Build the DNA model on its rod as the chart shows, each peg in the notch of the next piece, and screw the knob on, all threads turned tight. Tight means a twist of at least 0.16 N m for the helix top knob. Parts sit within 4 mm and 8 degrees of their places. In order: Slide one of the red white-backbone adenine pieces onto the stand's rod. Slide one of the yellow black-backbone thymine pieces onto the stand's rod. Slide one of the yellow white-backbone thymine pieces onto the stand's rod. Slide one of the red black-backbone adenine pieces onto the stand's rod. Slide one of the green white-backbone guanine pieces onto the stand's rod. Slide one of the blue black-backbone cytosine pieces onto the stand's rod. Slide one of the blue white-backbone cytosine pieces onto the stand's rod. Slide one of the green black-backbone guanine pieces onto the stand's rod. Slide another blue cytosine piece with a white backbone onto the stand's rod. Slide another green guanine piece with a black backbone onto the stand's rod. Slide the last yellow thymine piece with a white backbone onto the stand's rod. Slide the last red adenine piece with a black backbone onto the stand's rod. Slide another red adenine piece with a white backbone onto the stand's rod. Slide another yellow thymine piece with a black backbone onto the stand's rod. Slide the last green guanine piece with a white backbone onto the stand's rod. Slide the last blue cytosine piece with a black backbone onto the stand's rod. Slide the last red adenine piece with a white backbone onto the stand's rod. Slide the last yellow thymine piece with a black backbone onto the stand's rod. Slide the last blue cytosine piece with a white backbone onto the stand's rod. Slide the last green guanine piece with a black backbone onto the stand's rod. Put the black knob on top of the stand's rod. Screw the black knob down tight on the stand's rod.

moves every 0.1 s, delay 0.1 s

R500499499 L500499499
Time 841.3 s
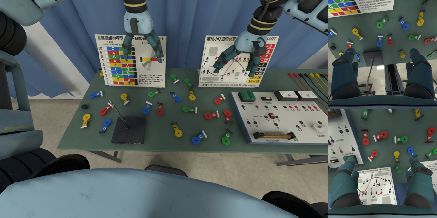C558 R568570341500600500401500516112t519434631i519566631m481566631r481434631e603527274 L480560349500600500599500484111t519566631i519434631m481434631r481566631e420518302

R500497499 L499497499
R499492499e499493502 L499492499e501493501
R499483499e499484501 L499484498e501484501
R499474498e499476501 L500475498e502476501
R500467498e498471501 L500467498e503472500
R500466498e497471501 L500466498e503471501
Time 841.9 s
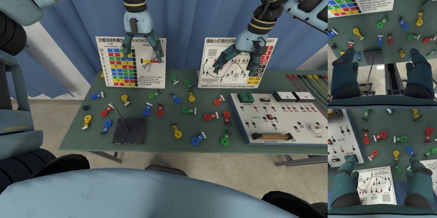C558 R568570341500600500401500516112t519434631i519566631m481566631r481434631e602527274 L480560349500600500599500484111t519566631i519434631m481434631r481566631e420518302

R500468499e498471502 L500468499e502472501
R499470499e498471502 L500470499e502472501
R499471499e498472502 L499471499e502472501
R499472499e499473501 L499472499e502473501
R500473498e499473501 L499473499e501473501
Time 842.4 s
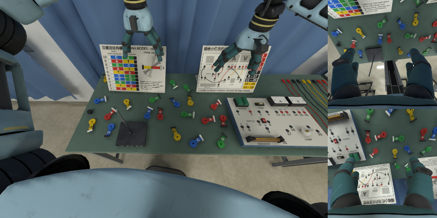C558 R568569341500600500401500516112t519434631i519566631m481566631r481434631e602527274 L480559349500600500599500484111t519566631i519434631m481434631r481566631e421517302

R500474498e499473501 L500474499e501473501
R500478498e500475501 L500478499e500474502
R500485499e500482502 L500485498e500482502
hold
hold
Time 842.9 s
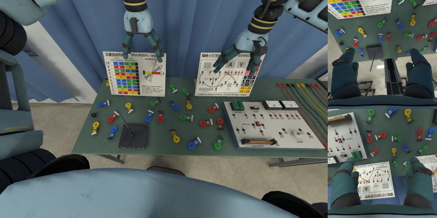C558 R568570341500600500401500516112t519434631i519566631m481566631r481434631e603527274 L480560349500600500599500484111t519566631i519434631m481434631r481566631e420518302

R499498499 L499498499
hold
hold
hold
Rt500491496i500509496m500498499r500502499
Rt500481490i500516492m500498500r500502500
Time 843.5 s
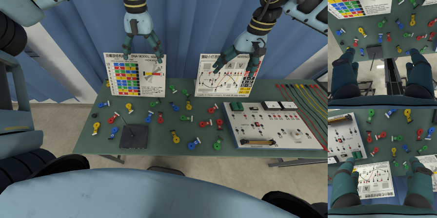C558 R568571341500600500401500516112t519434631i519566631m481566631r481434631e603528274 L480561349500600500599500484111t519566631i519434631m481434631r481566631e420518302

Rt500479488i500516491m500497500r500503500
Ri500515490m500497500r500503500
Ri500511493m500498500r500502500
hold
hold
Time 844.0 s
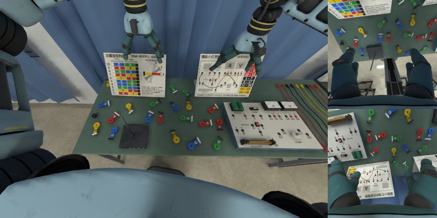C558 R568571341500600500401500516112t519412619i519586620m481562631r481438631e603528274 L480561349500600500599500484111t519566631i519434631m481434631r481566631e420518302

hold
Ri500501499
Ri500502498
hold
Ri500501499
Ri500498501
hold
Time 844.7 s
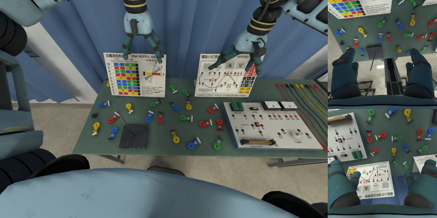C558 R568571341500600500401500516112t519412619i519589618m481562631r481438631e603528274 L480561349500600500599500484111t519566631i519434631m481434631r481566631e420518302

hold
hold
R500499498
R499499497
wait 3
R500499499
hold
R501500498500497500500 L496501496500498500500
R503503496500493500500 L488504492500494500500
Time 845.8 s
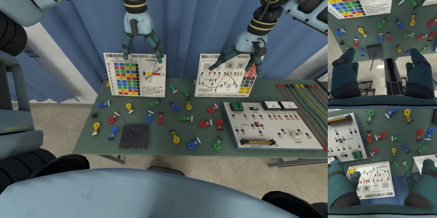C558 R568570341500600500401500516112t519412619i519588618m481562631r481438631e603528273 L480561349500600500599500484111t519566631i519434631m481434631r481566631e420518302

R507506493500486500500 L477508485500488500500
R510509491500479500500 L465512478500482500500
R514513488500471500500 L454516471500476500500
R517516486500465500500 L443520465500470500500
R520518484500460500500 L436524460500466500500
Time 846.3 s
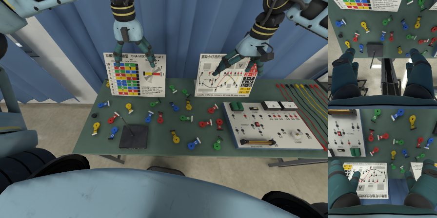C558 R571573339500600500400500495112t519412619i519588618m481562631r481438631e606530271 L470564343500600500600500501111t519566631i519434631m481434631r481566631e409520298

R521520484500457500500 L432526458499464500500
R522520483500456500500 L430527456499464500500
R522520483500456500500 L430526456499463500500
R522520483500456500500 L430526456499463500500
R522520484500456500500 L431525456499463501500
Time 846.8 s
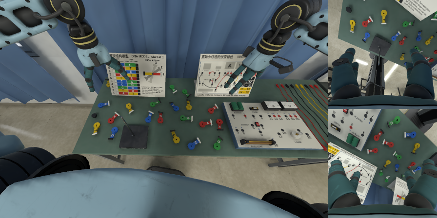C558 R580581333500600500419500441112t519412619i519588618m481562631r481438631e614535264 L444574328501600501588499548111t519566631i519434631m481434631r481566631e385533280

R523520484500456500500 L434523458498465501500
R523520484500456500500 L440519461498468501500e486555445
R523521483500456499500e511508481 L449514467498474501500e493547453
R523521483500456499500 L461509474499482501500e498534464
R522520483500456500500 L472506481499489501500e500519474
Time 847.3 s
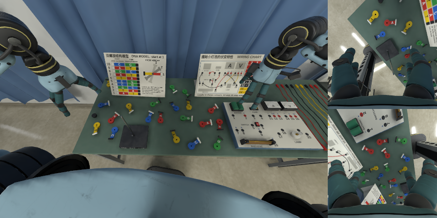C558 R589590327499600500468500405112t519412619i519588618m481562631r481438631e619540257 L418583313501600501557498582111t519566631i519434631m481434631r481566631e374555256

R523520484500456500500 L481503488e500508483
R523520484500456500500 L489501492
R523521484500456500500
R522521483500455500500
R522520483500455500500
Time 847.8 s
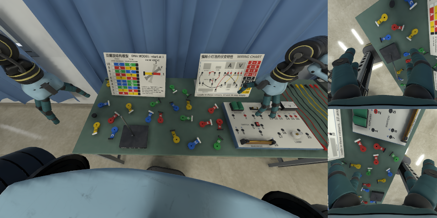C558 R598598321500600500529500404112t519412619i519588618m481562631r481438631e623544249 L410584308501600500549499587111t519566631i519434631m481434631r481566631e374560248

R522520483500456499500
R522520483500456499500
R522520484500456500500
R523520484500456500500
R523520483500456500500
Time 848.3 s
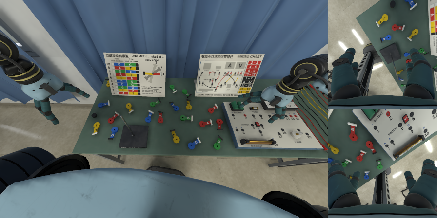C558 R607606315500600500579499439112t519412619i519588618m481562631r481438631e625547241 L410584308500600500549500587111t519566631i519434631m481434631r481566631e374560248

R523520483500456499500
R521519484500458499500
R519517486500462500500
R517516487500469500500
R516514488500478500500
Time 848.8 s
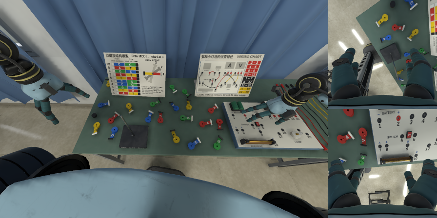C558 R615614309501600500600499494112t519412619i519588618m481562631r481438631e626550234 L410584308500600500549500587111t519566631i519434631m481434631r481566631e374560248

R513512489500487500500
R510509492
R506505495
hold
hold
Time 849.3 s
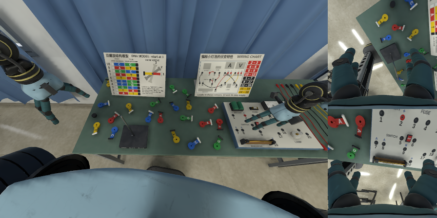C558 R620619305500600500599500514112t519412619i519588618m481562631r481438631e627551230 L410584308500600500549500587111t519566631i519434631m481434631r481566631e374560248

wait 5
L499499498
hold
hold
hold
L500500499 B500500501
B501498508
B502494521
B503489536
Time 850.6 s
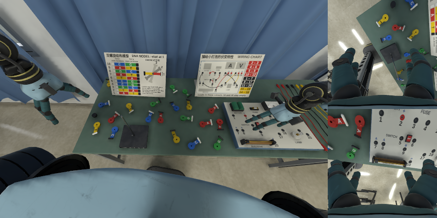C558 R621619305501600500599500514112t519412619i519588618m481562631r481438631e627551230 L410584308500600500549500587111t519566631i519434631m481434631r481566631e374560248

B504485549
B505483559
B506481566
B507479571
B507479571
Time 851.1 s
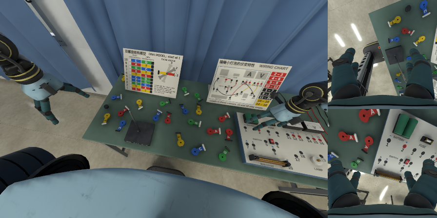C558 R621619305500600500599500514112t519412619i519588618m481562631r481438631e627551230 L410584308500600500549500587111t519566631i519434631m481434631r481566631e374560248

B507481568
B506482562
B505485553
B504488541
B502492527
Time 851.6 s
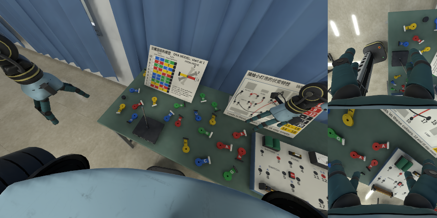C558 R620619305500600500599500514112t519412619i519588618m481562631r481438631e626551230 L410584308500600500549500587111t519566631i519434631m481434631r481566631e373560248

B501497512
hold
hold
hold
hold
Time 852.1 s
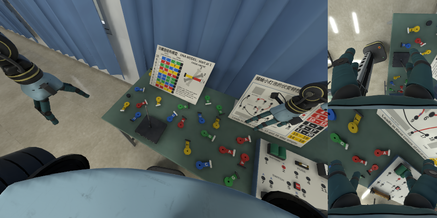C558 R621619305501600500599500514112t519412619i519588618m481562631r481438631e627551230 L410584308500600500549500587111t519566631i519434631m481434631r481566631e374560248

hold
R500507499
R500516498
R500528498
R501538497
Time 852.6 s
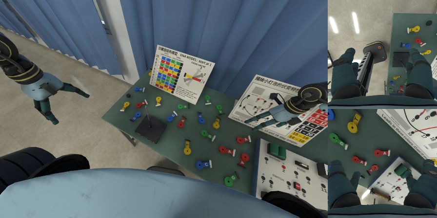C558 R621621305500600500599500514112t519412619i519588618m481562631r481438631e627551230 L410584308500600500549500587111t519566631i519434631m481434631r481566631e374560248

R501550497
R501558497
R501558496
R500553496
R500543496
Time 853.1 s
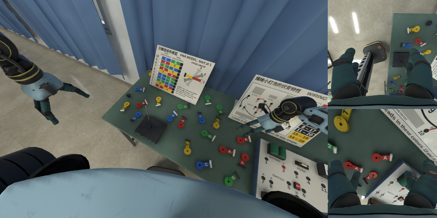C558 R621640305500600499599500514112t519412619i519588618m481562631r481438631e626554235 L410584308500600500549500587111t519566631i519434631m481434631r481566631e374560248

R500533497
R500521498
R500513498
hold
hold
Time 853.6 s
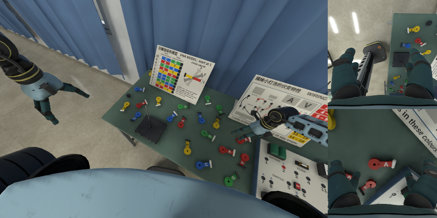C558 R621654304500600499599500514112t519412619i519588618m481562631r481438631e625558239 L410584307500600500549500587111t519566631i519434631m481434631r481566631e374560248

hold
hold
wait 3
R499508500501499500500
R498516501
R498523501501498499500
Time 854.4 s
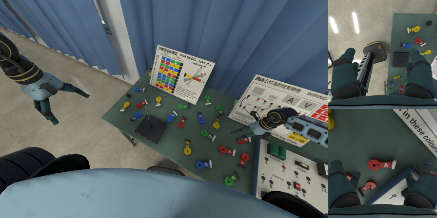C558 R621655304500600500599500515112t519412619i519588618m481562631r481438631e625558239 L410584308500600500549500587111t519566631i519434631m481434631r481566631e374560248

R498524502e496506514
R498521500
R499516500
R499510499
R499506499
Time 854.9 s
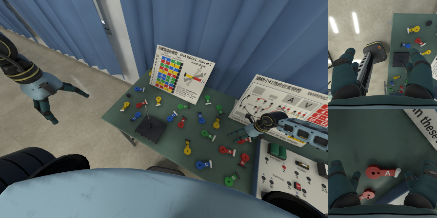C558 R620663304501600501599499516112t519412619i519588618m481562631r481438631e624560244 L410584307500600500549500587111t519566631i519434631m481434631r481566631e374560248

hold
R500501499
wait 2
Rm500495500r500505500
Rm500491502r500509502
Rm500491502r500509502
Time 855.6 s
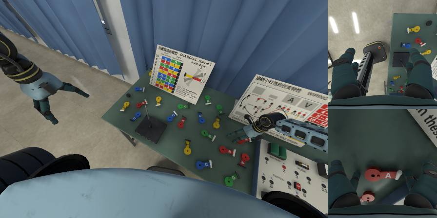C558 R620665304501600501599499516112t519412619i519588618m481561631r481439631e623561245 L410584308500600500549500587111t519566631i519434631m481434631r481566631e374560248

Rm500491501r500509501
Rm500493500r500508501
Rm500494500r500508500
Rm500494499r500508500
Rm500494499r500508500
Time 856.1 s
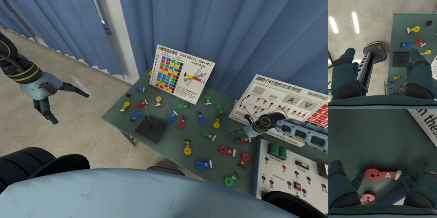C558 R620665304501600501599499516112t519412619i519588618m481549632r481449632e624561245 L410584308500600500549500587111t519566631i519434631m481434631r481566631e374560248

Rr500509500
Rm500492500r500510500
Rm500489500
Rm500488500
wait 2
R499491499
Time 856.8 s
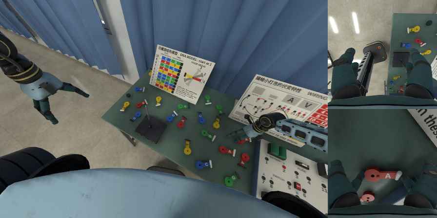C558 R620665304501600501599499516112t519412619i519588618m481547631r481451632e623561245 L410584308500600500549500587111t519566631i519434631m481434631r481566631e374560248

R498481500
R490468501500502500500
R480460502500504500500
R463455503500507500500
R448453505499509500500
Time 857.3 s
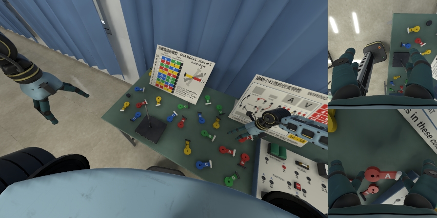C558 R617655305501600501599498514112t519412619i519588618m481547631r481451632e625558242 L410584307500600500549500587111t519566631i519434631m481434631r481566631e374560248

R437454506499510501500
R432456507499510501500
R429458507499510501500e495493522
R428459507500511500500e492492530
R427460507500511500500e489490536
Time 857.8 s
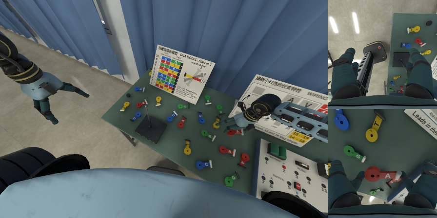C558 R592637308501600500600499500112t519412619i519588618m481547631r481451632e625555243 L410584308500600500549500587111t519566631i519434631m481434631r481566631e374560248

R427461507500511500500
R427461507499510501500
R427462506499510501500
R427462506499511501500
R427462506500511501500
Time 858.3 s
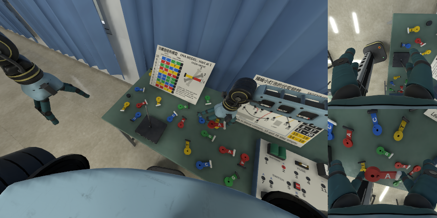C558 R562622311502600500599498485112t519412619i519588618m481547631r481451632e619552259 L410584307500600500549500587111t519566631i519434631m481434631r481566631e374560248

R427462506500511501500
R427463506500510501500e454485548
R427463507500510501500e449481545
R427463506500510501500e445481541
R427462506500511501500
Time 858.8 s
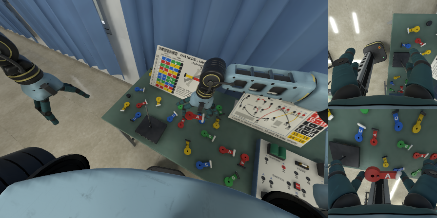C558 R533607315501600500596499470112t519412619i519588618m481547631r481451632e603547279 L410584307500600500549500587111t519566631i519434631m481434631r481566631e374560247

R427462506500511501500
R427462506501511501500
R429463506501510501500
R435466505501509501500
R442470504500508501500
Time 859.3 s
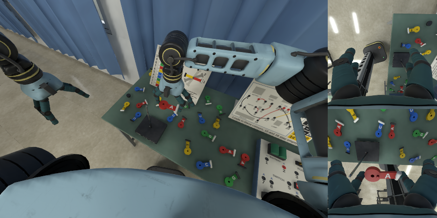C558 R504592318501600499590498456112t519412619i519588618m481547631r481451632e578539292 L410584307500600500549500587111t519566631i519434631m481434631r481566631e374560247

R455477503501506501500
R466482502501504501500
R479488502
R487492501
hold
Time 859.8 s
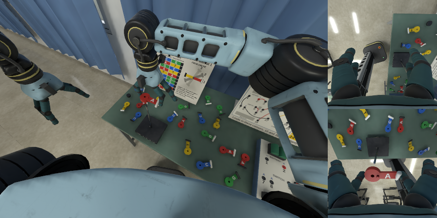C558 R488584319501600499587499450112t519412619i519588618m481547631r481451632e560535294 L411584307500600500549500587111t519566631i519434631m481434631r481566631e374560248

R498498499
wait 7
R502500499
hold
hold
R502499498
hold
hold
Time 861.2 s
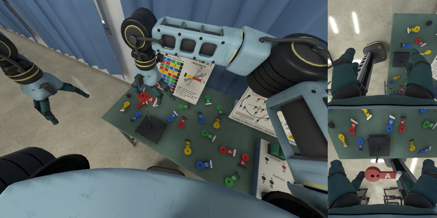C558 R487583320501600500587499450112t519412619i519588618m481547631r481451632e558535294 L410584307500600500549500587111t519566631i519434631m481434631r481566631e374560247

hold
R502514499
R504527499
R504534499
R504533499
R503527499
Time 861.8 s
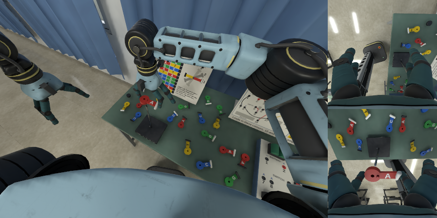C558 R487590320501600500587499450112t519412619i519588618m481547631r481451632e560537294 L410584307500600500549500587111t519566631i519434631m481434631r481566631e374560248

R502521498
R501515498
R501511499
R501508499
hold
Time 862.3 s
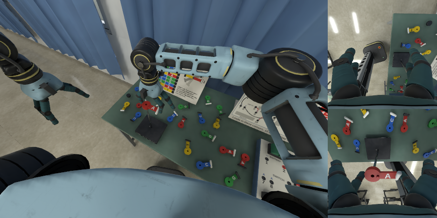C558 R488599320501600500587499450112t519412619i519588618m481547631r481451632e560541295 L410584307500600500549500587111t519566631i519434631m481434631r481566631e374560247

hold
hold
hold
hold
hold
R501507499497500501500
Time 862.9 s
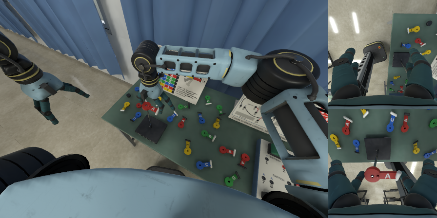C558 R488600320501600500587499450112t519412619i519588618m481547631r481450632e560542295 L410584307500600500549500587111t519566631i519434631m481434631r481566631e374560248

R501515499494501503500
R502526500491501505500
R502535500489501507500
R502544500489500507500
R502551500491500505500
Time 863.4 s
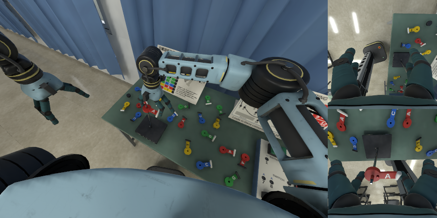C558 R488607320496600491586499450112t519412619i519588618m481547631r481450632e561547295 L410584307500600500549500587111t519566631i519434631m481434631r481566631e374560248

R502555499
R501558499498500502500
R501559499
R501559499
R502559499
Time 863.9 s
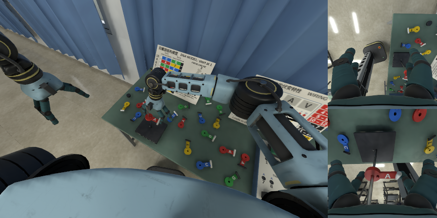C558 R488629320492598482587498450112t519412619i519588618m481547631r481450632e559560295 L410584307500600500549500587111t519566631i519434631m481434631r481566631e374560248

R501558499
R501552499
R501543499
R501533499
R502525499
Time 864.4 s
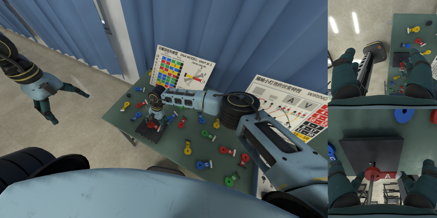C558 R488651320492598482587498450112t519412619i519588618m481547631r481450632e554571292 L410584307500600500549500587111t519566631i519434631m481434631r481566631e374560248

R501517499
R501512499
R501508499
R501505499500500500500
R501503499
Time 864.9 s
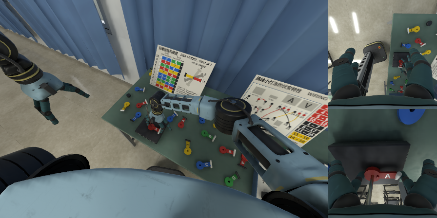C558 R488659320491598483587499450112t519412619i519588618m481547631r481450632e552575290 L410584307500600500549500587111t519566631i519434631m481434631r481566631e374560248

hold
hold
hold
Rm500507500r500494500
Rm500506501r500495501
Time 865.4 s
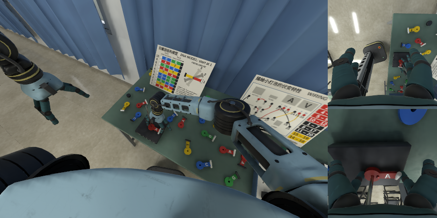C558 R488659320491598483587499450112t519412619i519588618m481547631r481450632e552576290 L410584307500600500549500587111t519566631i519434631m481434631r481566631e374560248

Rm500506500r500496501
Rm500506500r500496501
Rm500506500r500495500
Rr500494500
Rm500505500r500492499
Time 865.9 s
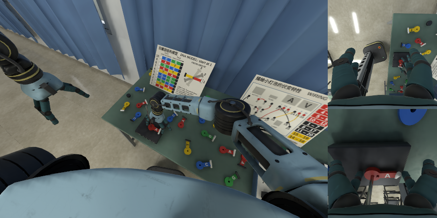C558 R488659320491598483587499450112t519412619i519588618m481556631r481444632e552576290 L410584307500600500549500587111t519566631i519434631m481434631r481566631e374560248

Rm500504500r500490498
Rr500488496
Rr500490496
Rm500501500r500497498
Rr500504501
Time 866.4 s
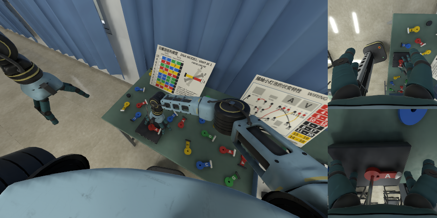C558 R488660320492598483587499450112t519412619i519588618m481561631r481431629e552576290 L410584307500600500549500587111t519566631i519434631m481434631r481566631e374560247

Rr500507502
Rr500506502
R501494499t500527512i500473512m500499499r500506501
R501486499i500473513m500499500
R503475502
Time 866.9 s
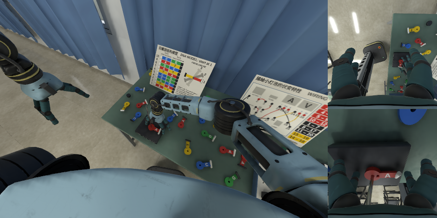C558 R488659320492598483587499450112t519423626i519578624m481561631r481438631e552576290 L410584307500600500549500587111t519566631i519434631m481434631r481566631e374560247

R506465508t500508503i500490505m500499501r500502501
R515462519500503500500t500505502i500490503m500493502r500507502
R527466533501509499500t500502500i500498500m500499500r500499500
R542475529502518498500m500501499r500499499
R554486507504527498500m500503499r500497499
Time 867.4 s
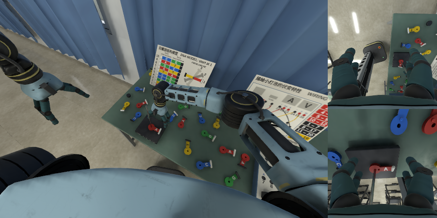C558 R493646327491598484584499445102t519440631i519559632m481557632r481442632e557569293 L410584307500600500549500587111t519566631i519434631m481434631r481566631e374560248

R560494479505534497500
R560499457505538496500
R557503444504540496500
R553505438502540495500
R551506436501541495500
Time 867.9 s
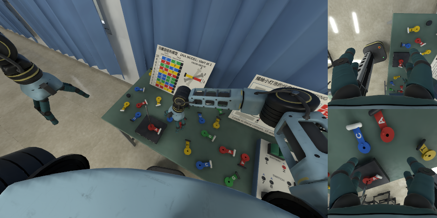C558 R516645317491600496549501413104t519440631i519561631m481560631r481440631e583563289 L410584307500600500549500587111t519566631i519434631m481434631r481566631e374560247

R550507436501541494500
R547509439500539494500
R542511445500535494500e534503472
R534513455499527495500e524505477
R523517468499518497500e514506485
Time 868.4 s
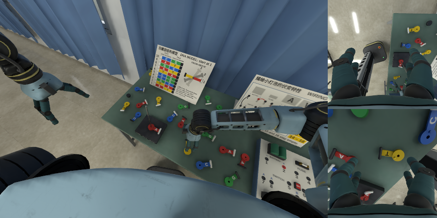C558 R535648294498600502498502400104t519440631i519561631m481560631r481440631e603563278 L410584307500600500549500587111t519566631i519434631m481434631r481566631e374560248

R514517480499511498500
R507514490
R503509496
hold
hold
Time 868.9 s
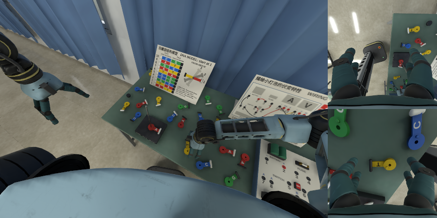C558 R539653288500600501484501401104t519440631i519561631m481560631r481440631e607565273 L410584308500600500549500587111t519566631i519434631m481434631r481566631e374560248

hold
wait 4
R501508499500499500500
R501517499
R501524500500498500500
R501526500
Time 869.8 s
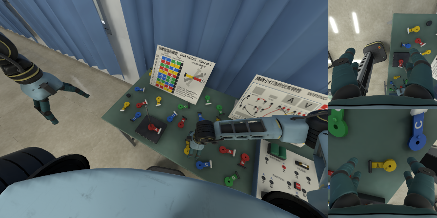C558 R539656288500600501485501401104t519440631i519561631m481560631r481440631e606566274 L410584307500600500549500587111t519566631i519434631m481434631r481566631e374560248

R501522499
R501517499501499500500
R501511499
R501507499
hold
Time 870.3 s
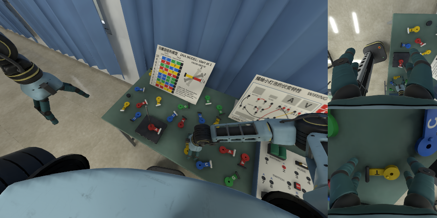C558 R539664288500600501487501401104t519440631i519561631m481560631r481440631e604571274 L410584307500600500549500587111t519566631i519434631m481434631r481566631e374560248

hold
hold
hold
Rt500514500i500492501m500492501r500509501
Rm500487502r500510501
Rt500512500m500484503
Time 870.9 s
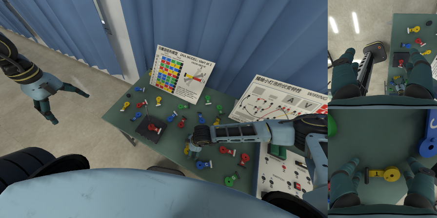C558 R539665288500600501487501401095t519446631i519558631m481558632r481443632e604571274 L410584307500600500549500587111t519566631i519434631m481434631r481566631e374560248

Ri500493500m500483502r500508500
Ri500493500m500483502r500508500
Rm500485501r500507500
R501501501i500495499r500509499
Rr500511500
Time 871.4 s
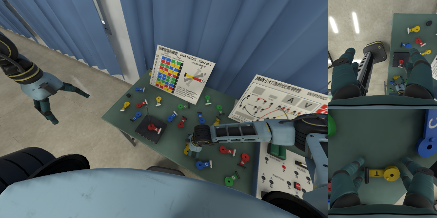C558 R539665288500600500487500401078t519454631i519549632m481549633r481451632e604571274 L410584308500600500549500587111t519566631i519434631m481434631r481566631e374560248

hold
R501501500501500500500
Rr500509500
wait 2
R501492500
R500482500501499500500
R499468501501496500500e505481502
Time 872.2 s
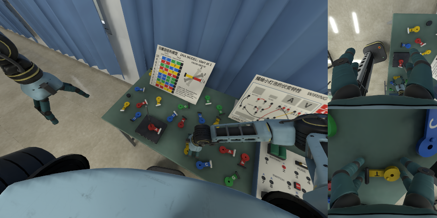C558 R539665289500600500487500401075t519454631i519546631m481549633r481452631e604571274 L410584308500600500549500587111t519566631i519434631m481434631r481566631e374560248

R496456503500491500500
R492444507500485500500
R487435511500480500500
R484430514500478500500
R481428516499477500500
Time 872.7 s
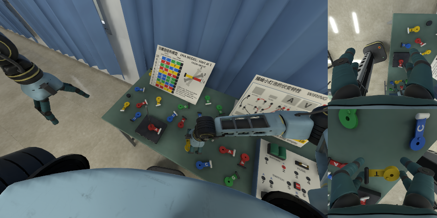C558 R537647291499600501501502400075t519454631i519546631m481548633r481451631e606561275 L410584307500600500549500587111t519566631i519434631m481434631r481566631e374560248

R480427517499476499500e488462513 Le500501501
R479427518499475500500e486461513
R478427518499475500500
R478427518499476500500
R478427518500476500500
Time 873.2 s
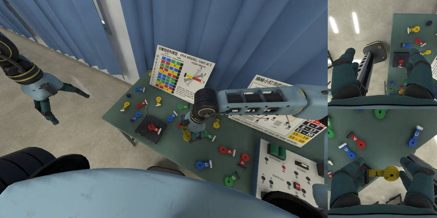C558 R529619298500600501533501406075t519454631i519546631m481548633r481451631e602547280 L410585307500600500549500587111t519566631i519434631m481434631r481566631e374561247

R478428518500476500500
R480433516500478501500
R482441514499481501500
R486452511499486500500
R489464508500491500500
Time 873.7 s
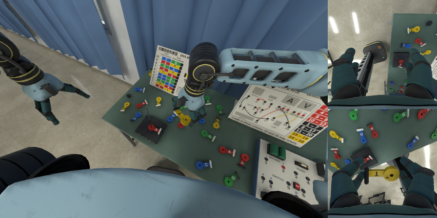C558 R521591305499600500560501420075t519454631i519546631m481548633r481451631e595536283 L410585307500600500549500587111t519566631i519434631m481434631r481566631e374561247

R493475505
R496485502
R499492501
hold
hold
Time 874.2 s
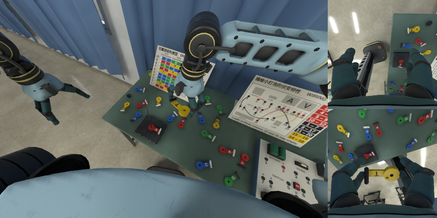C558 R518581308500600500566500425075t519454631i519546631m481548633r481451631e591532285 L410585307500600500549500587111t519566631i519434631m481434631r481566631e374561247

hold
B500500501
B503502510
B508505525
B513508542
B517511555
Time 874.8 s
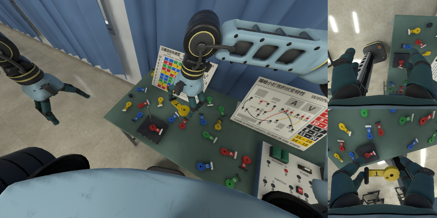C558 R517581309499600501566501425075t519454631i519546631m481548633r481451631e590532286 L410584308500600500549500587111t519566631i519434631m481434631r481566631e373561248

B519513563
B520514565
B519513562
B516511554
B512508542
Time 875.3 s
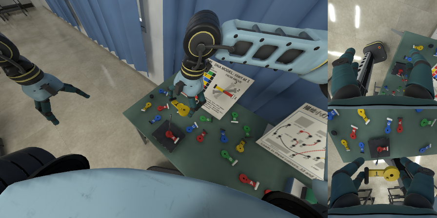C558 R518581308500600500566500425075t519454631i519546631m481548633r481451631e591532284 L410585307501600500549500587111t519566631i519434631m481434631r481566631e374561246

B508505525
hold
hold
hold
hold
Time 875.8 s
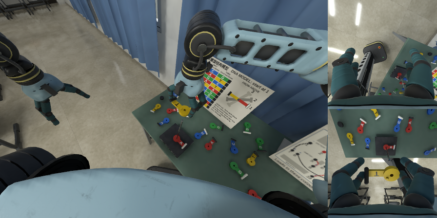C558 R518581308500600500566501425075t519454631i519546631m481548633r481451631e591532284 L411585307500600500549500587111t519566631i519434631m481434631r481566631e374561247

hold
hold
hold
hold
R502503498
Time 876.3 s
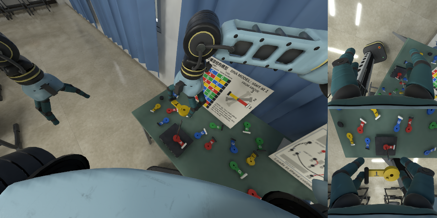C558 R518581308500600500566500425075t519454631i519546631m481548633r481451631e591532285 L410585307500600500549500587111t519566631i519434631m481434631r481566631e374561247

R503507497
R502508498
R502506498
hold
hold
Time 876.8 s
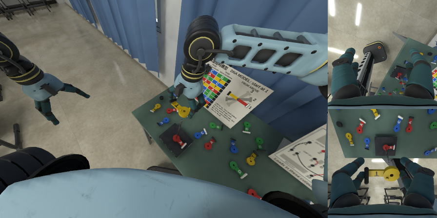C558 R518583308499600500566501425075t519454631i519546631m481548633r481451631e591533285 L410585307500600500549500587111t519566631i519434631m481434631r481566631e374561247

hold
hold
R501500499
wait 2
R501514499499500500500
R501528499
R501535499498500500500
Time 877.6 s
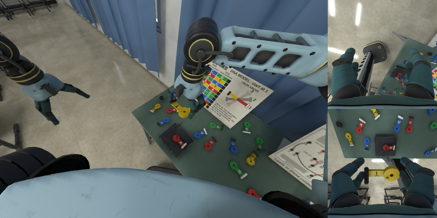C558 R518585308500600500566500425075t519454631i519546631m481548633r481451631e591533285 L410585307500600500549500587111t519566631i519434631m481434631r481566631e374561247

R501534499
R501528499
R501522498
R501516498
R501512498
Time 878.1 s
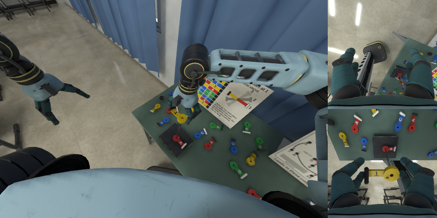C558 R518597308500600498566499425075t519454631i519546631m481548633r481451631e591539286 L410585307500600500549500587111t519566631i519434631m481434631r481566631e374561247

hold
R501504499
hold
hold
hold
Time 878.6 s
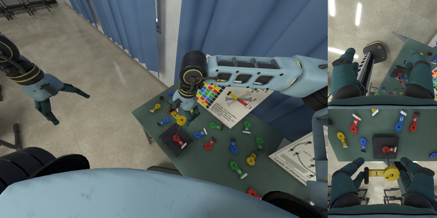C558 R518601308500600498566499425075t519454631i519546631m481548633r481451631e591541286 L410585307500600500549500587111t519566631i519434631m481434631r481566631e374561247

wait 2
R501507499499501502500
R501516499497501504500
R502526499494501507500
R502534500492500509500
R502542500492500509500
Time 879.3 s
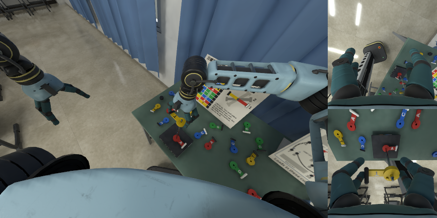C558 R518606308495600494566499425075t519454631i519546631m481548633r481451631e593544286 L410585307500600500549500587111t519566631i519434631m481434631r481566631e374561247

R502548499494500508500
R502552499
R502554498
R501555498
R501556498500500501500e493523501
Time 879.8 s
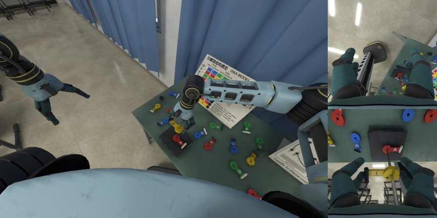C558 R518626308487598487566499425075t519454631i519546631m481548633r481451631e594555285 L410585307500600500549500587111t519566631i519434631m481434631r481566631e374561247

R501556499
R501554499
R501548498
R501540498
R501531498
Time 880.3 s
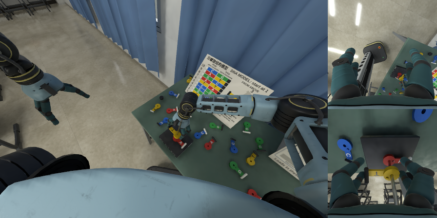C558 R518647308486598486566498425075t519454631i519546631m481548633r481451631e591565285 L410585307500600500549500587111t519566631i519434631m481434631r481566631e374561247

R501523499
R501517499
R500512499
R500507499
R500505499
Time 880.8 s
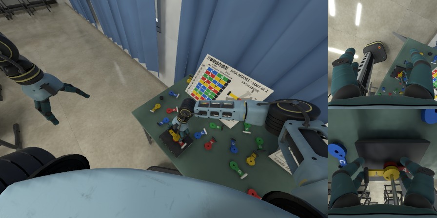C558 R518656308486598487566499425075t519454631i519546631m481548633r481451631e589570285 L410585307500600500549500587111t519566631i519434631m481434631r481566631e374561247

hold
hold
hold
Rm500507500r500494500
R501500499m500505500r500495501
Rm500505500r500496501
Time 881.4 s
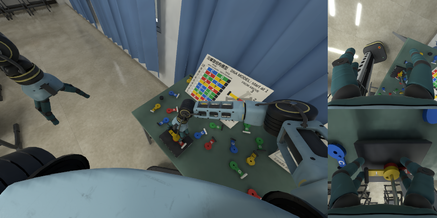C558 R518657308486598487566499425075t519454631i519546631m481548633r481451631e588571285 L410585307500600500549500587111t519566631i519434631m481434631r481566631e374561247

Rm500505500r500496500
Rm500505500r500494500
hold
Rm500505500r500495500
Rm500506499r500497500
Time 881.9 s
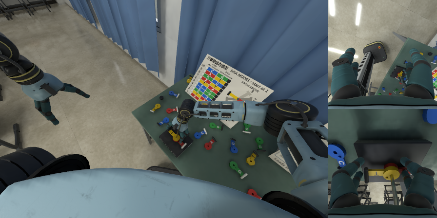C558 R518657308486598487566499425075t519454631i519546631m481556633r481442631e588571285 L410585307500600500549500587111t519566631i519434631m481434631r481566631e374561247

Rm500504499
hold
hold
R501491499m500501499r500499500
R502481500
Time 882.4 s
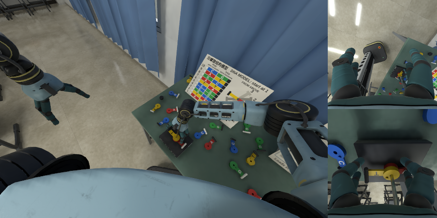C558 R518657308486598487566499425075t519454631i519546631m481561633r481439631e588571285 L410585307500600500549500587111t519566631i519434631m481434631r481566631e374561247

R507468504m500501499
R515461511500501500500
R529462524501508499500
R541467536501516498500
R547468544502527496500
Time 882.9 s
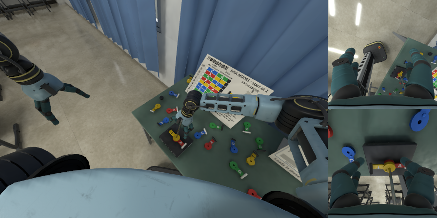C558 R524644313486598488562500422075t519454631i519546631m481562632r481438631e593565284 L410585307500600500549500587111t519566631i519434631m481434631r481566631e374561247

R546467548503535494500
R543470551503541493500
R539479552502543492500
R535503550501544492500
R530526546501543492500e477510513
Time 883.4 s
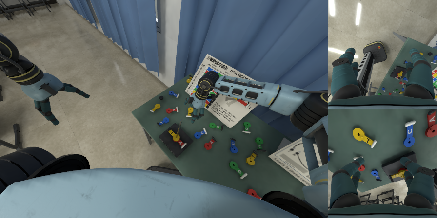C558 R541634333491600497517499401075t519454631i519546631m481562632r481438631e598558282 L410585307500600500549500587111t519566631i519434631m481434631r481566631e374561247

R525542537500540492500e472518513
R519547528500535493500e470521512
R513543518501526495500
R507535510501516496500
R504525504501508498500
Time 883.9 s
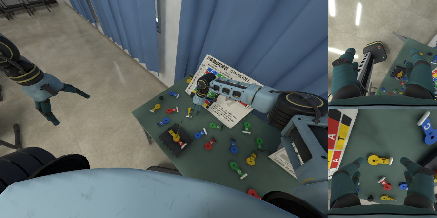C558 R550649347498600498468498405075t519454631i519546631m481562632r481438631e588564286 L410585307500600500549500587111t519566631i519434631m481434631r481566631e374561247

R502516501
R501508500
hold
R500501498501500500500
hold
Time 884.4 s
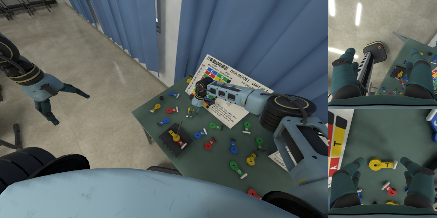C558 R550655348500600499463499407075t519454631i519546631m481562632r481438631e585568287 L410585307500600500549500587111t519566631i519434631m481434631r481566631e374561247

hold
hold
hold
R501508499
R502517498
R502524498
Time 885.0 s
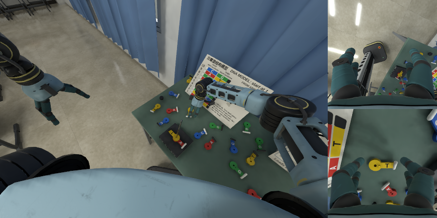C558 R550656348500600499463499407075t519454631i519546631m481562632r481438631e585568287 L410585307500600500549500587111t519566631i519434631m481434631r481566631e374561247

R502525498
R502521498
R501516498
R501511498
hold
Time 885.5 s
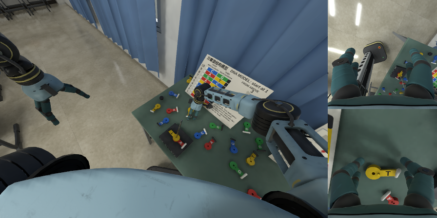C558 R551665347500600499464499407075t519454631i519546631m481562632r481438631e581573287 L410585307500600500549500587111t519566631i519434631m481434631r481566631e374561247

R501503499
hold
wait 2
Rm500497499r500504500
Rm500493501r500509501
Rm500492501
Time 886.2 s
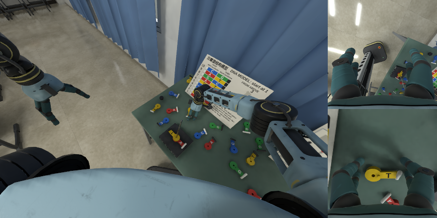C558 R551666347500600499464499407075t519454631i519546631m481561631r481439631e581574287 L410585307500600500549500587111t519566631i519434631m481434631r481566631e374561247

Rm500491501r500509501
Rm500492500r500508500
Rm500493500r500508500
Rm500493499r500507499
Rm500493499r500507499
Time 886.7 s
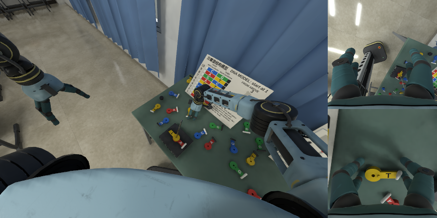C558 R551666347500600499463499407075t519454631i519546631m481550632r481451632e581574287 L410585307500600500549500587111t519566631i519434631m481434631r481566631e374561247

Rm500491499r500509499
Rm500488500r500512500
Rm500484500r500516500
Rm500483500
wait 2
R501490498
R500479498500498500500
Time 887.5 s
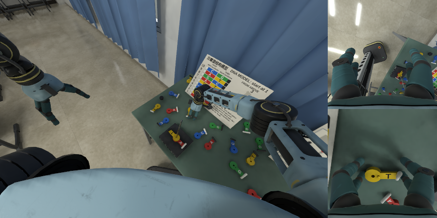C558 R551666347500600499463499407075t519454631i519546631m481548631r481452631e581574287 L410585307500600500549500587111t519566631i519434631m481434631r481566631e374561247

R499464496500490500500
R497451492500480500500
R493438485500469500500
R489429478500461500500
R485423473499456500500
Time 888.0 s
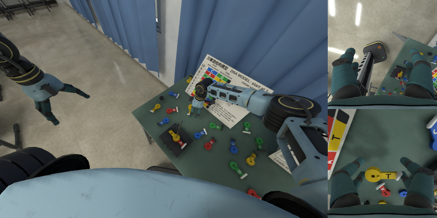C558 R550652345500600500480500402075t519454631i519546631m481548631r481452631e588566286 L410585307500600500549500587111t519566631i519434631m481434631r481566631e374561247

R483421469499454500500
R482422466498453500500
R481423464498453500500e513461492
R479425461498453500500e509464493
R477427458499453500500e508466492
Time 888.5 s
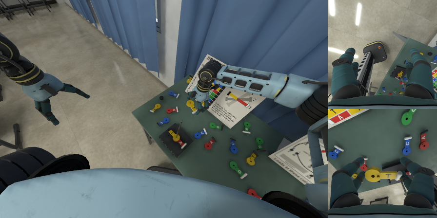C558 R543621334500600500541500409075t519454631i519546631m481548631r481452631e598550283 L410585307500600500549500587111t519566631i519434631m481434631r481566631e374561247

R474431453499452500500
R472437449499453500500
R472447449498457500500
R474456452498462500500
R479467460498472500500
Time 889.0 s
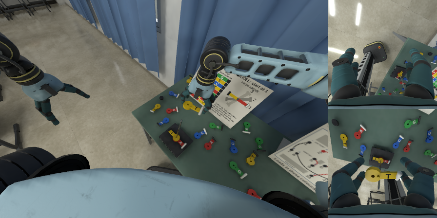C558 R532595316500600501587500451075t519454631i519546631m481548631r481452631e600538280 L410585307500600500549500587111t519566631i519434631m481434631r481566631e374561247

R484476469499482500500
R489484478499490500500
R493490486
hold
hold
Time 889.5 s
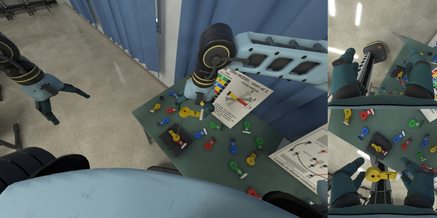C558 R525585305501600500597499476075t519454631i519546631m481548631r481452631e598534281 L410585307500600500549500587111t519566631i519434631m481434631r481566631e374561247

hold
hold
hold
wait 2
R501514498500501500500
R501527499500502500500
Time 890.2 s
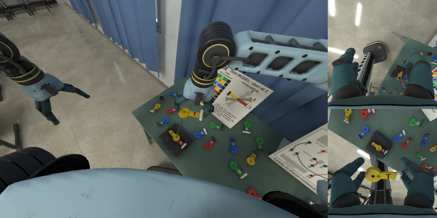C558 R525584304500600499597499476075t519454631i519546631m481548631r481452631e597534281 L410585307500600500549500587111t519566631i519434631m481434631r481566631e374561247

R501535499
R501534499500501501500
R501528498
R501522498
R501516498
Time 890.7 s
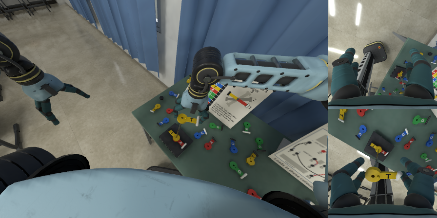C558 R525597304500600499597500474075t519454631i519546631m481548631r481452631e598539282 L410585307500600500549500587111t519566631i519434631m481434631r481566631e374561247

R500512498
hold
R501504499
hold
hold
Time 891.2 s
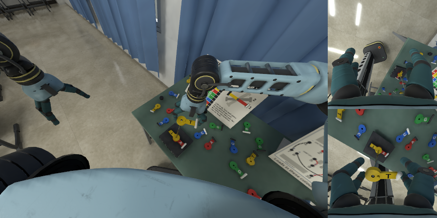C558 R525601304500600499597500474075t519454631i519546631m481548631r481452631e598541282 L410585307500600500549500587111t519566631i519434631m481434631r481566631e374561247

hold
hold
hold
R501508499497500500500e497502502
R501518499494501501500e497509503
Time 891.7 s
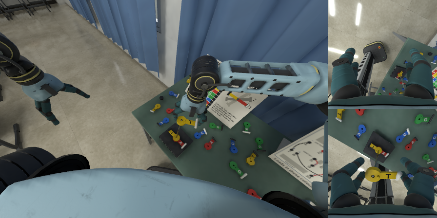C558 R525601304500600499597500474075t519454631i519546631m481548631r481452631e598541282 L410585307500600500549500587111t519566631i519434631m481434631r481566631e374561247

R501529500489501502500e497516504
R501538500486500503500e496524505
R501547500488500503500e495527504
R501555499491500503500e494530504
R501560498e494529503
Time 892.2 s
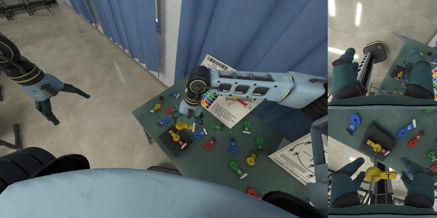C558 R525615304497599484597498474075t519454631i519546631m481548631r481452631e596548284 L410585307500600500549500587111t519566631i519434631m481434631r481566631e374561247

R501562498
R501563498
R501561498
R501555498
R501546498
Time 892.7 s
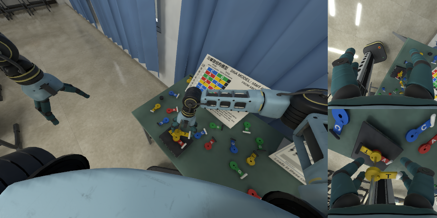C558 R525640304496598480597499474075t519454631i519546631m481548631r481452631e593559285 L410585307500600500549500587111t519566631i519434631m481434631r481566631e374561247

R501535498
R501527498
R500519499
R500513499
R500508499
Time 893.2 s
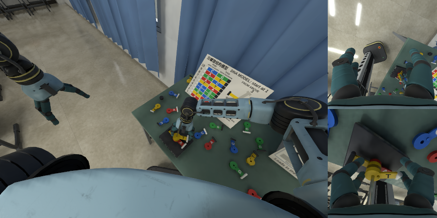C558 R525653304496598481597499474075t519454631i519546631m481548631r481452631e591567285 L410585307500600500549500587111t519566631i519434631m481434631r481566631e374561247

R500505499
hold
R501502498
hold
hold
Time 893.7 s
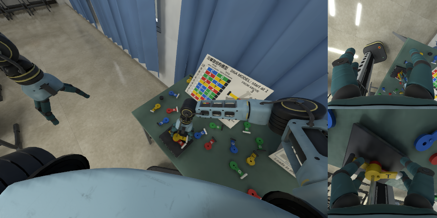C558 R525654304496598481597499474075t519454631i519546631m481548631r481452631e590568285 L410585307500600500549500587111t519566631i519434631m481434631r481566631e374561247

Rm500507500r500493500
Rm500505501r500495501
Rm500505501r500495501
Rt500501501m500505500r500495500
Rm500506500r500494500
Rm500506500r500494500
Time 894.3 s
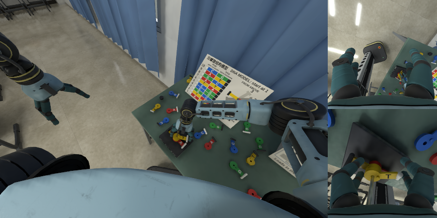C558 R525655304496598481597499474075t519454631i519546631m481553632r481446632e590568285 L410585307500600500549500587111t519566631i519434631m481434631r481566631e374561247

Rm500506499r500494499
Rm500504500
Rt500500499
Rt500499498m500501500r500499500
hold
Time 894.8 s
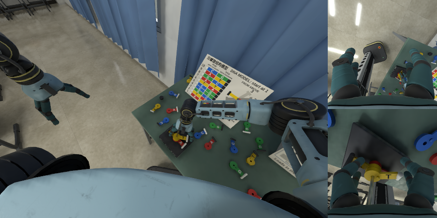C558 R525655304496598481597499474075t519455632i519546631m481561631r481439631e590568285 L410585307500600500549500587111t519566631i519434631m481434631r481566631e374561247

Rt500499500
Rt500500501m500501500
hold
R500494499
R500486499
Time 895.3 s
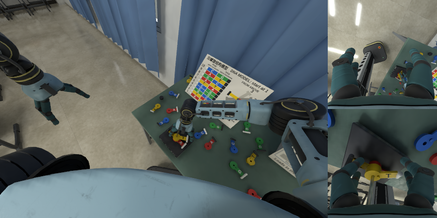C558 R525655304496598481597499474076t519454631i519546631m481562631r481439631e590568285 L410585307500600500549500587111t519566631i519434631m481434631r481566631e374561247

R502473503
R503461509
R507450521500504500500
R510443534501512499500
R516438539502523499500
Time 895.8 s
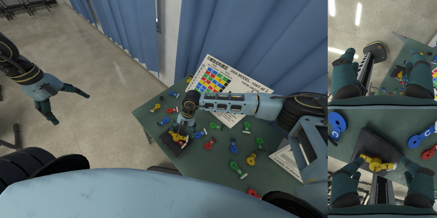C558 R526641308495598482596499472075t519454631i519546631m481562631r481439631e592563285 L410585307500600500549500587111t519566631i519434631m481434631r481566631e374561247

R522433535502534499500e516466494
R530430522503541498500
R536428504503544498500
R541430487503545497500
R545436472502546497500
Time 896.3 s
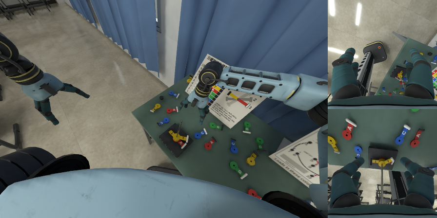C558 R536614318490599490571500430075t519454631i519546631m481562631r481439631e601550280 L410585307500600500549500587111t519566631i519434631m481434631r481566631e374561247

R550455463502546497500
R554482456501546496500
R555512455500546496500
R550538458499546496500
R543556463499546496500
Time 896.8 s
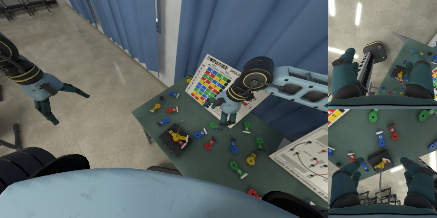C558 R556604304491600500516501401075t519454631i519546631m481562631r481439631e619544259 L410585307501600500549500587111t519566631i519434631m481434631r481566631e374561248

R537567468499546496500
R531572472498546496500e508518473
R526575476498546496500
R520574481498543496500
R513569486498539496500
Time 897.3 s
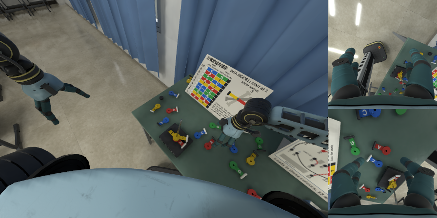C558 R570631293496600501453499412075t519454631i519546631m481562631r481439631e625552243 L410585308500600500549500587111t519566631i519434631m481434631r481566631e374561248

R507559492499531497500
R503546495500522498500
R501533497500513499500
R500521498
R500511499
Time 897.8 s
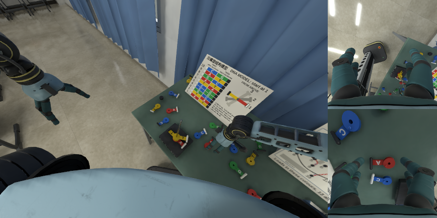C558 R572652291500600500425500434075t519454631i519546631m481562631r481439631e623559247 L410585308500600500549500587111t519566631i519434631m481434631r481566631e374561247

hold
hold
hold
hold
R500500499
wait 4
R500500500
hold
hold
hold
R500508499
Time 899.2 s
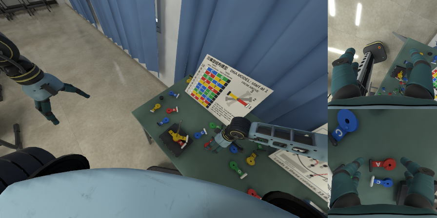C558 R572654291500600500424500435075t519454631i519546631m481562631r481439631e623561248 L410585308500600500549500587111t519566631i519434631m481434631r481566631e374561248

R500517499501499499500
R501524499
R501526499
R501522499
R501517499
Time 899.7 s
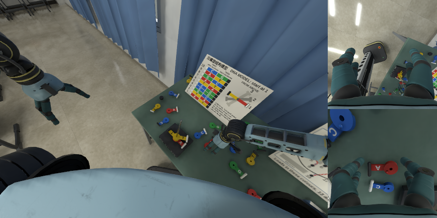C558 R572661291501600501425501434075t519454631i519546631m481562631r481439631e621563251 L410585308500600500549500587111t519566631i519434631m481434631r481566631e374561248

R500511499
R500507498
hold
hold
R500500499500499500500
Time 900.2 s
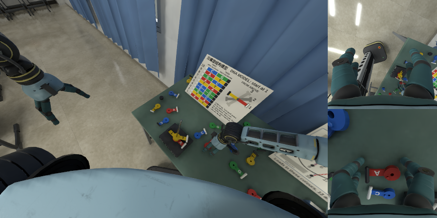C558 R572666291501600501425501434075t519454631i519546631m481562631r481439631e620566252 L410585308500600500549500587111t519566631i519434631m481434631r481566631e374561247

Re499497504
hold
hold
hold
hold
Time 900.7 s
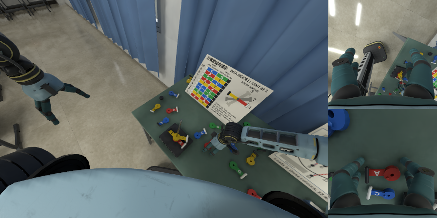C558 R572666291501600501425501433075t519454631i519546631m481562631r481439631e620565253 L410585308500600500549500587111t519566631i519434631m481434631r481566631e374561247

Rm500493501r500508501
Rm500491502r500510502
hold
Rm500492501r500508501
Rm500494500r500506500
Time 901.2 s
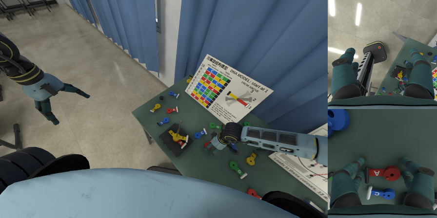C558 R572666291501600501425501433075t519454631i519546631m481555633r481447633e620565253 L410585308500600500549500587111t519566631i519434631m481434631r481566631e374561248

Rr500505500
Rr500505499
Rr500505499
hold
Rr500505499
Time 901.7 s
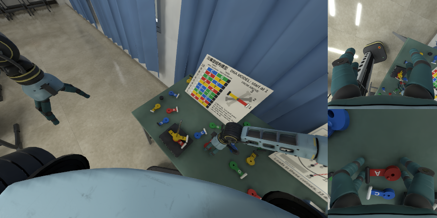C558 R572666291501600501425501433075t519454631i519546631m481552632r481453632e620565253 L410585308500600500549500587111t519566631i519434631m481434631r481566631e374561248

Rr500507499
Rr500508499
Rr500511499
hold
R500495499
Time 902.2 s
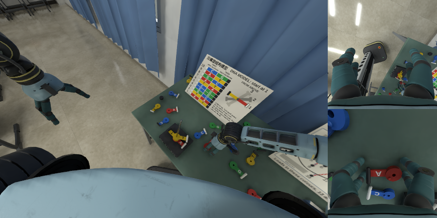C558 R572666291501600501425501433075t519454631i519546631m481554632r481457631e620565253 L410585308500600500549500587111t519566631i519434631m481434631r481566631e374561247

R500486499
R499474500500495500500
R495463501500487500500
R489453503500476500500
R480445505500466500500
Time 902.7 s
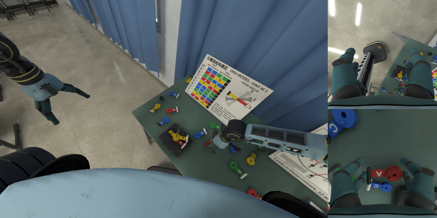C558 R571657291501600501431501428075t519454631i519546631m481555632r481458630e621562251 L410585308500600500549500587111t519566631i519434631m481434631r481566631e374561247

R473439506500459500500
R468437508500455500500e496478516
R465437508500454500500e493475522
R463438508499453500500
R462438508499453500500
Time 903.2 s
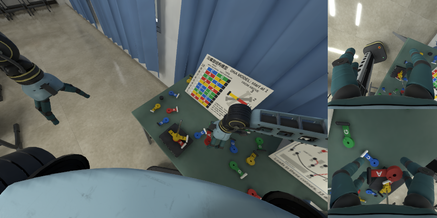C558 R560633294500600502480502402075t519454631i519546631m481555632r481458630e621554254 L410585308500600500549500587111t519566631i519434631m481434631r481566631e374561248

R462439509499453500500
R461439509500453500500
R460439509500453500500
R459439509500453500500
R458440509499454500500
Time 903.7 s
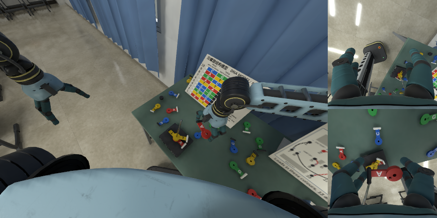C558 R545609299500600501543501410075t519454631i519546631m481555632r481458630e615544265 L410585307500600500549500587111t519566631i519434631m481434631r481566631e374561248

R456442510499454500500
R453444510499453501500e462474531
R452452511500455501500e458477530
R452464510500460501500
R456478509500468501500
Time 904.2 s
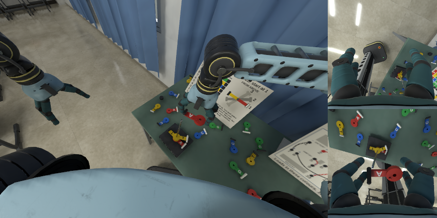C558 R527587303500600500588500453075t519454631i519546631m481555632r481458630e601534278 L410585307500600500549500587111t519566631i519434631m481434631r481566631e374561247

R462490508500478501500
R472497506500487501500
R482500504
R490500501
hold
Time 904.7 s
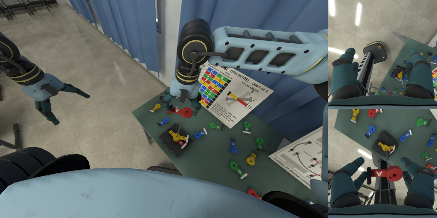C558 R514584306500600499597500477075t519454631i519546631m481555632r481458630e589532286 L410585307500600500549500587111t519566631i519434631m481434631r481566631e374561247

hold
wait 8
R502499499
hold
hold
hold
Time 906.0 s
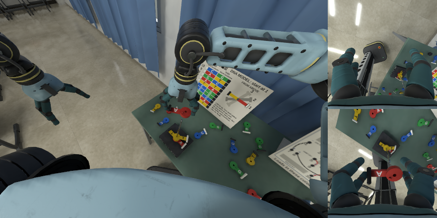C558 R513584307499600500597501477075t519454631i519546631m481555632r481458630e588532286 L410585307500600500549500587111t519566631i519434631m481434631r481566631e374561247

R499514499500499499500
R497528499500498497500
R497536499
R498535499
R499529499500499499500
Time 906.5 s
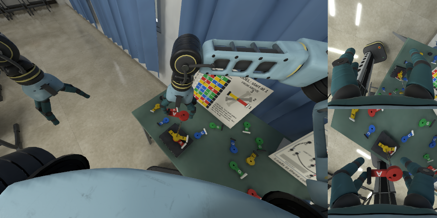C558 R512592307502600499598498478075t519454631i519546631m481555632r481458630e586534288 L410585307500600500549500587111t519566631i519434631m481434631r481566631e374561247

R500523498
R501517498
R501512498
R501507498
R501504499
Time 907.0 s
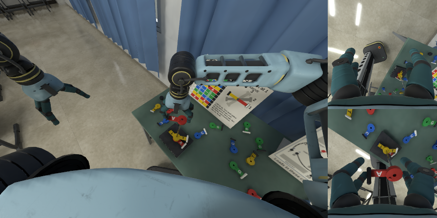C558 R512600307502600499598497479075t519454631i519546631m481555632r481458630e585539289 L410585307500600500549500587111t519566631i519434631m481434631r481566631e374561247

hold
hold
hold
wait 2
R501507499498500501500
R501516499494501502500
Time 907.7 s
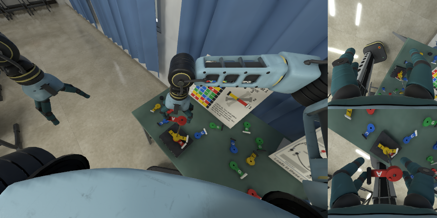C558 R512601307502600499598497479075t519454631i519546631m481555632r481458630e585539289 L410585307500600500549500587111t519566631i519434631m481434631r481566631e374561247

R502527499490501503500
R502535500487501503500
R502544500488500503500
R501551499490500502500
R501555499e492527503
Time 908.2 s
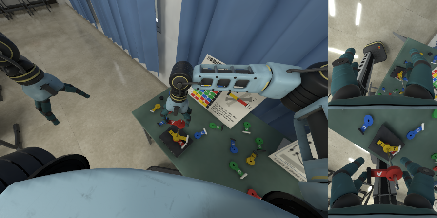C558 R512612307499599486598498479075t519454631i519546631m481555632r481458630e585547290 L410585307500600500549500587111t519566631i519434631m481434631r481566631e374561247

R501558498
R501560498
R501559498
R501553498
R501544499501500501500
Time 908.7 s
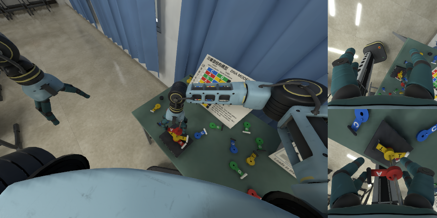C558 R512635307499598480598497479075t519454631i519546631m481555632r481458630e581558291 L410585307500600500549500587111t519566631i519434631m481434631r481566631e374561247

R501534499
R501525499
R501518498
R501512499
R501508499
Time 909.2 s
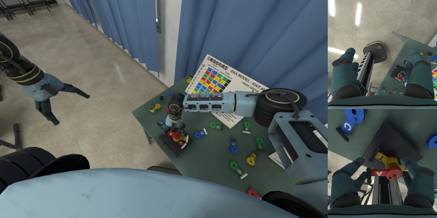C558 R512649307498598481598498479075t519454631i519546631m481555632r481458630e579565290 L410585307500600500549500587111t519566631i519434631m481434631r481566631e374561247

R501505499
hold
R501502499
hold
hold
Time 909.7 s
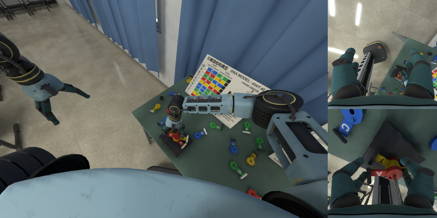C558 R512652307498598481598498479075t519454631i519546631m481555632r481458630e578567290 L410585307500600500549500587111t519566631i519434631m481434631r481566631e374561247

hold
Rm500504500r500491500
Rm500503501
Rm500502501r500489500
Rm500504500r500492500
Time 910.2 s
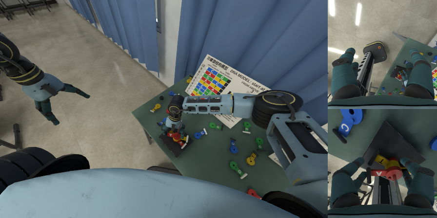C558 R512652307498598481598498479075t519454631i519546631m481557632r481454631e578567290 L410585307500600500549500587111t519566631i519434631m481434631r481566631e374561247

Rm500504499
Rm500507499r500495501
Rm500504499r500496500
Rm500501500r500496501
Rr500496500
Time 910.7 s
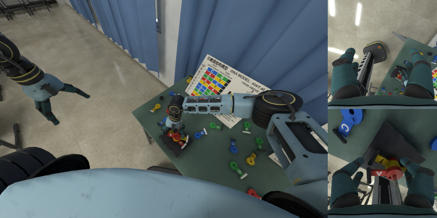C558 R512652307498598481598498479075t519454631i519546631m481563631r481443631e578567290 L410585307500600500549500587111t519566631i519434631m481434631r481566631e374561247

Rr500496500
Rm500499500r500496500
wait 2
R501490499
R501481500
R503469506
R505462515
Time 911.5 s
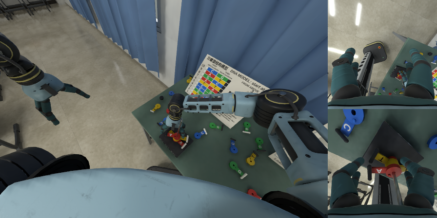C558 R512648307498598481598498479075t519454631i519546631m481562632r481438631e579566290 L410585307500600500549500587111t519566631i519434631m481434631r481566631e374561247

R514464530500502500500
R525471538501505500500
R543484524502509499500
R558494500503513499500
R567502477504515499500
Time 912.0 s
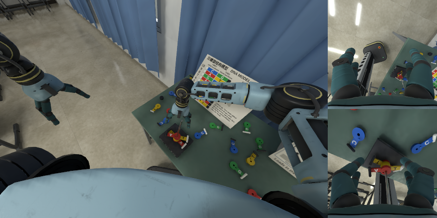C558 R522637317497598483596498473075t519454631i519546631m481562632r481438631e584559290 L410585307500600500549500587111t519566631i519434631m481434631r481566631e375561247

R569506463504516499500e563489460
R568508456503515498500e561490453
R566509453503515498500
R565509451503516498500
R564510450503516498500
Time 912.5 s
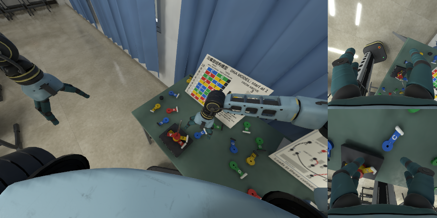C558 R548639304496599490588499453075t519454631i519546631m481562632r481438631e608555274 L410585307501600500549500587111t519566631i519434631m481434631r481566631e374561247

R564510449502516498500
R564510448502516497500
R563511448502516497500
R563511449503516497500
R562512449502516497500
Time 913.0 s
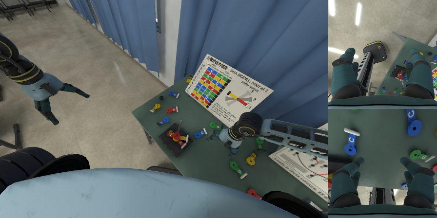C558 R574643284496600495575500434075t519454631i519546631m481562631r481438631e625555243 L410584308500600500549500587111t519566631i519434631m481434631r481566631e374561248

R561513450502515497500
R556514453502514496500
R549514459502512496500
R537516469501509497500
R525517480500506498500
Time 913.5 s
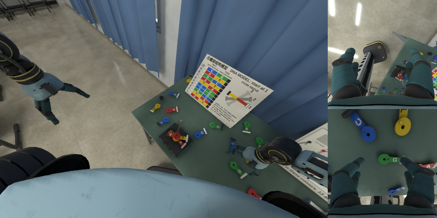C558 R596649267499600499561500421075t519454631i519546631m481562631r481438631e625553211 L410584308500600500549500587111t519566631i519434631m481434631r481566631e374561248

R514516489
R507511495
hold
R500503499
R500501499
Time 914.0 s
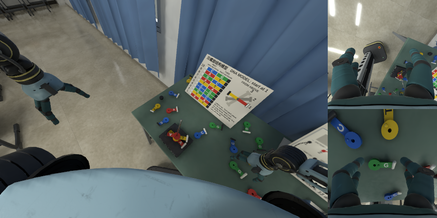C558 R601654263500600499558499418075t519454631i519546631m481562631r481438631e624552207 L410585308500600500549500587111t519566631i519434631m481434631r481566631e374561248

hold
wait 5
R499500500
R498500500
hold
hold
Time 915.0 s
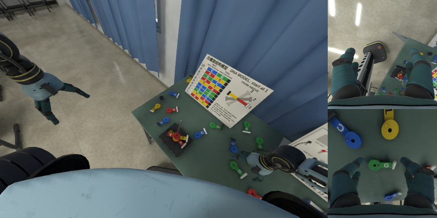C558 R601654263501600499558499418075t519454631i519546631m481562631r481438631e624552208 L410584308500600500549500587111t519566631i519434631m481434631r481566631e374561248

hold
R500508500
R500517500501500500500
R500524500
R500526501
R500522500
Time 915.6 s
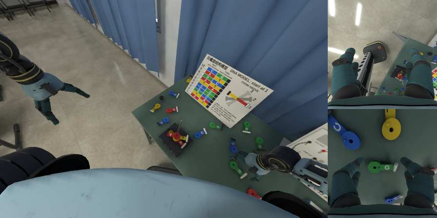C558 R601658263501600499558499418075t519454631i519546631m481562631r481438631e625553211 L410584308500600500549500587111t519566631i519434631m481434631r481566631e374561248

R500517500
R500511499
R500507499
hold
hold
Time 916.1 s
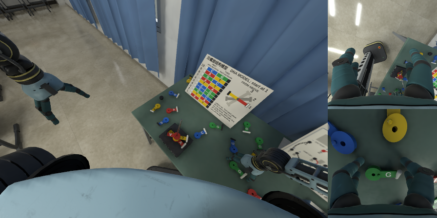C558 R601665263501600499558499419075t519454631i519546631m481562631r481438631e626555217 L410584308500600500549500587111t519566631i519434631m481434631r481566631e374561248

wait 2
Rm500495501r500506501
Rm500492501r500509501
hold
Rm500493501r500508501
Rm500493500r500508500
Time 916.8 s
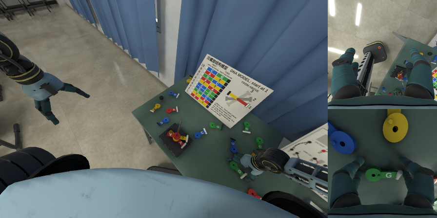C558 R601665264501600500558499418075t519454631i519546631m481556632r481445632e626555218 L410585308500600500549500587111t519566631i519434631m481434631r481566631e374561248

Rm500494500r500507500
Rm500495500r500506500
Rm500494499r500506499
Rr500507499
hold
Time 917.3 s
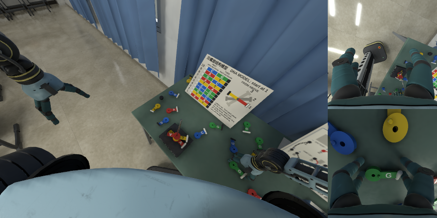C558 R601665264501600500558499418075t519454631i519546631m481550632r481452632e626555218 L410584308500600500549500587111t519566631i519434631m481434631r481566631e374561248

Rr500507500
Rm500494500
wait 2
R500491499
R499481500500499500500
R496467505500495500500
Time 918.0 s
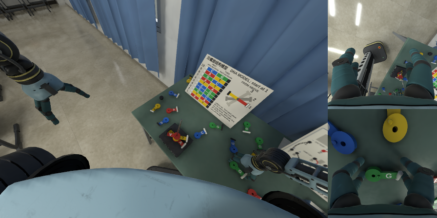C558 R601664263501600500558499419075t519454631i519546631m481550631r481453631e626555217 L410585308500600500549500587111t519566631i519434631m481434631r481566631e374561248

R492458512500489500500
R485451525500483500500
R477449538500479500500
R471449548500476500500
R468451554500475500500
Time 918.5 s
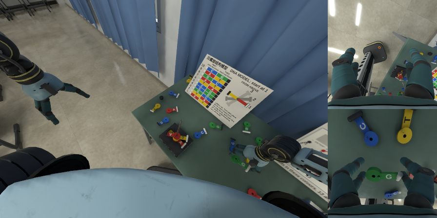C558 R596647273501600500572499430075t519454631i519546631m481549631r481453631e625553213 L410584308500600500549500587111t519566631i519434631m481434631r481566631e374561248

R465453556500475500500
R463453556500474500500
R459453553500474500500
R455452548500474500500
R450451542500475500500
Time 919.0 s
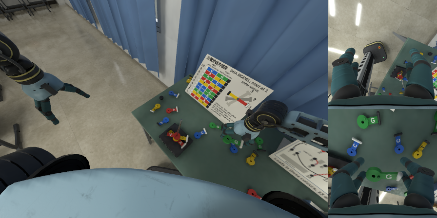C558 R582628294501600500592499460075t519454631i519546631m481549631r481453631e626553233 L410585308500600500549500587111t519566631i519434631m481434631r481566631e374560248

R445451534500475500500
R440452526500475501500
R437452518500475501500
R435453511500475501500e471480552
R434454505500475501500e464477551
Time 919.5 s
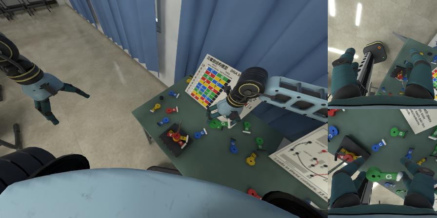C558 R559609307501600500600499494075t519454631i519546631m481549631r481453631e620549258 L410585307500600500549500587111t519566631i519434631m481434631r481566631e374561247

R433455501500475501500e461473547
R433456498500475500500e457473544
R438460496500477500500e458474537
R446465496500480501500
R457472496500486501500
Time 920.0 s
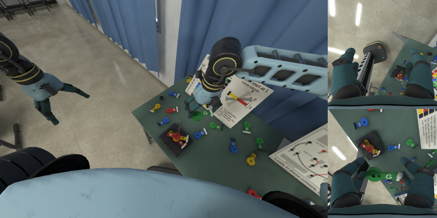C558 R533591308502600500596498528075t519454631i519546631m481549631r481453631e604539277 L410585307500600500549500587111t519566631i519434631m481434631r481566631e374561247

R468479497500491501500
R479486497
R488491498
R494495498
hold
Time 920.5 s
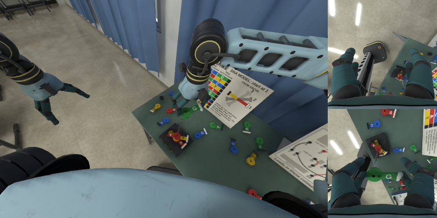C558 R522584307501600500593499537075t519454631i519546631m481549631r481453631e594534283 L410585307500600500549500587111t519566631i519434631m481434631r481566631e374561247

R500499499
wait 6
R502500498
hold
hold
hold
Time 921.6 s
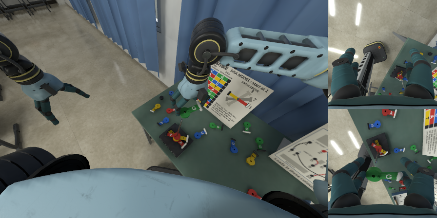C558 R521584307501600500593499537075t519454631i519546631m481549631r481453631e594534283 L410585307500600500549500587111t519566631i519434631m481434631r481566631e374561247

hold
R501514499497500501500
R501528500494501503500
R501535501494501503500
R501534501495501503500
R501528500
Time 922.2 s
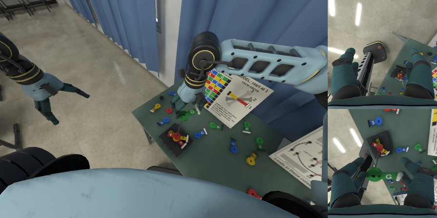C558 R521592308499600495593503537075t519454631i519546631m481549631r481453631e594538284 L410585307500600500549500587111t519566631i519434631m481434631r481566631e374561247

R501522498
R501516498
R501512498500500500500
R501508499
hold
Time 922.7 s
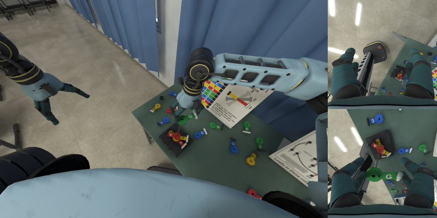C558 R521600308497600493593505536075t519454631i519546631m481549631r481453631e595542285 L410585307500600500549500587111t519566631i519434631m481434631r481566631e374561247

hold
hold
hold
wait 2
R501497499
R501494498
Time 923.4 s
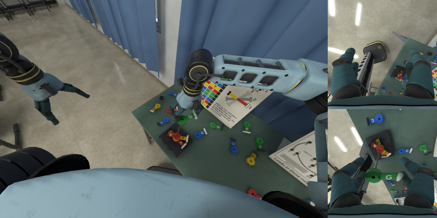C558 R521600308497600493593505536075t519454631i519546631m481549631r481453631e594543285 L410585307500600500549500587111t519566631i519434631m481434631r481566631e374561247

R500495499500500499500
R500498499499500497500
R500502499
R500504499
R500505499
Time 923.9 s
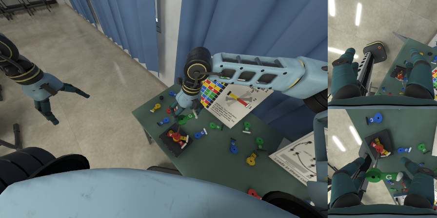C558 R521600308500600492593503536075t519454631i519546631m481549631r481453631e593542285 L410585307500600500549500587111t519566631i519434631m481434631r481566631e374561247

R501505498
hold
R501502498
hold
hold
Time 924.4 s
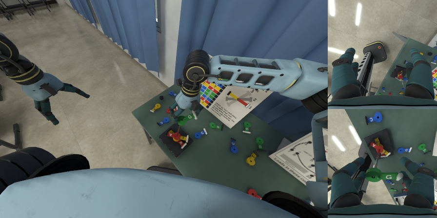C558 R521601308500600492593503536075t519454631i519546631m481549631r481453631e593543286 L410585307500600500549500587111t519566631i519434631m481434631r481566631e374561247

hold
hold
hold
R501508499500501500500
R502516498
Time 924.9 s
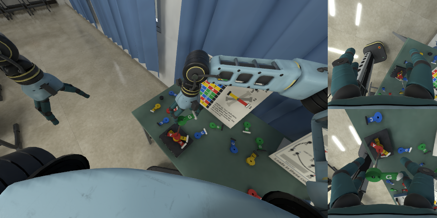C558 R521602308500600492593503536075t519454631i519546631m481549631r481453631e593543286 L410585307500600500549500587111t519566631i519434631m481434631r481566631e374561247

R502526498496501499500
R501534499492500497500
R501542499491500496500
R501548499492500497500e485520508
R501552498495500498500
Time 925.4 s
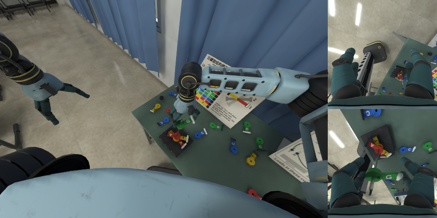C558 R521614307503599484594503535075t519454631i519546631m481549631r481453631e591548287 L410585307500600500549500587111t519566631i519434631m481434631r481566631e374561247

R501555498
R501556498
R501555498
R501549498
R501542498
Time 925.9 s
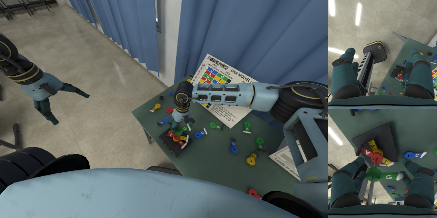C558 R521635307505598480594503535075t519454631i519546631m481549631r481453631e586557289 L410584307500600500549500587111t519566631i519434631m481434631r481566631e374561247

R501532498
R501524499
R502517499
R501512498
R501508498
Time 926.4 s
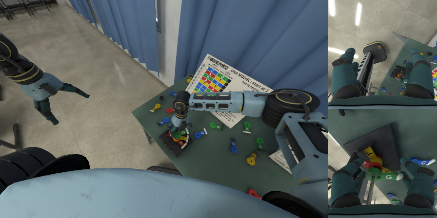C558 R521647307504598480594503535075t519454631i519546631m481549631r481453631e584564289 L410584307500600500549500587111t519566631i519434631m481434631r481566631e374561247

R501506499
hold
hold
hold
Rm500506500r500493500
Rt500501500m500505501r500495501
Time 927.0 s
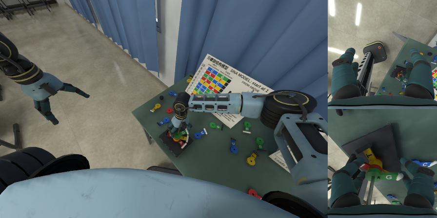C558 R521649308504598481594503535076t518454631i519546631m481549631r481453631e583565289 L410584307500600500549500587111t519566631i519434631m481434631r481566631e374561247

Rm500504501r500495501
Rm500505500r500495500
Rm500506500r500494500
Rm500506500r500494500
Rm500506500r500494500
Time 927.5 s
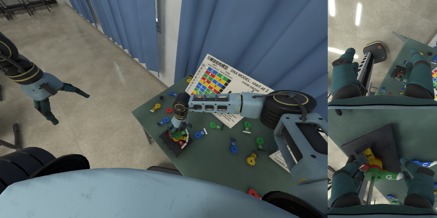C558 R521649307504598481594503535075t519455631i519546631m481556632r481445632e583565289 L410584307500600500549500587111t519566631i519434631m481434631r481566631e374561247

Rr500495500
Rt500499500
hold
hold
R501490499
R500480500
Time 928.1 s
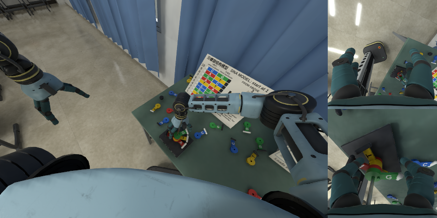C558 R521649307504598481594503535075t519454631i519546631m481562631r481438632e583565289 L410584307500600500549500587111t519566631i519434631m481434631r481566631e374561247

R498468507
R495462517500502500500
R494464536501509500500
R498472552501518500500
R521484553502528500500
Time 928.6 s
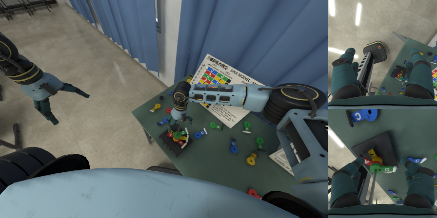C558 R520636315503598481595502530076t519454631i519546631m481562631r481438632e583560290 L410584307500600500549500587111t519566631i519434631m481434631r481566631e374561248

R547495544504537500500
R570503530505543500500
R581508519505545499500
R585510509505546499500
R584511501504545498500e550496464
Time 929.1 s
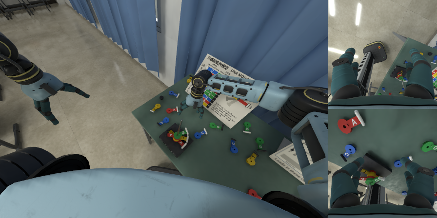C558 R540635330495599486597502478076t519454631i519546631m481562631r481438632e592559286 L410584307500600500549500587111t519566631i519434631m481434631r481566631e374561247

R583512491504546497500
R581512482503546497500
R578512470503546497500
R575512460502545496500
R569512450502545496500
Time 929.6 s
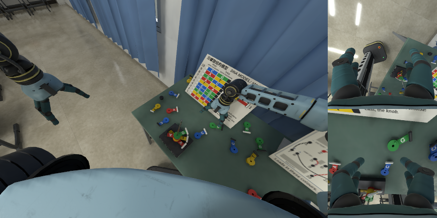C558 R573641325492600496565502424076t519454631i519546631m481562631r481438632e612558268 L410585307501600500549500587111t519566631i519434631m481434631r481566631e374561247

R563512443501545496500
R558512439500546496500
R554513438500545496500
R548514441499541496500
R541515449499536496500
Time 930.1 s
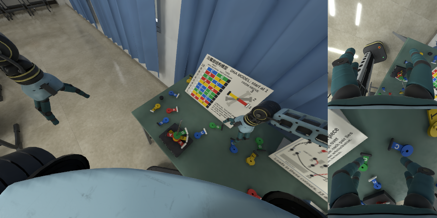C558 R597646303497600502507502400076t519454631i519546631m481562631r481438632e625557242 L410585307500600500549500587111t519566631i519434631m481434631r481566631e374561248

R530517462499526497500
R520519475499517498500
R510517486499509499500
R505512493
R501506497
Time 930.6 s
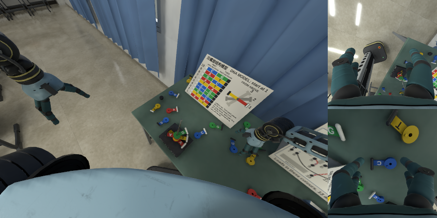C558 R608653291500600501477501403076t519454631i519546631m481562631r481438632e627556229 L410585308500600500549500587111t519566631i519434631m481434631r481566631e374561248

hold
hold
R500500499
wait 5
R499499500
hold
hold
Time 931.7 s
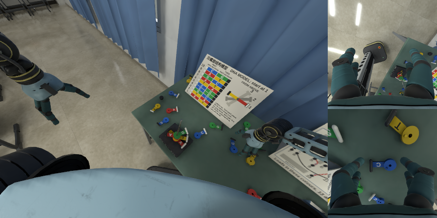C558 R608654290501600501476501403076t519454631i519546631m481562631r481438632e627556229 L410585308500600500549500587111t519566631i519434631m481434631r481566631e374561248

R499500499
hold
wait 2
R500508499
R500517499
R501524498
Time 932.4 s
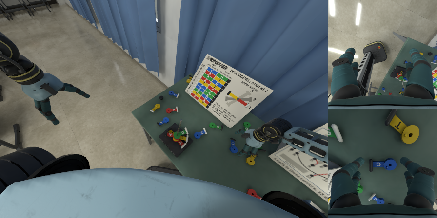C558 R607655290501600501476501403076t519454631i519546631m481562631r481438632e626556230 L410585308500600500549500587111t519566631i519434631m481434631r481566631e374561248

R500526498
R500522498501500500500
R500517498
R500511499
R500507499
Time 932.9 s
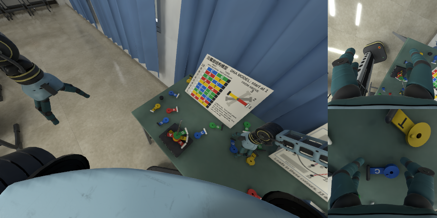C558 R608664290500600501476501403076t519454631i519546631m481562631r481438632e626559234 L410585308500600500549500587111t519566631i519434631m481434631r481566631e374561248

hold
hold
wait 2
Rm500495500r500504500
Rm500492501r500507501
Rr500507501
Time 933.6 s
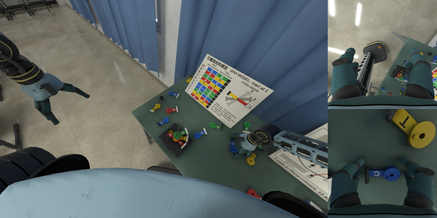C558 R608666290500600501476501403076t519454631i519546631m481560632r481440632e626560235 L410585308500600500549500587111t519566631i519434631m481434631r481566631e374561248

Rm500492501r500507501
Rm500492500r500506500
Rm500491501r500506500
Rm500491500r500505499
Rm500490500r500506499
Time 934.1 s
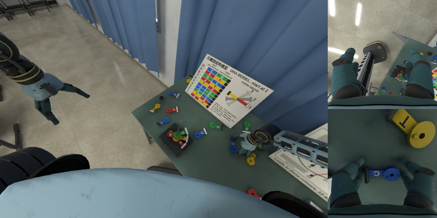C558 R608666290500600501476501403076t519454631i519546631m481550632r481449633e626560235 L410585308500600500549500587111t519566631i519434631m481434631r481566631e374561248

Rm500490500r500506499
Rm500490500r500508500
Rm500489500r500510500
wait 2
R500491500
R499481500500499500500r500509501
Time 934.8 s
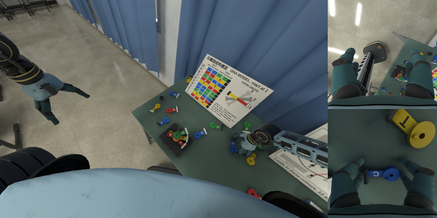C558 R608666290500600501476501403076t519454631i519546631m481547632r481450631e626560235 L410585308500600500549500587111t519566631i519434631m481434631r481566631e374561248

R494467500500492500500
R486457501500483500500
R472449503500473500500
R459444505500465500500
R450442506500461500500
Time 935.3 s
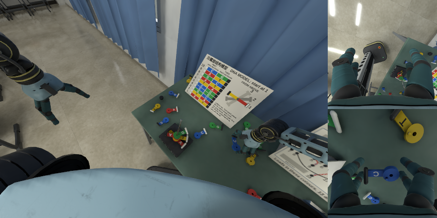C558 R604653291500600501491501400076t519454631i519546631m481547632r481450631e626556230 L410585308500600500549500587111t519566631i519434631m481434631r481566631e374561248

R445443506499459500500e501491514
R442444506499458500500
R440445507499458501500
R440446506499458501500
R439446506499457500500
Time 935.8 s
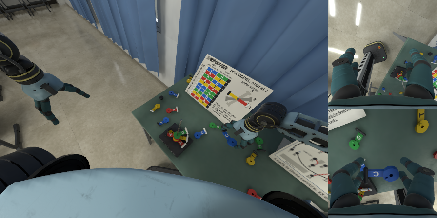C558 R582630294500600501545501411076t519454631i519546631m481547632r481450631e626553235 L410584308500600500549500587111t519566631i519434631m481434631r481566631e374561248

R439446506499457500500
R438447507499457500500
R438448507500458501500e475478557
R437448507500458501500
R436449506500458501500
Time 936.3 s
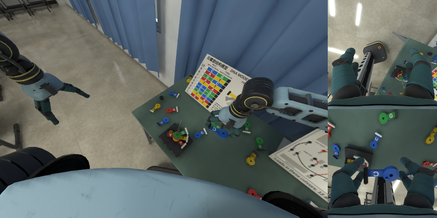C558 R558609297500600501587500450076t519454631i519546631m481547632r481450631e621548254 L410584308500600500549500587111t519566631i519434631m481434631r481566631e374561248

R435450506499458501500
R433452507499458501500
R433455507499458501500
R436464506500461501500
R441475505500466501500e449484534
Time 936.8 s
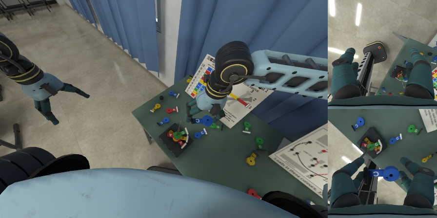C558 R532589301500600500600500506076t519454631i519546631m481547632r481450631e605538276 L410585307500600500549500587111t519566631i519434631m481434631r481566631e374561247

R451486504500476501500
R462495503500485501500
R474499501500492501500
R484501500
hold
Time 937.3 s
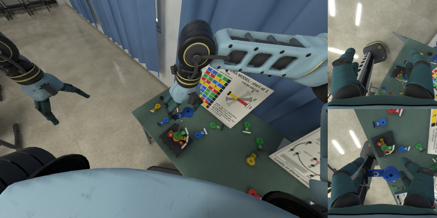C558 R514583303500600499593500538076t519454631i519546631m481547632r481450631e588534286 L410585307500600500549500587111t519566631i519434631m481434631r481566631e374561247

hold
hold
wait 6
R502499498
hold
hold
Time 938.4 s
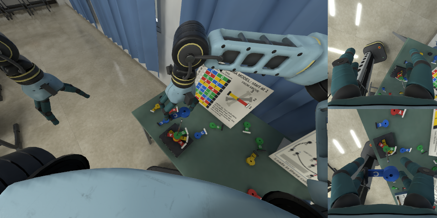C558 R511584303499600499592501539076t519454631i519546631m481547632r481450631e587534287 L410585307500600500549500587111t519566631i519434631m481434631r481566631e374561247

hold
R501500499
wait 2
R501514499
R500527499501500500500
R500535499
R500534498
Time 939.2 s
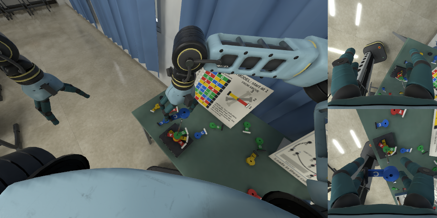C558 R512587303499600499592501539076t519454631i519546631m481547632r481450631e587535288 L410585307500600500549500587111t519566631i519434631m481434631r481566631e374561247

R501528498
R501522498
R501516498
R501512499
R501507499
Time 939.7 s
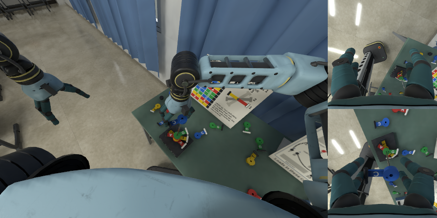C558 R511598303500600500592501539076t519454631i519546631m481547632r481450631e587540289 L410585307500600500549500587111t519566631i519434631m481434631r481566631e374561247

R501504499
hold
hold
hold
hold
hold
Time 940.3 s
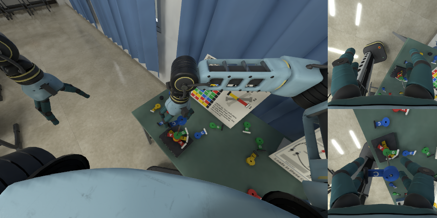C558 R511601303499600500592501539076t519454631i519546631m481547632r481450631e587541289 L410585307500600500549500587111t519566631i519434631m481434631r481566631e374561247

R501506499498500499500
R500514499495500498500
R500523499491500497500
R500531500489500496500
R500538500489500495500
R501544500490500496500
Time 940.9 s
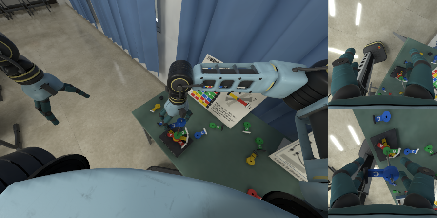C558 R511607303502600492592501539076t519454631i519546631m481547632r481450631e584545290 L410585307500600500549500587111t519566631i519434631m481434631r481566631e374561247

R501548499
R501551499497500499500
R501552498
R501552498
R501546498
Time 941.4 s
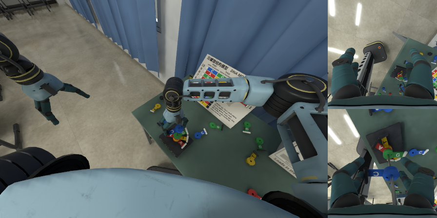C558 R511626303507598482592501539076t519454631i519546631m481547632r481450631e580555292 L410585307500600500549500587111t519566631i519434631m481434631r481566631e374561247

R501539499
R501530499
R501522499
R501515499
R501511499
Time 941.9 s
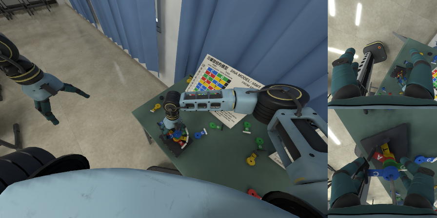C558 R511641303507598482592501539076t519454631i519546631m481547632r481450631e577563292 L410585307500600500549500587111t519566631i519434631m481434631r481566631e374561247

R501507499
R501505499
hold
hold
hold
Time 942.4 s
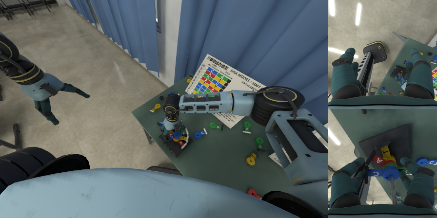C558 R511645303506598483592501539076t519454631i519546631m481547632r481450631e577564291 L410585307500600500549500587111t519566631i519434631m481434631r481566631e374561247

hold
Rm500507500r500495500
Rm500506500r500496501
Rm500507500r500497501
Rm500506500r500496501
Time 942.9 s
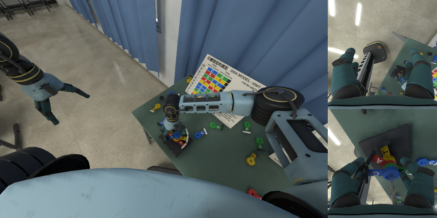C558 R511645303506598483592501539076t519454631i519546631m481550632r481447631e577564291 L410585307500600500549500587111t519566631i519434631m481434631r481566631e374561247

Rm500505500r500495500
Rm500505500r500494499
Rm500505500
Rm500505500
hold
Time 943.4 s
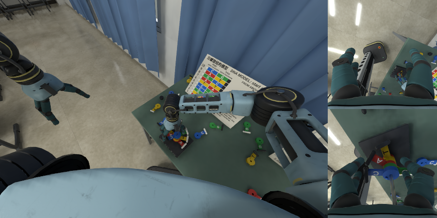C558 R511645303506598483592501539076t519454631i519546631m481558632r481441631e577564291 L410585307500600500549500587111t519566631i519434631m481434631r481566631e374561247

Rr500499500
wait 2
R501491499
R500481500
R498468506
R494461516500502500500m500500499
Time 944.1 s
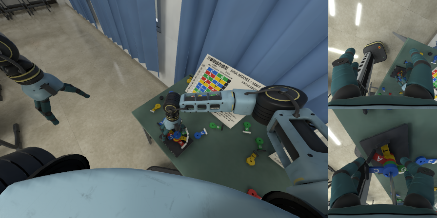C558 R511642303506598483592501538076t519454631i519546631m481561632r481439631e577563291 L410585307500600500549500587111t519566631i519434631m481434631r481566631e374561247

R486460533500508500500r500499500
R480461547501516500500
R481454546501527500500
R485443537502535500500e486472505
R492432523503541500500e500465501
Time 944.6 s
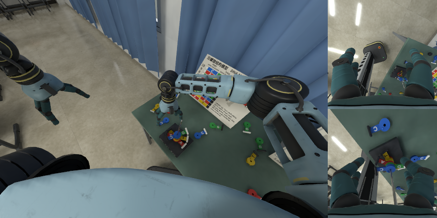C558 R505625318503598482598501520076t519454631i519546631m481561631r481438631e572557294 L410585307500600500549500587111t519566631i519434631m481434631r481566631e374561247

R499426511503543500500e510463498
R511426500503544500500
R524430493503544500500
R541442486502545499500
R555455481502545499500
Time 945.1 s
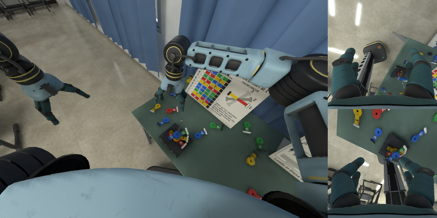C558 R508597321493599488592501461076t519454631i519546631m481561631r481438631e577543292 L410585307500600500549500587111t519566631i519434631m481434631r481566631e374561247

R567471477501545498500
R572483475501544498500
R575493474500544497500
R575500473500544497500
R575508473500544497500
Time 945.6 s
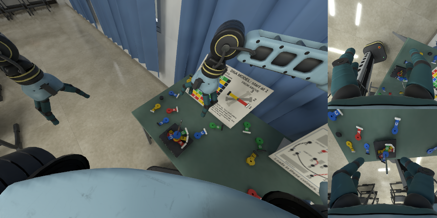C558 R534587313490599497552502414076t519454631i519546631m481561631r481438631e602537278 L410585307501600500549500587111t519566631i519434631m481434631r481566631e374561247

R571517474499545497500
R559534479499545497500e534514450
R544550483499545497500
R526564489499544496500
R513572494498544496500
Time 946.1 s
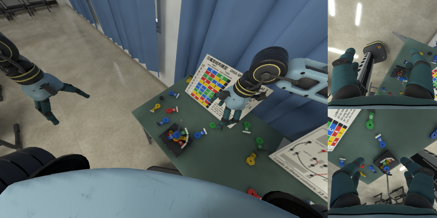C558 R557598306493600502492501400076t519454631i519546631m481561631r481438631e619541257 L410585308500600500549500587111t519566631i519434631m481434631r481566631e374561248

R504576497498544497500
R501578498499544497500
R500578497499544498500e491527516
R500577497499543498500e489526518
R500571497499540498500
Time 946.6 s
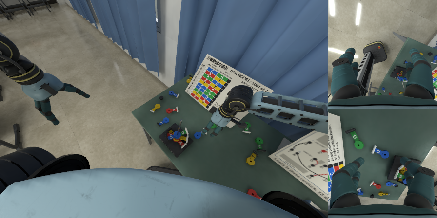C558 R560629305498600501435500424076t519454631i519546631m481561631r481438631e619551259 L410585307500600500549500587111t519566631i519434631m481434631r481566631e374561247

R500562498500535498500
R500550498500526499500
R500539498500516500500
R500526498501508500500
R500516499
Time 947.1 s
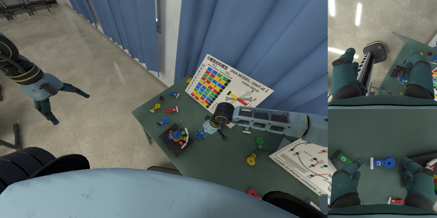C558 R560651305501600500411500455076t519454631i519546631m481561631r481438631e615561264 L410584307500600500549500587111t519566631i519434631m481434631r481566631e374561247

hold
hold
R500501499500500500500
hold
hold
hold
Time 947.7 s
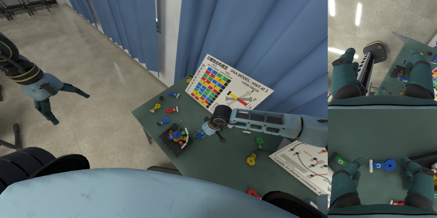C558 R559654305501600500410501456076t519454631i519546631m481561631r481438631e614563265 L410585307500600500549500587111t519566631i519434631m481434631r481566631e374561247

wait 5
R500508499
R500517499
R500524499
R500525499
R500522499
R500517499
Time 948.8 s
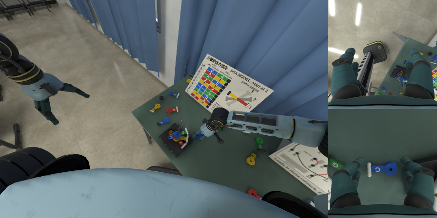C558 R559660305501600500410501457076t519454631i519546631m481561631r481438631e612566266 L410585307500600500549500587111t519566631i519434631m481434631r481566631e374561247

R501511499
R501506499
R500503499
hold
hold
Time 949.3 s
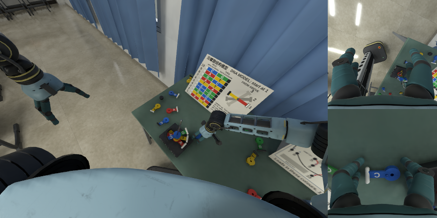C558 R559665305501600500410501456076t519454631i519546631m481561631r481438631e611568267 L410585307500600500549500587111t519566631i519434631m481434631r481566631e374561247

hold
Rm500495500r500505500
Rm500490502r500509502
Rr500509501
Rm500491501r500509501
Rm500493500r500507500
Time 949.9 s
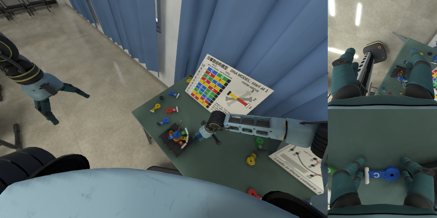C558 R559665305501600500410501456076t519454631i519546631m481553632r481446632e611568267 L410585307500600500549500587111t519566631i519434631m481434631r481566631e374561247

Rm500494500r500507500
Rm500494499r500507499
Rm500494499r500508499
Rr500509500
Rr500512500
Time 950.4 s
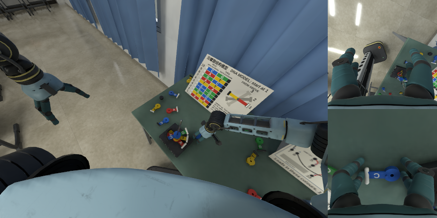C558 R559665305501600500410501456076t519454631i519546631m481549631r481451631e611568267 L410585307500600500549500587111t519566631i519434631m481434631r481566631e374561247

Rr500515500
Rr500516500
Rm500491501r500514500
hold
R501495499
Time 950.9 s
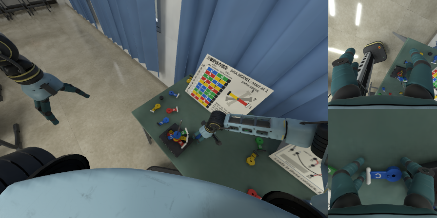C558 R559665305501600500410501456076t519454631i519546631m481552630r481456631e611568267 L410585307500600500549500587111t519566631i519434631m481434631r481566631e374561247

R501487499e503491500
R500474499500498500500
R498462499500495500500
R493449499500491500500
R488438499500488500500
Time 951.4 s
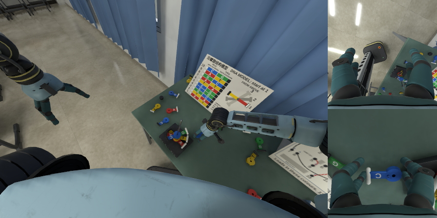C558 R559657305501600501411501454076t519454631i519546631m481553631r481456631e612565266 L410585307500600500549500587111t519566631i519434631m481434631r481566631e374561247

R484430499500486500500
R480426498500484500500e502469503
R478425497499484500500e499469506
R476425497499483500500e495468509 Le500501501
R474426497499483500500
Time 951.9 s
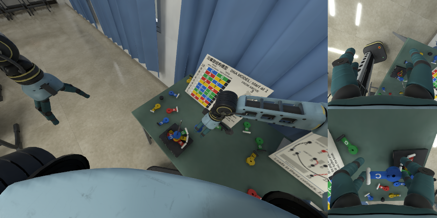C558 R552629305500600502422501437076t519454631i519546631m481552631r481456631e615554266 L410585307500600500549500587111t519566631i519434631m481434631r481566631e374561247

R472427497499483500500
R468428497499483500500
R463430497499484500500
R460436497499484500500
R460445497499486500500
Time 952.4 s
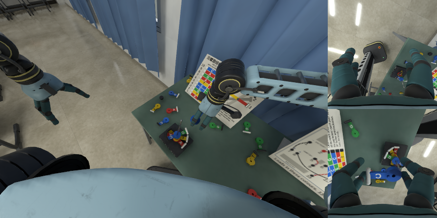C558 R539600304500600501438501421076t519454631i519546631m481552631r481456631e610542271 L410584307500600500549500587111t519566631i519434631m481434631r481566631e374561248

R463456497500488500500e472476520
R470467497500492501500
R478477497
R486485497
R493492498
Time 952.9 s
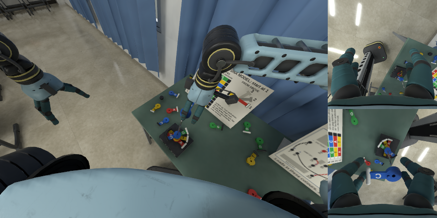C558 R527585304500600501449501414076t519454631i519546631m481552631r481456631e600533279 L410584307500600500549500587111t519566631i519434631m481434631r481566631e374561248

hold
hold
hold
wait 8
R503514499500499501500
R504527499500498501500
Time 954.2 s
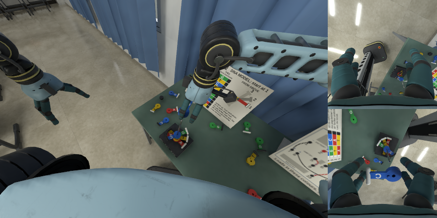C558 R525583304500600501449501414076t519454631i519546631m481552631r481456631e598532280 L410584307500600500549500587111t519566631i519434631m481434631r481566631e374561248

R504535499500498501500
R503534499500498501500
R502528499
R501522499
R501516499
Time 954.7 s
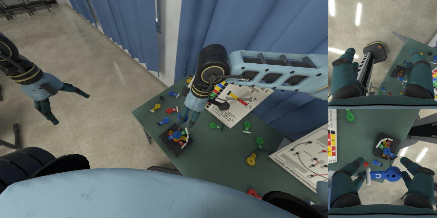C558 R526595304499600500451500413076t519454631i519546631m481552631r481456631e600538280 L410584307500600500549500587111t519566631i519434631m481434631r481566631e374561248

R501512498
R501507499
R501504499
hold
hold
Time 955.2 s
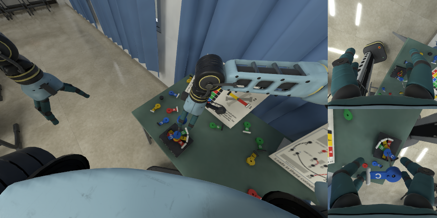C558 R526600304498600501451500413076t519454631i519546631m481552631r481456631e600540281 L410584307500600500549500587111t519566631i519434631m481434631r481566631e374561248

hold
hold
hold
R501508498501500502500
R502517498503501505500
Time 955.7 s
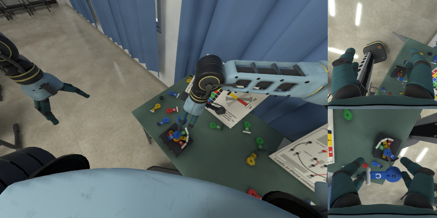C558 R526600304498600501451500413076t519454631i519546631m481552631r481456631e600540281 L410584307500600500549500587111t519566631i519434631m481434631r481566631e374561248

R502528498505501509500
R503536497507500512500
R502545497507500511500
R502552497505500508500e510526491
R502557498503500505500e502526497
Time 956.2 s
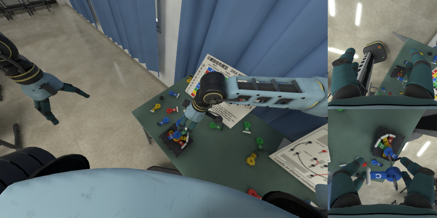C558 R526611304488599507451500413076t519454631i519546631m481552631r481457631e605547277 L410584307500600500549500587111t519566631i519434631m481434631r481566631e374561248

R501558498e499525500
R501553498
R501545498
R502535498
R502526498
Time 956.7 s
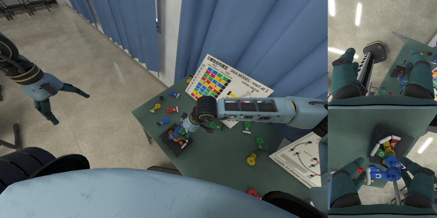C558 R526633304484598509451500413076t519454631i519546631m481552631r481457631e605557277 L410585307500600500549500587111t519566631i519434631m481434631r481566631e374561247

R501518498
R501513498
R501509499
R501506499
hold
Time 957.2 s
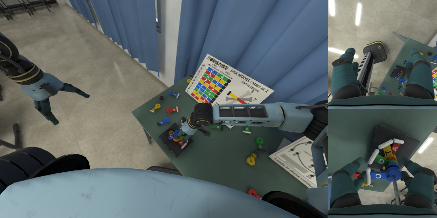C558 R526641304484598509451500413076t519454631i519546631m481552631r481457631e604561277 L410585307500600500549500587111t519566631i519434631m481434631r481566631e374561247

hold
hold
R501500498
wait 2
Rm500504501r500493501
Rm500503501r500491500
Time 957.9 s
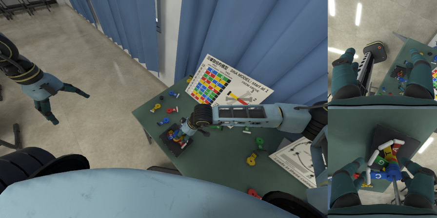C558 R526642304484598509451500413076t519454631i519546631m481552631r481456631e604562277 L410585307500600500549500587111t519566631i519434631m481434631r481566631e374561247

Rr500490499
Rm500504500r500490499
Rm500505500
Rm500506500r500495500
Rr500496500
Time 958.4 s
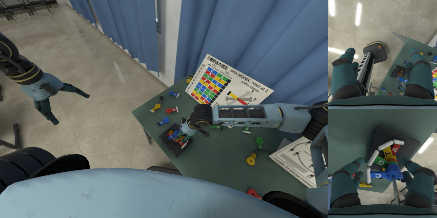C558 R526642304484598509451500413076t519454631i519546631m481558631r481444631e604562277 L410585307500600500549500587111t519566631i519434631m481434631r481566631e374561248

Rr500496500
Rr500496500
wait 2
R501491499
R502481498
R508469495
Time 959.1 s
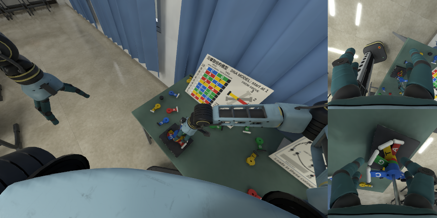C558 R526641304484598510451500413076t519454631i519546631m481562631r481438631e604561277 L410585307500600500549500587111t519566631i519434631m481434631r481566631e374561248

R517462490500501500500e519477485
R535464483500507499500
R553471478499516498500
R566483486497527497500
R572493500496535496500
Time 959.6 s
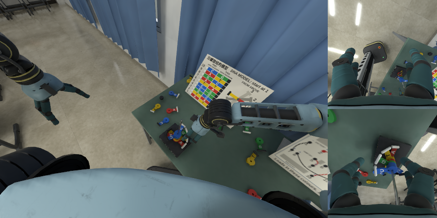C558 R538628299485598511442501418076t519454631i519546631m481562631r481438631e613554268 L410585307501600500549500587111t519566631i519434631m481434631r481566631e374561247

R573501516495541496500
R572506528494543495500
R571511534494545496500e507499484
R568516537494545496500e502498496
R564526536494545497500
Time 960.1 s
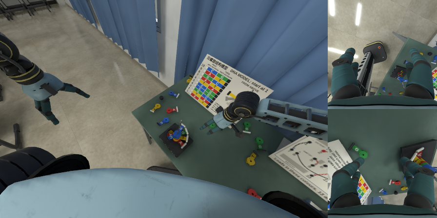C558 R566629307496600509408500462076t519454631i519546631m481562631r481438631e622553253 L410585308500600500549500587111t519566631i519434631m481434631r481566631e374561248

R556537532494544498500
R540546523495541499500
R525551514496536499500
R512546506497526499500
R505538501498517499500
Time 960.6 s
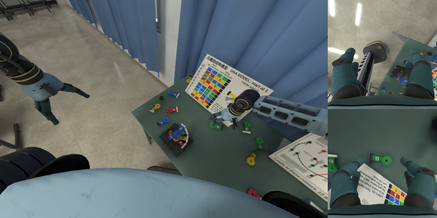C558 R583645317500600501401500517076t519454631i519546631m481562631r481438631e620557257 L410585307500600500549500587111t519566631i519434631m481434631r481566631e374561247

R502526500
R501516499
R501508499
hold
hold
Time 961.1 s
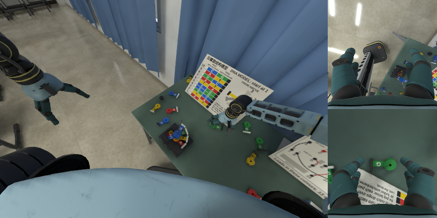C558 R584654318501600499404501527076t519454631i519546631m481562631r481438631e617561260 L410585307500600500549500587111t519566631i519434631m481434631r481566631e374561247

hold
R500500499
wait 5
R499499499
hold
hold
hold
R500509499
R500518499500501500500
R500525499
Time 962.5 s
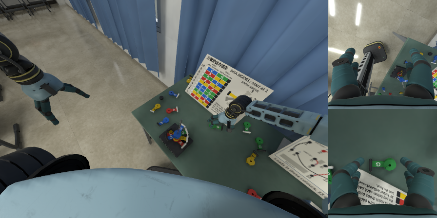C558 R584654318501600500404501527076t519454631i519546631m481562631r481438631e617561261 L410585307500600500549500587111t519566631i519434631m481434631r481566631e374561248

R500525499
R500522499501501500500
R500517498
R500511498
R500506499
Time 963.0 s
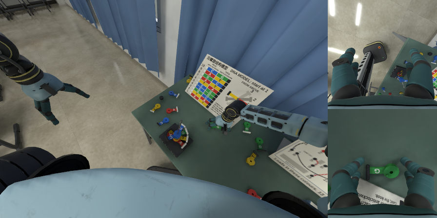C558 R584664318501600500404501528076t519454631i519546631m481562631r481438631e615566263 L410585307500600500549500587111t519566631i519434631m481434631r481566631e374561247

hold
hold
hold
Rm500497499r500504500
Rm500492501r500509501
Rm500492501r500509501
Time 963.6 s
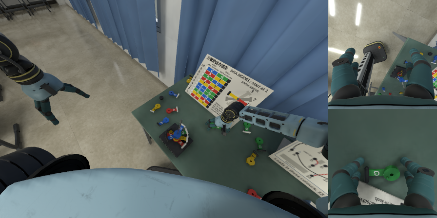C558 R584665318501600500404501528076t519454631i519546631m481560631r481440631e614567263 L410585307500600500549500587111t519566631i519434631m481434631r481566631e374561247

Rm500491501r500509501
Rm500492500r500508500
Rm500493500r500508500
Rm500493500r500507500
Rm500492500r500508500
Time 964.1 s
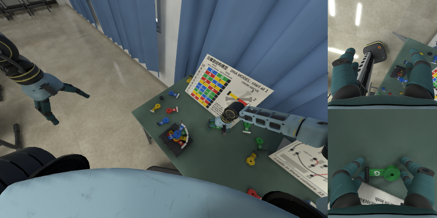C558 R584665318501600500404501528076t519454631i519546631m481550632r481451632e614567263 L410585307500600500549500587111t519566631i519434631m481434631r481566631e374561247

R500500499m500491500r500509500
Rr500510500
hold
Rr500509500
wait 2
R501490499
R501481499500498500500e505489497
R501472499500491500500e507485495
R500468499500481500500e507483495
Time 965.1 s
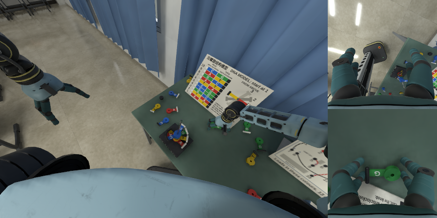C558 R584663318501600500404501528076t519454631i519546631m481550631r481453631e615565262 L410585307500600500549500587111t519566631i519434631m481434631r481566631e374561247

R499464499500470500500
R498460498500462500500
R497457498499457500500
R495456497499455500500
R492457497499455500500
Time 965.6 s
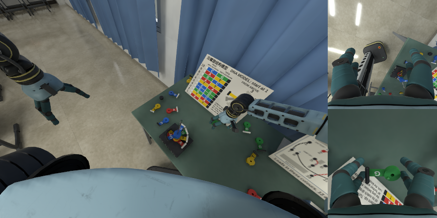C558 R583649318501600501401501489076t519454631i519546631m481550631r481453631e618558259 L410585307500600500549500587111t519566631i519434631m481434631r481566631e374561247

R490457496499455500500
R487458496499455500500
R486458495500454500500
R484458495500454500500e502484499
R483459494500454500500e499485501
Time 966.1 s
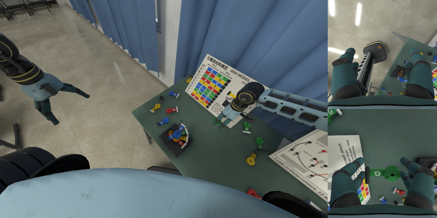C558 R579631317501600501427501432076t519454631i519546631m481550631r481453631e620553256 L410585307500600500549500587111t519566631i519434631m481434631r481566631e374561248

R482460494499455500500e499485502
R481461494499455500500e499486502
R481461494499455500500
R480461493499454500500
R480461493499454500500
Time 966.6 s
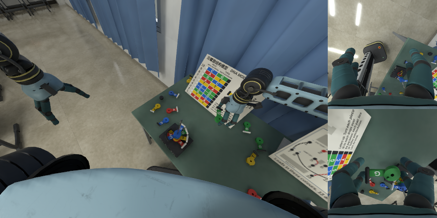C558 R572615315500600501481501402076t519454631i519546631m481550631r481453631e620546256 L410584307500600500549500587111t519566631i519434631m481434631r481566631e374561248

R479461493500455500500
R478462493500455500500
R477463493500455500500
R476463492499454500500e492485511
R476464492499455500500e491485512
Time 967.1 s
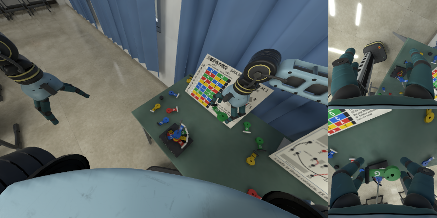C558 R563600312500600501543501410076t519454631i519546631m481550631r481453631e618542259 L410584307500600500549500587111t519566631i519434631m481434631r481566631e374561248

R474465491499455500500e490485513
R473466491500455501500e488486514
R471468491500454501500e487487515
R469471490500454500500e484488518
R466475490500455500500e482488520
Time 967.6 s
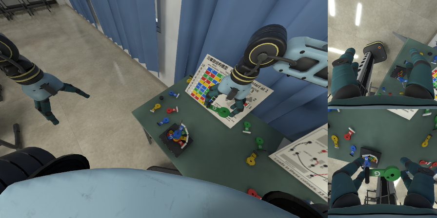C558 R553586309500600500588500453076t519454631i519546631m481550631r481453631e614536264 L410585307500600500549500587111t519566631i519434631m481434631r481566631e374561248

R464479489500455500500e480489521
R461485488499455501500e478491522
R460491487499455501500
R459497487499455501500
R459502487500455500500
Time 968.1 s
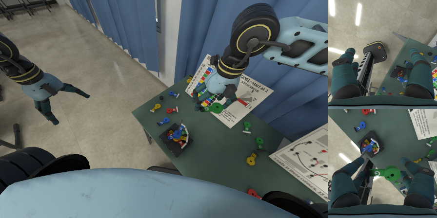C558 R538578305500600500599500515076t519454631i519546631m481550631r481453631e606532273 L410585307500600500549500587111t519566631i519434631m481434631r481566631e374561248

R459506487500455501500
R460509487500455501500
R463510488500459501500
R468510489500464501500
R472508491500474501500e477502514
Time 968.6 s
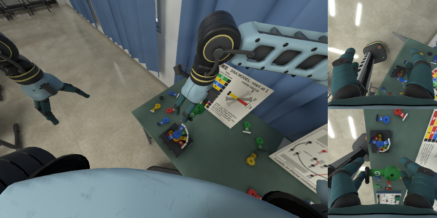C558 R521580301500600500571500570076t519454631i519546631m481550631r481453631e595533282 L410585307500600500549500587111t519566631i519434631m481434631r481566631e374561248

R477507492500483501500e480501511
R483505494500491501500e485498507
R489504495e490500505
hold
hold
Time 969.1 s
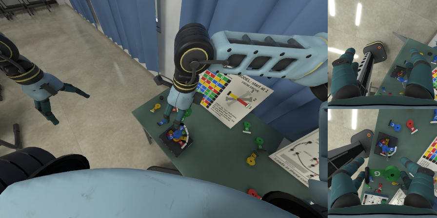C558 R512583298500600499552500586076t519454631i519546631m481550631r481453631e587533287 L410585307500600500549500587111t519566631i519434631m481434631r481566631e374561248

R500500498
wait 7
R502499498
hold
hold
hold
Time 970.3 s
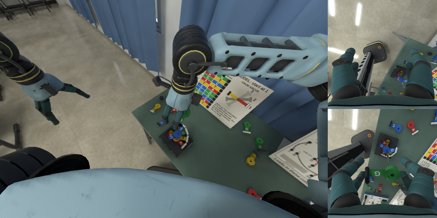C558 R511584298500600499551501586076t519454631i519546631m481550631r481453631e587533287 L410585307500600500549500587111t519566631i519434631m481434631r481566631e374561247

hold
R500514499
R500528498
R500536498
R500534498500501500500
R500528498
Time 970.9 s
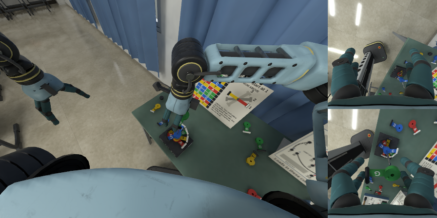C558 R511590298500600499551501586076t519454631i519546631m481550631r481453631e587536288 L410585307500600500549500587111t519566631i519434631m481434631r481566631e374561247

R500522498
R501516498
R501512498
R501507499
R501504499
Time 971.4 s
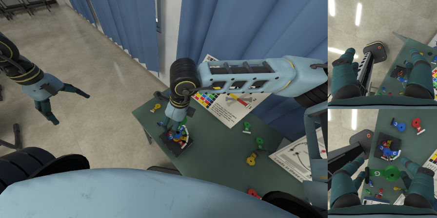C558 R511599298500600499552501585076t519454631i519546631m481550631r481453631e587541289 L410585307500600500549500587111t519566631i519434631m481434631r481566631e374561247

hold
hold
hold
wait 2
R501507499499500498500
R501515499497500495500
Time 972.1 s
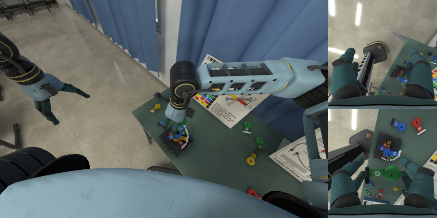C558 R511600298500600499552501585076t519454631i519546631m481550631r481453631e587541289 L410585307500600500549500587111t519566631i519434631m481434631r481566631e374561247

R500525499495500491500
R500533500494500489500
R499542500494500489500
R500548499495500491500
R501553498497500494500
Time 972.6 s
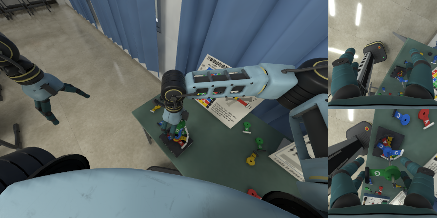C558 R511611298511599493552501585076t519454631i519546631m481550631r481453631e580545292 L410585307500600500549500587111t519566631i519434631m481434631r481566631e374561247

R501554498
R501549498
R501541498
R501532498
R501524499
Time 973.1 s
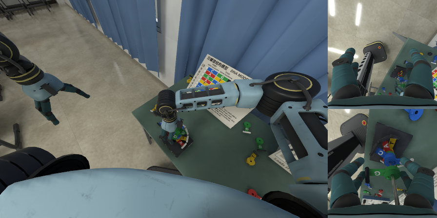C558 R511631298517598489552501585076t519454631i519546631m481550631r481453631e574555293 L410585307500600500549500587111t519566631i519434631m481434631r481566631e374561247

R501517499
R501511499
R501507499
R501505499
hold
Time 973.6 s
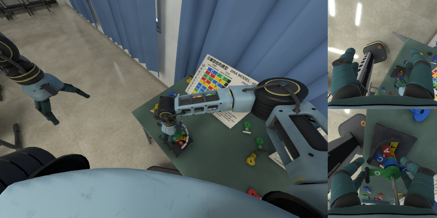C558 R511638298516598490552500585076t519454631i519546631m481550631r481453631e574559293 L410585307500600500549500587111t519566631i519434631m481434631r481566631e374561247

hold
hold
R501500498
hold
hold
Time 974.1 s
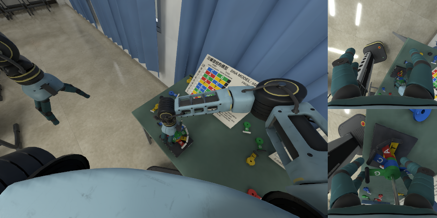C558 R511639298516598490552500585076t519454631i519546631m481550631r481453631e573559293 L410585307500600500549500587111t519566631i519434631m481434631r481566631e374561247

Rm500505501r500495501
Rm500504501
Rm500504501r500495501
Rm500506500r500493500
Rm500507499r500493499
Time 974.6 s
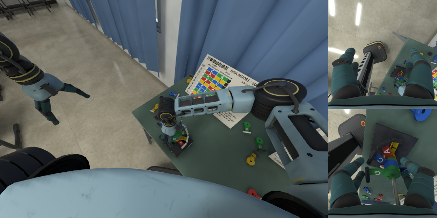C558 R511639298516598490552500585076t519454631i519546631m481554632r481448632e573559293 L410585307500600500549500587111t519566631i519434631m481434631r481566631e374561247

Rm500507499r500492499
Rr500494499
hold
hold
R501490499
R499480500r500499500
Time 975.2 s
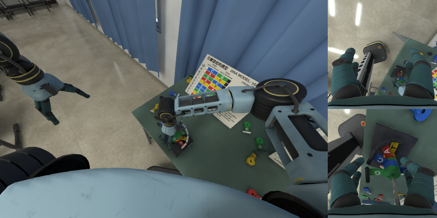C558 R511639298516598490552500585076t519454631i519546631m481562631r481439631e573559293 L410585307500600500549500587111t519566631i519434631m481434631r481566631e374561247

R493468504
R485461509
R474458517500503500500
R470457522500507501500
R492455513501512502500
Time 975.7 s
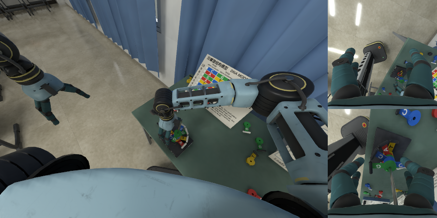C558 R507627301516598490553500585076t519454631i519546631m481562631r481438631e571554294 L410585307500600500549500587111t519566631i519434631m481434631r481566631e374561247

R522453499502516503500e532473493
R550454485503518503500e559473484
R566458477503519503500e571475474
R573469472503519503500
R576482470503520502500
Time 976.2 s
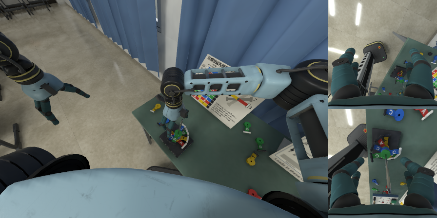C558 R514609301510599490569500572076t519454631i519546631m481562631r481438631e583544290 L411584307500600500549500587111t519566631i519434631m481434631r481566631e374561247

R576499469502520501500
R575515469502520501500
R572531470502520501500
R567542472503520501500
R562551473503519501500
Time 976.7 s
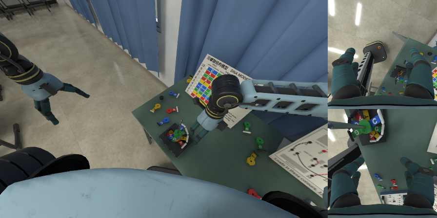C558 R544609291504600493586500551076t519454631i519546631m481562631r481438631e613545268 L410584307501600500549500587111t519566631i519434631m481434631r481566631e374561247

R558557474503519501500
R555560475503519500500
R553561476503519500500
R548557478504518500500
R541552481504515500500
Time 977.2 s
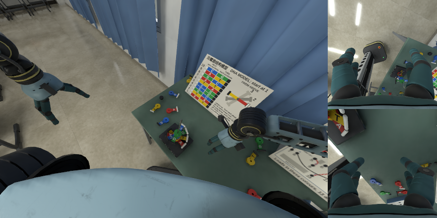C558 R566631282501600496597500526076t519454631i519546631m481562631r481438631e625554241 L410584308500600500549500587111t519566631i519434631m481434631r481566631e374561248

R530543485503511499500
R519535490502507499500
R510524494
R504515497
hold
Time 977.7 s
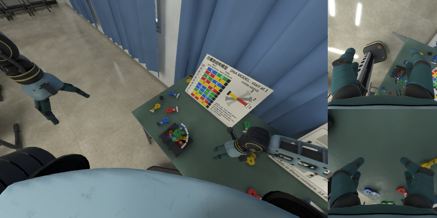C558 R578648277501600500599499511076t519454631i519546631m481562631r481438631e626557231 L410584308500600500549500587111t519566631i519434631m481434631r481566631e374561248

hold
R500501499
hold
hold
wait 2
R499500499
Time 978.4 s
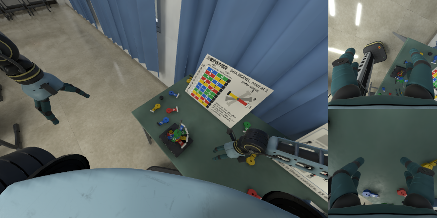C558 R578650277501600500599499511076t519454631i519546631m481562631r481438631e626557232 L410584308500600500549500587111t519566631i519434631m481434631r481566631e374561248

hold
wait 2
B500500499
R500499499 B496503491
B490508475
B483514459
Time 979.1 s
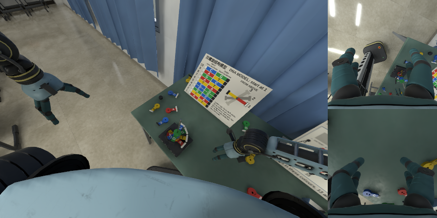C558 R578651276501600500599499511076t519454631i519546631m481562631r481438631e626557233 L410584307500600500549500587111t519566631i519434631m481434631r481566631e373561246

B478519446
B475522438
B474523434
B475522436
B479519444
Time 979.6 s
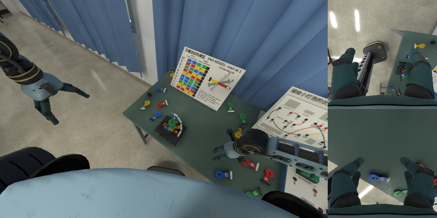C558 R578650277501600500599499511076t519454631i519546631m481562631r481438631e628557237 L410584308500600500549500587111t519566631i519434631m481434631r481566631e375561247

B483515457
B489509472
hold
hold
hold
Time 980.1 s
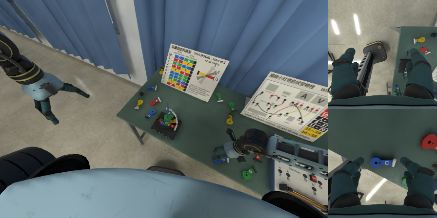C558 R578650277501600500599499511076t519454631i519546631m481562631r481438631e627557232 L410584308500600500549500587111t519566631i519434631m481434631r481566631e375561249

hold
hold
hold
hold
hold
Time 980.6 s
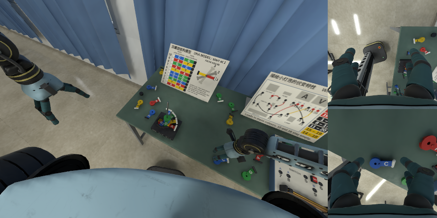C558 R578650277501600500599499511076t519454631i519546631m481562631r481438631e627557232 L410584308500600500549500587111t519566631i519434631m481434631r481566631e374561248

R501502500
R500511499
R499522497
R499531496500501500500
R500533497
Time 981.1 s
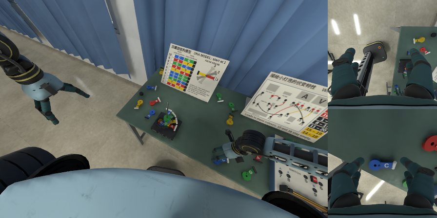C558 R578654277501600500599499511076t519454631i519546631m481562631r481438631e626558233 L410584308500600500549500587111t519566631i519434631m481434631r481566631e374561248

R500529498
R500523498
R500515499
R500508499
R500504499
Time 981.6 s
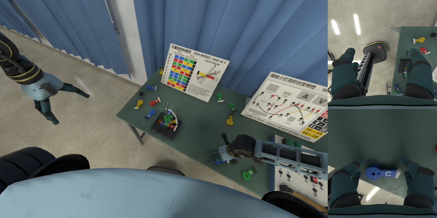C558 R578665276501600500600499510076t519454631i519546631m481562631r481438631e625562239 L410584308500600500549500587111t519566631i519434631m481434631r481566631e374561248

hold
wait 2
Rm500496500r500504500
Rm500492501r500508501
Rm500492501r500509501
Rm500492501r500509501
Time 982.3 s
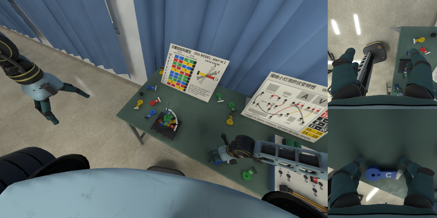C558 R578665276501600500600499510076t519454631i519546631m481559632r481441632e625563239 L410584308500600500549500587111t519566631i519434631m481434631r481566631e374561248

Rm500492500r500508500
Rm500493500r500507500
Rm500494500r500507500
Rm500493499r500507499
Rm500492500r500508500
hold
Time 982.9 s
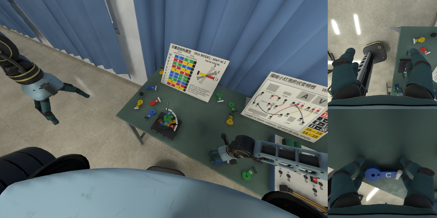C558 R578665276501600500600499510076t519454631i519546631m481549632r481451632e625563239 L410584308500600500549500587111t519566631i519434631m481434631r481566631e374561248

hold
R500491499
R499481500500499500500
R495468503500493500500
R488458507500486500500
R477449513500477500500
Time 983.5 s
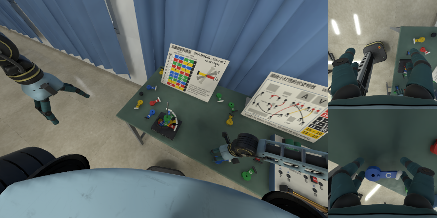C558 R577659277501600500599499513076t519454631i519546631m481549631r481451631e625561237 L410584308500600500549500587111t519566631i519434631m481434631r481566631e374561248

R466444520500470500500e497490522
R458442525500466500500e493489537
R454443528500464500500e488487548
R452444529500464500500
R451444529500464500500
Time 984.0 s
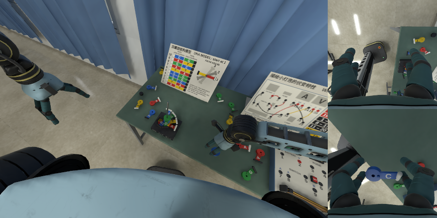C558 R563637286501600501585499552076t519454631i519546631m481548632r481452631e624557245 L410584308500600500549500587111t519566631i519434631m481434631r481566631e374561248

R450445530500464500500
R449445530499464500500
R448446531499464500500
R448446531500463500500
R448447531500464501500e458476544
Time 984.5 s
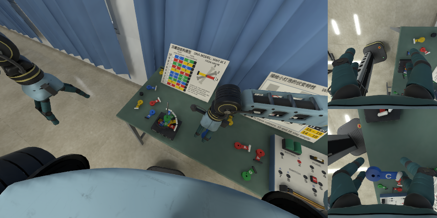C558 R543615299501600501550499587076t519454631i519546631m481548632r481452631e614550267 L410585307500600500549500587111t519566631i519434631m481434631r481566631e374561248

R448447530500464501500e454474540
R447448531500464501500
R446449531500464501500
R445452532501464501500
R445456532501465501500
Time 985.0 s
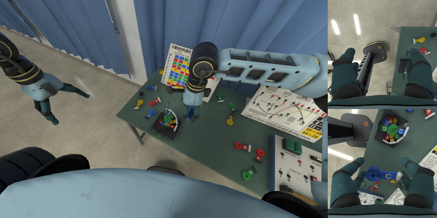C558 R522594312501600500501500600076t519454631i519546631m481548632r481452631e596540284 L410584307500600500549500587111t519566631i519434631m481434631r481566631e374561248

R448465531501468501500
R452476528501472501500
R461487524501479501500
R470495519501487501500
R481500513
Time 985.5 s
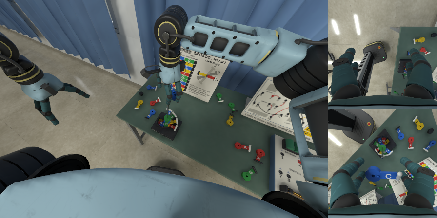C558 R502583324500600500462500593076t519454631i519546631m481548632r481452631e574535292 L410585307500600500549500587111t519566631i519434631m481434631r481566631e374561247

R489501508
hold
R499501501501500500500
R500500499
R501500499501500500500
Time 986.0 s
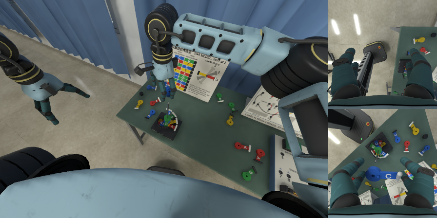C558 R498583327500600500459500591076t519454631i519546631m481548632r481452631e567536293 L410584307500600500549500587111t519566631i519434631m481434631r481566631e374561247

hold
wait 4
R502499498
hold
hold
hold
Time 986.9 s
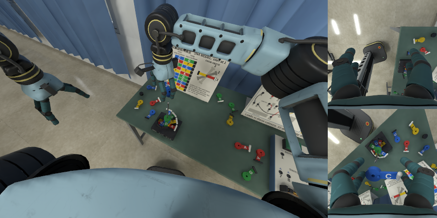C558 R498583327500600501459499591076t519454631i519546631m481548632r481452631e568536293 L410585307500600500549500587111t519566631i519434631m481434631r481566631e374561247

hold
R500514498499500498500
R499528497498500496500
R498536497497500496500
R498535497498500497500
R500528498
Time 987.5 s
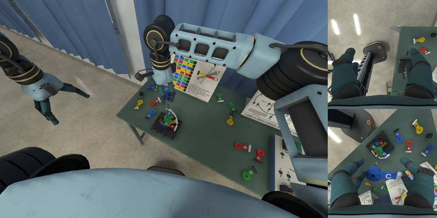C558 R498590327503600499459502591076t519454631i519546631m481548632r481452631e566538294 L410584307500600500549500587111t519566631i519434631m481434631r481566631e374561248

R501522498
R501516498
R501512498
R501508498
hold
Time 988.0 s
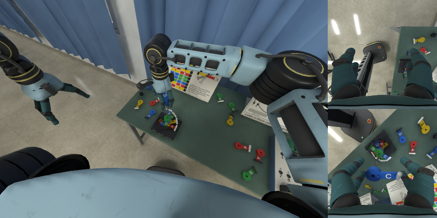C558 R498599326504600498459504591076t519454631i519546631m481548632r481452631e565543295 L410584307500600500549500587111t519566631i519434631m481434631r481566631e374561247

hold
hold
hold
hold
hold
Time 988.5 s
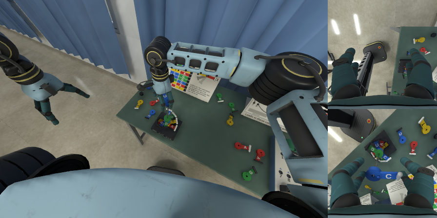C558 R498600326504600498459503591076t519454631i519546631m481549632r481452632e565543295 L410585307500600500549500587111t519566631i519434631m481434631r481566631e374561247

R501507499501501498500
R501515499502501496500
R500525498503501493500
R500532498504501491500
R500538498505501490500
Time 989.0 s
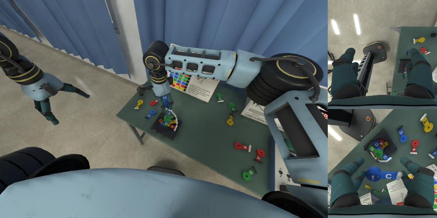C558 R498604326508600499460504592076t519454631i519546631m481549632r481452632e563544295 L410585307500600500549500587111t519566631i519434631m481434631r481566631e374561247

R500543498505500491500
R501548498504500493500
R501549498
R501545498
R501538498
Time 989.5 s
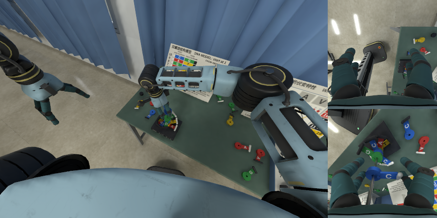C558 R498622326519598504461504592076t519454631i519546631m481549632r481452632e557551295 L410585307500600500549500587111t519566631i519434631m481434631r481566631e375561247

R501529498
R501522498
R501515499
R501511499
R501507498
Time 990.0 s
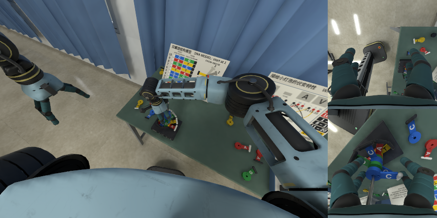C558 R498634326520598505461504592076t519454631i519546631m481549631r481452632e554557295 L410585307500600500549500587111t519566631i519434631m481434631r481566631e374561247

R501505498
hold
hold
hold
hold
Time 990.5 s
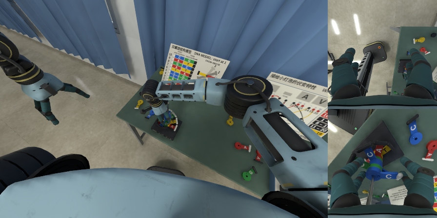C558 R498636326519598505461503592076t519454631i519546631m481549631r481452632e554558295 L410585307500600500549500587111t519566631i519434631m481434631r481566631e374561247

Rm500505501r500495501
Rm500504501
Rm500504501r500495501
Rm500505500r500493500
Rm500507499r500492499
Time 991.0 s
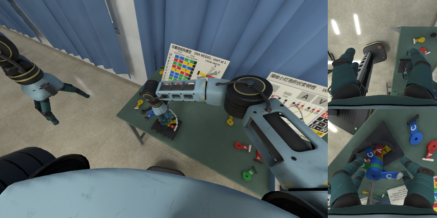C558 R498636326519598505461503592076t519454631i519546631m481553632r481448632e554558295 L410585307500600500549500587111t519566631i519434631m481434631r481566631e374561247

Rm500508499r500492499
hold
hold
hold
R501490499
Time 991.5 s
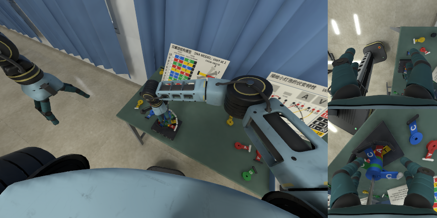C558 R498636326519598505461503592076t519454631i519546631m481561631r481439632e554558295 L410585307500600500549500587111t519566631i519434631m481434631r481566631e374561247

R500480499
R495467497
R488456493
R476448487500503501500
R469444484500507501500
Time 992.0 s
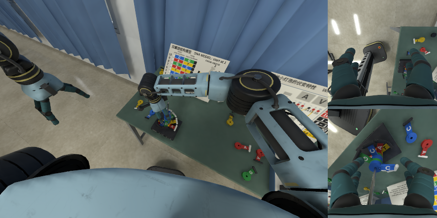C558 R495626325519598505461503592076t519454631i519546631m481562631r481439632e554554295 L410584307500600500549500587111t519566631i519434631m481434631r481566631e374561247

R488450487499512502500
R517460494499516502500
R548477503499518502500
R568492511500519503500
R578503515500520503500
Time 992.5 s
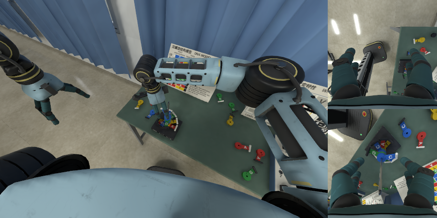C558 R498610323517599502478502598076t519454631i519546631m481562631r481439632e558546295 L411585307501600500549500587111t519566631i519434631m481434631r481566631e375561248

R581509516500520502500
R581513515499520502500e561501484
R581515513499520502500e558502480
R581517508500520502500e558506475
R582518502501520502500e556507471
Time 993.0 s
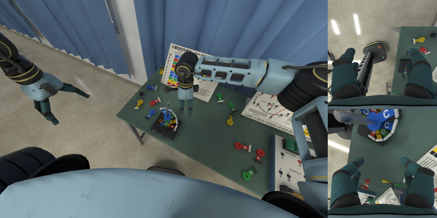C558 R529613329513599497505502600076t519454631i519546631m481562631r481439632e584546291 L410584307501600500549500587111t519566631i519434631m481434631r481566631e374561247

R581520494501520502500
R580521486501520502500
R576522476501520502500
R572523467501520502500
R567524458501519502500
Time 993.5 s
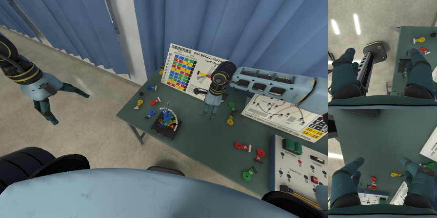C558 R560622325508600496533501595076t519454631i519546631m481562631r481439632e606549276 L410584307500600500549500587111t519566631i519434631m481434631r481566631e374561247

R562524450501519501500
R556524443501520501500
R550524438501520501500
R545523434501520502500
R541523432501519502500
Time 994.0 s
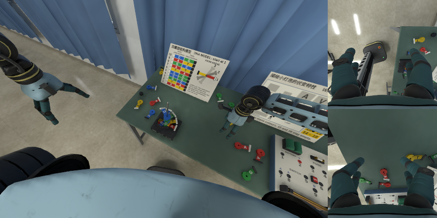C558 R584632305505600497557500582076t519454631i519546631m481562631r481439632e623552250 L410584307500600500549500587111t519566631i519434631m481434631r481566631e374561248

R539523430502519502500
R538524430502520501500
R537525430502520501500
R536525431501520501500e486495425
R533524437501518501500
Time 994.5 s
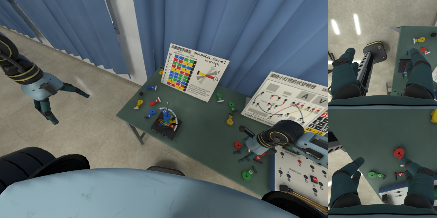C558 R600642278501600499577499564076t519454631i519546631m481562631r481439632e626553218 L410584308500600500549500587111t519566631i519434631m481434631r481566631e374561248

R527523446501515501500
R520523459501511500500
R514522473501507500500
R507518485
R503512494
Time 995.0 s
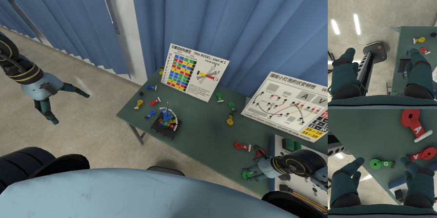C558 R609651260500600501587499549076t519454631i519546631m481562631r481439632e621551199 L410584308500600500549500587111t519566631i519434631m481434631r481566631e374561248

R501507497
hold
R500501499
hold
hold
hold
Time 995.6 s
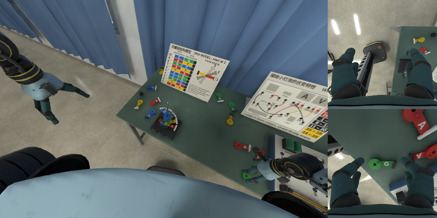C558 R609654259500600501587499549076t519454631i519546631m481562631r481439632e621551200 L410584308500600500549500587111t519566631i519434631m481434631r481566631e374561248

hold
hold
hold
R499500500
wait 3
R499509500500501500500
R499518501499502499500e508502520
R499524501e510502528
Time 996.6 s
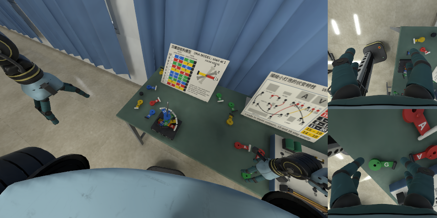C558 R609655259500600501588499548076t519454631i519546631m481562631r481439632e622551201 L410584308500600500549500587111t519566631i519434631m481434631r481566631e374561248

R499525501500502499500e509503528
R499522501500502500500e507503524
R499518500
R499512500
R499507499
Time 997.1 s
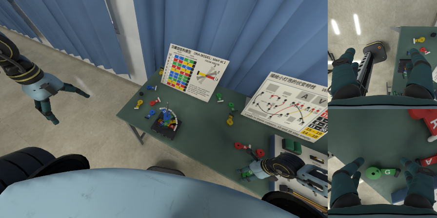C558 R609664260501600500589499546076t519454631i519546631m481562631r481439632e625552210 L410584308500600500549500587111t519566631i519434631m481434631r481566631e374561248

hold
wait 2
Rm500497500r500503500
Rm500492501r500508501
hold
Rm500492501r500508501
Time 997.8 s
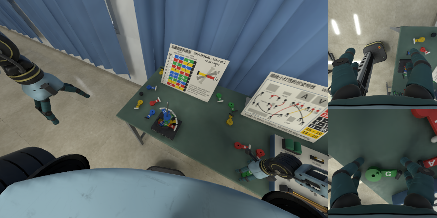C558 R609666260501600500589499546076t519454631i519546631m481559632r481441632e625553212 L410585308500600500549500587111t519566631i519434631m481434631r481566631e374561248

Rm500493500r500507500
Rm500493500r500507500
Rm500494500r500507500
Rm500494499r500506499
Rm500493499r500507499
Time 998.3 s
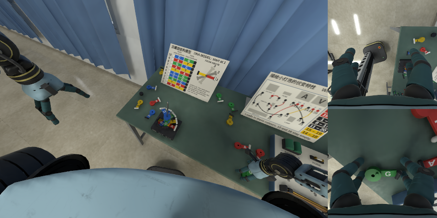C558 R609666260501600500589499546076t519454631i519546631m481550632r481451632e625553212 L410585308500600500549500587111t519566631i519434631m481434631r481566631e374561248

hold
Rr500507500
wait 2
R500491500
R498481500500501500500
R492469504500505500500
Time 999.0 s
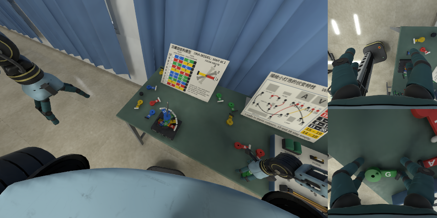C558 R609665260501600500589499546076t519454631i519546631m481549631r481451631e625553212 L410585308500600500549500587111t519566631i519434631m481434631r481566631e374561248

R484460509500511500500
R471454517500518500500
R460451524500523500500
R450452530500526500500
R446453533500527500500
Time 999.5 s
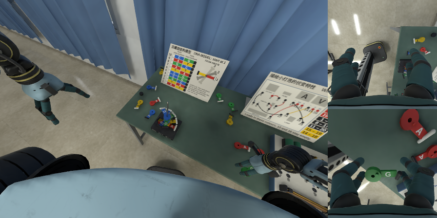C558 R601650265501600500595499531076t519454631i519546631m481549631r481451631e624550207 L410585308500600500549500587111t519566631i519434631m481434631r481566631e374561248

R444455535500527500500
R442456535500528500500
R441456535500528501500
R441457535500528501500e499500574
R441457535500528501500
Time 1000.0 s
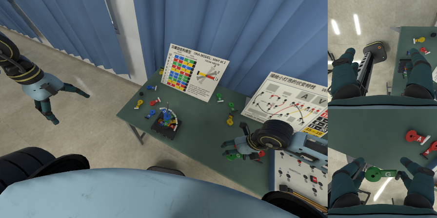C558 R579632279501600500600499493076t519454631i519546631m481549631r481451631e627553224 L410585308500600500549500587111t519566631i519434631m481434631r481566631e374561248

R441457535500527500500
R441458535500527500500
R441458535500527500500
R441458535500528501500
R440458534500528501500e458480564
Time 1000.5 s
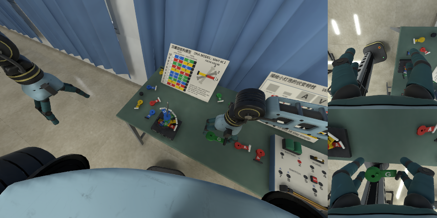C558 R556615293502600500590498456076t519454631i519546631m481549631r481451631e621550255 L410584308500600500549500587111t519566631i519434631m481434631r481566631e374561248

R440458534500527501500e454480558
R441458534501527501500e449479552
R441458535501527501500e447478545
R442460534501527501500e445479539
R447463531501525501500
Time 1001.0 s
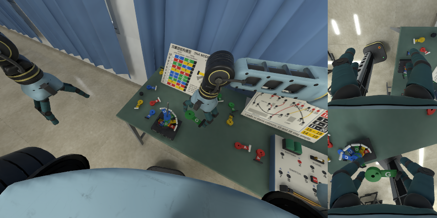C558 R532598308501600499567498426076t519454631i519546631m481549631r481451631e602542279 L410584307500600500549500587111t519566631i519434631m481434631r481566631e374561248

R454467527501522501500
R464474522501516501500
R473480516501510501500
R483487511
R490492506
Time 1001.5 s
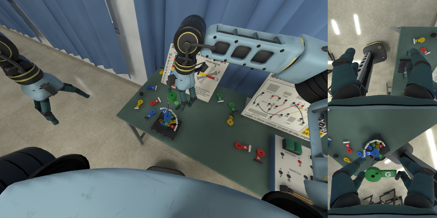C558 R514585319501600498544498410076t519454631i519546631m481549631r481451631e584536289 L410585307500600500549500587111t519566631i519434631m481434631r481566631e374561247

R496495503
hold
hold
hold
hold
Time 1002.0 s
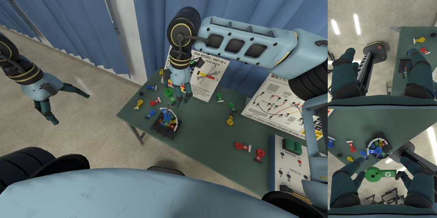C558 R511583321500600499542499409076t519454631i519546631m481549631r481451631e581535290 L410584307500600500549500587111t519566631i519434631m481434631r481566631e374561247

hold
hold
hold
R501500498
R502500498
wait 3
R502513498
R502527497
R503534497
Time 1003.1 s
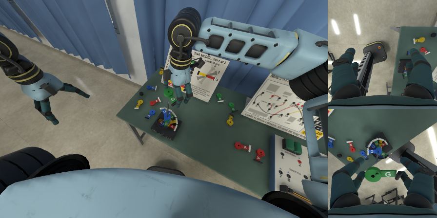C558 R511584321500600499542499409076t519454631i519546631m481549631r481451631e581535290 L410584307500600500549500587111t519566631i519434631m481434631r481566631e374561247

R503533498
R502527498500500500500
R501522498
R501516498
R501512499
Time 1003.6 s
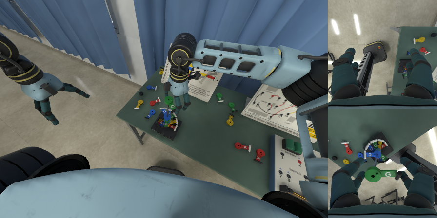C558 R512597320500600499542499409076t519454631i519546631m481549631r481451631e582541290 L410584307500600500549500587111t519566631i519434631m481434631r481566631e374561247

R501508499
hold
hold
hold
hold
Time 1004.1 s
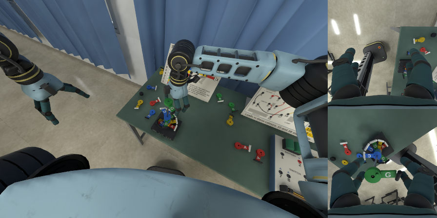C558 R512600320500600499542499409076t519454631i519546631m481549631r481451631e582542291 L410584307500600500549500587111t519566631i519434631m481434631r481566631e374561247

hold
hold
R502508498499500502500
R502517498497500505500
R502529499495500510500
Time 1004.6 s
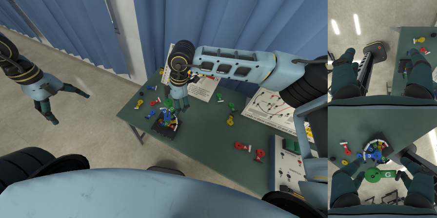C558 R512600320500600499542499409076t519454631i519546631m481548631r481451631e583543291 L410584307500600500549500587111t519566631i519434631m481434631r481566631e374561247

R502538499494500513500
R502547499495500512500
R502554499496500510500
R501552498
R501546498
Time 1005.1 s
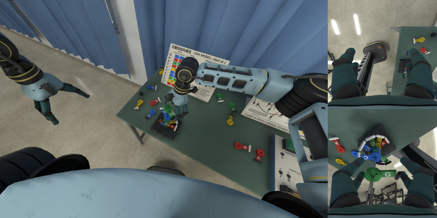C558 R512616320486599492542498409076t519454631i519546631m481548631r481451631e587553289 L410584307500600500549500587111t519566631i519434631m481434631r481566631e374561247

R501536498
R501528498
R501520498
R501514498
R501509498
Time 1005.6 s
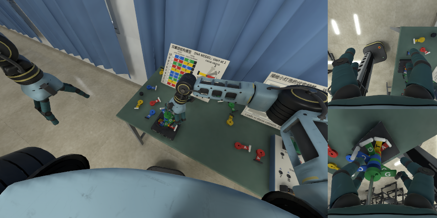C558 R512630320484598491542498409076t519454631i519546631m481548631r481451631e586561288 L410584307500600500549500587111t519566631i519434631m481434631r481566631e374561247

R501506499
hold
hold
hold
R501500498m500507500r500494500
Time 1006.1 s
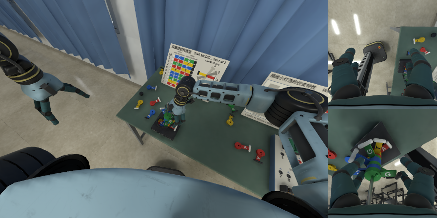C558 R512633320483598491542499409076t519454631i519546631m481548631r481451631e586562288 L410584307500600500549500587111t519566631i519434631m481434631r481566631e374561247

Rm500505501r500495501
Rm500505501r500496501
R501500499m500505500r500496501
Rm500506500r500496500
Rm500506500r500494500
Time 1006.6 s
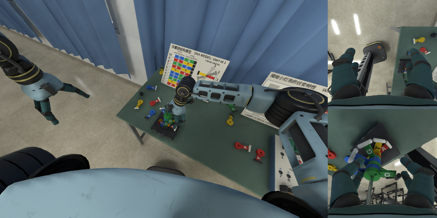C558 R512633320483598491542499409076t519454631i519546631m481554632r481446632e586562288 L410584307500600500549500587111t519566631i519434631m481434631r481566631e374561247

Rm500506499r500493499
Rr500492498
Rm500502500r500491498
Rm500501500r500492497
Rr500497499
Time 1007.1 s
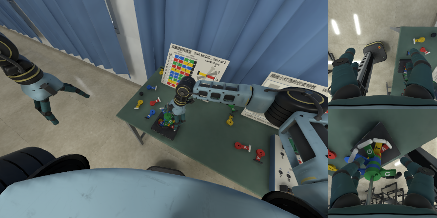C558 R512633320484598491542499409076t519454631i519546631m481561631r481437631e586562288 L410584307500600500549500587111t519566631i519434631m481434631r481566631e374561247

Rr500503501
Rr500505502
hold
R501494499r500503501 L503502501t500495500i500505500m500505500r500495500
R501485499 L506507506
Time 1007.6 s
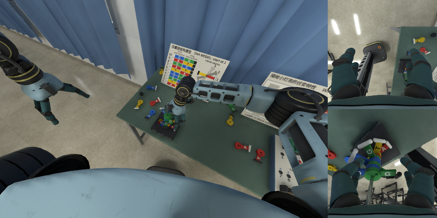C558 R512633320484598491542499409076t519454631i519546631m481561631r481437631e586562288 L410584307500600500549500587111t519566631i519434631m481434631r481566631e374561247

R506474501r500502500 L511515514500499500500t500495500i500505500m500505500r500495500e499486511
R513464505r500501500 L516524522500498500500t500497501i500506502m500506502r500494502
R529461509500501500500 L521532530500498500500t500489502i500516503m500516503r500484503
R549464513500502499500 L526540538501497500500t500500499i500500499m500500499r500500499
R564468507501503498500e541481476 L529545543501497500500t500502499i500497498m500497498r500503498
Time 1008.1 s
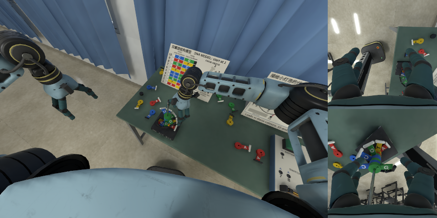C558 R517622322484598492542499409076t519454631i519546631m481561631r481439631e590557287 L415593315500600499547501588093t519556633i519446633m481446633r481554633e374556253

R573471493501504497500e549480466 L531548546501497500500
R575471478501505496500 L532549546501497500500i500496499m500496499r500504499
R574471466501506496500 L532550546502497500500
R572471459501506496500 L532550547502497500500
R570471456501506495500 L531550547502497500500
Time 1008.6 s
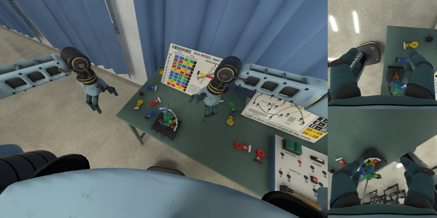C558 R545610317487599495536500407076t519454631i519546631m481561631r481439631e609550273 L427613334499600498543502590104t519560631i519440631m481440631r481560631e379546273

R569471454501506495500 L531550547502497500500e541499557
R568472453500506495500 L531551547502496499500e546505554
R568472451500506495500 L531551547e549514550
R567472451500506495500 L531551547503497500500e553521546
R567472451500506495500 L529549544503497500500
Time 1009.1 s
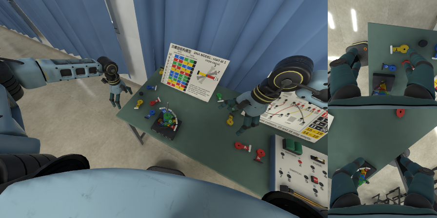C558 R573598300492600499527501404076t519454631i519546631m481561631r481439631e624547244 L439633353500600497539503592104t519560631i519440631m481440631r481560631e395546296

R566472451499506495500 L526546539502497500500
R563474453499505495500 L521540530
R557476457499505495500 L514534520
R547480463 L508526511
R536484470499503497500 L503517505
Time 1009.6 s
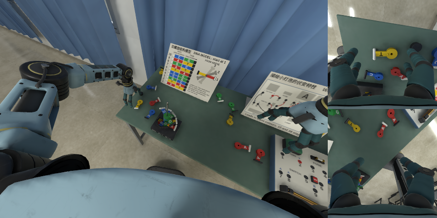C558 R598588282498600501520501402076t519454631i519546631m481561631r481439631e625550213 L447650367499600498536503593104t519560631i519440631m481440631r481560631e414557308

R525488479 L501510502502499500500
R516492486
R509496492
hold
hold
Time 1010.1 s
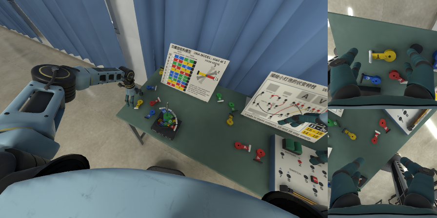C558 R607584275499600500518500402076t519454631i519546631m481561631r481439631e623552204 L448653368499600499536501593104t519560631i519440631m481440631r481560631e417560309

R500499499
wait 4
R498499499
R497499499
hold
hold
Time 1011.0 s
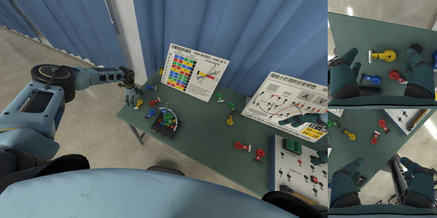C558 R607584275500600500518500402076t519454631i519546631m481561631r481439631e623551204 L448653368499600499536501593104t519560631i519440631m481440631r481560631e417560309

hold
hold
L499508499
L499517498500500499500
L499524498
L499526498
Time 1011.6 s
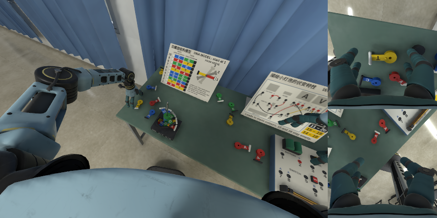C558 R607584275500600500518500402076t519454631i519546631m481561631r481439631e623551204 L448657368500600499536501593104t519560631i519440631m481440631r481560631e418561309

L499523498
L499518499
L499511499
L499506499
hold
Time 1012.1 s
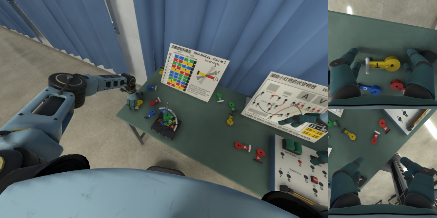C558 R607584275500600500518500402076t519454631i519546631m481561631r481439631e623551204 L448665367500600499536501593104t519560631i519440631m481440631r481560631e422567309

L500501499
hold
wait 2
Lt500492500i500506500m500506500r500494500
Lt500487500i500508501m500510501r500490501
Lt500487500r500490502
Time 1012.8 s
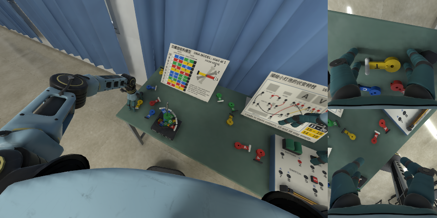C558 R607584275500600500518500402076t519454631i519546631m481561631r481439631e623551204 L448665368500600499536501593102t519559631i519441631m481441631r481559631e422568309

Li500508500m500510501r500490501
Li500506500m500509500r500492500
Li500506500
Li500504500m500508500r500493500
Lm500511500r500491500
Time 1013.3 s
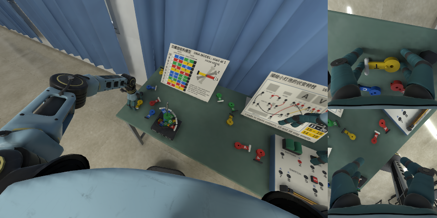C558 R607584275500600500518500402076t519454631i519546631m481561631r481439631e623551204 L448665368500600499536501593079t519546631i519451632m481451632r481549632e422568309

Lm500512500
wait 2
L499490499m500510500r500490500
L500480499500501500500
L502465497500508500500
L506453494500516500500
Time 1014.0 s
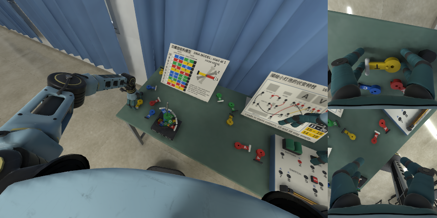C558 R607584275500600500518500402076t519454631i519546631m481561631r481439631e623551204 L448663368500600499536501593076t519546631i519454632m481453631r481550631e421566309

L514441489500526500500
L522433483499534500500
Re501500500 L528429479499539500500e485459496
L532428476499541500500
L534428474499541500500
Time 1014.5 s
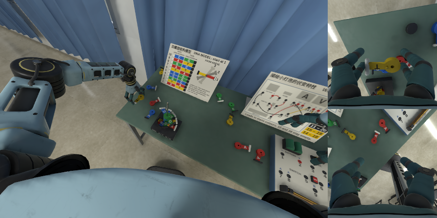C558 R607584275500600500518500402076t519454631i519546631m481561631r481439631e623552204 L454640363500600500565500576076t519546631i519454632m481453631r481550631e413552308

L535429473499541500500
L537431471499541500500
L540433470499542500500
L543436468499542501500
L547439466499542501500
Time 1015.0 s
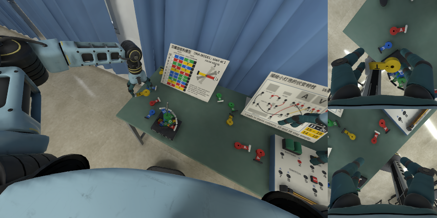C558 R607584275500600500518500402076t519454631i519546631m481561631r481439631e623552204 L469613353500600500596500529076t519546631i519454632m481453631r481550631e411539306

L551445463499541500500e524474504
Re500503503 L553451461499541500500
L551458462499538500500
L546466465499533500500
L537474471499524500500
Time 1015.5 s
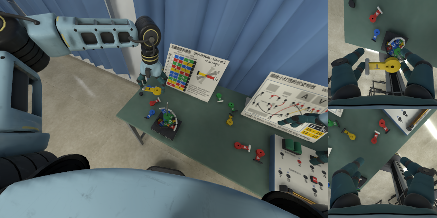C558 R607584275500600500518500402076t519454631i519546631m481561631r481439631e623552204 L489592339499600501596501473076t519546631i519454632m481453631r481550631e419529308

L528481478499515500500
L518487485500508499500
L510492491
L505495495
hold
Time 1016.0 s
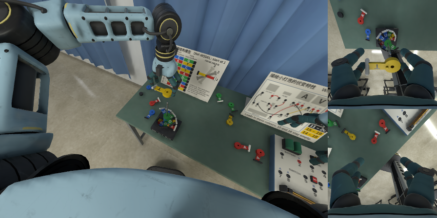C558 R607584275500600500518500402076t519454631i519546631m481561631r481439631e622553204 L500584331499600501588501452076t519546631i519454632m481453631r481550631e427526309

L500499498
hold
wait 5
L497499499
hold
hold
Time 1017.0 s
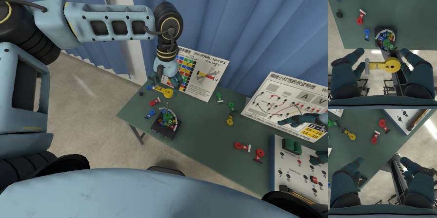C558 R607584275500600500518500402076t519454631i519546631m481561631r481439631e622553204 L501583331499600501588501452076t519546631i519454632m481453631r481550631e428526309

hold
hold
L498514500
L498528501
L498536501499501500500
L498535500
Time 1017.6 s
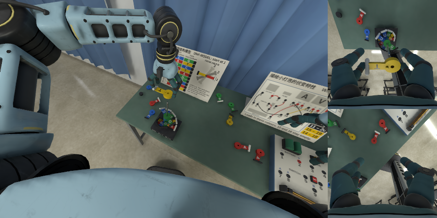C558 R607584275500600500518500402076t519454631i519546631m481561631r481439631e622553204 L500587331499600501588501452076t519546631i519454632m481453631r481550631e427527309

L498529499
L498522498
L498516498
L499512499
L499508499
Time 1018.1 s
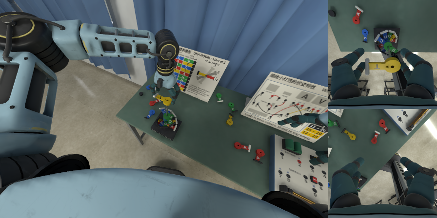C558 R607584275500600500518500402076t519454631i519546631m481561631r481439631e622553204 L500598331499600500587501451076t519546631i519454632m481453631r481550631e427532311

hold
hold
hold
hold
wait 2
L499507500498499501500
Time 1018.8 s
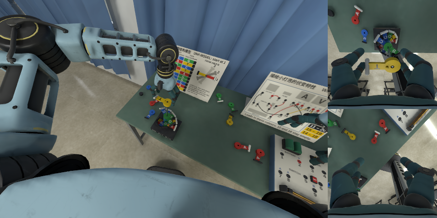C558 R607584275500600500518500402076t519454631i519546631m481561631r481439631e622553204 L500601331499600500587501451076t519546631i519454632m481453631r481550631e428533311

L499516500495499503500
L499526500492500505500
L499534500489500506500e520516506
L499543500490500506500e521521506
L499548500491500505500
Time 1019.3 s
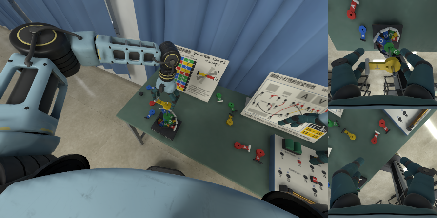C558 R607584275500600500518500402076t519454631i519546631m481561631r481439631e623553204 L500609331494599490588501452076t519546631i519454632m481453631r481550631e432537313

L499546499
L498540499
L498532499
L499524499
L499517499
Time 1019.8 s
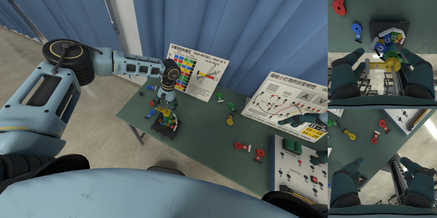C558 R607584275500600500518500402076t519454631i519546631m481561631r481439631e622553204 L500625331490598484587501452076t519546631i519454632m481453631r481550631e437546314

L499511499
L498508499
L498505499
hold
L499501499
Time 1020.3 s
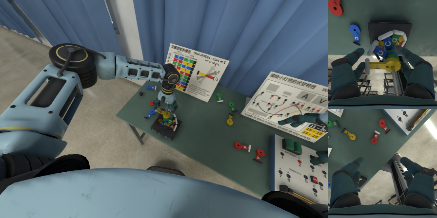C558 R607584275500600500518500402076t519454631i519546631m481561631r481439631e622553204 L500630331490598484587501452076t519546631i519454632m481453631r481550631e438549314

hold
hold
hold
Lm500494501r500504501
Lm500494500
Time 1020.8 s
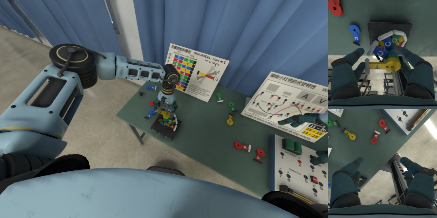C558 R607584275500600500518500402076t519454631i519546631m481561631r481439631e622553204 L500630331490598484587501452076t519546631i519454632m481453631r481550631e438549314

Lm500493500r500503501
Lm500493500r500504501
Lm500494500r500506500
Lm500494500r500506500
Lm500494500r500505499
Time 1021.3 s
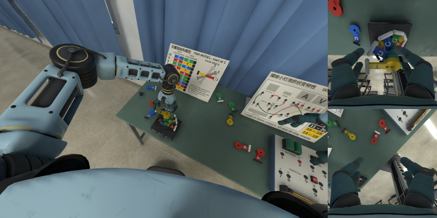C558 R607584275500600500518500402076t519454631i519546631m481561631r481439631e622553204 L500630331490598484587501452076t519546631i519454632m481444632r481557632e438549314

hold
hold
R501504500500495500500 L499491499r500501500
R503510500500489500500 L499481500
R506518500500481500500 L502469506
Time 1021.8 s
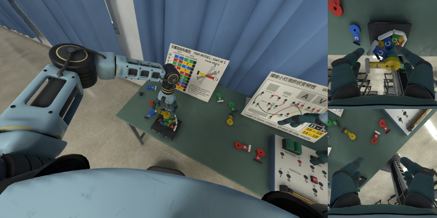C558 R607584275500600500521500402076t519454631i519546631m481561631r481439631e622553204 L500629331490598484587501452076t519546631i519454632m481438632r481561631e438548314

R508525501501474500500 L505461513500499500500
R511533501501467500500 L509460528500495500500
R514539502501461500500 L506464537501489500500
R515543502501457499500 L484468527502480499500
R516545502501455499500 L458470509503474499500
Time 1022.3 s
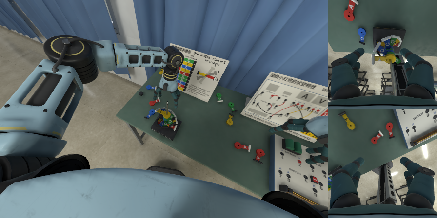C558 R611597276499600500558500419076t519454631i519546631m481561631r481439631e621553202 L503615340491598484591501458076t519546631i519454632m481438632r481562631e441544314

R515544502501455499500e499501498 L437472489504469499500e430476486
R514544501501454499500e501500501 L428473478504467499500
R515544501501454500500e501502504 L426475472504466499500
R517545501501454500500 L427477470503466500500
R517545502501454500500 L428478469503467500500
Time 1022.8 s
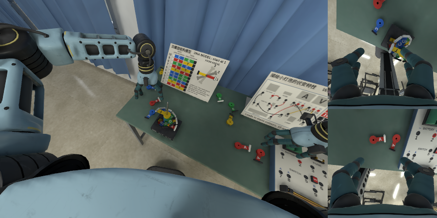C558 R618615278499600499595501469076t519454631i519546631m481561631r481439631e622553201 L479604336500599489600500500076t519546631i519454632m481438632r481562631e416536308

R517546503501454500500 L428479468502467501500
R516545503501454499500 L427480467502467501500
R515545502501454500500 L427480467502466502500
R515545502501455500500 L428480467502466502500
R515545502501455500500 L428480467502466503500
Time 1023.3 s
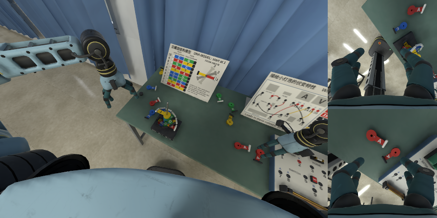C558 R625634279498600499595502531076t519454631i519546631m481561631r481439631e624552207 L450595325504600494589499545076t519546631i519454632m481438632r481562631e387537286

R514542502501459500500 L429480467502467503500
R512537502501464499500 L430480468502467504500
R508532501501473499500 L435482470501469504500e486538442
R505526500501483499500 L442485473501473504500e494535454
R502519500501491500500 L454488478500481503500e498526466
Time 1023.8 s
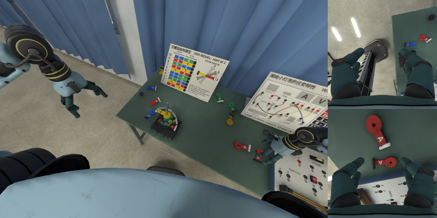C558 R630649280499600499568502573076t519454631i519546631m481561631r481439631e626553216 L422587313503600500561498579076t519546631i519454632m481438632r481562631e374552259

R501512500 L465491483499488503500e499515475
R500507500 L476494488499494502500e500504483
L485496492
hold
hold
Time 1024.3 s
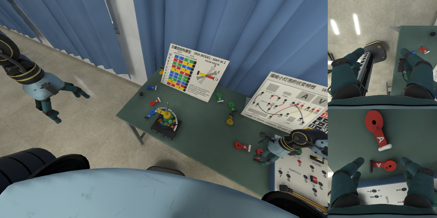C558 R630654280499600499564502577076t519454631i519546631m481561631r481439631e626554219 L411584308501600500549499587076t519546631i519454632m481438632r481562631e373558247

R500499499
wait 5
L500500499
hold
hold
R500509499
R501518499
R501524498
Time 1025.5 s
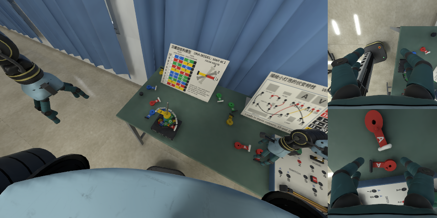C558 R631654280499600499564501577076t519454631i519546631m481561631r481439631e626554219 L410584308500600500549500587076t519546631i519454632m481438632r481562631e373558247

R501525498501500499500
R501522498
R500517499
R500511499
R500507499
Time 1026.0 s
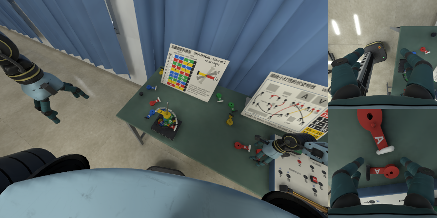C558 R631664280499600500564501577076t519454631i519546631m481561631r481439631e626556225 L410584307500600500549500587076t519546631i519454632m481438632r481562631e373558247

hold
R500501499
hold
hold
Rm500492501r500507501
Rm500490501r500509501
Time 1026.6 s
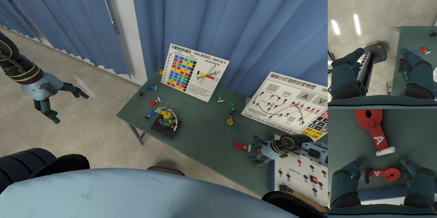C558 R631665280500600500564500577076t519454631i519546631m481561631r481439631e626556226 L410584307500600500549500587076t519546631i519454632m481438632r481562631e373558247

Rr500509501
Rm500491501r500508501
Rm500492500r500508500
Rm500493500r500507500
Rm500494499r500506499
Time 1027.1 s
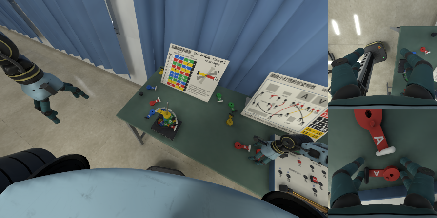C558 R631665280500600500564500577076t519454631i519546631m481549632r481450632e626556226 L410584307500600500549500587076t519546631i519454632m481438632r481562631e373558247

Rm500492499r500507499
Rr500509500
Rm500492500
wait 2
R499491499
R498481500500499500500
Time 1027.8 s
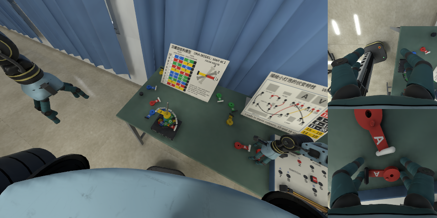C558 R631665280500600500564500577076t519454631i519546631m481548631r481451631e626556226 L410584307500600500549500587076t519546631i519454632m481438632r481562631e373558247

R491469502500495500500
R481460505500489500500
R466456509500482500500
R452453514500477500500
R442454517499474500500
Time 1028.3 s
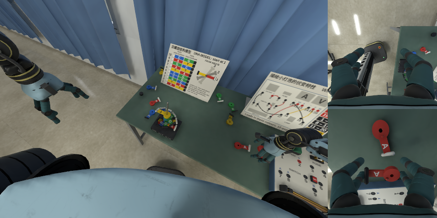C558 R624652282500600500554500584076t519454631i519546631m481548631r481451631e626554220 L410584308500600500549500587076t519546631i519454632m481438632r481562631e373558247

R437455518499473500500
R434458518499473500500
R433459519500472500500
R432460519500472501500
R432460519500472501500
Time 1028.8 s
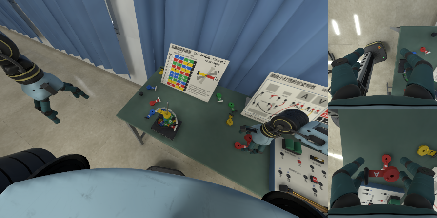C558 R599635290501600500520500598076t519454631i519546631m481548631r481452631e627553223 L410584308500600500549500587076t519546631i519454632m481438632r481562631e373558247

R431461518499472501500e497495550
R431462518499472500500e493491557 Le500498500
R431462518499472500500
R432462518500472500500
R432462518500473501500
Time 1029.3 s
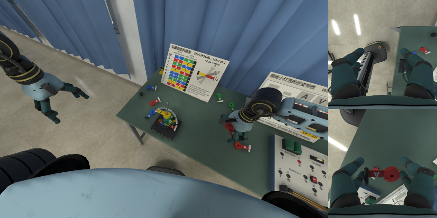C558 R572619298501600499481501598076t519454631i519546631m481548631r481452631e625551242 L410584307500600500549500587076t519546631i519454632m481438632r481562631e373558247

R432462518500473501500
R432462518500473501500
R431462519500472501500e457481560
R431462519500472501500e451479556
R431462518500472501500
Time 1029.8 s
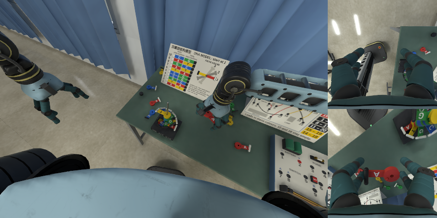C558 R545604306501600499446502584076t519454631i519546631m481548631r481452631e613545268 L410584307500600500549500587076t519546631i519454632m481438632r481562631e373558247

R431463518500473501500 L501499498
R433463517500473501500
R438466516500475501500
R446470514501478501500
R457476511501484501500
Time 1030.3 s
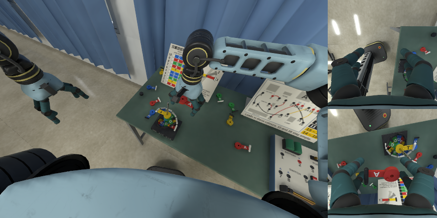C558 R518590313502600499419502559076t519454631i519546631m481548631r481452631e591538286 L411584307500600500549500587076t519546631i519454632m481438632r481562631e374558246

R468482508501490501500
R480488505
R488492503
hold
hold
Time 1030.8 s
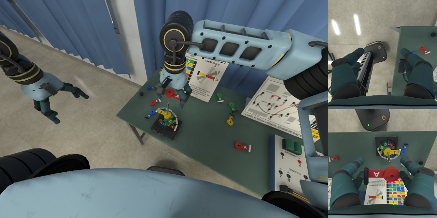C558 R507584317502600499413502549076t519454631i519546631m481548631r481452631e579535291 L411584307500600500549500587076t519546631i519454632m481438632r481562631e374558247

R500499499
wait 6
R503500498
hold
hold
hold
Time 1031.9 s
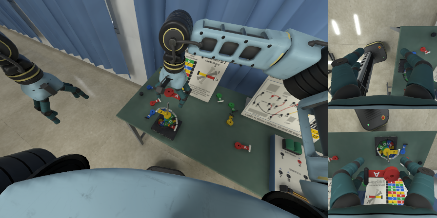C558 R507583317501600499413501549076t519454631i519546631m481548631r481452631e578535291 L411584307500600500549500587076t519546631i519454632m481438632r481562631e374558246

hold
R501513498501498501500
R501527497503497502500
R501535496503497503500e508513500
R501534496502497502500
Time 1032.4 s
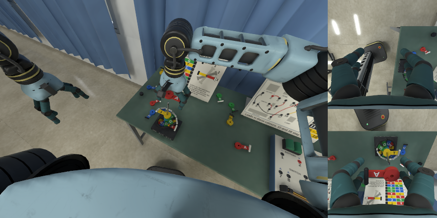C558 R507588317500600501412500547076t519454631i519546631m481548631r481452631e579536291 L411584307500600500549500587076t519546631i519454632m481438632r481562631e374558246

R501528497
R501522498501499501500
R501516499
R501512499
R501507499
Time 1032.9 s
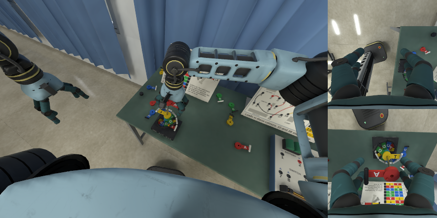C558 R507599316498600502411497545076t519454631i519546631m481548631r481452631e581541291 L411584307500600500549500587076t519546631i519454632m481438632r481562631e374558246

R501504498
hold
hold
hold
hold
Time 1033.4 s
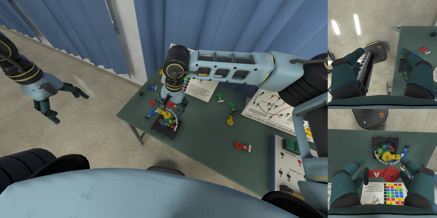C558 R507600316498600503411497545076t519454631i519546631m481548631r481452631e581542291 L411584307500600500549500587076t519546631i519454632m481438632r481562631e374558246

hold
R501507499502500499500
R501515499504500497500
R501524498507500496500
R500531497510500495500
R500537497511500494500
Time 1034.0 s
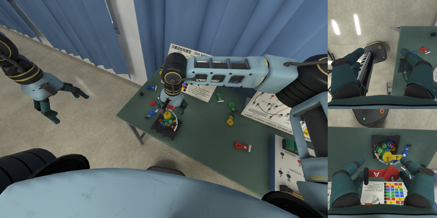C558 R507606316501600507411498545076t519454631i519546631m481548631r481452631e580543291 L411584307500600500549500587076t519546631i519454632m481438632r481562631e374558246

R500541497510500495500
R501540498
R501536498504500498500
R501528498
R501521498
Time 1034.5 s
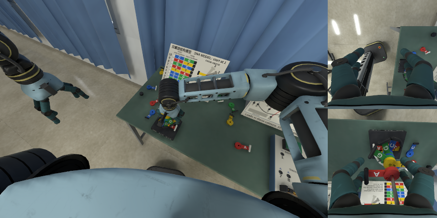C558 R507621316507598517411499545076t519454631i519546631m481548631r481452631e577547293 L411584307500600500549500587076t519546631i519454632m481438632r481562631e374558247

R501515499
R501510499
R501507499
R501505499
hold
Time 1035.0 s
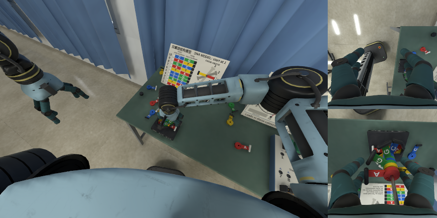C558 R507627316508598518411499545076t519454631i519546631m481548631r481452631e575550293 L411584307500600500549500587076t519546631i519454632m481438632r481562631e374558247

hold
hold
hold
Rm500505501r500495501
hold
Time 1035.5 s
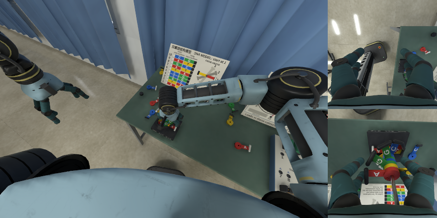C558 R507627316508598518411499545076t519454631i519546631m481548631r481452631e575551293 L411584307500600500549500587076t519546631i519454632m481438632r481562631e374558247

Rm500505500r500495500
Rm500506500r500493500
Rm500506500r500493499
Rm500506500r500493499
Rm500506500r500494499
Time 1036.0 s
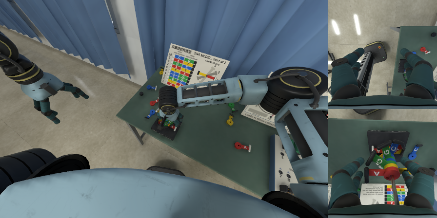C558 R507627316508598518411499545076t519454631i519546631m481557632r481443632e575551293 L411584307500600500549500587076t519546631i519454632m481438632r481562631e374558247

hold
hold
Rr500499500
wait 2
R501490498 L505503503500495500500
R500480497 L511508507500490500500
R497467490 L519514513500482500500
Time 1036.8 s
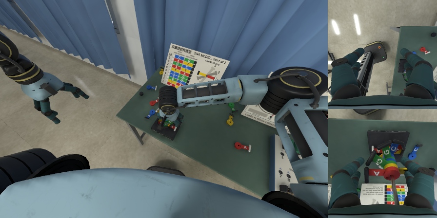C558 R507627316508598518411499545076t519454631i519546631m481562631r481438631e575551293 L411584307500600500548500588076t519546631i519454632m481438632r481562631e374557247

R492461481500502500500 L525520519500476500500
R482463466499509500500 L532526524500469500500
R471471456499519501500 L538531529501463500500
R458479461498530501500 L541534531501459500500
R447485474498539501500 L543536533501457500500
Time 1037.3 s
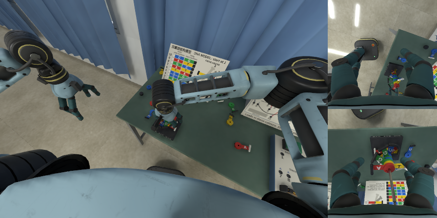C558 R502613308508598517415498552076t519454631i519546631m481562631r481438631e572544294 L421593316499600499516501599076t519546631i519454632m481438632r481561631e374552257

R441489491498544501500 L543536534501457499500
R443490502499546502500 L544536534501457499500e524484554
R467486506499546503500 L544536533501457499500e528485553
R498480505500546503500 L545535533502457500500
R529478500500546503500 L545535533502457500500
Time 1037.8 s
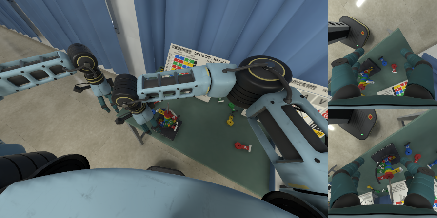C558 R482608303515599508458499591076t519454631i519546631m481562631r481438631e550545294 L438608329500600498458502591076t519546631i519454632m481438632r481561631e383545279

R549479495500547503500 L546535533502457500500
R559481492500547503500 L545536533501457499500
R563482490500547502500 L544536534501457499500
R564483489500547502500 L543537534501457499500
R564484488500547501500 L543537533502457499500
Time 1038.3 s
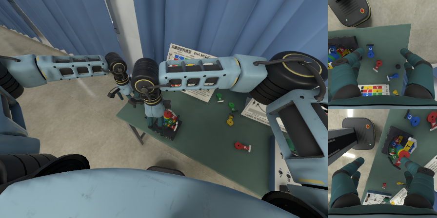C558 R498600302512599499522499598076t519454631i519546631m481562631r481438631e567542294 L455622343499600498414500551076t519546631i519454632m481438632r481561631e398544298

R565485487500547501500 L543536533502457499500
R565485487500547501500e566492469 L544536533502457499500e555520526
R566486486501546501500 L544537533502457499500
R565486486501546501500 L542537532502457500500
R565486486501547500500 L538535529502460500500
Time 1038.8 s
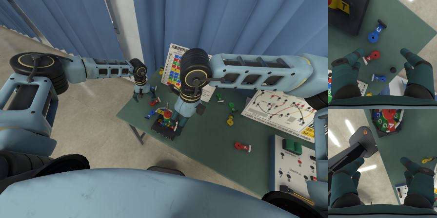C558 R523594297506600494577499564076t519454631i519546631m481562631r481438631e594540284 L471637357500600498400500494076t519546631i519454632m481438632r481561631e419552310

R565486486501547500500 L532532524502466499500
R564487485501547500500 L524529517502475499500
R564487485501547500500 L515525511502484499500
R563488484501547499500 L508519505
R563488484501547499500 L503512502
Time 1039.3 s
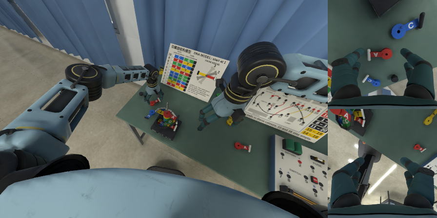C558 R548589292500600494600500505076t519454631i519546631m481562631r481438631e616540261 L483650366501600499412500453076t519546631i519454632m481438632r481561631e438563313

R563489484501546499500 L501506501
R563489483501546498500
R563491482501547498500
R563493481501547497500 L499500499
R563495479501547497500
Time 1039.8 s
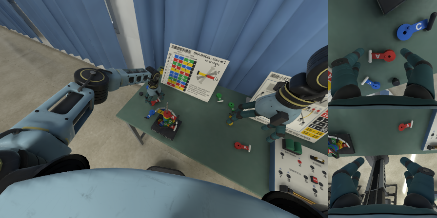C558 R574584286497600497582501443076t519454631i519546631m481562631r481438631e626545233 L484654368501600500413501450076t519546631i519454632m481438632r481561631e441565312

R562497478501546497500
R556500478501542497500e492515452
R549501480500537497500e492514461
R540502483500528497500e493511470
R532502485500519498500e493508477
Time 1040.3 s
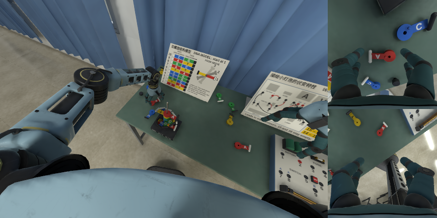C558 R597583279498600500535501406076t519454631i519546631m481562631r481438631e624550211 L484653368501600501413501450076t519546631i519454632m481438632r481561631e440565313

R522501489e495507485
R514501493e497503493
R507500496
hold
hold
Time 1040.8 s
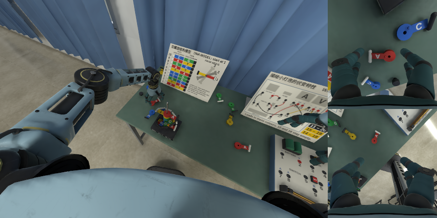C558 R607584275500600500519500402076t519454631i519546631m481562631r481438631e622553204 L484654368501600500413501450076t519546631i519454632m481438632r481561631e441566313

hold
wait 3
R497499499 L498499499
R496499499
hold
hold
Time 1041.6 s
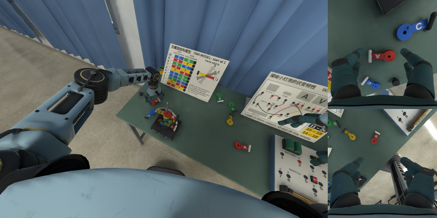C558 R607584275500600500519500402076t519454631i519546631m481562631r481438631e622553204 L484654368501600500413501450076t519546631i519454632m481438632r481561631e441566313

hold
R499499499 L499499499
hold
L499502499
L500511499
L500519498
L501524498500501501500
L500524498
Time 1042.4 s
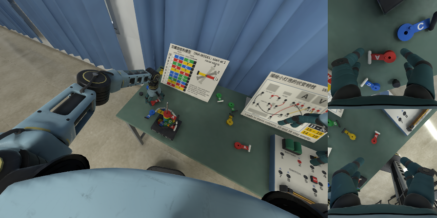C558 R607584275500600500519500402076t519454631i519546631m481562631r481438631e622553204 L484657368501600500413501450076t519546631i519454632m481438632r481561631e442567312

L500521498
L500515499
L499510499
hold
hold
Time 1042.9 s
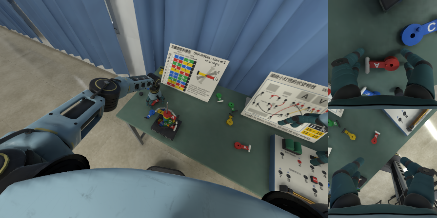C558 R607584275500600500519500402076t519454631i519546631m481562631r481438631e622553204 L484664368500600500413500451076t519546631i519454632m481438632r481561631e448573310

L499500499
L499500499
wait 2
Lm500503500r500496500
Lm500507501r500492501
Lm500507501r500492501
Lm500508501r500491501
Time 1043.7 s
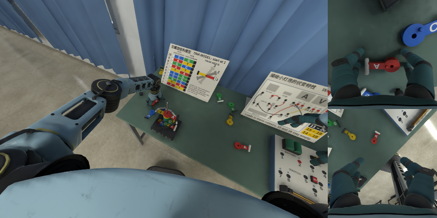C558 R607584275500600500519500402076t519454631i519546631m481562631r481438631e622553204 L484665368500600500413500451076t519546631i519454632m481441632r481558632e449574310

Lm500507500r500492500
Lm500506500r500493500
Lm500506500r500494500
Lm500506499r500494499
Lm500507500r500493500
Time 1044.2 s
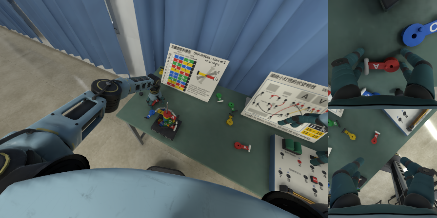C558 R607584275500600500519500402076t519454631i519546631m481562631r481438631e622553204 L484665368500600500413500451076t519546631i519454632m481449632r481549632e449574310

hold
Lm500506500r500493500
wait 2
L499490498r500494500
L499480498500502500500
L500470499500510500500
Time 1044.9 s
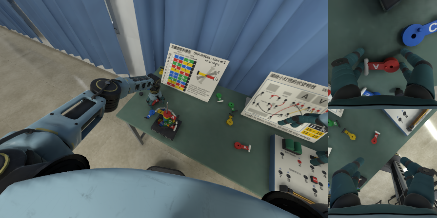C558 R607584275500600500519500402076t519454631i519546631m481562631r481438631e622553204 L485664368500600500413500451076t519546631i519454632m481450631r481548631e448574310

L503464499500520499500
L509459500500531499500
L515456501500539500500
L521456502499544500500
L525456503499546500500
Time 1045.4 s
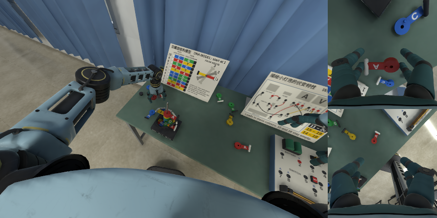C558 R607584275500600500519500402076t519454631i519546631m481562631r481438631e623553204 L488649368501600501401501484076t519546631i519454632m481450631r481548631e443565313

L528457503500546500500
L529457503500546500500
L528457502500546500500
L526456501500546500500
L522455500500547500500
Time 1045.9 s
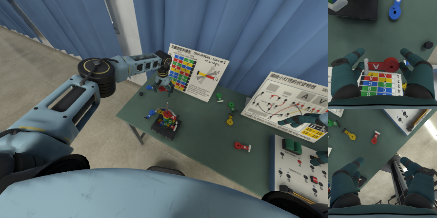C558 R606584275500600500519500402076t519454631i519546631m481562631r481438631e622553204 L499632370501600500411501546076t519546631i519454632m481450631r481548631e449558313

L517452498500547500500
L510451495500547500500
L502449493500546499500
L494450490500546499500
L487451488500546500500
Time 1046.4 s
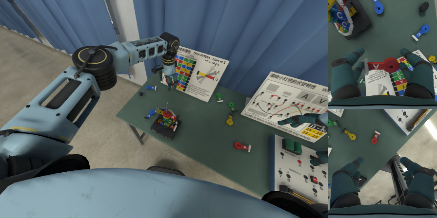C558 R606584275500600500519500402076t519454631i519546631m481562631r481438631e622553204 L505613369501600499458501591076t519546631i519454632m481450631r481548631e452550313

L480454485500546500500
L476456484500546500500
L473459481499547500500
L473460477499547500500
L476463472499547500500
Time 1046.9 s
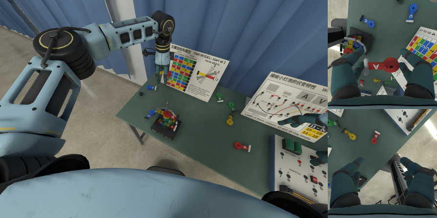C558 R606584275500600500519500402076t519454631i519546631m481562631r481438631e622553204 L497595363500600500521500598076t519546631i519454632m481450631r481548631e440540314

L480466467499546500500e468482492
L487473460499546501500
L494481454499546501500
L502489451499547501500
L507495450499546500500
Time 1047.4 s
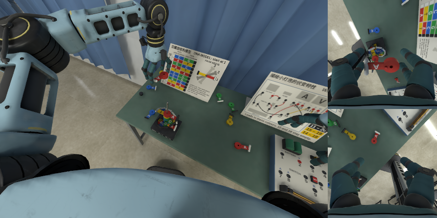C558 R607584275500600500519500402076t519454631i519546631m481562631r481438631e623553204 L492583349499600500576501565076t519546631i519454632m481450631r481548631e427533311

L510499454499542500500
L510501459499536500500
L509502465499527500500
L507502470499518500500
L505501478
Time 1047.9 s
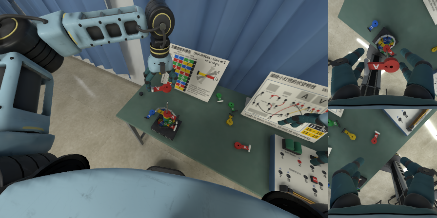C558 R607584275500600500519500402076t519454631i519546631m481562631r481438631e622553204 L496583332499600500598501519076t519546631i519454632m481450631r481548631e423533310

L503500485
hold
L500500496
hold
hold
hold
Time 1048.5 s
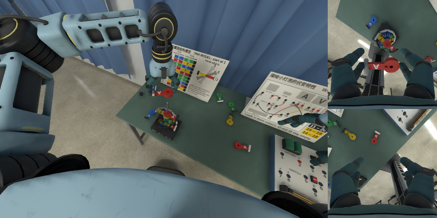C558 R607584275500600500519500402076t519454631i519546631m481562631r481438631e622553204 L498583328499600499599501513076t519546631i519454632m481450631r481548631e424533310

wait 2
L498514499
L498528499499500499500
L498536500
L498535500
L498528499
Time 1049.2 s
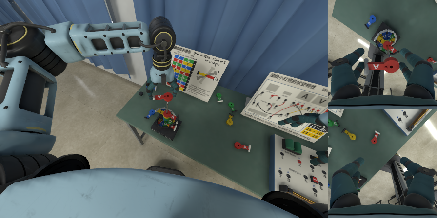C558 R607584275500600500519500402076t519454631i519546631m481562631r481438631e622553204 L497591328499600498599501513076t519546631i519454632m481450631r481548631e423536311

L498522499
L498516499
L499512499
L499507499
L499504499e501498500
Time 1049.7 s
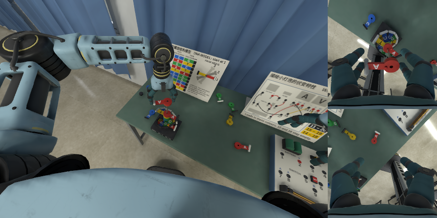C558 R607584275500600500519500402076t519454631i519546631m481562631r481438631e622553204 L497599328499600498599501513076t519546631i519454632m481450631r481548631e423540311

hold
hold
hold
hold
hold
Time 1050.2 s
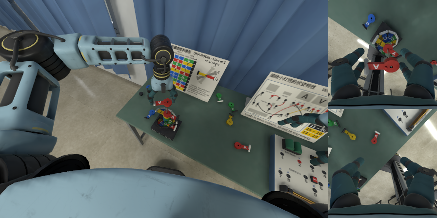C558 R607584275500600500519500402076t519454631i519546631m481562631r481438631e622553204 L497600328500600498599501513076t519546631i519454632m481450631r481548631e423540311

L499506499499500499500
L499513499496500499500
L498522500493500499500
L498528500490499499500
L498534500489500498500
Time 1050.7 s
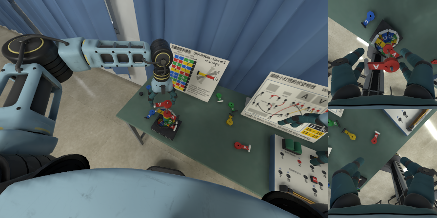C558 R607584275500600500519500402076t519454631i519546631m481562631r481438631e623553204 L497605328500600494599501513076t519546631i519454632m481450631r481548631e423542312

L499538500489500498500
L499537500492500499500
L498532499
L498525498
L499519498
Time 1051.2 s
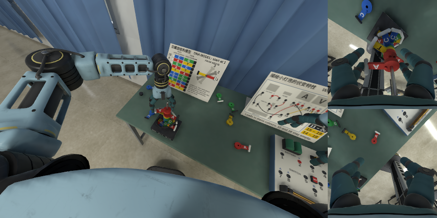C558 R607584275500600500519500402076t519454631i519546631m481562631r481438631e622553204 L497619328501598481599501513076t519546631i519454632m481450631r481548631e425550312

L499514499
L499509499
L499506499
L499504499
hold
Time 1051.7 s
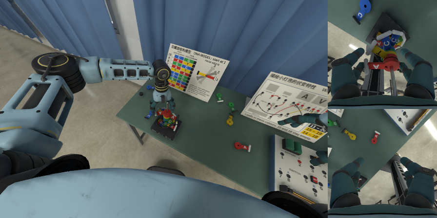C558 R607584275500600500519500402076t519454631i519546631m481562631r481438631e622553204 L497624328501598481599501514076t519546631i519454632m481450631r481548631e426553313

hold
hold
hold
Lm500495501r500505501
Lm500496501
Lm500496501r500505501
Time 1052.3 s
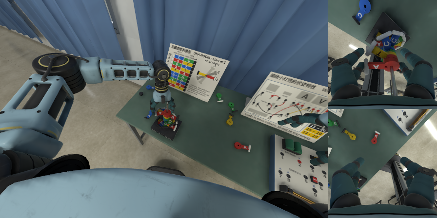C558 R607584275500600500519500402076t519454631i519546631m481562631r481438631e622553204 L497624328502598482599501514076t519546631i519454632m481450631r481549631e426553313

Lm500494500r500506500
Lm500493500r500507500
Lm500493499r500507499
Lr500506499
hold
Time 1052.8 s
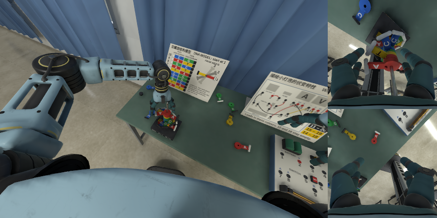C558 R607584275500600500519500402076t519454631i519546631m481562631r481438631e622553204 L497624328501598482599501514076t519546631i519454632m481440632r481558632e426553313

hold
L498491499
L498480499
L498464499
L497452500500498500500
L491440504501491500500
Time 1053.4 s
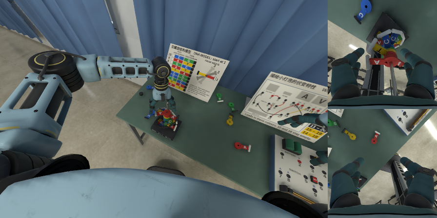C558 R607584275500600500519500402076t519454631i519546631m481562631r481438631e622553204 L497619328502598482599501514076t519546631i519454632m481439631r481561631e425551312

L482439510501483500500
L465461521503472500500e469480488
L451492530503463501500
L443520536504457502500
L442537537504455503500
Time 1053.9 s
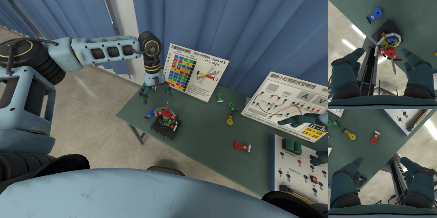C558 R606584275500600500519500402076t519454631i519546631m481562631r481438631e622553204 L488601334506599486592500539076t519546631i519454632m481438631r481561631e415543309

L443547537504455503500
L445552535504454504500
L446554534504454505500
L447555534504454505500
L447556534503454505500
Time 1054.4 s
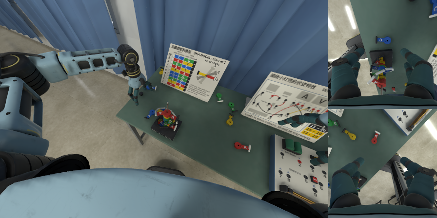C558 R607584275500600500519500402076t519454631i519546631m481562631r481438631e623553204 L467619349508600495551500586076t519546631i519454632m481438631r481561631e404549304

L448556533503455505500
L453553529502459506500
L461548525502464505500
L471540518501474504500
L481533511501483503500
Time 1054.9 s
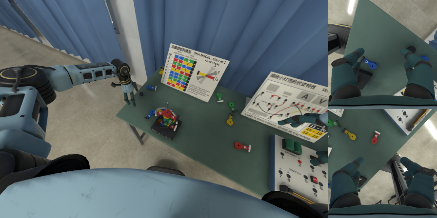C558 R607584275500600500519500402076t519454631i519546631m481562631r481438631e623553204 L448640362502600500494500600076t519546631i519454632m481438631r481561631e405557303

L490524505501491502500e510508504
L496516502
hold
hold
hold
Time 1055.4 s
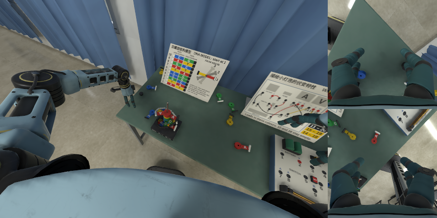C558 R607584275500600500519500402076t519454631i519546631m481562631r481438631e623553204 L443650365500600501479499598076t519546631i519454632m481438631r481561631e408561305

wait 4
L500500499
hold
hold
B502501499
L500499499 B508503495
B516506490
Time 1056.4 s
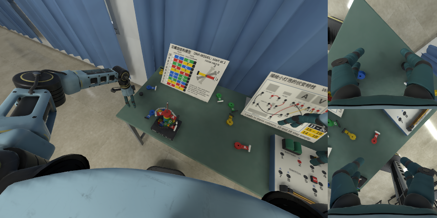C558 R607584275500600500519500402076t519454631i519546631m481562631r481438631e623553205 L443650366500600501479499598076t519546631i519454632m481438631r481561631e408561305

B524510486
B532514481
B539516477
B545518473
B549520470
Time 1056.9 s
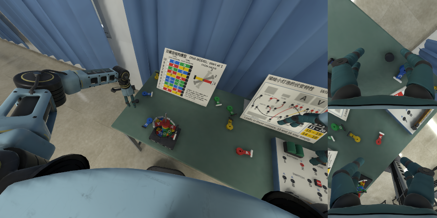C558 R607584275500600500519500402076t519454631i519546631m481562631r481438631e624553204 L443650366500600501479499598076t519546631i519454632m481438631r481561631e409562302

B553521468
B556522467
B557522466
B557522466
B555522467
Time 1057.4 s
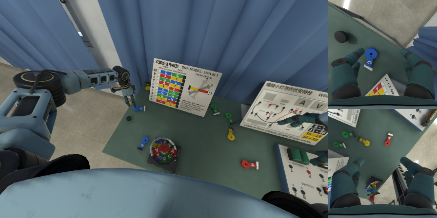C558 R607584275500600500519500402076t519454631i519546631m481562631r481438631e624553203 L443651365500600501479499598076t519546631i519454632m481438631r481561631e409561301

B552521469
B548519471
B543517474
B537515478
B530512482
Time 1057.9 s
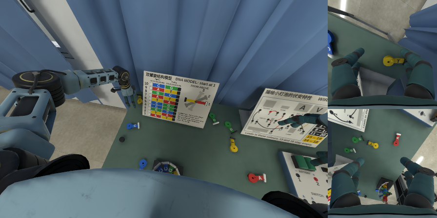C558 R607584275500600500519500402076t519454631i519546631m481562631r481438631e624553202 L443651365500600501479499598076t519546631i519454632m481438631r481561631e409561301

B522509487
B514506492
hold
hold
hold
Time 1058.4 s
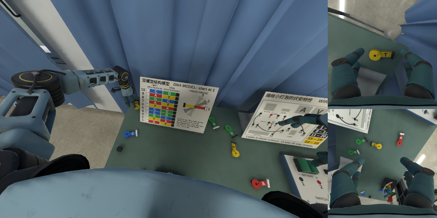C558 R607584274500600500519500402076t519454631i519546631m481562631r481438631e623553203 L443651364500600501479499598076t519546631i519454632m481438631r481561631e408561304

hold
hold
hold
hold
hold
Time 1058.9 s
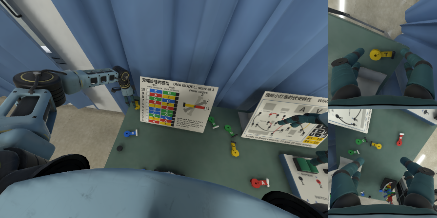C558 R607584275500600500519500402076t519454631i519546631m481562631r481438631e623553204 L443651365500600501479499598076t519546631i519454632m481438631r481561631e409561305

hold
L501511499
L501523499500499500500
L502532499
L502533499500498500500
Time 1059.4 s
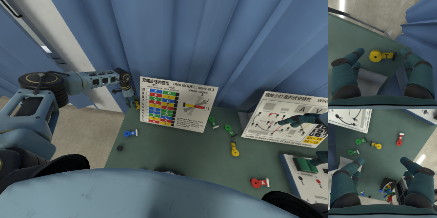C558 R607584275500600500519500402076t519454631i519546631m481562631r481438631e623553204 L443655365500600501478499598076t519546631i519454632m481438631r481561631e410563306

L501529499
L501522499
L500514499
L500509499
hold
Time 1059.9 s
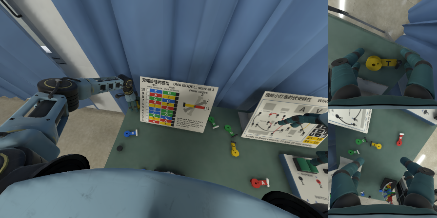C558 R607584275500600500519500402076t519454631i519546631m481562631r481438631e623553204 L444664365500600500477500597076t519546631i519454632m481438631r481561631e415569306

hold
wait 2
Lm500504500r500495500
Lm500509502r500491502
Lr500491502
Lm500509501r500491501
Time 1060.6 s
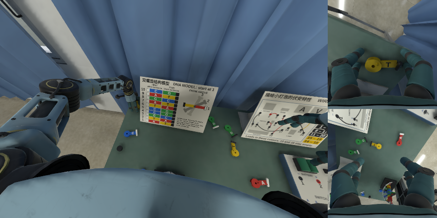C558 R607584275500600500519500402076t519454631i519546631m481562631r481438631e623553204 L444665365499600501477499597076t519546631i519454632m481441632r481558631e416570306

hold
Lm500505500r500495500
Lm500505499r500495499
Lm500505499r500495499
Lm500506499
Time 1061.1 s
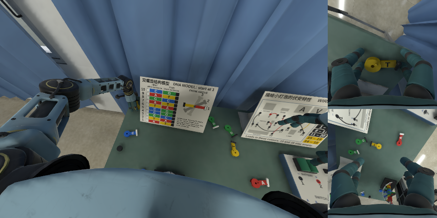C558 R607584275500600500519500402076t519454631i519546631m481562631r481438631e623553204 L444665365500600501477499597076t519546631i519454632m481450632r481549632e416570306

Lm500508500r500493500
Lm500511500r500491500
Lm500514500r500490500
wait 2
L499490499
L499479499501501500500
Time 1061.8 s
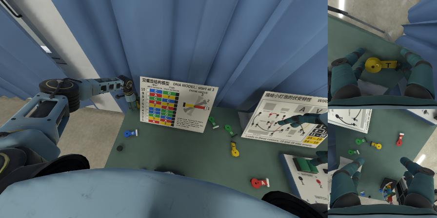C558 R607584275500600500519500402076t519454631i519546631m481562631r481438631e623553204 L444665365499600501477499597076t519546631i519454632m481452631r481549631e416570306

L499464499501507500500
L499451499500514499500
L499436499500523500500
L499425499499529500500
L499418499499532500500
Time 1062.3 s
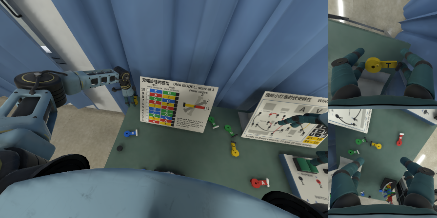C558 R607584275500600500519500402076t519454631i519546631m481562631r481438631e623553204 L444648365500600502493498600076t519546631i519454632m481453631r481549631e409562305

L499415499499534500500
Re501500501 L500414499499535500500e488466493
L500414499499535500500e492467494
L501413498499535500500e495468494
L505415495499535500500
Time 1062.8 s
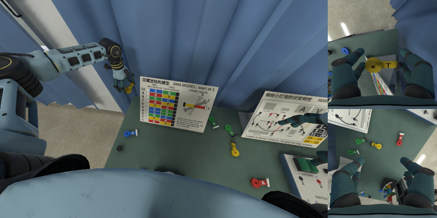C558 R607584275500600500519500402076t519454631i519546631m481562631r481438631e623553204 L444614365501600502539498592076t519546631i519454632m481453631r481549631e402548302

L519425485499535500500
L536438474499535500500
L552454463499535500500
L562468457499535500500
L567478453499535500500
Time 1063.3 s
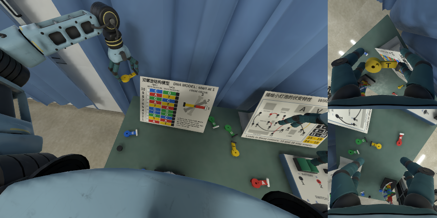C558 R607583275500600500519500402076t519454631i519546631m481562631r481438631e623553204 L456588358501600501577498564076t519546631i519454632m481453631r481549631e402538301

L569485451499535500500e525488513
L569489450499535500500e531488515
L570491450499535500500e536489516
L570492450499535499500e541491516
L570493450499535499500e546491515
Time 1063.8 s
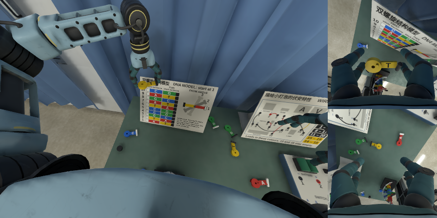C558 R607584275500600500519500402076t519454631i519546631m481562631r481438631e623553204 L483583339500600500598500521076t519546631i519454632m481453631r481549631e412534306

L564494454499532499500
L556495459499528499500
L545495467499521499500
L534496474499514499500
L522498482
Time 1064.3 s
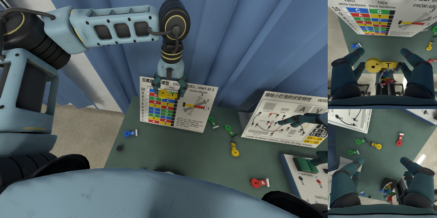C558 R606584275500600500519500402076t519454631i519546631m481562631r481438631e622553204 L506581323500600500598500482076t519546631i519454632m481453631r481549631e429531311

L513499489
L506499494500501499500
hold
hold
hold
hold
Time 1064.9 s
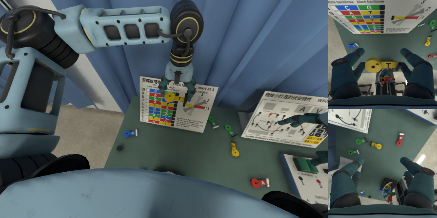C558 R606584275500600500519500402076t519454631i519546631m481562631r481438631e622553204 L511580319501600499597499478076t519546631i519454632m481453631r481549631e435530311

hold
L498500499
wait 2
B498499503
L498499499 B492494511
B484488523
B475481535
B467475546
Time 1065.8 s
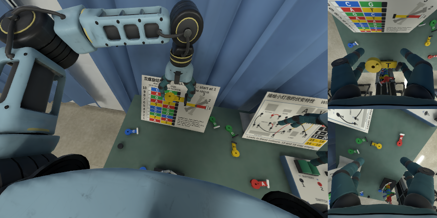C558 R607584274500600500519500402076t519454631i519546631m481562631r481438631e623553202 L511580319501600499597499478076t519546631i519454632m481453631r481549631e435530310

B461469556
B456465564
B453461570
B450459574
B449458576
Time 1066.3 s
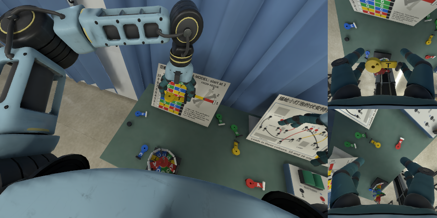C558 R607584275500600500519500402076t519454631i519546631m481562631r481438631e623553204 L511580319501600499597499478076t519546631i519454632m481453631r481549631e435530311

B449458575
B450459573
B452461569
B457465563
B462470555
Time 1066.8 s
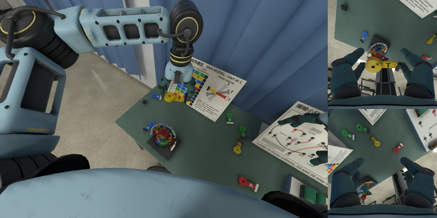C558 R607584275500600500519500402076t519454631i519546631m481562631r481438631e623553205 L511580320501600499597499478076t519546631i519454632m481453631r481549631e435530312

B469475545
B476481535
B484488523
B493495511
hold
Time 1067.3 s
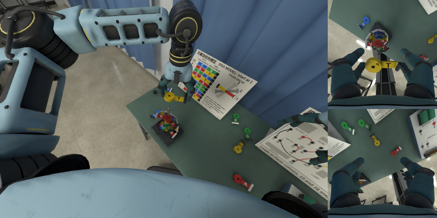C558 R606584276500600500519500402076t519454631i519546631m481562631r481438631e622553206 L511580320501600499597499478076t519546631i519454632m481453631r481549631e433530312

hold
hold
hold
hold
hold
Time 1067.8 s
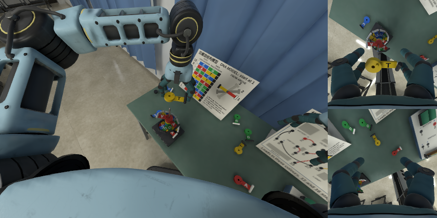C558 R607584275500600500519500402076t519454631i519546631m481562631r481438631e623553204 L511580319501600499597499478076t519546631i519454632m481453631r481549631e434530311

hold
hold
L500505500
L503509500
L503510499
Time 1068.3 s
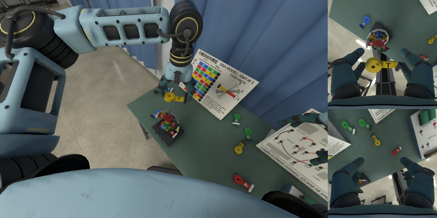C558 R606584275500600500519500402076t519454631i519546631m481562631r481438631e623553204 L511581319501600499597499478076t519546631i519454632m481453631r481549631e434530311

L502507499
L501504499
hold
hold
hold
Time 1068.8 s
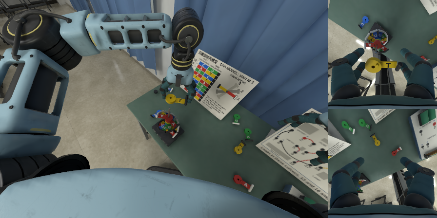C558 R606584275500600500519500402076t519454631i519546631m481562631r481438631e622553204 L512583320501600499597499478076t519546631i519454632m481453631r481549631e435532312

hold
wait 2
L498514499501501500500
L497527499
L497535499501501500500
L497534499
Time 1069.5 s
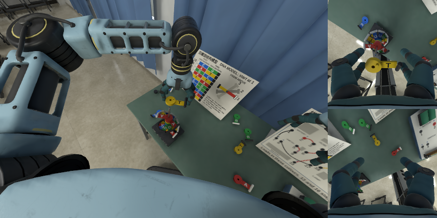C558 R606584275500600500519500402076t519454631i519546631m481562631r481438631e622553204 L512589320501600500597499477076t519546631i519454632m481453631r481549631e435533312

L498528499
L498522499
L499516499
L499511499
L499507499
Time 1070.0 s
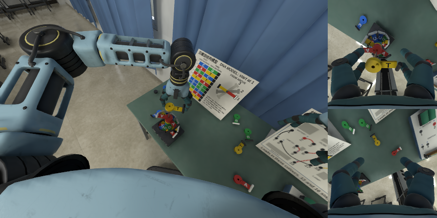C558 R606584275500600500519500402076t519454631i519546631m481562631r481438631e622553204 L512599320501600500597499477076t519546631i519454632m481453631r481549631e435538313

hold
hold
hold
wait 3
L498507499497501500500
L499515500494501501500
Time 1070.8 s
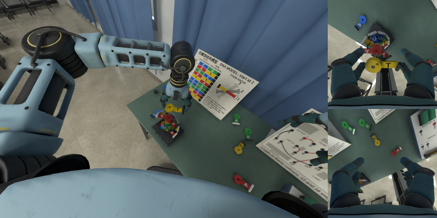C558 R606584275500600500519500402076t519454631i519546631m481562631r481438631e622553204 L512600320501600500597499477076t519546631i519454632m481453631r481549631e435539313

L499526500490500502500
L499534500487500503500
L499537500487500503500
L499535500490500502500
L499529499494500501500
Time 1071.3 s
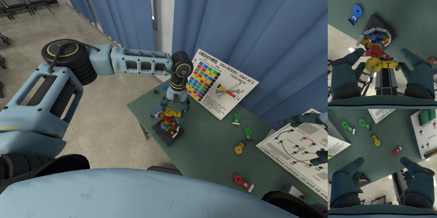C558 R606584275500600500519500402076t519454631i519546631m481562631r481438631e622553204 L512612320497599485597499476076t519546631i519454632m481453631r481549631e438546314

L498523499
L498517499499500500500
L499512499
L499509499
L499506499
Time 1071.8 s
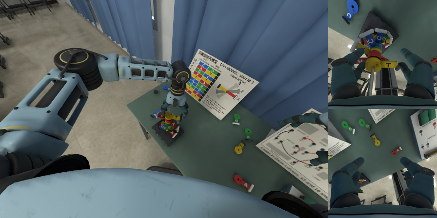C558 R606584275500600500519500402076t519454631i519546631m481562631r481438631e622553204 L512620320496598481597499476076t519546631i519454632m481453631r481549631e440551314

hold
hold
hold
Lm500495501r500505501
Lr500504501
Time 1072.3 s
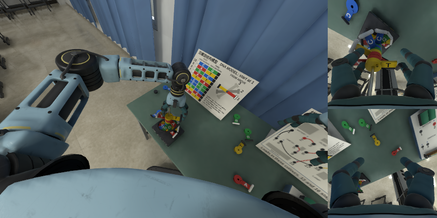C558 R606584275500600500519500402076t519454631i519546631m481562631r481438631e622553204 L512621320496598481597499476076t519546631i519454632m481452631r481549631e440552315

Lm500495501r500504501
Lm500494500r500505500
Lm500493500r500506500
Lm500492499r500507500
Lm500491498r500505499
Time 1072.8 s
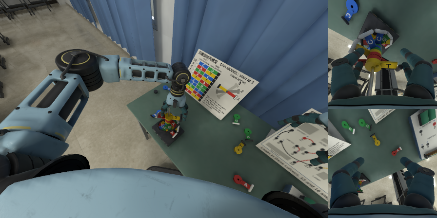C558 R606584275500600500519500402076t519454631i519546631m481562631r481438631e622553204 L512621320496598481597499476076t519546631i519454632m481444632r481557632e440552315

Lm500490498
Lm500491498
Lm500497500
Lm500503501r500501500
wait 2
R501506504500502500500 L499490499
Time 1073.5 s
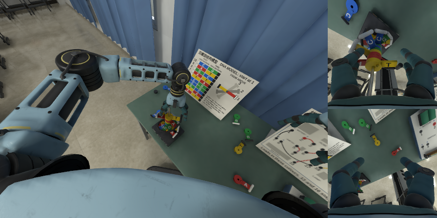C558 R606584275500600500519500402076t519454631i519546631m481562631r481438631e622553204 L512621320496598481597499476076t519546631i519454632m481436631r481561631e440552314

R503513511500504500500 L498479499m500502500
R507523521500507500500 L498464499
R510532529500510500500 L496452499500499500500
R513542539500513499500 L488440498501494500500e484468497
R515550545501515499500 L476434496501488500500
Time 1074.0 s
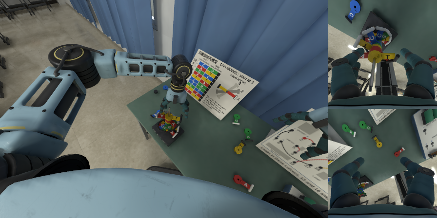C558 R609590281500600499512499401076t519454631i519546631m481562631r481438631e624552208 L512612320497598482597499477076t519546631i519454632m481439631r481561631e439548315

R516555549501516499500 L456439493502480500500
R517557551501517499500 L439450491503475500500
R517558552501517499500 L425465489503471501500
R517558552502518499500 L418476488504469501500
R518559552502518499500 L414484487503469502500
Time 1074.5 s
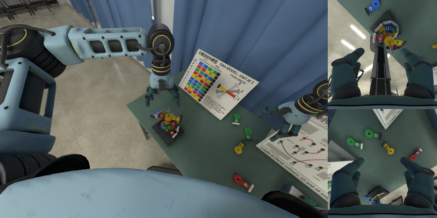C558 R615612300499600498490498400076t519454631i519546631m481562631r481438631e626550225 L495590318502599486600498502076t519546631i519454632m481439631r481561631e418536309

R519559551502518498500e490511560 L414489487503469502500
R519559551502517498500e485515561 L414493487503469503500
R518558550502517498500e479519561 L414495487503468503500
R516554545502516498500e475524558 L413497487502468504500
R513548538502514498500e472524552 L413497487502468504500
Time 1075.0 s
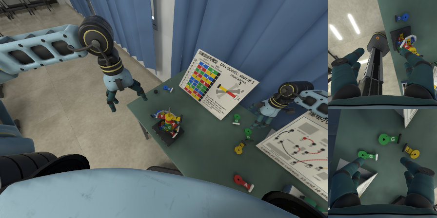C558 R623635321499600498467497406076t519454631i519546631m481562631r481438631e622555250 L461585314506600494590498544076t519546631i519454632m481439631r481561631e388539288

R509541527502510499500e474523539 L413498486502469504500
R506533517502507499500e479520527 L415498486502469505500
R503523509 L422499487502471505500
R502514504 L431499488501475505500
L445499491500482504500
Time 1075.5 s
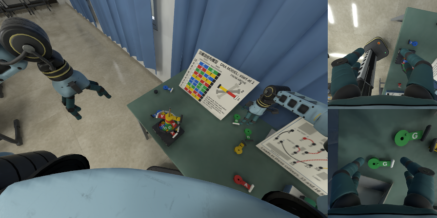C558 R628652332499600498454498411076t519454631i519546631m481562631r481438631e614564265 L428584310503600499563498577076t519546631i519454632m481439631r481561631e374550257

L457500493500488503500
R500501500 L471500495
L482500496
hold
hold
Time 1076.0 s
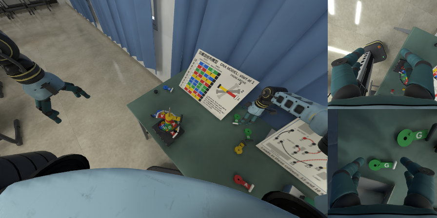C558 R628653333499600499454499411076t519454631i519546631m481562631r481438631e613565266 L411584307501600500549499587076t519546631i519454632m481439631r481561631e373554245

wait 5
R501499499 L501499499
hold
hold
hold
R500509499 L500500499
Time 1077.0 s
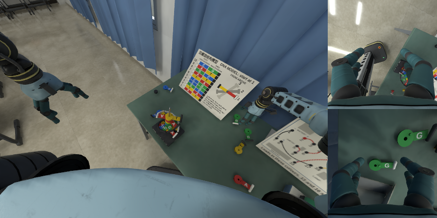C558 R628653333500600499453499411076t519454631i519546631m481562631r481438631e613565266 L410584307500600500549500587076t519546631i519454632m481439631r481561631e373554245

R501517498500499500500
R501524498
R501526498
R500522499
R500517499
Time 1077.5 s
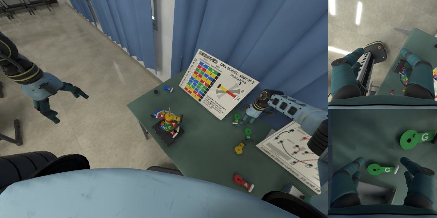C558 R628660332499600499454499411076t519454631i519546631m481562631r481438631e610569268 L411584307500600500549500587076t519546631i519454632m481439631r481561631e373554245

R500511499
R500507499
hold
hold
hold
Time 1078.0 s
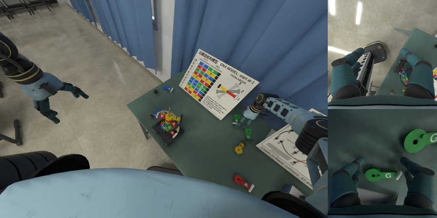C558 R628665333499600499454499411076t519454631i519546631m481562631r481438631e607572270 L411584307500600500549500587076t519546631i519454632m481439631r481561631e373554245

hold
Rm500495500r500507501
Rm500492501r500509501
Rr500509501
Rm500492501r500508501
Rm500493500r500508500
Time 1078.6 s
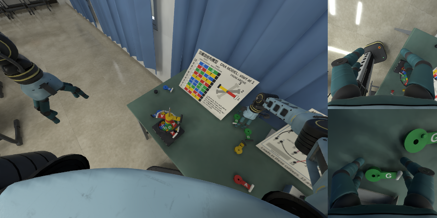C558 R628665333500600499454499411076t519454631i519546631m481555632r481446632e607572270 L411584307500600500549500587076t519546631i519454632m481439631r481561631e373554245

Rm500493500r500507500
Rm500494499r500506499
Rm500494499r500507499
Rm500492500r500508500
Rm500489500r500511500
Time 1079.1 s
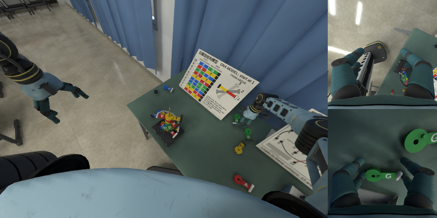C558 R628665333500600499454499411076t519454631i519546631m481549631r481452631e607572270 L411584307500600500549500587076t519546631i519454632m481439631r481561631e373554245

Rm500486500r500513500
Rr500514500
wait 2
R500490499
R499480498
R494467494500502500500
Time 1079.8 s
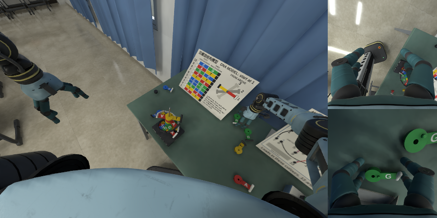C558 R628665333500600499454499411076t519454631i519546631m481548631r481452631e607572270 L411584307500600500549500587076t519546631i519454632m481439631r481561631e373554245

R485459488500504500500
R471454478500507500500
R457452469500509501500
R447454463500511501500
R442456459500511501500
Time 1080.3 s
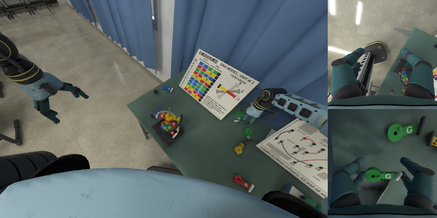C558 R621649328500600500449500414076t519454631i519546631m481548631r481452631e618560259 L410584307500600500549500587076t519546631i519454632m481439631r481561631e373554245

R439459458499511501500
R438461458499511501500
R437462460499511502500
R436462462499511502500
R434462465499511501500
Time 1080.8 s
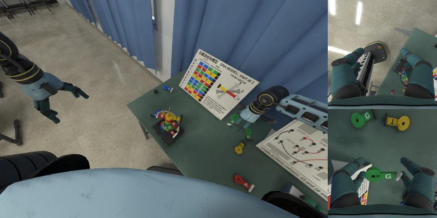C558 R597633312500600501436501423076t519454631i519546631m481548631r481452631e624553245 L411584307500600500549500587076t519546631i519454632m481439631r481561631e373554246

R432461470499511501500
R430461475499511501500e495490522
R429461481499511501500e489488534
R428462488499511501500e483485546 Le500502501
R427462493499511501500e477484553
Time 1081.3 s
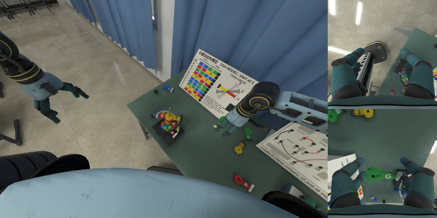C558 R570617302500600501425501434076t519454631i519546631m481548631r481452631e624550248 L411584307500600500549500587076t519546631i519454632m481439631r481561631e373554246

R426462499499511501500e468481559
R426462503499511501500
R426462506499511501500
R426462509500511501500
R426462511500511501500
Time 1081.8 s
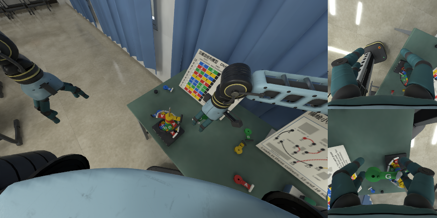C558 R541602302500600501416501446076t519454631i519546631m481548631r481452631e611543270 L411584307500600500549500587076t519546631i519454632m481439631r481561631e373555246

R426463512500510502500
R432466511500510502500
R440470510500509502500
R453476508
R464482505500504501500
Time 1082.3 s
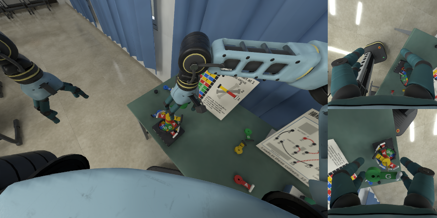C558 R514588307500600501409500459076t519454631i519546631m481548631r481452631e588535287 L411584307500600500549500587076t519546631i519454632m481439631r481561631e374555246

R476488503
R486492502
hold
hold
R500499499501500501500
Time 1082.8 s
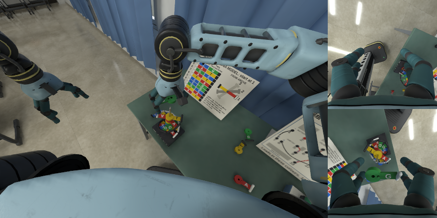C558 R503583309500600500407500462076t519454631i519546631m481548631r481452631e578532290 L411584307500600500549500587076t519546631i519454632m481439631r481561631e374555246

hold
hold
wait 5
R502500498
hold
hold
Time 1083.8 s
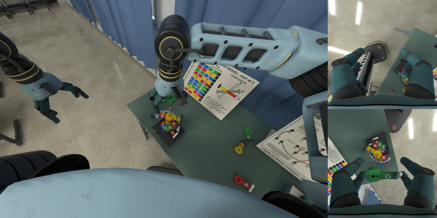C558 R503583309499600501407499462076t519454631i519546631m481548631r481452631e578532290 L411584307500600500549500587076t519546631i519454632m481439631r481561631e374555246

hold
R501514498
R501527498501500500500
R501535498
R502533498
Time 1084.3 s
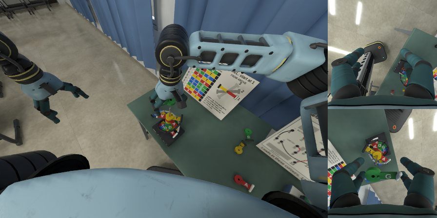C558 R503588309499600501407500462076t519454631i519546631m481548631r481452631e579534290 L411584307500600500549500587076t519546631i519454632m481439631r481561631e374555246

R502528498
R501522498
R501516498
R501511498
R501507499
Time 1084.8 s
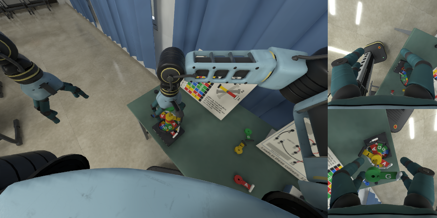C558 R503598309499600502407500462076t519454631i519546631m481548631r481452631e579538291 L411584307500600500549500587076t519546631i519454632m481439631r481561631e373555246

R501504499
hold
hold
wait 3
R501507498502501501500
R501515498504501502500
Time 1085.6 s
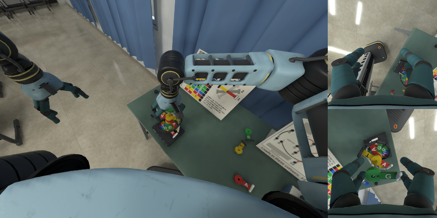C558 R503600309499600502407500462076t519454631i519546631m481548631r481452631e579539291 L411584307500600500549500587076t519546631i519454632m481439631r481561631e374555246

R502524498507501503500
R501529498510500504500
R501530497511500505500
R501528497510500505500
R501524498507500504500e505506499
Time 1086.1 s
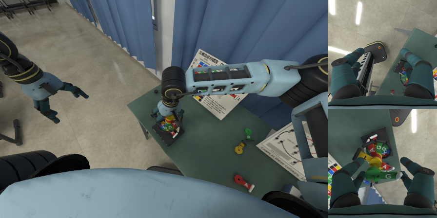C558 R504609309495599511407500463076t519454631i519546631m481548631r481452631e581543291 L411584307500600500549500587076t519546631i519454632m481439631r481561631e374555246

R501519498e502506500
R501514498502500501500e498504501
R501510499
R501507499
R501505499
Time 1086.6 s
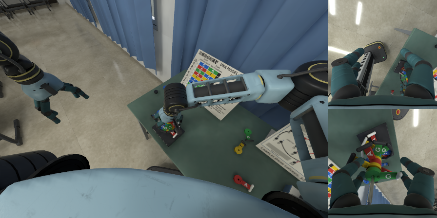C558 R503618308492598517407499463076t519454631i519546631m481548631r481452631e582546291 L411584307500600500549500587076t519546631i519454632m481439631r481561631e374555245

hold
hold
hold
hold
Rm500505501r500495501
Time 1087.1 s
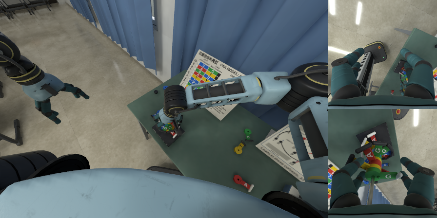C558 R503619309492598518407499463076t519454631i519546631m481548631r481452631e582547291 L411585307500600500549500587076t519546631i519454632m481439631r481561631e374555245

hold
Rm500505501r500495501
Rm500506500r500494500
Rm500507499r500493499
Rm500507499r500493499
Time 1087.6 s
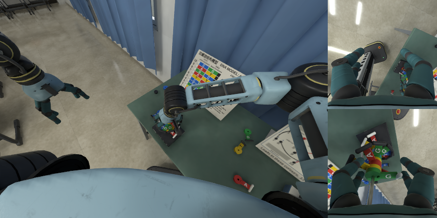C558 R503619309492598518407499463076t519454631i519546631m481554632r481447632e582547291 L411585307500600500549500587076t519546631i519454632m481439631r481561631e374555245

Rm500506499r500494499
hold
hold
R501491499 L507505502500501500500
R501481499r500499500 L515511506500502500500
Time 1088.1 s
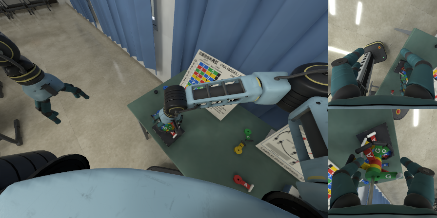C558 R503619309492598518407499463076t519454631i519546631m481561631r481439631e582547291 L411585307500600500549500587076t519546631i519454632m481439631r481561631e374555245

R502466499 L525520513500504500500e501495523
R504455498500499500500 L534527518500506500500
R513445495499495499500 L544536524500508500500
R524439491499490499500 L552542528500510500500
R541445486498483499500 L558547530501511500500
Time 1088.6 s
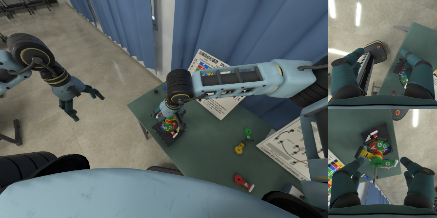C558 R506603308492598517408499461076t519454631i519546631m481561631r481438631e585540290 L422594314499600499555501583076t519546631i519454632m481439631r481561631e374552255

R556456482497477498500 L561549531501512500500
R567469478496473497500 L561550531501512499500
R573479476496471497500e560502448 L561550531501511499500e538497566
R576486474496470496500 L560550531501511499500
R576490474497470496500 L560550531502511499500
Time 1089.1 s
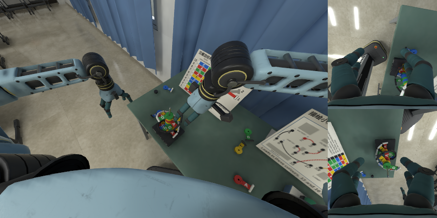C558 R528588301489599511426499433076t519454631i519546631m481561631r481438631e605536275 L445614327499600498568502574076t519546631i519454632m481439631r481561631e383548281

R577493474497470496500 L560550531502512499500
R576495474497470495500 L560551532502512499500
R577496474497470495500 L560552532501512499500
R576497473498470495500 L558552531501511499500
R576498473498470495500 L552548528502510499500
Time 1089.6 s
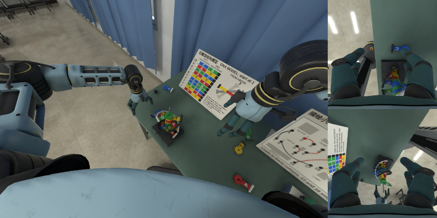C558 R559585291491600504459500409076t519454631i519546631m481561631r481438631e623542247 L469635341498600498579503562076t519546631i519454632m481439631r481561631e405553303

R576498473498470494500 L545544523502509499500
R576498473499470494500 L532537517502507499500
R575498473499471494500 L521531511
R568498475499473495500e492513447 L510522506
R560499478499476495500e491512459 L504514502502501499500e511506502
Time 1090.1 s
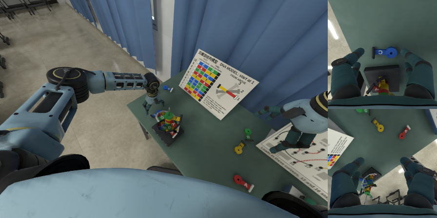C558 R589584281496600501499501400076t519454631i519546631m481561631r481438631e626548217 L483651349498600498584502553076t519546631i519454632m481439631r481561631e425563311

R548499482500482496500e492509469
R537499486500489497500e493507479
R524499490 L499501500
R514499494
R507499497
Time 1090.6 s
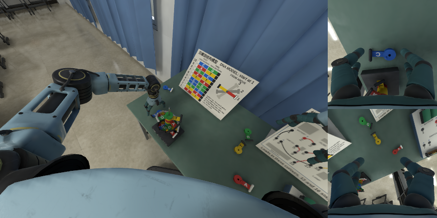C558 R606584275499600501518501402076t519454631i519546631m481561631r481438631e623552204 L484653349499600499585501553076t519546631i519454632m481439631r481561631e427564312

hold
hold
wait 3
R498500499
R497499499 L498499500
R496499499
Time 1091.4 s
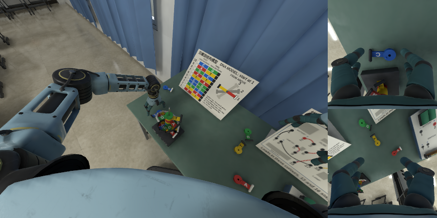C558 R607584275500600500518500402076t519454631i519546631m481561631r481438631e622552204 L484654349499600499585501553076t519546631i519454632m481439631r481561631e427564312

hold
hold
hold
L498509499
L498518500500499500500
L497525500
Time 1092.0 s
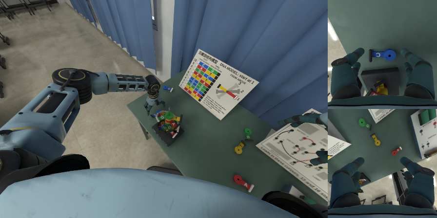C558 R607584275500600500518500402076t519454631i519546631m481561631r481438631e622552204 L484654349499600499585501553076t519546631i519454632m481439631r481561631e427565311

L498526500
L498523499
L498518499
L499511499
L499507499
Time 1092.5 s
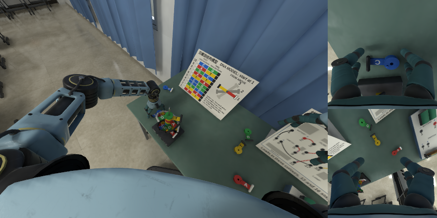C558 R607584275500600500518500402076t519454631i519546631m481561631r481438631e622552204 L483663350499600499584501554076t519546631i519454632m481439631r481561631e430570311

hold
hold
hold
hold
Lm500508501r500492501
Lm500510502r500491502
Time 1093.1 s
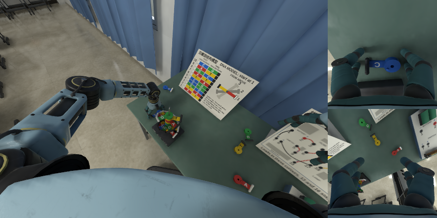C558 R607584275500600500518500402076t519454631i519546631m481561631r481438631e622552204 L483665350499600499584501554076t519546631i519454632m481439631r481561631e431571310

Lr500491502
Lm500508501r500492501
Lm500506500r500494500
Lm500505500r500495500
Lm500505499r500495499
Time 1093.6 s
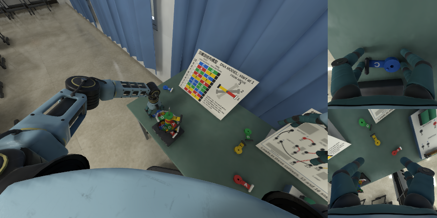C558 R607584275500600500518500402076t519454631i519546631m481561631r481438631e622552204 L483665350499600499584501554076t519546631i519454632m481451633r481551633e431571310

Lm500505499r500495499
Lm500505499r500494499
Lm500507500r500492500
Lm500510500r500489500
Lr500488500
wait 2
L499490499
L499481499500501500500
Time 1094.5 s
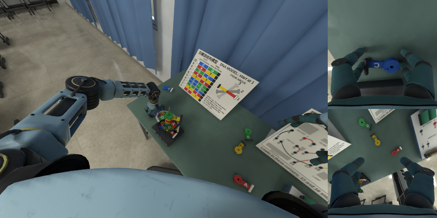C558 R607584275500600500518500402076t519454631i519546631m481561631r481438631e622552204 L483665350499600499584501554076t519546631i519454632m481452631r481548631e431571310

L500471500500508500500
L502466500500518500500
L507461501500528500500
L511457501500536500500
L515455501500541500500
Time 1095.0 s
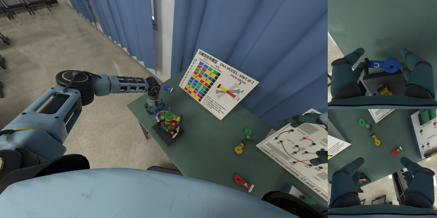C558 R607584275500600500518500402076t519454631i519546631m481561631r481438631e622552204 L484655350499600500592501540076t519546631i519454632m481451631r481548631e428565311

L518454502500543500500
L520454502500544500500
L521455503499544500500
L521455503499544500500
L521455503499543500500
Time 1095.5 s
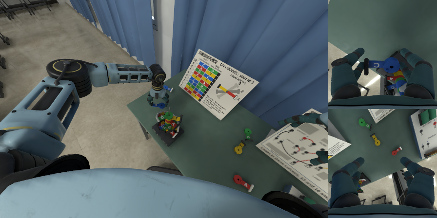C558 R607584275500600500518500402076t519454631i519546631m481561631r481438631e622552204 L492637351499600501598501482076t519546631i519454632m481451631r481548631e430557313

L522455503500543500500
L522455502500544500500
L522455501500544500500
L521455500500544500500
L520455498500544500500
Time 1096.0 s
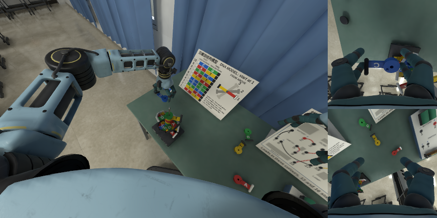C558 R607584275500600500518500402076t519454631i519546631m481561631r481438631e622552204 L501619353499600501570501429076t519546631i519454632m481451631r481548631e436550314

L519455495500544500500
L516454491500544500500
L514454486500544500500
L509456480500543500500
L504459474500543500500
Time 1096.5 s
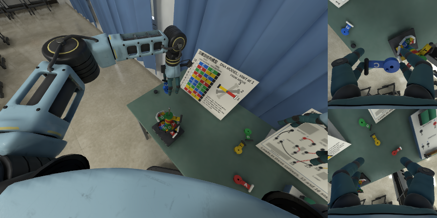C558 R606584275500600500518500402076t519454631i519546631m481561631r481438631e622552204 L509601351500600501516501401076t519546631i519454632m481451631r481548631e441543314

L496465467499543500500e487483497
L490471462499544500500e480484496
L487477458499544500500e477489496
L487481455499544500500e479492496
L491485453499544500500
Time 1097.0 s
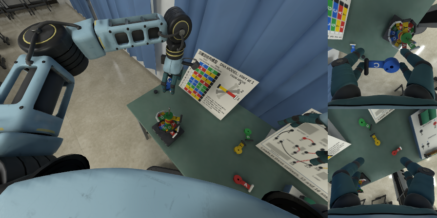C558 R606584275499600500518500402076t519454631i519546631m481561631r481438631e622552204 L508587338501600501457501410076t519546631i519454632m481451631r481548631e435536313

L497488452499543501500
L504493457499539501500
L510498462499534501500
L514501470499525500500
L514503476499516500500
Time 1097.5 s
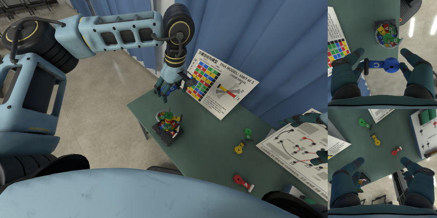C558 R607584275500600500518500402076t519454631i519546631m481561631r481438631e622552204 L508582321501600501415501448076t519546631i519454632m481451631r481548631e432534312

L511502482
L506501488
L503500493
hold
hold
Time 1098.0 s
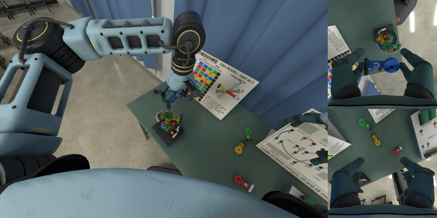C558 R606584275500600500518500402076t519454631i519546631m481561631r481438631e622552204 L512583314500600500408500460076t519546631i519454632m481451631r481548631e436535313

L499500499
hold
hold
L498500499500501500500
hold
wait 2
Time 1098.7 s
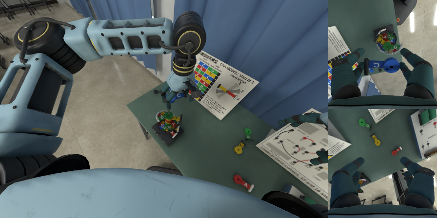C558 R607584275500600500518500402076t519454631i519546631m481561631r481438631e622552204 L513583314500600500408500461076t519546631i519454632m481451631r481548631e436535313

L499513499
L499527499501500500500
L499534498
L499534498
L499527498
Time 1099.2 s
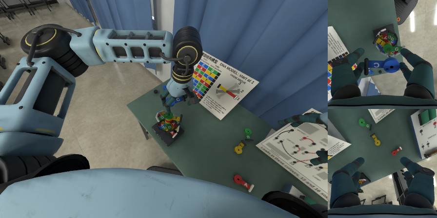C558 R607584275500600500518500402076t519454631i519546631m481561631r481438631e622552204 L513591314500600500408500461076t519546631i519454632m481451631r481548631e436538313

L498522498
L498516499
L499512499
L499508499
hold
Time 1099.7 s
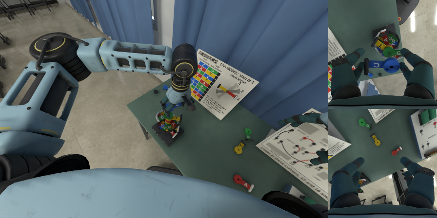C558 R607584275500600500518500402076t519454631i519546631m481561631r481438631e622552204 L513599314500600501408500461076t519546631i519454632m481451631r481548631e436542314

hold
hold
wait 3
L499507499500499499500
L498516499
L498524499
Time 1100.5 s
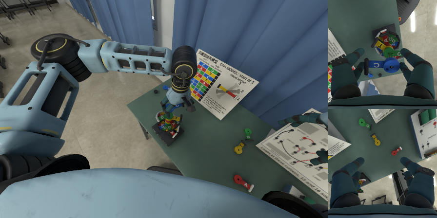C558 R607584275500600500518500402076t519454631i519546631m481561631r481438631e622552204 L513600314500600501408501461076t519546631i519454632m481451631r481548631e436543314

L498528500
L499526499
L499522499
L499516499e502503500
Re500499501 L499511499e501502500
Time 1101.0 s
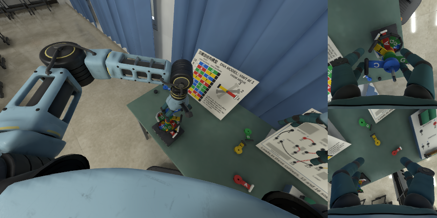C558 R607584275500600500518500402076t519454631i519546631m481561631r481438631e622552204 L513610314501600500408501460076t519546631i519454632m481451631r481548631e436547314

L498508499
L499505499
hold
L499501499
hold
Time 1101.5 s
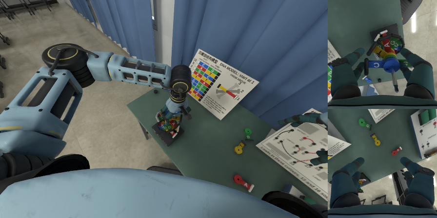C558 R607584275500600500518500402076t519454631i519546631m481561631r481438631e622552204 L513614314501600500408501460076t519546631i519454632m481451631r481548631e436548314

hold
Lm500495501r500505501
hold
Lm500495501r500505501
Lm500494500r500506500
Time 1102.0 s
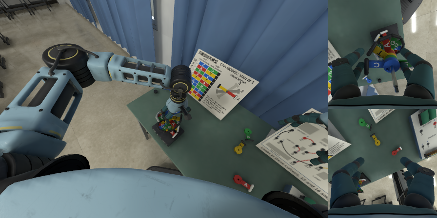C558 R607584275500600500518500402076t519454631i519546631m481561631r481438631e622552204 L513614314501600500408501460076t519546631i519454632m481448632r481552632e436548314

Lm500493499r500508499
Lm500493499r500509498
Lr500510498
hold
Lm500498500r500503500
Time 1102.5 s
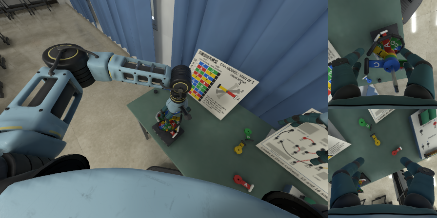C558 R607584275500600500518500402076t519454631i519546631m481561631r481438631e622552204 L513614314501600500408501460076t519546631i519454632m481440631r481562631e436548314

Lr500499501
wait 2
R503505495500497500500 L499490499
R509512491500495500500 L499480497r500499500
R516522486500492500500 L502467490
R522530480500489499500 L508461480500499500500
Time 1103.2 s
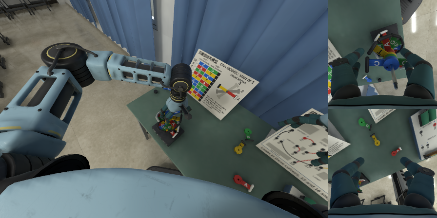C558 R608585274499600500521500402076t519454631i519546631m481561631r481438631e622553202 L513612313501600501408501460076t519546631i519454632m481438631r481562631e436547314

R528540475500486499500 L520462465500491500500
R533548470500483499500e479507464 L532469457500481500500
R532554468500482499500e478506466 L548477471499470500500
R527559467500481499500e478505469 L559483497499462500500
R514562468500481499500e479502472 L561489525499457500500
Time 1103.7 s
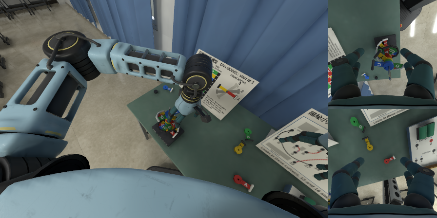C558 R619602265499600500539500408076t519454631i519546631m481561631r481438631e615555189 L522598303501600501416501445076t519546631i519454632m481438631r481562631e446541314

R499564470500481499500e481499476 L554492546500454499500
R481563474500481499500e485498482 L536494562501453499500
R467560478500480499500e490496487 L516496571502453499500
R457557482500480499500e497495495 L493497574502453499500
R453554484501481499500e502496503 L474498572502453499500
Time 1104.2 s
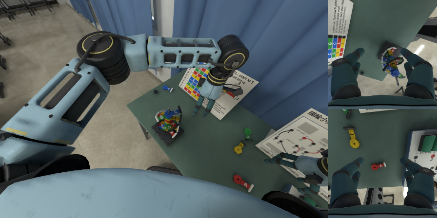C558 R618628254500600499562499421076t519454631i519546631m481561631r481438631e608555181 L541595319499600500464499407076t519546631i519454632m481438631r481562631e465540310

R455550487501483500500e509496511 L454497561502453499500
R461545489501485500500e517490519 L438497547501453499500
R472537492500489501500e521489525 L426495528501453500500
R482530494500493501500e520492528 L420494512501453500500
R491521496e516493523 L418493498500453500500
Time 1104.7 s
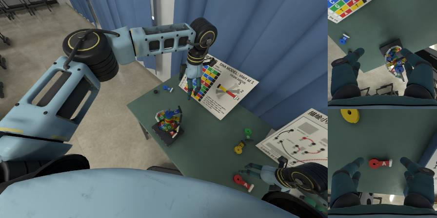C558 R603648249502600499578498438076t519454631i519546631m481561631r481438631e612552186 L525594342500600501528501404076t519546631i519454632m481438631r481562631e453539313

R496513498e511495517 L418493488500453500500
Re506497510 L418493481499453500500
R499502499 L419493477499453501500
L420493474498453501500
L421493472498453501500
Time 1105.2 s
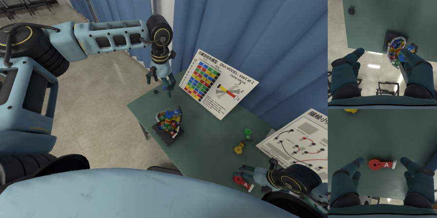C558 R601654249501600499580499440076t519454631i519546631m481561631r481438631e617550192 L493591339500600502581501441076t519546631i519454632m481438631r481562631e421536310

L421493471498453501500
L422493470498454501500
L422493469499454501500
L423493468499453500500
L423493468499453500500
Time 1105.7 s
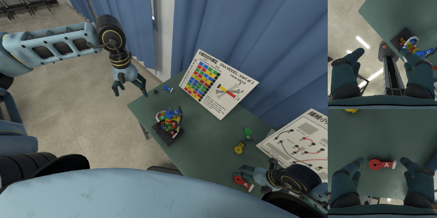C558 R601654249501600499580499440076t519454631i519546631m481561631r481438631e617550192 L462589328500600501600500502076t519546631i519454632m481438631r481562631e393538294

L423494468498453501500
L423493468498453501500
L425493469498454501500
L431494470499458501500e482527434
L439495473499463501500e490526443
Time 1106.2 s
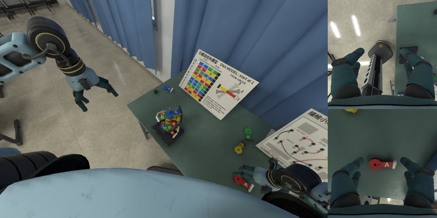C558 R601654249501600499580499440076t519454631i519546631m481561631r481438631e618551192 L432586316501600501578499563076t519546631i519454632m481438631r481562631e376547266

L451496478499473501500e495521456
L462497483499482501500e499516469
L474498489499490501500e500512480
L483499494
hold
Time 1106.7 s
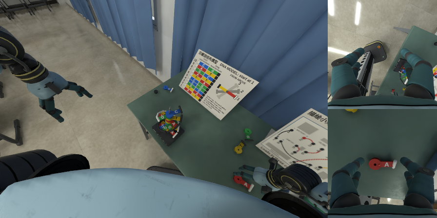C558 R601654249501600499580499440076t519454631i519546631m481561631r481438631e618551193 L413584308501600501550499587076t519546631i519454632m481438631r481562631e373555248

L496500498499500501500
hold
hold
hold
hold
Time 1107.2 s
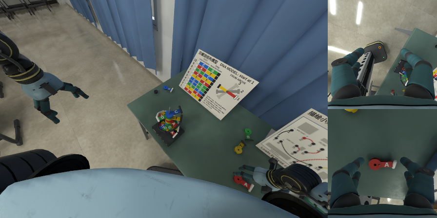C558 R601654249501600499580499440076t519454631i519546631m481561631r481438631e617551192 L410584308500600500549500587076t519546631i519454632m481438631r481562631e373556247

hold
R500500500
R501501500 L501500500
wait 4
R501508500e506499511
R501517501501499500500e511499521
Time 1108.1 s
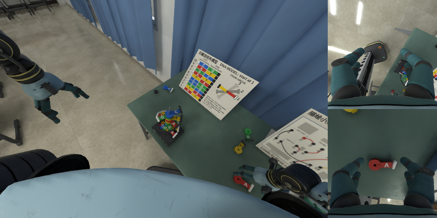C558 R602654249501600499580499440076t519454631i519546631m481561631r481438631e618551193 L411584308500600500549500587076t519546631i519454632m481438631r481562631e373556247

R501524501e514500529
R501526501e514502531
R501523500e511503528
R500518500e508504522
R500511500e506502516
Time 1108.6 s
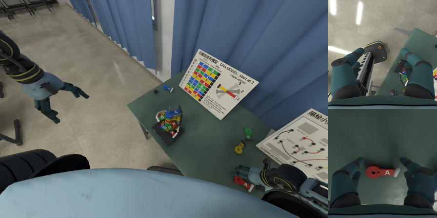C558 R602663250501600500581499441076t519454631i519546631m481561631r481438631e622551203 L411584308500600500549500587076t519546631i519454632m481438631r481562631e373556247

R499506500
R500503500
hold
hold
hold
Rm500495500r500504500
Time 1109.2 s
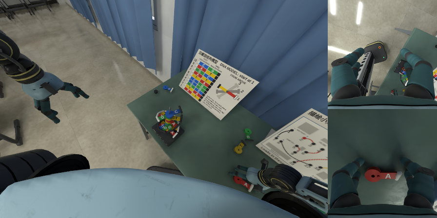C558 R602665250501600500581499441076t519454631i519546631m481561631r481438631e624551207 L411584308500600500549500587076t519546631i519454632m481438631r481562631e373556247

Rm500490502r500509502
hold
Rm500490501r500509501
Rm500493500r500507500
Rm500494500r500506500
Rm500494499r500506499
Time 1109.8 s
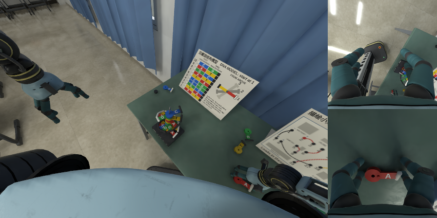C558 R602665250501600500581499441076t519454631i519546631m481550632r481448633e624551207 L411584308500600500549500587076t519546631i519454632m481438631r481562631e373556247

Rm500494499r500506499
Rr500507499
hold
hold
R499491499r500506501
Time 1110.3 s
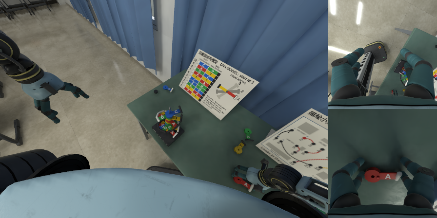C558 R602665250501600500581499441076t519454631i519546631m481548631r481451631e624551207 L411584308500600500549500587076t519546631i519454632m481438631r481562631e373556247

R499480500e496489489 Le500499500
R496467506500505500500e494485483
R491458514500510500500e493489484
R482453528500516500500
R474451541500521500500
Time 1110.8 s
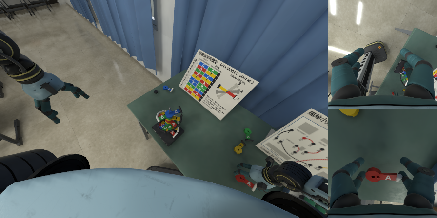C558 R600655253501600500577499436076t519454631i519546631m481547631r481452632e622548202 L411584308500600500549500587076t519546631i519454632m481438631r481562631e373556247

R467452551500524500500
R463454557499525500500
R461456559499525500500
R460458559500525500500
R457458558500526500500
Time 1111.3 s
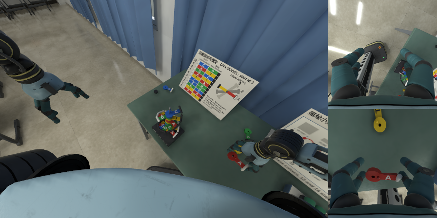C558 R587637273501600499552499414076t519454631i519546631m481547631r481452632e625551212 L411584308500600500549500587076t519546631i519454632m481438631r481562631e373556247

R454457555500526501500
R449456551500526501500
R445456545501526500500e487494576
R441456538501525500500
R438456532501525500500
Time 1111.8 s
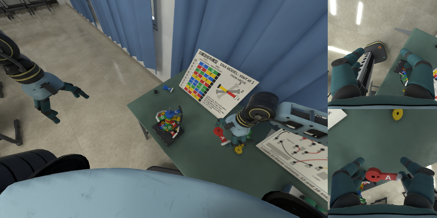C558 R568619294500600499518499402076t519454631i519546631m481547631r481452632e625553242 L411584308500600500549501587076t519546631i519454632m481438631r481562631e373556247

R435457526500525501500
R432457520500526501500
R430458515500526501500e457478559
R429459511501525501500e452476554
R429459508501525501500e448474548
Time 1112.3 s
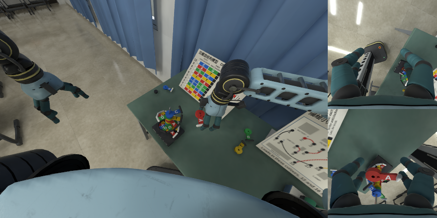C558 R542602304500600499482499402076t519454631i519546631m481547631r481452632e612547269 L411584307500600500549501587076t519546631i519454632m481438631r481562631e373556247

R430460506501525501500e444475542
R435464505500523501500
R443468503500520501500
R455475502500515501500
R466480501501510502500
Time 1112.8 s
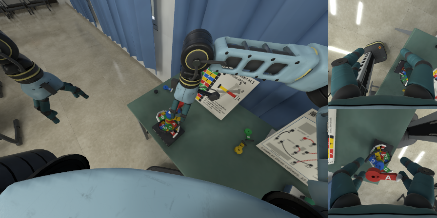C558 R516587307500600499453499412076t519454631i519546631m481547631r481452632e591538286 L411584307500600500549501587076t519546631i519454632m481438631r481562631e374556246

R478487501
R487492500
hold
R498498499
hold
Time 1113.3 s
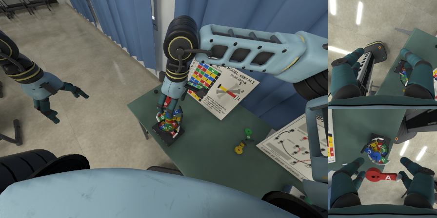C558 R508583308499600499447499415076t519454631i519546631m481547631r481452632e582534289 L411584307500600500549500587076t519546631i519454632m481438631r481562631e374556247

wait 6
R502499498
hold
hold
hold
hold
R503515498505501501500
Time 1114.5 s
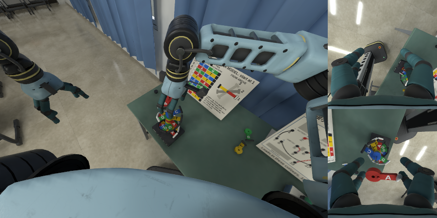C558 R508583308499600500447499415076t519454631i519546631m481547631r481452632e582534289 L411584307500600500549500587076t519546631i519454632m481438631r481562631e374556247

R504529498510502503500
R505537497511502504500
R504535497509501504500
R503529497
R501523498503501501500
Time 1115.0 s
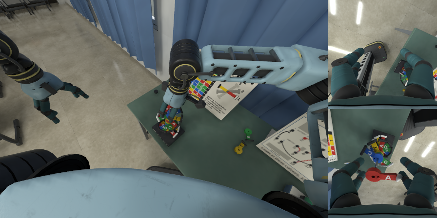C558 R509593308496599510445506416076t519454631i519546631m481547631r481452632e586538288 L411584307500600500549500587076t519546631i519454632m481438631r481562631e374556247

R501517498
R501513498
hold
R501504499
hold
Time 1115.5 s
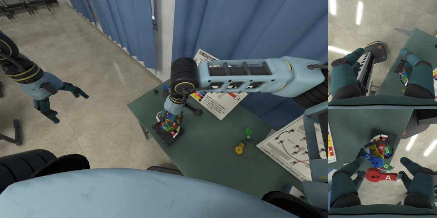C558 R509600308495599512445507417076t519454631i519546631m481547631r481452632e587541289 L411584307500600500549500587076t519546631i519454632m481438631r481562631e374556246

hold
hold
hold
hold
hold
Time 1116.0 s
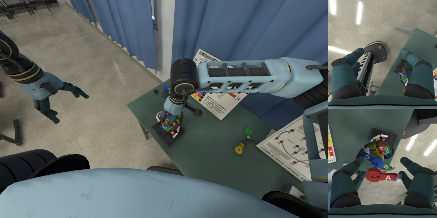C558 R509601308495599512445507417076t519454631i519546631m481547631r481452632e587541289 L411584307500600500549500587076t519546631i519454632m481438631r481562631e374556247

R501504498499500498500
R501508499497500495500
R500514499496500493500
R500518500495500493500
R500519499 L501499499
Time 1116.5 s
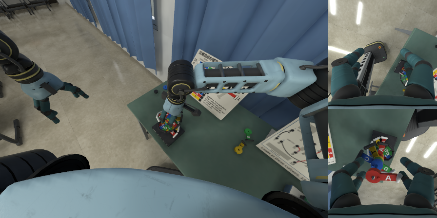C558 R509603308499600510445508417076t519454631i519546631m481547631r481452632e584542290 L411584307500600500549500587076t519546631i519454632m481438631r481562631e374556247

R501518498498500497500
R501515498
R501511498
R501508499
R501505499
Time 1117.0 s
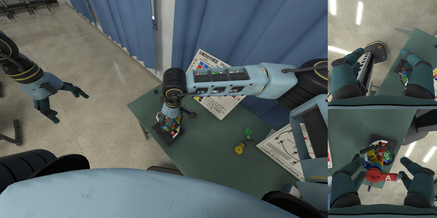C558 R509610308504600506445507417076t519454631i519546631m481547631r481452632e581545291 L411584307500600500549500587076t519546631i519454632m481438631r481562631e374556247

R501503499
hold
hold
hold
Rm500507500r500493500
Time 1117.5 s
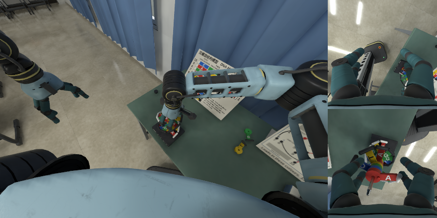C558 R509611308504600506445507416076t519454631i519546631m481547631r481452632e581545291 L411584307500600500549500587076t519546631i519454632m481438631r481562631e374556247

Rm500505501r500495501
Rm500505501r500495501
Rm500505500r500494500
Rm500506500r500493499
Rm500506500r500492499
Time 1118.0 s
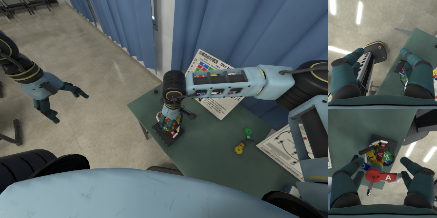C558 R509611308504600506445507417076t519454631i519546631m481553632r481446632e581545291 L411584307500600500549500587076t519546631i519454632m481438631r481562631e374556247

Rm500506500
Rm500505499
hold
hold
R501491499m500501500
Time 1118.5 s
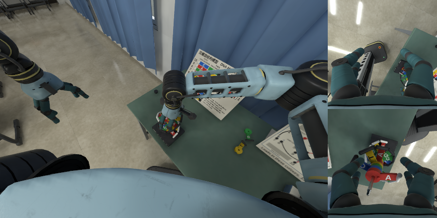C558 R509611308504600506445507417076t519454631i519546631m481561631r481438631e581545291 L411584307500600500549500587076t519546631i519454632m481438631r481562631e374556247

R501481499
R502467499
R506459501500499500500
R521461509500498500500
R539471518499496500500
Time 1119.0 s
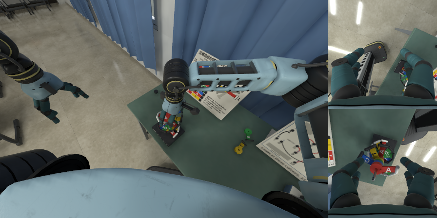C558 R510601308504600507446508416076t519454631i519546631m481562631r481438631e582542291 L411584307500600500549500587076t519546631i519454632m481438631r481562631e374556247

R554491525499493500500
R561510529499491501500
R564525530499490501500
R564532530499489500500
R563536529499488500500e529516479
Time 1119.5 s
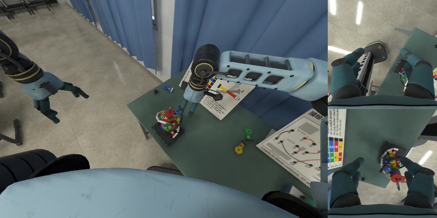C558 R530601319501600505455505411076t519454631i519546631m481562631r481438631e597542283 L411584307500600500549500587076t519546631i519454632m481438631r481562631e373556247

R562538529499488500500e525514480
R562539528499488500500
R562540528499488500500
R562541529499488499500
R560542528499489499500
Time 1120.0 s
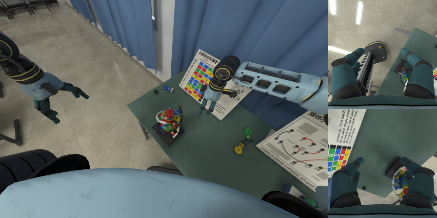C558 R555617331500600503471502404076t519454631i519546631m481562631r481438631e607549275 L411584307500600500549500587076t519546631i519454632m481438631r481562631e373556246

R555540525499490499500
R546536521500491500500
R533532515500493500500
R521528509
R511520504501498499500
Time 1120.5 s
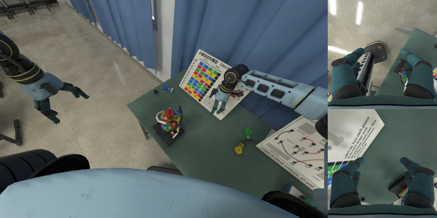C558 R574632340499600500483500401076t519454631i519546631m481562631r481438631e608556274 L411584307500600500549500587076t519546631i519454632m481438631r481562631e373556246

R505513502
R502507500
hold
hold
hold
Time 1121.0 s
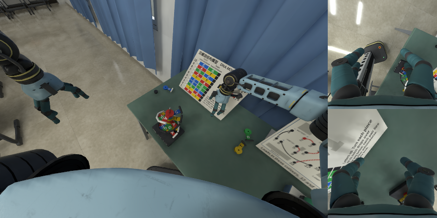C558 R576636341500600501484501401076t519454631i519546631m481562631r481438631e607558274 L411584307500600500549500587076t519546631i519454632m481438631r481562631e373556246

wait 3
R500499499
hold
hold
B500501497
B501503489
B503507477
B504510464
R499500500 B506513453
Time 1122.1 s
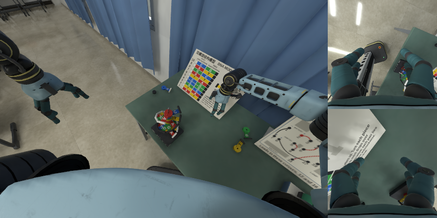C558 R575636341500600501484501401076t519454631i519546631m481562631r481438631e607558275 L410584307500600500549500587076t519546631i519454632m481438631r481562631e373556247

B507516444
B508518436
B509519430
B509521426
B509522423
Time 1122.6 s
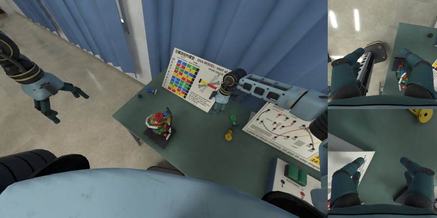C558 R575636341500600501484501401076t519454631i519546631m481562631r481438631e607558275 L411584307500600500549500587076t519546631i519454632m481438631r481562631e373556247

B510521423
B510520425
B509520430
B508518436
B507516444
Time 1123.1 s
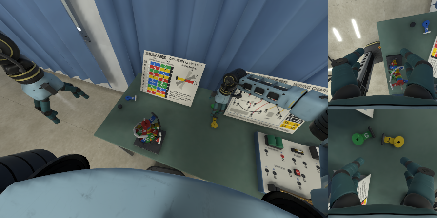C558 R575636341500600501484501401076t519454631i519546631m481562631r481438631e607558274 L411584307500600499549501587076t519546631i519454632m481438631r481562631e373556246

B505513453
B504510464
B503507476
B501503488
hold
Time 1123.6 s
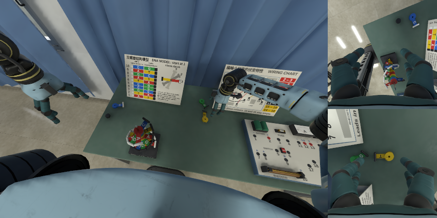C558 R575636341500600501484501401076t519454631i519546631m481562631r481438631e607558274 L411584307500600499549501587076t519546631i519454632m481438631r481562631e373556246

hold
hold
hold
hold
R500508499
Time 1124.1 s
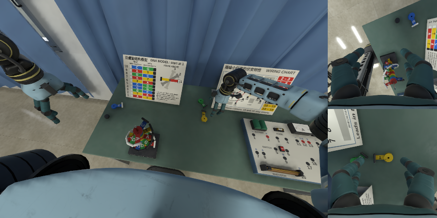C558 R575636341500600501484501401076t519454631i519546631m481562631r481438631e607558275 L411584307500600500549500587076t519546631i519454632m481438631r481562631e373556246

R500517499
R499530499
R499538500500499500500
R498539500
R499533500
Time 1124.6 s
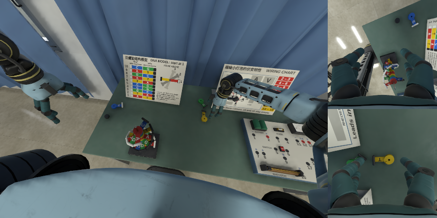C558 R575644341500600501484501401076t519454631i519546631m481562631r481438631e605562276 L411584307500600500549500587076t519546631i519454632m481438631r481562631e373556246

R499523499
R500514499
hold
hold
R500500499
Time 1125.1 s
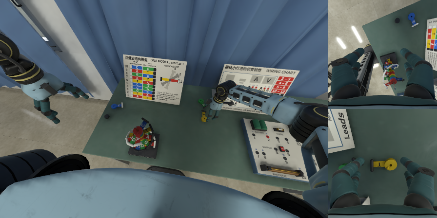C558 R575654341500600500485500401076t519454631i519546631m481562631r481438631e602567277 L411584307500600500549500587076t519546631i519454632m481438631r481562631e373556246

hold
hold
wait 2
R500509497
R500518496500499500500
R499525496
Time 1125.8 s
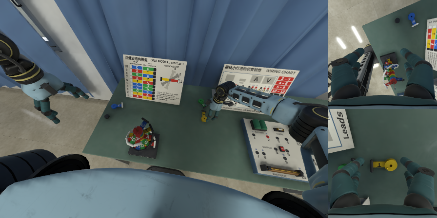C558 R574655341500600501485501401076t519454631i519546631m481562631r481438631e602567277 L411584307500600500549500587076t519546631i519454632m481438631r481562631e373556246

R500526496
R500522497501499500500
R500517497
R500511498
R500507498
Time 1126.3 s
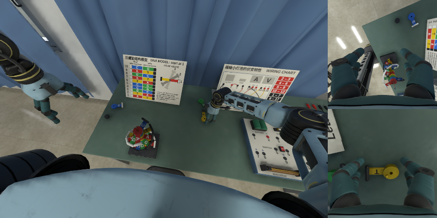C558 R574664340500600501486501401076t519454631i519546631m481562631r481438631e599572277 L411584307500600500549500587076t519546631i519454632m481438631r481562631e373556246

hold
hold
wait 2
Rm500493501r500506501
Rm500491501r500508501
Rm500491501
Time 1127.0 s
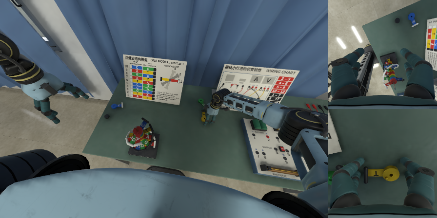C558 R574666340500600501487501401076t519454631i519546631m481561631r481439631e598572278 L411584307500600500549500587076t519546631i519454632m481438631r481562631e373556246

Rm500492501r500507501
Rm500492500r500507500
Rm500491500r500507500
Rm500491500r500506499
Rm500489500r500506499
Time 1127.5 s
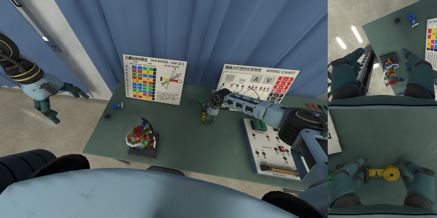C558 R574666340500600501487501401076t519454631i519546631m481550632r481449632e599572278 L411584307500600500549500587076t519546631i519454632m481438631r481562631e373556246

Rm500488500r500507499
Rm500487500r500508500
Rm500486500
Rm500485500
Rm500484500
Rm500483500
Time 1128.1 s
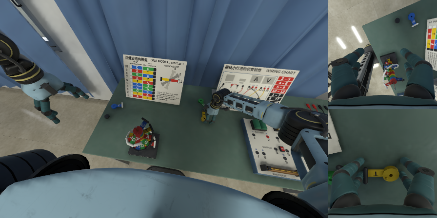C558 R574666340500600501487501401076t519454631i519546631m481546632r481449631e598572278 L411584307500600500549500587076t519546631i519454632m481438631r481562631e373556246

R501495499
R501486499
R496474497500499500500
R488463494500498500500
R475454489500497500500
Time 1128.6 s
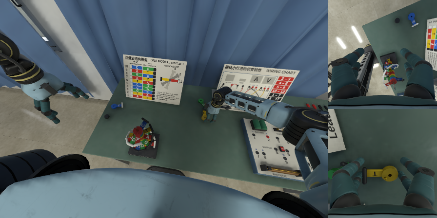C558 R573661340500600501487501401076t519454631i519546631m481544632r481447630e600571277 L411584307500600500549501587076t519546631i519454632m481438631r481562631e373556246

R461449482499496500500
R449447477499495500500
R442448474499494500500e498475508
R438450472499494500500e493477511
R437451472499494500500
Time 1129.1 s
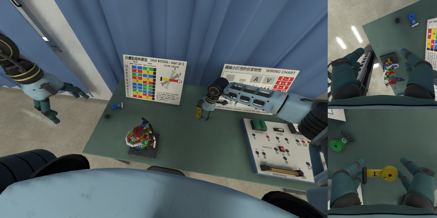C558 R556641333500600502493502400076t519454631i519546631m481543632r481447630e604562277 L411584307500600500549501587076t519546631i519454632m481438631r481562631e373556246

R436452471498494500500
R436453471498494500500
R435453470499494501500
R435454471499494501500
R434454471499494501500
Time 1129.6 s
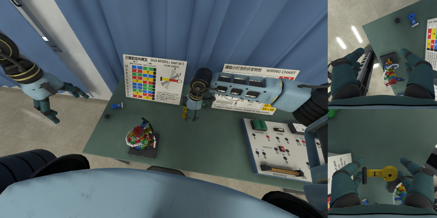C558 R530621322500600501501501400076t519454631i519546631m481543632r481447630e597554283 L411584307500600500549501587076t519546631i519454632m481438631r481562631e373556246

R434454470499494500500
R435454470499494500500
R435454470499494500500
R435454471499494501500
R435454471499494501500
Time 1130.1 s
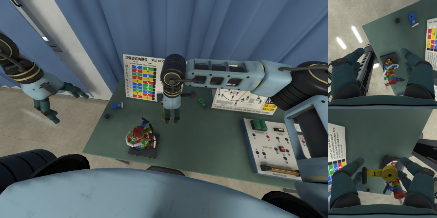C558 R504603311500600500509500400076t519454631i519546631m481543632r481447630e580546292 L411584307500600500549501587076t519546631i519454632m481438631r481562631e374556247

R438457472499494501500
R444461474500495501500
R454468478500496501500
R465475482500497501500
R476482487
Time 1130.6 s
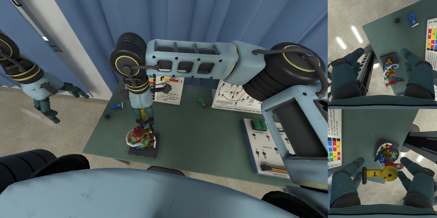C558 R481587302500600500516500401076t519454631i519546631m481543632r481447630e559539294 L411584307500600500549501587076t519546631i519454632m481438631r481562631e374556247

R485488491
R492493494
hold
R499499498
hold
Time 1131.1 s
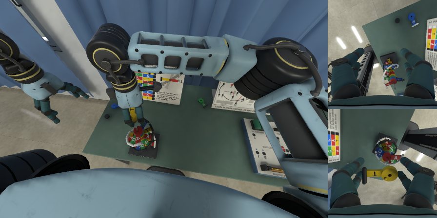C558 R475583299500600500517500401076t519454631i519546631m481543632r481447630e552536294 L411584307500600500549500587076t519546631i519454632m481438631r481562631e374556247

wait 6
R502499498
hold
hold
hold
R502514498
R502527497499500500500
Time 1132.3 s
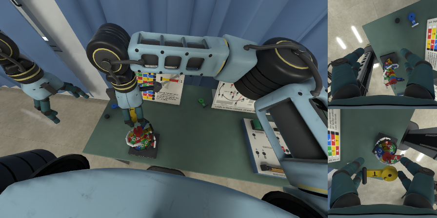C558 R475583299500600500517500401076t519454631i519546631m481543632r481447630e552536294 L411584307500600500549500587076t519546631i519454632m481438631r481562631e374556247

R503534497
R503533498
R502527498
R502522498
R501516498
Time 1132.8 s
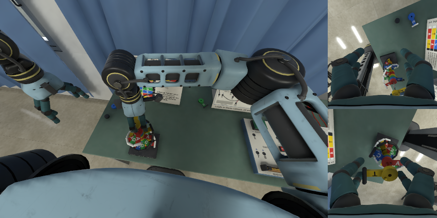C558 R476596299500600499517499401076t519454631i519546631m481543632r481447630e553541294 L411584307500600500549500587076t519546631i519454632m481438631r481562631e374556247

R501511498
R501507499
hold
R501502499
hold
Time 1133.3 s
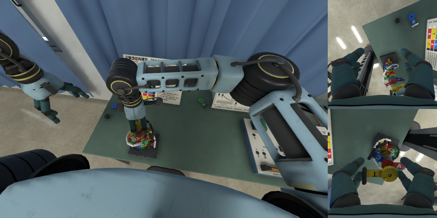C558 R476600299500600499517499401076t519454631i519546631m481543632r481447630e553543295 L411584307500600500549500587076t519546631i519454632m481438631r481562631e374556247

hold
hold
hold
R501507498
R501514498500501500500
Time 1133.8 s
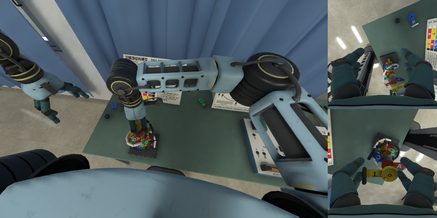C558 R476600299500600499517499401076t519454631i519546631m481543632r481447630e553543295 L411584307500600500549500587076t519546631i519454632m481438631r481562631e374556247

R501518498
R501517499500501500500
R501514499
R502511499
R501507498
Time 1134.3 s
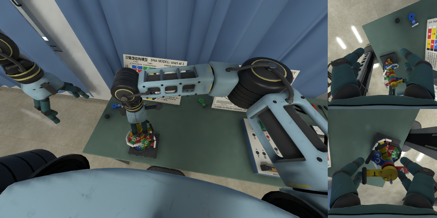C558 R476606299500600498516498401076t519454631i519546631m481543632r481446630e552546295 L411584307500600500549500587076t519546631i519454632m481438631r481562631e374556247

R501505499
hold
hold
hold
hold
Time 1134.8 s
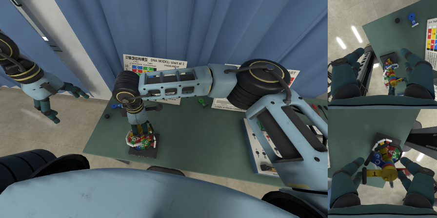C558 R476608299500600498516499401076t519454631i519546631m481543632r481446630e552547295 L411584307500600500549500587076t519546631i519454632m481438631r481562631e374556247

Rm500507500r500496501
Rm500509500r500498501
Rm500510499
Rm500509500r500497501
Rm500508499r500495500
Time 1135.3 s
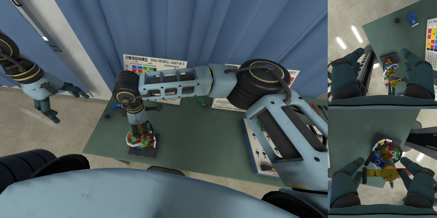C558 R476608299500600498516499401076t519454631i519546631m481551632r481444631e552547295 L411584307500600500549500587076t519546631i519454632m481438631r481562631e374556247

Rm500507500r500495500
Rm500507499
hold
Rr500499500
hold
hold
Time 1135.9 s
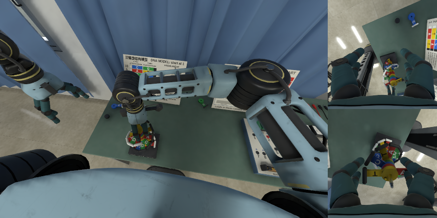C558 R476608299500600498516499401076t519454631i519546631m481561631r481438631e552547295 L411584307500600500549500587076t519546631i519454632m481438631r481562631e374556247

R501491498 L501506504500503500500
R503481498 L501513511500506500500
R509469500 L502523521500510500500
R518462502 L502532530501514500500
R538464504 L503542540501518500500
R557470504 L503550547501522500500
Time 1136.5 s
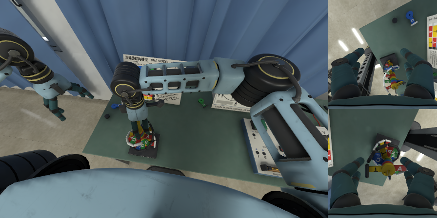C558 R478600299500600499516499401076t519454631i519546631m481561631r481438631e555544295 L411590313500600499557501582076t519546631i519454632m481438631r481562631e374554250

R571478501 L503555551502524500500
R578485495 L503557552502525500500
R580489489 L502557553502525500500
R580492485 L502558552502525500500e520494552
R580493483500499498500 L502558553503525500500e524497554
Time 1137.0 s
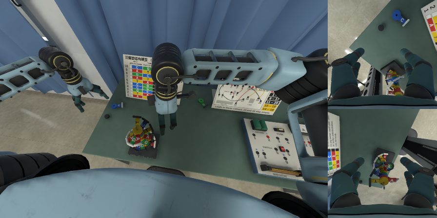C558 R503591299498600499516500401076t519454631i519546631m481561631r481438631e580540291 L412612333501600498580501560076t519546631i519454632m481438631r481562631e376550266

R580494481 L502558553503526500500e529501555
R581494480 L502558553503526500500e535508554
R581494480 L502558552503525500500e540515552
R580494479 L502554547503523500500
R580495479 L502549539503520500500
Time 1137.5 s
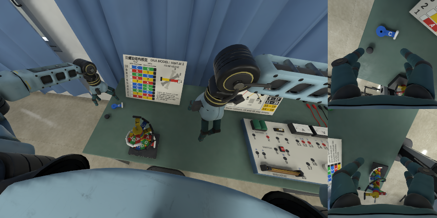C558 R535589293499600500517501401076t519454631i519546631m481561631r481438631e609542272 L412636355501600498596500529076t519546631i519454632m481438631r481562631e388551289

R580495478499499499500 L502541528503515500500
R579495478 L501533517503509500500
R579495478 L501522509
R579495478 L500514504502502500500
R580495478 L500507501
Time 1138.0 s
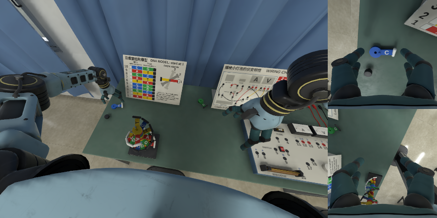C558 R566587285499600500518501402076t519454631i519546631m481561631r481438631e626546238 L412652366501600499599499510076t519546631i519454632m481438631r481562631e401561300

R578495479e496509427
R572495480500500498500e492509441
R563496482e491508455
R551497485e491506468
R539498489e494504479
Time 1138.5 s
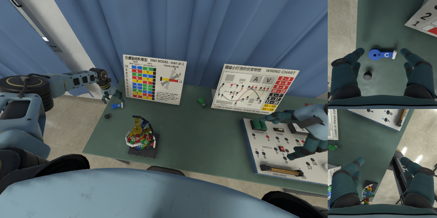C558 R596585278499600500518501402076t519454631i519546631m481561631r481438631e624549209 L413654367501600500600499509076t519546631i519454632m481438631r481562631e402562301

R526498492
R516499495
R508499497
hold
hold
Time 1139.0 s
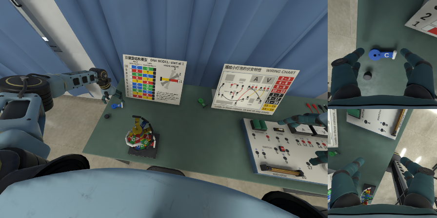C558 R607584275500600500518500402076t519454631i519546631m481561631r481438631e622550203 L412654367501600500600499510076t519546631i519454632m481438631r481562631e401561300

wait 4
R499500499
hold
hold
L500508500500499500500
L499517501
L499525502500498501500
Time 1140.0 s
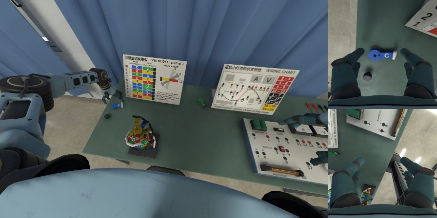C558 R607584275500600500518500402076t519454631i519546631m481561631r481438631e623550203 L413655367501600500599499510076t519546631i519454632m481438631r481562631e402562301

R499500499 L499526502
L500522502
L500517501501499500500
L500511500
L499507499
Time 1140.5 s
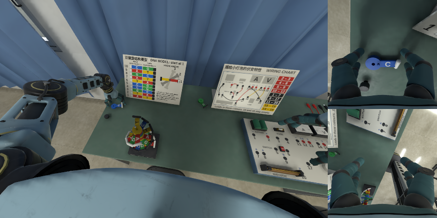C558 R607584275500600500518500402076t519454631i519546631m481561631r481438631e622550203 L412664368501600500599499512076t519546631i519454632m481438631r481562631e408568303

hold
hold
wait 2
L500499499m500506501r500493501
Lm500508502r500491502
Lm500508501r500491501
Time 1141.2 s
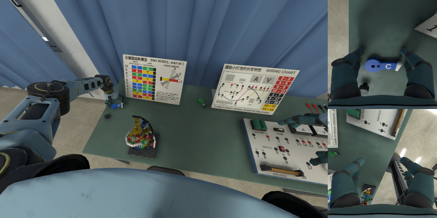C558 R607584275500600500518500402076t519454631i519546631m481561631r481438631e622550203 L412665368501600500599499512076t519546631i519454632m481439631r481561631e409570303

Lm500507501r500492501
Lm500506500r500494500
Lm500506500r500494500
Lm500506500r500495500
Lm500506499r500495499
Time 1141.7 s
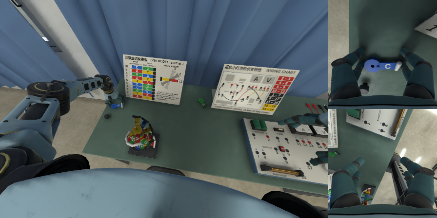C558 R607584275500600500518500402076t519454631i519546631m481561631r481438631e622550203 L412665368501600500599499512076t519546631i519454632m481449633r481550633e409570303

Lm500506499r500495499
Lm500507499r500495499
Lm500509500r500492500
Lm500513500r500490500
Lm500516500
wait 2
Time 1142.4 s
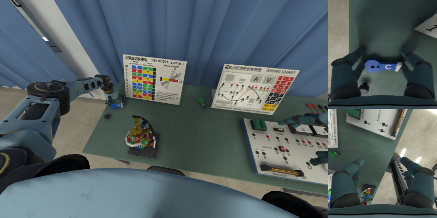C558 R607584275500600500518500402076t519454631i519546631m481561631r481438631e622550203 L412665368501600500599499512076t519546631i519454632m481452631r481548631e409570303

hold
hold
L500499498
hold
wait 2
L500490499
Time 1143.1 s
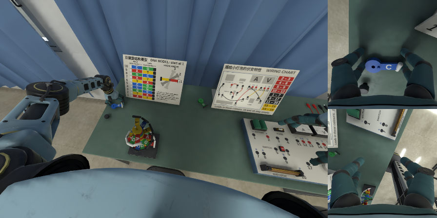C558 R607584275500600500518500402076t519454631i519546631m481561631r481438631e622550203 L412665368501600500599499512076t519546631i519454632m481453631r481550631e408570303

L501480498
L505466495500504500500
L511456491500508500500
L523448483499513500500e475462489
L535443475499516500500e474462485
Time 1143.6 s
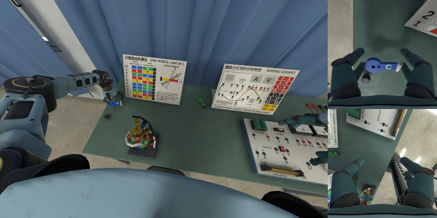C558 R607584275500600500518500402076t519454631i519546631m481561631r481438631e623550203 L414655367500600501600499507076t519546631i519454632m481453631r481550631e403563301

L544442469499518500500e478466486
L549443466499519500500
R500499499 L551444465499520500500
L551445464499520499500
L552447463499520499500
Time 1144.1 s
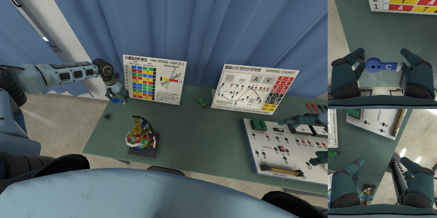C558 R607584275500600500518500402076t519454631i519546631m481561631r481438631e622550203 L432632355500600501598500482076t519546631i519454632m481453631r481550631e394550295

L553448462498520500500
L555450462498520500500
L556451461498520500500e512480509
L557454460499520500500e515478511
L558456459499520500500
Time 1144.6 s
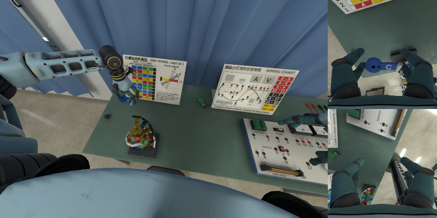C558 R607584275500600500518500402076t519454631i519546631m481561631r481438631e623550203 L454612341500600501590500456076t519546631i519454632m481453631r481550631e393543294

L559459458499521500500
L560462457498520500500
L562465457498520500500
L563468456499520500500e544479522
L564471455499520500500e549476520
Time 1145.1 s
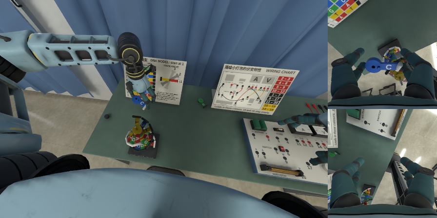C558 R607584275500600500518500402076t519454631i519546631m481561631r481438631e622550203 L478596324500600500574500433076t519546631i519454632m481453631r481550631e404535301

L565473454499520499500
L566475454499520499500
L565476454499520499500
L560479457499519499500
L553481462499516499500
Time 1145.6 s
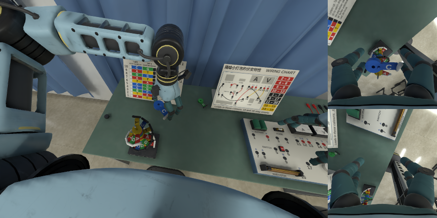C558 R607584275500600500518500402076t519454631i519546631m481561631r481438631e622550203 L504586307499600500553501415076t519546631i519454632m481453631r481550631e425526308

L542485469499512499500
L532489476499508499500
L521493484
L512495490
hold
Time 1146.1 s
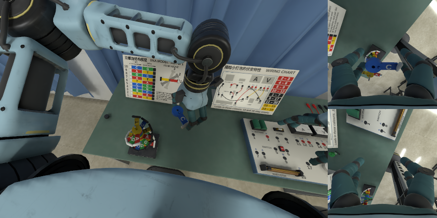C558 R606584275500600500518500402076t519454631i519546631m481561631r481438631e622550203 L519581297499600499541500409076t519546631i519454632m481453631r481550631e442523309

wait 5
L498500499
hold
hold
B500501504
B498505516
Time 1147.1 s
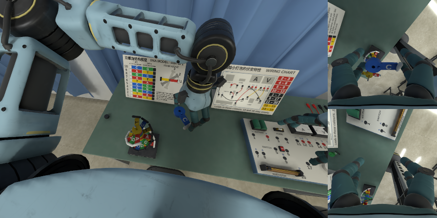C558 R607584275500600500518500402076t519454631i519546631m481561631r481438631e622550203 L520581296500600499541499409076t519546631i519454632m481453631r481550631e444523309

B496509533
B494514548
B492517559
B491519565
B491518566
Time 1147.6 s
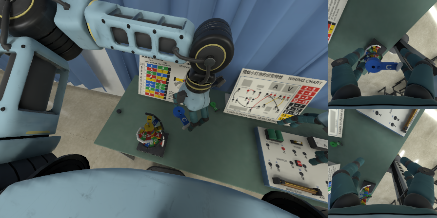C558 R606584275500600500518500402076t519454631i519546631m481561631r481438631e621550203 L519581296500600499541499409076t519546631i519454632m481453631r481550631e443523309

B492517561
B494514550
B496510536
B497505519
hold
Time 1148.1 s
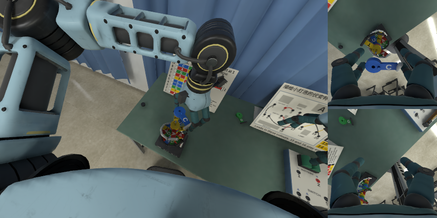C558 R607584275500600500518500402076t519454631i519546631m481561631r481438631e623550203 L520581296500600499541499409076t519546631i519454632m481453631r481550631e445523309

hold
hold
hold
hold
hold
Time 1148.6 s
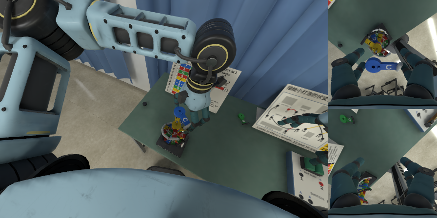C558 R606584275500600500518500402076t519454631i519546631m481561631r481438631e622550203 L519581296500600499541499409076t519546631i519454632m481453631r481550631e444523309

hold
hold
hold
hold
hold
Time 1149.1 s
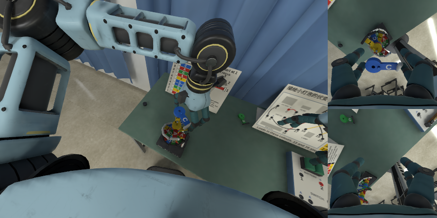C558 R607584275500600500518500402076t519454631i519546631m481561631r481438631e622550203 L520581296500600499541499409076t519546631i519454632m481453631r481550631e444523309

L498500499
L499504499
L499508498500500499500
L499509498
L499507499
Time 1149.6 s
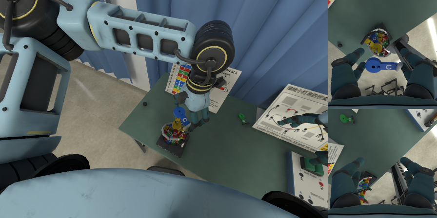C558 R607584275500600500518500402076t519454631i519546631m481561631r481438631e622550203 L520582296500600499541499409076t519546631i519454632m481453631r481550631e444523309

hold
hold
hold
hold
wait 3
L499514499
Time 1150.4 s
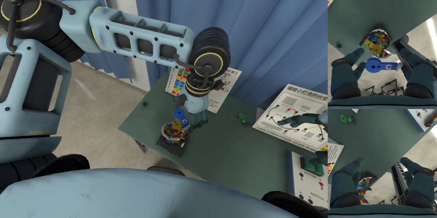C558 R607584275500600500518500402076t519454631i519546631m481561631r481438631e622550203 L520584296500600499541499409076t519546631i519454632m481453631r481550631e444524310

L499527499
L499535499
L499534500501499500500
L499528499
L498521499
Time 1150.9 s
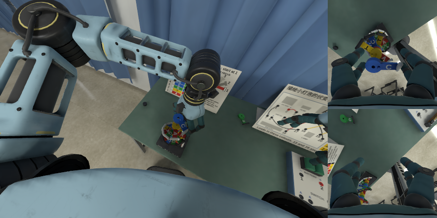C558 R607584275500600500518500402076t519454631i519546631m481561631r481438631e622550203 L520594296500600499542499409076t519546631i519454632m481453631r481550631e445528311

L498516499
L498512499
hold
L499504499
hold
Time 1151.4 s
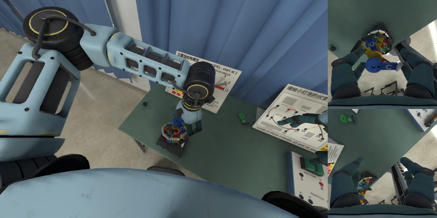C558 R607584275500600500518500402076t519454631i519546631m481561631r481438631e622550203 L520600296500600500542500409076t519546631i519454632m481453631r481550631e446531312

hold
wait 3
L499504499
L499509499499500500500
L499512499
L498511499
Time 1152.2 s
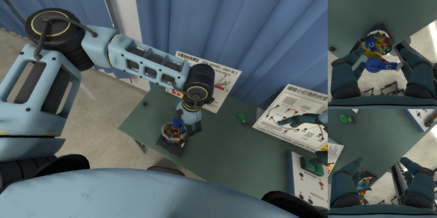C558 R607584275500600500518500402076t519454631i519546631m481561631r481438631e622550203 L520602296500600500542499409076t519546631i519454632m481453631r481550631e446531312

L498509499
L499506499
L499504499
L499503499
hold
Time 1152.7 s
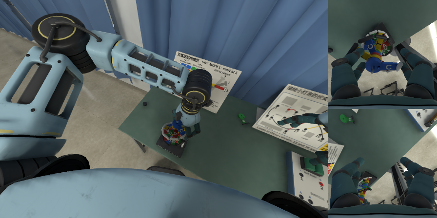C558 R606584275500600500518500402076t519454631i519546631m481561631r481438631e622550203 L520605296500600499542499409076t519546631i519454632m481453631r481550631e447533312

hold
hold
Lm500493500r500506500
Lr500505501
Lr500504501
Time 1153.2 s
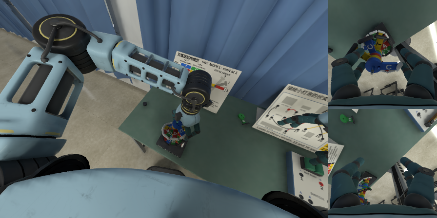C558 R607584275500600500518500402076t519454631i519546631m481561631r481438631e622550203 L520606296500600499542499409076t519546631i519454632m481451631r481551631e447534312

Lm500494500r500504501
Lm500495500r500505500
Lm500495500r500506500
Lm500495500r500506499
Lm500495500
hold
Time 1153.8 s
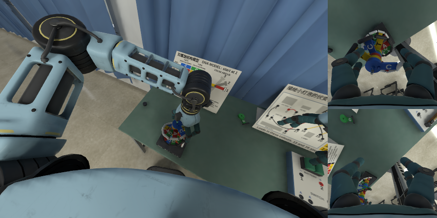C558 R607584275500600500518500402076t519454631i519546631m481561631r481438631e622550203 L520606296500600499542499409076t519546631i519454632m481441631r481560631e447534312

Lr500501500
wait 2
R500502503500505500500 L499490499
R502506507500511500500 L498479499
R504511513500519500500 L495464500
R506514518500525500500 L490454501500499500500e486478494
R508519524500533499500 L475447502500492500500
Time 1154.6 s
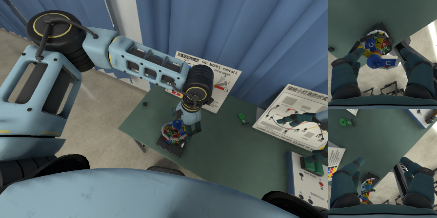C558 R607586277500600500508500400076t519454631i519546631m481561631r481438631e623550205 L520600296500600499542499409076t519546631i519454632m481438631r481562631e445531312

R510522529501539499500 L458446503500482500500
R511525532501543499500 L443451504500471500500
R511525533501545499500 L434458505500462501500
R511526533501545499500 L429465505500457501500e430487474
R512527534501546499500 L426471505499454501500e428493467
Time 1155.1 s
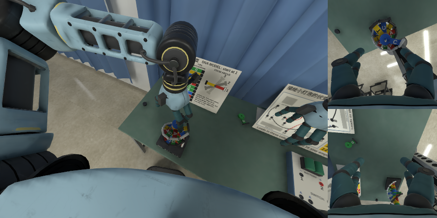C558 R612595289500600499457499410076t519454631i519546631m481561631r481438631e625549214 L504581298502600500564499423076t519546631i519454632m481438631r481562631e427522307

R513527534501546499500 L425477505499454501500
R513527533501546499500 L423483505499453502500
R512526533501545499500 L422491506499453502500
R512527533501545499500 L421498506499453502500
R512527534501546499500 L421505506499453502500
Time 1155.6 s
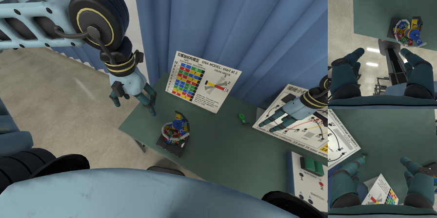C558 R617606302500600499412499452076t519454631i519546631m481561631r481438631e626550227 L475572301502600500597498477076t519546631i519454632m481438631r481562631e398524292

R512527534501546499500 L422512505499453502500
R512528533501546499500e495506535 L423517505500453502500
R512528532501545499500e493506536 L424521505500453502500
R513529531501545499500e492505534 L424522505500453502500
R512529531501546499500e490508534 L425522505499454502500
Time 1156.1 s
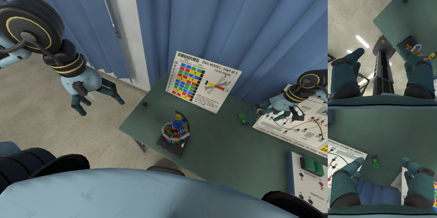C558 R623618316500600499401500514076t519454631i519546631m481561631r481438631e625553241 L444576304502600501592498540076t519546631i519454632m481438631r481562631e378541270

R512530531501546498500 L430519504499457502500
R512531530501546498500 L438515503499463502500
R511534528501545499500 L449510503499472502500
R510536524501545499500 L460507502500482502500
R508539520501546499500 L473504501500490502500
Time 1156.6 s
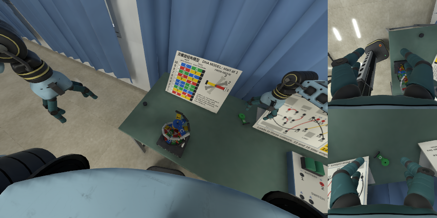C558 R628629328500600498428501570076t519454631i519546631m481561631r481438631e620557255 L418582307501600500557499582076t519546631i519454632m481438631r481562631e373555251

R506540515501545499500 L483503500
R504539509501542499500
R502535504501536499500
R501531501501527499500 L498500499
R500527500501518499500
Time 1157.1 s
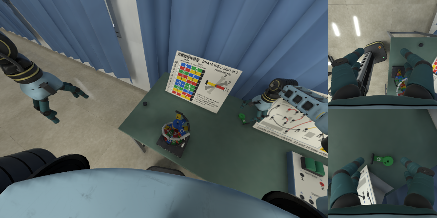C558 R630645334500600498480502598076t519454631i519546631m481561631r481438631e613564265 L411583307500600500549500587076t519546631i519454632m481438631r481562631e373557247

R500520499
R500513499
hold
hold
R500500499500500500500
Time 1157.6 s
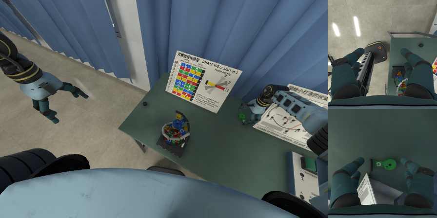C558 R630653335500600499496501600076t519454631i519546631m481561631r481438631e611568267 L410583307499600500549500587076t519546631i519454632m481438631r481562631e373557247

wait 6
L501499499
hold
hold
hold
R500509499
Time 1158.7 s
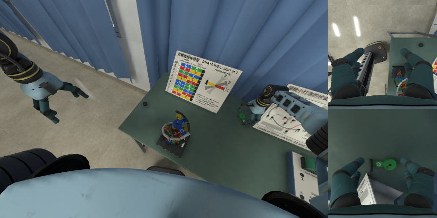C558 R630653335500600499496501600076t519454631i519546631m481561631r481438631e610568267 L411583307499600500549500587076t519546631i519454632m481438631r481562631e373557247

R500518499500499500500
R499525499501498500500
R499526499
R499522499501498500500
R500517499
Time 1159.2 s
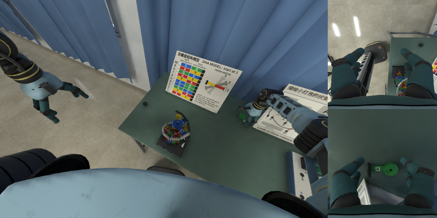C558 R630661335500600499494501600076t519454631i519546631m481561631r481438631e607572270 L411583307499600500549500587076t519546631i519454632m481438631r481562631e373557247

R500511499
R500507499
hold
hold
hold
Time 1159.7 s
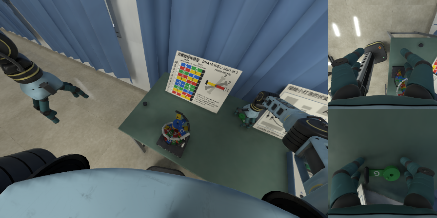C558 R630665335500600499493500600076t519454631i519546631m481561631r481438631e603576272 L411583307499600500549500587076t519546631i519454632m481438631r481562631e373557247

hold
Rm500495500r500504500
Rm500491501r500508501
Rm500491501r500508501
Rm500491501r500509501
Rm500492500r500508500
Rm500492500r500507500
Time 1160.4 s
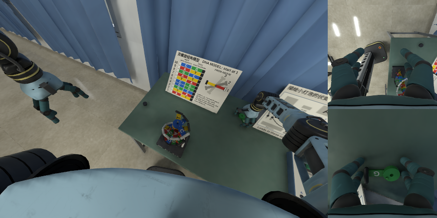C558 R630665335500600500493500600076t519454631i519546631m481553632r481446632e603576272 L411583307499600500549500587076t519546631i519454632m481438631r481562631e373557247

Rm500493500r500507500
Rm500492500r500508500
Rm500490500r500509500
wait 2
R500490499
R498480498500498500500
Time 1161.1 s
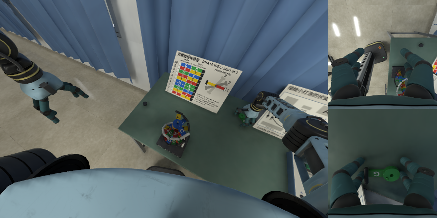C558 R630665335500600500493500600076t519454631i519546631m481548632r481451632e603576272 L411583307499600500549500587076t519546631i519454632m481438631r481562631e373557247

R493469497500490500500
R486464494500480500500
R475460491500470500500
R464459489500462500500
R456460487499456500500
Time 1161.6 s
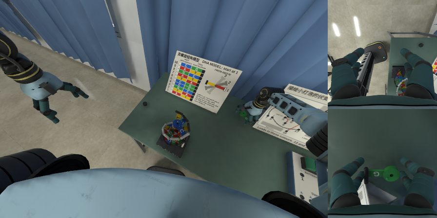C558 R626654334501600500476500597076t519454631i519546631m481548632r481451631e612568265 L410583307499600500549501587076t519546631i519454632m481438631r481562631e373557247

R451461486499454501500
R449463485499453501500
R448464485499453501500
R448465485499453500500
R448465485499453500500e503487497
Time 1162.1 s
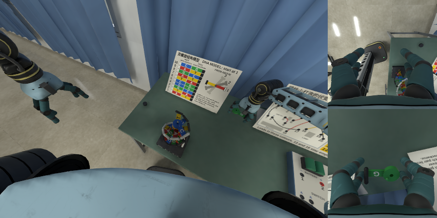C558 R608639329501600500424501565076t519454631i519546631m481548632r481451631e619560257 L411583307499600500549501587076t519546631i519454632m481438631r481562631e373557247

R448466486499453500500e501486501
R447466485499453501500
R446467485499453501500 L500500498
R446467485499453501500
R447467485499453500500
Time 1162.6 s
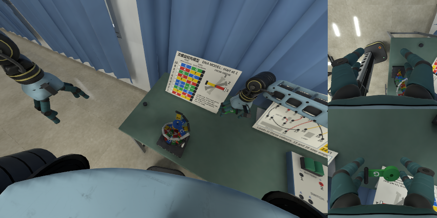C558 R587626324501600501400501506076t519454631i519546631m481548632r481451631e620556256 L411584307499600500549501587076t519546631i519454632m481438631r481562631e373557247

R447467485499453500500
R447467485499453500500
R447468486499453501500
R446468485499453501500
R447468485500454501500e483487526
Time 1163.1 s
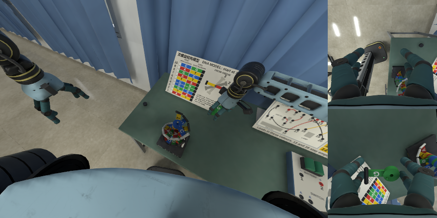C558 R566613318501600501417502445076t519454631i519546631m481548632r481451631e617553262 L411584307499600500549501587076t519546631i519454632m481438631r481562631e373557247

R447468485500454500500
R447468485500454500500
R447468485500453500500
R447468485499454501500
R448468485499454501500
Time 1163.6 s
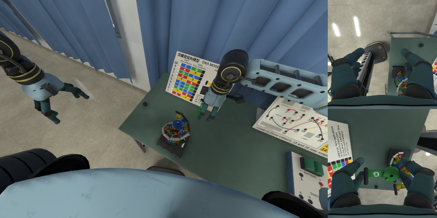C558 R544601313501600501467502406076t519454631i519546631m481547632r481451631e609548273 L411584307499600500549500587076t519546631i519454632m481438631r481562631e373557247

R449468485500455501500
R453471486500458501500
R458474487500463501500
R466479489500473501500
R473483491500483500500
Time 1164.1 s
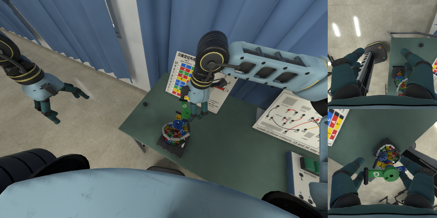C558 R524589308500600501527501404076t519454631i519546631m481547632r481451631e596543284 L411584307499600500549501587076t519546631i519454632m481438631r481562631e374557247

R482488493500491500500
R489492495
R495496497
R498498498500500501500
hold
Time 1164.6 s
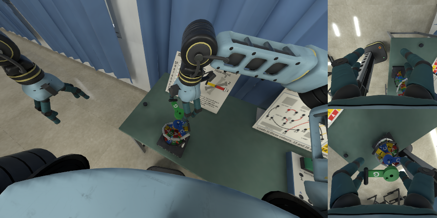C558 R516584306500600501542501409076t519454631i519546631m481547632r481451631e590540287 L411584307499600500549500587076t519546631i519454632m481438631r481562631e374557247

hold
hold
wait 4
R503500499
hold
hold
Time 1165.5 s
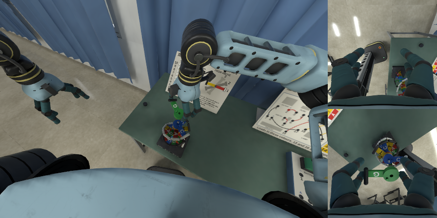C558 R516584306499600501542501409076t519454631i519546631m481547632r481451631e590541287 L411584307500600500549500587076t519546631i519454632m481438631r481562631e374557247

hold
hold
R501513499498498500500
R502527500496496500500
R502535500496496500500
R502534500497497500500
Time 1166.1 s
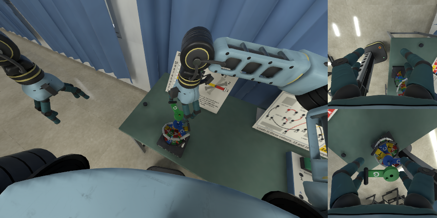C558 R516589306500600498544498410076t519454631i519546631m481547632r481451631e590542287 L411584307500600500549500587076t519546631i519454632m481438631r481562631e374557247

R502528499498498500500
R501522498
R501517498
R501512498
R501507499
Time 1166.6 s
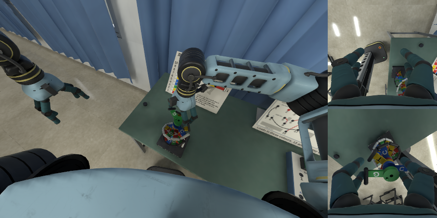C558 R516599306500600495546496411076t519454631i519546631m481547632r481451631e590548288 L411584307500600500549500587076t519546631i519454632m481438631r481562631e374557247

R501504499
hold
hold
hold
hold
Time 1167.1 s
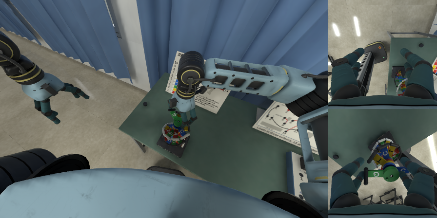C558 R516601306500600496546496411076t519454631i519546631m481547632r481451631e590549288 L411584307500600500549500587076t519546631i519454632m481438631r481562631e374557247

hold
R501503499501500499500
R501505499e497496501
R501506498501500498500e499499501
R501504498e498499501
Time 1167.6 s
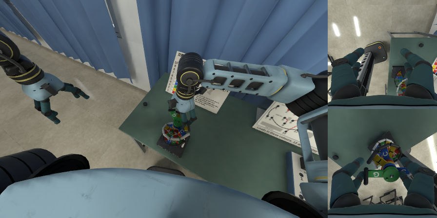C558 R517601306501600496546496411076t519454631i519546631m481547632r481451631e590549288 L411584307500600500549500587076t519546631i519454632m481438631r481562631e374557247

R501503498
R501502499
hold
hold
hold
Rm500506501r500495501
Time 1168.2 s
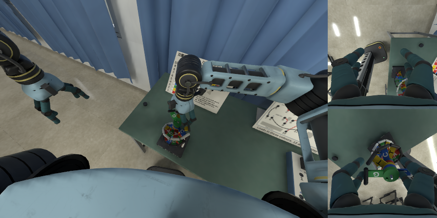C558 R517603306502600496546496411076t519454631i519546631m481547632r481451631e590549288 L411584307500600500549500587076t519546631i519454632m481438631r481562631e374557247

Rm500506500r500496501
Rm500507500r500496501
Rm500507499r500494500
R501500498m500507499r500493499
Rm500506500r500492499
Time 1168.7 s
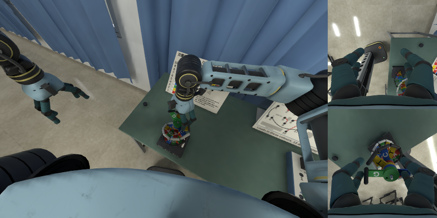C558 R517603306502600496546496411076t519454631i519546631m481555632r481445632e589549288 L411584307499600500549500587076t519546631i519454632m481438631r481562631e374557247

Rm500505500
Rm500504500
hold
hold
R501491499 L506504504500495500500t500489500i500510500m500511500r500488500
R502481499 L511511510500490500500t500488500
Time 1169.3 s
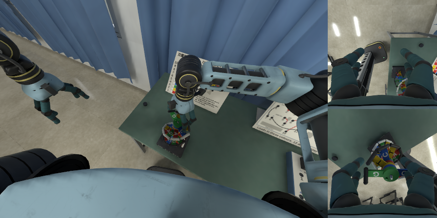C558 R517603306502600496546496411076t519454631i519546631m481562631r481438631e590549288 L411584307500600500549500587076t519546631i519454632m481439631r481562631e374557247

R509469497 L519520518500482500500t500489500i500510500m500511500r500489500
R519463493 L526527525501475500500i500504499m500510499r500490499
R538465486500501500500 L533535533501467500500t500497500i500504500m500511500r500489500
R555471480500502500500 L539541539501461500500i500504500m500511500r500489500
R568480476500505500500 L543545543501458500500m500512500r500488500
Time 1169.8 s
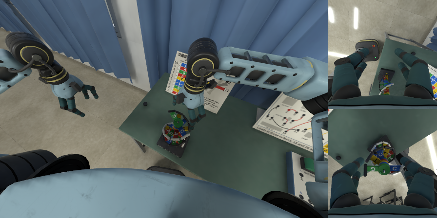C558 R524591304501600497545497411076t519454631i519546631m481562631r481438631e595544285 L420594317499600499520501598052t519533631i519464631m481455631r481545631e374553255

R575487474500506500500 L545547544502456499500t500499500i500501500m500502500r500499500
R577492473500508500500 L545548545502456499500t500492498i500512497m500510499r500490499
R577494472500508499500 L544549545502455499500t500500499i500501500m500504500r500496500e533490562
R577495471500508499500 L544549545502455500500t500501500m500505500r500495500
R577496471500508499500 L544549545502455500500t500504501m500502500r500498500
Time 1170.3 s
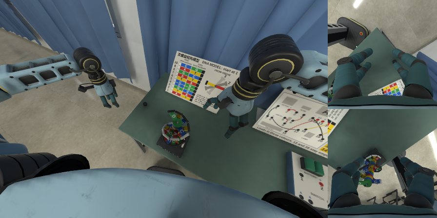C558 R552586294500600499537499407076t519454631i519546631m481562631r481438631e617544262 L436613335499600498461502592041t519529630i519471631m481466631r481534631e382546279

R577497472500508499500 L544549545502455500500i500497500
R577498472500508499500 L544549545502455500500
R577498472500508499500 L544550545502455500500
R576498472500508499500 L543550544503456499500
R570498473500508499500 L539547540503459499500
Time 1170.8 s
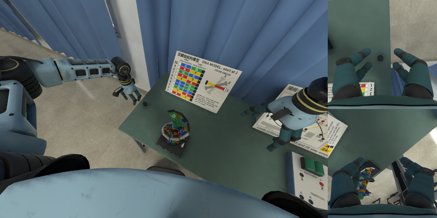C558 R583584284500600500527500404076t519454631i519546631m481562631r481438631e627547227 L453633353499600498415500552048t519532631i519468631m481467631r481533631e402549302

R561498476500507499500 L533542534503465499500
R549498480500505499500e491505462 L524536524502474500500
R537498485e493505474 L515530516502483500500
R524499490e496504485 L508522508
R514499493500501499500e498502492 L503514504
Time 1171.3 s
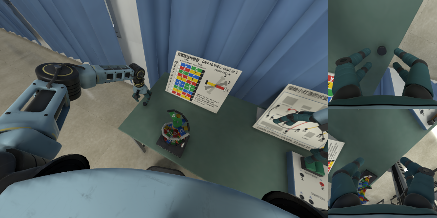C558 R604583276499600500519501402076t519454631i519546631m481562631r481438631e623548205 L464648365499600499401499515048t519532631i519467631m481467631r481533631e421559311

R507500496
hold
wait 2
R499499499
hold
hold
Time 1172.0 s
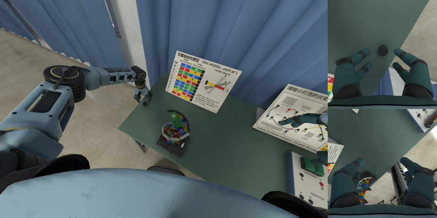C558 R607584275500600500519500402076t519454631i519546631m481562631r481438631e622549202 L465652366499600500401499513048t519532631i519467631m481467631r481533631e424562311

hold
hold
R497499499 L498499499
hold
R497499499
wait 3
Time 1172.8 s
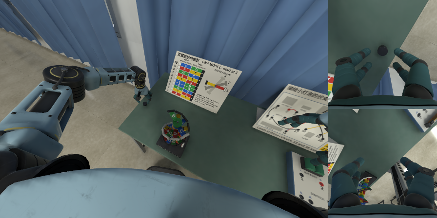C558 R607584275500600500519500402076t519454631i519546631m481562631r481438631e622549203 L465651366499600500401499513048t519532631i519467631m481467631r481533631e423562311

L499509499t500495500i500505500m500505500r500495500
L499518498500499499500
L499525498t500495500i500505500m500505500r500495500
L499526498t500496500i500505500m500505500r500495500
L499523498t500493498i500510498m500510498r500490498
L499517498t500499500i500502500m500502500r500497500
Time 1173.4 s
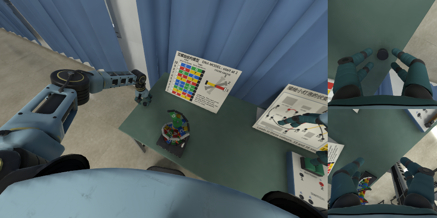C558 R607584275500600500519500402076t519454631i519546631m481562631r481438631e622549203 L464658365500600500401500512038t519527631i519472631m481472631r481528631e426566311

L499511499
L499507499t500502501
hold
Lr500501500
hold
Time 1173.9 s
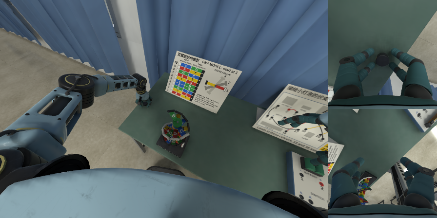C558 R607584275500600500519500402076t519454631i519546631m481562631r481438631e622549203 L464663365500600500401500512034t519525631i519475631m481475631r481525631e428569310

hold
L499499499t500488500i500512500m500512500r500488500
hold
Lt500488500i500512500m500512500r500488500
Lt500497499i500504499m500504499r500497499
Lt500494498i500508497m500509497r500492497
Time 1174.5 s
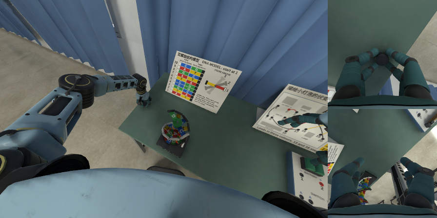C558 R607584275500600500519500402076t519454631i519546631m481562631r481438631e622549203 L464663365500600500401500512011t519513631i519486631m481485631r481514631e428569310

Lt500498499i500502499m500502499r500498499
Lt500495499i500506498m500507498r500493498
Lt500495498i500508497m500508497r500492497
Lt500494498m500509497r500491497
hold
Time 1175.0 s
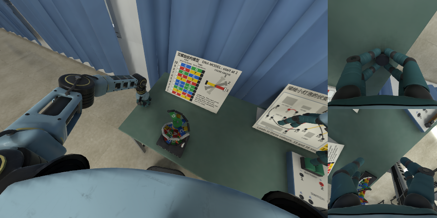C558 R607584275500600500519500402076t519454631i519546631m481562631r481438631e622549203 L464663365500600500401500512004t519510630i519490629m481489630r481510630e428569310

hold
L499490499
L500479498500501500500i500506498m500508497
L503465495500507500500
L507453489500514500500e481469501
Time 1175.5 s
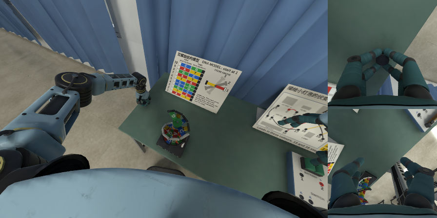C558 R607584275500600500519500402076t519454631i519546631m481562631r481438631e622549203 L464660365500600500401500513001t519509630i519491629m481490630r481508629e426567310

L513442480500522500500t499495498i500508497m500509496r500493497e478463500
L520434472499528500500t499494497i500509496m500510495r500491496e479460498
L525431465499531500500t499493497i500511495m500511495r500489495e482460497
L529429461499533500500
L530430458499533500500
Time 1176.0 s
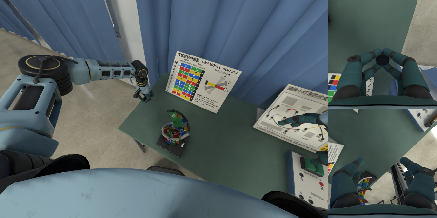C558 R607584275500600500519500402076t519454631i519546631m481562631r481438631e622550203 L472636357501600501410500544001t519508629i519491629m481491630r481509629e418553310

L531431457499534501500i500510496
L532432457499534501500
L532433456499534501500
L534435454499534500500
L535437452499534500500
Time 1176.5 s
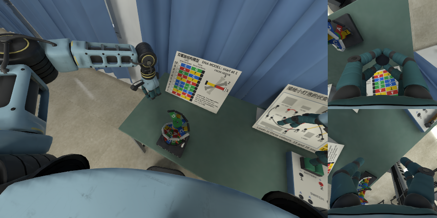C558 R607584275500600500519500402076t519454631i519546631m481562631r481438631e622549203 L485609340500600501439499579001t519508629i519491629m481491629r481509629e415540309

L538441449499534500500
L540446446499534501500e526472501
L544457442499533501500
L546468439499533501500
L545481440499531500500
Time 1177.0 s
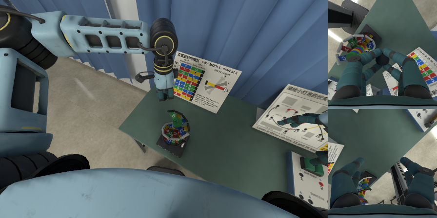C558 R607584275500600500519500402076t519454631i519546631m481562631r481438631e622549203 L501587320500600501481499598001t519508629i519491629m481491629r481509629e423529309

L540491445499527500500
L532498455499520500500
L524501465499513499500
L516501476
L509500485499503499500
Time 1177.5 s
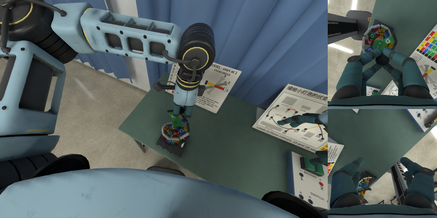C558 R606584275500600500519500402076t519454631i519546631m481562631r481438631e622549203 L515584301499600501511499599001t519508629i519491629m481491629r481509629e438525310

L504500492
hold
hold
hold
hold
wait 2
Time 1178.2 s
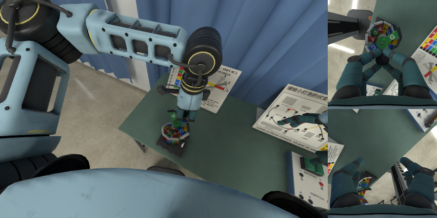C558 R606584275500600500519500402076t519454631i519546631m481562631r481438631e622549203 L517584299500600500513500599001t519508629i519491629m481491629r481509629e441525310

L494507499
L490515500
L487520500
L488521500
L491519500
L494516499
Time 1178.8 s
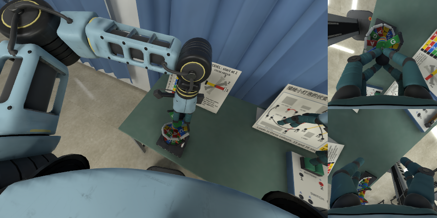C558 R606584275500600500519500402076t519454631i519546631m481562631r481438631e622549203 L514590299500600500512500599001t519508629i519491629m481491629r481509629e439528311

L497512499
L498509499
L499506499
L498504499
hold
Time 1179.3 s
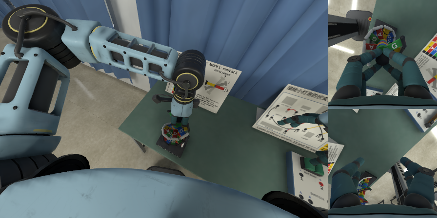C558 R607584275500600500519500402076t519454631i519546631m481562631r481438631e622549203 L513595299500600500513500599001t519508629i519491629m481491629r481509629e438530312

hold
hold
L499500499500515500500
L499500499500530500500
L499499499500548500500
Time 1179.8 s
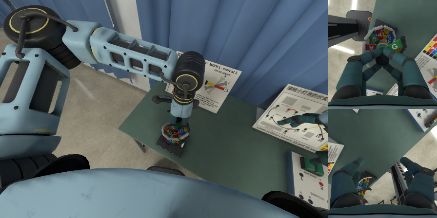C558 R606584275500600500519500402076t519454631i519546631m481562631r481438631e622549203 L513596299500600500516500599001t519508629i519491629m481491629r481509629e438530312

L499499499500560500500
L499499499500568499500
L499500499501571499500e500508502
L499500499501572499500
L499500499501572500500
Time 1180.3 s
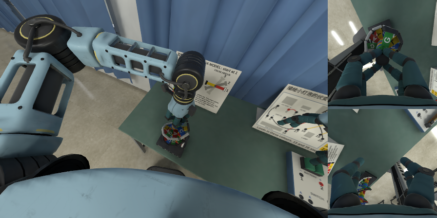C558 R606584275500600500519500402076t519454631i519546631m481562631r481438631e622549203 L513596299500600500582500558001t519508629i519491629m481491629r481509629e438534313

L499500499500572500500
L499500499500572500500
L499499499500573500500
L498499499500573499500
L499499499500573500500
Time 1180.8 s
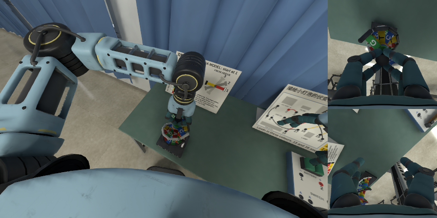C558 R607584275500600500519500402076t519454631i519546631m481562631r481438631e622549203 L513596299500600500593500462001t519508629i519491629m481491629r481509629e438538313

L499500499500572500500
L499500499500572500500e500506501
L499500499500572499500
L498499499500573499500
L498499499500573500500
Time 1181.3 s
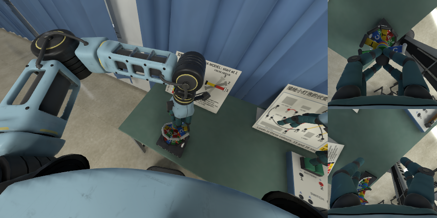C558 R607584275500600500519500402076t519454631i519546631m481562631r481438631e622549203 L513596299500600500518500402001t519508629i519491629m481491629r481509629e438540314

L499500499500573500500
L499500499500572500500
L499500499500572500500e502502500
L499500499500571500500
L499499499500565500500
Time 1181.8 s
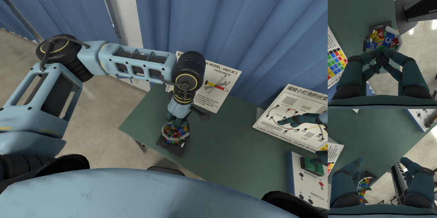C558 R606584275500600500519500402076t519454631i519546631m481562631r481438631e622549203 L513595299500600500426500433001t519508629i519491629m481491629r481509629e438543314

L499499499500555500500
L498499499500537500500
L498500499
hold
hold
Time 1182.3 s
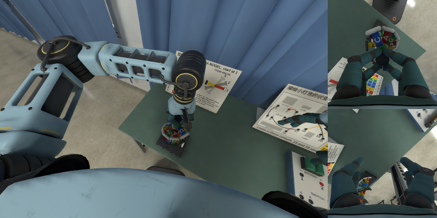C558 R606584275500600500519500402076t519454631i519546631m481562631r481438631e622549203 L513595299500600500400500495001t519508629i519491629m481491629r481509629e438544314

L499500499500501500500
hold
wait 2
Lt499496498i500509496m500509496r500491496
Lt499503500i500500499m500500499r500500499
Lt499511501i500490501m500490501r500510501
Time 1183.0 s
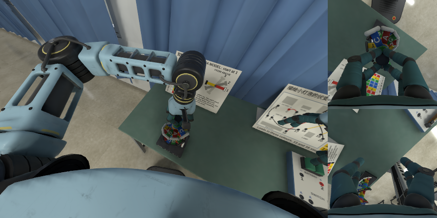C558 R606584275500600500519500402076t519454631i519546631m481562631r481438631e622549203 L513595299500600500400500497001t519508629i519491629m481491630r481509629e438544314

Lt499513502i500487502m500487502r500513502
Lt499513502i500486502m500486502r500514502
Lt500506501
Li500497500m500496500r500503500
Lm500499500
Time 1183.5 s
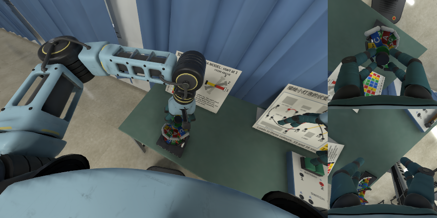C558 R606584275500600500519500402076t519454631i519546631m481562631r481438631e622549203 L513595299500600500400500497028t518523631i519478631m481478631r481522631e438544314

Lt500499500i500501500m500501500r500499500
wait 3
L499499499500492500500
L499499499500479500500
L498499499500462500500
L498500499500447500500
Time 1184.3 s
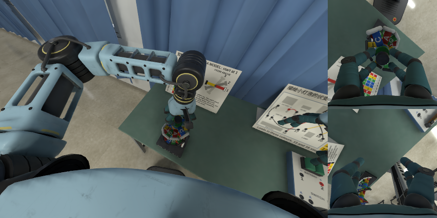C558 R606584275500600500519500402076t519454631i519546631m481562631r481438631e622549203 L513595299500600500401500484027t518522631i519478631m481478631r481522631e438544314

L498500499500437500500
L499500499500432500500
L499499499500430500500
L499499499500429500500
L499499499501429500500e501491499
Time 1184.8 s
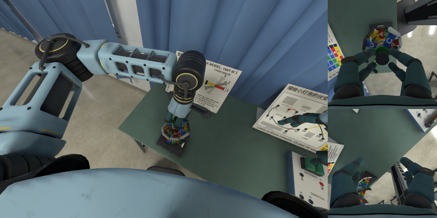C558 R606584275500600500519500402076t519454631i519546631m481562631r481438631e622549203 L513595299500600499449499414027t518522631i519478631m481478631r481522631e438542314

L499500499501429500500
L498500499500429500500
L498500499500429500500
L498499499500429500500
L499499499500429500500
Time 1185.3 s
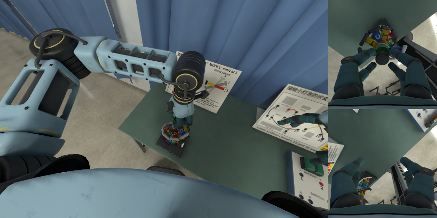C558 R606584275500600500519500402076t519454631i519546631m481562631r481438631e622549203 L513596299500600500544500410027t518522631i519478631m481478631r481522631e438540314

L499499499500429500500
L499500499500429500500e501489498
L499500499501429500500
L499499499501429500500
L498499498500429500500
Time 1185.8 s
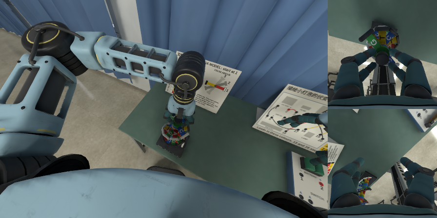C558 R606584275500600500519500402076t519454631i519546631m481562631r481438631e622549203 L513596299500600500599500487027t518522631i519478631m481478631r481522631e438537313

L499499499500429500500
L498500499500429500500
L499500499500429500500
L499499499500429500500
L499500499500429500500
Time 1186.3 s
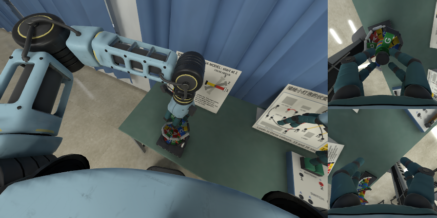C558 R606584275500600500519500402076t519454631i519546631m481562631r481438631e622549203 L513596299500600500565500576027t518522631i519478631m481478631r481522631e438533312

L499500499500429500500
L499499499500429500500e502487496
L499499499500429500500
L498499499500428500500
L499499499500433500500
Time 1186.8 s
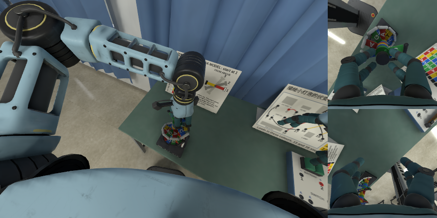C558 R606584275500600500519500402076t519454631i519546631m481562631r481438631e622549203 L513595299500600500473500596027t518522631i519478631m481478631r481522631e438529311

L498500499500440500500
L499500499500455500500
L499500499500473500500
hold
hold
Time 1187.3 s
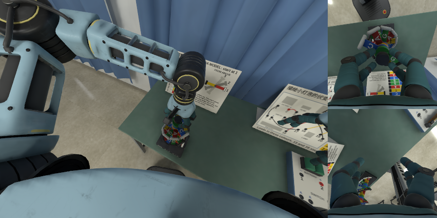C558 R606584275500600500519500402076t519454631i519546631m481562631r481438631e622549203 L513595299499600500419499558027t518522631i519478631m481478631r481522631e439525310

hold
hold
Lt500493500i500505500m500506500r500494500
Lt500497500i500502500m500502500r500497500
L498500499t500495498i500507498m500508498r500493498
Lt500494500i500504500m500505500r500495500
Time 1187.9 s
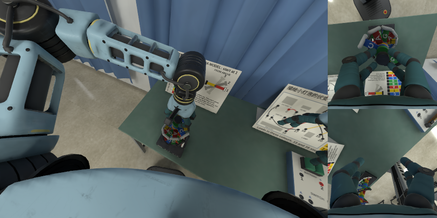C558 R606584275500600500519500402076t519454631i519546631m481562631r481438631e622549203 L513595299499600500418499557021t518518631i519481631m481481631r481519631e439525310

Lt500495500m500505500
Li500502501m500503501r500497501
Lt500497500i500503500m500504500r500496500
Li500504500m500504500r500496500
Li500504500m500501500r500499500
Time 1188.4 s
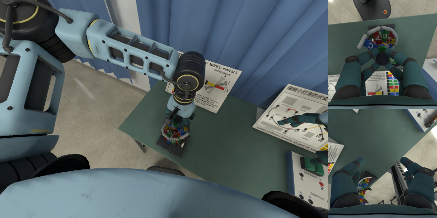C558 R606584275500600500519500402076t519454631i519546631m481562631r481438631e622549203 L513595299499600500418499557010t518512631i519486631m481486631r481514631e439525310

Lt500498499i500502499m500504498r500496499
L499500499t500494497i500507497m500510496r500491496
Lt500492496i500510495m500514494r500487494
Lt500494498i500507497m500511496r500490496
hold
Lm500509496
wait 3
L499499499500502499500
L499499499500514499500
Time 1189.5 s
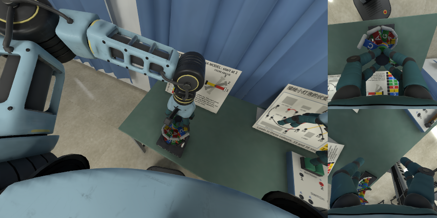C558 R607584275500600500519500402076t519454631i519546631m481562631r481438631e622549203 L513596299499600500418499557003t519509630i519490629m481489631r481512630e439525310

L499499499500529500500
L499499499500546500500
L499499499500558500500
L499499499500565500500t500495498i500507497m500510496r500490496
L499499499500569500500t500493497i500509496m500512495r500488495
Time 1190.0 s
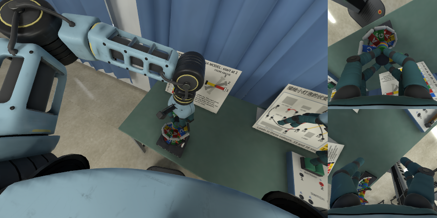C558 R607584275500600500519500402076t519454631i519546631m481562631r481438631e622549203 L513596299500600500448500586003t519509630i519490629m481489630r481511630e439527311

L499499499500570500500i500511495m500513494r500486494e499509503
L499499499500571499500t499493497
L499499499500571499500i500511496
L499499499500571500500m500512495r500488495
L499499499501571500500
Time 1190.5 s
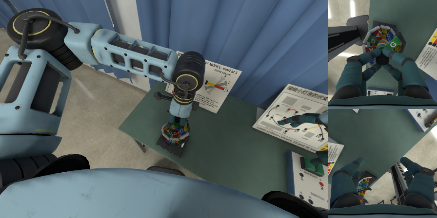C558 R607584275500600500519500402076t519454631i519546631m481562631r481438631e622549203 L513596299500600500541500591001t520508630i519490629m481491630r481510630e438532312

L499499499501571500500
L499499499500571499500i500509496m500511495r500490495
L499499499500571499500t499495498i500508497m500510496r500490496
L499499499500571500500t499496498r500491496e499507502
L499499499500571500500i500507497m500509496
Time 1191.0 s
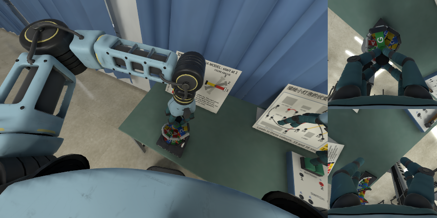C558 R607584275500600500519500402076t519454631i519546631m481562631r481438631e622549203 L513596299500600500599500516001t520507630i519490630m481491630r481510630e438536313

L499499499500571500500r500492497
L499499499500571500500t499496499i500506498m500508497
L499499499500571499500
L499499499500571499500
L499499499500571500500t499497499
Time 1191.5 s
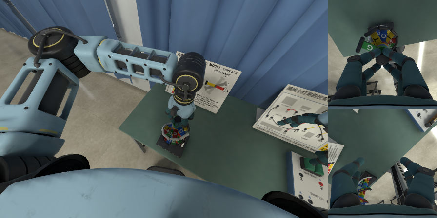C558 R607584275500600500519500402076t519454631i519546631m481562631r481438631e622549203 L513596299500600500568500427002t520508630i519490630m481490631r481510630e438539314

L499499499500571500500t499498499i500505499m500507498r500494498
L499499499500571500500t499499499i500503499m500505498r500496498e501502500
L499499499500571500500t499500500i500502500m500504499r500497499
L499499499500571500500i500501500m500503499
L499499498500571500500t499500500m500502499r500497499
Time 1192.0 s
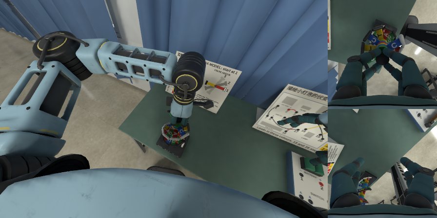C558 R607584275500600500519500402076t519454631i519546631m481562631r481438631e622549203 L513596299500600500476500403003t519509630i519489630m481490631r481511631e438541314

L498499498500571500500
L498500498500569500500i500501500m500502499r500498500
L499500499500563500500t499500500i500500499m500502499
L499499499500553500500
L499499499500536500500m500501499r500499499
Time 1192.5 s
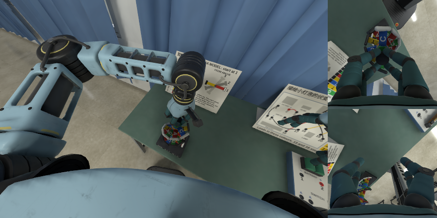C558 R606584275500600500519500402076t519454631i519546631m481562631r481438631e622549203 L513595299500600500407500464004t519509631i519489631m481490631r481511631e438544314

Li500500501
L499499499500508500500
Lt499499500i500502500m500504499r500496499
Lt499499499i500503499
hold
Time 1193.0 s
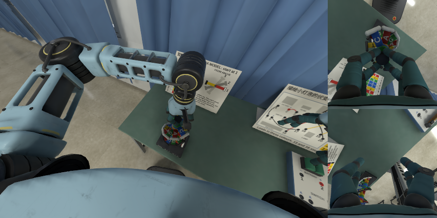C558 R607584275500600500519500402076t519454631i519546631m481562631r481438631e622549203 L513595299500600500400500495004t519509631i519489631m481490631r481511631e438544314

Lt499500499i500501499m500502499r500498499
Lt499505500i500496500m500496499r500503499
Lt499511501i500490501m500490500r500509500
Lt499512501i500489501m500488500r500511500
Lt500511500i500490500m500489500r500511500
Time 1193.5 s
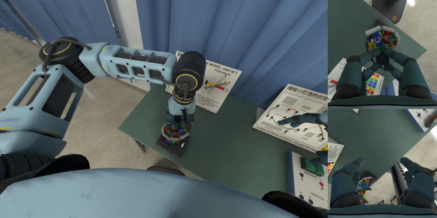C558 R606584275500600500519500402076t519454631i519546631m481562631r481438631e622549203 L513595299500600500400500495010t519513631i519487631m481487631r481513631e438544314

L498500499t500505500i500495500m500495500r500505500
Lt500501500
hold
hold
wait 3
L499500499500492500500
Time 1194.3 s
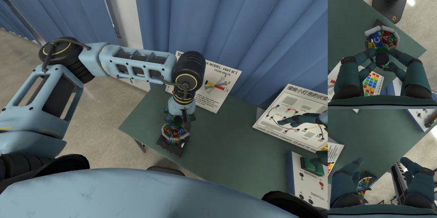C558 R606584275500600500519500402076t519454631i519546631m481562631r481438631e622549203 L513595299500600500400500495028t518522631i519478631m481478631r481522631e438544314

L499500499500479500500
L499500499500462500500
L499499499500447500500
L499499499500437500500e501492499
L499499499500432500500
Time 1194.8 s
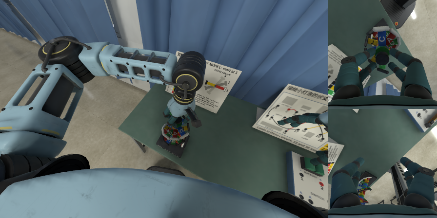C558 R606584275500600500519500402076t519454631i519546631m481562631r481438631e622549203 L513596299500600500411500454028t518522631i519478631m481478631r481522631e438544314

L498499499500430500500
L498499499500430500500
L498500499500430500500
L499500499501430500500
L499500499501429500500
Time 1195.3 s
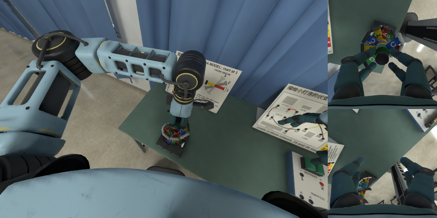C558 R606584275500600500519500402076t519454631i519546631m481562631r481438631e622549203 L513595299500600499488499401028t518522631i519478631m481478631r481522631e438541314

L499499499500429500500
L499499499500429499500
L498499499500429500500
L498500499500429500500e499491499
L498500499500429500500
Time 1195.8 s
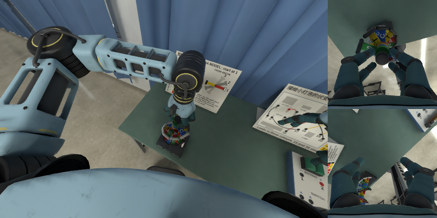C558 R606584275500600500519500402076t519454631i519546631m481562631r481438631e622549203 L513595299500600500576500435028t518522631i519478631m481478631r481522631e438539314

L499499499500430500500
L499499499500430500500
L499500499500429500500
L499500499500429500500
L499500499500429500500e503488497
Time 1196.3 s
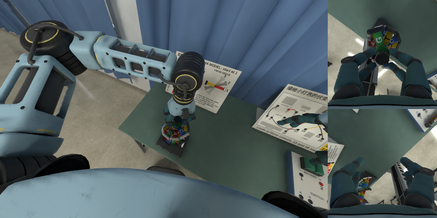C558 R606584275500600500519500402076t519454631i519546631m481562631r481438631e622549203 L513596299500600500596500527028t518522631i519478631m481478631r481522631e438536313

L499499499500429500500
L499499499500429500500
L499499499500429500500
L498500499500430500500
L499500499500430500500
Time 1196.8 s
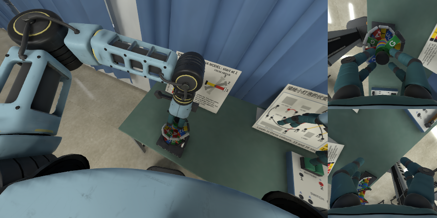C558 R606584275500600500519500402076t519454631i519546631m481562631r481438631e622549203 L513596299500600500530500595028t518522631i519478631m481478631r481522631e438531312

L498500499500429500500
L499499499499429500500
L499499499499433500500
L499499499500441500500
L498500499500455500500
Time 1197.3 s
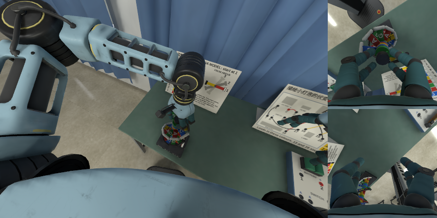C558 R606584275500600500519500402076t519454631i519546631m481562631r481438631e622549203 L513596299500600500439500579028t518522631i519478631m481478631r481522631e438528311

L499499499500473500500
hold
hold
hold
L498500499
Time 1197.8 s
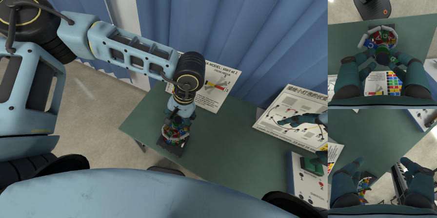C558 R606584275500600500519500402076t519454631i519546631m481562631r481438631e622549203 L513596299500600500418500557028t518522631i519478631m481478631r481522631e439526310

Lt500494500i500506500m500505500r500494500
Lt500488500i500512500m500512500r500488500
L499501499t500497500i500502500m500502500r500498500
Lt500495498i500508498m500508498r500493498
L499500499t500499500i500501500m500501500r500499500
Lt500494498i500508498m500507498r500493498
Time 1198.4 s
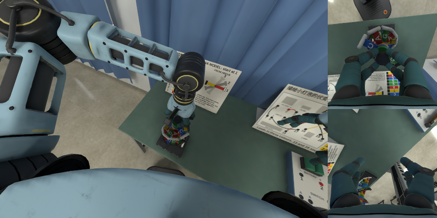C558 R606584275500600500519500402076t519454631i519546631m481562631r481438631e622549203 L513596299500600500418500557015t518515631i519484631m481484631r481516631e439526310

Lt500492497i500511496m500510496r500489496
Lt500490496i500514494m500514494r500486494
Li500511495m500512495
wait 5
L499499499500502500500
L499499499500514500500
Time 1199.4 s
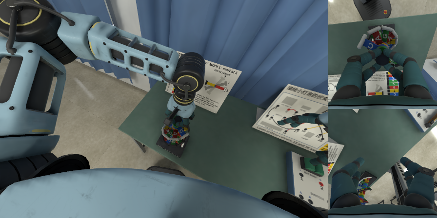C558 R606584275500600500519500402076t519454631i519546631m481562631r481438631e622549203 L513596299500600500418500557002t519509629i519491629m481490629r481511629e439526310

L499499499500529500500e500502501
L499499499500546500500
L499499499500558499500
L499499499500566499500
L499499499500569499500
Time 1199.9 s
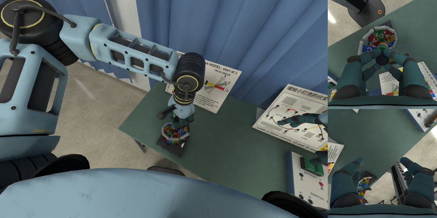C558 R607584275500600500519500402076t519454631i519546631m481562631r481438631e622549203 L513596299500600500448500586002t519509629i519491629m481490629r481511629e439528311

L499499499501571500500
L499499499501571500500
L499499499501571500500
L499499499500571500500
L499499499500571500500
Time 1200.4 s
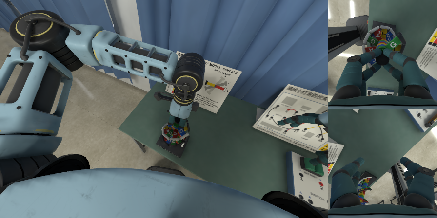C558 R607584275500600500519500402076t519454631i519546631m481562631r481438631e622549203 L513596299500600500542500591002t519509629i519491629m481490629r481510629e438532312

L499499499500571500500
L499499499500571499500e499506501
L499499499500571500500
L499499499500571500500
L499499498500571500500
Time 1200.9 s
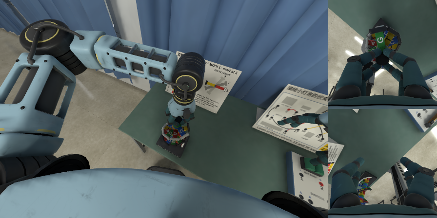C558 R607584275500600500519500402076t519454631i519546631m481562631r481438631e622549203 L513596299500600500599500516002t519509629i519491629m481490629r481510629e438536313

L499499498500571499500
L499499498500571499500
L499499499500571499500
L499499498500571500500
L499499499500571500500
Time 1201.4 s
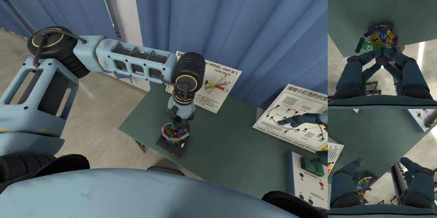C558 R607584275500600500519500402076t519454631i519546631m481562631r481438631e622549203 L513596299500600500568500426002t519509629i519490629m481490629r481510629e438539313

L499499499500571500500
L499499499500571500500e499503501
L498498499500571500500
L499498499500571500500
L499499499500571500500
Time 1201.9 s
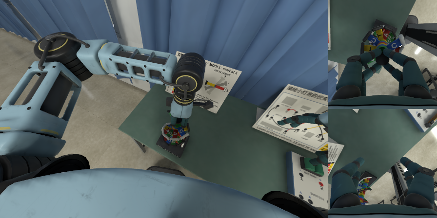C558 R607584275500600500519500402076t519454631i519546631m481562631r481438631e622549203 L513596299500600500476500403002t519509629i519491629m481490629r481510629e438542314

L499499499500571500500
L498499499500569500500
L498498499500563500500
L499498499500553500500
L499498499500536500500
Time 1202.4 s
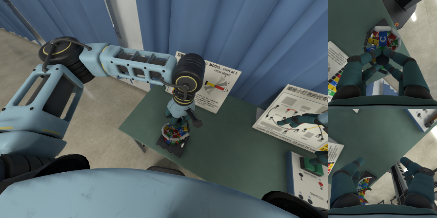C558 R606584275500600500519500402076t519454631i519546631m481562631r481438631e622549203 L513597299500600500407500464002t519509629i519490629m481490629r481510629e438544314

hold
L498498499500508500500
hold
hold
hold
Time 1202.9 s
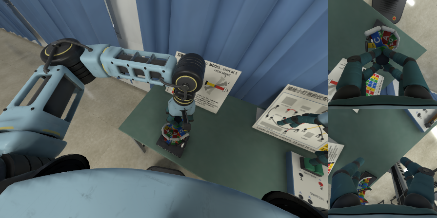C558 R606584275500600500519500402076t519454631i519546631m481562631r481438631e622549203 L513597299500600500400500495002t519509629i519490629m481490629r481510629e438545314

Lt500496499i500508497m500508497r500491497
Lt500503500i500500499m500500499r500499499
Lt500510501i500491501m500491501r500508501
L499499499t499513502i500488502m500489502r500511502
Lt499513502i500488502m500488502r500512502
Lt500506501i500492501m500493501r500508501
L499500499i500497500m500497500r500503500
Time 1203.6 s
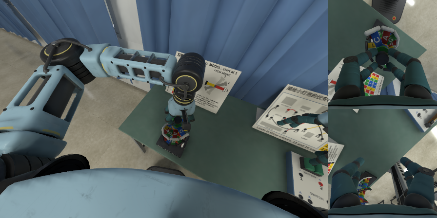C558 R606584275500600500519500402076t519454631i519546631m481562631r481438631e622549203 L513596299500600500400500495024t519521631i519481631m481481631r481519631e438545314

Lt500499500
hold
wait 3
L499500499500492500500
L499499499500479500500
L499499499500462500500
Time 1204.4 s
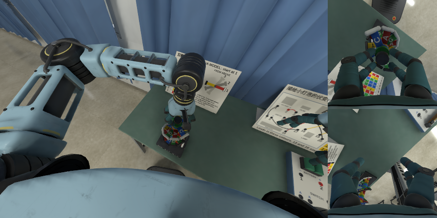C558 R606584275500600500519500402076t519454631i519546631m481562631r481438631e622549203 L513596299499600500400499493028t518522631i519478631m481478631r481522631e438545314

L498499499500447500500
L498500499500437500500e499492499
L498500499500432500500
L499499499501430500500
L499499499501430500500
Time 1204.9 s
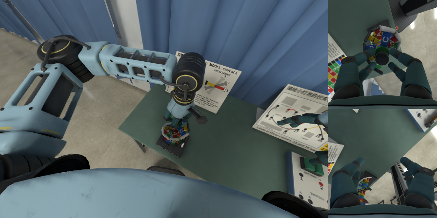C558 R606584275500600500519500402076t519454631i519546631m481562631r481438631e622549203 L513596299499600499428499431028t518522631i519478631m481478631r481522631e438543314

L499499499500430499500
L499500499500429499500
L498500499500429500500
L498500499500429500500
L499499499500429500500
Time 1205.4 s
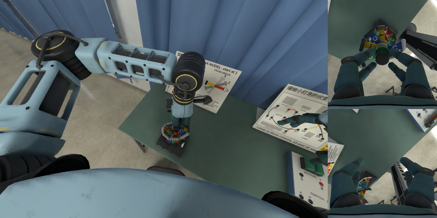C558 R606584275500600500519500402076t519454631i519546631m481562631r481438631e622549203 L513596299500600500517500401028t518522631i519478631m481478631r481522631e438541314

L499499499500429500500
L499499499500429500500
L499500499500430500500e501489498
L499500499500430500500
L499499499500429500500
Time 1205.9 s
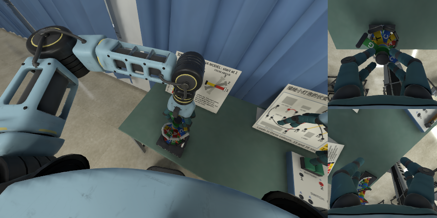C558 R606584275500600500519500402076t519454631i519546631m481562631r481438631e622549203 L513596299500600499592500460028t518522631i519478631m481478631r481522631e438538314

L498499499500429500500
L498499499500429500500
L498500499500429501500
L499500499500429501500
L499499499500429500500
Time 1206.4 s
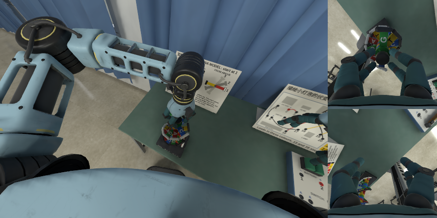C558 R606584275500600500519500402076t519454631i519546631m481562631r481438631e622549203 L513596299500600500584500554028t518522631i519478631m481478631r481522631e438534313

L499499499500429500500
L499500499500429500500
L499500499500430500500
L499500499500430500500
L498499499500429500500e502486496
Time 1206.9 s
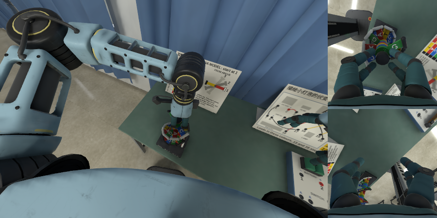C558 R606584275500600500519500402076t519454631i519546631m481562631r481438631e622549203 L513596299500600500502500600028t518522631i519478631m481478631r481522631e438531312

L499499499500433500500
L499499499500440500500
L499500499500455500500
L499500499500473500500
hold
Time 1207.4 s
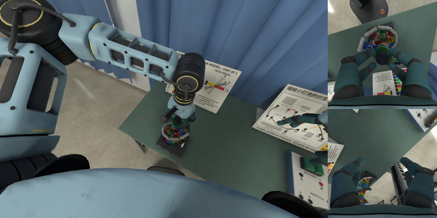C558 R606584275500600500519500402076t519454631i519546631m481562631r481438631e622549203 L513596299500600500424500565028t518522631i519478631m481478631r481522631e439526310

hold
L498499499
hold
Lt500494500i500506500m500506500r500494500
L499500499t500497500i500503500m500503500r500498500
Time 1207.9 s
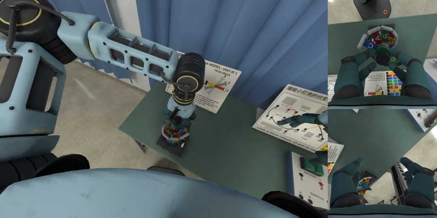C558 R606584275500600500519500402076t519454631i519546631m481562631r481438631e622549203 L513596299499600500418499557028t518522631i519478631m481478631r481522631e439526310

Lt500495498i500507498m500507498r500493498
Lt500495500i500505500m500505500r500495500
hold
Li500503501m500503501r500497501
Lt500496500i500504500m500504500r500496500
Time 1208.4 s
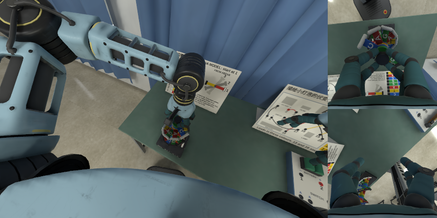C558 R606584275500600500519500402076t519454631i519546631m481562631r481438631e622549203 L513596299499600500418499557013t518514631i519485631m481485631r481515631e439526310

Lt500499500i500501500m500501500r500499500
Lt500495498i500506498m500506498r500494498
L499500499t500492496i500511495m500511495r500489495
Lt500491496i500514494m500514494r500486494
hold
hold
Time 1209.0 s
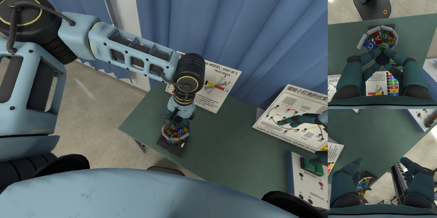C558 R607584275500600500519500402076t519454631i519546631m481562631r481438631e622549203 L513596299499600500418499557003t519510630i519491629m481489630r481511630e439526310

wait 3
L498499499500502499500
L498499499500514499500
L499499499500529500500
L499499499500546500500
L499499499500559500500
L499499499500566500500
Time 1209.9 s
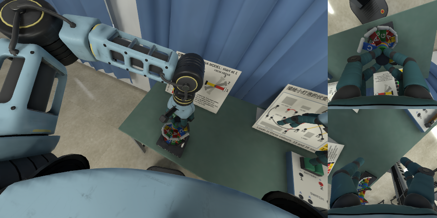C558 R606584275500600500519500402076t519454631i519546631m481562631r481438631e622549203 L513596299500600500435500576002t519509629i519491629m481490630r481511630e439527311

L499499499500569500500
L499499499500570500500
L499499499500571500500
L499499499500571500500
L499499499500571499500e499506501
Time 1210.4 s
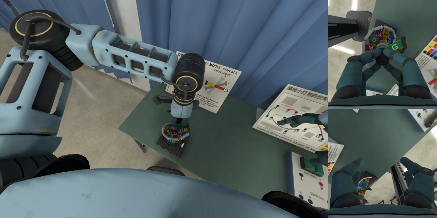C558 R607584275500600500519500402076t519454631i519546631m481562631r481438631e622549203 L513597299500600500523500597002t519509629i519491629m481490630r481511630e438532312

L499499499500571499500
L499499499500571499500
L499499499501571500500
L499499499501571500500
L499499499500571500500
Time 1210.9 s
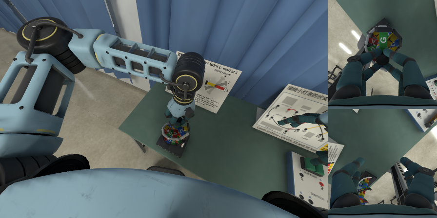C558 R607584275500600500519500402076t519454631i519546631m481562631r481438631e622549203 L513596299500600500594500535002t519509629i519491629m481490630r481511630e438535313

L499499499500571500500
L499499499500571499500
L499499498500571499500
L499499498500571500500
L499499498500571500500
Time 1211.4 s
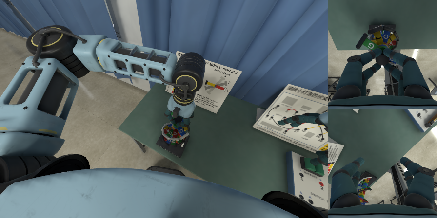C558 R607584275500600500519500402076t519454631i519546631m481562631r481438631e622549203 L513596299500600500581500441002t519509629i519491629m481490630r481511630e438539314

L499499498500571500500e500505501
L499499498500571500500
L499499498500571500500
L499499498500571500500
L498499499500571500500
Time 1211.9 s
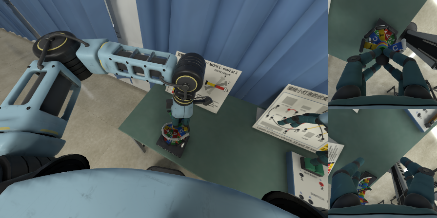C558 R607584275500600500519500402076t519454631i519546631m481562631r481438631e622549203 L513596299500600500496500400002t519509629i519491629m481490630r481510630e438541314

L498499499500571500500
L498499499500571500500
L498498499500570500500
L498498499500564500500e501501500
L499499499500554500500
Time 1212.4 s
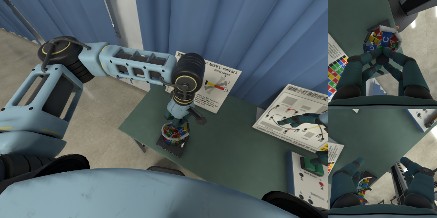C558 R606584275500600500519500402076t519454631i519546631m481562631r481438631e622549203 L513596299500600500414500448002t519509629i519491630m481490630r481510630e438544314

L499499499500536500500
hold
L498498499500508500500
hold
hold
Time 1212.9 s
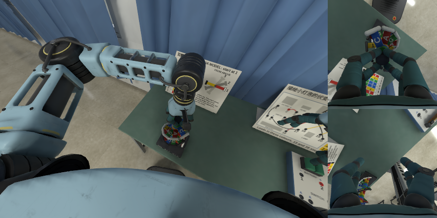C558 R606584275500600500519500402076t519454631i519546631m481562631r481438631e622549203 L513596299500600500400500495002t519509629i519491630m481490630r481510630e438544314

hold
R498499499
hold
Li500510496
Lt500499499i500505497m500505497r500494497
Lt500507501i500495500m500496500r500504500
Lt500512501i500488501m500489501r500511501
Lt499513501i500488501m500488501r500512501
Lt499509501i500488501m500489501r500510501
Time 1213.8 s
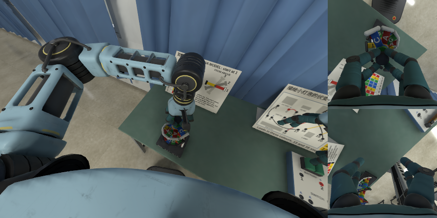C558 R606584275500600500519500402076t519454631i519546631m481562631r481438631e622549203 L513596299500600500400500496011t519514630i519487630m481486630r481513630e438544314

Lt500503501i500495501m500495501r500505501
Lm500499500r500501500
Li500501500m500501500
L499500499i500501500
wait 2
L499500499500498500500
L499500499500486500500
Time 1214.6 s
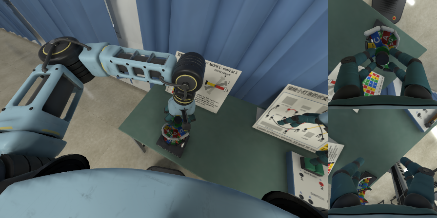C558 R606584275500600500519500402076t519454631i519546631m481562631r481438631e622549203 L513596299500600500400500496028t519522631i519478631m481478631r481522631e438544314

L499500499500471500500
L499499499500454500500
L499499499500441500500
L498499499500434500500
L498499499500431500500
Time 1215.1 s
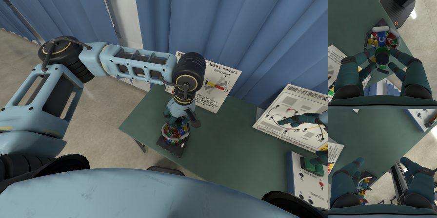C558 R606584275500600500519500402076t519454631i519546631m481562631r481438631e622549203 L513596299499600500411499455028t519522631i519478631m481478631r481522631e438544314

L498499499500429500500
L499500499501429500500e501491499
L499500499501429500500
L499500499500429500500
L499499499500429499500
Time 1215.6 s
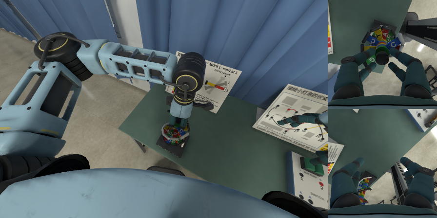C558 R606584275500600500519500402076t519454631i519546631m481562631r481438631e622549203 L513596299499600500487500401028t519522631i519478631m481478631r481522631e438541314

L498499499500429499500
L498500499500429500500
L498500499500429500500
L499500499500429500500
L499499499500429500500
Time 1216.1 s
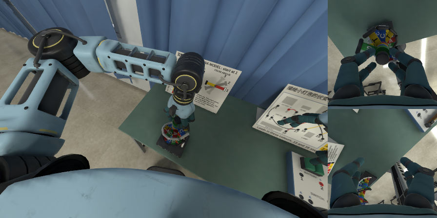C558 R606584275500600500519500402076t519454631i519546631m481562631r481438631e622549203 L513596299500600500576500435028t519522631i519478631m481478631r481522631e438539314

L499499499500429500500e502490498
L499499499500429500500
L499499499500429500500
L499499499500430500500
L499500499500430500500
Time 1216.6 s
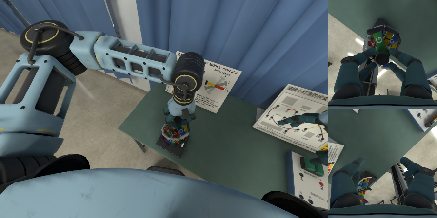C558 R606584275500600500519500402076t519454631i519546631m481562631r481438631e622549203 L513596299500600500596500527028t519522631i519478631m481478631r481522631e438536313

L498500499500429501500
L499500499500429500500
L499499499500429500500e502488497
L499500499500429500500
L499499499500429500500
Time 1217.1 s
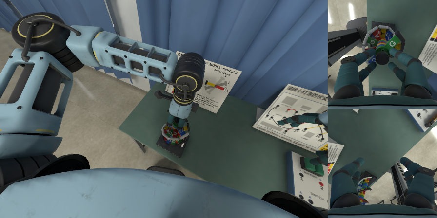C558 R606584275500600500519500402076t519454631i519546631m481562631r481438631e622549203 L513596299500600500531500595028t519522631i519478631m481478631r481522631e438532312

L499499499500429500500
L498499499500430500500
L498500499499437500500
L498500499500447500500
L499500499500464500500
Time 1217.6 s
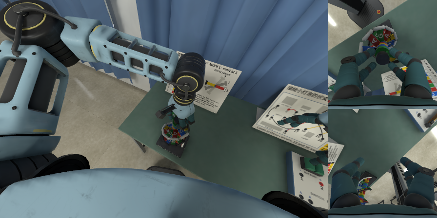C558 R606584275500600500519500402076t519454631i519546631m481562631r481438631e622549203 L513596299500600500439500579028t519522631i519478631m481478631r481522631e439528311

L499499499
hold
hold
hold
hold
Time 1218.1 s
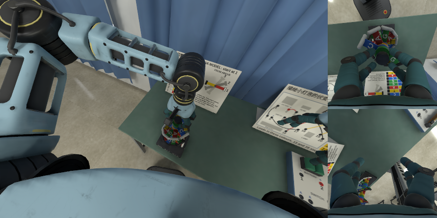C558 R606584275500600500519500402076t519454631i519546631m481562631r481438631e622549203 L513596299499600500418500557028t519522631i519478631m481478631r481522631e439526310

L499500499t500488500i500512500m500512500r500489500
hold
L499501499t500496500i500504500m500503500r500496500
Lt500495498i500507498m500507498r500493498
Lt500492496i500512495m500512495r500488495
Lt500489496i500516494m500516494r500484494
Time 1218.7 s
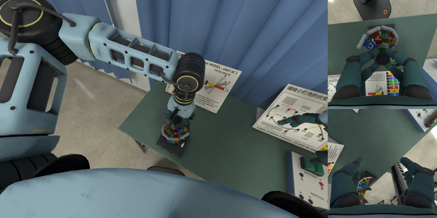C558 R606584275500600500519500402076t519454631i519546631m481562631r481438631e622549203 L513596299499600500418500557011t519513631i519486631m481486631r481514631e439526311

Lt500492498i500511496m500511496r500489496
Lt499494498
Li500509496m500510496r500489496
Lm500511495
Li500510495r500489495
Lr500488495
L499499499500507500500i500511495m500512495
L499499499500521499500t500494497
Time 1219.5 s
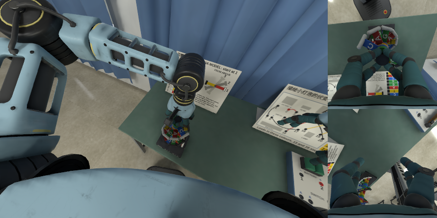C558 R606584275500600500519500402076t519454631i519546631m481562631r481438631e622549203 L513596299499600500418499557001t519508630i519491630m481490630r481511630e439527311

L499499499500538499500
L499499499500553500500
L499499499500562500500
L499499499500567500500e499509503
L499499499500569500500
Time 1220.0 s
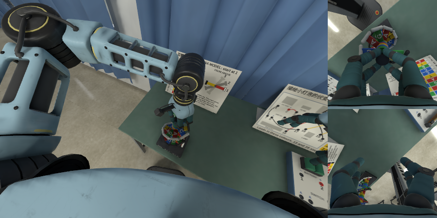C558 R606584275500600500519500402076t519454631i519546631m481562631r481438631e622549203 L513596299500600500465500594001t520508629i519491630m481490630r481511630e439529311

L499499499500570500500
L499499499500570500500
L499499499500570500500
L499499499500570499500
L499499499500571499500
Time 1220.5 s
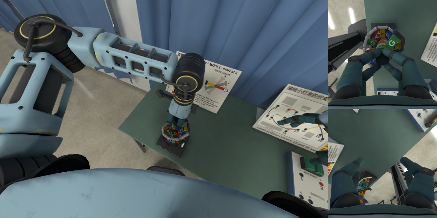C558 R607584275500600500519500402076t519454631i519546631m481562631r481438631e622549203 L513596299500600500557501582001t520508629i519491630m481490630r481511630e438533312

L499499499501571499500e500506501
L499499499501571500500
L499499499501570500500
L499499499500570500500
L499499499500570500500
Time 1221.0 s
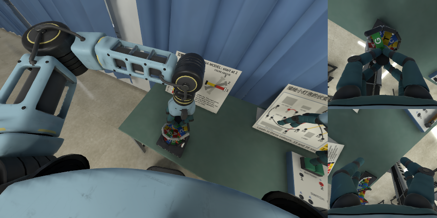C558 R607584275500600500519500402076t519454631i519546631m481562631r481438631e622549203 L513596299500600500600500499001t520508629i519491630m481490630r481511630e438537313

L499499498500570500500
L499499498500570500500
L499499498500571499500
L499499498500571499500
L499499498500571500500e499504501
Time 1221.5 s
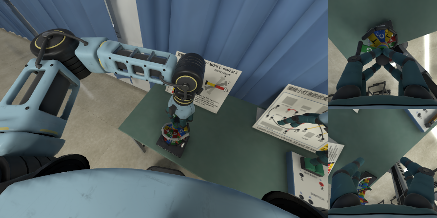C558 R606584275500600500519500402076t519454631i519546631m481562631r481438631e622549203 L513596299500600500555500416001t520508629i519491630m481490630r481511630e438540314

L499499498500566500500
L499499498500559500500
L499499498500545500500
L498499498500527500500
hold
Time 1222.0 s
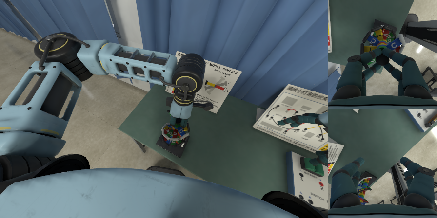C558 R606584275500600500519500402076t519454631i519546631m481562631r481438631e622549203 L513597299500600500477500403001t520508629i519491630m481490630r481511630e438542314

hold
hold
hold
L498498498500509500500
L498498499500520500500
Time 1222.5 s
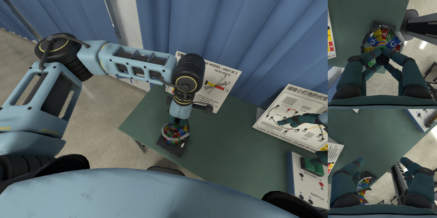C558 R606584275500600500519500402076t519454631i519546631m481562631r481438631e622549203 L513597299500600500470500405001t520508629i519491630m481490630r481511630e438542314

L498499499500532500500
L498499498500539500500
L498499498500539499500
L498499499500535500500
L498498499500523500500
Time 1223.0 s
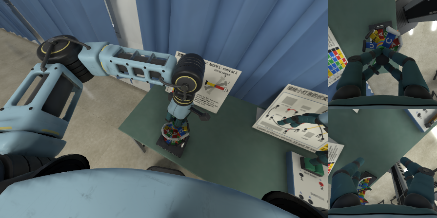C558 R606584275500600500519500402076t519454631i519546631m481562631r481438631e622549203 L513597299500600500432500427001t520508629i519491630m481490630r481511630e438543314

L498498499500513500500
hold
hold
hold
hold
L498499499500509500500
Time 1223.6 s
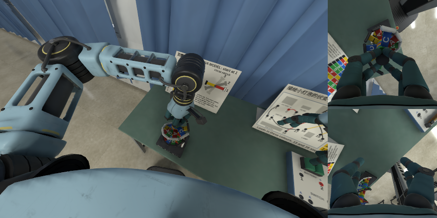C558 R606584275500600500519500402076t519454631i519546631m481562631r481438631e622549203 L513597299500600500421500439001t520508629i519491630m481490630r481511630e438544314

L498499499500520500500
L498499499500532500500
L498498499500539500500
L498498499500539500500
L498499499500535500500
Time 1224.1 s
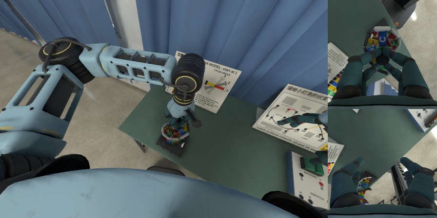C558 R606584275500600500519500402076t519454631i519546631m481562631r481438631e622549203 L513597299500600500407500464001t520508629i519491630m481490630r481511630e438545314

L498499499500524500500
hold
hold
hold
hold
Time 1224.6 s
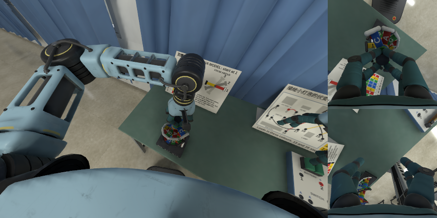C558 R606584275500600500519500402076t519454631i519546631m481562631r481438631e622549203 L513597299500600500400500495001t520508629i519491630m481490630r481511630e438545314

hold
Lt499497499i500509496m500510496r500490496
Lt499504500i500500498m500501498r500498498
Lt499511502i500491501m500492501r500508501
Lt499513502i500488501m500489501r500511501
Lt499513502i500487502m500488501r500512501
L499499499t500507500i500491501r500508500
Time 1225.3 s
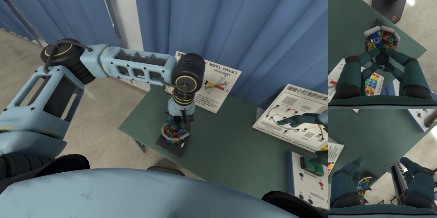C558 R606584275500600500519500402076t519454631i519546631m481562631r481438631e622549203 L513597299499600500400499495015t519516631i519485630m481485631r481515630e438545314

Lt500502500i500497500m500497500r500503500
hold
Li500501500
hold
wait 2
L499500499500492500500
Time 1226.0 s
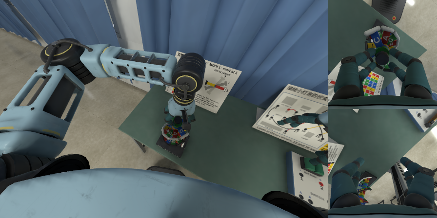C558 R606584275500600500519500402076t519454631i519546631m481562631r481438631e622549203 L513596299499600500400499495028t519522631i519478631m481478631r481522631e438545314

L499500499500479500500e499496500
L499500499500462500500
L499499499500447499500
L499499499500437499500
L498499499500432500500
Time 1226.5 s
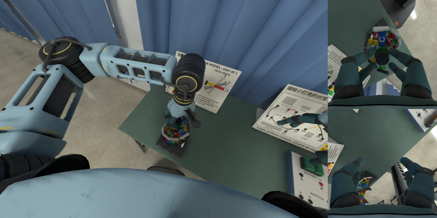C558 R606584275500600500519500402076t519454631i519546631m481562631r481438631e622549203 L513597299500600500411500454028t519522631i519478631m481478631r481522631e438544314

L498499499500434500500
L499499499500440500500
L499500499500454500500
L499500499500472500500
hold
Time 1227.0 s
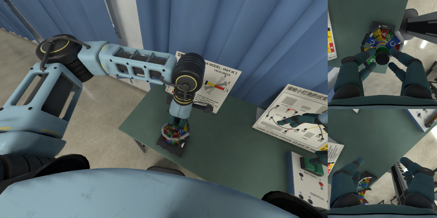C558 R606584275500600500519500402076t519454631i519546631m481562631r481438631e622549203 L513597299500600500472499404028t519522631i519478631m481478631r481522631e438543314

hold
hold
hold
Lt500493500i500506500m500506500r500495500
Lt500488500i500512500m500512500r500489500
Lt500492500i500511500r500489500
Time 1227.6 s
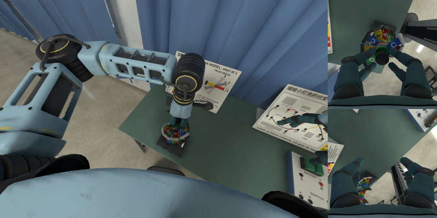C558 R606584275500600500519500402076t519454631i519546631m481562631r481438631e622549203 L513597299500600500479499402026t519521631i519479631m481478631r481522631e438543314

Lt500496498i500506498m500506498r500494498
L498500499t500497500i500503500m500504500r500497500
Lt500496499i500504499m500504499r500497499
Lt500493498i500509497m500510497r500491497
L499500499t500493497i500510496m500511496
Li500510496
Lm500509496r500493497
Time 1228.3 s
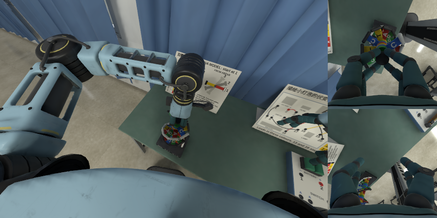C558 R606584275500600500519500402076t519454631i519546631m481562631r481438631e622549203 L513597299500600500479500402005t519510630i519489631m481489631r481511630e438543314

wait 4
L499500498500502500500
L499500498500510500500
L499500498500520500500
L499499499500531500500t500493497i500511495m500510495r500491496e500499500
L499499499500539499500i500512494m500512494r500489495
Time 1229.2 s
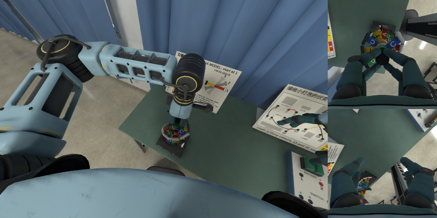C558 R606584275500600500519500402076t519454631i519546631m481562631r481438631e622549203 L513597299500600500467499406003t519510630i519490630m481490631r481511630e438543314

L499499499500539499500t500492497i500513494
L498499498500535500500
L498499498500524500500r500489495
hold
hold
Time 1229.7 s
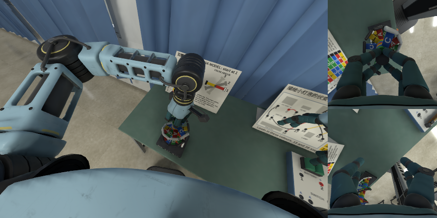C558 R606584275500600500519500402076t519454631i519546631m481562631r481438631e622549203 L513597299500600500428499430001t519508630i519490630m481490630r481510630e438543314

hold
hold
hold
L499499499501509500500
L499499499501520500500
L499499499500532500500
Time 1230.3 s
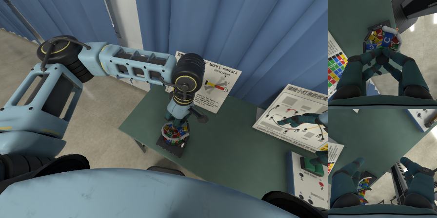C558 R606584275500600500519500402076t519454631i519546631m481562631r481438631e622549203 L513597299500600500425500434001t519508630i519490630m481490630r481510630e438543314

L499499499500539500500
L499499499500539500500
L498499499500535500500
L498499499500524500500
hold
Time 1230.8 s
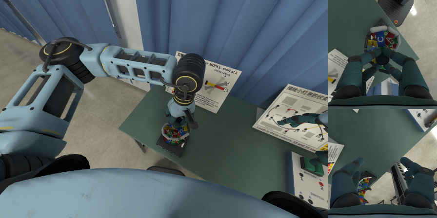C558 R606584275500600500519500402076t519454631i519546631m481562631r481438631e622549203 L513597299500600500403500475001t520508630i519490630m481490630r481510630e438545314

hold
Lt499497499i500508497m500507497r500493498
hold
hold
Lt499498499i500506497m500506497r500495498
Lt499504500i500499499m500499499r500501499
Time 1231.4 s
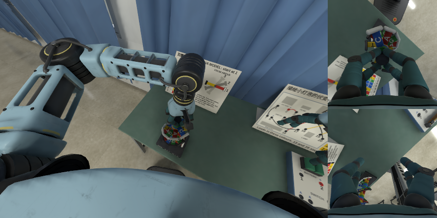C558 R606584275500600500519500402076t519454631i519546631m481562631r481438631e622549203 L513597299499600500401499486002t519509630i519490630m481490630r481510630e438545314

Lt499511501i500491501m500491501r500509501
Lt499513501i500489501m500489501r500511501
Lt500512501i500488501m500489501r500512501
Lt500506500i500492500r500507500
Lt500502500i500497500m500497500r500503500
Lt500499500
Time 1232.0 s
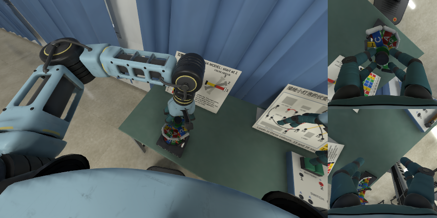C558 R606584275500600500519500402076t519454631i519546631m481562631r481438631e622549203 L513597299500600500401500486028t519523631i519478631m481478631r481522631e438545314

Lt500499500m500501500
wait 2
Lr500499500
L499500499500492500500
L499500499500479500500
L499500499500462500500
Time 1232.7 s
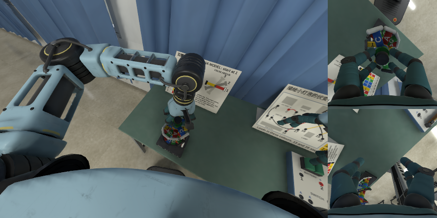C558 R606584275500600500519500402076t519454631i519546631m481562631r481438631e622549203 L513597299499600500402499482028t518522631i519478631m481478631r481522631e438545314

L499499499500447500500
L499499499500437500500e500492499
L499499499500432500500
L498499499501434500500
L498500499501440499500
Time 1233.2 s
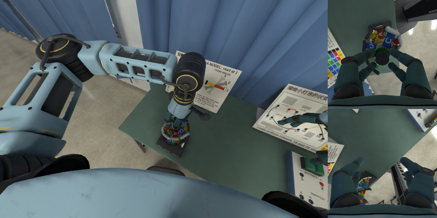C558 R606584275500600500519500402076t519454631i519546631m481562631r481438631e622549203 L513596299499600500441499419028t518522631i519478631m481478631r481522631e438542314

L498500499500454499500
L499500499500472499500
L499499499500487500500
hold
hold
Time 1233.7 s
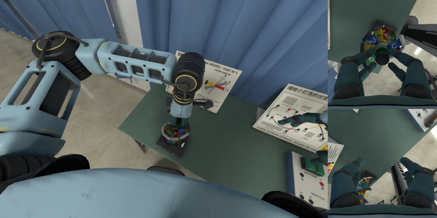C558 R606583275500600500519500402076t519454631i519546631m481562631r481438631e622549203 L513596299500600500487500401028t518522631i519478631m481478631r481522631e438541314

hold
Lt500494500i500506500m500506500r500495500
Lt500496500i500503500m500502500r500498500
Lt500496499i500507498m500508498r500493498
Lt500495500i500505500m500505500r500496500
L499500499
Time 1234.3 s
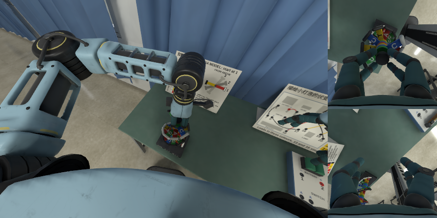C558 R606583275500600500519500402076t519454631i519546631m481562631r481438631e622549203 L513596299500600500488500401020t518518631i519481631m481482631r481519631e438541314

Li500503501m500503501r500498501
Lt500496500i500504500m500504500r500497500
Li500504500r500496500
Lm500501500r500496500
Li500502499m500503499r500499500
Lt500495498i500507497m500509497r500494498
Lt500492496i500513494m500514494r500488495
Lt500491496i500514494m500515493r500487494
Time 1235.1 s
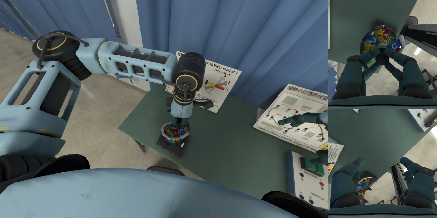C558 R606583275500600500519500402076t519454631i519546631m481562631r481438631e622549203 L513596299500600500488500401007t519512631i519488631m481487631r481513631e438541314

Lm500515493r500487494
Lt500492497
Lm500513494
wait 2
L498499498500502500500
L498499498500510500500
L499499498500520500500
L499499498500531500500
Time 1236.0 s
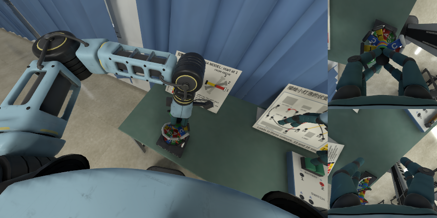C558 R606583275500600500519500402076t519454631i519546631m481562631r481438631e622549203 L513596299500600500485500401001t519508629i519491630m481490630r481510630e438541314

L499499498500538500500
L498499499500539500500
L498499499500535500500
L498499499500524500500
hold
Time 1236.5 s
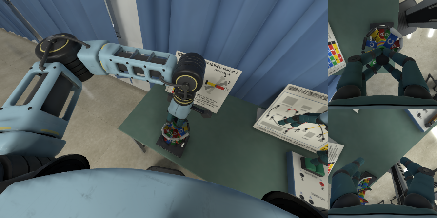C558 R606583275500600500519500402076t519454631i519546631m481562631r481438631e622549203 L513596299500600500442500419001t519508629i519491630m481491630r481510630e438543314

hold
L499499498500502500500
hold
hold
L498499498500510500500
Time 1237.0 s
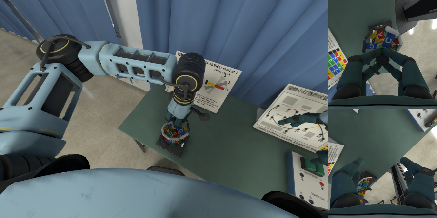C558 R606583275500600500519500402076t519454631i519546631m481562631r481438631e622549203 L513596299500600500433500426001t519508629i519491630m481491630r481510630e438543314

L498499498500520500500
L498499499500532499500
L498499499500539499500
L498499499500540500500
L498499499500535500500
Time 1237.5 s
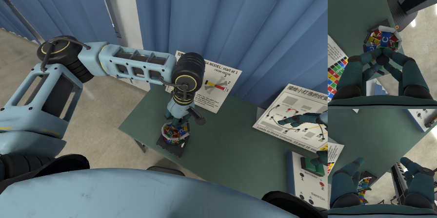C558 R606583275500600500519500402076t519454631i519546631m481562631r481438631e622549203 L513596299500600500415500448001t519508629i519491630m481491630r481510630e438544314

L499499499500524500500
hold
hold
hold
hold
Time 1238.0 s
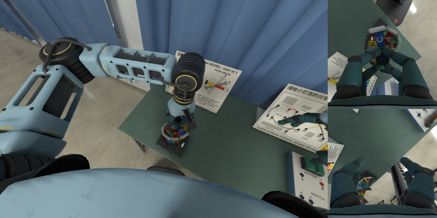C558 R606583275500600500519500402076t519454631i519546631m481562631r481438631e622549203 L513596299500600500403500478001t520508629i519491630m481491630r481510630e438545314

hold
Lt499496498i500510496m500510496r500491496
Lt499503500i500501499m500501499r500499499
Lt499511502i500491501m500491501r500508501
L498499498t499513501i500488501m500487501r500511501
Lt499513501i500487501m500486501r500512501
Lr500508501
Lt500502500i500497500m500497500r500503500
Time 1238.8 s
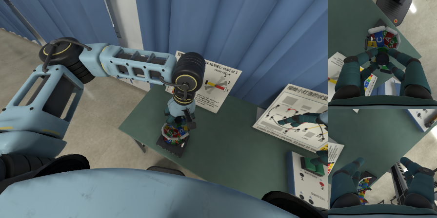C558 R606583275500600500519500402076t519454631i519546631m481562631r481438631e622549203 L513596299500600500402500478023t519520631i519481631m481481631r481519631e438545314

hold
hold
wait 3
L499500499500492500500
L499500499500479500500
L499500499500462500500e499495500
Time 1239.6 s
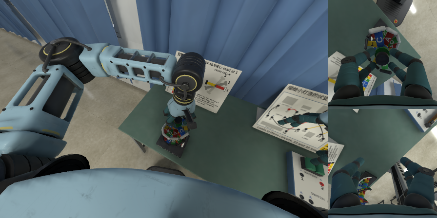C558 R606583275500600500519500402076t519454631i519546631m481562631r481438631e622549203 L513596299500600500403500474028t519522631i519478631m481478631r481522631e438545314

L498499500500447500500
L498499500500437500500
L499499499500432500500
L499499499501434500500
L499500499501440500500
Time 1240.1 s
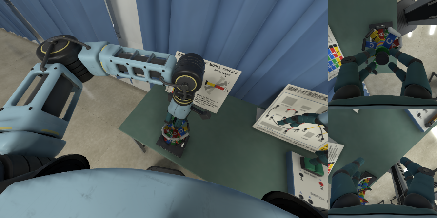C558 R606584275500600500519500402076t519454631i519546631m481562631r481438631e622549203 L513597299500600499449499414028t519522631i519478631m481478631r481522631e438543314

L499500499500454500500
L499500499500472500500
hold
L498499499
hold
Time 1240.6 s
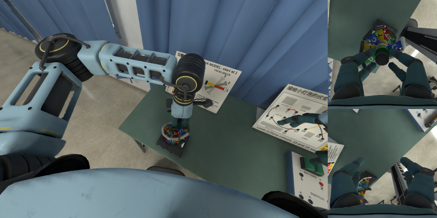C558 R606584275500600500519500402076t519454631i519546631m481562631r481438631e622549203 L513597299500600500496500400028t519522631i519478631m481478631r481522631e438542314

hold
Lt500495500i500506500m500506500r500495500
Lt500489500i500512500m500512500r500489500
L499500499t500489500r500489500
Lt500498500i500504499m500504499r500496499
Lt500496498i500509497m500509497r500492497
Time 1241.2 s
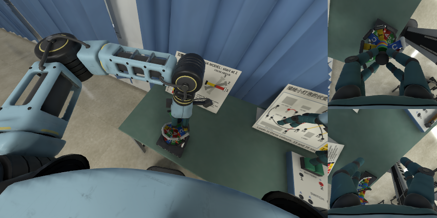C558 R606584275500600500519500402076t519454631i519546631m481562631r481438631e622549203 L513597299500600500496500400011t519514631i519486631m481486631r481515631e438542314

Lt500494497i500512495m500512495r500489496
Lt500496499i500507498m500507498r500494498
Lt500497499i500507497m500507497r500494498
Lt500496499i500508497m500508497r500493498
hold
Lt500494498i500510496m500509496r500491497
Lt500496499i500509497m500508497r500493497
L499499499500502500500t500496499
L499499499500510500500r500493497
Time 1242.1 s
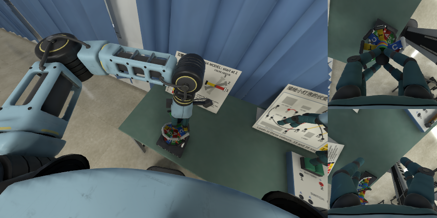C558 R606584275500600500519500402076t519454631i519546631m481562631r481438631e622549203 L513597299500600500496500400004t519510630i519489630m481490630r481510630e438542314

L499499499500520500500r500492497
L499499499500531499500t499496498i500509496m500509496
L499500498500538499500
L499500498500539500500t499495498i500512495m500510496r500490496e501500500
L499499498500535500500t499494498i500513494m500511495r500488495
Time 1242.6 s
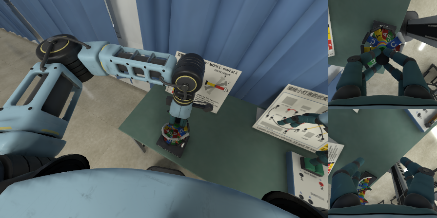C558 R606584275500600500519500402076t519454631i519546631m481562631r481438631e622549203 L513597299500600500468500405003t519509629i519489631m481492630r481510630e438543314

L499499498500525500500i500514494r500488495
Lt499495498m500510496r500488495
Lr500488495
Lm500509496
hold
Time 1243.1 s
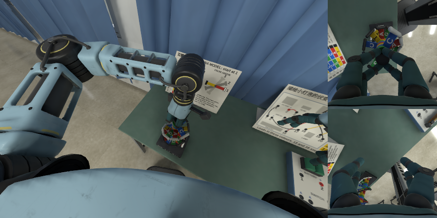C558 R606584275500600500519500402076t519454631i519546631m481562631r481438631e622549202 L513597299500600500440500420001t520507629i519490630m481495629r481509630e438543314

Lt498497499i500512495m500507497r500490496
L499499498500505500500i500511495m500506497
L499499498500514500500t498498499r500491496
L499499498500526500500i500510496m500505497
L499499497500536500500t498499500m500503498r500493497
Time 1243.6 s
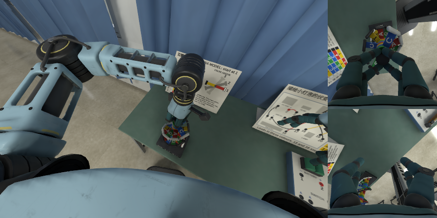C558 R606584275500600500519500402076t519454631i519546631m481562631r481438631e622549202 L513597299500600500433500425001t520506629i519489631m481495629r481510630e438543314

L499499497500540500500t498500500i500509497
L499499497500539500500m500502499
L499499497500531500500t498502500i500508497m500500499r500495498
Lt497504502i500507498m500497501r500496499
L498498497500510500500t497506503i500506498m500494502r500497499
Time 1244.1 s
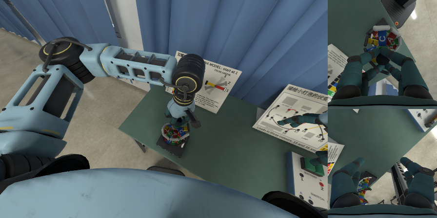C558 R606584275500600500519500402076t519454631i519546631m481562631r481438631e622549202 L513597299500600500407500464000t521502627i519488631m481499627r481511630e438544314

Lt497507503i500505498r500497499
Lt497508503i500504499m500492503r500497499
Lt497508503i500504499m500491503r500498499
Lt498508503i500504499
Lt498511503i500500499m500487504r500502500
Lt498518503i500492500m500479504r500509500
Lt498523503i500487500m500474504r500513500
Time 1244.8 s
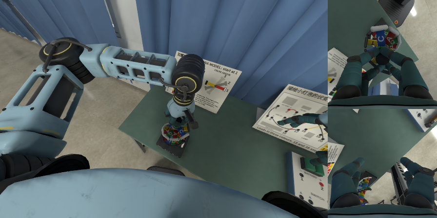C558 R606584275500600500519500402076t519454631i519546631m481562631r481438631e622549202 L513597299500600500405500469000t522503628i519487632m481500627r481513631e438545314

Lt498521502i500487500m500473504r500512500
Lt498511500m500477501
Lt499504500i500496499m500491500
Lt499500500m500498500
Lm500502500
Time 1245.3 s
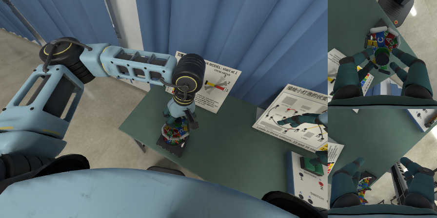C558 R606584275500600500519500402076t519454631i519546631m481562631r481438631e622549203 L513597299499600500405499470038t519528631i519473631m481471631r481526631e438545315

L498499499
Lm500502500
hold
Lm500501500
hold
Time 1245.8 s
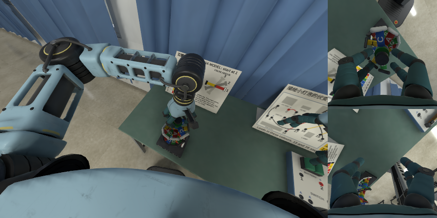C558 R606584275500600500519500402076t519454631i519546631m481562631r481438631e622549203 L513597299500600500405500470037t518527631i519473631m481473631r481527631e438544314

hold
L498493500t500512500i500488500m500488500r500512500
L498486501500499499500t500516500i500484500m500484500r500516500
L497473501
L493464499
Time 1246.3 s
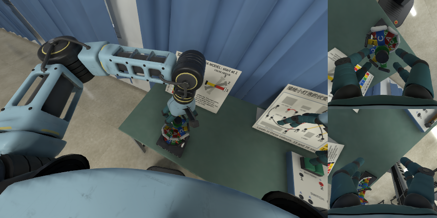C558 R606584275500600500519500402076t519454631i519546631m481562631r481438631e622549203 L513594299500600500405500469059t518538631i519463631m481463631r481537631e438544314

L480460493
L464463488
L449472483
L440482481e448494487
L440491481e447497484
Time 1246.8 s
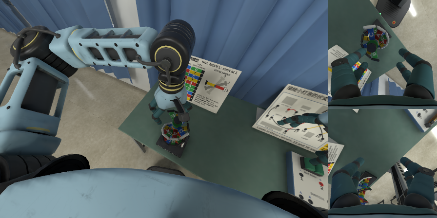C558 R606584275500600500519500402076t519454631i519546631m481562631r481438631e622549203 L502580296501600500405501469069t518542631i519457631m481458631r481542631e429538313

L446496483
L457498486
L467499489
L478499492
L485500495
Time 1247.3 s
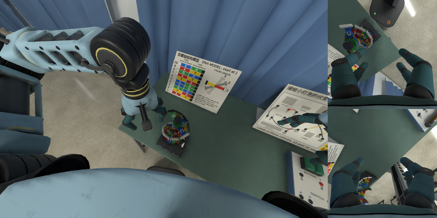C558 R607584275500600500519500402076t519454631i519546631m481562631r481438631e622549203 L484578291501600500405501469069t518543631i519457631m481458631r481542631e411538307

hold
L496500498500500501500
hold
hold
hold
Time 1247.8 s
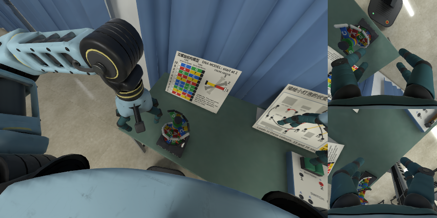C558 R607584275500600500519500402076t519454631i519546631m481562631r481438631e622549203 L481578290500600500405500469069t518543631i519457631m481458631r481542631e408539305

hold
hold
hold
hold
hold
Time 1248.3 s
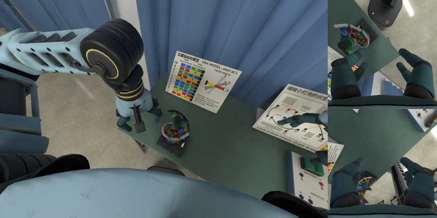C558 R607584275500600500519500402076t519454631i519546631m481562631r481438631e622549203 L481578290500600500405500469069t518543631i519457631m481458631r481542631e408539305

hold
hold
hold
hold
hold
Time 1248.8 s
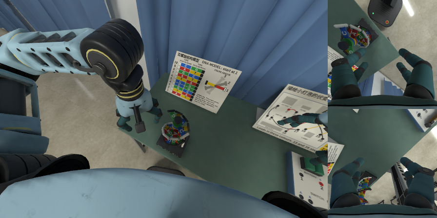C558 R607584275500600500519500402076t519454631i519546631m481562631r481438631e622549203 L481578290500600500405500469069t518543631i519457631m481458631r481542631e408539305

done
